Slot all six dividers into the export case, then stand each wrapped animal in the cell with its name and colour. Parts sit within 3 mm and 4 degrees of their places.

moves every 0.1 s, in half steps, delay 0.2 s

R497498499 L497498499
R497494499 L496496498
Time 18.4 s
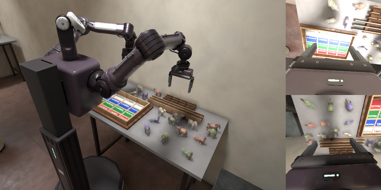C532 R555620462500600500416500554110e505541404 L479620544500600500584500446110e404547528

R497484499e503486505 L496486498e506490499
R494470499e503472505 L494472499e504474500
R494460499e503462505 L496460500e506464499
R496450498e502458508 L494452499e509460495
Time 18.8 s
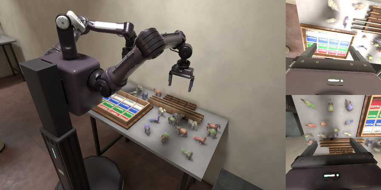C532 R555616462500600500416500554110e505538404 L479617544500600500584500446110e404544528

R497444499e499454510 L497446499e508458490
R497452499e501456509 L497452499e507460493
R497458499e504460507 L496458498e506462499
R497460499e506460506 L494460499e504464500
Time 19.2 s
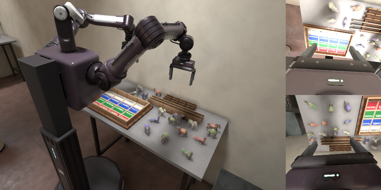C532 R554606462500600500416500554110e504530404 L479607544500600500584500446110e404537527

R497458499e503460505 L496460500e506464499
R496458498e503460505 L497460499e506464499
R494456499e503458505 L496458498e508462498
R496456500e504458507 L496458498e507462496
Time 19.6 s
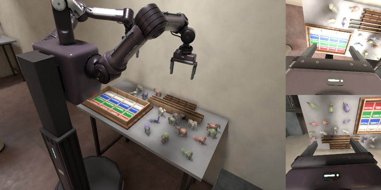C532 R555596461500600500416500554110e504519404 L479597544500600500584500446110e404526527

R497458499e504460507 L496458498e506462499
R497458499e504460507 L496458500e506462499
R496460498e505460504 L496462500e506462499
R496468498e507462503 L496468498e505464504
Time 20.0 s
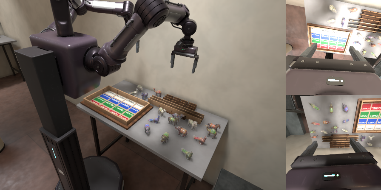C532 R555588461500600500416500554110e504512404 L479589544500600500584500446110e404519527

R496480500e508476505 L494482499e505478504
R496492500
L497498499
hold
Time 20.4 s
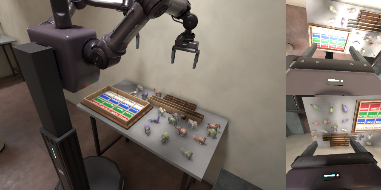C532 R554583462500600500416500554110e505504404 L479584544500600500584500446110e404511528

hold
hold
R496496498
R499498494
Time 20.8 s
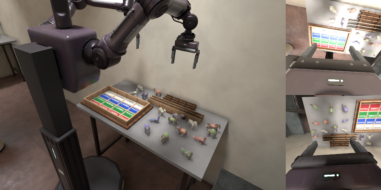C532 R555583462500600500416500554110e505505403 L479584544500600500584500446110e404511528

R504498488501500497500
R511500477502500496500
R516502465503500498500
R518506456503500498500
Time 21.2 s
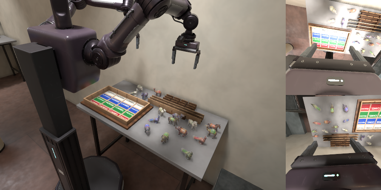C532 R556583459501600501416501554110e504505401 L479584544500600500584500446110e404511528

R521510447504500495500
R523516441504500495500
R521522435504498495500e501528460
R519530432504496495500e503536456
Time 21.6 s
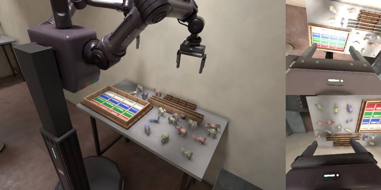C532 R561585450503600504416501554110e504507396 L479584544500600500584500446110e404511528

R515540432503496498500e503540456
R510550435502494499500e504544457
R506560440502490499500e507550458
R498568447503486501500e508556460
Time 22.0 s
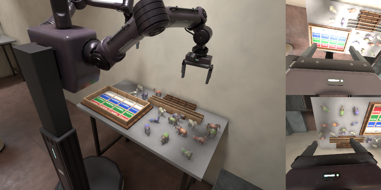C532 R566595433505600507414501551110e503517382 L479584544500600500584500446110e404511528

R493576458503484501500e512562467
R487582468501480502500e514564473
R483582480499476503500e518566480
R480582494499474503500e519566486
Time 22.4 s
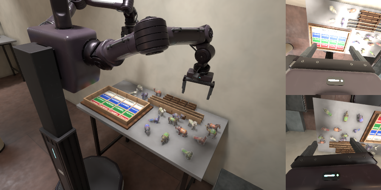C532 R566610425503599510409499542110e503527375 L479584544500600500584500446110e404511528

R475582506499470503500e521564492
R473576514499468503500e522562498
R473570521498466501500e524558504
R475564525497466499500e525556510
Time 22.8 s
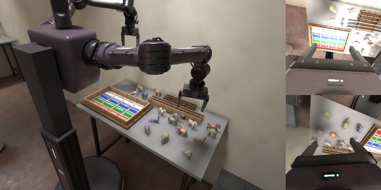C532 R561631425498600510402496518110e507544371 L479584544500600500584500446110e404511528

R476556529497464499500e526550515
R479546531496464498500e525540518
R483540529496466498500e525532522
R486532530496468498500e525526522
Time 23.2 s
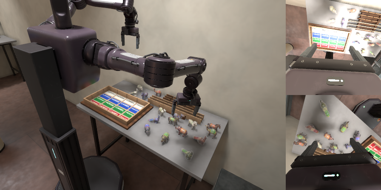C532 R557642430496600507400496494110e511552372 L479584544500600500584500446110e404511528

R488526526495470496500e524522523
R490520522497474495500e520518521
R493514519497478495500e517512520
R493510516497480495500e514508519
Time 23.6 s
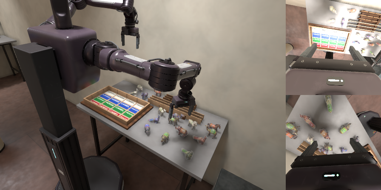C532 R554650437497600502405498468110e516559377 L479584544500600500584500446110e404511528

R493508511498484497500e512506516 L494500499
R495504508499490498500e510504513
Re508502509
R498498501500498500500
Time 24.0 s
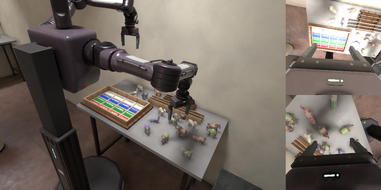C532 R554652440500600500410500457110e518560379 L479584544500600500584500446110e404511528

R497498499
hold
hold
hold
hold
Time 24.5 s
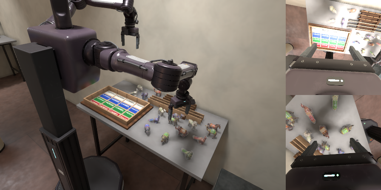C532 R554653440500600500410500456110e518560380 L479584544500600500584500446110e404511528

R496496500
R494496499
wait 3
B500499504
B501494514
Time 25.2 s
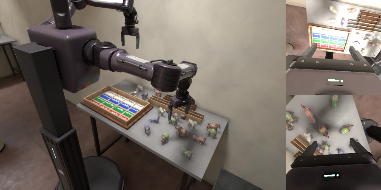C532 R554652440500600500410500456110e518560379 L479584544500600500584500446110e404511528

B502488529
B503482544
R500500500 B503477555
B504474563
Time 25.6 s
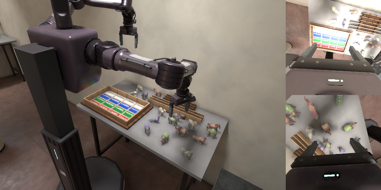C532 R556652448500600500413500451110e523560384 L475583547500600500587500451110e403511527

B505472569
B505471571
B505472569
B505475564
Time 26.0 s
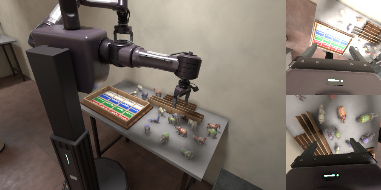C532 R564652474499600500424500435110e542560403 L465584555500600500595500469110e397511521

B504479555
B503483543
B502488529
B501494514
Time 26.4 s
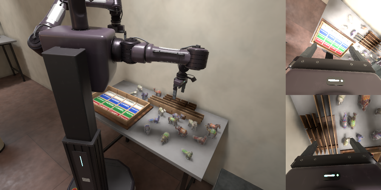C532 R565652501499600500439499421110e560560431 L452584562500600500599500489110e391511514

hold
hold
hold
hold
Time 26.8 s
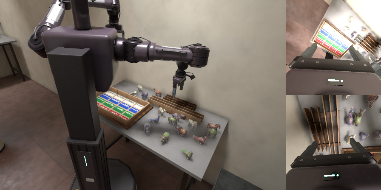C532 R564652504500600500441500419110e561560434 L450584562500600500600500491110e391511513

hold
hold
hold
hold
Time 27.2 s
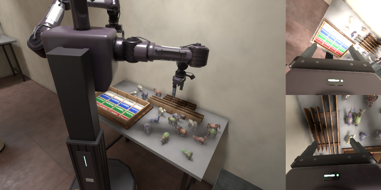C532 R565652504499600500441500419110e561560434 L450584562500600500600500491110e391511513

R501514506500500500460 L490512495500500500460
R510536520500500500460 L480530494500500500460e480506510
R522562543500500500460 L456564489500500500460e446516524
R529578562 L428592483500500500460e418528534
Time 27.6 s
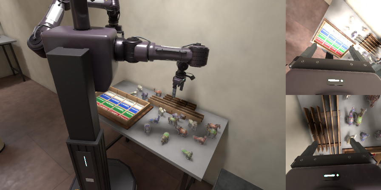C532 R565655506499600500441499419110e561560435 L449586562500600500600500491110e390511513

R525572555501498497460 L400608475499500498467e395536532
R516556537501498497460 L380610468e386540521
R507538515502500499460 L372610459e386550514
R502524499502500499460 L372610456e387570511
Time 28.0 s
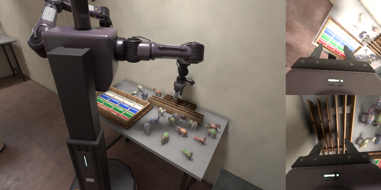C532 R571671517499600499441499419067e562563452 L432607558500600500600500491070e372516519

R500512496502500499473 L374610460e391578501
L373610465e394586488
L372610468e400586475
L371606466e402584459
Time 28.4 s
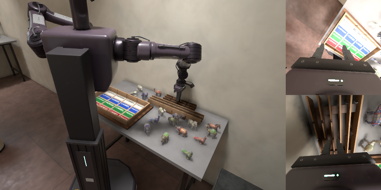C532 R572676518500600500441500419019e562564457 L405631550500600500600500491061e346530520

L372582464e404578439
L372552464e409558420
L370524465e418532405
L373506465e430528397
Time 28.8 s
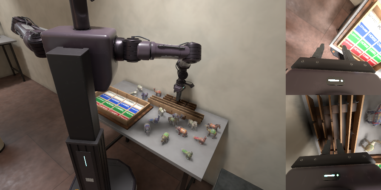C532 R572676519500600500441500419019e562565457 L373652542500600500600500491061e317551505

L374500467e440532391
L372500468
L374504467
L379510467
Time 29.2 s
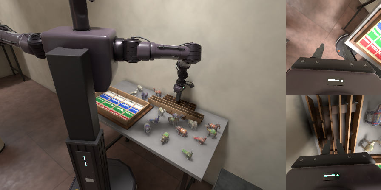C532 R572676518500600500441500419019e562565457 L345654535501600500600499491061e303558480

L395520471
L417526476e494508459
L449516486e498500482
L475506494e499498494
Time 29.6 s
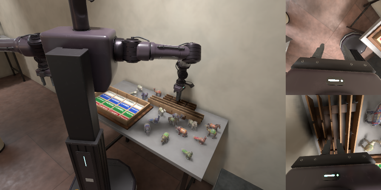C532 R572675518500600500441500419019e562565457 L323658529501600500600499491061e300563464

hold
L499498498
R501498497
hold
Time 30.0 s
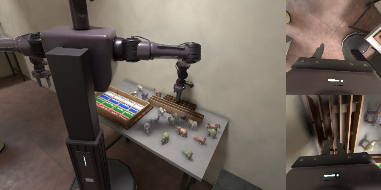C532 R572676518500600500441500419019e562565457 L319658528500600500600500491061e300563462

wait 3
R502500499 L501498497
hold
L498498497
hold
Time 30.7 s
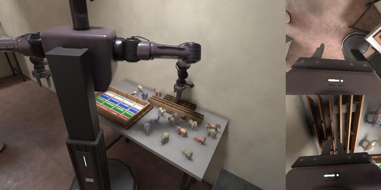C532 R572676519500600500441500419019e562565457 L319658528500600500600500491061e300563462

hold
R499506498
R499518498
R501534497
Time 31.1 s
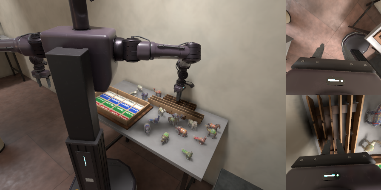C532 R572676518500600500441500419019e562565458 L319658528500600500600500491061e300563462

R501546497
R499538498
R499524498
R499510498
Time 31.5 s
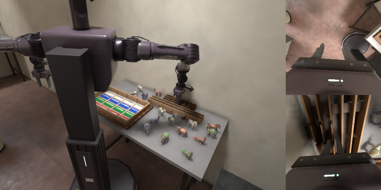C532 R572685518500600500441500419019e561568462 L319658528500600500600500491061e300563462

hold
hold
R501498497500500500481
hold
hold
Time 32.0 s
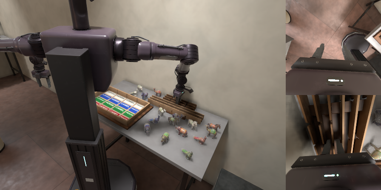C532 R572686518500600500441500419019e561568463 L319658528500600500600500491061e300563462

hold
hold
hold
hold
hold
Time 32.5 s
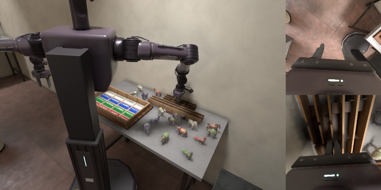C532 R572686518500600500441500419005e561568463 L319658528500600500600500491061e300563462

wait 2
R499484498
R499462498
R499428498
R496400498
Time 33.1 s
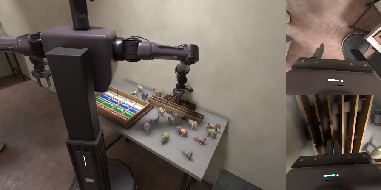C532 R572684518500600500441500419004e561568462 L319658528500600500600500491061e300563462

R487394498500496500500
R472408501500492500500
R441444508498482501500
R410476513498472501500 L500500500
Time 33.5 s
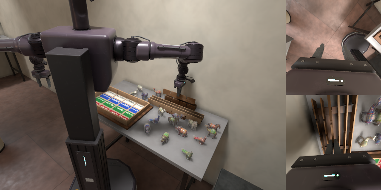C532 R570664518500600501443501418004e562563453 L319658528500600500600500491061e300563462

R386494516500464500500
R369498517500458500500
R364498515500456500500e496502554
R364498515500458500500e489500570
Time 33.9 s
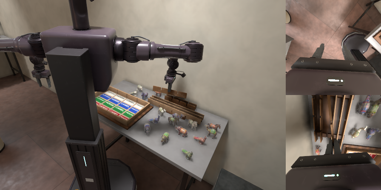C532 R550659521500600500463500407004e562562453 L319658528500600500600500491061e300563462

R365498517501458502500e482502581
R364500515499458503500
R364500515500458500500
R364500515500456500500
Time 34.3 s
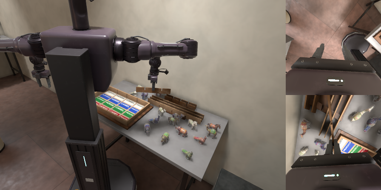C532 R519659526500600500495500400004e560563467 L319658528500600500600500491061e300563462

R365498517501456502500
R364498515499458503500e427498606
R366498514498458501500e410482609
R367498516500458500500e397486601 Le500500504
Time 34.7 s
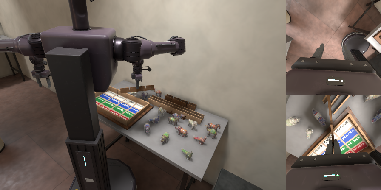C532 R489659530500600500528500404004e550566490 L319658528500600500600500491061e300563462

R367498516501458502500e389482587
R367498516501456502500e377486575
R368500515501456502500e376498562
R375500514501460502500 Le500502504
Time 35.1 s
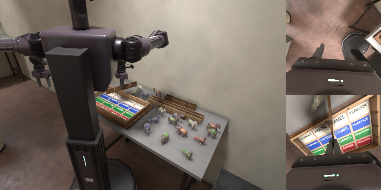C532 R456659534500600499561499421004e521561515 L319658528500600500600500491061e300563462

R399512511501468502500
R424528507501476502500
R459554502501486502500
R485564502
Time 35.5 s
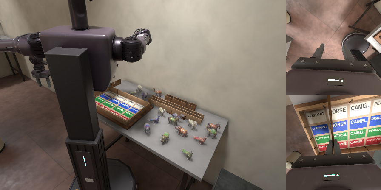C532 R433662537500600499579499438004e499563522 L319659528500600500600500491061e300563462

R500552500
R503530498500500500500e493530497
R502512496
hold
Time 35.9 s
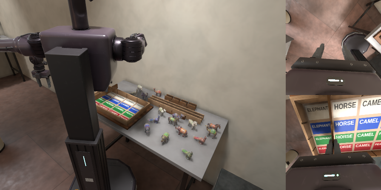C532 R430673538500600500580500440004e495569522 L319658528500600500600500491061e300563462

hold
R502498499
hold
hold
hold
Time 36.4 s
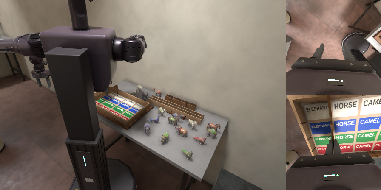C532 R430674538500600499580500440004e495571522 L319658528500600500600500491061e300563462

hold
R502498496
R505498497
hold
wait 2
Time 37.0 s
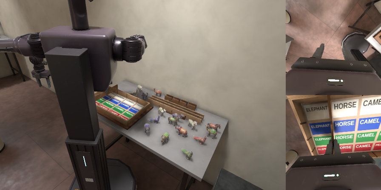C532 R431674538500600500580500440004e495571522 L319658528500600500600500491061e300563462

R501500497
R501502497498500504500
R502504499
R502506499
R501508497
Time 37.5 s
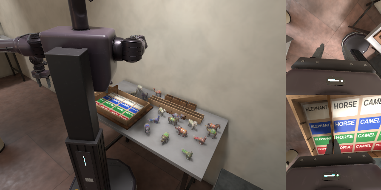C532 R431674537498600498580500440004e496572522 L319658528500600500600500491061e300563462

R502506499
R504504500
R504504500
R503506498502500499500
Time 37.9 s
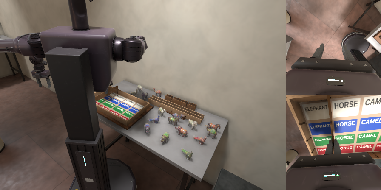C532 R431676538498600498580500440004e496573522 L319658528500600500600500491061e300563462

R501508497
R501506497501500497500
hold
hold
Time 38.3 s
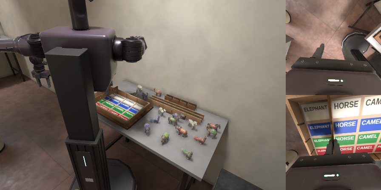C532 R431678538499600499580500440004e495573522 L319658528500600500600500491061e300563462

hold
R502502499
R501508497
R501518497503500501500
R501526497
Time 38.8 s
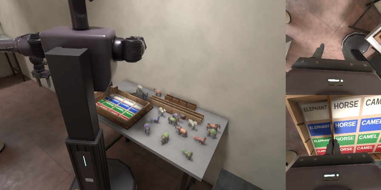C532 R431678538500600499580499440004e494574522 L319658528500600500600500491061e300563462

R501530497
R501530497
R502522499
R503514498500500500516
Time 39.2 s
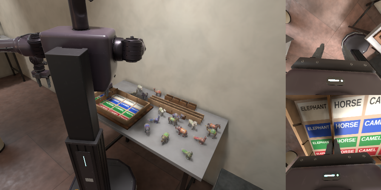C532 R431683537500600500580500440004e493577521 L319658528500600500600500491061e300563462

hold
hold
hold
hold
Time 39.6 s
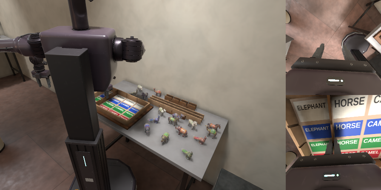C532 R431687538500600500580500440004e492579521 L319658528500600500600500491061e300563462

hold
hold
hold
R502484499
R501466497
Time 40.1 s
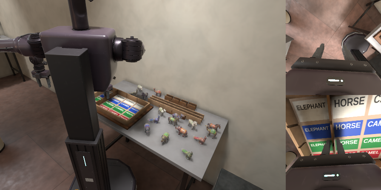C532 R431687537500600500580500440020e492579521 L319658528500600500600500491061e300563462

R501434497
R508410498500502500500
R524412497500508500500
R545434493500514500500
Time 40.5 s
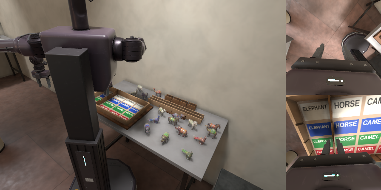C532 R431677538500600500580500440020e494575521 L319658528500600500600500491061e300563462

R579464491500522500500e568474489
R606488489500530500500
R624498487500536500500
R628500487498540501500
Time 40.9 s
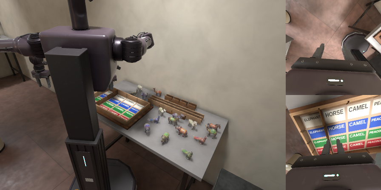C532 R447665536500600500569500428020e512566519 L319658528500600500600500491061e300563462

R630500486499540498500
R630500486499540498500e594486435
R630500486500540500500 Le500498504
R630498486500540500500
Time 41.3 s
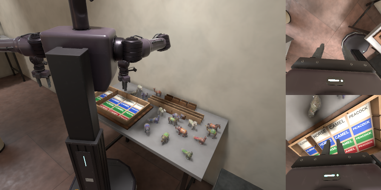C532 R475665534500600500544500410020e536565506 L319658528500600500600500491061e300564462

R633498487500540500500
R634502486500540500500
R633500487500538500500
R631500488499538498500
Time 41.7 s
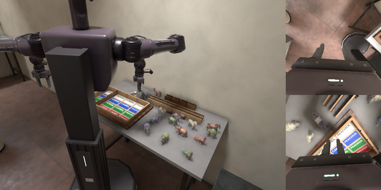C532 R500665531500600500518500402020e549563491 L319658528500600500600500491061e300563462

R631500488499540498500
R630500486500540500500
R628498487500540500500
R631498488500540500500
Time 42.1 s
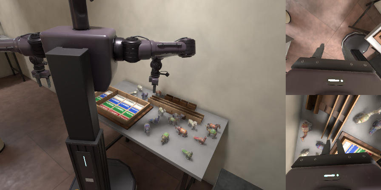C532 R533665528500600500485500401020e560562468 L319658528500600500600500491061e300563462

R631500488502540499500
R626500488501538497500
R612506488499534498500
R594516489500530500500e500498512
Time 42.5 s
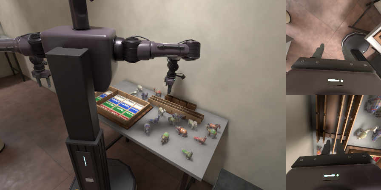C532 R558665526499600500459500409020e561562461 L319658528500600500600500491061e300563462

R564534493502520499500
R536546497502510499500
R513544494499504498500
R502526499
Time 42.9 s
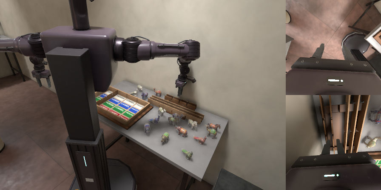C532 R576671525499600500442500418020e561563462 L319658528500600500600500491061e300563462

R499510498
hold
hold
hold
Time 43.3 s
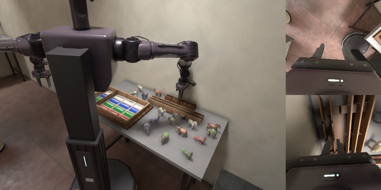C532 R577676524500600500442500419020e560565465 L319658528500600500600500491061e300563462

hold
R497500499
R496498500
hold
hold
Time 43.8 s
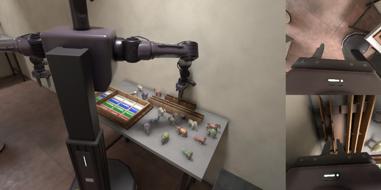C532 R577676525500600500442500419020e560565465 L319658528500600500600500491061e300563462

hold
R498506497
R498518497
R498536497
R500546496
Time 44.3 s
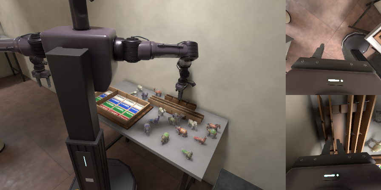C532 R576677525500600500442500419020e560565465 L319658528500600500600500491061e300563462

R501538497
R501524497
R499510498
hold
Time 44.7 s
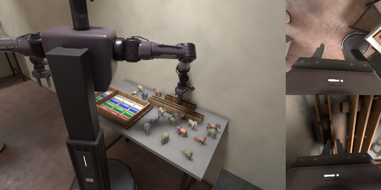C532 R576686524500600500442500419020e559569469 L319658528500600500600500491061e300563462

R499498498
R499498498500500500480
hold
hold
hold
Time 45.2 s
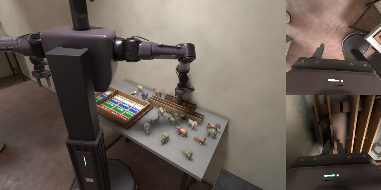C532 R576687524500600500442500419020e559569470 L319658528500600500600500491061e300563462

hold
hold
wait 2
R499484498
R498464497
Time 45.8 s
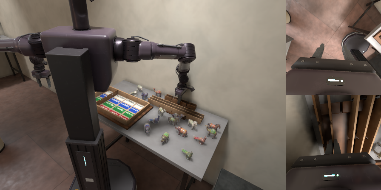C532 R576687524500600500442500419004e559569470 L319658528500600500600500491061e300563462

R500430496
R498402497
R489396497500496500500
R476408499500492500500
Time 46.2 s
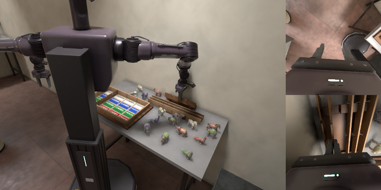C532 R576676524500600500442500419004e560566465 L319658528500600500600500491061e300563462

R445440499498480501500
R415474498498470501500
R387492496500460500500
R373496496500454500500e500496512
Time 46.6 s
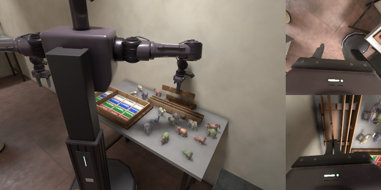C532 R568660524500600500451500413004e562562457 L319658528500600500600500491061e300563462

R365498494500452500500e498496527
R366498496501452502500e496496543
R366500496499452503500
R366500496498452501500
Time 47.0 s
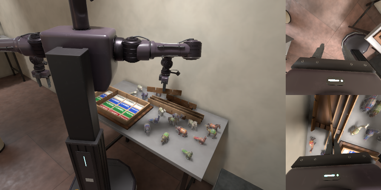C532 R540659523501600500483500401004e562561458 L319658528500600500600500491061e300563462

R366500496500452500500
R365498494501450502500e465498592
R365498494499452503500
R366498496501452502500
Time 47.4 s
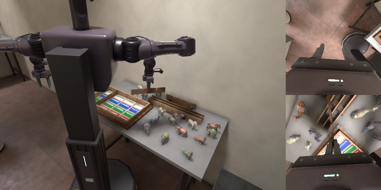C532 R510659523501600500520500402004e558561473 L319658528500600500600500491061e300563462

R368500495500452500500
R369498496500452500500
R370498495499452503500e403502595
R377502495501456502500
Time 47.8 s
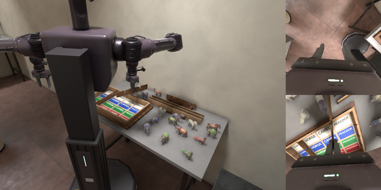C532 R477659522501600500559499419004e541563501 L319658528500600500600500491061e300563462

R401516495501464502500
R427532496501474502500
R462552495501486502500
R489562497500494500500
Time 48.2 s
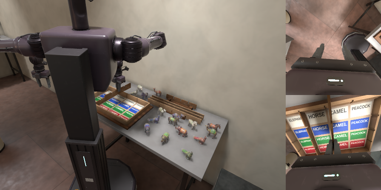C532 R454663522500600500579500438004e522566515 L319659528500600500600500491061e300563462

R500550500
R502530499
R501512497501500502500
hold
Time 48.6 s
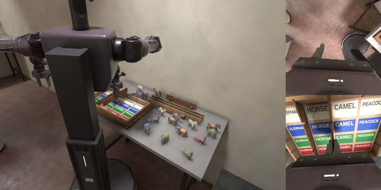C532 R452674522500600500580499440004e518572516 L319658528500600500600500491061e300563462

hold
hold
hold
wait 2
R503498498
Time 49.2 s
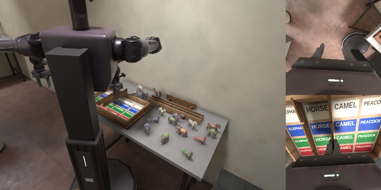C532 R452674522500600500580500440004e518572516 L319658528500600500600500491061e300563462

hold
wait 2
R503500498498500501500
R501500497497500502500
R501502497497500502500
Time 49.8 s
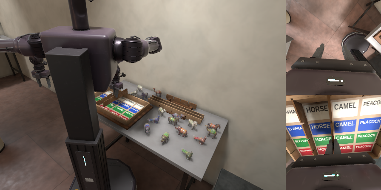C532 R452674522500600500580500441004e519572515 L319658528500600500600500491061e300563462

R501506497
R503510498
hold
R504502500
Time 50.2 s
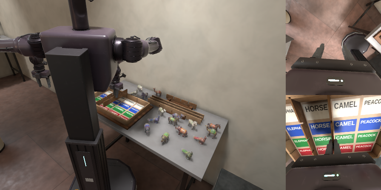C532 R452675522499600498580500441004e519573515 L319658528500600500600500491061e300563462

R502504499
R502508499502500499500
R502510499503500498500
R502506499
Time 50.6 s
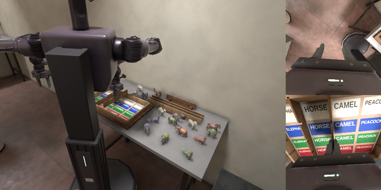C532 R452677522499600498580500441004e519574515 L319658528500600500600500491061e300563462

hold
hold
R502502499
R501508497502500499500
R501518497
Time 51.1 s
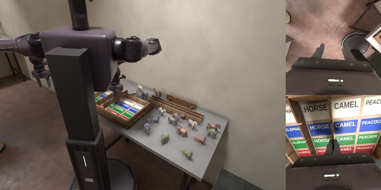C532 R452678522500600499580500441004e518574515 L319658528500600500600500491061e300563462

R501528497
R501532497
R502530499e485512502
R502522499
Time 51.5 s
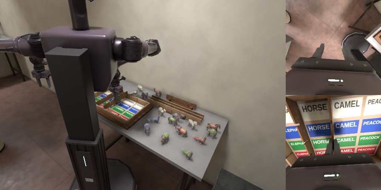C532 R452682522500600500580499441004e517577515 L319658528500600500600500491061e300563462

R502512499500500500516
R502506499
hold
hold
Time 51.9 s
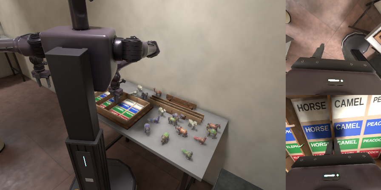C532 R452687522501600500580499441004e515579515 L319658528500600500600500491061e300563462

hold
hold
hold
R502498496
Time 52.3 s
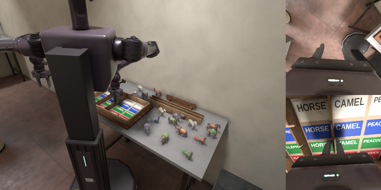C532 R452687522501600500580499441020e515579515 L319658528500600500600500491061e300563462

hold
hold
hold
hold
R501496497
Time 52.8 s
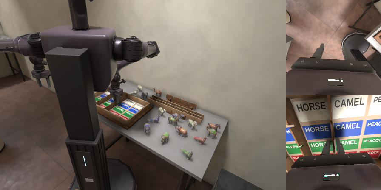C532 R452687522501600500580499441020e515579515 L319658528500600500600500491061e300563462

R501484497
R502464499
R504430500
R509406499500504500510
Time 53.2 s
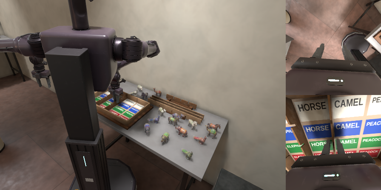C532 R452685522501600500581499441020e515578515 L319658528500600500600500491061e300563462

R529414498502510499500
R557440500502518499500
R591470503502532499500e573472458
R618490505503542498500
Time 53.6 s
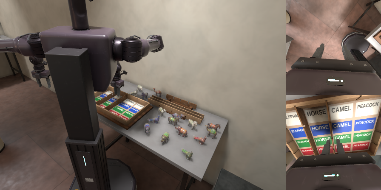C532 R456667522501600501577500437020e522569514 L319658528500600500600500491061e300563462

R634498504505546497500
R639500504504548500500
R638500507504548500500
R638500507506548499500e564488402
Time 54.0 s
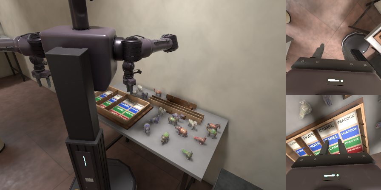C532 R482665523503600503553501415030e541565501 L319658528500600500600500491061e300563462

R638500507506548499500e554486404
R638500507506548499500
R639500504506548499500
R640500506507548500500
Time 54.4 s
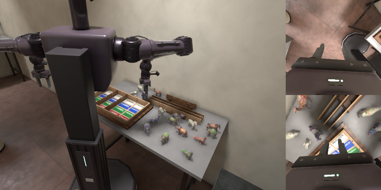C532 R517665525505600506515505401030e558562473 L319658528500600500600500491061e300563462

R638500507507548500500
R636498508507548500500
R638498507508548502500
R634500504508546502500
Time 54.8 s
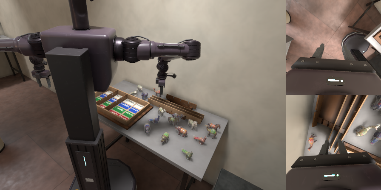C532 R543665527507599509482510402030e561562460 L319658528500600500600500491061e300563462

R623504505508544502500
R606512505506538501500
R573534504504526500500
R539550502504514500500
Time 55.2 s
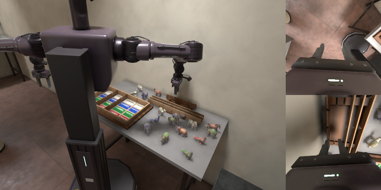C532 R572666528508599512450514415030e562562454 L319658528500600500600500491061e300563462

R515544498e499504529
R503528498e496502521
R498510501
R497504495
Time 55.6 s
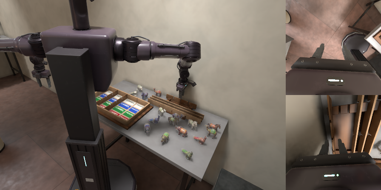C532 R580675529509599513442515420030e562564459 L319658528500600500600500491061e300563462

hold
R499498498
hold
hold
R497498499
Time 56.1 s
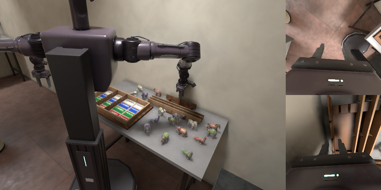C532 R580676529509599513442516420030e561564460 L319658528500600500600500491061e300563462

R496498500
hold
hold
hold
R502506499
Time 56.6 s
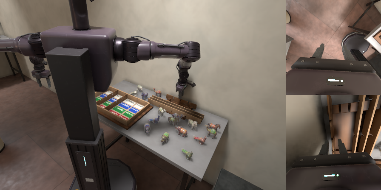C532 R579676529509599513442516420030e561564460 L319658528500600500600500491061e300563462

R501516502
R504534502
R504546502
R503538501
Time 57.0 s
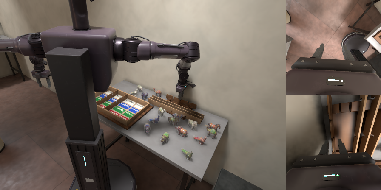C532 R580680530509599513442516420030e561565463 L319658528500600500600500491061e300563462

R502524499
hold
hold
R499498498
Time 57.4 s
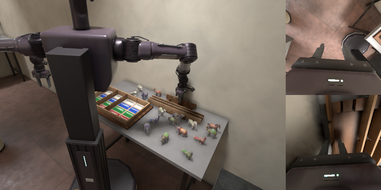C532 R580687530509599513442515420030e560568466 L319658528500600500600500491061e300563462

R499498498500500500470
hold
hold
hold
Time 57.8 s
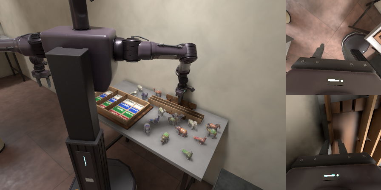C532 R580687530509599513442515420028e560568467 L319658528500600500600500491061e300563462

hold
hold
hold
hold
hold
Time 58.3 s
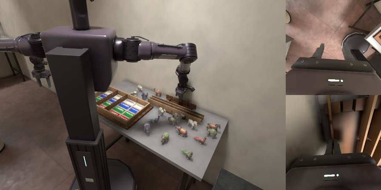C532 R580687530509599512442515420004e560568467 L319658528500600500600500491061e300563462

hold
R500500496
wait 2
R500484496
R500464496
R499430498
R497402499
R491396496498496501500
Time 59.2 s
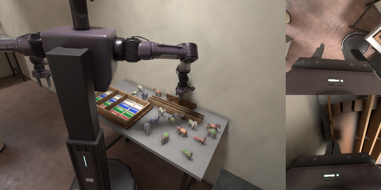C532 R580683530509599513442515420004e560567464 L319658528500600500600500491061e300563462

R477406493497492499500
R448438488496480498500
R417472480494466499500
R393492474492454498500
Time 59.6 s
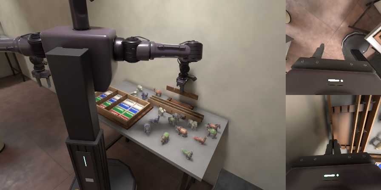C532 R577661529509599513446515417004e562561452 L319658528500600500600500491061e300563462

R376498470492448498500
R368500468492446498500
R367500467491446501500
R367500467491444501500e498496539
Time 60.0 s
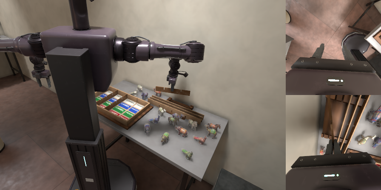C532 R556659524507599510474512404004e562561450 L319658528500600500600500491061e300563462

R368498468493444500500e496494554
R368500468494444501500e490498567
R368500468494446501500e485500582
R370498467494446501500e471500598
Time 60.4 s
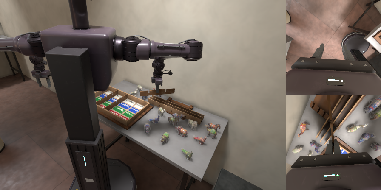C532 R527659517505600506516505401004e562561457 L319658528500600500600500491061e300562463

R370498467494446501500e462504610
R372500468495446503500e448506614
R379502471495448503500
R404516474495458503500
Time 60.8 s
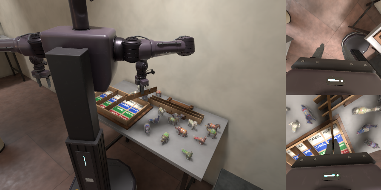C532 R494659510502600503559501419004e553562484 L319658528500600500600500491061e300563462

R429532480497470502500
R462552488499484503500
R487564494
R501550497
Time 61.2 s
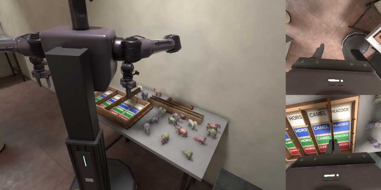C532 R476663506501600500579499438004e543565498 L319659528500600500600500491061e300563462

R502528499500500500500
R502512499
hold
hold
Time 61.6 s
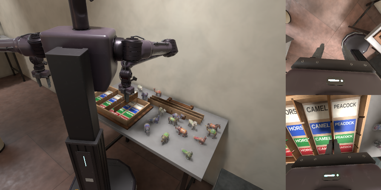C532 R474674505500600500580500440004e540572500 L319658528500600500600500491061e300563462

hold
hold
hold
R503500498
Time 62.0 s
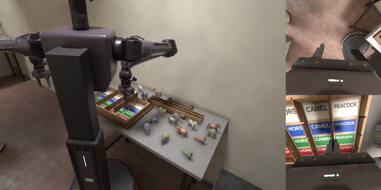C532 R474674505500600500580500440004e540572500 L319658528500600500600500491061e300563462

hold
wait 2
R502500499499500503500
R502500499496500505500e505492497
R502502499
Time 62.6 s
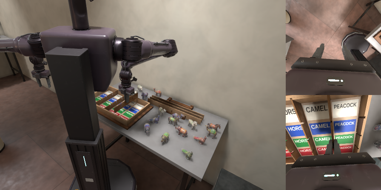C532 R474674505500600500580500440004e540572500 L319658528500600500600500491061e300563462

R502506499
R501510497498500501500
R502508499
hold
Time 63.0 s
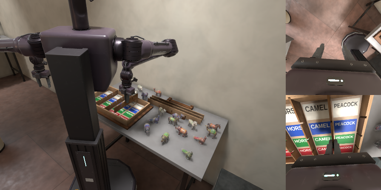C532 R474675505498600498580500440004e541571500 L319658528500600500600500491061e300563462

R503504498502500499500
R503508498503500498500
R502510499505500497500
hold
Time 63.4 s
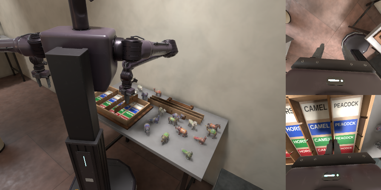C532 R474677505498600498580500440004e541572500 L319658528500600500600500491061e300563462

hold
hold
R502504499
R502508499
R502518499
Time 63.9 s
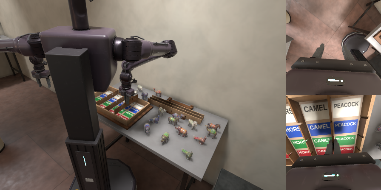C532 R474678505500600499580500440004e540573500 L319658528500600500600500491061e300563462

R502528499
R502532499
R502532499
R502522499
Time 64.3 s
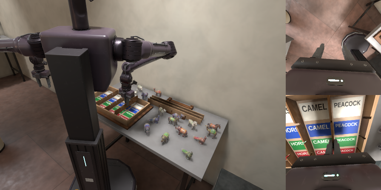C532 R474682505500600499580500440004e539575501 L319658528500600500600500491061e300563462

R502514499500500500516
hold
hold
hold
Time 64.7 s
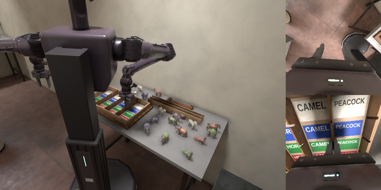C532 R474687505500600499580500440004e538578501 L319658528500600500600500491061e300563462

hold
hold
hold
hold
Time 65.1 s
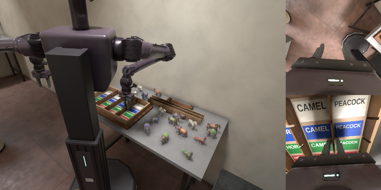C532 R474687506500600499580500440020e538578501 L319658528500600500600500491061e300563462

hold
R502486499
R502466499
R502434499
R506410499500502500500e517448497
R525414499500512500500
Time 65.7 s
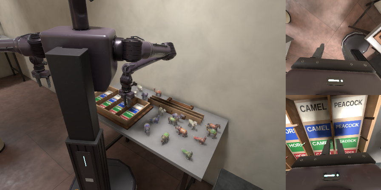C532 R474679506500600499580500440020e540574500 L319658528500600500600500491061e300563462

R546436502500524500500
R579466503500538500500
R608488504500552500500
R626498502499560498500
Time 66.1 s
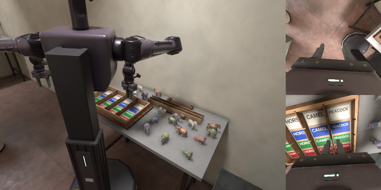C532 R481666506499600500572500431020e546566495 L319659528500600500600500491061e300563462

R629500500499564498500
R632500497500566500500
R631500492500566500500
R632500485502566499500
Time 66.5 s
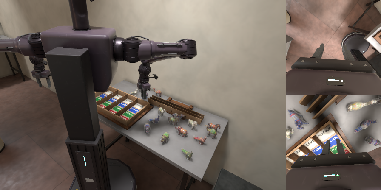C532 R508665507500600499533499406020e559563470 L319658528500600500600500491061e300563462

R630500479501566497500
R630500474499564498500
R626502472500562500500e492498437
R613506473500558500500e490504450
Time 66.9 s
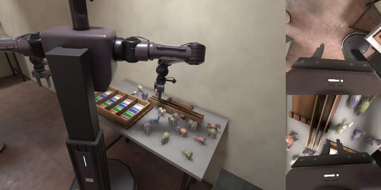C532 R537665504500600500483500401020e562562445 L319658528500600500600500491061e300563462

R595514475500548500500
R564534482501532497500
R535550488501518497500
R514544496
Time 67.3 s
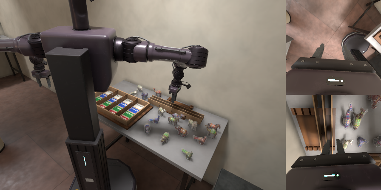C532 R560668498499600500446500416020e561562434 L319658528500600500600500491061e300563462

R502526499500502500500
R498512497
R498502497
hold
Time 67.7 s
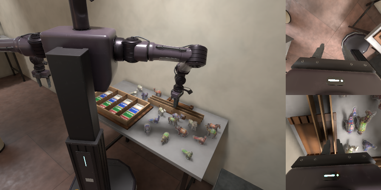C532 R563676497500600500441500419020e562562438 L319658528500600500600500491061e300563462

hold
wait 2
R497498499
R497498499
hold
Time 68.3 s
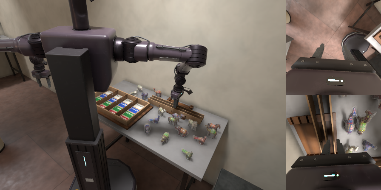C532 R563676497500600500441500419020e562562438 L319658528500600500600500491061e300563462

hold
R499508498
R498518497
R500534496
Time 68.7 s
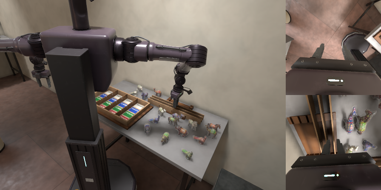C532 R563676498500600500441500419020e562562438 L319658528500600500600500491061e300563462

R501546497
R499540498
R501524497
R501510497
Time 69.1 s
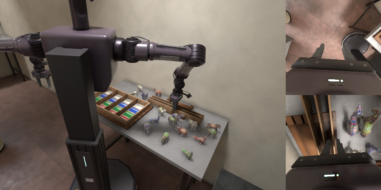C532 R563685497500600500441500419020e562563443 L319658528500600500600500491061e300563462

hold
hold
R499498498500500500480
R499498498
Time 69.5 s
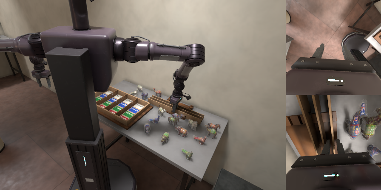C532 R563687497500600500441500419020e562563445 L319658528500600500600500491061e300563462

hold
hold
hold
hold
hold
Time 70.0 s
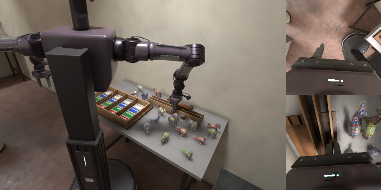C532 R563687497500600500441500419004e562563445 L319658528500600500600500491061e300563462

hold
R499486498
R499468498
R500436500
R497408499
R491398501
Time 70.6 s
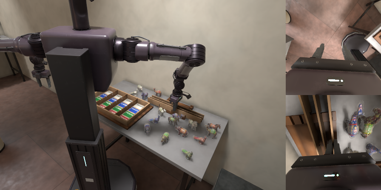C532 R563682497500600500441500419004e562562440 L319658528500600500600500491061e300563462

R479406504
R453436515
R427466526
R401488533
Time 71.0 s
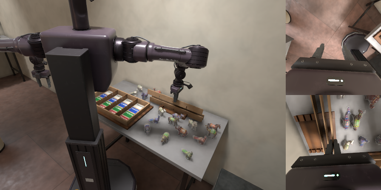C532 R560663498500600500441500419004e561561432 L319658528500600500600500491061e300563462

R381498536
R376498534
R373498531
R373498522
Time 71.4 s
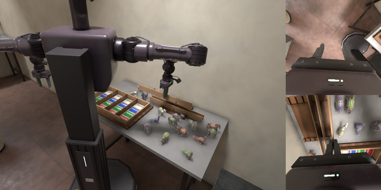C532 R540659505500600500441500419004e562561441 L319658528500600500600500491061e300563462

R372498517e486500614
R372498513
R374498509500502500500
R372500499
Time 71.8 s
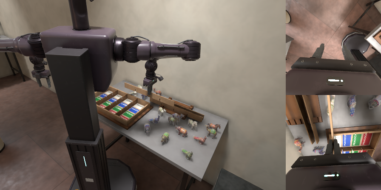C532 R512659511500600500441500419004e561562463 L319658528500600500600500491061e300563462

R370498495e430512623
R371498488501500502500e413498622
R370498484e392488618
R375500480e381488604
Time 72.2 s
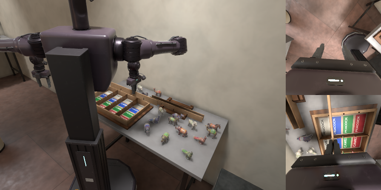C532 R480659511500600500441500420004e544564498 L319658528500600500600500491061e300563462

R383502478e381490585
R406518480e391496560
R434536484e419516536
R466554490e453536515
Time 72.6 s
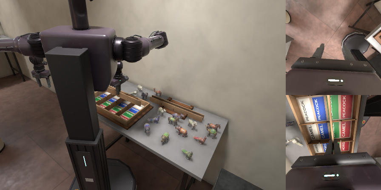C532 R453660508500600500441500420004e518562517 L319659528500600500600500491061e300563462

R489562493e482550502
R499546498e495542496
R502524499
R501510497
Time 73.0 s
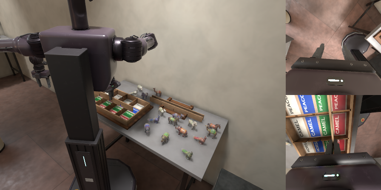C532 R446672506500600500441500420004e512571518 L319658528500600500600500491061e300563462

hold
hold
hold
hold
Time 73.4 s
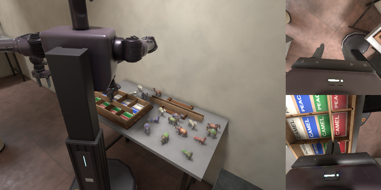C532 R446674506500600500441500420004e511572518 L319658528500600500600500491061e300563462

hold
hold
R505498497
hold
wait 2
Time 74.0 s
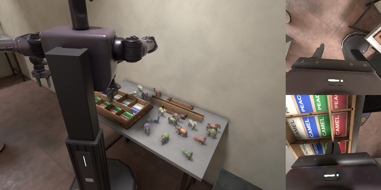C532 R447674506500600500441500420004e512572518 L319658528500600500600500491061e300563462

hold
R502500496501500502500
R502502496502500503500
R503508498
R502510499
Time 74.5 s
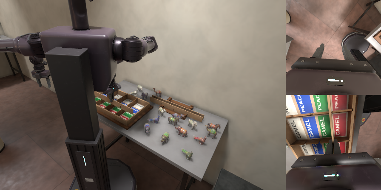C532 R447674506499600500441500420004e512572518 L319658528500600500600500491061e300563462

R501506497
R502502496
R502504496
R503508498
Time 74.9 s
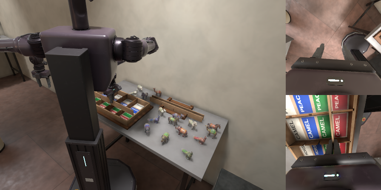C532 R447676506499600500441500420004e513573518 L319658528500600500600500491061e300563462

R503510498499500498500
hold
hold
hold
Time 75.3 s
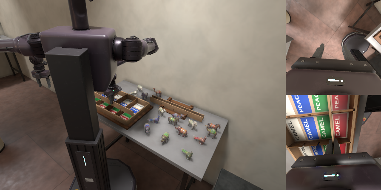C532 R447678506499600500441499420004e512574517 L319658528500600500600500491061e300563462

hold
R502502499
R502508499
R502520499
R502528499
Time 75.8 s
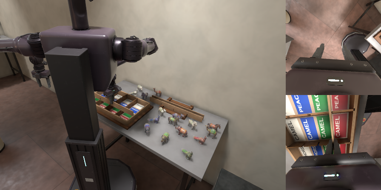C532 R447678506499600500441499420004e512575518 L319658528500600500600500491061e300563462

R503532498
R503530498
R503522498
R503514498500500500516
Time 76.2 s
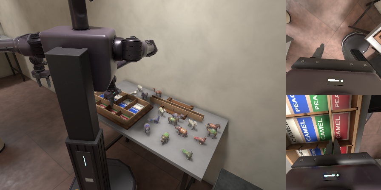C532 R447684506499600500441499420004e512578517 L319658528500600500600500491061e300563462

hold
hold
hold
hold
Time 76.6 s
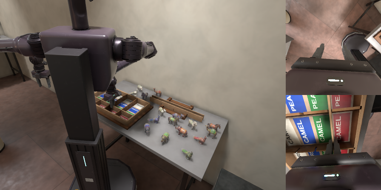C532 R447687506499600500441499419004e511580517 L319658528500600500600500491061e300563462

hold
R499500498
hold
hold
hold
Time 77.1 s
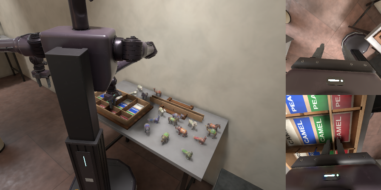C532 R447687506499600500441499420020e511580517 L319658528500600500600500491061e300563462

R502484499e496486505
R502466499
R503434498
R509408499
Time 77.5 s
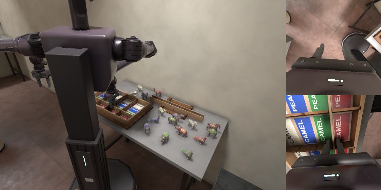C532 R447684506499600500441499419020e511578517 L319658528500600500600500491061e300563462

R525412503
R549434507e549448484
R583464513e579458464
R610488515e603468442
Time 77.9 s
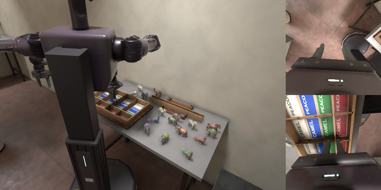C532 R450668506499600500441499419020e516570517 L319658528500600500600500491061e300563462

R627500516
R633500514
R633500510
R632500508
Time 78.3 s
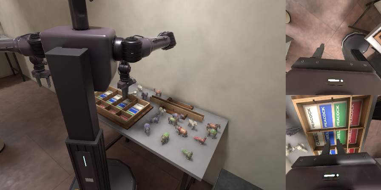C532 R475665510499600500441499419020e537562504 L319658528500600500600500491061e300563462

R631500504
R634500500
R635500494
R635500490
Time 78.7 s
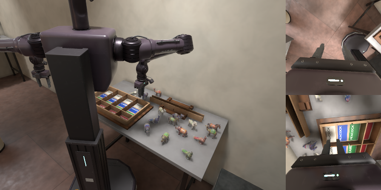C532 R504665512499600500441499420020e556560478 L319658528500600500600500491061e300563462

R633500487
R632500482501498497500
R632498478
R628500475
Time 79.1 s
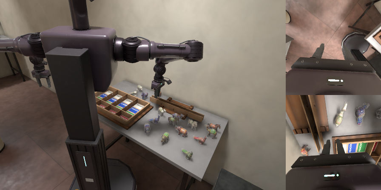C532 R533665510499600500441499419020e562561453 L319658528500600500600500491061e300563462

R618506474
R600514479
R569534483
R540550492
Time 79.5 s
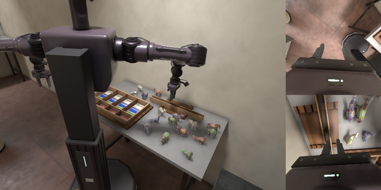C532 R562667504499600500441499419020e562562439 L319658528500600500600500491061e300563462

R516544495
R503526498
R499510498
hold
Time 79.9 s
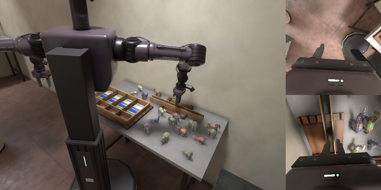C532 R568675503500600500441500419020e562562443 L319658528500600500600500491061e300563462

hold
hold
R499500498
hold
R499502498
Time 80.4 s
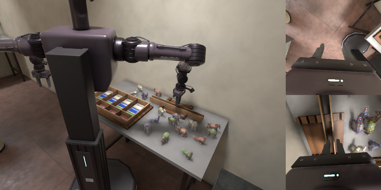C532 R568676503500600500441500419020e562562444 L319658528500600500600500491061e300563462

R499510498
R498524497
R496542498
R496546498
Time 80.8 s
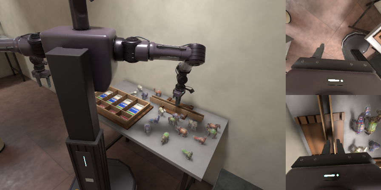C532 R568679503500600500441500419020e562563445 L319658528500600500600500491061e300563462

R499532498
R501516497
hold
hold
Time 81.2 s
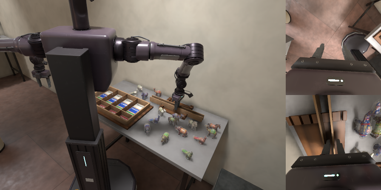C532 R567687503500600500441500419020e562564451 L319658528500600500600500491061e300563462

R500498500500500500480
R500498500
hold
hold
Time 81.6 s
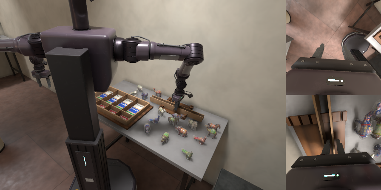C532 R567687503500600500441500419014e562564451 L319658528500600500600500491061e300563462

hold
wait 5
R497498499
hold
hold
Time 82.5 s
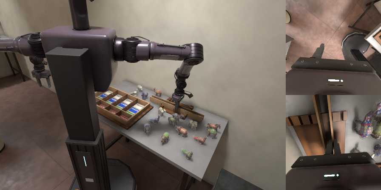C532 R567687503500600500441500419004e562564451 L319658528500600500600500491061e300563462

hold
R498484497
R498464497
R499430498
R497402499
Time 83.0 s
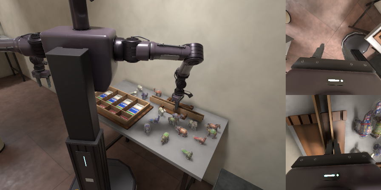C532 R567686503500600500441500419004e562564450 L319658528500600500600500491061e300563462

R486396499
R472408501
R440440506
R411472512
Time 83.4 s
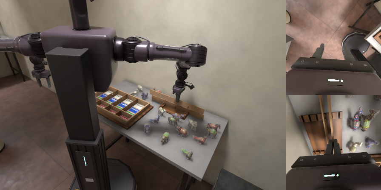C532 R566667503500600500441500419004e562562438 L319658528500600500600500491061e300563462

R386492516
R371498516
R364498515
R366498514
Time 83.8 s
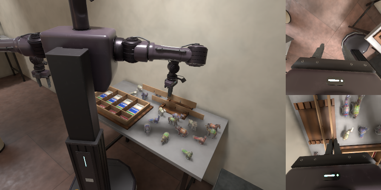C532 R544659507500600500441500419004e562562443 L319658528500600500600500491061e300563462

R367498516
R367500516e482502619
R368500518501502502500
R368498518
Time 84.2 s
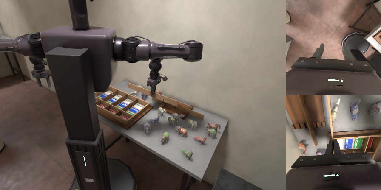C532 R518659510500600500441500419004e562562458 L319658528500600500600500491061e300563462

R366498514
R365498517e416506634
R369498517e397494627
R376500515e396496606
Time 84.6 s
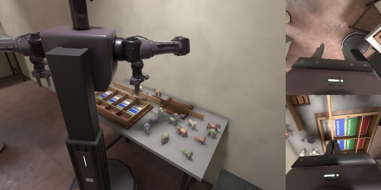C532 R489659514500600500441500420004e552564486 L319658528500600500600500491061e300563462

R397514512e406512576
R424532507e424528549
R457552503e450536526
R484564501e471538511
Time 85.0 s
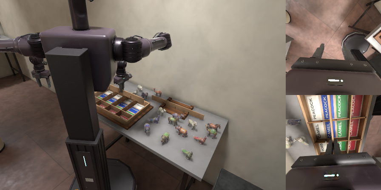C532 R462660518500600500441500420004e530565510 L319659528500600500600500491061e300563462

R499552498e488526503
R503530498e493516500
R502510499500500500500
R501502497
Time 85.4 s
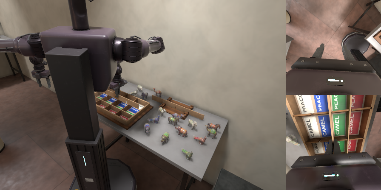C532 R456672519500600500440500420004e523572513 L319658528500600500600500491061e300563462

hold
hold
hold
hold
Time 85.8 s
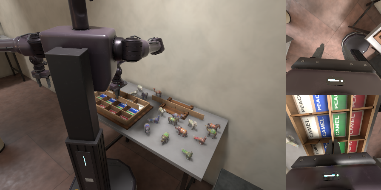C532 R456674519500600500441500420004e522573513 L319658528500600500600500491061e300563462

hold
R503498498
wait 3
R502500499501500502500
R501500497
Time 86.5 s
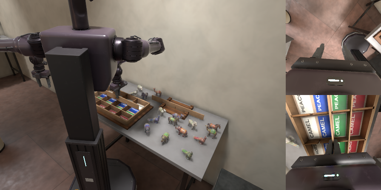C532 R456674519500600500440500420004e523573513 L319658528500600500600500491061e300563462

R502502496501500502500
R502506496
R502508496
R503506498
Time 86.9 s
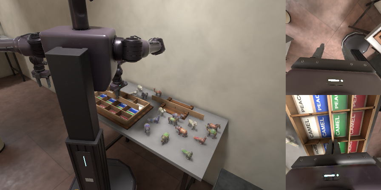C532 R456675519499600500440500420004e523573513 L319658528500600500600500491061e300563462

R503504498
R502504496
R502508496
R502510499
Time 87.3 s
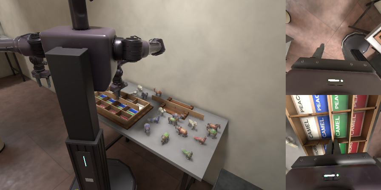C532 R457676518499600500441500420004e523574513 L319658528500600500600500491061e300563462

hold
hold
hold
R502502499
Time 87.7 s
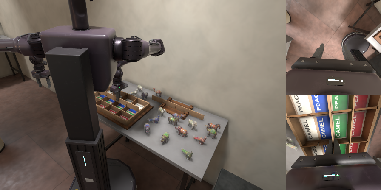C532 R457678518499600500440499420004e523575512 L319658528500600500600500491061e300563462

R500508500499500498500
R502518499
R502526499
R501532497
R501530497
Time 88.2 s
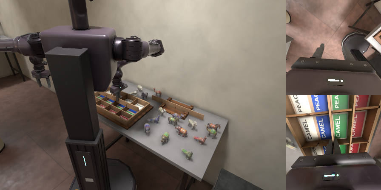C532 R456681519500600499441499420004e522577513 L319658528500600500600500491061e300563462

R502522499
R502512499500500500516
R502504499
hold
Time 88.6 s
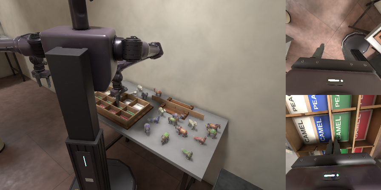C532 R456686518500600499441499420004e521580512 L319658528500600500600500491061e300563462

hold
hold
R501500497
hold
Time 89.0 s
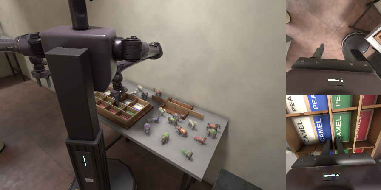C532 R456687519500600499441499420020e520580512 L319658528500600500600500491061e300563462

hold
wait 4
R502486499
R502466499
R502436499e509462506
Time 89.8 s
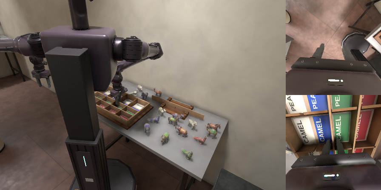C532 R456687518500600499441499420020e521580512 L319658528500600500600500491061e300563462

R508412498e517448504
R524412497e533450492
R545432493e547458478
R576462491e568466458
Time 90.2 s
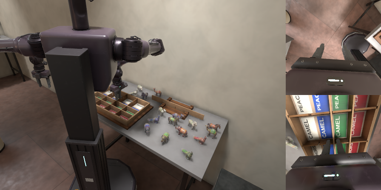C532 R457674519500600500440500420020e523573513 L319658528500600500600500491061e300563462

R604488490
R619500488
R626500488
R629500489
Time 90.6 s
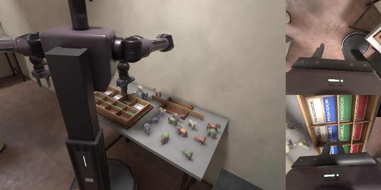C532 R475665517500600500440499420020e543565498 L319658528500600500600500491061e300563462

R628500487
R630500486e549484392
R629500489
R629500489
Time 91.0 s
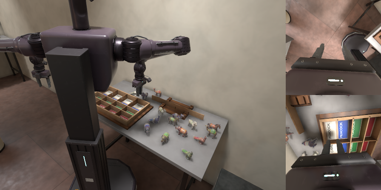C532 R504665515500600499441499420020e558562473 L319658528500600500600500491061e300563462

R631500488
R629498489
R626498488
R628500487
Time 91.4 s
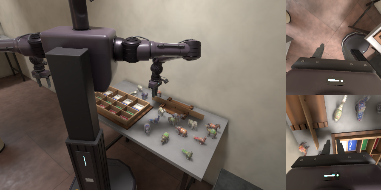C532 R528665513499600499440499420020e562562457 L319658528500600500600500491061e300563462

R626502488502498499500
R613508489
R595516491
R562534495
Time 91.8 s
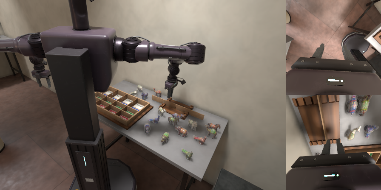C532 R556665510499600500441499419020e562562445 L319658528500600500600500491061e300563462

R535548495
R513540499
R503526498
hold
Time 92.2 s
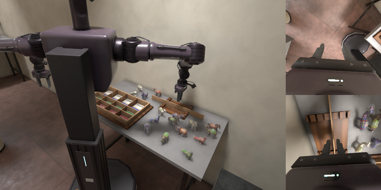C532 R572673509499600500441499419020e562562448 L319658528500600500600500491061e300563462

R498502497
hold
hold
R500498500
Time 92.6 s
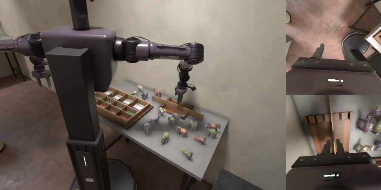C532 R572676509500600500441500419020e562563450 L319658528500600500600500491061e300563462

hold
R499502498
R498510497
R498526497
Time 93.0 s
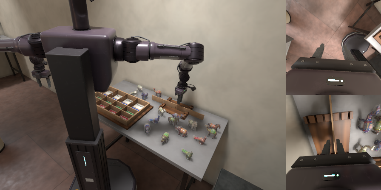C532 R572676509500600500441500419020e562563450 L319658528500600500600500491061e300563462

R497542499
R497544499
R499532498
R499516498
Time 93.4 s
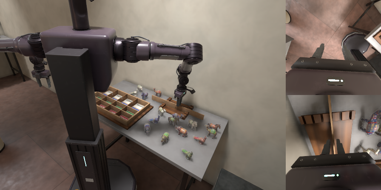C532 R572683509500600500441500419020e562564453 L319658528500600500600500491061e300563462

hold
hold
R501498497500500500480
hold
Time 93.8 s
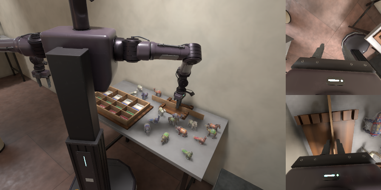C532 R572687509500600500441500419020e562565456 L319658528500600500600500491061e300563462

hold
hold
hold
hold
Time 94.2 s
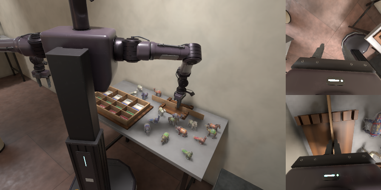C532 R572687509500600500441500419004e562565456 L319658528500600500600500491061e300563462

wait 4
R496498498
hold
hold
hold
R499486498
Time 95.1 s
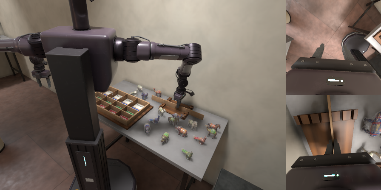C532 R571687509500600500441500419004e562565456 L319658528500600500600500491061e300563462

R497466499
R499432498
R496404498
R488396500
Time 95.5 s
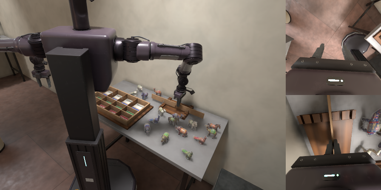C532 R571682509500600500441500419004e562564454 L319658528500600500600500491061e300563462

R474406504
R447438509
R417470518
R393490524
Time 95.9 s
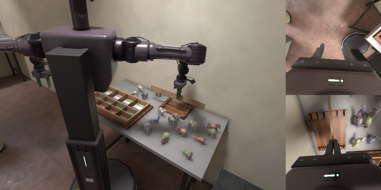C532 R567661510500600500441500419004e562562443 L319658528500600500600500491061e300563462

R376498524
R369498524
R369498524e494494579 Le498500504
R372498525
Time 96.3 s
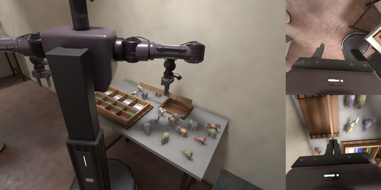C532 R540659516500600500441500419004e562562452 L319658528500600500600500491061e300563462

R374496528
R369500524
R369500524e456500616
R372498525500502500500e445502616 Le498496504
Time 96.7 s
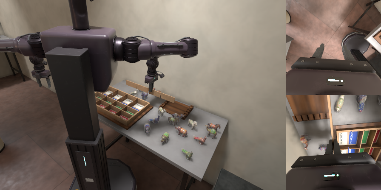C532 R515659521500600500441500419004e560561467 L319658528500600500600500491061e300563462

R373496526e433508612
R374498524e423512604
R382504521e417516591
R404516519e424520570
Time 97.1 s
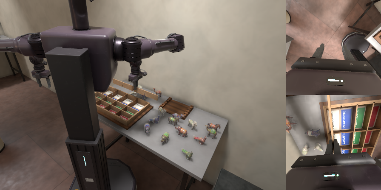C532 R486659527501600500440500420004e548562492 L319658528500600500600500491061e300563462

R428534513e439524549
R462554507e458530528
R487562501
R499548498
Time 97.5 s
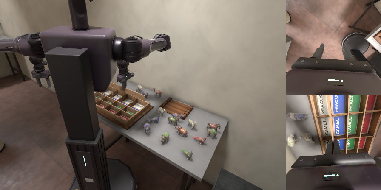C532 R466666532501600499440500420004e530568510 L319659528500600500600500491061e300563462

R502528496
R503510498
R502502499
hold
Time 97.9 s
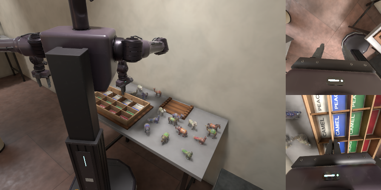C532 R466674531500600500440500420004e528572510 L319658528500600500600500491061e300563462

hold
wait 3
R503498498
R505498497
hold
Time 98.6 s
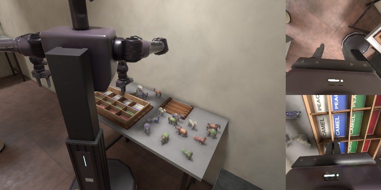C532 R466674532500600500440500420004e528572510 L319658528500600500600500491061e300563462

hold
hold
R499500498501500502500
R499500498502500503500
R501502497502500503500
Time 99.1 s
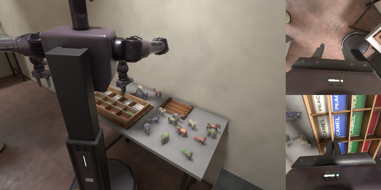C532 R466674532500600500440500420004e529572510 L319658528500600500600500491061e300563462

R501506497
R501510497
R502508496
hold
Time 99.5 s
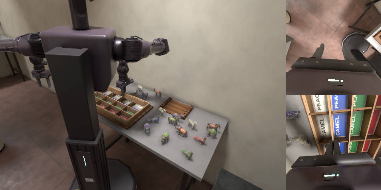C532 R466675531499600501440500420004e529573509 L319658528500600500600500491061e300563462

R502504496
R503508498499500498500
R502508499
hold
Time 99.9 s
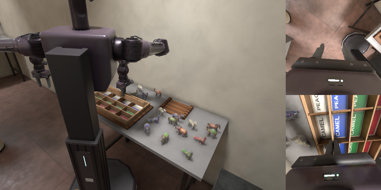C532 R466677531499600501440500420004e529573509 L319658528500600500600500491061e300563462

R501500497
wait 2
R502502499
R502508499
R502518499
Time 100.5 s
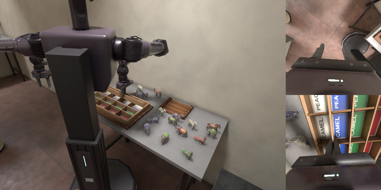C532 R466678531499600500440500420004e528574509 L319658528500600500600500491061e300563462

R500528500
R500532500
R499530498
R499522498
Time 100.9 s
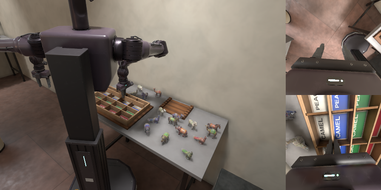C532 R466683531499600500440500420004e527577509 L319658528500600500600500491061e300563462

R500514500500500500516
hold
R502500499
hold
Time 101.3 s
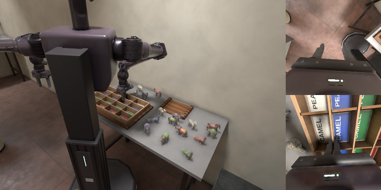C532 R466687531500600500440500420004e526579510 L319658528500600500600500491061e300563462

hold
hold
hold
R502486499e499486506
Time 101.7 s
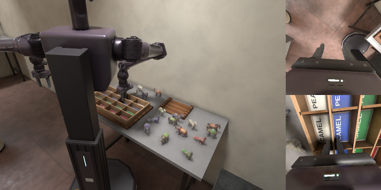C532 R466687531499600500440500420020e526579509 L319658528500600500600500491061e300563462

R500468500
R500438500
R504416502500500500532
R512418512500498500500
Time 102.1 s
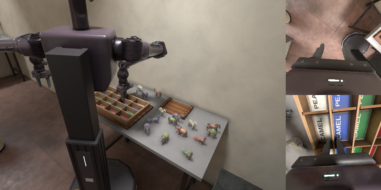C532 R466682532499600500440500420020e528575510 L319658528500600500600500491061e300563462

R521436527500494500500
R540464553499488498500
R554488577499484498500e501478502
R564502590500480500500e496480505
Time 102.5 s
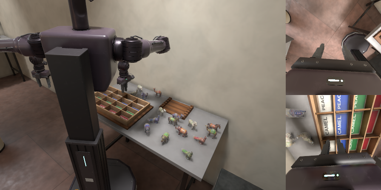C532 R468668535499600500442500418031e531569509 L319658528500600500600500491061e300563462

R566506593500480500500
R558514579500484500500
R545520562500486500500
R529516536502490499500
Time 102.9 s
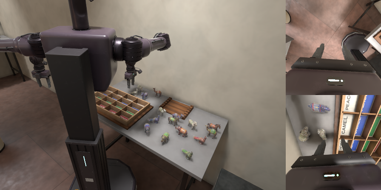C532 R483667556500600499455499411052e529565510 L319658528500600500600500491061e300563462

R515506517
R505500504
hold
hold
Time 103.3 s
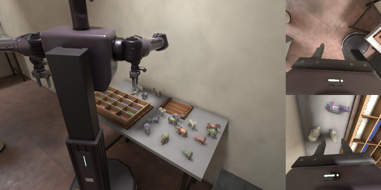C532 R488670564500600500461500408052e527566511 L319658528500600500600500491061e300563462

hold
R501504497500498500500
R501512497500496500500
R501526494500494500500
R501538494501494502500
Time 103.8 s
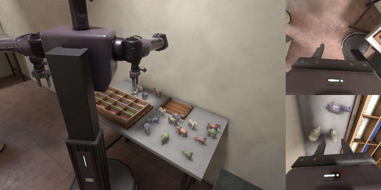C532 R488671564500600500461500408052e527567512 L319658528500600500600500491061e300563462

R502548496
R502552496500498500500
R501550497
R501544497500500500472
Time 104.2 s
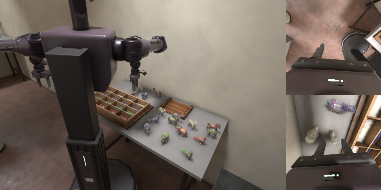C532 R488679563500600500464500407052e526570512 L319658528500600500600500491061e300563462

R502530499
R501516497e489506502
Re492498502
R503500498
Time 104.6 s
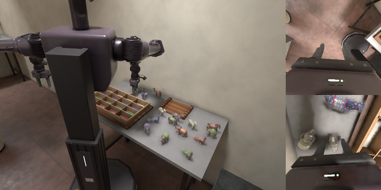C532 R487689563500600499465499406052e522576513 L319658528500600500600500491061e300563462

hold
hold
hold
hold
R501484497
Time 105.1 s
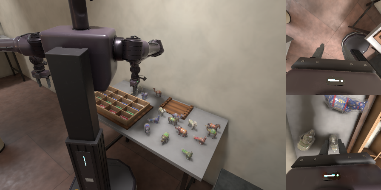C532 R488689563500600500465500406030e521576513 L319658528500600500600500491061e300563462

R502464499
R502428499
R502400496
R504390491500502500500e528444492
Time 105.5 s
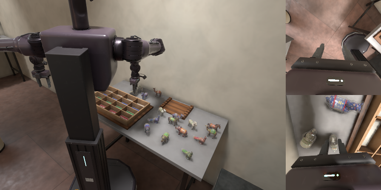C532 R488681563500600500465500406030e525572512 L319658528500600500600500491061e300563462

R507400477500504500500e530446488
R516434450500508500500
R526466420498512501500
R535490392498516501500
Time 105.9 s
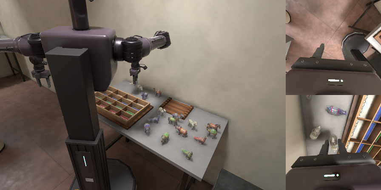C532 R488662560500600501463501407030e531562510 L319658528500600500600500491061e300563462

R540496377500520500500
R541500372500520500500e566498420
R537502374498518501500
R530514392498516501500
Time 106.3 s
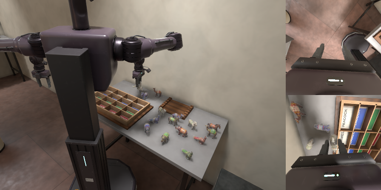C532 R497659533500600500449500414030e549560490 L319658528500600500600500491061e300563462

R522532418500514500500
R516552453500508500500
R510564478
R503550493
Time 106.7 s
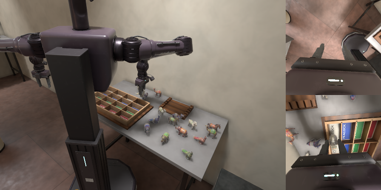C532 R502666515500600500441500419030e556563478 L319658528500600500600500491061e300563462

R500528496500500500500
R501512497
R501502497
hold
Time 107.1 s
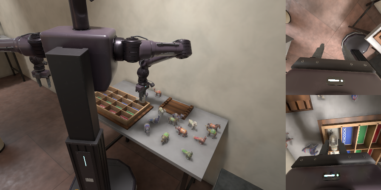C532 R502674515500600500441500419030e556566479 L319658528500600500600500491061e300563462

hold
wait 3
R499500498
hold
hold
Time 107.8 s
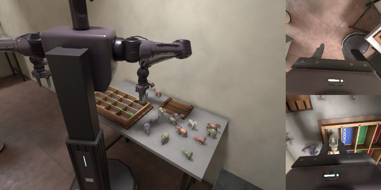C532 R502674515500600500441500419030e556566479 L319658528500600500600500491061e300563462

hold
R502502499
R501508497
R501518497
R501528497e492504517
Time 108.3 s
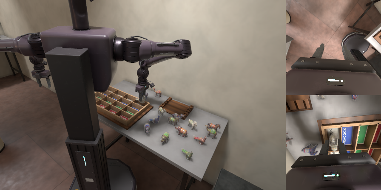C532 R502675515500600500441500419030e555567479 L319658528500600500600500491061e300563462

R500536500e490510518
R502536499e491516512
R501536497e491516512
R502532499
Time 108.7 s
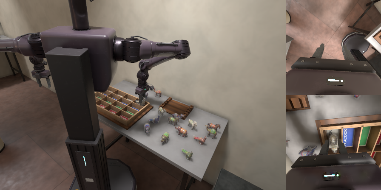C532 R502680515500600500441500419030e554568482 L319658528500600500600500491061e300563462

R501522497
R501512497500500500510
R501504497500500500504
hold
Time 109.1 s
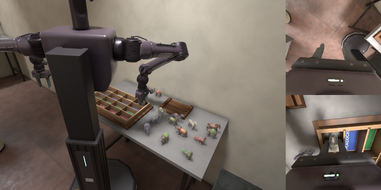C532 R502687515500600500441500419030e552571484 L319658528500600500600500491061e300563462

hold
hold
hold
hold
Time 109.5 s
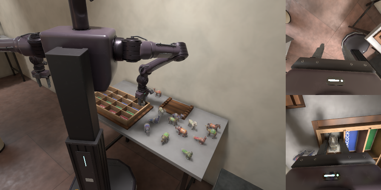C532 R502688515500600500441500419036e552572484 L319658528500600500600500491061e300563462

hold
R502486499
R502468499
R502436499
R502412496500502500517
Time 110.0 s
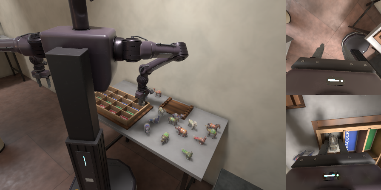C532 R502687515500600500441500419034e553571484 L319658528500600500600500491061e300563462

R517414490500506500500
R534434479500512500500
R562464464500520500500
R587488451500528500500
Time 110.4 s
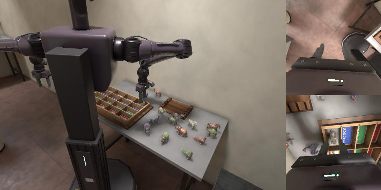C532 R504669513500600500438500421046e558564473 L319658528500600500600500491061e300563462

R604500441500534500500
R608506438500536500500
R591516446500532500500
R571524459500526500500
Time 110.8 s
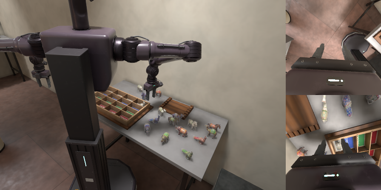C532 R524666503500600500422500437051e562562446 L319658528500600500600500491061e300563462

R545518474499516498500
R523506488499508498500
Re498504492
hold
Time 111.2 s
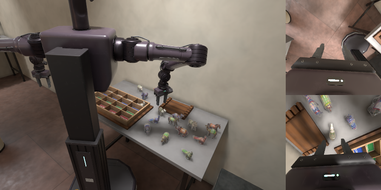C532 R537670495500600500413500451051e562561437 L319658528500600500600500491061e300563463

hold
hold
R501506497
R501516497
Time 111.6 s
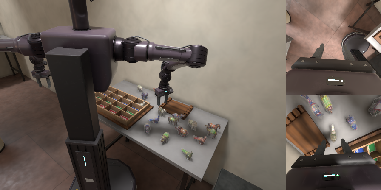C532 R538670495500600500413500451051e561562436 L319658528500600500600500491061e300563462

R501532497
R501546497500502500500
R501554497
R501552497501500502471
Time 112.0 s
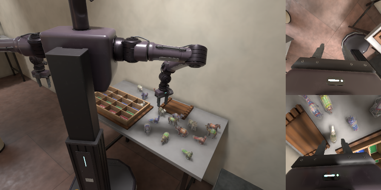C532 R538674495500600500413500451051e562562439 L319658528500600500600500491061e300563462

R501538497
R501522497
hold
R499500498
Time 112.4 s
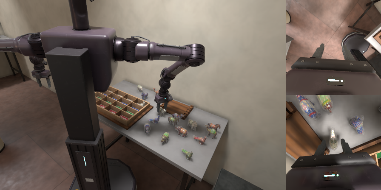C532 R538685494499600499412499452051e562563446 L319658528500600500600500491061e300563462

hold
hold
hold
hold
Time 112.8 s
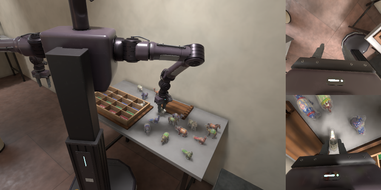C532 R538686495499600500412499452028e562564447 L319658528500600500600500491061e300563462

hold
hold
hold
R498498497
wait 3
R501486497
R499468498
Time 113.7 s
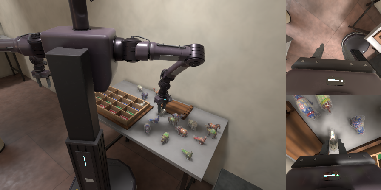C532 R537686494499600500412499452028e562564447 L319658528500600500600500491061e300563462

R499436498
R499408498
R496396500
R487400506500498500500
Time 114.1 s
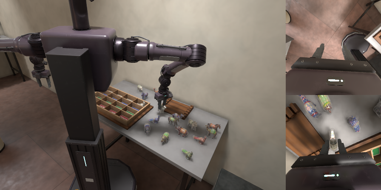C532 R537676494499600500412500452028e562562441 L319658528500600500600500491061e300563462

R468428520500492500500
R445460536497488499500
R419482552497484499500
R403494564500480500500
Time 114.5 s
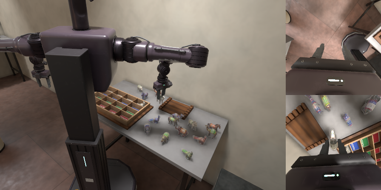C532 R530657498500600500415500448022e562561438 L319658528500600500600500491061e300563462

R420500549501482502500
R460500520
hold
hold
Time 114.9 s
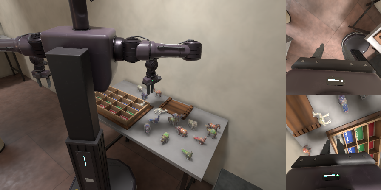C532 R515656509500600500421500438022e562562457 L319659529500600499600500491061e300563462

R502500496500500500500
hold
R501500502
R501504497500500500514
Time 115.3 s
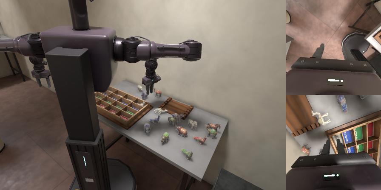C532 R515656508500600500421500438022e562562458 L319658528500600500600500491061e300563462

R505516492
R517528485500496500500
R539540476500492500500
R561540462500490500500
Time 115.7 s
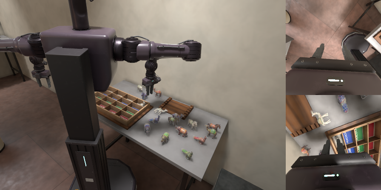C532 R516659508500600499422499438022e562563458 L319658528500600500600500491061e300563462

R581522448501486502500
R594504440503482501500
R600500434502480499500
R601502435500480500500e482484410
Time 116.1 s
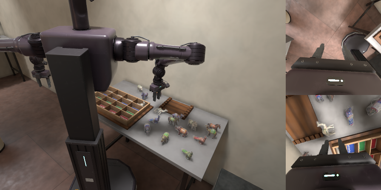C532 R530665499499600499428499431036e562562445 L319658528500600500600500491061e300563462

R601508438500482500500e480490425
R592516443500482500500e483488449
R574522452499484498500e490492473
R555522464499490498500
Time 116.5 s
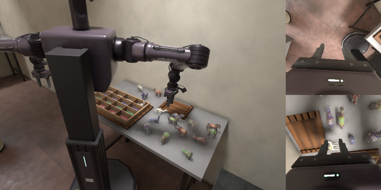C532 R552667485499600500438499422036e559558424 L319658528500600500600500491061e300563462

R530512479502494499500
R513502490
hold
hold
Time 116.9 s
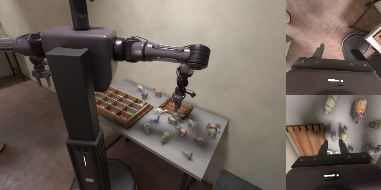C532 R562670479500600500444500417036e557557420 L319658528500600500600500491061e300563462

R499500498
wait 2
R500504500
R500510500
R499520498
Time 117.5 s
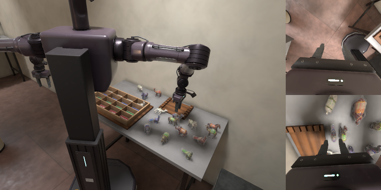C532 R563671479500600500444500417036e557557420 L319658528500600500600500491061e300563462

R500528496
R501530497
R499530498
R499532498
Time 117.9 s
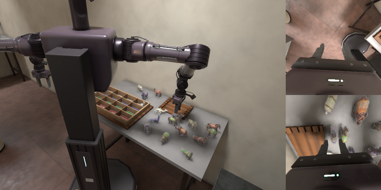C532 R563675479500600500444500417036e558557422 L319658528500600500600500491061e300563462

R501532497
R499530498
R499524498500502500486
R499516498
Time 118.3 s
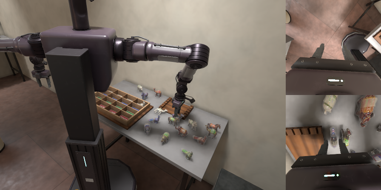C532 R563683479500600500444500417036e560559429 L319658528500600500600500491061e300563462

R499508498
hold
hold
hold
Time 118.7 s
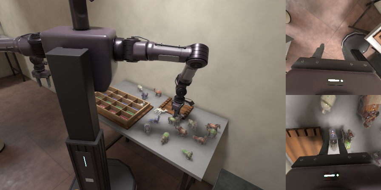C532 R563686479500600500443500418029e560559431 L319658528500600500600500491061e300563462

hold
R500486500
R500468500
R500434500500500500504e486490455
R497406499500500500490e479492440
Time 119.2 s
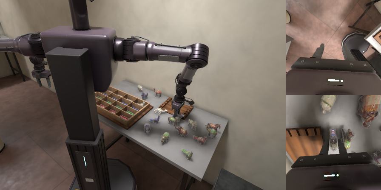C532 R563684479500600500443500418029e560559430 L319658528500600500600500491061e300563462

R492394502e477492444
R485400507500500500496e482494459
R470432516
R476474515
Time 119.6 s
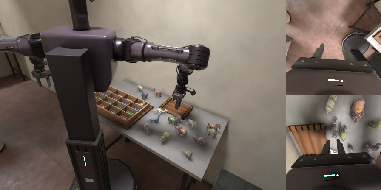C532 R562664480500600500443500418023e556557418 L319658528500600500600500491061e300563462

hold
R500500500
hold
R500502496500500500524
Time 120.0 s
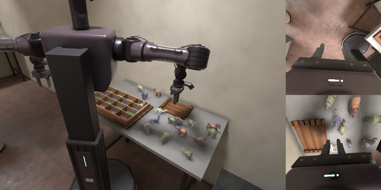C532 R558658482500600500443500418022e555557416 L319658528500600500600500491061e300563463

R501514494503500501500
R505526492507498503500
R514526480514494508500
R524520466524490513500
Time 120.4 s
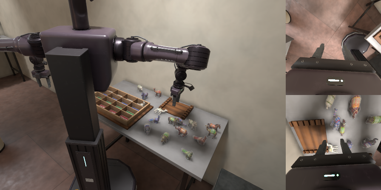C532 R558661482500600501444501417046e555556416 L319658528500600500600500491061e300563462

R532508452535486519500
R538500444543484520500e448494426
R540496443548484520500e453502439
R538496446545484517500e469506465
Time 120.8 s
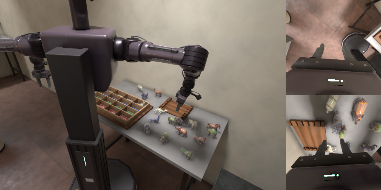C532 R564664474487597521450512414046e549554406 L319658528500600500600500491061e300563462

R530508458536486513500e492510486
R522522470525490510500e506524501
R512542485515496505500e513528513
R503558493e515532517
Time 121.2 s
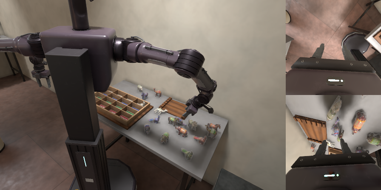C532 R572665463473584546457532416046e542555397 L319658528500600500600500491061e300563463

R498546497e512528512
R499526498
R499512498
hold
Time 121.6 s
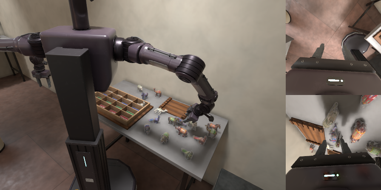C532 R573675462471582550457535417046e545562400 L319658528500600500600500491061e300563463

hold
hold
R497502502
R494508506
R491518512502498499500
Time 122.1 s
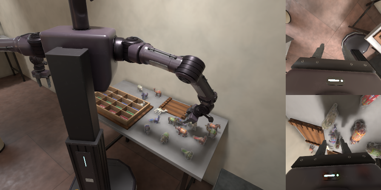C532 R572677462471582550457535417046e545563401 L319658528500600500600500491061e300563463

R489526516
R488528519
R491528515
R494520506
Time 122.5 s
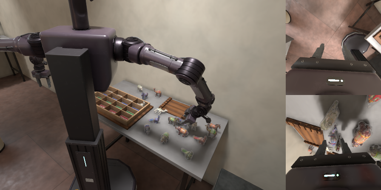C532 R571681466471582550458536417046e546566402 L319658528500600500600500491061e300563463

R498510501
R499504498
hold
hold
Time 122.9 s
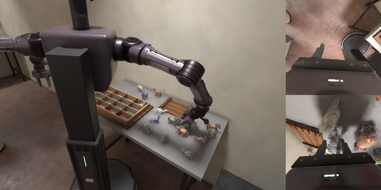C532 R570685467471582550458536417046e547569404 L319658528500600500600500491061e300563463

hold
R498500501
R496502505
R494502506
R494502506
R496506505e497512499
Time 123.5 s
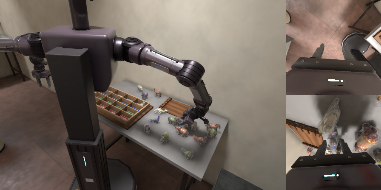C532 R569685468471582550458536417046e548569404 L319658528500600500600500491061e300563463

R498508504e492520495
R498510501e490518495
R498510501e491518496
R497508499e493520497
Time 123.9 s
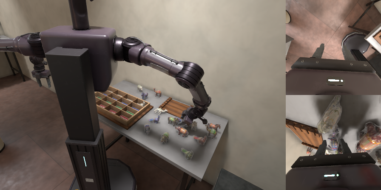C532 R568687469471582550458536417046e547573404 L319658528500600500600500491061e300563463

R499506498e490518495
R499504498
hold
hold
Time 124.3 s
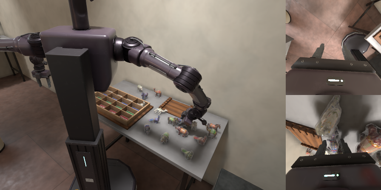C532 R568689470471582550458536417046e545576403 L319658528500600500600500491061e300563463

R500498500502500499494
hold
hold
hold
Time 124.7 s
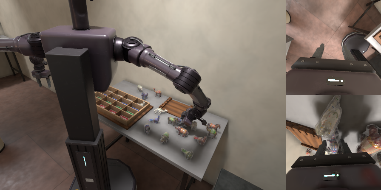C532 R568689470472582550458536417046e545576403 L319658528500600500600500491061e300563463

R499500498500500500494
hold
R501500497500500500494
hold
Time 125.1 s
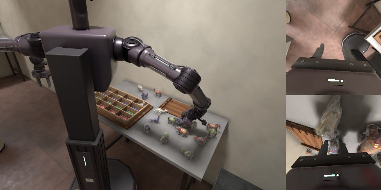C532 R568689470472582550458537417034e545576403 L319658528500600500600500491061e300563463

R499498498500500500494
hold
R499498498500500500494
hold
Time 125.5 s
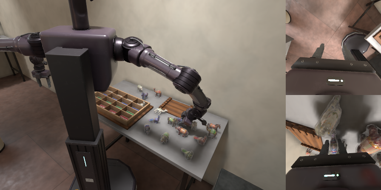C532 R568689470472582550458536417028e545576403 L319658528500600500600500491061e300563463

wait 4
R502492503
R504484510
R504470514
R505460516
R504466510
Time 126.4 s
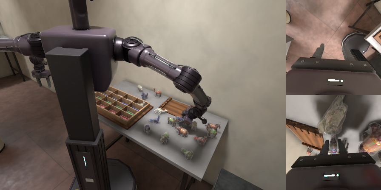C532 R569687471472582550458536417028e545576403 L319658528500600500600500491061e300563463

R501476502
R500474500
R499470498497500499500
R498472501492502495500
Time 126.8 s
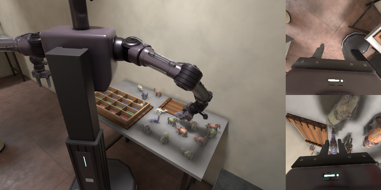C532 R569680474472582550458536417028e545572402 L319658528500600500600500491061e300563463

R499480506485506491500
R499490506477508486500
R498498508472510482500e505494504
R499502510469512479500
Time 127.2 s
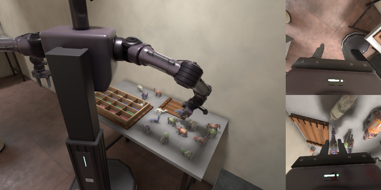C532 R569675475479589541457529415028e545568400 L319658528500600500600500491061e300563463

R499502510468512478500
R498502508468512478500
R498500508466512476500
R499500510468512475500
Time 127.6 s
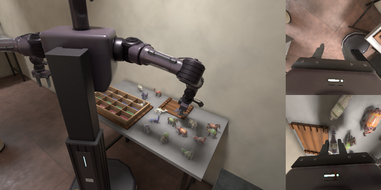C532 R569676477495597522453518413028e547567403 L319658528500600500600500491061e300563463

R499500510471512476500
R500498507470512474500e545480597
R498496508470512474500
R498498508474512476500
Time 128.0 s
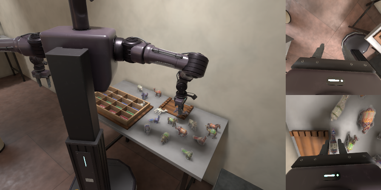C532 R569676479515599498447506415028e555565416 L319658528500600500600500491061e300563463

R500500507477510479500
R498518501484506486500
R498534501492504491500
R499534498e499508548
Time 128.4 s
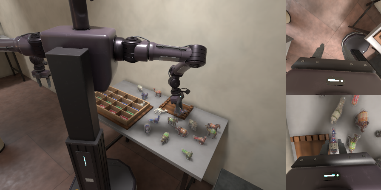C532 R569677481531592477441500419028e562563444 L319658528500600500600500491061e300563462

R499524498e497510523
R498512497e496506509
R499502498e499502506
Re498500504
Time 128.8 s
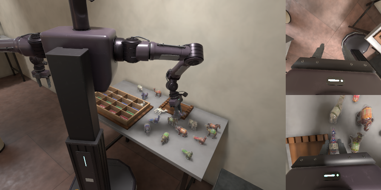C532 R569683481533591476441500419028e562564451 L319658528500600500600500491061e300563462

R500498500500500500500
hold
hold
R499500498494500499500
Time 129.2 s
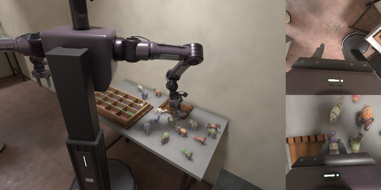C532 R569683481533591476441500420028e562564451 L319658528500600500600500491061e300563462

R496500498489500497500
R494502499485500498500e494516544
R496504500482500497500
R496508498483500496500
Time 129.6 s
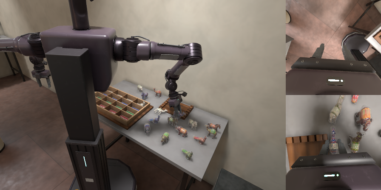C532 R568683481534590471441496420028e562565455 L319658528500600500600500491061e300563462

R497508499489500497500
R498508497
R500508496
R500508496
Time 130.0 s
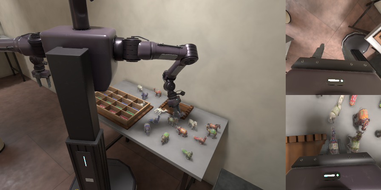C532 R567685482535585462440489420028e560569464 L319658528500600500600500491061e300563462

R501506497
R502500499
hold
R502500499500500500500
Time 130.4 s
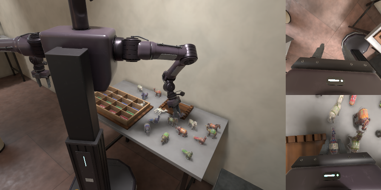C532 R567686481535585462440489420028e560569465 L319658528500600500600500491061e300563462

hold
hold
hold
R501500497500500500522
hold
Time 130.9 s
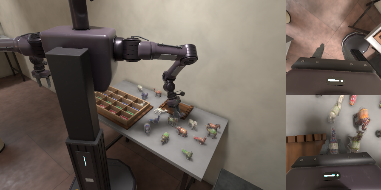C532 R567686481535585461440489421028e560569465 L319658528500600500600500491061e300563462

hold
hold
hold
hold
hold
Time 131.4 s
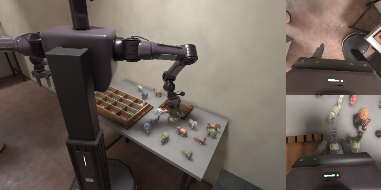C532 R568686481535585461440489421050e560569465 L319658528500600500600500491061e300563462

hold
R499486498
R501470497
R501444497
R501422497501500502500
R499434498505500504500
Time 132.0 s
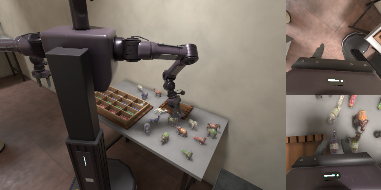C532 R568681481535585461440489420050e561567461 L319658528500600500600500491061e300563462

R497460499511500510500
R496484500520502518500
R494500501527502525500
R494504501533502531500
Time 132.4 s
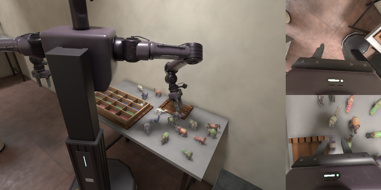C532 R567669482530589467441490420050e562562446 L319658528500600500600500491061e300563462

R492502502536504532500
R492500502531504528500
R495500503525502522500e482498441
R498500504516500514500
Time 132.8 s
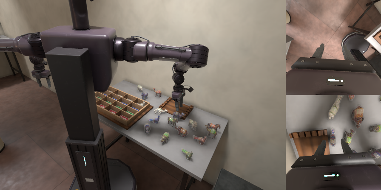C532 R566670482509599490440497420050e559560426 L319658528500600500600500491061e300563462

R498500501507500507500
hold
hold
hold
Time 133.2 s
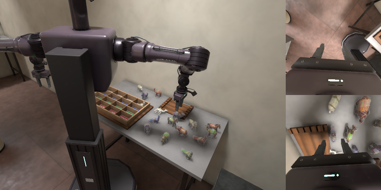C532 R565670483500600499440499420050e558560422 L319658528500600500600500491061e300563462

hold
hold
R499506498
R501516497500502500500
R501532497
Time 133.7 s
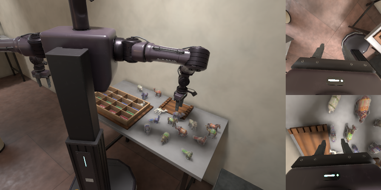C532 R565670483499600499440499420050e558560422 L319658528500600500600500491061e300563462

R499546498502502499500
R499554498
R501552497500500500472
R501536497500500500500
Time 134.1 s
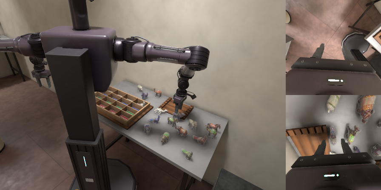C532 R565677483500600500439499421050e559560426 L319658528500600500600500491061e300563462

R499520498
hold
R499500498
hold
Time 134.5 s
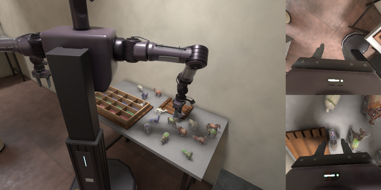C532 R565686483500600500439499421038e561561432 L319658528500600500600500491061e300563462

R499500498
hold
hold
R501486497
R500466496
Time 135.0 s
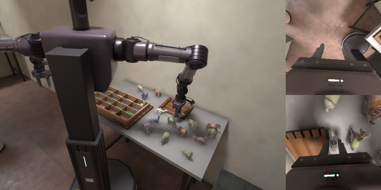C532 R565686483500600500439500421028e561561432 L319658528500600500600500491061e300563462

R499434498
R499406498
R494394501
R484398505
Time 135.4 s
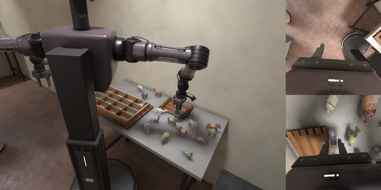C532 R565676482500600500439500421028e559560426 L319658528500600500600500491061e300563462

R461428517
R434462531
R407484543498498501500
R388496550
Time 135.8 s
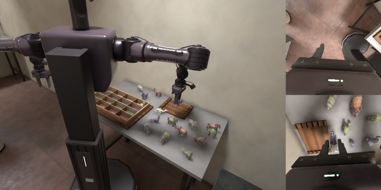C532 R559657485500600500439500421028e556558418 L319658528500600500600500491061e300563462

R380500553500498500500
R379498551
R378498547501498502500
R378498547e508516627
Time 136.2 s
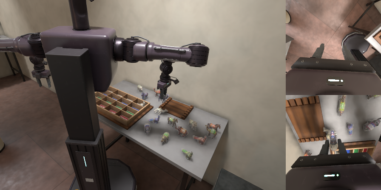C532 R535656496500600499440500420028e561559431 L319658528500600500600500491061e300563463

R377498545e491512642
R377498545e474512649
R375500541500498500500e458510653
R374498540e439506650
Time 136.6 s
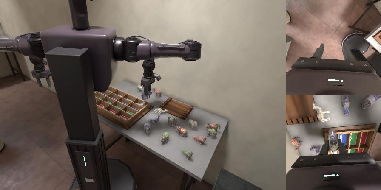C532 R508656507500600500441500419028e562562459 L319658528500600500600500491061e300563462

R377498536501498502500e423482641
R383500535e410478625
R405514528e417500593
R427532519e431522563
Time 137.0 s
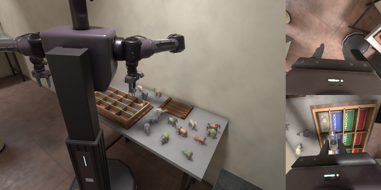C532 R481656516500600500442500419028e549562491 L319658528500600500600500491061e300563462

R457550510
R483562503
R499548498
R502528496
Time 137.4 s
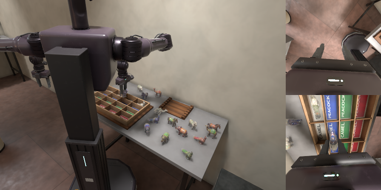C532 R466665520500600500442499419028e534565507 L319658528500600500600500491061e300563462

hold
R501502497
hold
hold
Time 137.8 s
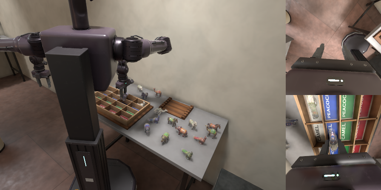C532 R466671520499600500442500419028e532570507 L319658528500600500600500491061e300563462

hold
hold
R503498498
hold
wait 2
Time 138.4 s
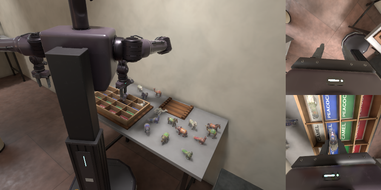C532 R467671520499600500442500419028e533570507 L319658528500600500600500491061e300563462

R502502499
R502506499
R502518499
R502528499
R503536498
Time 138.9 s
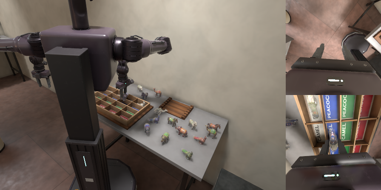C532 R467671520499600500442499419028e533570507 L319658528500600500600500491061e300563462

R503538498
R501536497e489516505
R501530497e489512505
R501522497
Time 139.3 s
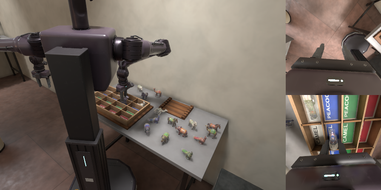C532 R467679521499600500442499419028e531574507 L319658528500600500600500491061e300563462

R501512497500500500510
R502504499500500500504
hold
hold
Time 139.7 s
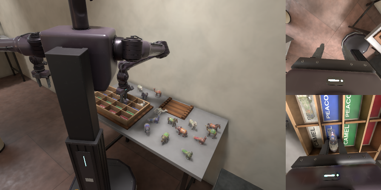C532 R467684520500600500442500419028e530576508 L319658528500600500600500491061e300563462

hold
hold
hold
R502486496
R502468496
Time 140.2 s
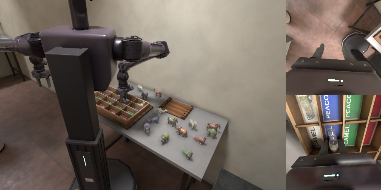C532 R467684521499600500442499419032e530577508 L319658528500600500600500491061e300563462

R505436497
R511414495500500500518
R534424493e537452480
R560448487500502500500e551458461
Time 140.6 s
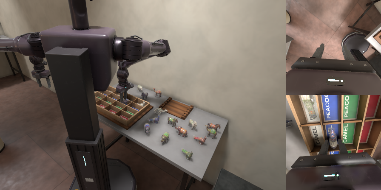C532 R467677520499600500442499419032e532573507 L319658528500600500600500491061e300563462

R592474481500504500500
R618494474500504500500
R627500466498504501500
R626500460500506500500
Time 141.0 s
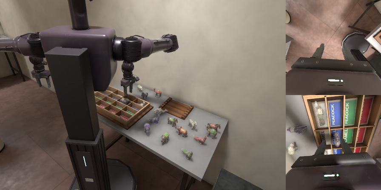C532 R479665518499600500441500420050e544564498 L319659528500600500600500491061e300563462

R622500453499506498500
R617500447499506498500
R614500437500506500500
R609500426500506500500
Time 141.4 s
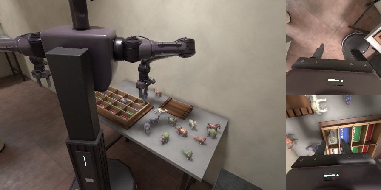C532 R510665509499600500437499422050e561562462 L319658528500600500600500491061e300563462

R602500418
R598502412501504497500e477502355
R592506406501506497500
R584512404500506500500
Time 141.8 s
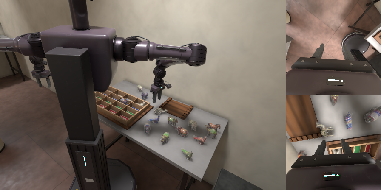C532 R530665495499600500435499424050e562561437 L319658528500600500600500491061e300563462

R571520414500504500500
R554526432499504498500e475492447
R532518457e483500473
R516504481
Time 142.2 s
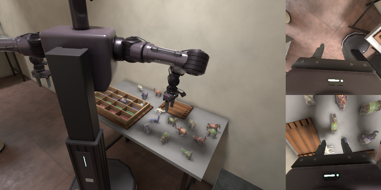C532 R549668475499600500432499427050e553560412 L319658528500600500600500491061e300563463

R506500491
hold
hold
R499498498
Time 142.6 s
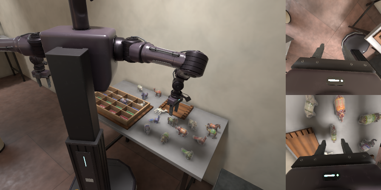C532 R554670469500600500431499428050e550560407 L319658528500600500600500491061e300563463

hold
hold
R499500498
R497500499
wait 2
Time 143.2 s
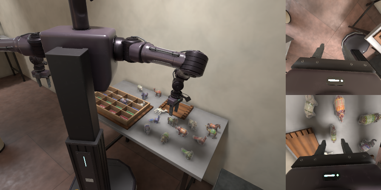C532 R554670469500600499431499428050e550560407 L319658528500600500600500491061e300563463

hold
R501506497
R501516497
R501534497
R501548497
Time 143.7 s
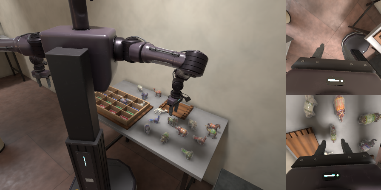C532 R553671469500600499431499428050e551560408 L319658528500600500600500491061e300563463

R501554497
R501552497500500500471e524498544
R501538497e522492543
R499520498e512494528
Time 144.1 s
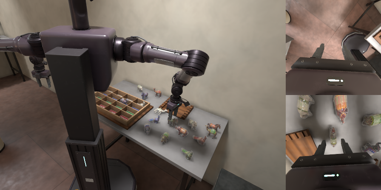C532 R553680469500600499431499428050e554561414 L319658528500600500600500491061e300563463

R499508498e506498510
Re502500503
hold
hold
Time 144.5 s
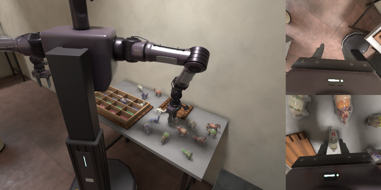C532 R553686469500600499431499428029e557560420 L319658528500600500600500491061e300563463

hold
hold
R499486498e498490497 Le499500503
R500468496e495482489
R500438496
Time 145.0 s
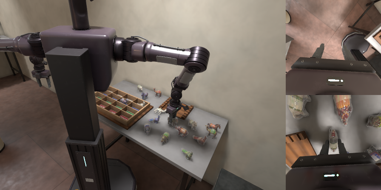C532 R554685469500600499431499428028e557559420 L319658528500600500600500491061e300563463

R499408498
R496396500
R489400509e475486459
R471426529498498501500e497500495
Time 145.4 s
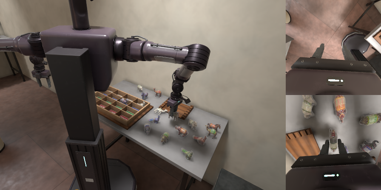C532 R553670469500600500431500428028e553555413 L319658528500600500600500491061e300562463

R451458554498496501500e521514530
R432482577500496500500
R417494591500496500500
R404500592500494500500
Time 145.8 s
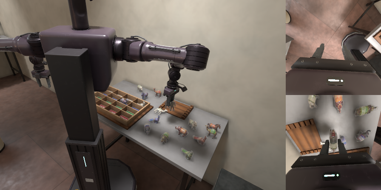C532 R543657480500600499432499426028e555556415 L319658528500600500600500491061e300562463

R398500591501494502500
R396498583501494502500
R394498577
R389498568503496501500
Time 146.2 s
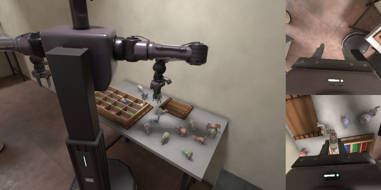C532 R522657500500600499436499423028e562561445 L319658528500600500600500491061e300562463

R387498560500494500500e469512653
R384498552500494500500
R380496546501494502500e434494641
R372498536501494502500e419486636
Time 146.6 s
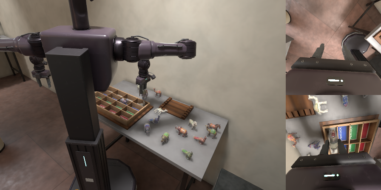C532 R500657513500600499438499421028e559564470 L319658528500600500600500491061e300563462

R372498529500494500500e399480630
R370498521500494500500e389490613
R367498516501494502500e381486597
R367498509501494502500e376486581
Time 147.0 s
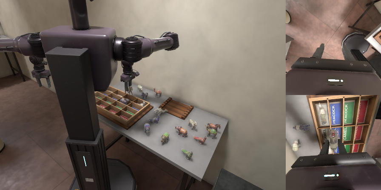C532 R469657522500600499442499418028e535561506 L319658528500600500600500491061e300563462

R375500506e378498561
R398516502501496502500e396516541
R426534498501496502500
R460552499
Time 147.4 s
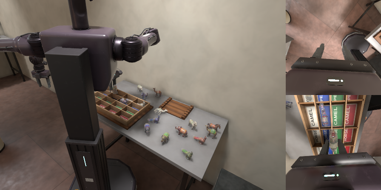C532 R442658524500600499445500417028e510561520 L319659528500600500600500491061e300563462

R486562499
R499548498
R501526497
R501510497
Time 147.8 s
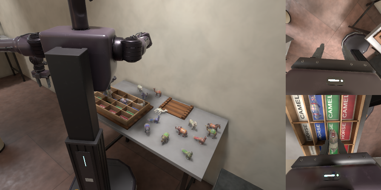C532 R436669524500600499446499416028e503567521 L319658528500600500600500491061e300563462

hold
hold
hold
hold
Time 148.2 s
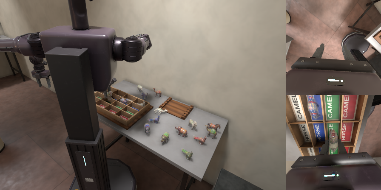C532 R436671524500600500446499416028e502569521 L319658528500600500600500491061e300563462

hold
R503496498
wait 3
R503502498
R502508496
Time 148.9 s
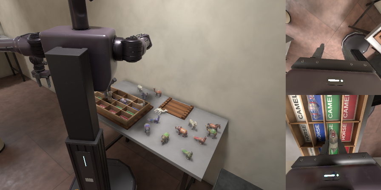C532 R436671524499600500446499416028e503569521 L319658528500600500600500491061e300563462

R501518497499500498500
R501528497
R502534496
R503536498
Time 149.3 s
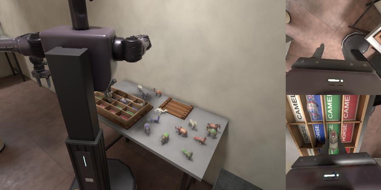C532 R436674524500600499446499416028e502571521 L319658528500600500600500491061e300563462

R502536499e487518498
R501534497e486514499
R501522497
R503512498500500500510
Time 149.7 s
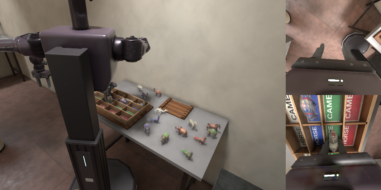C532 R436683524500600499446499416028e499576521 L319658528500600500600500491061e300563462

R502504499500500500504
hold
hold
hold
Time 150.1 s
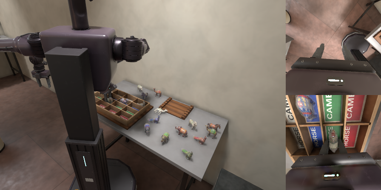C532 R436685524500600499446499416037e499577520 L319658528500600500600500491061e300563462

hold
hold
hold
hold
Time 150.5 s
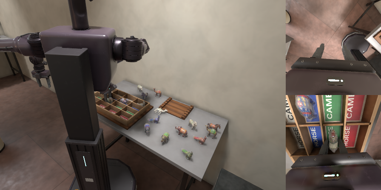C532 R436685524501600499446499416032e499577520 L319658528500600500600500491061e300563462

hold
R501484497
R502466496
R505434497
R510410496500498500540
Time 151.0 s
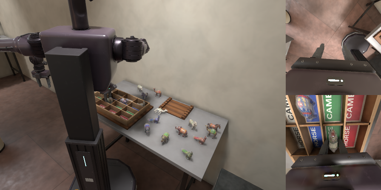C532 R436683524500600499446499416032e500575521 L319658528500600500600500491061e300563462

R525416494500492500540e529444501
R548438490500486500540e545450493
R581466483500478500540
R607488479500470500540
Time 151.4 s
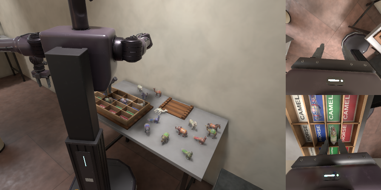C532 R438667523500600499448500415032e505566521 L319658528500600500600500491061e300563462

R624500476500464500538
R630500474500462500500e607474437
R630500474500462500500e604474424
R628500475500462500500e602484407 Le500498504
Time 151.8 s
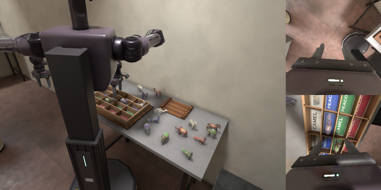C532 R463663519500600500471500404090e531559509 L319658528500600500600500491061e300563462

R628500475500460500500e600500387
R630500474500460500500e594518367
R632500475500462500500e578518360
R633502472500462500500e556514358
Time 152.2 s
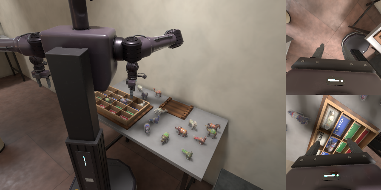C532 R491663513500600500500500400092e553558484 L319658528500600500600500491061e300563462

R630500474500460500500e536514363
R628500475500462500500
R613508478499466498500
R591520484502472499500
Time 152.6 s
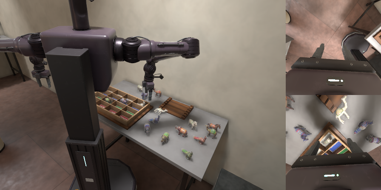C532 R520663508499600500529500404092e562561454 L319658528500600500600500491061e300563462

R559540489502482499500
R533554492499490498500
R512544497
R503526498502498499500
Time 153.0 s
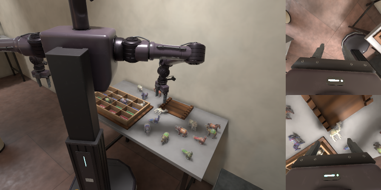C532 R537670505499600500545500411092e562562448 L319658528500600500600500491061e300563462

R499510498
hold
hold
hold
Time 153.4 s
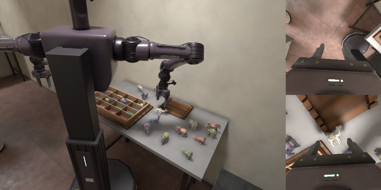C532 R538675505500600500547500412092e562563449 L319658528500600500600500491061e300563462

hold
hold
R499500498
R499500498
R499500498
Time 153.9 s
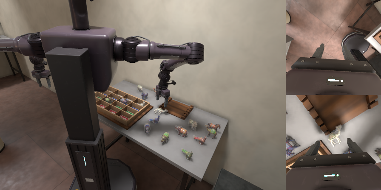C532 R538675505500600500546500411092e562563449 L319658528500600500600500491061e300563462

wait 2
R501504497492500514500
R501512497485500528500
R503524498476498545500
R505530497471498556500
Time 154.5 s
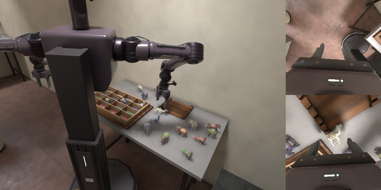C532 R538676505493600496546500411092e562563450 L319658528500600500600500491061e300563462

R504532500472500554500
R503530501476502545500
R502522499486500527500e475538558
R499510498
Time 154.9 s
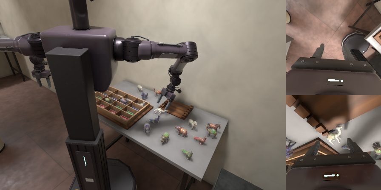C532 R539684505453585475547499412092e558568472 L319658528500600500600500491061e300563462

R499504494
hold
hold
hold
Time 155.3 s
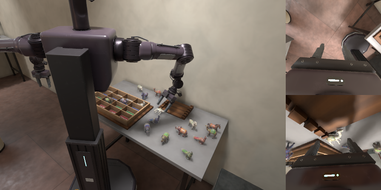C532 R539686504450582473547500412092e557571474 L319658528500600500600500491061e300563462

hold
R496500498
R491500494
R490502492
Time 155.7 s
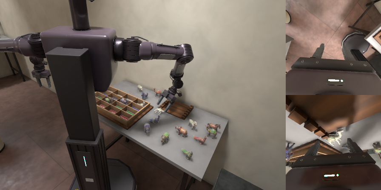C532 R539686505450582473547500412092e557571474 L319658528500600500600500491061e300563462

R491504494
R491506494
R491506494
R494508494
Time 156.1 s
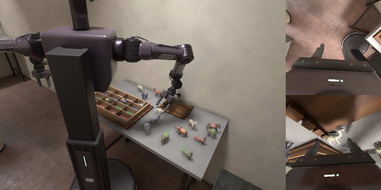C532 R537687504450582473547500412092e557571473 L319658528500600500600500491061e300563462

R494508494
R494508494
R495508496
R496508498
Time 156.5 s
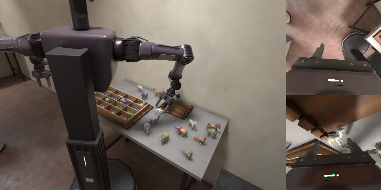C532 R535689503450582473547500412092e557572473 L319658528500600500600500491061e300563462

R499510498
R499510498
R499510498
R502508499
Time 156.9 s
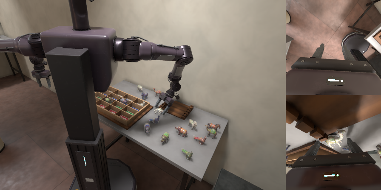C532 R534691503450582473547500412092e556574474 L319658528500600500600500491061e300563462

R502506499
hold
hold
R499498498500502500494
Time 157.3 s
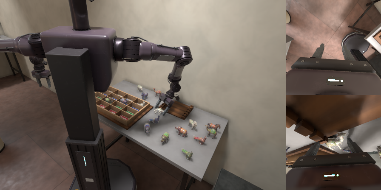C532 R535693503450582473547500412092e556575475 L319658528500600500600500491061e300563462

hold
R499498498500500500500
hold
R499500498500500500494
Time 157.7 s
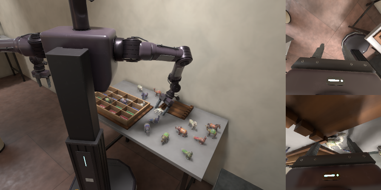C532 R535693503450582473547500412086e556575475 L319658528500600500600500491061e300563462

R501500497
R501498497500500500494
hold
R500500500500500500494
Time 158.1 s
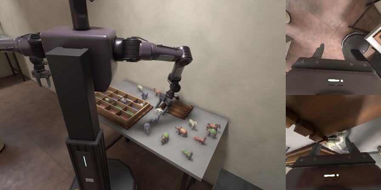C532 R535693503450582473547500412075e556575475 L319658528500600500600500491061e300563462

R500500500
R501500497500500500494
hold
R501500497500500500494
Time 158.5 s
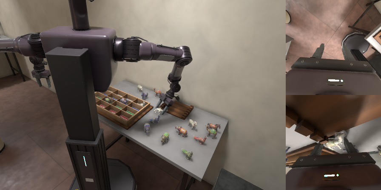C532 R535693503450582473547500412069e556575475 L319658528500600500600500491061e300563462

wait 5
R499486498
R500468500
R500440500503500501494
R501420497504498500500
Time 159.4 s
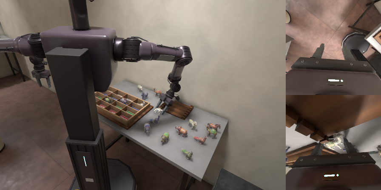C532 R534692503450582473547500412066e556574474 L319658528500600500600500491061e300563462

R503436493512498497500
R502464492520496495500
R504488491529496494504
R507498489537494491500
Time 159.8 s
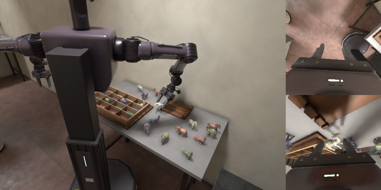C532 R535678503451584477548503412065e560567464 L319658528500600500600500491061e300563462

R508502486541494487504
R508500486543494485500
R506500487543492485494
R505500490537494487500
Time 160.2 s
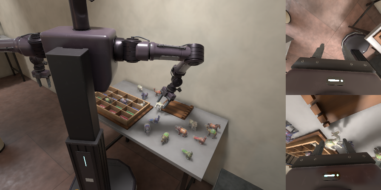C532 R536677500458591498552522418057e562563446 L319658528500600500600500491061e300563462

R504500495519498493494
hold
R500498500500500500494
R499498498
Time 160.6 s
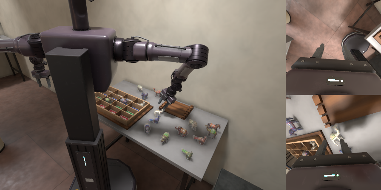C532 R538677498466592519558536427045e561560431 L319658528500600500600500491061e300563462

R499498498500500500494
hold
R501498497500500500494
hold
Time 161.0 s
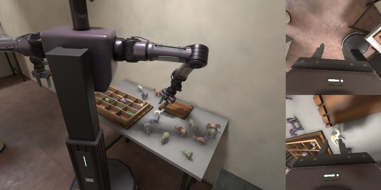C532 R537677499466592519558536427033e561560431 L319658528500600500600500491061e300563462

R499500498500500500494
R499500498
R499500498500500500494
hold
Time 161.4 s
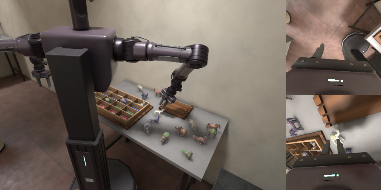C532 R538677499466592519558536427022e561560431 L319658528500600500600500491061e300563462

R501498497500500500495
hold
R499500498500500500497
R499500498
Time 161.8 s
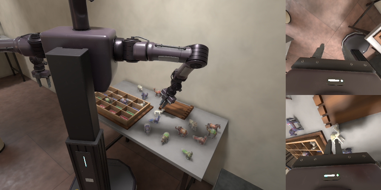C532 R538677499466592518558536427011e561560431 L319658528500600500600500491061e300563462

R499498498500500500540
R499490498501498497540
R499482498501496494540
R494486499499488487540
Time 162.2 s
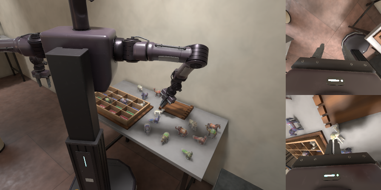C532 R537677499466592518558536427005e561560431 L319658528500600500600500491061e300563462

R488494500495478477540
R486502499490470469540
R484502501488466465540
R484500501487466468540
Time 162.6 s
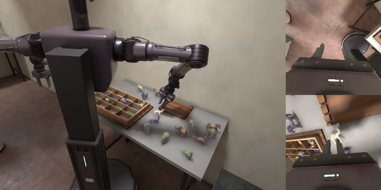C532 R536674499474596514568528433026e561560432 L319658528500600500600500491061e300563462

R487500498489472474540
R492500498492482484539
R496498498496492490500
hold
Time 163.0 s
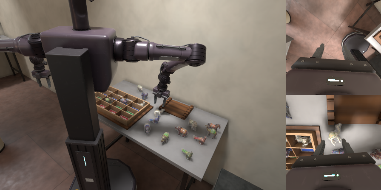C532 R533675499497600501587503451070e562563444 L319658528500600500600500491061e300563462

R501500497500498500500
hold
R499500498
R499500498498500501500
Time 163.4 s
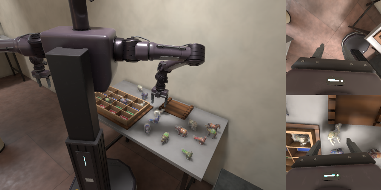C532 R532675499500600500589500454088e562563445 L319658528500600500600500491061e300563462

R501504497491500505500
R501510497480500510500
R500524496468500517500
R500536496459502521500
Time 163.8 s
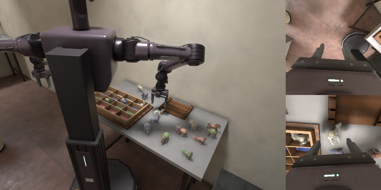C532 R532676499497600495589500454088e562564450 L319658528500600500600500491061e300563462

R501542497459502521500
R501540497467502518500e474530591
R500530496479500511500
R501516497
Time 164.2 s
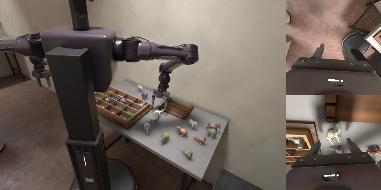C532 R532684498482593467588500453088e558571470 L319658528500600500600500491061e300563462

R500506496500500500500
hold
hold
R500500500
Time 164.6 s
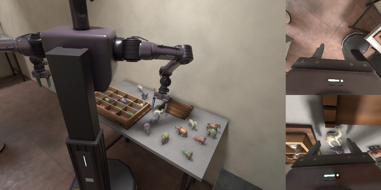C532 R532687498479590461588500453088e557572473 L319658528500600500600500491061e300563462

hold
R500502496
R496504490
R495504489
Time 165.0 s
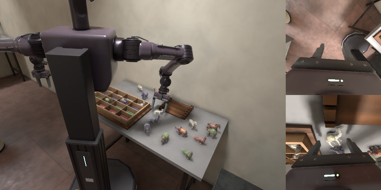C532 R532687498480590462588500453088e557572473 L319658528500600500600500491061e300563462

R496504490
R499508494
R500510496
R498510497
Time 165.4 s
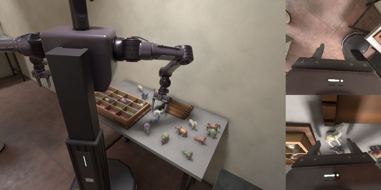C532 R531688496480590462588500453088e557572473 L319658528500600500600500491061e300563462

R498510497
R500510496
R501510497
R499510498
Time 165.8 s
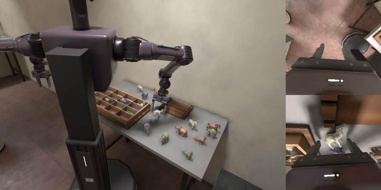C532 R531691496480590461588500453088e557573473 L319658528500600500600500491061e300563462

R499506498
R501502497
hold
hold
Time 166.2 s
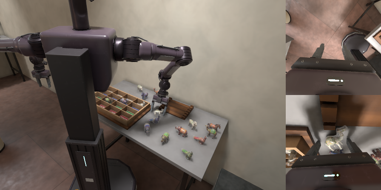C532 R531693496480590462588500453088e556575474 L319658528500600500600500491061e300563462

hold
R502500499500500500494
hold
R499498498
R499498498500500500494
hold
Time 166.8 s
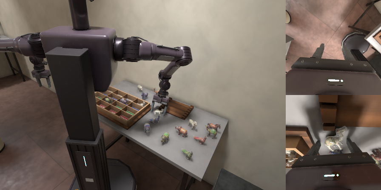C532 R531693496480590462588500453083e556575474 L319658528500600500600500491061e300563462

R501500497500500500494
hold
R499500498500500500494
hold
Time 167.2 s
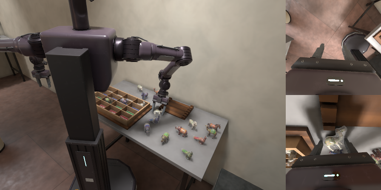C532 R531693496480590461588500453071e556575474 L319658528500600500600500491061e300563462

R502498499500500500494
hold
hold
R499500498
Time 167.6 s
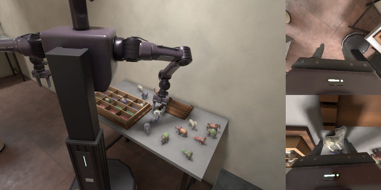C532 R531693496480590461588500453070e556575474 L319658528500600500600500491061e300563462

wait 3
R501484497
R501464497
R500438500503500501500
R500424500506500501500
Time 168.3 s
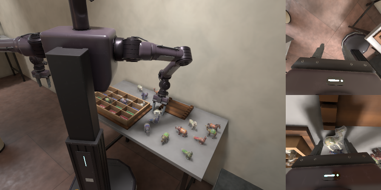C532 R531692496480590461588500453070e556574474 L319658528500600500600500491061e300563462

R501444497512498504500
R502474496520494509500
R503492498531494512500
R504498500539492514500
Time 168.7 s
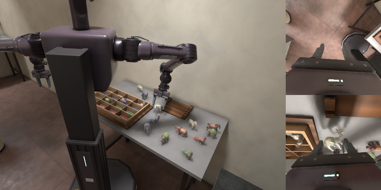C532 R531678496478592468589505454070e561567461 L319658528500600500600500491061e300563462

R505500497543492513500
R505500497543492513500
R506498499545492512500
R506498499544492511500e490484426
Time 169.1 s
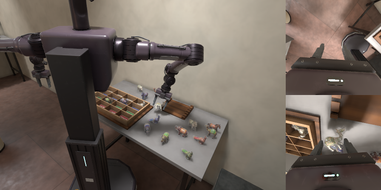C532 R532678496471595490590523463070e562563447 L319658528500600500600500491061e300563462

R504496500546492509500
R503496498546492509500
R504494495545492508500
R505494497546494507500
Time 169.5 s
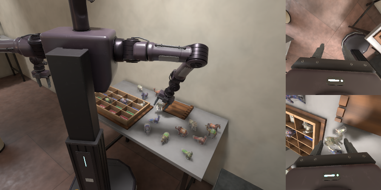C532 R533677496462590523589542482070e560558428 L319658528500600500600500491061e300564462

R508494498545494505500e496492490
R508494498545494505500e504494514
R507494496545496505500e510502531
R507492496546496502500e513516544
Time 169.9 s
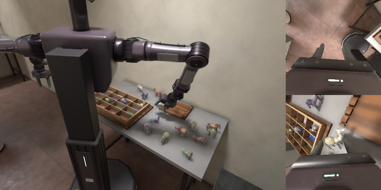C532 R535676496457575549587549503070e559556426 L319658528500600500600500491061e300563462

R506490499543498502500e515530559
R505492497539498502500
R505494497535498500500
R506498499531498500500
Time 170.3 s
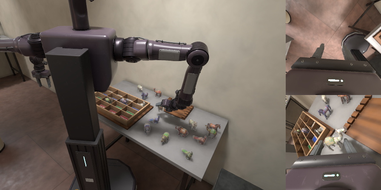C532 R536675495454558567586547519070e561559434 L319658528500600500600500491061e300563462

R502516499523500503500e489588566
R497542499515500502500e479592539
R497548499e479576515
R499536498e485546502
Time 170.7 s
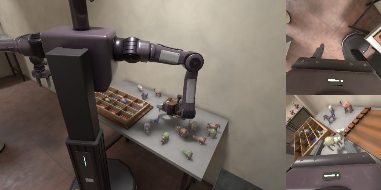C532 R537677494452542577585543530070e561575450 L319658528500600500600500491061e300563462

R502518499
R500506500500502500500
R500500500
hold
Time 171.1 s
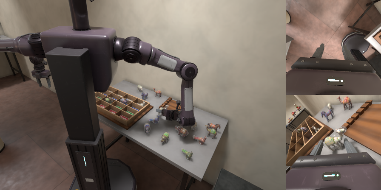C532 R537685494452540578585542531070e557587451 L319658528500600500600500491061e300563462

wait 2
R501500497
R499502498
R499506498e499504491
R499508498e498504489
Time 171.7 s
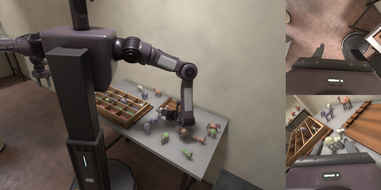C532 R537685494452540579585542531070e557587451 L319658528500600500600500491061e300563462

R501508497e498506492
R500506500e498506497
R499504498e500504496
hold
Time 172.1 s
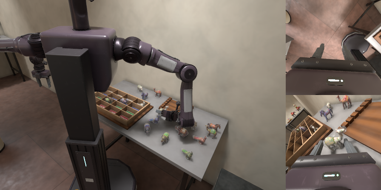C532 R537687494452540579585542531070e557588450 L319658528500600500600500491061e300563462

hold
R501502497499500498510
R501502497499500498508
hold
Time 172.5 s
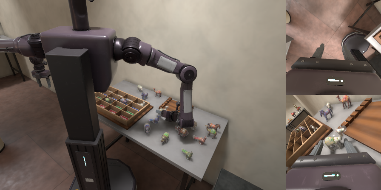C532 R537687494452539579585542531070e557589449 L319658528500600500600500491061e300564462

hold
hold
R505494492
R509488485501500502500
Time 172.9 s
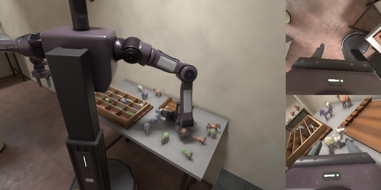C532 R537688494453540579586542530078e557588449 L319658528500600500600500491061e300564462

R517476478e506482480
R524466474e510468475
R526462470e510464478
R523466472e507472481
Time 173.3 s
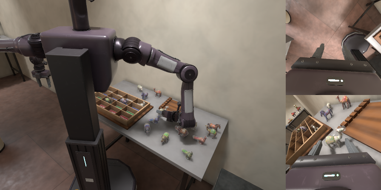C532 R539685492452539579585542531078e558586447 L319658528500600500600500491061e300563462

R517474478
R512486485
R506494491
hold
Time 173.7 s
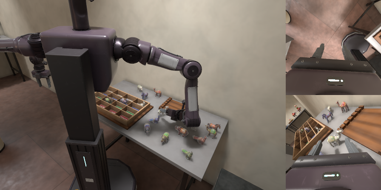C532 R544678486452539579585542531078e560580443 L319658528500600500600500491061e300563462

hold
hold
R501484497
R501466497
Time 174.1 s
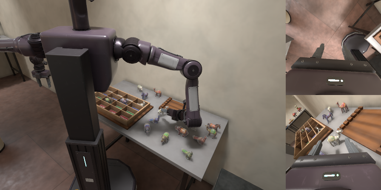C532 R545677485452539579585542531078e560580443 L319658528500600500600500491061e300563462

R499444498496502500500
R497436502488504503494
R494456506474510507500
R491486508460516511500e497402488
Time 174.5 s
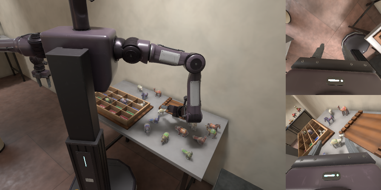C532 R545667485454542578586544527078e562565441 L319658528500600500600500491061e300563462

R490502511450522510500e491410494
R489508509442526510494e486412497
R489508509441532511500
R490508506441536508494
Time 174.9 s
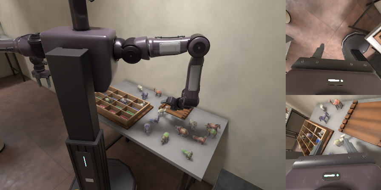C532 R543666488460561568584554500066e561550439 L319658528500600500600500491061e300563462

R490506506443538502500
R491506505445540499494
R491506505449544496500
R491506505449546494496
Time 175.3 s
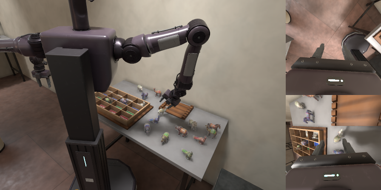C532 R540667490475587542573546449055e557534438 L319658528500600500600500491061e300563462

R493504504452548490500
R493504504455546488500
R495508503464542487500
R497512502471534487500
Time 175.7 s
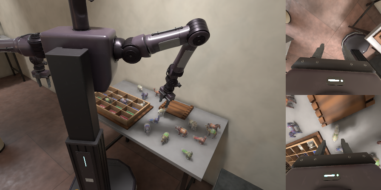C532 R539669492491599515551517416051e559539440 L319658528500600500600500491061e300563462

R497510499480522491500
R499504498490512495500
hold
hold
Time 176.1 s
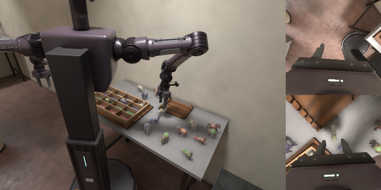C532 R538670493500600500535500406051e562550443 L319658528500600500600500491061e300563462

hold
hold
hold
hold
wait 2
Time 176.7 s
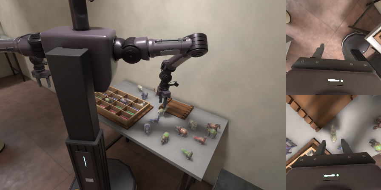C532 R538670493500600500535500406051e562551443 L319658528500600500600500491061e300563462

hold
R501508497
R501518497
R501532497
R500546500500502500500
R500554500
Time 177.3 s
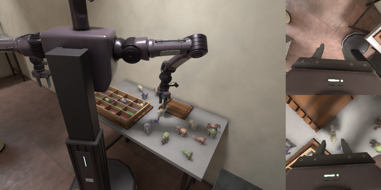C532 R538672493500600500535500406051e562552443 L319658528500600500600500491061e300563462

R501552497500500500472
R501536497
R499520498
R499508498
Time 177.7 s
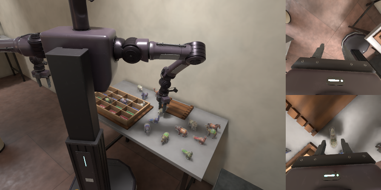C532 R538683493500600500534500406051e562562445 L319658528500600500600500491061e300563462

hold
hold
hold
hold
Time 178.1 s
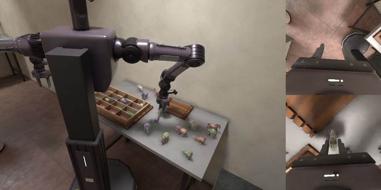C532 R538686493500600500534500406028e562564445 L319658528500600500600500491061e300563462

R501486497
R501468497
R499436498
R497406499
R496392500500502500500
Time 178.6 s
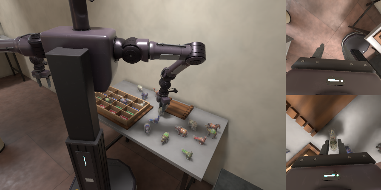C532 R538681493500600500534500406028e562561445 L319658528500600500600500491061e300563462

R487398506500506500500
R466428521500514500500
R443462537498524501500
R421486551498536501500
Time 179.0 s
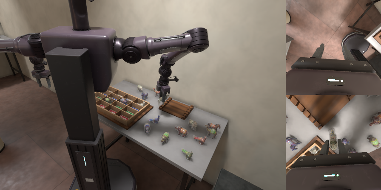C532 R534658495500600500529500404028e561545441 L319658528500600500600500491061e300563462

R410498560500542500500e505652558
R423500550500534500500e492626564
R442498536500524500500e488566561
R455500526500520500500e489526558
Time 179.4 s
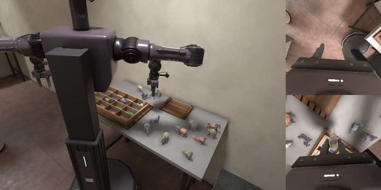C532 R518657506499600500505500400028e562566448 L319658528500600500600500491061e300563462

R457500526500520500500e489508563
R456500527500520500500e487502567
R438498540500526500500e477500589
R416498554500536500500e461502613
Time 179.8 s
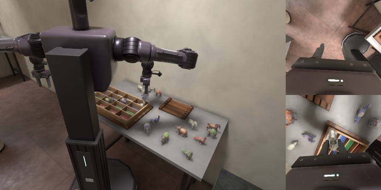C532 R507657513500600499487499401028e559575465 L319658528500600500600500491061e300563462

R401498563502544499500e444496626
R397498566500546500500e433482624
R411508557500540500500e431472606
R430526543501530502500e438478578
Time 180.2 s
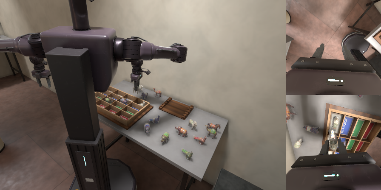C532 R489657525500600500461500408028e552574484 L319658528500600500600500491061e300563462

R456544524503520501500e451492551
R483560510503510501500e469512526
R497556502501504502500e485522509
R501536497e493514504
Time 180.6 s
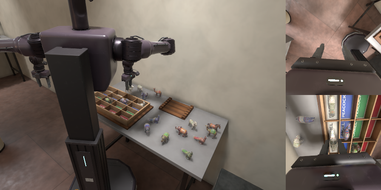C532 R476664534501600500444500417028e538570502 L319658528500600500600500491061e300563462

R501516497e497508502
hold
hold
hold
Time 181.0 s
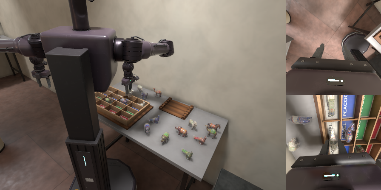C532 R476671534500600500443500418028e536573504 L319658528500600500600500491061e300564462

hold
hold
hold
R503498498
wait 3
R502502499
R502508499
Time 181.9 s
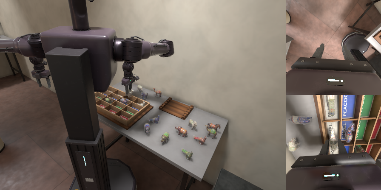C532 R476671534500600500443500418028e537573503 L319658528500600500600500491061e300564462

R501520497
R501530497
R502534496
R503536498
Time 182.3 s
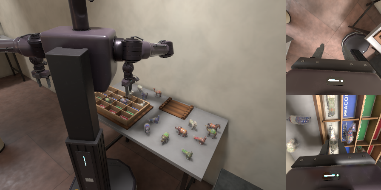C532 R476674534500600500443500418028e536574504 L319658528500600500600500491061e300564462

R503536498
R501532497
R501522497
R501512497500500500510
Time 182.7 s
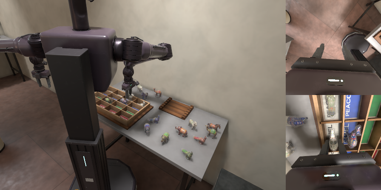C532 R476683534500600500443500418028e534579504 L319658528500600500600500491061e300564462

R502502499500500500504
hold
hold
hold
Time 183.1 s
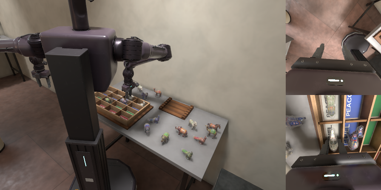C532 R476685534500600500443500418030e534580504 L319658528500600500600500491061e300564462

hold
hold
hold
hold
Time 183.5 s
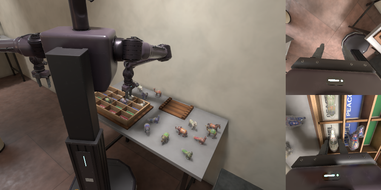C532 R476685534500600500443500418032e534580504 L319658528500600500600500491061e300564462

hold
hold
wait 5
R501488497
R501470497
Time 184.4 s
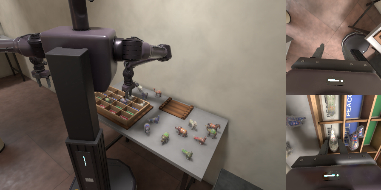C532 R476685534500600500443500418032e534580504 L319658528500600500600500491061e300564462

R503440501e508468502
R505418504500502500527e513456502
R512422519500506500500
R519442538500512500500
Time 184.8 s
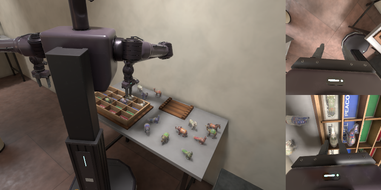C532 R476673535500600500443500418032e536574504 L319658528500600500600500491061e300563462

R532468567500522500500
R544490590500528500500
R549500603500532500500
R551502610500534500500
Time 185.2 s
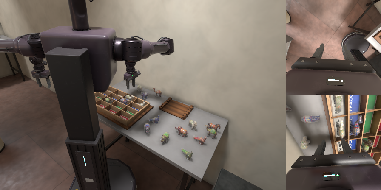C532 R482665549500600500431500428059e536570505 L319658528500600500600500491061e300563462

R551506610500534500500e448500537
R549510603502532499500e436504541
R542518587502528499500e430512538
R531526566502522499500
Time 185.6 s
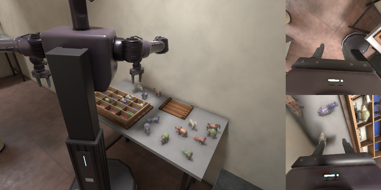C532 R492666570500600499416499445059e529571510 L319658528500600500600500491061e300563462

R521518541502512499500
R512506519502506499500
R505498504503502501500
hold
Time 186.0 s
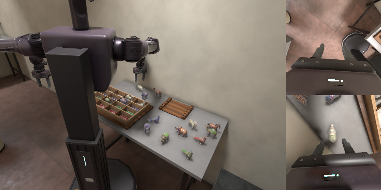C532 R498670583500600499410500457059e515573517 L319658528500600500600500491061e300563462

hold
hold
R501506497
R502514496
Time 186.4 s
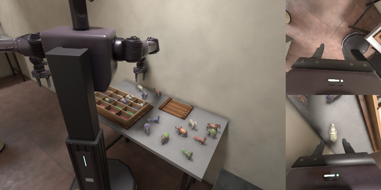C532 R498670584500600500409500458059e515574517 L319658528500600500600500491061e300563462

R501530494
R501546494
R500554496
R502550496500500500471
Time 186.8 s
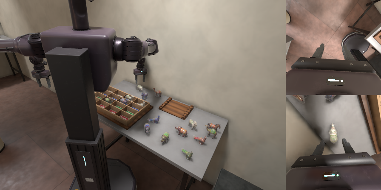C532 R498677583500600500409500457059e512577517 L319658528500600500600500491061e300563462

R502534496
R501518497
hold
R501500494
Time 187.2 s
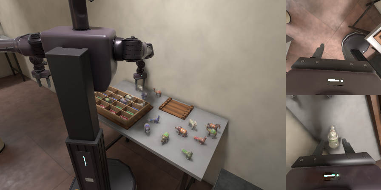C532 R498685584500600500410499457059e507582517 L319658528500600500600500491061e300563462

hold
hold
hold
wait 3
R502498492
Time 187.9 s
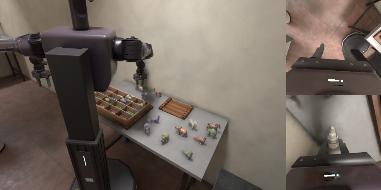C532 R498686584500600500409500457037e506583517 L319658528500600500600500491061e300563462

hold
hold
hold
R501482494
R501462494
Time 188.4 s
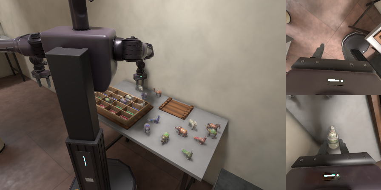C532 R498686583500600500409500458037e507583517 L319658528500600500600500491061e300563462

R501428494
R500400493
R494388494500498500500e532438499
R480396491500496500500e516434507
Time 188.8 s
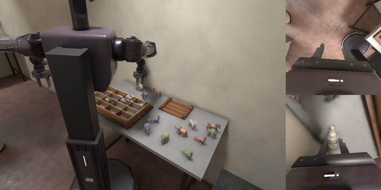C532 R498678583500600500409500457037e513578516 L319658528500600500600500491061e300564462

R450432484498490501500e494442509
R417468476498482501500e472452515
R391490468500476500500e460472520
R378496465500472500500
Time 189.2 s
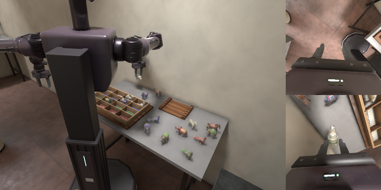C532 R490657581500600500412500452037e517562517 L319658528500600500600500491061e300564462

R371498462500470500500
R369498463500472500500
R371498462501472502500
R374500463501472502500e412494514 Le500500507
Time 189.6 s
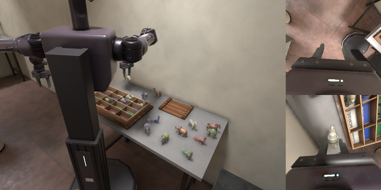C532 R466656575500600500422500437037e509561520 L319658528500600500600500491061e300564462

R394512469500476500500e410490513
R421528478500482500500e422510506
R456550485501490502500e451530500
R482564490501496502500
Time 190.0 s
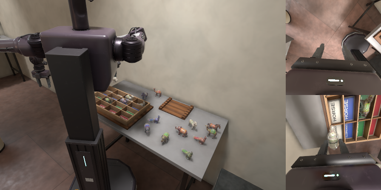C532 R437658567501600500438500422037e488561523 L319658528500600500600500491061e300564462

R498552497
R503528498
R502510496500500500500
hold
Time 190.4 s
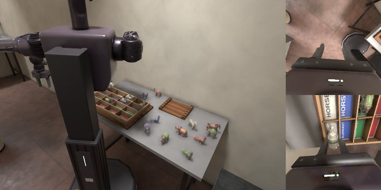C532 R432670566500600500440500420037e484567523 L319658528500600500600500491061e300563462

hold
hold
hold
hold
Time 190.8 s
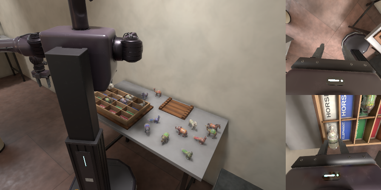C532 R432671566500600500441500420037e484568523 L319658528500600500600500491061e300563462

R504498500
hold
hold
hold
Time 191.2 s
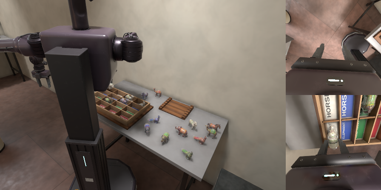C532 R432671566500600500441500420037e484568523 L319658528500600500600500491061e300563462

R502506499
R503518501
R503534498500498500500
R503544498
R502536499
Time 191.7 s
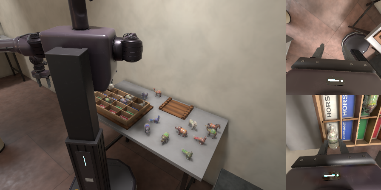C532 R433673566500600500441500420037e483569523 L319658528500600500600500491061e300563462

R502524499
R502516496
R502514496
R502512496
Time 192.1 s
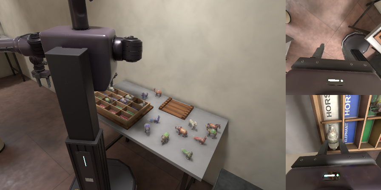C532 R433681567500600500441500419037e480575521 L319658528500600500600500491061e300563462

R501510494
R502504496
hold
hold
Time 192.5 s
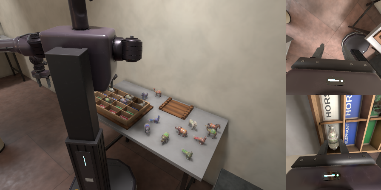C532 R433684566500600500441500419037e479576521 L319658528500600500600500491061e300563462

R502502496
R502498496
R502492496
R503488498
R503488498
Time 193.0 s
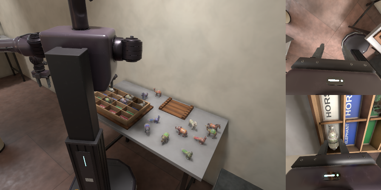C532 R433684566500600500441500419037e479576521 L319659528500600500600500491061e300563462

R502496496
R501506497
R501510497
R502508496
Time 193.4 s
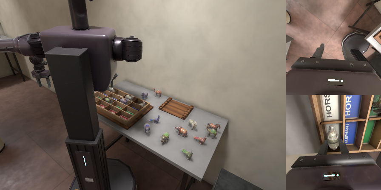C532 R433682567500600500441500419037e480576521 L319658528500600500600500491061e300563462

R502508496
hold
R501508494
hold
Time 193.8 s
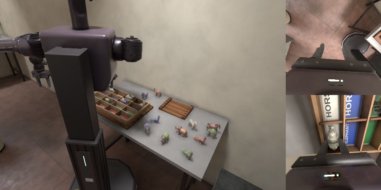C532 R433684567500600500441500419037e478577521 L319658528500600500600500491061e300563462

R502498499
hold
R502498496
hold
R502498496
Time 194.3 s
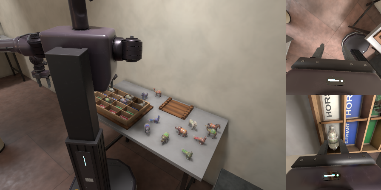C532 R433684567500600499441499419037e478577521 L319659528500600500600500491061e300563462

hold
hold
R502494496
R502490496
R503486498
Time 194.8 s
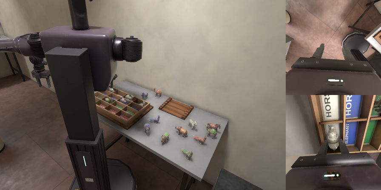C532 R433684567500600500441500419037e479577521 L319658528500600500600500491061e300563462

R503486498
R503492498
R502502496
R502508496
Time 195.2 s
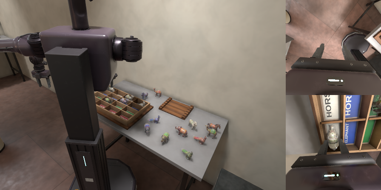C532 R433682567500600500441500419037e480575521 L319658528500600500600500491061e300563462

R500510496
R500510496
R501506494
hold
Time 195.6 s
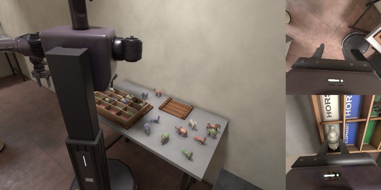C532 R433683567500600500441500419037e479577521 L319658528500600500600500491061e300563462

hold
R502498499
hold
R502498496
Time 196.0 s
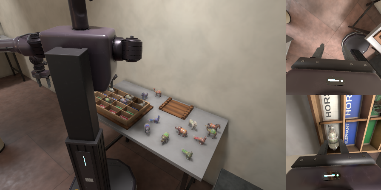C532 R432684566500600500441500419037e479577521 L319658528500600500600500491061e300563462

hold
hold
hold
R502498499
hold
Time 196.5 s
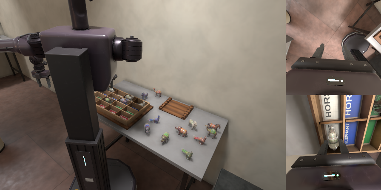C532 R432684566500600500441500419037e479577521 L319658528500600500600500491061e300563462

hold
hold
R502498496500500500510
hold
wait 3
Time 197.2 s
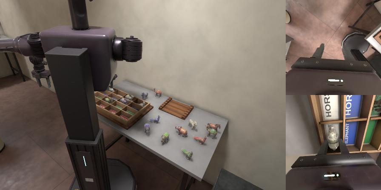C532 R432684567500600500441500419037e478577521 L319658528500600500600500491061e300563462

R504498500500500500497
hold
hold
R503498498500500500489
hold
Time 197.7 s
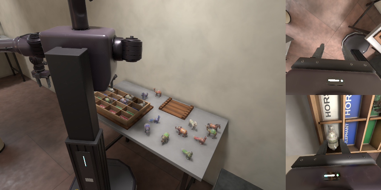C532 R432684566500600499441499419040e478577521 L319658528500600500600500491061e300563462

hold
hold
hold
hold
hold
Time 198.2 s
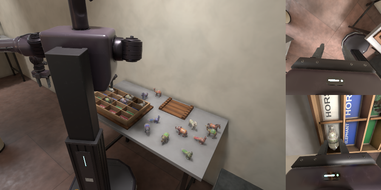C532 R432684567500600499441499419037e478577521 L319658528500600500600500491061e300563462

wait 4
R502498496
R503498493500502500500
R503500493
R502502496
R502504496
hold
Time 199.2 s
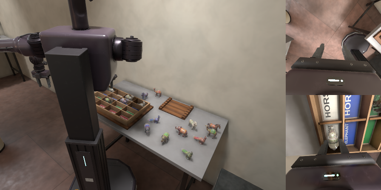C532 R432684566500600499441500420037e479577521 L319658528500600500600500491061e300563462

hold
R502498499
hold
hold
hold
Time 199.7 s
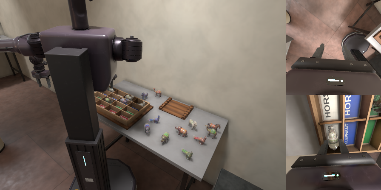C532 R432684566500600499441500420037e478577521 L319658528500600500600500491061e300563462

R502498496500500500510
hold
hold
hold
hold
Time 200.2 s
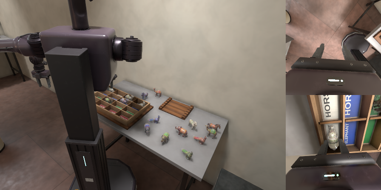C532 R432684566500600499441499420037e478577521 L319658528500600500600500491061e300563462

R502498496500500500497
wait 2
R502486496
R502468496
R507436496500498500500
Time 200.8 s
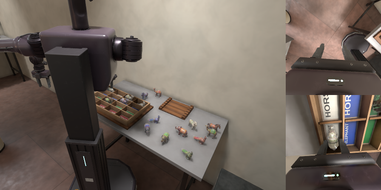C532 R432684566500600499441499420039e478577521 L319658528500600500600500491061e300563462

R515412493500492500511
R538426489500480500500
R567456482500464500500
R596480476500446500500e584458495
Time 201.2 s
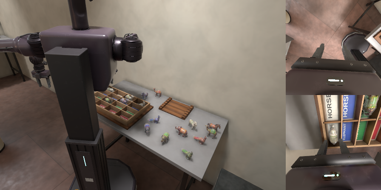C532 R434669566500600499444500417039e485569523 L319658528500600500600500491061e300563462

R619494472498434501500e595460486
R629500470498428501500e600460479
R633500468500426500500e596460469
R633498468500424500500
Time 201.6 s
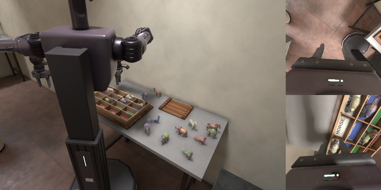C532 R460666560500600499491499400044e510557520 L319658528500600500600500491061e300563462

R630500467498424501500e591488453
R629502470500426500500e594504442
R628508471500426500500e588516437 Le501498506
R611518474500436500500e570522445
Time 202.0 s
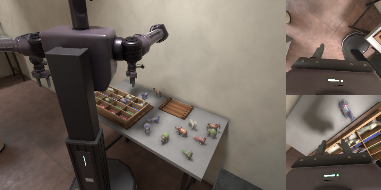C532 R485666554500600499540499408050e526553513 L319658528500600500600500491061e300563462

R590528478500450500500e548524459
R556522484500466500500e525518475
R526506493500482500500e512510488
R508498498
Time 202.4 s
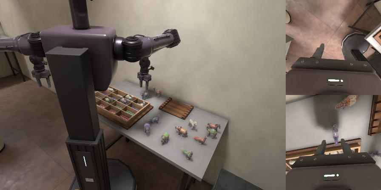C532 R507670549500600500575500434050e542557500 L319658528500600500600500491061e300562462

hold
hold
R502500499
hold
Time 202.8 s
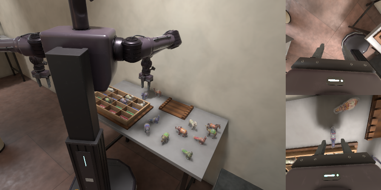C532 R509670549500600500578500438050e544558498 L319658528500600500600500491061e300563462

R501508497
R500516496
R501532497
R502548499
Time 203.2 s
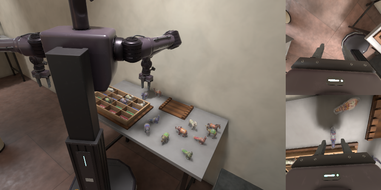C532 R509672549500600500578500437050e543559498 L319658528500600500600500491061e300563462

R502554499
R501552497502500499472
R503538498
R501520497
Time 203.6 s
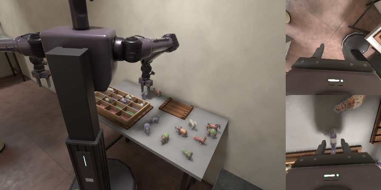C532 R509682549500600499578500437050e541564501 L319658528500600500600500491061e300563462

R501508497
hold
hold
hold
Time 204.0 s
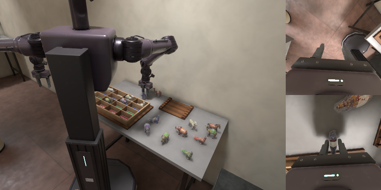C532 R509687549500600500578500437028e539567502 L319658528500600500600500491061e300563462

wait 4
R502498499
hold
hold
hold
R501486497
R501468497e509496492
R502436499e518484484
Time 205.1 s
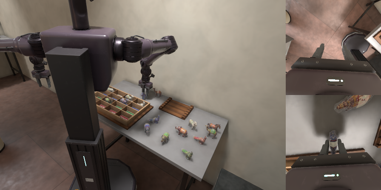C532 R509685549500600500578500437028e540567501 L319658528500600500600500491061e300563462

R501408497e522462479
R498392497500496500500e517450482 Le499498506
R488396496500490500500
R466428490499474498500
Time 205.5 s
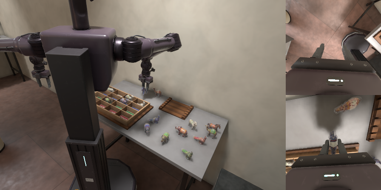C532 R509667549500600501579500438028e545559496 L319658528500600500600500491061e300563462

R443460488497456499500
R418484485498438501500
R399496480500424500500
R389498476500416500500e445488552
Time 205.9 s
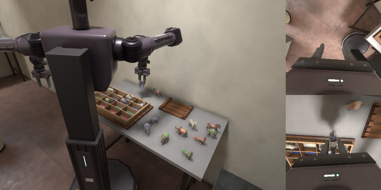C532 R500657547501600500591499459028e544554497 L319658528500600500600500491061e300563462

R388498475499414503500e435486554 Le500502504
R390500474499416503500
R391500475500416500500
R393498479500418500500
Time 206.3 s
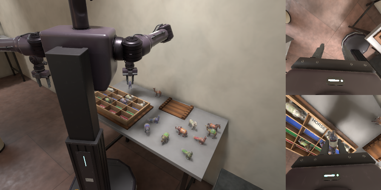C532 R475657542500600500598500522028e533552508 L319659528500600500600500491061e300563462

R399502477499422503500
R417516480499436503500
R442534486501454502500
R470552493501474502500
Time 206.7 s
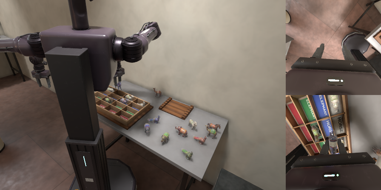C532 R450658538500600500564500577028e511552519 L319658528500600500600500491061e300563462

R490562495500490500500
R501548497
R501526497501500502500
R502510499
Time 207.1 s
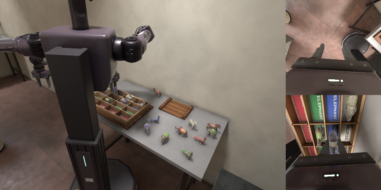C532 R446670537500600499554500584028e505559521 L319658528500600500600500491061e300563462

hold
hold
hold
R501502497
R499508498e489502502
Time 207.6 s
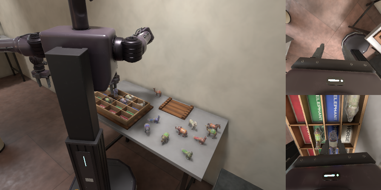C532 R446672537500600500554500584028e505560521 L319658528500600500600500491061e300563462

R501520497501500502500e487508506
R502528499e489516502
R501532497e489524502
R501534497
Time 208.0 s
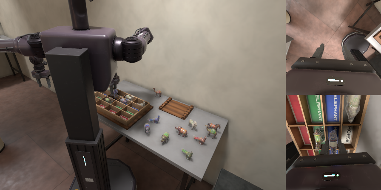C532 R445674537499600500554500584028e504560522 L319658528500600500600500491061e300564462

R501536497
R502530499
R503522498
R502510499500500500510e499516498
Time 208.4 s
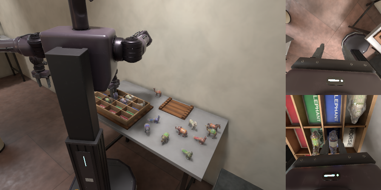C532 R445682537499600500554500584028e502565522 L319658528500600500600500491061e300564462

R501502497500500500504e499514498
hold
hold
hold
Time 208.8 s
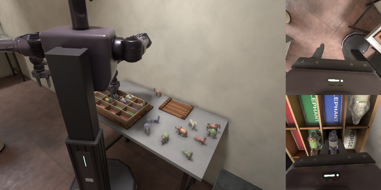C532 R445685537499600500554500584038e502569521 L319658528500600500600500491061e300563462

hold
hold
hold
R501486497
R501466497
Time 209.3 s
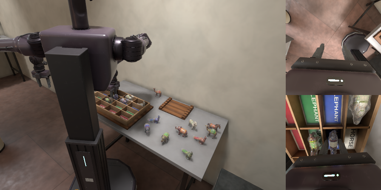C532 R445685537499600500554500584032e502569521 L319658528500600500600500491061e300563462

R504434500
R513410502500500500534
R534420505500498500500
R560448510499496498500
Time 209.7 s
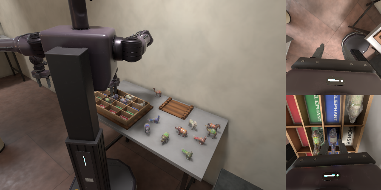C532 R446675537499600500554500584032e504564521 L319658528500600500600500491061e300563462

R593476518499494498500
R618492524500492500500
R628500525500492500500
R632500527500492500500
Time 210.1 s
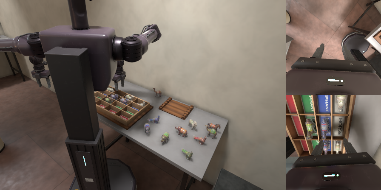C532 R461665540500600500551500586066e516554518 L319658528500600500600500491061e300563462

R633500526500490500500e575506449
R632498527500490500500e570518445
R633500526499492498500e555516452 Le500500504
R632498527500492500500e547520455
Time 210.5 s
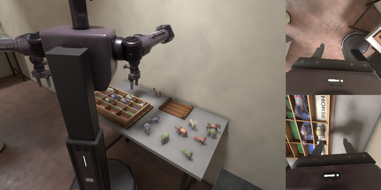C532 R490665547499600500545500590066e534553507 L319658528500600500600500491061e300563462

R632502527500492500500
R628512525500490500500
R609518525502492499500e510520489
R585528516501494497500e502528499 Le503500505
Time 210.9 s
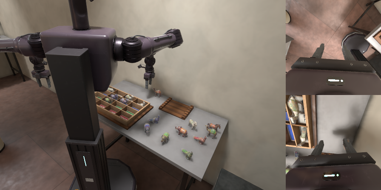C532 R522666554499600500538501593066e546556495 L319658528500600500600500491061e300564462

R555520509
R526506505
R509498499
hold
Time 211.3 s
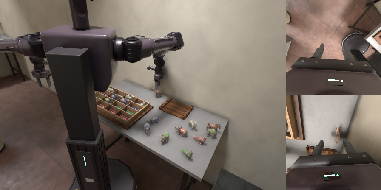C532 R535671557500600500535500594066e546560495 L319658528500600500600500491061e300564462

hold
hold
R502506499500500500497
R503516498
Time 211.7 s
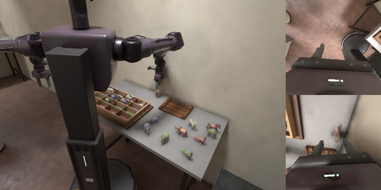C532 R535670557500600500536500593066e546560495 L319658528500600500600500491061e300564462

R504534495
R504548495
R502554496
R500550500501500502460
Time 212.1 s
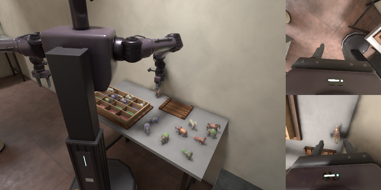C532 R536676556500600499536500593064e545562496 L319658528500600500600500491061e300564462

R500536500501500502460
R501520497502500499473
R502508496
R501502497500500500500
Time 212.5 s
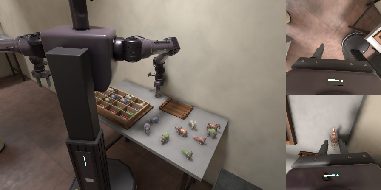C532 R536686557500600500535501594029e543568498 L319658528500600500600500491061e300564462

hold
hold
R501488497
R501468497
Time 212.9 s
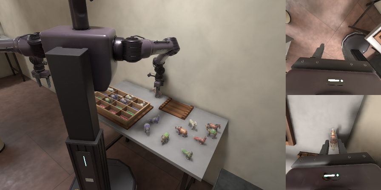C532 R536686557500600500536500593028e542569499 L319658528500600500600500491061e300564462

R502432499
R500404496
R496392493500504500500
R489398490500512500500
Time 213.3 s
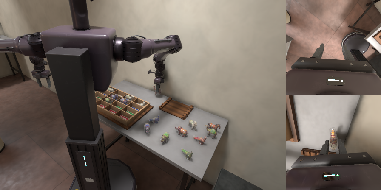C532 R536673557500600500535500593028e546562495 L319658528500600500600500491061e300564462

R474428481500528500500
R458462470500546500500
R441486457498566501500
R429496450498578501500e505502492
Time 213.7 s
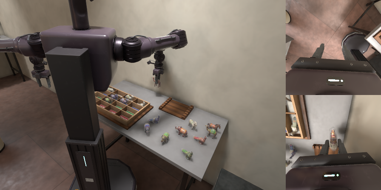C532 R530657553500600501554499584028e551556488 L319658528500600500600500491061e300564462

R423500444500584500500
R422498445500586500500
R423500444500586500500
R423500444500586500500
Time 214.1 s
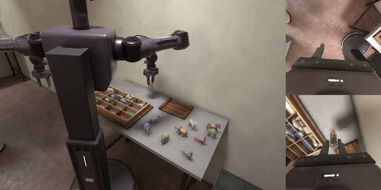C532 R514657541500600500593500537028e552557486 L319658528500600500600500491061e300563462

R422500445501586502500
R422498445501586502500e486510523
R422498445500588500500e481510530
R423498444498588501500e476516534
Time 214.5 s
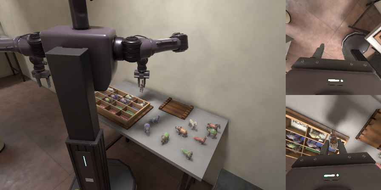C532 R497657530500600500596500474028e551560488 L319658528500600500600500491061e300564462

R422500445498586501500e470510542
R423500447500586500500e463498551
R422498445500588500500e450488559
R423498444500588500500e442494559
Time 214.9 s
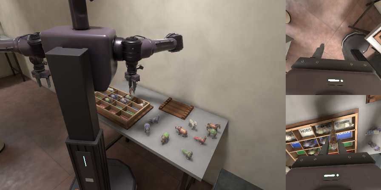C532 R479657518500600500561500421028e544562497 L319658528500600500600500491061e300564462

R423500444500586500500e437508558
R423500444501586502500e423496559
R426498445501586502500e413484558
R430500447498582501500e411492550
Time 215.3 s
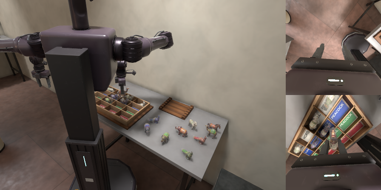C532 R464657508500600500508500400028e534562507 L319659528500600500600500491061e300564462

R441516457498568501500e419502540
R457532468500552500500e432516527
R476550480500532500500e460534515
R491560489500514500500e488554503
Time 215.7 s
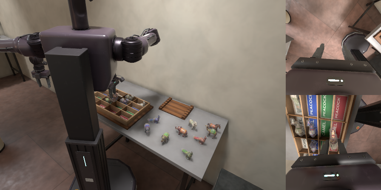C532 R449659498500600500455500411028e515560518 L319658528500600500600500491061e300564462

R500548496501504502500
R503528498
R502510499
hold
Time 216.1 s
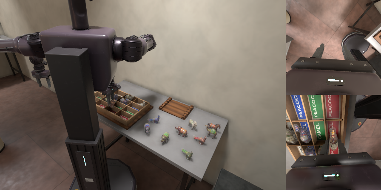C532 R447671496500600500446500416028e509570519 L319658528500600500600500491061e300564462

hold
hold
R503504498
R505508497
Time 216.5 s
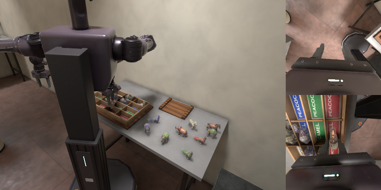C532 R447671496500600500446500416028e509570519 L319658528500600500600500491061e300564462

R505518497499500503500
R502528496
R501534497
R502536499
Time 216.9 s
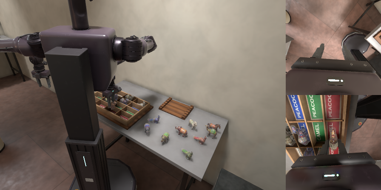C532 R447674496499600500446499416028e510572519 L319658528500600500600500491061e300564462

R502534499
R501532497
R501522497
R501510497500500500510
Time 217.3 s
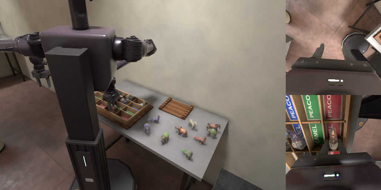C532 R447682496499600500446499416028e510577518 L319658528500600500600500491061e300564462

R502504499500500500504
hold
hold
hold
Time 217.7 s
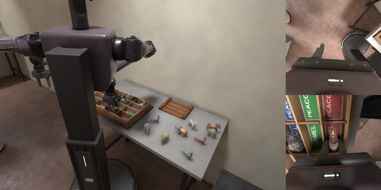C532 R447684496499600500446499416032e509579517 L319658528500600500600500491061e300564462

hold
hold
hold
hold
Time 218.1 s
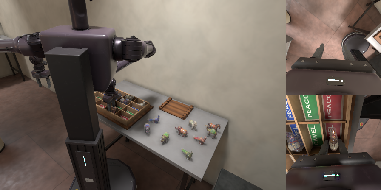C532 R447685496499600500446499416032e509579517 L319658528500600500600500491061e300564462

R501486497
R503470498e499478506
R506440501
R512416504500500500518
R538422519499504498500
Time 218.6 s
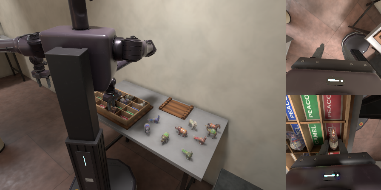C532 R447681496499600500446499416032e510577518 L319658528500600500600500491061e300564462

R567448536499506498500
R604474558500510500500e610450446
R632492574500512500500e622456423
R647500574500514500500e616468405
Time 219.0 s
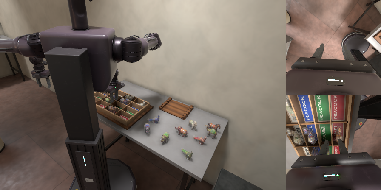C532 R457666502500600499443499418042e527563512 L319658528500600500600500491061e300564462

R648500569500514500500e596478404
R646498558502514499500e582500400
R643498546502514499500
R642500528499514498500
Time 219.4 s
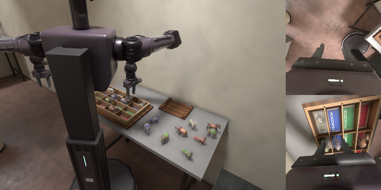C532 R485665517499600499436499423050e546558496 L319658528500600500600500491061e300564462

R638500514500514500500
R633500496502514499500
R627500478501514497500
R622498458501514497500
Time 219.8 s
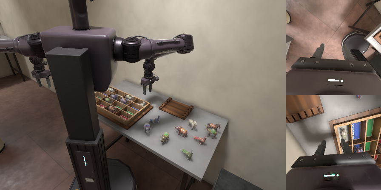C532 R516665524499600499428499431050e558559475 L319658528500600500600500491061e300564462

R618498439500514500500
R613500421500514500500
R610500404501516497500
R605500388501516497500
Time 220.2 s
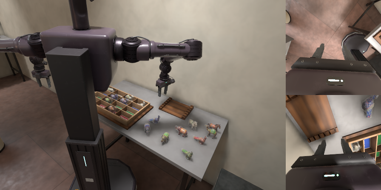C532 R543665516499600500421499439050e562561453 L319658528500600500600500491061e300564462

R602500379500514500500
R598504369500514500500
R593510365499514498500e463500405
R577520380499512498500e469506434
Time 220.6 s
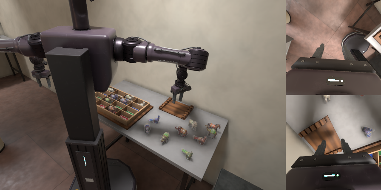C532 R570666489499600500414499449050e557563421 L319658528500600500600500491061e300564462

R559526405500508500500
R538518439500504500500
R517506471499502498500
R506498491
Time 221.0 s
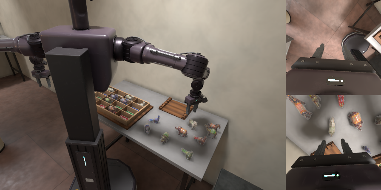C532 R584669467499600500410500456050e553564411 L319658528500600500600500491061e300563462

hold
R498498497
hold
hold
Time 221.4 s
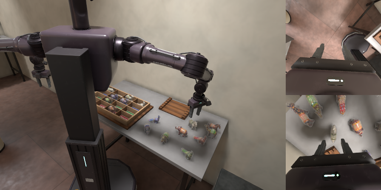C532 R587670463500600500410500457050e552563410 L319658528500600500600500491061e300563463

hold
hold
R497500499
hold
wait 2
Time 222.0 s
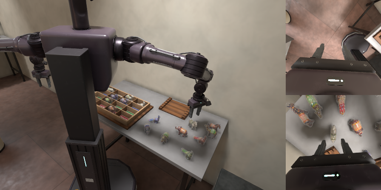C532 R586670463500600500410500457050e552563410 L319658528500600500600500491061e300563462

R500506500500504500500
R501516497500508500500
R502532496500510500500
R502548499500510500500
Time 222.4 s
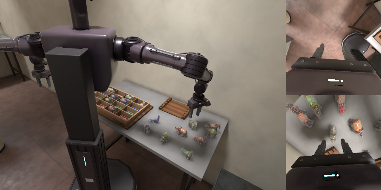C532 R586672463500600499409500459050e552563411 L319658528500600500600500491061e300563462

R499554498e513514525
R499552498502502499471e509514523 Le499500503
R501536497e509510518
R501518497e506504513 Le499492503
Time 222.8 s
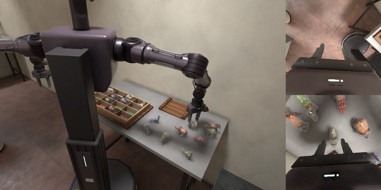C532 R587682463500600499407500464050e554565415 L319658528500600500600500491061e300564462

R498508497
hold
hold
hold
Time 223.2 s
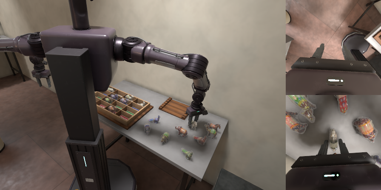C532 R587686463500600500407500464029e555567417 L319658528500600500600500491061e300563462

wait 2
R499484498
R499464498
R499430498
R497402499e478484457
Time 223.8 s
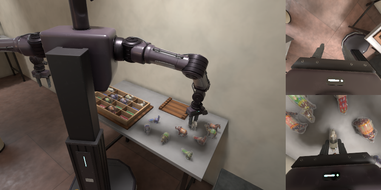C532 R587685463500600500407500464028e555566416 L319658528500600500600500491061e300563462

R492390502e477488458
R482398509500498500500e485484472
R456432527500494500500e496472493 Le499498503
R428468547498490501500
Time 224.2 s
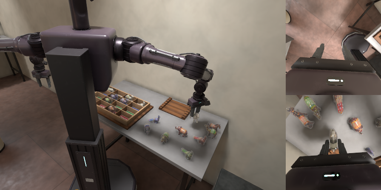C532 R586666463501600500407501464028e550563408 L319658528500600500600500491061e300563462

R406488565498486501500
R393498570500484500500
R385500573501484502500e526508545
R384498571501484502500e529514559
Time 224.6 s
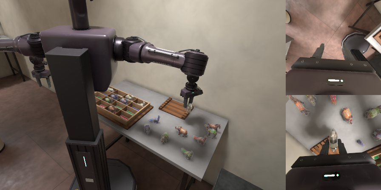C532 R572657473501600499410501457028e551559409 L319658528500600500600500491061e300563463

R385498573501484502500
R385500573501484502500
R383500574500484500500
R385498576500484500500
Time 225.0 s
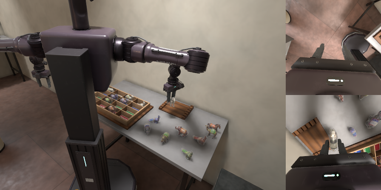C532 R547657489501600500416501446028e558561422 L319658528500600500600500491061e300563462

R385498573501486502500
R386498570501486502500e491498653
R387498572501484502500e470494657
R388498574500484500500e453496656
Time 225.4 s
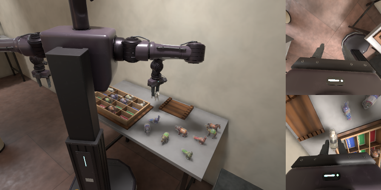C532 R522657506501600500422500437028e562562451 L319658528500600500600500491061e300563462

R383500574500484500500e437498649
R383498574501484502500
R385498573501484502500
R387498572501484502500
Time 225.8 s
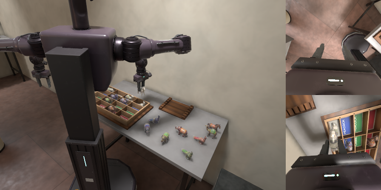C532 R497657522501600499430500428028e553561485 L319658528500600500600500491061e300563462

R387498572501484502500
R392500569501484502500e392502580
R409512558501486502500 Le500498507
R433528544501490502500
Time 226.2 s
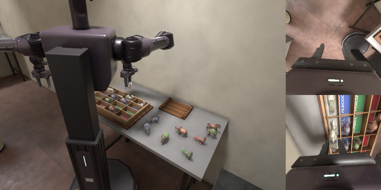C532 R468657541500600499441499420028e526562512 L319658528500600500600500491061e300564462

R461550524503494501500
R486564508
R498552501
R501530497500500500500
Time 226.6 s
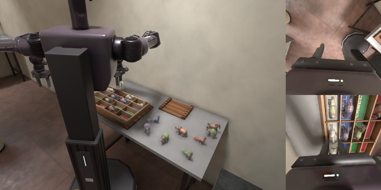C532 R455664549500600499446500416028e515565518 L319659528500600500600500491061e300563462

R503512498
hold
hold
hold
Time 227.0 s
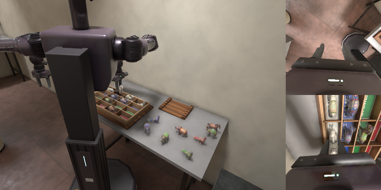C532 R455672550500600500446500416028e513570518 L319658528500600500600500491061e300563462

hold
hold
R502498496
hold
R503498498
R503498498
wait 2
R502502496
R503508498
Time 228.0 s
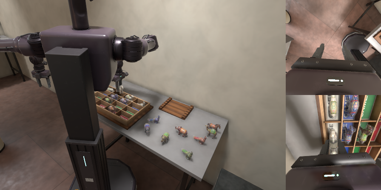C532 R455672550500600500446500416028e513570518 L319658528500600500600500491061e300563462

R503520498
R501530497
R501534497
R501534497
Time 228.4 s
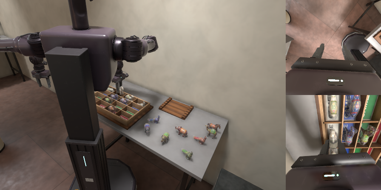C532 R455676550500600500446500416028e512572518 L319658528500600500600500491061e300563462

R502534499
R502532499
R503522498
R501510497500500500510
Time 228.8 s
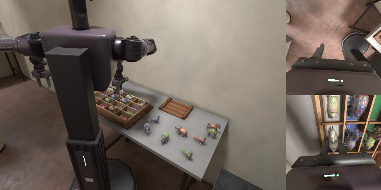C532 R455683550500600500446500416028e511576518 L319658528500600500600500491061e300563462

R501504497500500500504
hold
R501502497
hold
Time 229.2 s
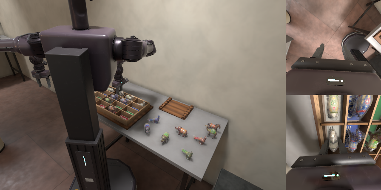C532 R455686550501600500446500416036e510578518 L319658528500600500600500491061e300563462

hold
hold
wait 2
R502486499
R503468498
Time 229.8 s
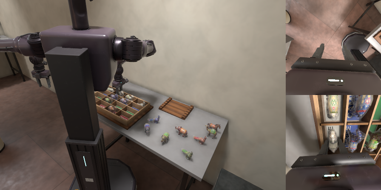C532 R455685550500600500446500416032e510578518 L319658528500600500600500491061e300563462

R504436495e512464504
R509414492500500500514e523448503
R527420483
R550444471
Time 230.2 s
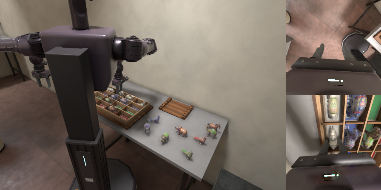C532 R455678550500600500446500416032e512573518 L319658528500600500600500491061e300563462

R579470456
R599492444500502500500
R610500435
R614500433500502500500e588488422
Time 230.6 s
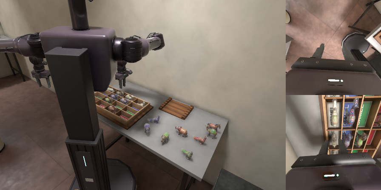C532 R465665544500600500446500416032e525566513 L319658528500600500600500491061e300564462

R615500434e585482413
R613500435500502500500 Le500500507
R612500434
R615498434499502498500
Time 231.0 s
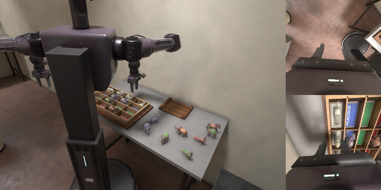C532 R493666528500600500445501417046e550562489 L319659528500600500600500491061e300564462

R615502432497502499500
R616498433500502500500
R615498434500502500500
R614500433
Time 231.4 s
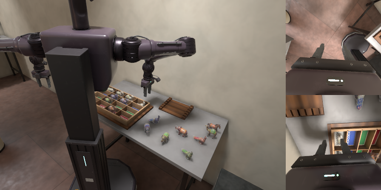C532 R518665514500600500444500417046e561562460 L319658528500600500600500491061e300563462

R614500433500502500500
R615500434500504500500
R615500434e482502410
R612500434e480504425
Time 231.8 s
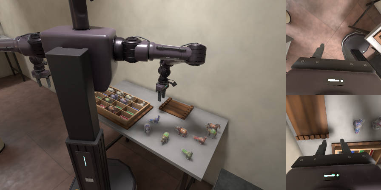C532 R540665501500600500443500418046e562562439 L319658528500600500600500491061e300563462

R613500435499502498500e482504443
R612500434
R614498433
R613498435502502499500
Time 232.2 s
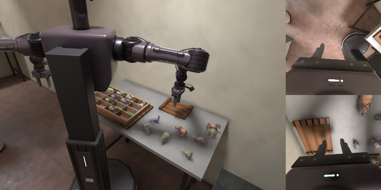C532 R565665487500600500441500419046e558562422 L319658528500600500600500491061e300563462

R613500435e499500494
R613500435500502500500e502502508
R610504435e509502523
R607508437499502498500
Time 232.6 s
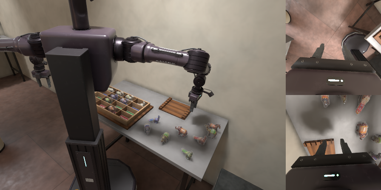C532 R593666471500600500440500420046e556561418 L319658528500600500600500491061e300563462

R591520446
R573526458
R547516473
R522502486
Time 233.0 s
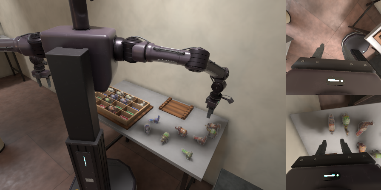C532 R615669458499600500439499421046e560562428 L320658528500600500600500491061e300563463

R505498492
hold
hold
hold
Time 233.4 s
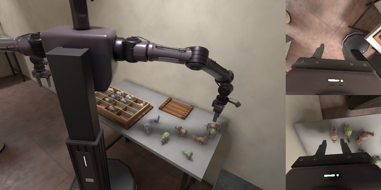C532 R620670456500600500439499421046e560562431 L320658528500600500600500491061e300563462

hold
hold
R497498499
R494498499
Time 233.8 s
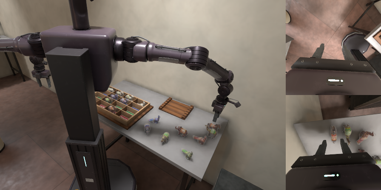C532 R620670456500600499439500421046e560562431 L320658528500600500600500491061e300563463

hold
hold
hold
R499506498500502500496
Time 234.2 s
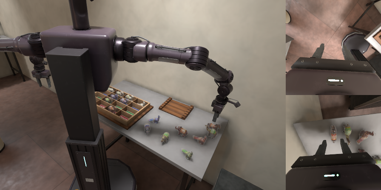C532 R619670456500600500439500421046e560562430 L319658528500600500600500491061e300563463

R498516497
R498532497
R499548498
R500554500502500499500
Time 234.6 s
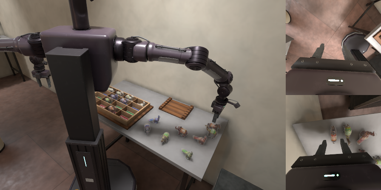C532 R619672456500600499438499421045e560562431 L319658528500600500600500491061e300563463

R499550498502500499480
R498536497
R498520497
R496514498
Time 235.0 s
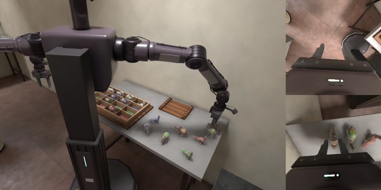C532 R619684456500600500438500421028e562564442 L319658528500600500600500491061e300563463

hold
hold
R499492498
R499472498
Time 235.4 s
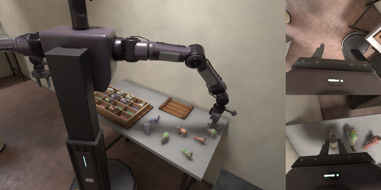C532 R619685456500600500438500421028e562564443 L319658528500600500600500491061e300563463

R499434498e493478446
R494402499e490472434
R489388502
R477396512
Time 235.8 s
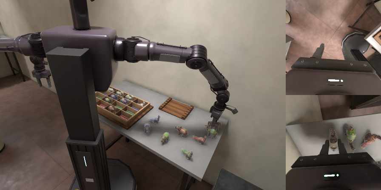C532 R619679456500600500438500421028e561562436 L320658528500600500600500491061e300563462

R452432532
R426468552500498500500
R404488569
R389496575
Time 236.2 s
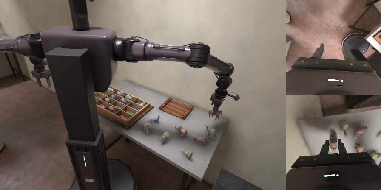C532 R612658461501600500438500421028e557555421 L319658528500600500600500491061e300563462

R383498577e499510494
R381498573501498502500e502512503
R380500572e507510515
R379500567
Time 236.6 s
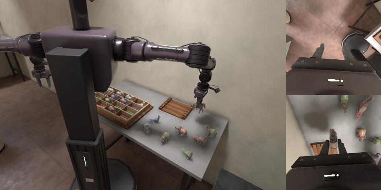C532 R591658475501600500439500421028e556556418 L319658528500600500600500491061e300563463

R378498565500498500500
R378500561
R376500555
R376498550499498503500
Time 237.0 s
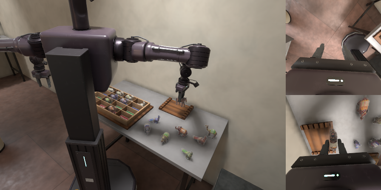C532 R564658491501600500440501420028e558558424 L319658528500600500600500491061e300563462

R375498544
R372500541
R371500535500498500500
R371498530e496512620
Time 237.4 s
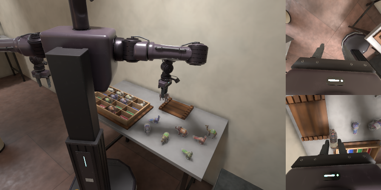C532 R537658502500600500441500419028e562560440 L319658528500600500600500491061e300563462

R369498524
R370496521
R365500513501498502500e448512637
R364500511501498502500e426498644
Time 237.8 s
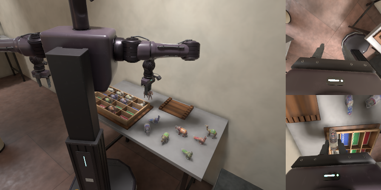C532 R505658510501600500442500419028e558565473 L319658528500600500600500491061e300563462

R363498507e406478645
R361498503e383476635
R361498499500498500500e368480618
R361498496e364492595
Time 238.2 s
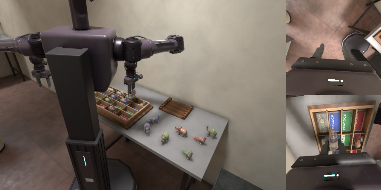C532 R479658513500600500443500418028e545563496 L319658528500600500600500491061e300563462

R361498492499498503500e359492572
R365500491e360492555
R387510492501498502500e379506532
R408526491
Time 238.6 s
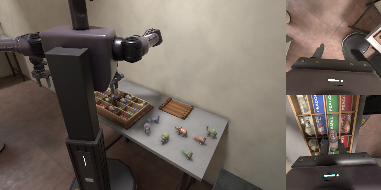C532 R448658513501600499443500418028e515560518 L319659528500600500600500491061e300563462

R444546492
R476558496
R494548499
R501528497
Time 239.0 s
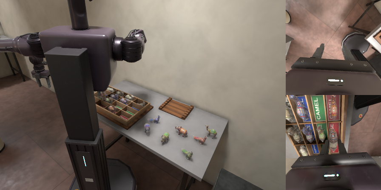C532 R427664511500600499444500417028e493564523 L319659528500600500600500491061e300563462

R503512498
hold
hold
hold
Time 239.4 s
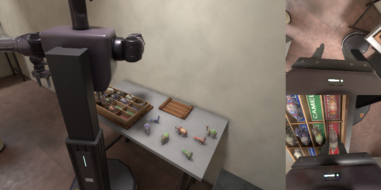C532 R426671511500600500444500417028e491569523 L319658528500600500600500491061e300563462

hold
hold
R503498498
hold
R503498498
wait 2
R502504496502498499500
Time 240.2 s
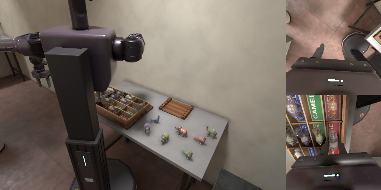C532 R426671511500600500444500417028e492569523 L319658528500600500600500491061e300563462

R504514495
R502528496
R502538496
R502540496e486520497
R502538499
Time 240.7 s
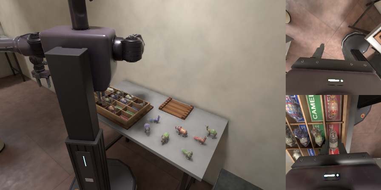C532 R427675511501600500445501417028e491571522 L319658528500600500600500491061e300563462

R502528499
R503518498500500500510
R501506497500500500504
R501500497
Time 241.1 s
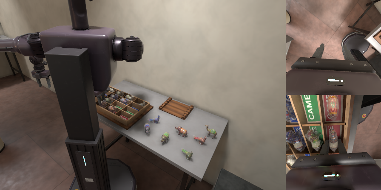C532 R427683511501600500445501417028e489575522 L319658528500600500600500491061e300563462

hold
hold
hold
hold
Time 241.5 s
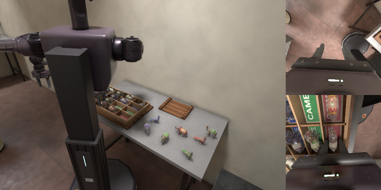C532 R427684511501600500445501417032e489576522 L319658528500600500600500491061e300563462

hold
R502488499
R502474499
R503448498
R503430498
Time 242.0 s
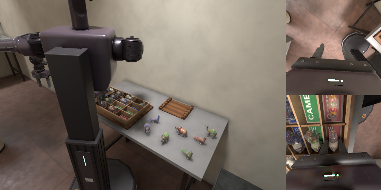C532 R427683511501600500445501417032e489576522 L319658528500600500600500491061e300563462

R502440499e506462506
R501464497
R501484497498500501500
hold
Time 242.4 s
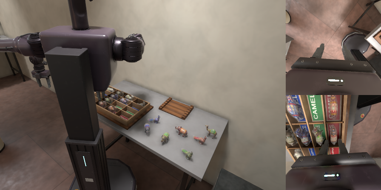C532 R427670511500600500445501417032e491568523 L319658528500600500600500491061e300563462

R502498499
hold
B499501499
B493507491
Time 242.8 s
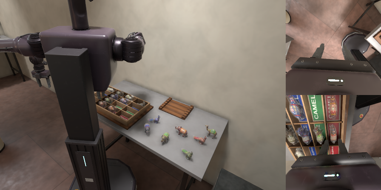C532 R427669511500600499445500417032e492567523 L319658528500600500600500491061e300563462

B484518478
B475528467
B471533463
B474529467
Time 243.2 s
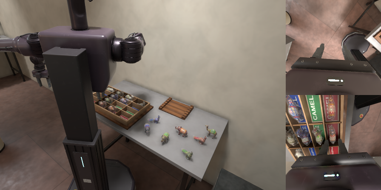C532 R426669509500600499442499418032e491567518 L319658529500600499599500488061e297563463

B483518479
hold
hold
hold
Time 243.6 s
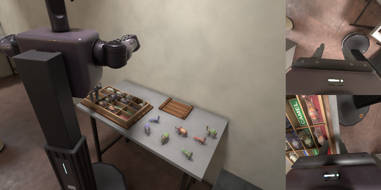C532 R417669497501600500435500424032e486567502 L313659528501600500598499479061e287563467

hold
hold
hold
hold
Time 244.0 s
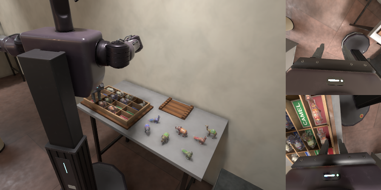C532 R421669500500600499435499424032e486567503 L316658530500600499598500479061e288563466

hold
hold
hold
R507486496500500500520
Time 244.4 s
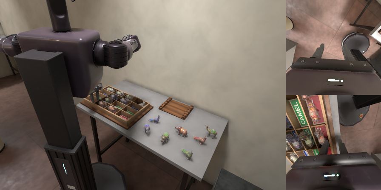C532 R419669499500600499435500424032e486567503 L314658529500600500598500479061e288563466

R516474492500498500500
R545478493500496500500
R580490496500492500500
R611498497500490500500e595476467
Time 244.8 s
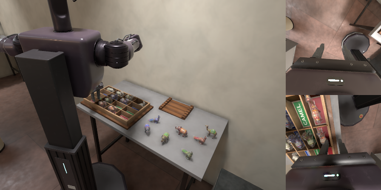C532 R421666499500600499435500424032e488566502 L315658530500600500598500479061e288563466

R630500493500490500500e612474453
R634500488501488502500e616474433
R636500485500488500500e612476419
R634500481500488500500e602480409
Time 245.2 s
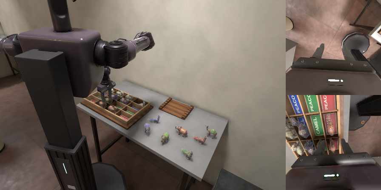C532 R443665498500600499440500420052e508561495 L315658530500600500598500479061e288563466

R632500475500488500500e601494386
R629500470500488500500e597520363
R632500463500488500500e581520349
R631500457502488499500e558516342
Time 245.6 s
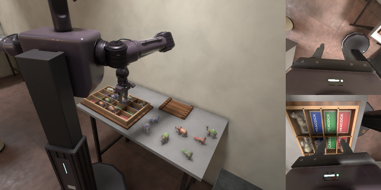C532 R476665494499600500449499414052e538559465 L315659529500600499598500479061e288564466

R631502453501488497500
R626504449499488498500 L499498498
R620508447500488500500
R604520452500490500500
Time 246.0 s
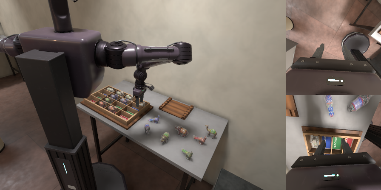C532 R501666486499600500456500410052e546561439 L315658529500600500598500479061e288564466

R585528459500492500500
R553520475501494497500
R526508489501496497500
R510500496
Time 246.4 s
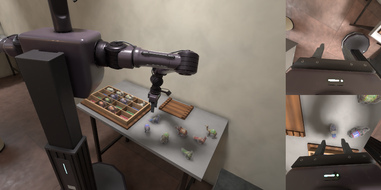C532 R524670476499600500463499407052e546563415 L315658529500600500598500479061e288564466

hold
hold
hold
hold
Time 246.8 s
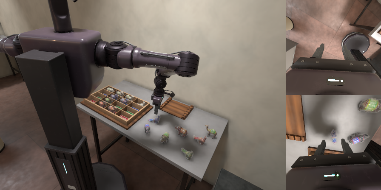C532 R527671474500600500465500406052e545563413 L315658530500600500598500479061e288564466

hold
R497500499
hold
hold
R499498498
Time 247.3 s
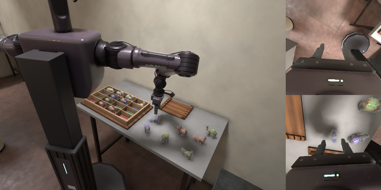C532 R527671474500600500465500406052e545563413 L315658529500600500598500479061e288564466

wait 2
R499510498
R499522498
R500538496
R500554496
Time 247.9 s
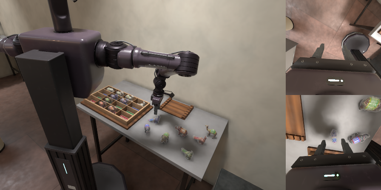C532 R527672474500600500465500406052e545563414 L315658529500600500598500479061e288564466

R500562496
R499558498500500500472
R499542498
R500526500
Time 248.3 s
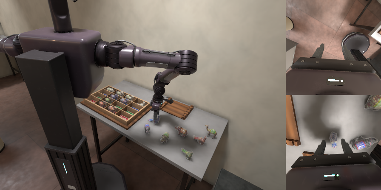C532 R527684474500600499465499406052e546564421 L315658530500600500598500479061e288564466

hold
hold
R501498497
hold
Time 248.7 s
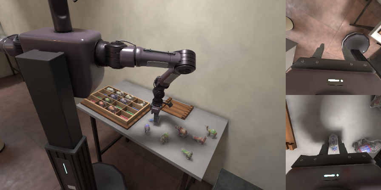C532 R527689474500600499465499406030e547565427 L315658530500600500598500479061e288564466

hold
hold
R499488498
R499472498
R500440500
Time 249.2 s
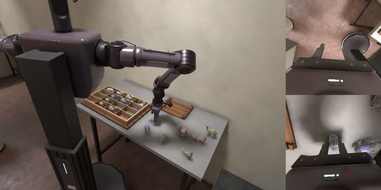C532 R527688474500600499465499406030e547565426 L315658530500600500598500479061e288564466

R500412500
R498398501
R493402504500502500500
R475426517498506501500
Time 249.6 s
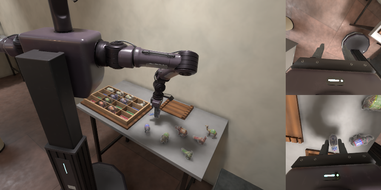C532 R527671475500600500465500406030e545563414 L315658529500600500598500479061e288564466

R455456534498510501500
R433480555500516500500
R417494567500520500500
R408500573500522500500
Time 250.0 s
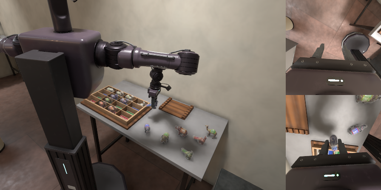C532 R520661480500600500459500409030e546562416 L315658529500600500598500479061e288564466

R408502573500522500500
R420512561501520502500
R438522545501516502500
R465520526
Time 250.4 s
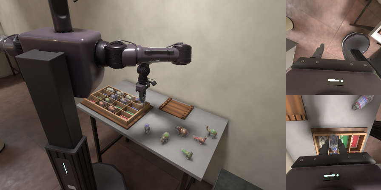C532 R500661496500600499445499416030e546562443 L315658530500600500598500479061e288564466

R486510511502504499500
R497502502
R499500498
hold
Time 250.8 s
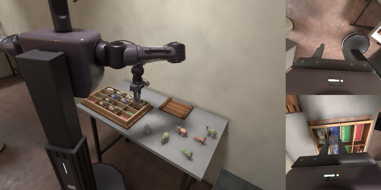C532 R493665502500600500440500420030e542565456 L315658530500600500598500479061e288564466

hold
hold
hold
R502498496
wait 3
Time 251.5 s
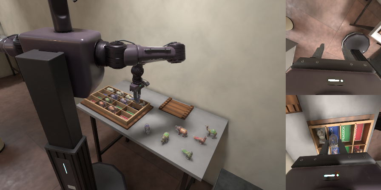C532 R493665502500600500440500420030e542565456 L315658530500600500598500479061e288564466

R503506498
R503516498498500501500
R501534497
R501550497e493516516
R501558497e492520517
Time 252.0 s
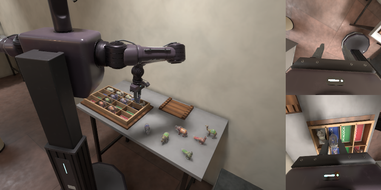C532 R493667502500600499440499420030e542565456 L315658529500600500598500479061e288564466

R501558497e490520518
R501558497
R501554497
R501540497
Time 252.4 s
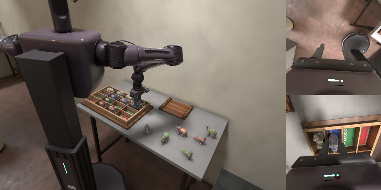C532 R493679502500600499440499420030e540570460 L315658530500600500598500479061e288564466

R501522497501500502510
R500508500501500502504
R501502497
hold
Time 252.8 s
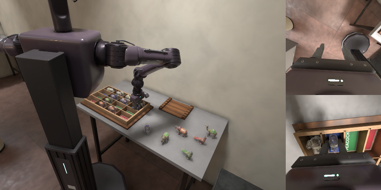C532 R493688502499600499440499420030e538574462 L315658530500600500598500479061e288564466

hold
hold
hold
hold
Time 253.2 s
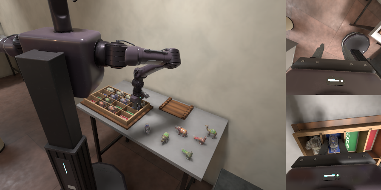C532 R493688502499600499440499420034e538574462 L315658530500600500598500479061e288564466

hold
R502486499
R502468499
R503438498
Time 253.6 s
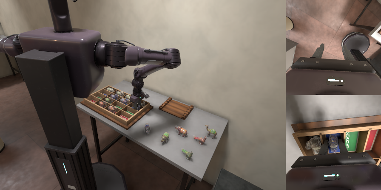C532 R493687502499600499440499420034e538574461 L315658530500600500598500479061e288564466

R505412497500502500525
R512410485500510500500
R527426472500520500500e521466450
R549456449500534500500
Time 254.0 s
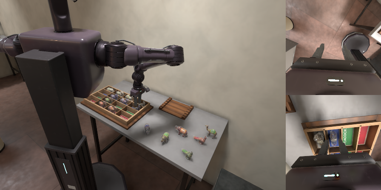C532 R494673501499600500439499421034e541569457 L315658530500600500598500479061e288564466

R566484429497550499500
R579498411498562501500
R583500402500566500500
R581500394499568498500
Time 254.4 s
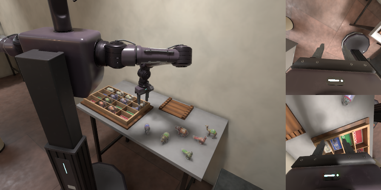C532 R505665489499600499418499443059e546564440 L315658530500600500598500479061e288563466

R575500393499570498500e471492358
R568500390499570498500
R562502387500568500500
R560504383500568500500
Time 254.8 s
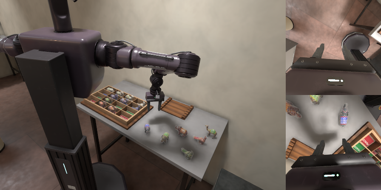C532 R523665466499600500400499492059e544562408 L315658529500600500598500479061e288564466

R555510387499566498500e432486401
R544520403499556498500
R533526424500544500500
R519518451500526500500
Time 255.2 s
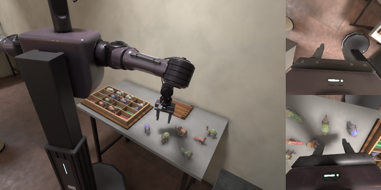C532 R535667442499600500409499542059e530558381 L315658529500600500598500479061e288564466

R509508476499512498500
R504502491
R502498496500502500500
hold
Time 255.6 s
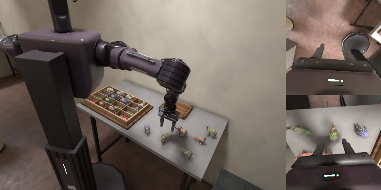C532 R539670433500600500418500557059e524557375 L315658530500600500598500479061e288564467

hold
R499500498
hold
R498500501
R498500501
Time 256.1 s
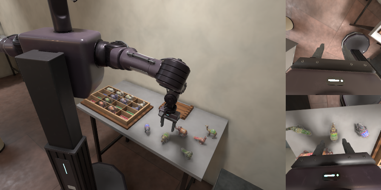C532 R539670433499600500418500558059e524557375 L315658529500600500598500479061e288564467

hold
R499500498
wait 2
R499506498
R498516497
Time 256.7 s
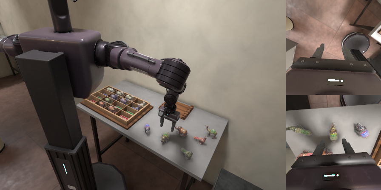C532 R538670433499600500418500557059e524557375 L315658529500600500598500479061e288564467

R498532497
R496546498e517518516
R497552499e519522519
R499550498500500500472
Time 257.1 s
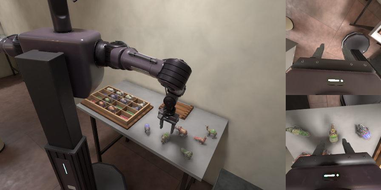C532 R538677433499600500418500557059e526559378 L315658529500600500598500479061e288564467

R501536497
R501520497e514500515
Re511492510
R498500497
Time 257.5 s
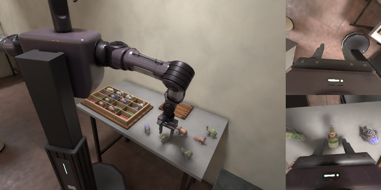C532 R538685433499600500418500557054e530562381 L315658530500600500598500479061e288564467

hold
hold
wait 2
R499486498
R499468498
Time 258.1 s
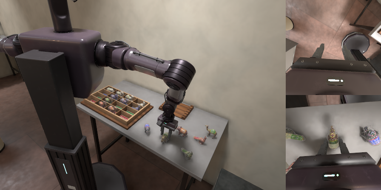C532 R538686433499600500418500558037e531561383 L315658529500600500598500479061e288564467

R499436498
R498404501e460474459
R496392505500498500500e460474461
R492398514500496500500e470482474
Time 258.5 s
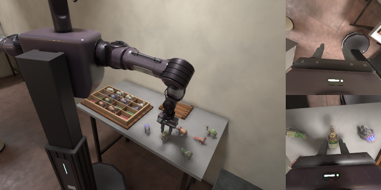C532 R538678433500600500418500558037e528558379 L315658530500600500598500479061e288564467

R481430542498488501500
R467464572498480501500
R455486603500472500500
R445496621501468502500
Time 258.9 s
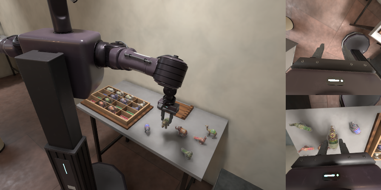C532 R536658437500600500416500554037e523554374 L315658529500600500598500479061e288564466

R438500628501466502500
R434498625501464502500
R428498619502464499500
R423498615502464499500e531520662
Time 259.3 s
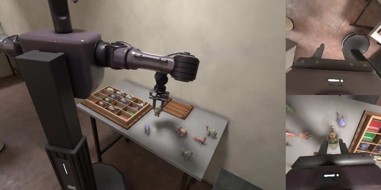C532 R524656463499600499406499533037e540559397 L315658530500600500598500479061e288564466

R419498609501464502500e511510662
R416496603501464502500
R410498598502464499500
R403498590502464499500
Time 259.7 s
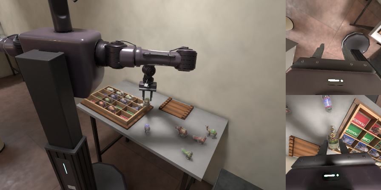C532 R508656489499600499400499506037e547563431 L315658530500600500598500479061e288564466

R397498584501464502500e447494636
R393498578501464502500e430474635
R390496573503464501500e420472622
R384496564503464501500e412490608
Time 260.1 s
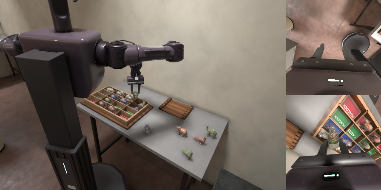C532 R487656509499600499402499479037e539564463 L315658530500600500598500479061e288564466

R378496558500464500500e398498598
R374498554500464500500e388502590
R369498547501464502500e377484575
R366498542501464502500e370482563
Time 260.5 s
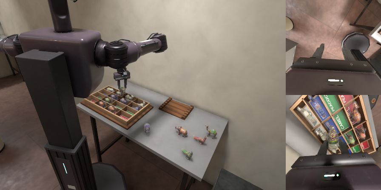C532 R461656525500600499412499453037e519560487 L315658530500600500598500479061e288564466

R368496541503464501500e371494549
R372500536503466501500e371508535
R393512528503472501500e385516519
R422530518501480502500e407524510
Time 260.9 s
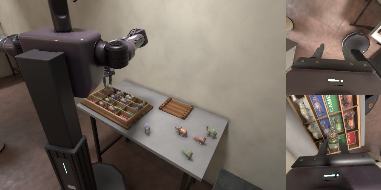C532 R429656537500600500430500428037e485559503 L314659530500600500598500479061e288564466

R458552507501488502500e438534503
R485562502e462548500
R499550498
R502528496
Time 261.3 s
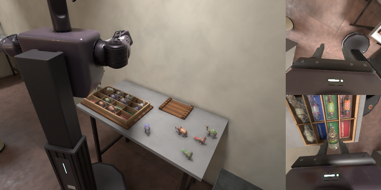C532 R414663540500600500440500420037e472563504 L314658530500600500598500479061e288564466

hold
R501500497
hold
hold
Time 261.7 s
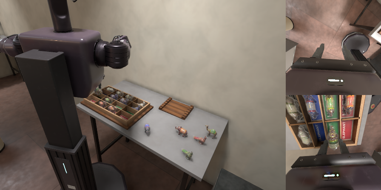C532 R413671541499600500440500420037e470569504 L315658530500600500598500479061e288564466

hold
hold
R504498495
R504496495
hold
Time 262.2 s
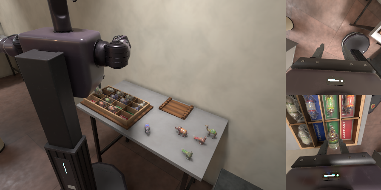C532 R413670541499600500440500420037e470569504 L315658530500600500598500479061e288564466

hold
hold
R503506498504500495500
R504516500509500492500
R502532499510500494500
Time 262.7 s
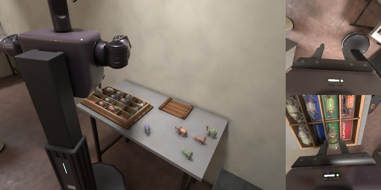C532 R414670541500600501440500420037e470569504 L315658530500600500598500479061e288564466

R501542497509500495500
R502536499
R502524499502500499500
R502516496e492522495
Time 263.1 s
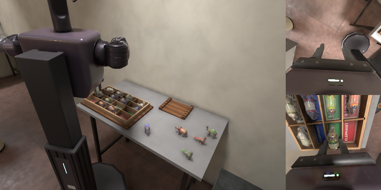C532 R414677541505600506440508420037e467572503 L315658530500600500598500479061e288564466

R502512496e497524495
R501506494
R499500494
R497500495495500503500
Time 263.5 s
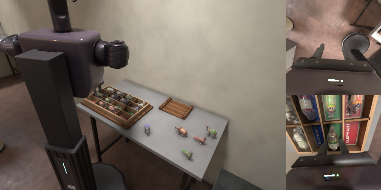C532 R414682541505600507440509420037e466576502 L315658530500600500598500479061e288564466

R500504496491500508500
R502506499491500508500
R503508498493500507500
R502504496
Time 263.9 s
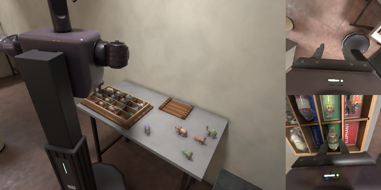C532 R413683540502600503440503420037e466578502 L315658530500600500598500479061e288564466

hold
hold
R502498496500500500510
hold
hold
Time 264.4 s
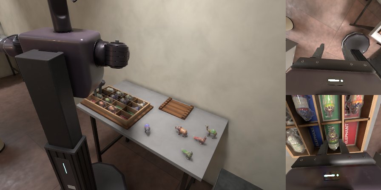C532 R413684540499600500440500420037e467579502 L315658530500600500598500479061e288564466

R502494499511500491500
R502490499529500478500
R502488499530500479497e480500498
R503492501514500489500e488510496
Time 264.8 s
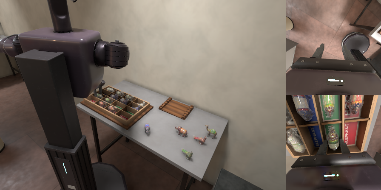C532 R413684540502600503440503420041e466578502 L315658530500600500598500479061e288564466

R503488501497500502500
R503476498482500513500
R503476498481500514500
hold
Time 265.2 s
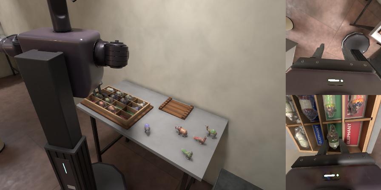C532 R413682541510599514441517421038e465579502 L314658530500600500598500479061e288564466

hold
R500498496
hold
R503488498
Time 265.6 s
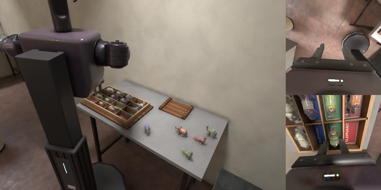C532 R414679541504600505440506420038e468577502 L315658530500600500598500479061e288564466

R503474498
R510454494
R518434487500500500521
R541440475
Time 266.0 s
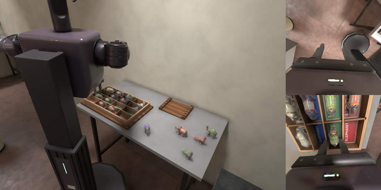C532 R414676541504600505440507420038e469576503 L315658530500600500598500479061e288564466

R565466457498500501500
R590488445e598488487
R605496433e609490475
R610498430498498501500e612492464
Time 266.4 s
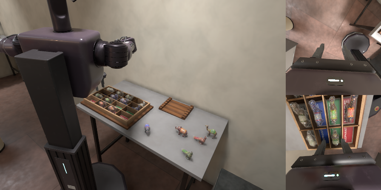C532 R422665536504600505440506420058e482570503 L314658530500600500598500479061e288564466

R611500429e612490453
R610500427498500501500e605490442
R609500429498500501500e599492432
R610502430e593492422
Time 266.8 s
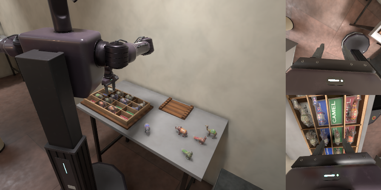C532 R449665519503600505440505420059e514567491 L315658530500600500598500479061e288564466

R611500429498500501500e589488408
R613500428e585484394
R611500429498500501500
R611500429
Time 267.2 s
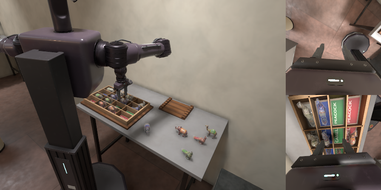C532 R469665506502600504440504420059e530565476 L315658530500600500598500479061e288564466

R611500429497500499500
R611500429
R613500428498498501500
R611500429
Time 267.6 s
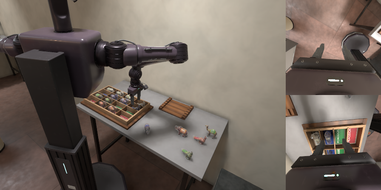C532 R494665491501600503441503420059e545563447 L315658529500600500598500479061e288564466

R611500429
R611500429497500499500
R611500429e469502397
R610500430e466506410
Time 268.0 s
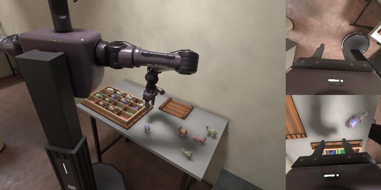C532 R518665476500600502441502419059e545562414 L315658529500600500598500479061e288564466

R610500430e467504431
R610504430498500501500e476496454
R608508431e483494468
R596516439e492496486
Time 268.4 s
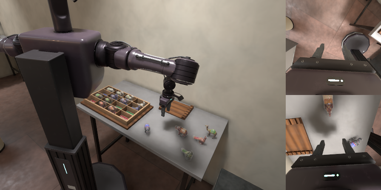C532 R542665461500600501441501419059e538563394 L315658529500600500598500479061e288564466

R579526449499498498500e502496503
R553522465e505500509
R529510482500500500500e503502505
R509500492
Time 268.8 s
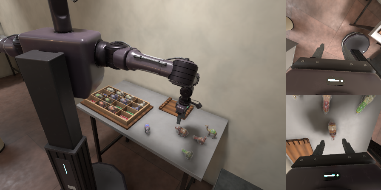C532 R565670446500600500442500419059e536562391 L315658529500600500598500479061e288564466

R502498496
R499498498
hold
hold
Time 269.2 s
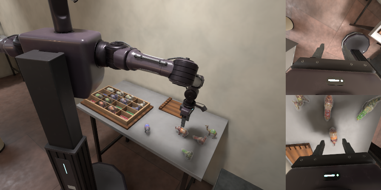C532 R568670445499600500442500419059e536562391 L315658529500600500598500479061e288564466

hold
hold
R496500500
hold
hold
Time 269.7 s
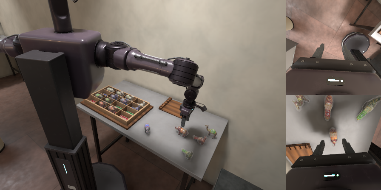C532 R568671445499600500442500419059e536562391 L315658529500600500598500479061e288564466

hold
R499506498
R497514499
R497530499
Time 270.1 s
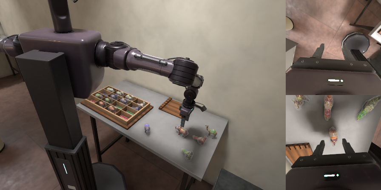C532 R567671445499600500442500419059e536562391 L315658529500600500598500479061e288564466

R499544498500502500500
R499552498
R499548498500500500472
R499534498
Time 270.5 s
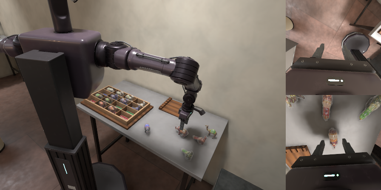C532 R567680445499600500441499419059e539562396 L315658529500600500598500479061e288564466

R499518498
R498506497
hold
hold
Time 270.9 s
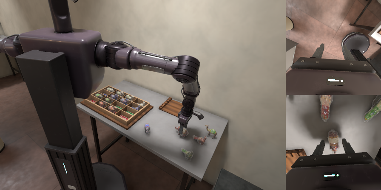C532 R567686445499600500441499419048e541563400 L315658530500600500598500479061e288564466

hold
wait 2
R499486498e502488499
R499466498e496482486
R498432497
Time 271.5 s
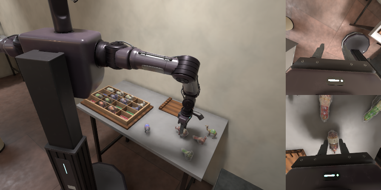C532 R567686445499600500441499419037e541563400 L315658529500600500598500479061e288564466

R497402499
R492390502500496500500
R484398508498490501500
R461430524499478503500
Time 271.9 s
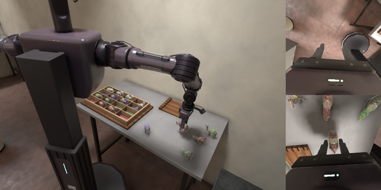C532 R567669445499600500441500419037e536558390 L315658529500600500598500479061e288564466

R436464544501464502500e501504502
R412486559500448500500e512508519
R395496569500438500500e522506536
R387498572501434502500e529508550
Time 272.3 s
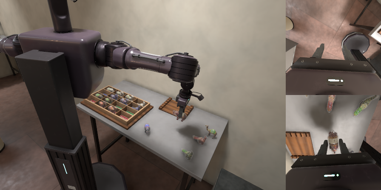C532 R556656452499600500460499408037e536558390 L315658529500600500598500479061e288564467

R384498571501434502500e533510564
R384498571503434501500e534512582
R385498568503434501500e533516599
R384498567501434502500
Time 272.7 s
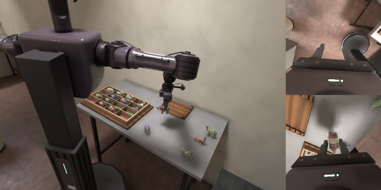C532 R535656466499600499503499400037e541559399 L315658530500600500598500479061e288563466

R383498565501434502500
R381498566501434502500e507516646
R383498562500436500500e493512652
R381498562502434499500e474504659
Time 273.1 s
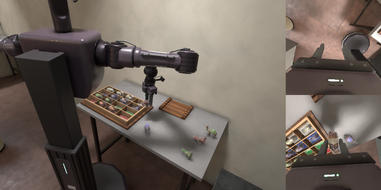C532 R509656482499600500551500414037e547563423 L315658530500600500598500479061e288564466

R377498559501434502500e453488660
R377496557501434502500e434480653
R378498554501434502500e418476642
R376498550501434502500e405484629
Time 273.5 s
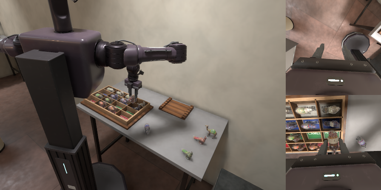C532 R480656498499600499589500455037e537562466 L315658530500600500598500479061e288563466

R378496549503434501500e395492609
R377498548503434501500e391496593
R376498546501434502500
R373498545501434502500
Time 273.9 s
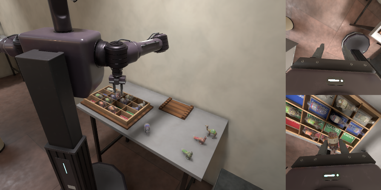C532 R456656508500600500600500498037e521560486 L315658530500600500598500479061e288564466

R375498544501434502500
R376496543501434502500
R383498539503438501500
R402512532503448501500
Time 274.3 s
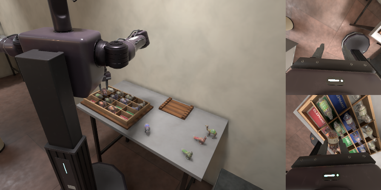C532 R428656519500600499588501547037e494559501 L315658530500600500598500479061e288564466

R429530522501462502500
R461550512501478502500
R486562504500490500500
R499550498
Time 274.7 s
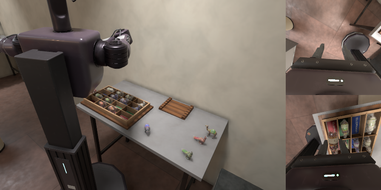C532 R406659526500600499564501577037e471560504 L314659530500600500598500479061e288564466

R503528498
R503512498503500501500
hold
hold
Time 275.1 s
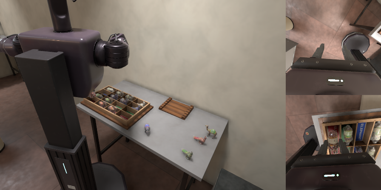C532 R404670527500600499560501580037e466566504 L315658530500600500598500479061e288564466

hold
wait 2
R502496496
R504496495
hold
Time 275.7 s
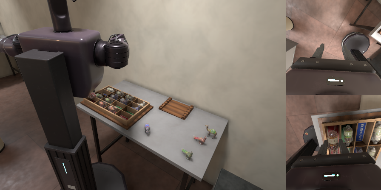C532 R404670527500600500560500580037e466567504 L315658530500600500598500479061e288564466

hold
hold
R501508497
R501518497
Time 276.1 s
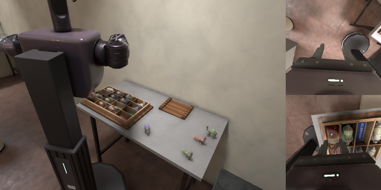C532 R404670527500600500560500580037e466567504 L315658530500600500598500479061e288564466

R500534496502500499500
R501544497
R501538497
R501526497500500500500
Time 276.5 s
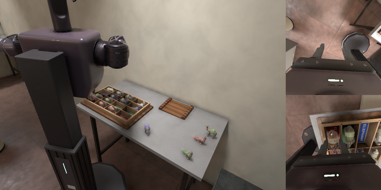C532 R404676527500600500560500580037e465569503 L315658530500600500598500479061e288564466

R502518496
R503514498
R502512499
R502510499
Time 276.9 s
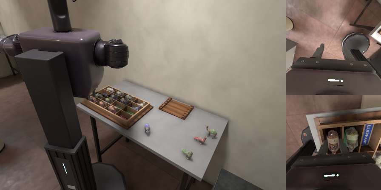C532 R404682527501600500560499580037e462573503 L315658530500600500598500479061e288564466

hold
hold
hold
R502500496500500500510
hold
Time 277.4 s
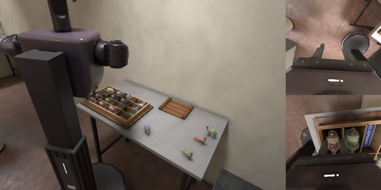C532 R404684527500600500560499580037e462575502 L315658530500600500598500479061e288564466

hold
hold
R501498497
R501498497500500500497
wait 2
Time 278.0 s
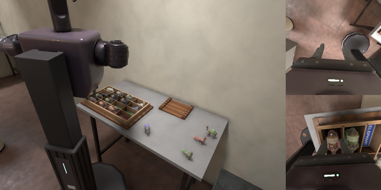C532 R404684527501600501560499580042e462575502 L315658530500600500598500479061e288564466

hold
R502484496
R502464496
R506432499501502502500
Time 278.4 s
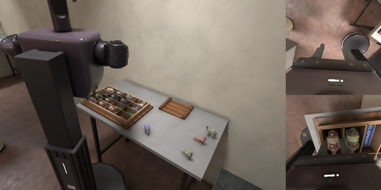C532 R404684527501600500560499580039e462575502 L315658530500600500598500479061e288564466

R515410493500506500513
R537426484500518500500
R563456473500530500500
R595480463500544500500
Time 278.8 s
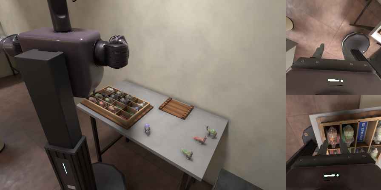C532 R405671527500600501561499579039e467567504 L315658530500600500598500479061e288564466

R615494455498554501500
R626500449498560501500
R625500447500562500500
R626500446500564500500
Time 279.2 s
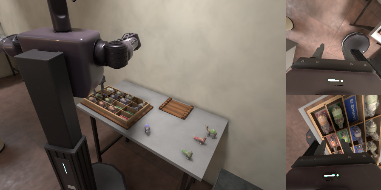C532 R424665519500600501583500556052e489565502 L315658530500600500598500479061e288564466

R625500444500562500500
R625500444500562500500
R625502444497562499500e601490408
R625502444497562499500
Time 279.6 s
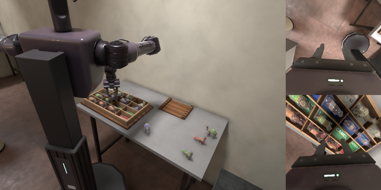C532 R451665508500600501599500511052e517566489 L315658530500600500598500479061e288564466

R623500443500562500500
R623498441500562500500
R624500438500562500500
R624500438500562500500
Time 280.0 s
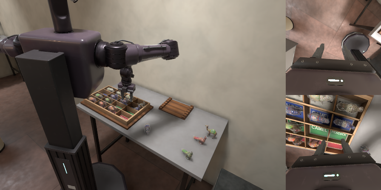C532 R478665496500600501593501464052e538565464 L315658530500600500598500479061e288564466

R623500436499562498500
R622500435499562498500
R619500434500562500500
R618500432500562500500
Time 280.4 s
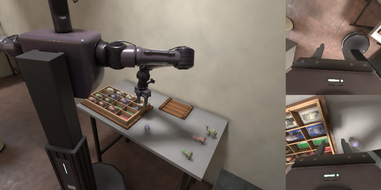C532 R509665481500600500562500422052e546563422 L315658529500600500598500479061e288564466

R619502429499562498500
R617500431499562498500e468500417
R617500431500562500500e468506428
R613500428500562500500e472506447
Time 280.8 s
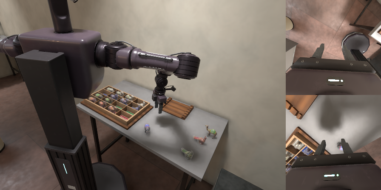C532 R535665466500600500519500402052e540562399 L315658529500600500598500479061e288564466

R614500425498562501500e480500463
R614500425500562500500e485504476
R614500425499562498500e493502488
R612502426499562498500e501502502
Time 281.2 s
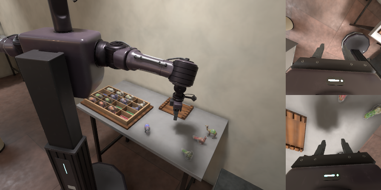C532 R557665452499600500478500403052e536563390 L315658529500600500598500479061e288564466

R608508427499560498500e508504514
R592520436499552498500e516506526
R575526449499540498500e517508532
R548518468499526498500
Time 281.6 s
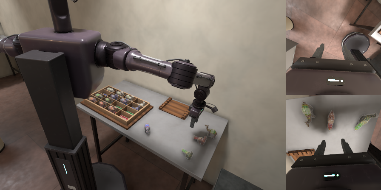C532 R582667436499600500435500424052e536563390 L315658529500600500598500479061e288564466

R521506485500512500500
R506500494500504500500
hold
hold
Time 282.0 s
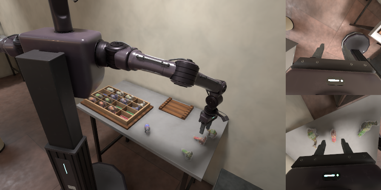C532 R593671429499600500421499439052e539564395 L315658529500600500598500479061e288564467

hold
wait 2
R497498499
R494498499
R494498499
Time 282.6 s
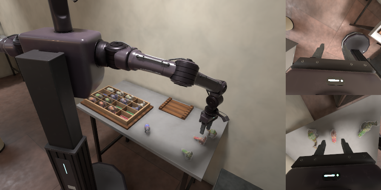C532 R593671429499600500420499440052e539564395 L315658529500600500598500479061e288564466

hold
hold
hold
R500508500
R500520500
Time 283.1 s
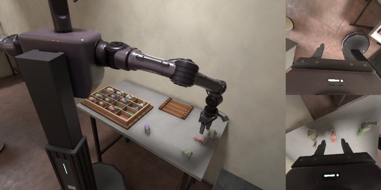C532 R593671429499600500420499440052e538564395 L315658529500600500598500479061e288564466

R500538500
R499554498e516496537
R499562498e520492551
R499560498501502497472e521494553
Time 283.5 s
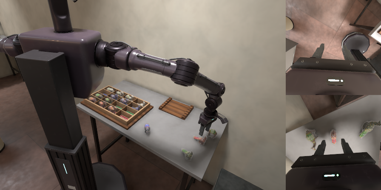C532 R593677429499600500420499440052e541564400 L315658529500600500598500479061e288564466

R499542498e516498542
R498524497500500500500
R498510497
hold
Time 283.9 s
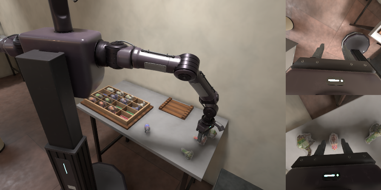C532 R593688429500600500420500440052e544564409 L315658530500600500598500479061e288564466

hold
hold
hold
hold
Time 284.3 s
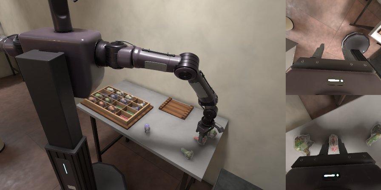C532 R593690429499600500420499440030e544564411 L315658529500600500598500479061e288564466

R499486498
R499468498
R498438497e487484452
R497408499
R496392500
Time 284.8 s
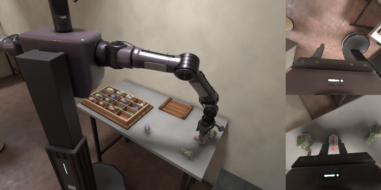C532 R593685429500600500420500440030e542562404 L315658530500600500598500479061e288564466

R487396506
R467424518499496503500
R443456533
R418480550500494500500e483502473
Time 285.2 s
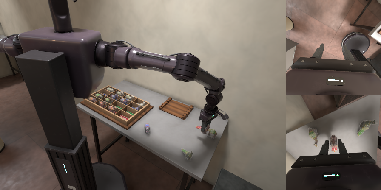C532 R592665429500600500420500440030e538558394 L315658529500600500598500479061e288564466

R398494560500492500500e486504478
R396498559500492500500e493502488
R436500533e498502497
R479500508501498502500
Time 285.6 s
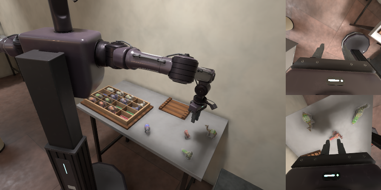C532 R575660440500600500423499436024e535558388 L315658529500600500598500479061e288564467

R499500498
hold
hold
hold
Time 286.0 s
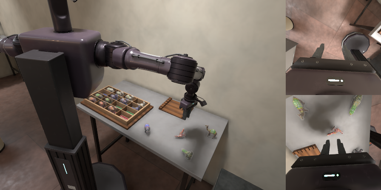C532 R567659444499600499424499435024e534558387 L315658530500600500598500479061e288564466

R499512498500504500540
R499528498500510500540
R499552498500526500540
R499570498500542500540
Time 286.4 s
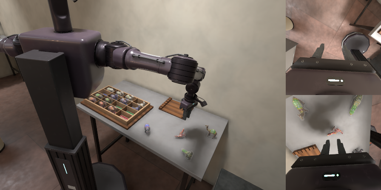C532 R567661444499600499424499435024e534558388 L315658529500600500598500479061e288564466

R498556501500560500540
R497528502501574497540e502518508
R497508502501580497540
R496500500500582500527
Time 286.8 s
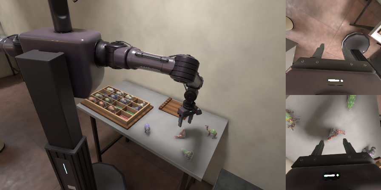C532 R567673444499600499408498462069e538560393 L315658529500600500598500479061e288564466

R497498499500582500500
R498498501500582500500e498512497
R498500501500582500500
R498500501499582498500
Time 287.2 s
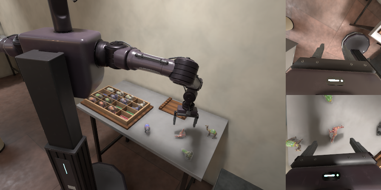C532 R567674445500600500402500522110e537562392 L315658529500600500598500479061e288564466

R496498500500582500500e497512495
R496498500500584500500 Le501496502
R497498499500584500500e494520494
R499498503500582500500
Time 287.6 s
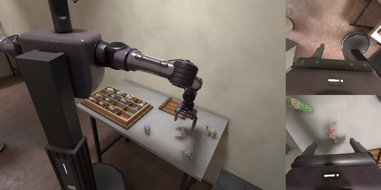C532 R566674446500600500434500575110e536565391 L315658530500600500598500479061e288565466

R497500502500580500500
R498500501500578500500
R497502499500566500500e495516496
R497502499500552500500
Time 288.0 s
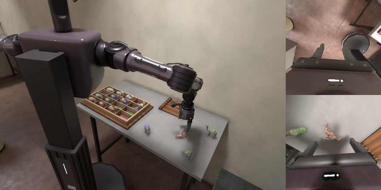C532 R566674446499600500491500600110e536568390 L315658529500600500598500479061e288564466

R498500501500532500500
R499500498500516500500
hold
hold
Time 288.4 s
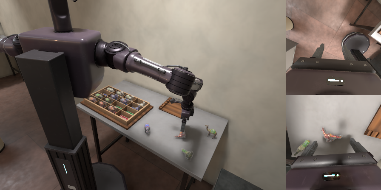C532 R566675447499600500530501595110e535570390 L315658529500600500598500479061e288564466

hold
hold
hold
R501498497
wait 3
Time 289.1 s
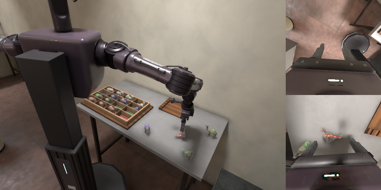C532 R566675446499600500532500595110e535570390 L315658529500600500598500479061e288564467

Re498506497
Re491524494
Re488534491
Re486536492
Re484540493
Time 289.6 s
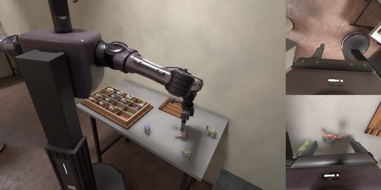C532 R566675446499600500532501595110e534573389 L315658530500600500598500479061e288564466

Re483540496
Re485540498
R499500498500500496500e485534498
R499504498497500488500e491514496
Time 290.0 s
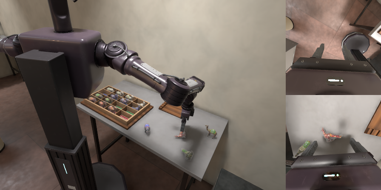C532 R566675446499600500532500595110e530581387 L315658529500600500598500479061e288564466

R499512498492500479500
R499526498489498467500
R501538497488498461500e490514495
R501542497490498461500e448574488
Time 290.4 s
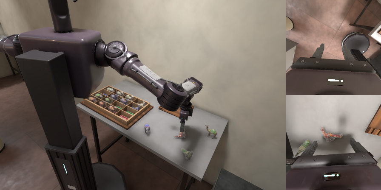C532 R566676446508600497532500595110e528585386 L315658529500600500598500479061e288564466

R500538500492498467500e406620488
R493528500494498483500e420594495
R494516499497500495500e462542502
Re488512503
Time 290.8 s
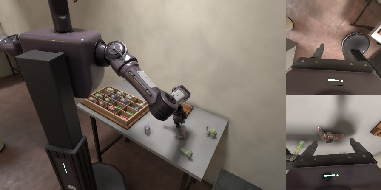C532 R566686446536593488531500595110e514603384 L315658529500600500598500479061e288564466

hold
R501502497
hold
hold
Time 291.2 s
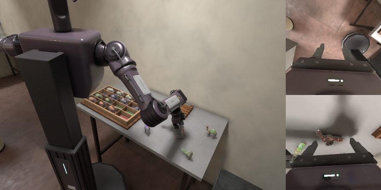C532 R566687447537592488531500595110e512605384 L315658530500600500598500479061e288564467

R499498498
hold
R503500498
R507504496
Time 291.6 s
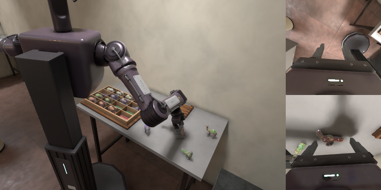C532 R565687446537592488531500595110e512604384 L315658529500600500598500479061e288564466

R510506496e499504503
R510506496e497508502
R506506499e492510502
R502508499e488512500
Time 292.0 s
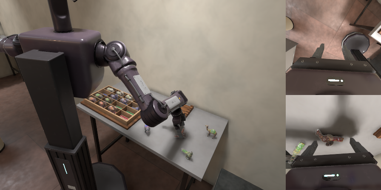C532 R567688446537592488531500595110e512605384 L315658529500600500598500479061e288564466

R501510497e487512501
R502512496e487514501
R502512499e487512501
R502510499e488512503
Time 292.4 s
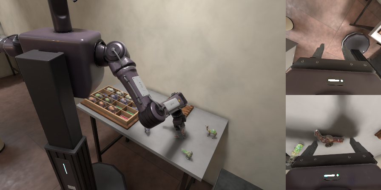C532 R568691446537592488531500595110e509608385 L315658529500600500598500479061e288564466

R502508499e488512503
R501506497e491508501
hold
hold
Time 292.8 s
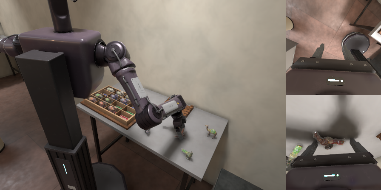C532 R568693446537592488531500595110e507610385 L315658529500600500598500479061e288564466

R499500498
hold
hold
hold
R502500499
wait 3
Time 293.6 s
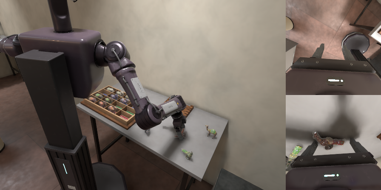C532 R568693446537592488531500595110e507610385 L315658529500600500598500479061e288564466

R499500498500500500494
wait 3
R501498497500500500494
hold
R499500498500500500494
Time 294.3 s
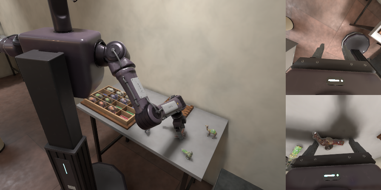C532 R568693446537592488531500595098e507610385 L315658529500600500598500479061e288564466

hold
R500500500500500500494
hold
R501500497500500500494
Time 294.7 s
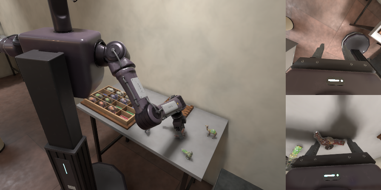C532 R568693446537592487531501595092e507610385 L315658529500600500598500479061e288564466

hold
hold
R499498498502500499494
hold
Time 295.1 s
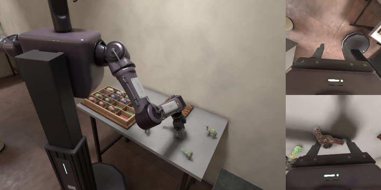C532 R568693446537592487531501595087e507610385 L315658529500600500598500479061e288564466

hold
R502500499
hold
hold
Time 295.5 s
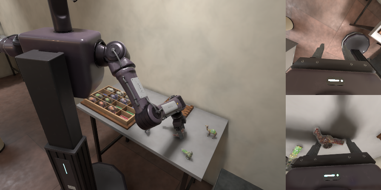C532 R568693446537592488531500595086e507610385 L315658529500600500598500479061e288564466

hold
R499484498e504496500
R499464498e512490497
R500442500500498500500e520484497
R502428499498494501500e528476499
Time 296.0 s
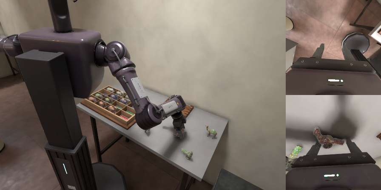C532 R568692446537592488531500595086e507609385 L315658530500600500598500479061e288564466

R502448499496484500500e535462492
R503476501492470498500e540444485
R503494501486456497500e543430483
R502498503483446496500
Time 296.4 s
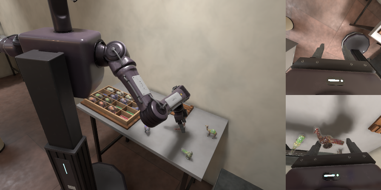C532 R568679446538592489525501597086e513603383 L315658530500600500598500479061e288564466

R502498503483442496500
R502496503482442494500
R504496502480442491500
R504498502478442490500
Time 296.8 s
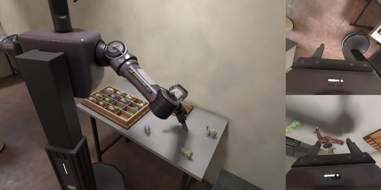C532 R569678447545589495482514597086e522585380 L315658529500600500598500479061e288564466

R502498503478442490500
R502498503478442490500
R504496502476442487500e538434531
R506496501474444485500e547428553
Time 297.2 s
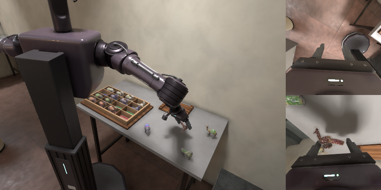C532 R570678448552586502444532576086e529572382 L315658529500600500598500479061e288564467

R502498503473446486500e542440561
R502498503472446485500e533454557
R504496502471446483500e525462553
R503498501471448483500e520478544
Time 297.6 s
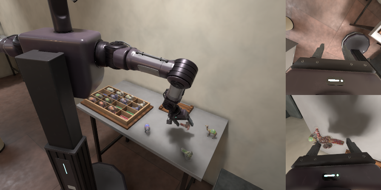C532 R571678449557582508424549544086e536561391 L315658529500600500598500479061e288564466

R500498500470448481500
R503496501469448479500
R503498501466450479500
R503498501466452479500
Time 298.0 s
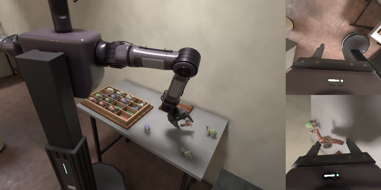C532 R571677450563576515423564500086e541556400 L315658530500600500598500479061e288564466

R502496503465452477500
R504496502464452475500
R503498501464454475500
R503496501464456475500
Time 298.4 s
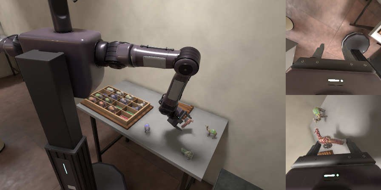C532 R572677451569569521446569451086e543557406 L315658529500600500598500479061e288564466

R502496503463456474500
R502496503462458472500
R501496502461458470500
R501496502461460470500
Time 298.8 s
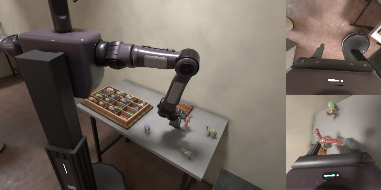C532 R573676452573563526476559423086e544560409 L315658529500600500598500479061e288564466

R502496503461462470500
R502496503458462470500
R501498502461466470500
R503500501465470474500
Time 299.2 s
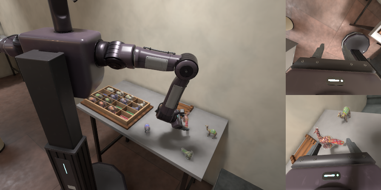C532 R573676453578555531513534407086e545565414 L315658529500600500598500479061e288564466

R501510502474478481500
R500524500484488486500e497538518
R499546498493494493500e493550519
R499562498e490554522
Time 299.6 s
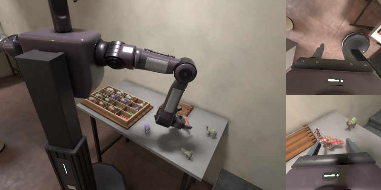C532 R574677454580549535537505407086e545572418 L315658529500600500598500479061e288564466

R499550498
R499528498
R498512497
hold
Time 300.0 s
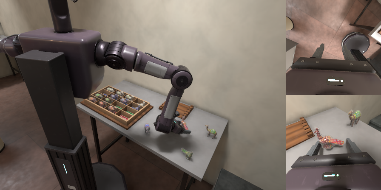C532 R574688454581547536540501408086e543582422 L315658529500600500598500479061e288564466

hold
hold
hold
R502500499501500497500
R502502499500500496500
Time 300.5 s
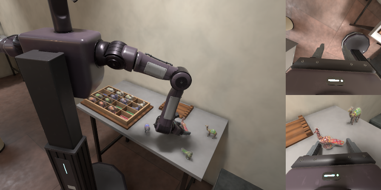C532 R573689454581547536540501408086e543583423 L315658529500600500598500479061e288564466

R501504497500500493500
R502506499500500493500
R500510500501500494500
R499510498
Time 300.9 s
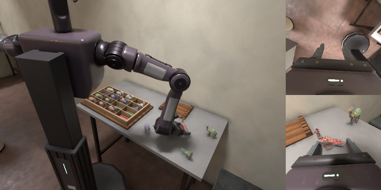C532 R574690454582544536540499408086e542586424 L315658529500600500598500479061e288564466

R501506497
R501502497
hold
hold
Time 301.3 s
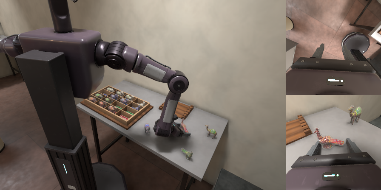C532 R574692454583542536540499408086e541589425 L315658530500600500598500479061e288564466

hold
R500500500500500500514
hold
hold
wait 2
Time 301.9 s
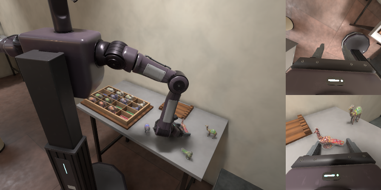C532 R574692454583543536540499408087e541589425 L315658529500600500598500479061e288564466

hold
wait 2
R495496496
R489492493
R482482490
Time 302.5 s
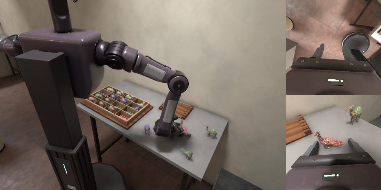C532 R574692454583543536540499408100e541589425 L315658529500600500598500479061e288564466

R474472488
R474468488e502494487
R479474489e499498487
R482482490e498500485
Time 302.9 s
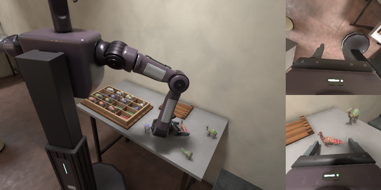C532 R569687452583543536540499408100e541588423 L315658530500600500598500479061e288564466

R481488493501500502500e494502464
R484486493500500500500e492502449
R487484494e490500445
R487486494e487500445
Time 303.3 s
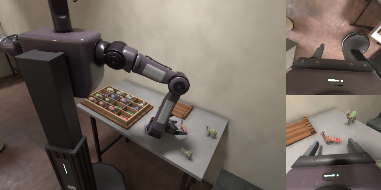C532 R565684450583544535540499408100e541588419 L315658530500600500598500479061e288564466

R494488494e489500460
hold
hold
hold
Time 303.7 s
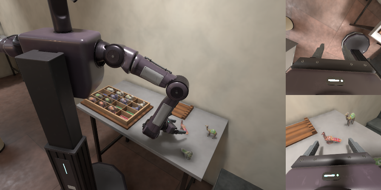C532 R563681449583543536540499408100e538588408 L315658529500600500598500479061e288564466

R501486497e499490491
R499468498e503476482
R498454497498500501500e504464476
R501448497e507456477
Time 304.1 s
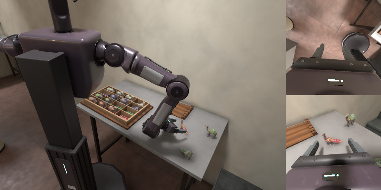C532 R563679449583543536540499408100e538587407 L315658530500600500598500479061e288564466

R502444499497498499494e508452483
R502452503489494502500e520438514
R504470507475488506500e535416565
R506488510466482509500e535398603
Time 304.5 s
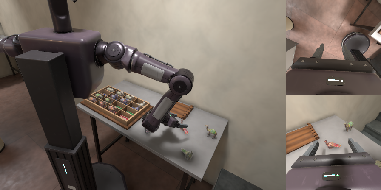C532 R563668449582545535541497409100e540577403 L315658529500600500598500479061e288564466

R508500509461478512494e521386611
R508504505455476514500e502382602
R509502504453470515494e486386581
R510504501450466519500e477402559
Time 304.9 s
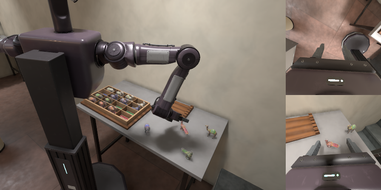C532 R565666452573560533555477420088e546557421 L315658530500600500598500479061e288564467

R509506499449462520494e474420549
R508506502450458521500
R508506505452454525494
R509504506456450527500
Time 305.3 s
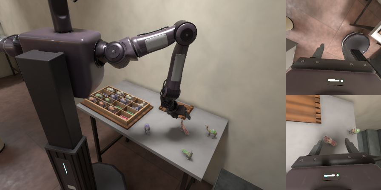C532 R567667453556579525577461450076e542536436 L315658529500600500598500479061e288564466

R509504506460448527494
R507504507464446529500
R504504507469444531494
R504502507473444533500e496506524
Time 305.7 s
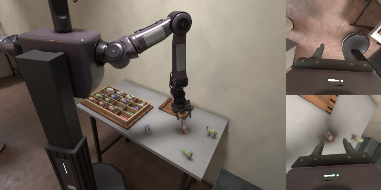C532 R569668456528595512596472502064e537527447 L315658530500600500598500479061e288564466

R504506507478450530494e504516514
R505512504485460526500
R501510502492474517500
R500502500496486509500
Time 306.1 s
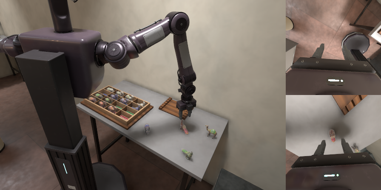C532 R570669457506600502592493538052e536529451 L315658530500600500598500479061e288564466

hold
hold
hold
hold
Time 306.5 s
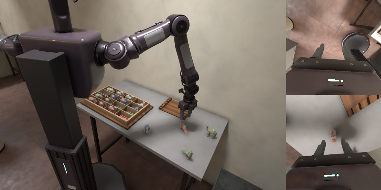C532 R570670457499600500589501546052e537531452 L315658530500600500598500479061e288564466

R499506498
R499512498
R500526496e514524489
R500540496e522536475
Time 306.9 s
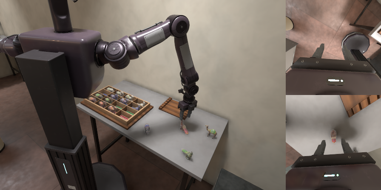C532 R570672458500600500589500546052e538533452 L315658529500600500598500479061e288564466

R498550497e523544472
R499552498500498500500e522548470
R499548498e521550469
R499544498500500500471e516544469
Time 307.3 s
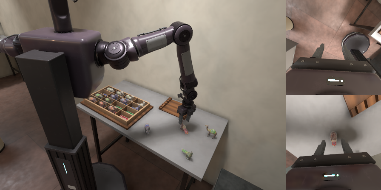C532 R570681457499600500589501546052e541539448 L315658529500600500598500479061e288564466

R501530497e511536477
R501514497e505516485
R499504498e502506492
hold
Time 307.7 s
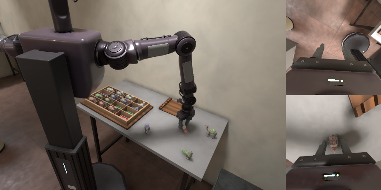C532 R570689457499600500588501547032e545549441 L315658529500600500598500479061e288564466

hold
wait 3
Re502504492
Re504506469
Re506512456
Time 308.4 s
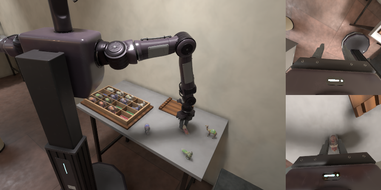C532 R570689457499600500588501547030e545549440 L315658529500600500598500479061e288564466

Re506520452
Re504522453
Re502524454
Re501524455
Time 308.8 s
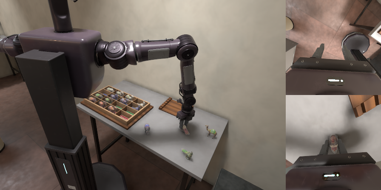C532 R570689457499600500588501547030e546553429 L315658529500600500598500479061e288564466

Re498524459
Re497522472
Re495516477
Re496514482
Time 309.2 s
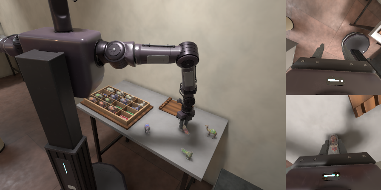C532 R570689457499600500588501547030e546558421 L315658529500600500598500479061e288564466

Re498514482
hold
hold
hold
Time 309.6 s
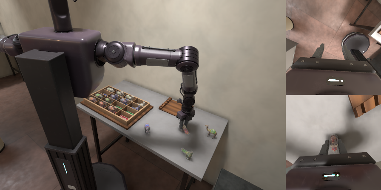C532 R570689457499600500588501547030e546560418 L315658530500600500598500479061e288563467

hold
hold
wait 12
Re495522477 Le501500506
hold
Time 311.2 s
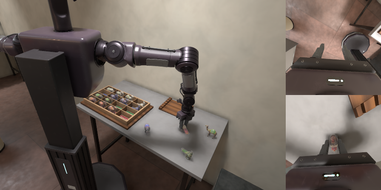C532 R570689457499600500588501547030e546560418 L315658529500600500598500479061e288563467

R496498505e497516483
R493488504
R492466502
R498430501e495462473
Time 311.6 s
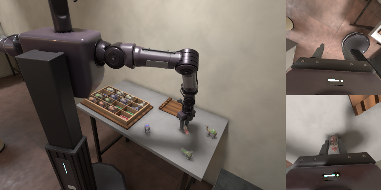C532 R570689457499600500588501547030e546561416 L315658529500600500598500479061e288565466

R499404498e487460449
R494390499500504500500e480480430
R484388501500510500500
R461408505501528502500
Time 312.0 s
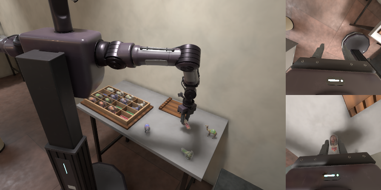C532 R571673457500600500589500546030e543554408 L315658529500600500598500479061e288564466

R441452511501546502500
R420482519498564501500
R405494521498576501500
R396498522500582500500
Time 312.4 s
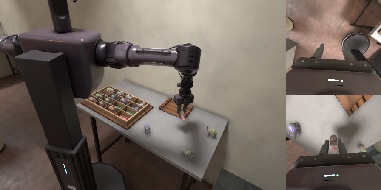C532 R558660459499600500599501515030e540551399 L315658529500600500598500479061e288564466

R392498519500586500500
R391498518500586500500
R392500519500586500500
R393500521500588500500
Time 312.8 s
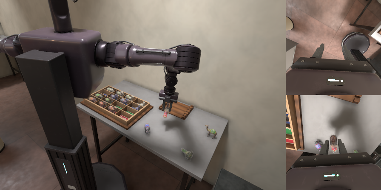C532 R538660463499600500592500461030e540552400 L315658529500600500598500479061e288564466

R393498521500588500500
R394498518500586500500
R398500518500582500500
R400500517498580501500
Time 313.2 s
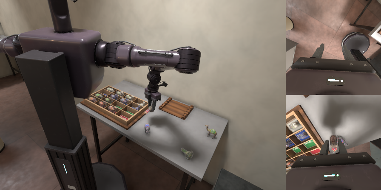C532 R514660468500600500549500413030e543557407 L315658530500600500598500479061e288564466

R400500517498580501500e508546605
R403500517500580500500
R406498518500580500500
R414510513498570501500
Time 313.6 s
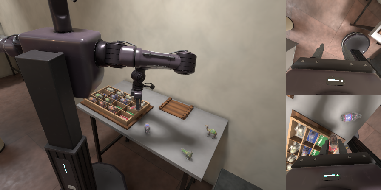C532 R492660472500600500491500400030e547566426 L315658529500600500598500479061e288564466

R434526510500554500500e470530600
R456544506500536500500e473516575
R480560503500520500500e484518538
R496556498e490518511
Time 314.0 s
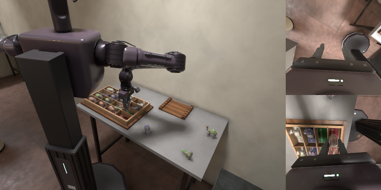C532 R475664476500600500448500415030e542575450 L315658530500600500598500479061e288564466

R502536496501502502500
R502516496
R501504497
hold
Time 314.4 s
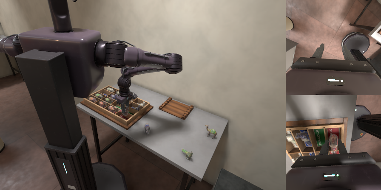C532 R474674476500600499443499418030e540578455 L315658530500600500598500479061e288564466

hold
hold
hold
hold
R502498496
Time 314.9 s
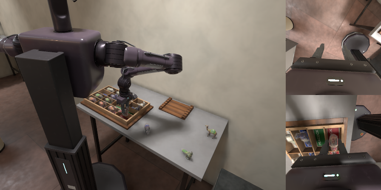C532 R473674476500600500443499418030e540579454 L315658530500600500598500479061e288564466

hold
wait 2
R503502498
R505508497502500499500
R505520497
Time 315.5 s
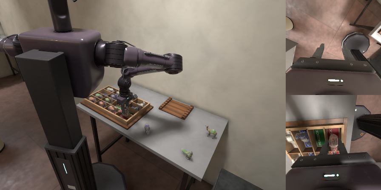C532 R474674476500600500443499418030e540579454 L315658530500600500598500479061e288564466

R503530498
R501536497
R501536497
R501536497
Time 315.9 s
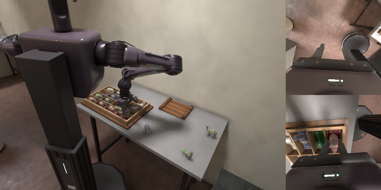C532 R474679476500600500443500418030e539581454 L315658530500600500598500479061e288564466

R501532497
R501522497
R502512499500500500510
R502504499500500500504
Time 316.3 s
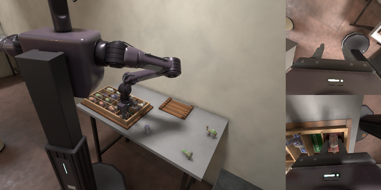C532 R474686476500600500443500418030e539584454 L315658530500600500598500479061e288564466

hold
R501500497
hold
hold
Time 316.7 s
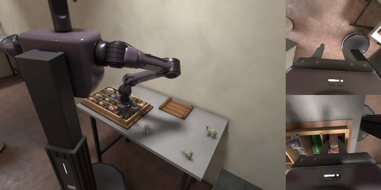C532 R474688476500600500443500418030e538584454 L315658530500600500598500479061e288564466

hold
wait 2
R502486499
R502466499
R503436498
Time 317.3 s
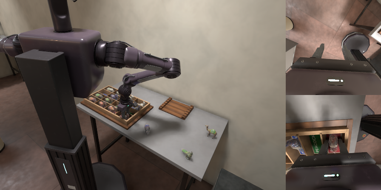C532 R474687476500600500443500418034e538584454 L315658530500600500598500479061e288564466

R507410496500500500517e513456499
R521412492e519452481
R542430488
R575460480
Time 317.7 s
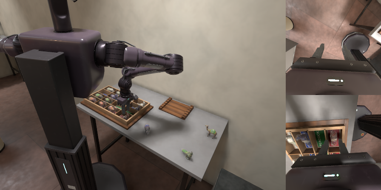C532 R475672476500600500443500418034e541579453 L315658530500600500598500479061e288564466

R601486473
R618498467
R624500466
R626500467
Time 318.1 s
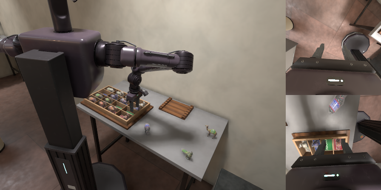C532 R493665471500600500443500418051e546568433 L315658530500600500598500479061e288564466

R627500469
R627500469e477476425
R628500468e478484441
R626500467e482488459
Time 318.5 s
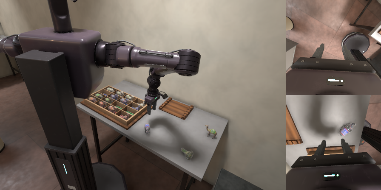C532 R521665464500600500443500418051e543559407 L315658529500600500598500479061e288564466

R627500466e489490479
R626500467e496496493
R626500467e500498500
R626498467e506504513
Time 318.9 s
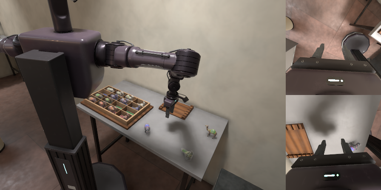C532 R549665457500600500443500418051e539555397 L315658529500600500598500479061e288564466

R624498469500502500500e511508526
R625500470e516512534
R626502467
R626504467
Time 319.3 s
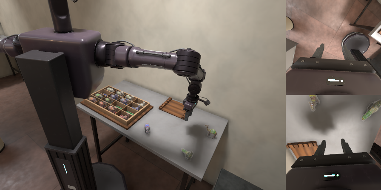C532 R576665451499600500442499419051e540556399 L315658529500600500598500479061e288564466

R619510469
R603518472
R581526476
R550518486
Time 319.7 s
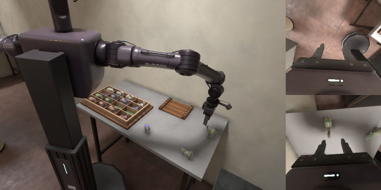C532 R605668444499600500442500419051e546563416 L315658529500600500598500479061e288564466

R524504493
R507496496
hold
hold
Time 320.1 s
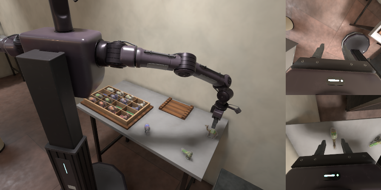C532 R613670442499600500442500419051e546568425 L315658530500600500598500479061e288564466

R499500498
hold
hold
R498504497
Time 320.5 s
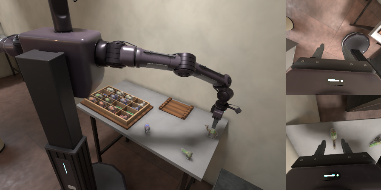C532 R613671442499600500442500419051e546568425 L315658529500600500598500479061e288564466

R498514497
R498532497
R498546497
R497554499
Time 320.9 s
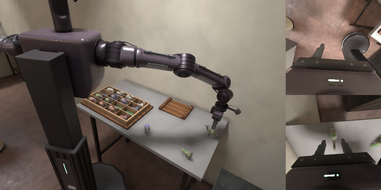C532 R613674442499600500442500419051e546570427 L315658529500600500598500479061e288564466

R497550499499500498471
R497536499
R498520497
hold
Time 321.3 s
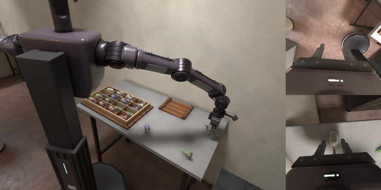C532 R613685442500600499442499419051e545577431 L315658530500600500598500479061e288564466

hold
hold
hold
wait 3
R496496500
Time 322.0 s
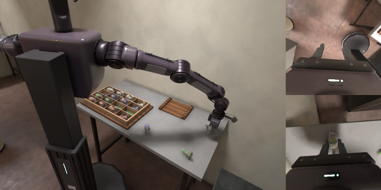C532 R613686441500600499442499419028e544579432 L315658529500600500598500479061e288564466

hold
hold
hold
R497484499
R499464498
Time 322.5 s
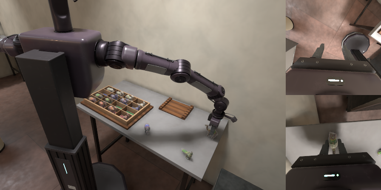C532 R612686442500600499442499419028e544578432 L315658529500600500598500479061e288564466

R499428498
R497400499
R490388499500496500500
R477398505499490503500
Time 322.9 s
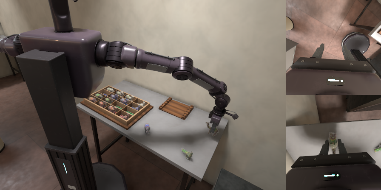C532 R613678442500600499442500419028e546572428 L315658530500600500598500479061e288564466

R452432518499474503500
R426466532501458502500
R400486543500444500500e485484429
R382494549500434500500e482490441
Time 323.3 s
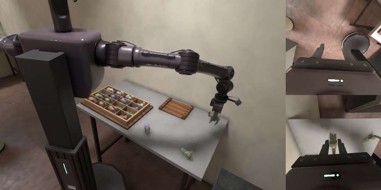C532 R608658444500600499450499413028e545561415 L315658529500600500598500479061e288564466

R373496552501428502500e485492460
R370498552501428502500e489492474
R371500553501428502500e494496487
R373500552499426503500e501500502
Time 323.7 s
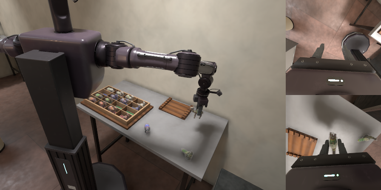C532 R584656454501600499496499400028e541558401 L315658529500600500598500479061e288564466

R373498552499426503500
R374498551501428502500
R373500552501428502500
R374500551501428502500
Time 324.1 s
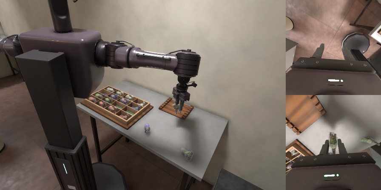C532 R553656467501600499556499417028e542558402 L315658529500600500598500479061e288564466

R374498551501428502500
R374498551499428503500
R375498553499428503500
R376500550500430500500e507530618
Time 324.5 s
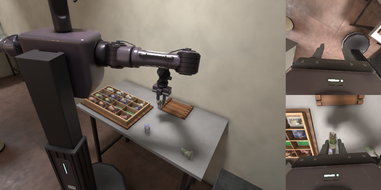C532 R529656478500600500588500452028e545560411 L315658529500600500598500479061e288564466

R376500550500430500500e496524631
R374498551501428502500e481518641
R374498551501428502500e466500648
R374498551501428502500e445476656
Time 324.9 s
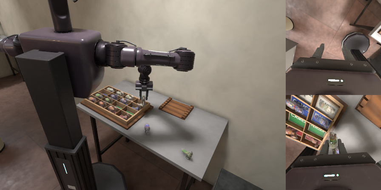C532 R498656491500600499599500513028e545567445 L315658530500600500598500479061e288564466

R379498551501430502500e428458650
R386500547500432500500e418472630
R404512538501444502500e421500598 Le502502503
R425530527501458502500
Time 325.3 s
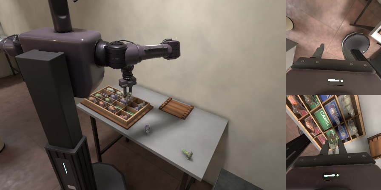C532 R474656501500600500582500557028e535562470 L315658530500600500598500479061e288564466

R459550513501476502500
R483562503501490502500
R497550499
R502530499
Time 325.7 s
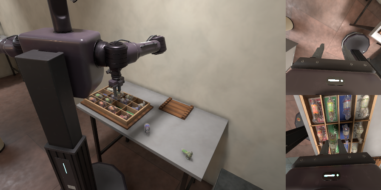C532 R457665508500600499559501581028e520567486 L314658530500600500598500479061e288565466

R502512499
R501502497500500500500
hold
hold
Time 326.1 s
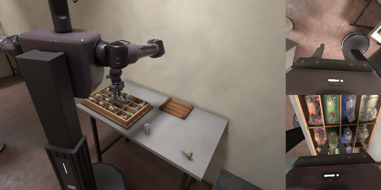C532 R456671509500600500558501581028e519569487 L315658530500600500598500479061e288565466

hold
hold
R503500498
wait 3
R501502497
R501508497502500499500
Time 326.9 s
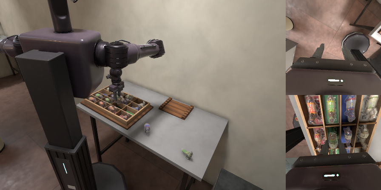C532 R457671509500600500558501581028e519569487 L315658530500600500598500479061e288565466

R499518498
R500528500
R501534497
R502536496
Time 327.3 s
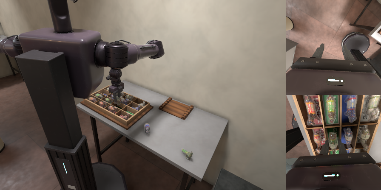C532 R456674509500600500558500581028e519570487 L315658530500600500598500479061e288565466

R503536498
R501532497
R501522497
R501512497500500500510
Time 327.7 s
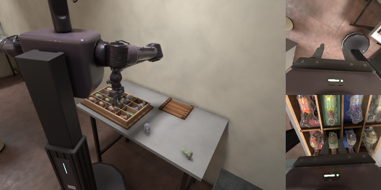C532 R456682509500600500558500581028e517575487 L315658530500600500598500479061e288565466

R502504499500500500504
hold
hold
hold
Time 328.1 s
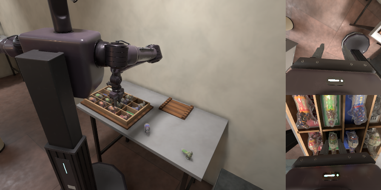C532 R456685509500600500558500581035e516577488 L315658530500600500598500479061e288565466

hold
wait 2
R502486499
R502470499
R502444499
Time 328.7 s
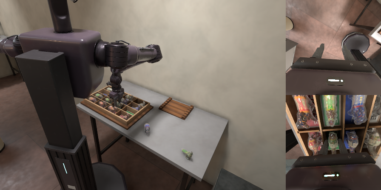C532 R456685509500600500558500581032e516577488 L315658530500600500598500479061e288565466

R500428496
R501438497
R502462496
R501482497e499486503
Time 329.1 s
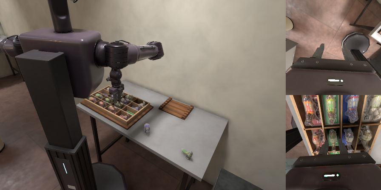C532 R456674509500600500558500581032e519571487 L315658530500600500598500479061e288565466

Re498490504
hold
hold
hold
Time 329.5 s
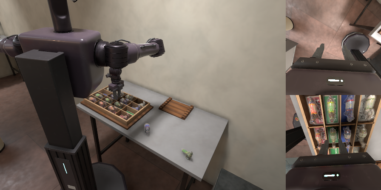C532 R456669509500600500558500581032e519568487 L315658530500600500598500479061e288564466

B500500494
B500500485
B500500473
B500500463
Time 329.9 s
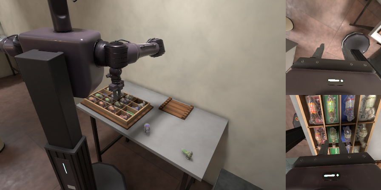C532 R457669508500600500559500581032e520568486 L316658531500600500597500478061e288564467

B500500453
B500500445
B499501438
B499501432
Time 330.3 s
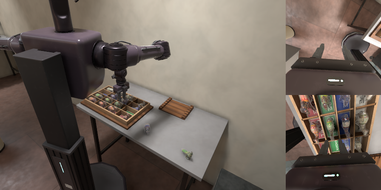C532 R467669502500600500568500573032e526568474 L330658542500600500594500466061e293564480

B500500427
B500500424
B500500423
B500500422
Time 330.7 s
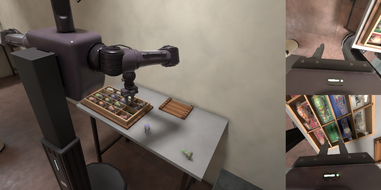C532 R482669489500600500582500557032e533568450 L356658557500600500585500447061e307564503

B500500424
B499501427
B499501431
B499500437
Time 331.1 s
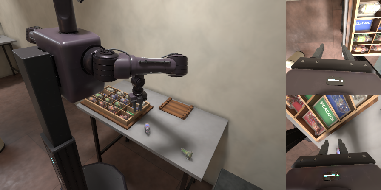C532 R496669471500600500593500536032e536568421 L389658566500600500570500428061e329564526

B500500445
B500500453
B500500462
B500500473
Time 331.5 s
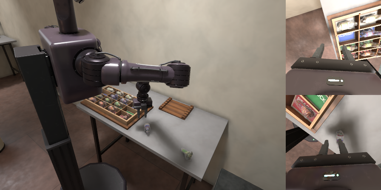C532 R503669453500600500599500516032e532568393 L418658568500600500554500416061e354564542

B500500484
hold
hold
R501496497500500500520 B500500500
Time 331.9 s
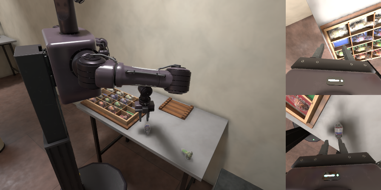C532 R504669448500600500599500511032e530568386 L426658567500600500549500413061e361564545

R506486494
R513478487500498500500
R532482471500496500500
R556490454500494500500
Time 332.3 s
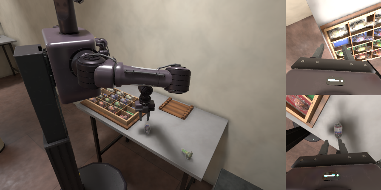C532 R505667447500600500599500511032e530567385 L426658567500600500549500413061e360564545

R579496437500492500500
R596500427500488500500
R601500419500488500500
R602498421500488500500
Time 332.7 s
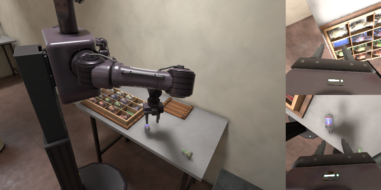C532 R522665434500600500598500518052e529563369 L426658567500600500549500413061e361564545

R603500420500488500500e484484447
R603500420500488500500
R602504421500488500500
R597510424500488500500
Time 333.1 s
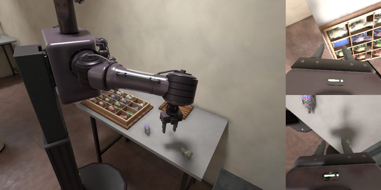C532 R545665417499600500596501527052e525560356 L426658567500600500549500413061e360564545

R583520433499490498500
R566526448501492497500
R541518468502494499500
R518506484500496500500
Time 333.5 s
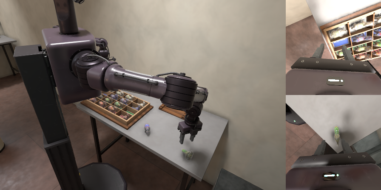C532 R562668404499600500594501533052e524560353 L426658567500600500549500413061e360564545

hold
R499498498
hold
hold
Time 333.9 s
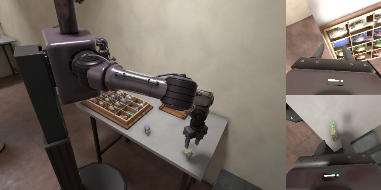C532 R566670401499600500594501535052e524561354 L426658567500600500549500413061e360564545

hold
hold
R497498499
R496498500
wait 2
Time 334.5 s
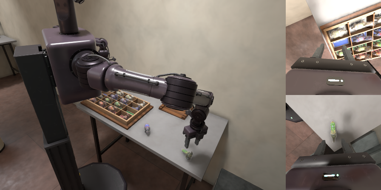C532 R566670401500600500594501535052e524561354 L426658567500600500549500413061e360564545

R499500498
hold
R497502499
R497506499
R498518501
R498534501
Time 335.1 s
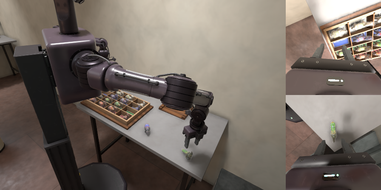C532 R566670401500600500594501535052e524561354 L426658567500600500549500413061e360564545

R500544500
R499550498
R500550500
R499548498
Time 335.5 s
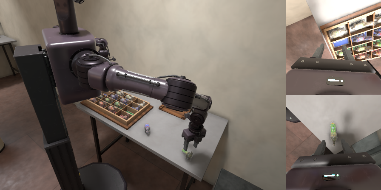C532 R566677402499600500594501535052e525565357 L426658567500600500549500413061e360564545

R497538499502500499471
R497524499
R499510498
hold
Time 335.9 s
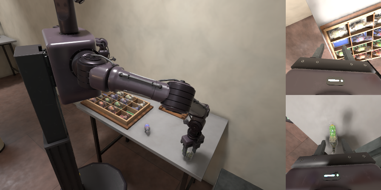C532 R566688402499600500594501535052e526570361 L426658567500600500549500413061e360564545

hold
hold
hold
hold
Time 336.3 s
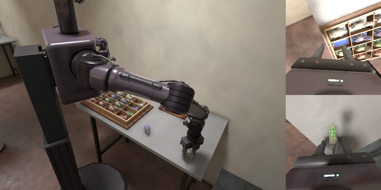C532 R566689402500600500594500535052e526571361 L426658567500600500549500413061e360564545

hold
hold
hold
R497486499
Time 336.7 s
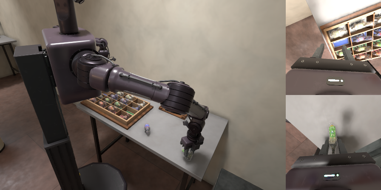C532 R566689402500600500594500535030e526571361 L426658567500600500549500413061e360564545

R497468499e502480496
R499434498
R497406499
R494394501
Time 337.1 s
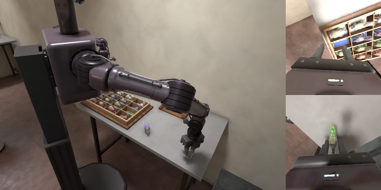C532 R566684402500600500594500535030e526569360 L426658567500600500549500413061e360565545

R486398508500498500500
R470428528500494500500
R452460548498490501500
R432484570498486501500
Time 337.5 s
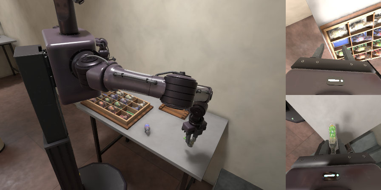C532 R563662405500600501593499537030e523558351 L426658567500600500549500413061e360565545

R419494585500484500500e517494543
R411500592500482500500e521496553
R407500593501482502500e521498565
R407500593501482502500e519504577
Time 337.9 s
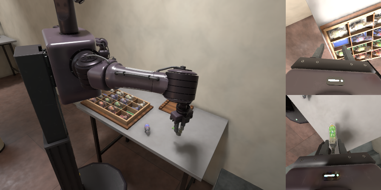C532 R549659420500600500589500546030e525557356 L426658567500600500549500413061e361564545

R409498593500482500500
R410498590500482500500
R410498590501482502500
R410498590503482501500
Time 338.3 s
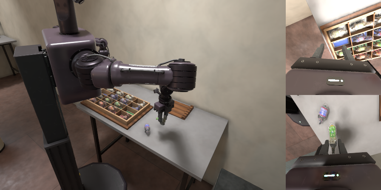C532 R529660441500600499581500558030e529557373 L426658567500600500549500413061e360565545

R408498592502482499500
R408498592500482500500
R410498590500482500500
R412502589500482500500
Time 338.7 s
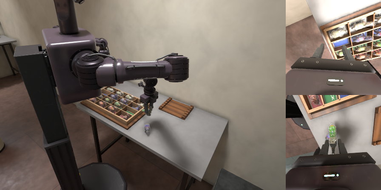C532 R507659464500600500571500570030e528560401 L426658567500600500549500413061e360564545

R415504587503482501500
R426516574503484501500
R441526557500488500500
R464522534500492500500
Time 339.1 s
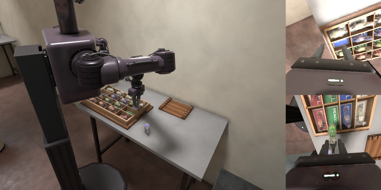C532 R488661484500600500561500579030e519564423 L426658568500600500549500413061e360564545

R483508515
R495500503
hold
hold
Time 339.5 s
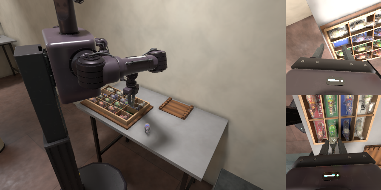C532 R483665489500600500559500581030e515566429 L426658567500600500549500413061e360564545

hold
hold
hold
R500498496
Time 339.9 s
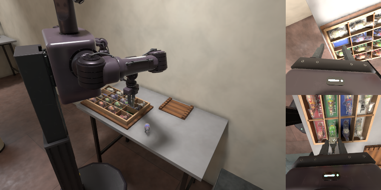C532 R483665489500600500559500581030e515566429 L426658567500600500549500413061e360564545

R501498494
hold
hold
hold
R499506498
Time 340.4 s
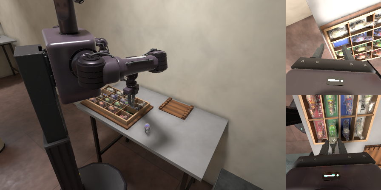C532 R484665489500600500559500581030e515566429 L426658567500600500549500413061e360564545

R499516498501498502500
R498534497
R500548496
R499556498
R499558498
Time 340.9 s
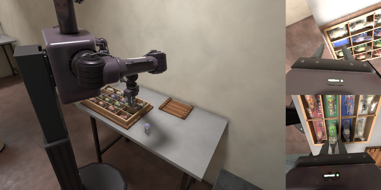C532 R483669489499600500558501582030e514568429 L426658567500600500549500413061e360564545

R498558497
R499554498
R499538498
R500522496502500499510
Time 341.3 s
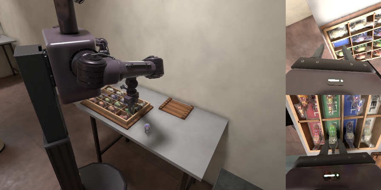C532 R483682489499600500558501581030e512576431 L426658567500600500549500413061e360564545

R501508497502500499504
R498500497500500500500
hold
hold
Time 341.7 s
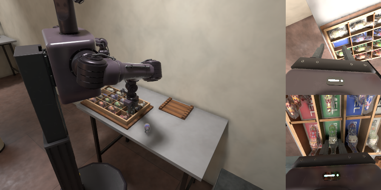C532 R483688489499600500558500582030e510579431 L426658567500600500549500413061e360564545

hold
R501500497
hold
hold
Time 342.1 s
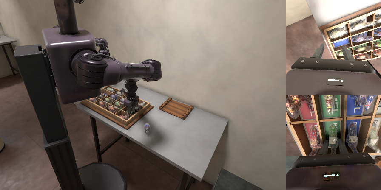C532 R483688489499600500558500581034e510579431 L426658567500600500549500413061e360564545

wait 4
R499496498 L500500496
R499486498 L502514492500502500500
R498470497 L510528482500508500500
R500438496 L527528460500520500500
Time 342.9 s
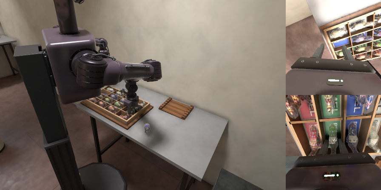C532 R483688489499600500558500581034e510579431 L426659567500600500549500413061e360564545

R501408494500502500500 L546520434500532500500
R507392481500506500500 L564510409502544499500
R515392463500512500500 L574502396502550499500
R528406436500520500500e543444441 L581498387500554500500e597492532
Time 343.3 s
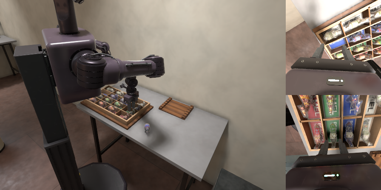C532 R483675489499600500558500581034e514572429 L432665559499600499536500407061e367562549

R540428412500528500500e545436421 L581498387500556500500
R547458394498536501500e543450406 L581498387500556500500
R552484381498540501500 L579496388499554498500
R552498379498540501500 L579498388497554499500
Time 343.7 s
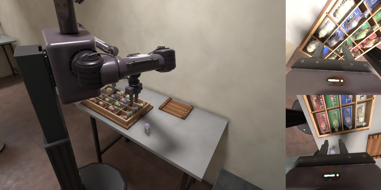C532 R491654473500600501572499570034e525556410 L451665533499600500491500400061e396559556

R552500381498540501500 L579498388500556500500
R552498381499540498500 L579498388500556500500
R552498381499540498500 L579498388499554498500
R552500381498540501500 L579498388499554498500e628506433
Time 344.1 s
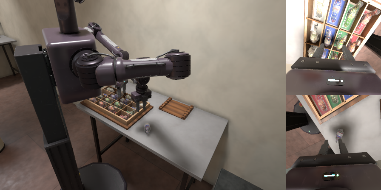C532 R503653447499600501590501544034e530555381 L469665509499600500451500413061e426561552

R552500381498542501500e467498366 L579500388500556500500e623502422
R552500381499542498500e453500369 L582498389500556500500e612502410
R550498383499540498500e440506375 L579498388499556498500e599502402
R550498383498540501500e429516389 L577502389499554498500e582504396
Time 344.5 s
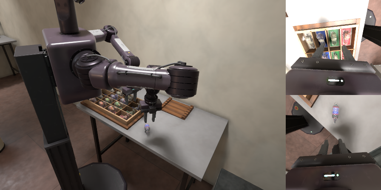C532 R513653425499600500598501518034e526555358 L485665487499600500423499437061e447562540

R551498384498540501500e421520398 L574506396499554498500e571506391
R551500384499540498500 L564518409499546498500e557510394
R551500384499540498500 L552526428499538498500e539516410
R550502387499540498500 L531520455499524498500
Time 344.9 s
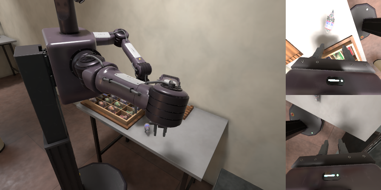C532 R526653396499600501599501484034e505559327 L504667460499600500402499478061e469563511

R547508394497538499500 L514508480499512498500
R538518409497532499500
R531524429499524498500 L498498501
R519518455499516498500
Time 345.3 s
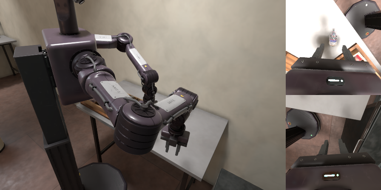C532 R536654373499600500591501458034e493562319 L511670451499600500400499494061e472565504

R508506479500508500500
R501498494
hold
R497498502499500498500
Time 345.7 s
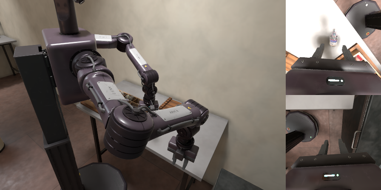C532 R541658362499600501585501447034e490563317 L511670451500600500400500494061e472565504

hold
hold
hold
hold
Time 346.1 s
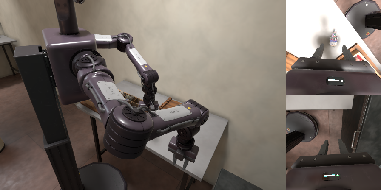C532 R541658362500600500585500447034e490563317 L511670451500600500400500494061e472565504

R497498502 L497498502
R496496505
L497498502
hold
R496498500
hold
L497502502
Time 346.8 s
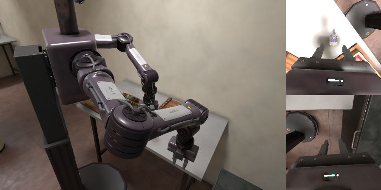C532 R541658363500600500585500447034e490563317 L511670452500600500400500494061e471565504

L497508502
L497518502
L496534500
L496548500
L497552502
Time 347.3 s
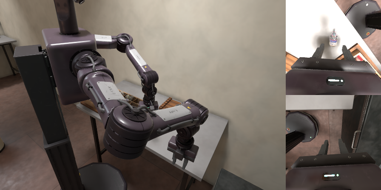C532 R541658363500600500585500447034e490563317 L511673452500600500400500494061e471568503

L497546502500500500470
L498530501
L498514501
L496506500
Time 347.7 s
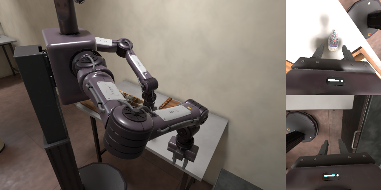C532 R541658363500600500585500447034e490563317 L510684452499600500400499494061e471574500

hold
L498498501
hold
hold
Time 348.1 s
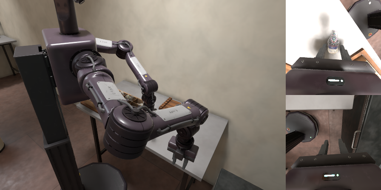C532 R541658363500600500585500447034e490563317 L510685452499600500400499494038e471575500

hold
L497484499
L497466499
L498434501
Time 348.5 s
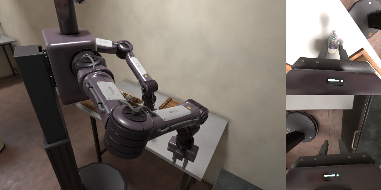C532 R541658363500600500585500447034e490563317 L510685452499600500400499494037e471575500

L497404502e503440517
L494392506
L486398511501498502500
L468428532501492502500
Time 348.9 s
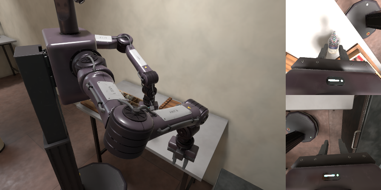C532 R541658363500600500585500447034e490563317 L511669452500600500400500494037e471566504

L449460555500486500500
L433484579500482500500e457484583
L421494593500478500500e441490595
L413500598500476500500e430496592
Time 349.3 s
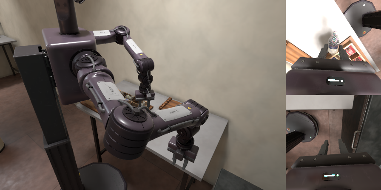C532 R541658363500600500585500447034e490562317 L501655463500600500401500484037e464556520

L409500600501476502500e419496590
L411498599501476502500e407494585
L411498599500476500500e396494576
L411500599500476500500e383494569
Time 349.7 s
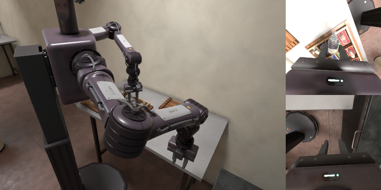C532 R541658363500600500585500447034e490563317 L482655485500600500406500466037e446555541

L413498598500476500500e372498560
R498498501e508500505 L412498601500476500500e361500548
L410500602501474502500e355504531
L411500599501474502500e345510515
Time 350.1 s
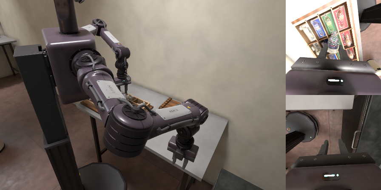C532 R541658363500600500585500447034e490562317 L463655507500600500414500450037e416554554

L413498598500476500500
L411498599500476500500
L411500599500476500500
L414500597501476502500
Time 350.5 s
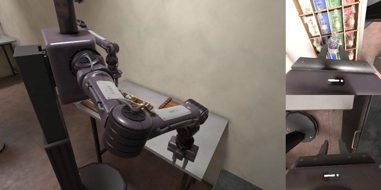C532 R541658363500600500585500447034e490563317 L446655526500600500423500436037e390556556

L419502594501476502500
L432516577502480499500
L450534556502486499500
L472552534501492502500
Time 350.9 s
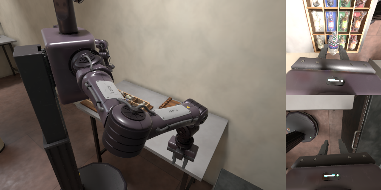C532 R541658363500600500585500447034e490563317 L429656547500600499435499424037e361563546

L488562515
L495548503
L497526499502500499500
L499510498
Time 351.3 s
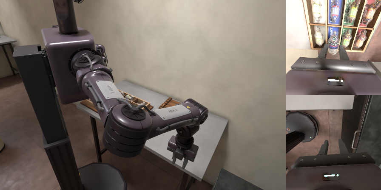C532 R541658363500600500585500447034e490563317 L423668553499600499439499421037e359564544

hold
hold
hold
hold
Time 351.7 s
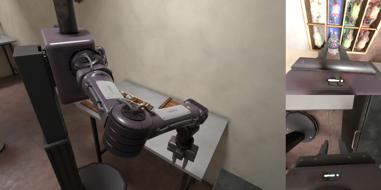C532 R541658363500600500585500447034e490563317 L423670553499600500439500421037e360563545

hold
L499498498
L501498497
hold
L499498498
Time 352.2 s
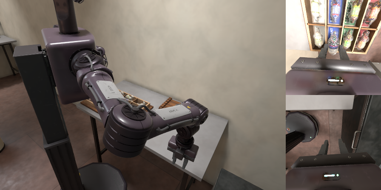C532 R541658363500600500585500447034e490563317 L423670553499600500439500420037e360563545

hold
hold
L497506499495500503500
L496516498493498507500
L496532498491498508500
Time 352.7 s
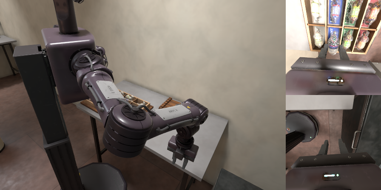C532 R541658363500600500585500447034e490563317 L423670553499600500439499420037e360563545

L499542498491500505500
L497538499495500503500
L497526499e520506506
L496516498e511506503
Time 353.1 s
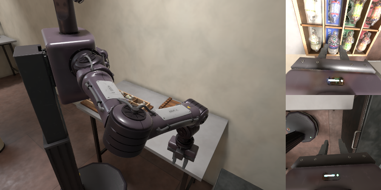C532 R541658363500600500585500447034e490563317 L423678553494600493440491420037e369563550

L499510498e510504501
L501504502e508504502
L502502503502500499500
L502504503507500496500
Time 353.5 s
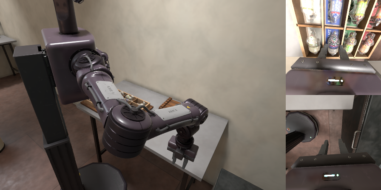C532 R541658363500600500585500447034e490563317 L423682553494600493440491420037e372564551

L500506500509500492500
L497506499509500492500
L496508498507500496500
L497506499503500498500
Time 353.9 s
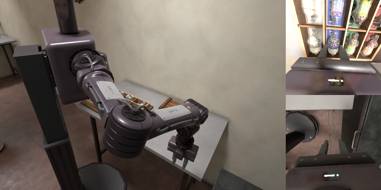C532 R541658363500600500585500447034e490563317 L424683553498600498440497420037e370564550

hold
hold
hold
L497500499502500499510
hold
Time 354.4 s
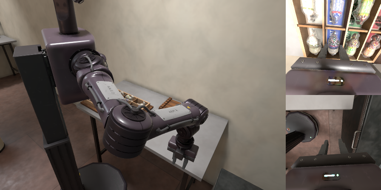C532 R541658363500600500585500447034e490563317 L423684553499600500440499420037e369564550

L497498499491500505500
L497494499474500518500
L498492501470500521500
L499494498484500512497
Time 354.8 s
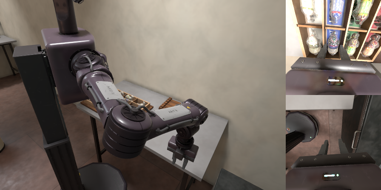C532 R541658363500600500585500447034e490563317 L423684553496600495440494420041e370564550

L497490499502502499500
L497480499516502488500
L497474499518500487500
L497478499510500494500
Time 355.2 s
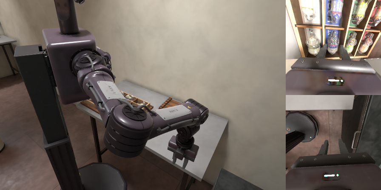C532 R541658363500600500585500447034e490563317 L423682553491599488441485421043e376565552

L499492498503500498500
hold
hold
hold
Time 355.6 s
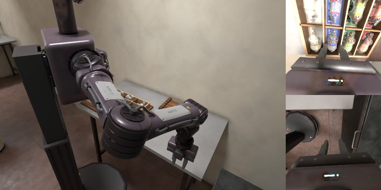C532 R541658363500600500585500447034e490563317 L423679553495600496440494420039e369563550

hold
hold
hold
hold
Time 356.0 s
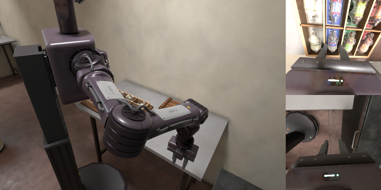C532 R541658363500600500585500447034e490563317 L423679553495600495440494420039e368563550

L500488500
L500472500
L500442507502500499500
L500416519502500499521
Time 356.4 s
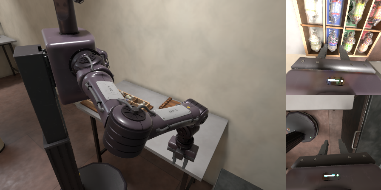C532 R541658363500600500585500447034e490563317 L424677553495600495440494420039e368563549

L505400539502500496500
L510398558504500495500
L510402558505500497500
L507412545505500497500
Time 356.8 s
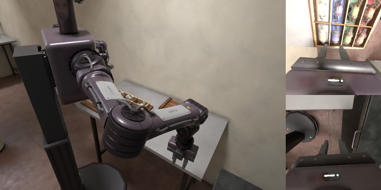C532 R541658363500600500585500447034e490563317 L425659559498600497440497420047e361562545

L501438525
Re504500500 L498468508e504488502
L498488501e503488505
Le505496504
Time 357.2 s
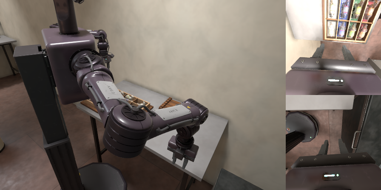C532 R541658363500600500585500447034e490563317 L426642567500600500440500420060e358561544

hold
hold
hold
hold
hold
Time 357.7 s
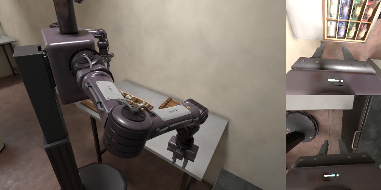C532 R541658363500600500585500447034e490563317 L426642567500600500440500420060e359560544

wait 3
L496498498
hold
hold
L499500498
hold
hold
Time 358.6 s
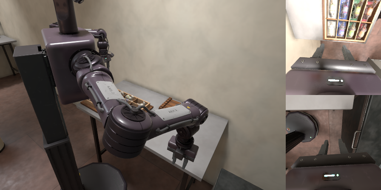C532 R541658363500600500585500447034e490563317 L426642567500600500440500420060e358560544

hold
hold
hold
hold
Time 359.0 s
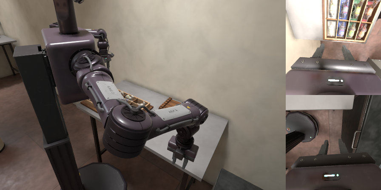C532 R541658363500600500585500447034e490563317 L426642567500600500440500420060e358560544

hold
hold
hold
hold
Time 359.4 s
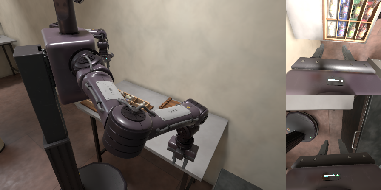C532 R541658363500600500585500447034e490563317 L426642567500600500440500420060e358560544

done
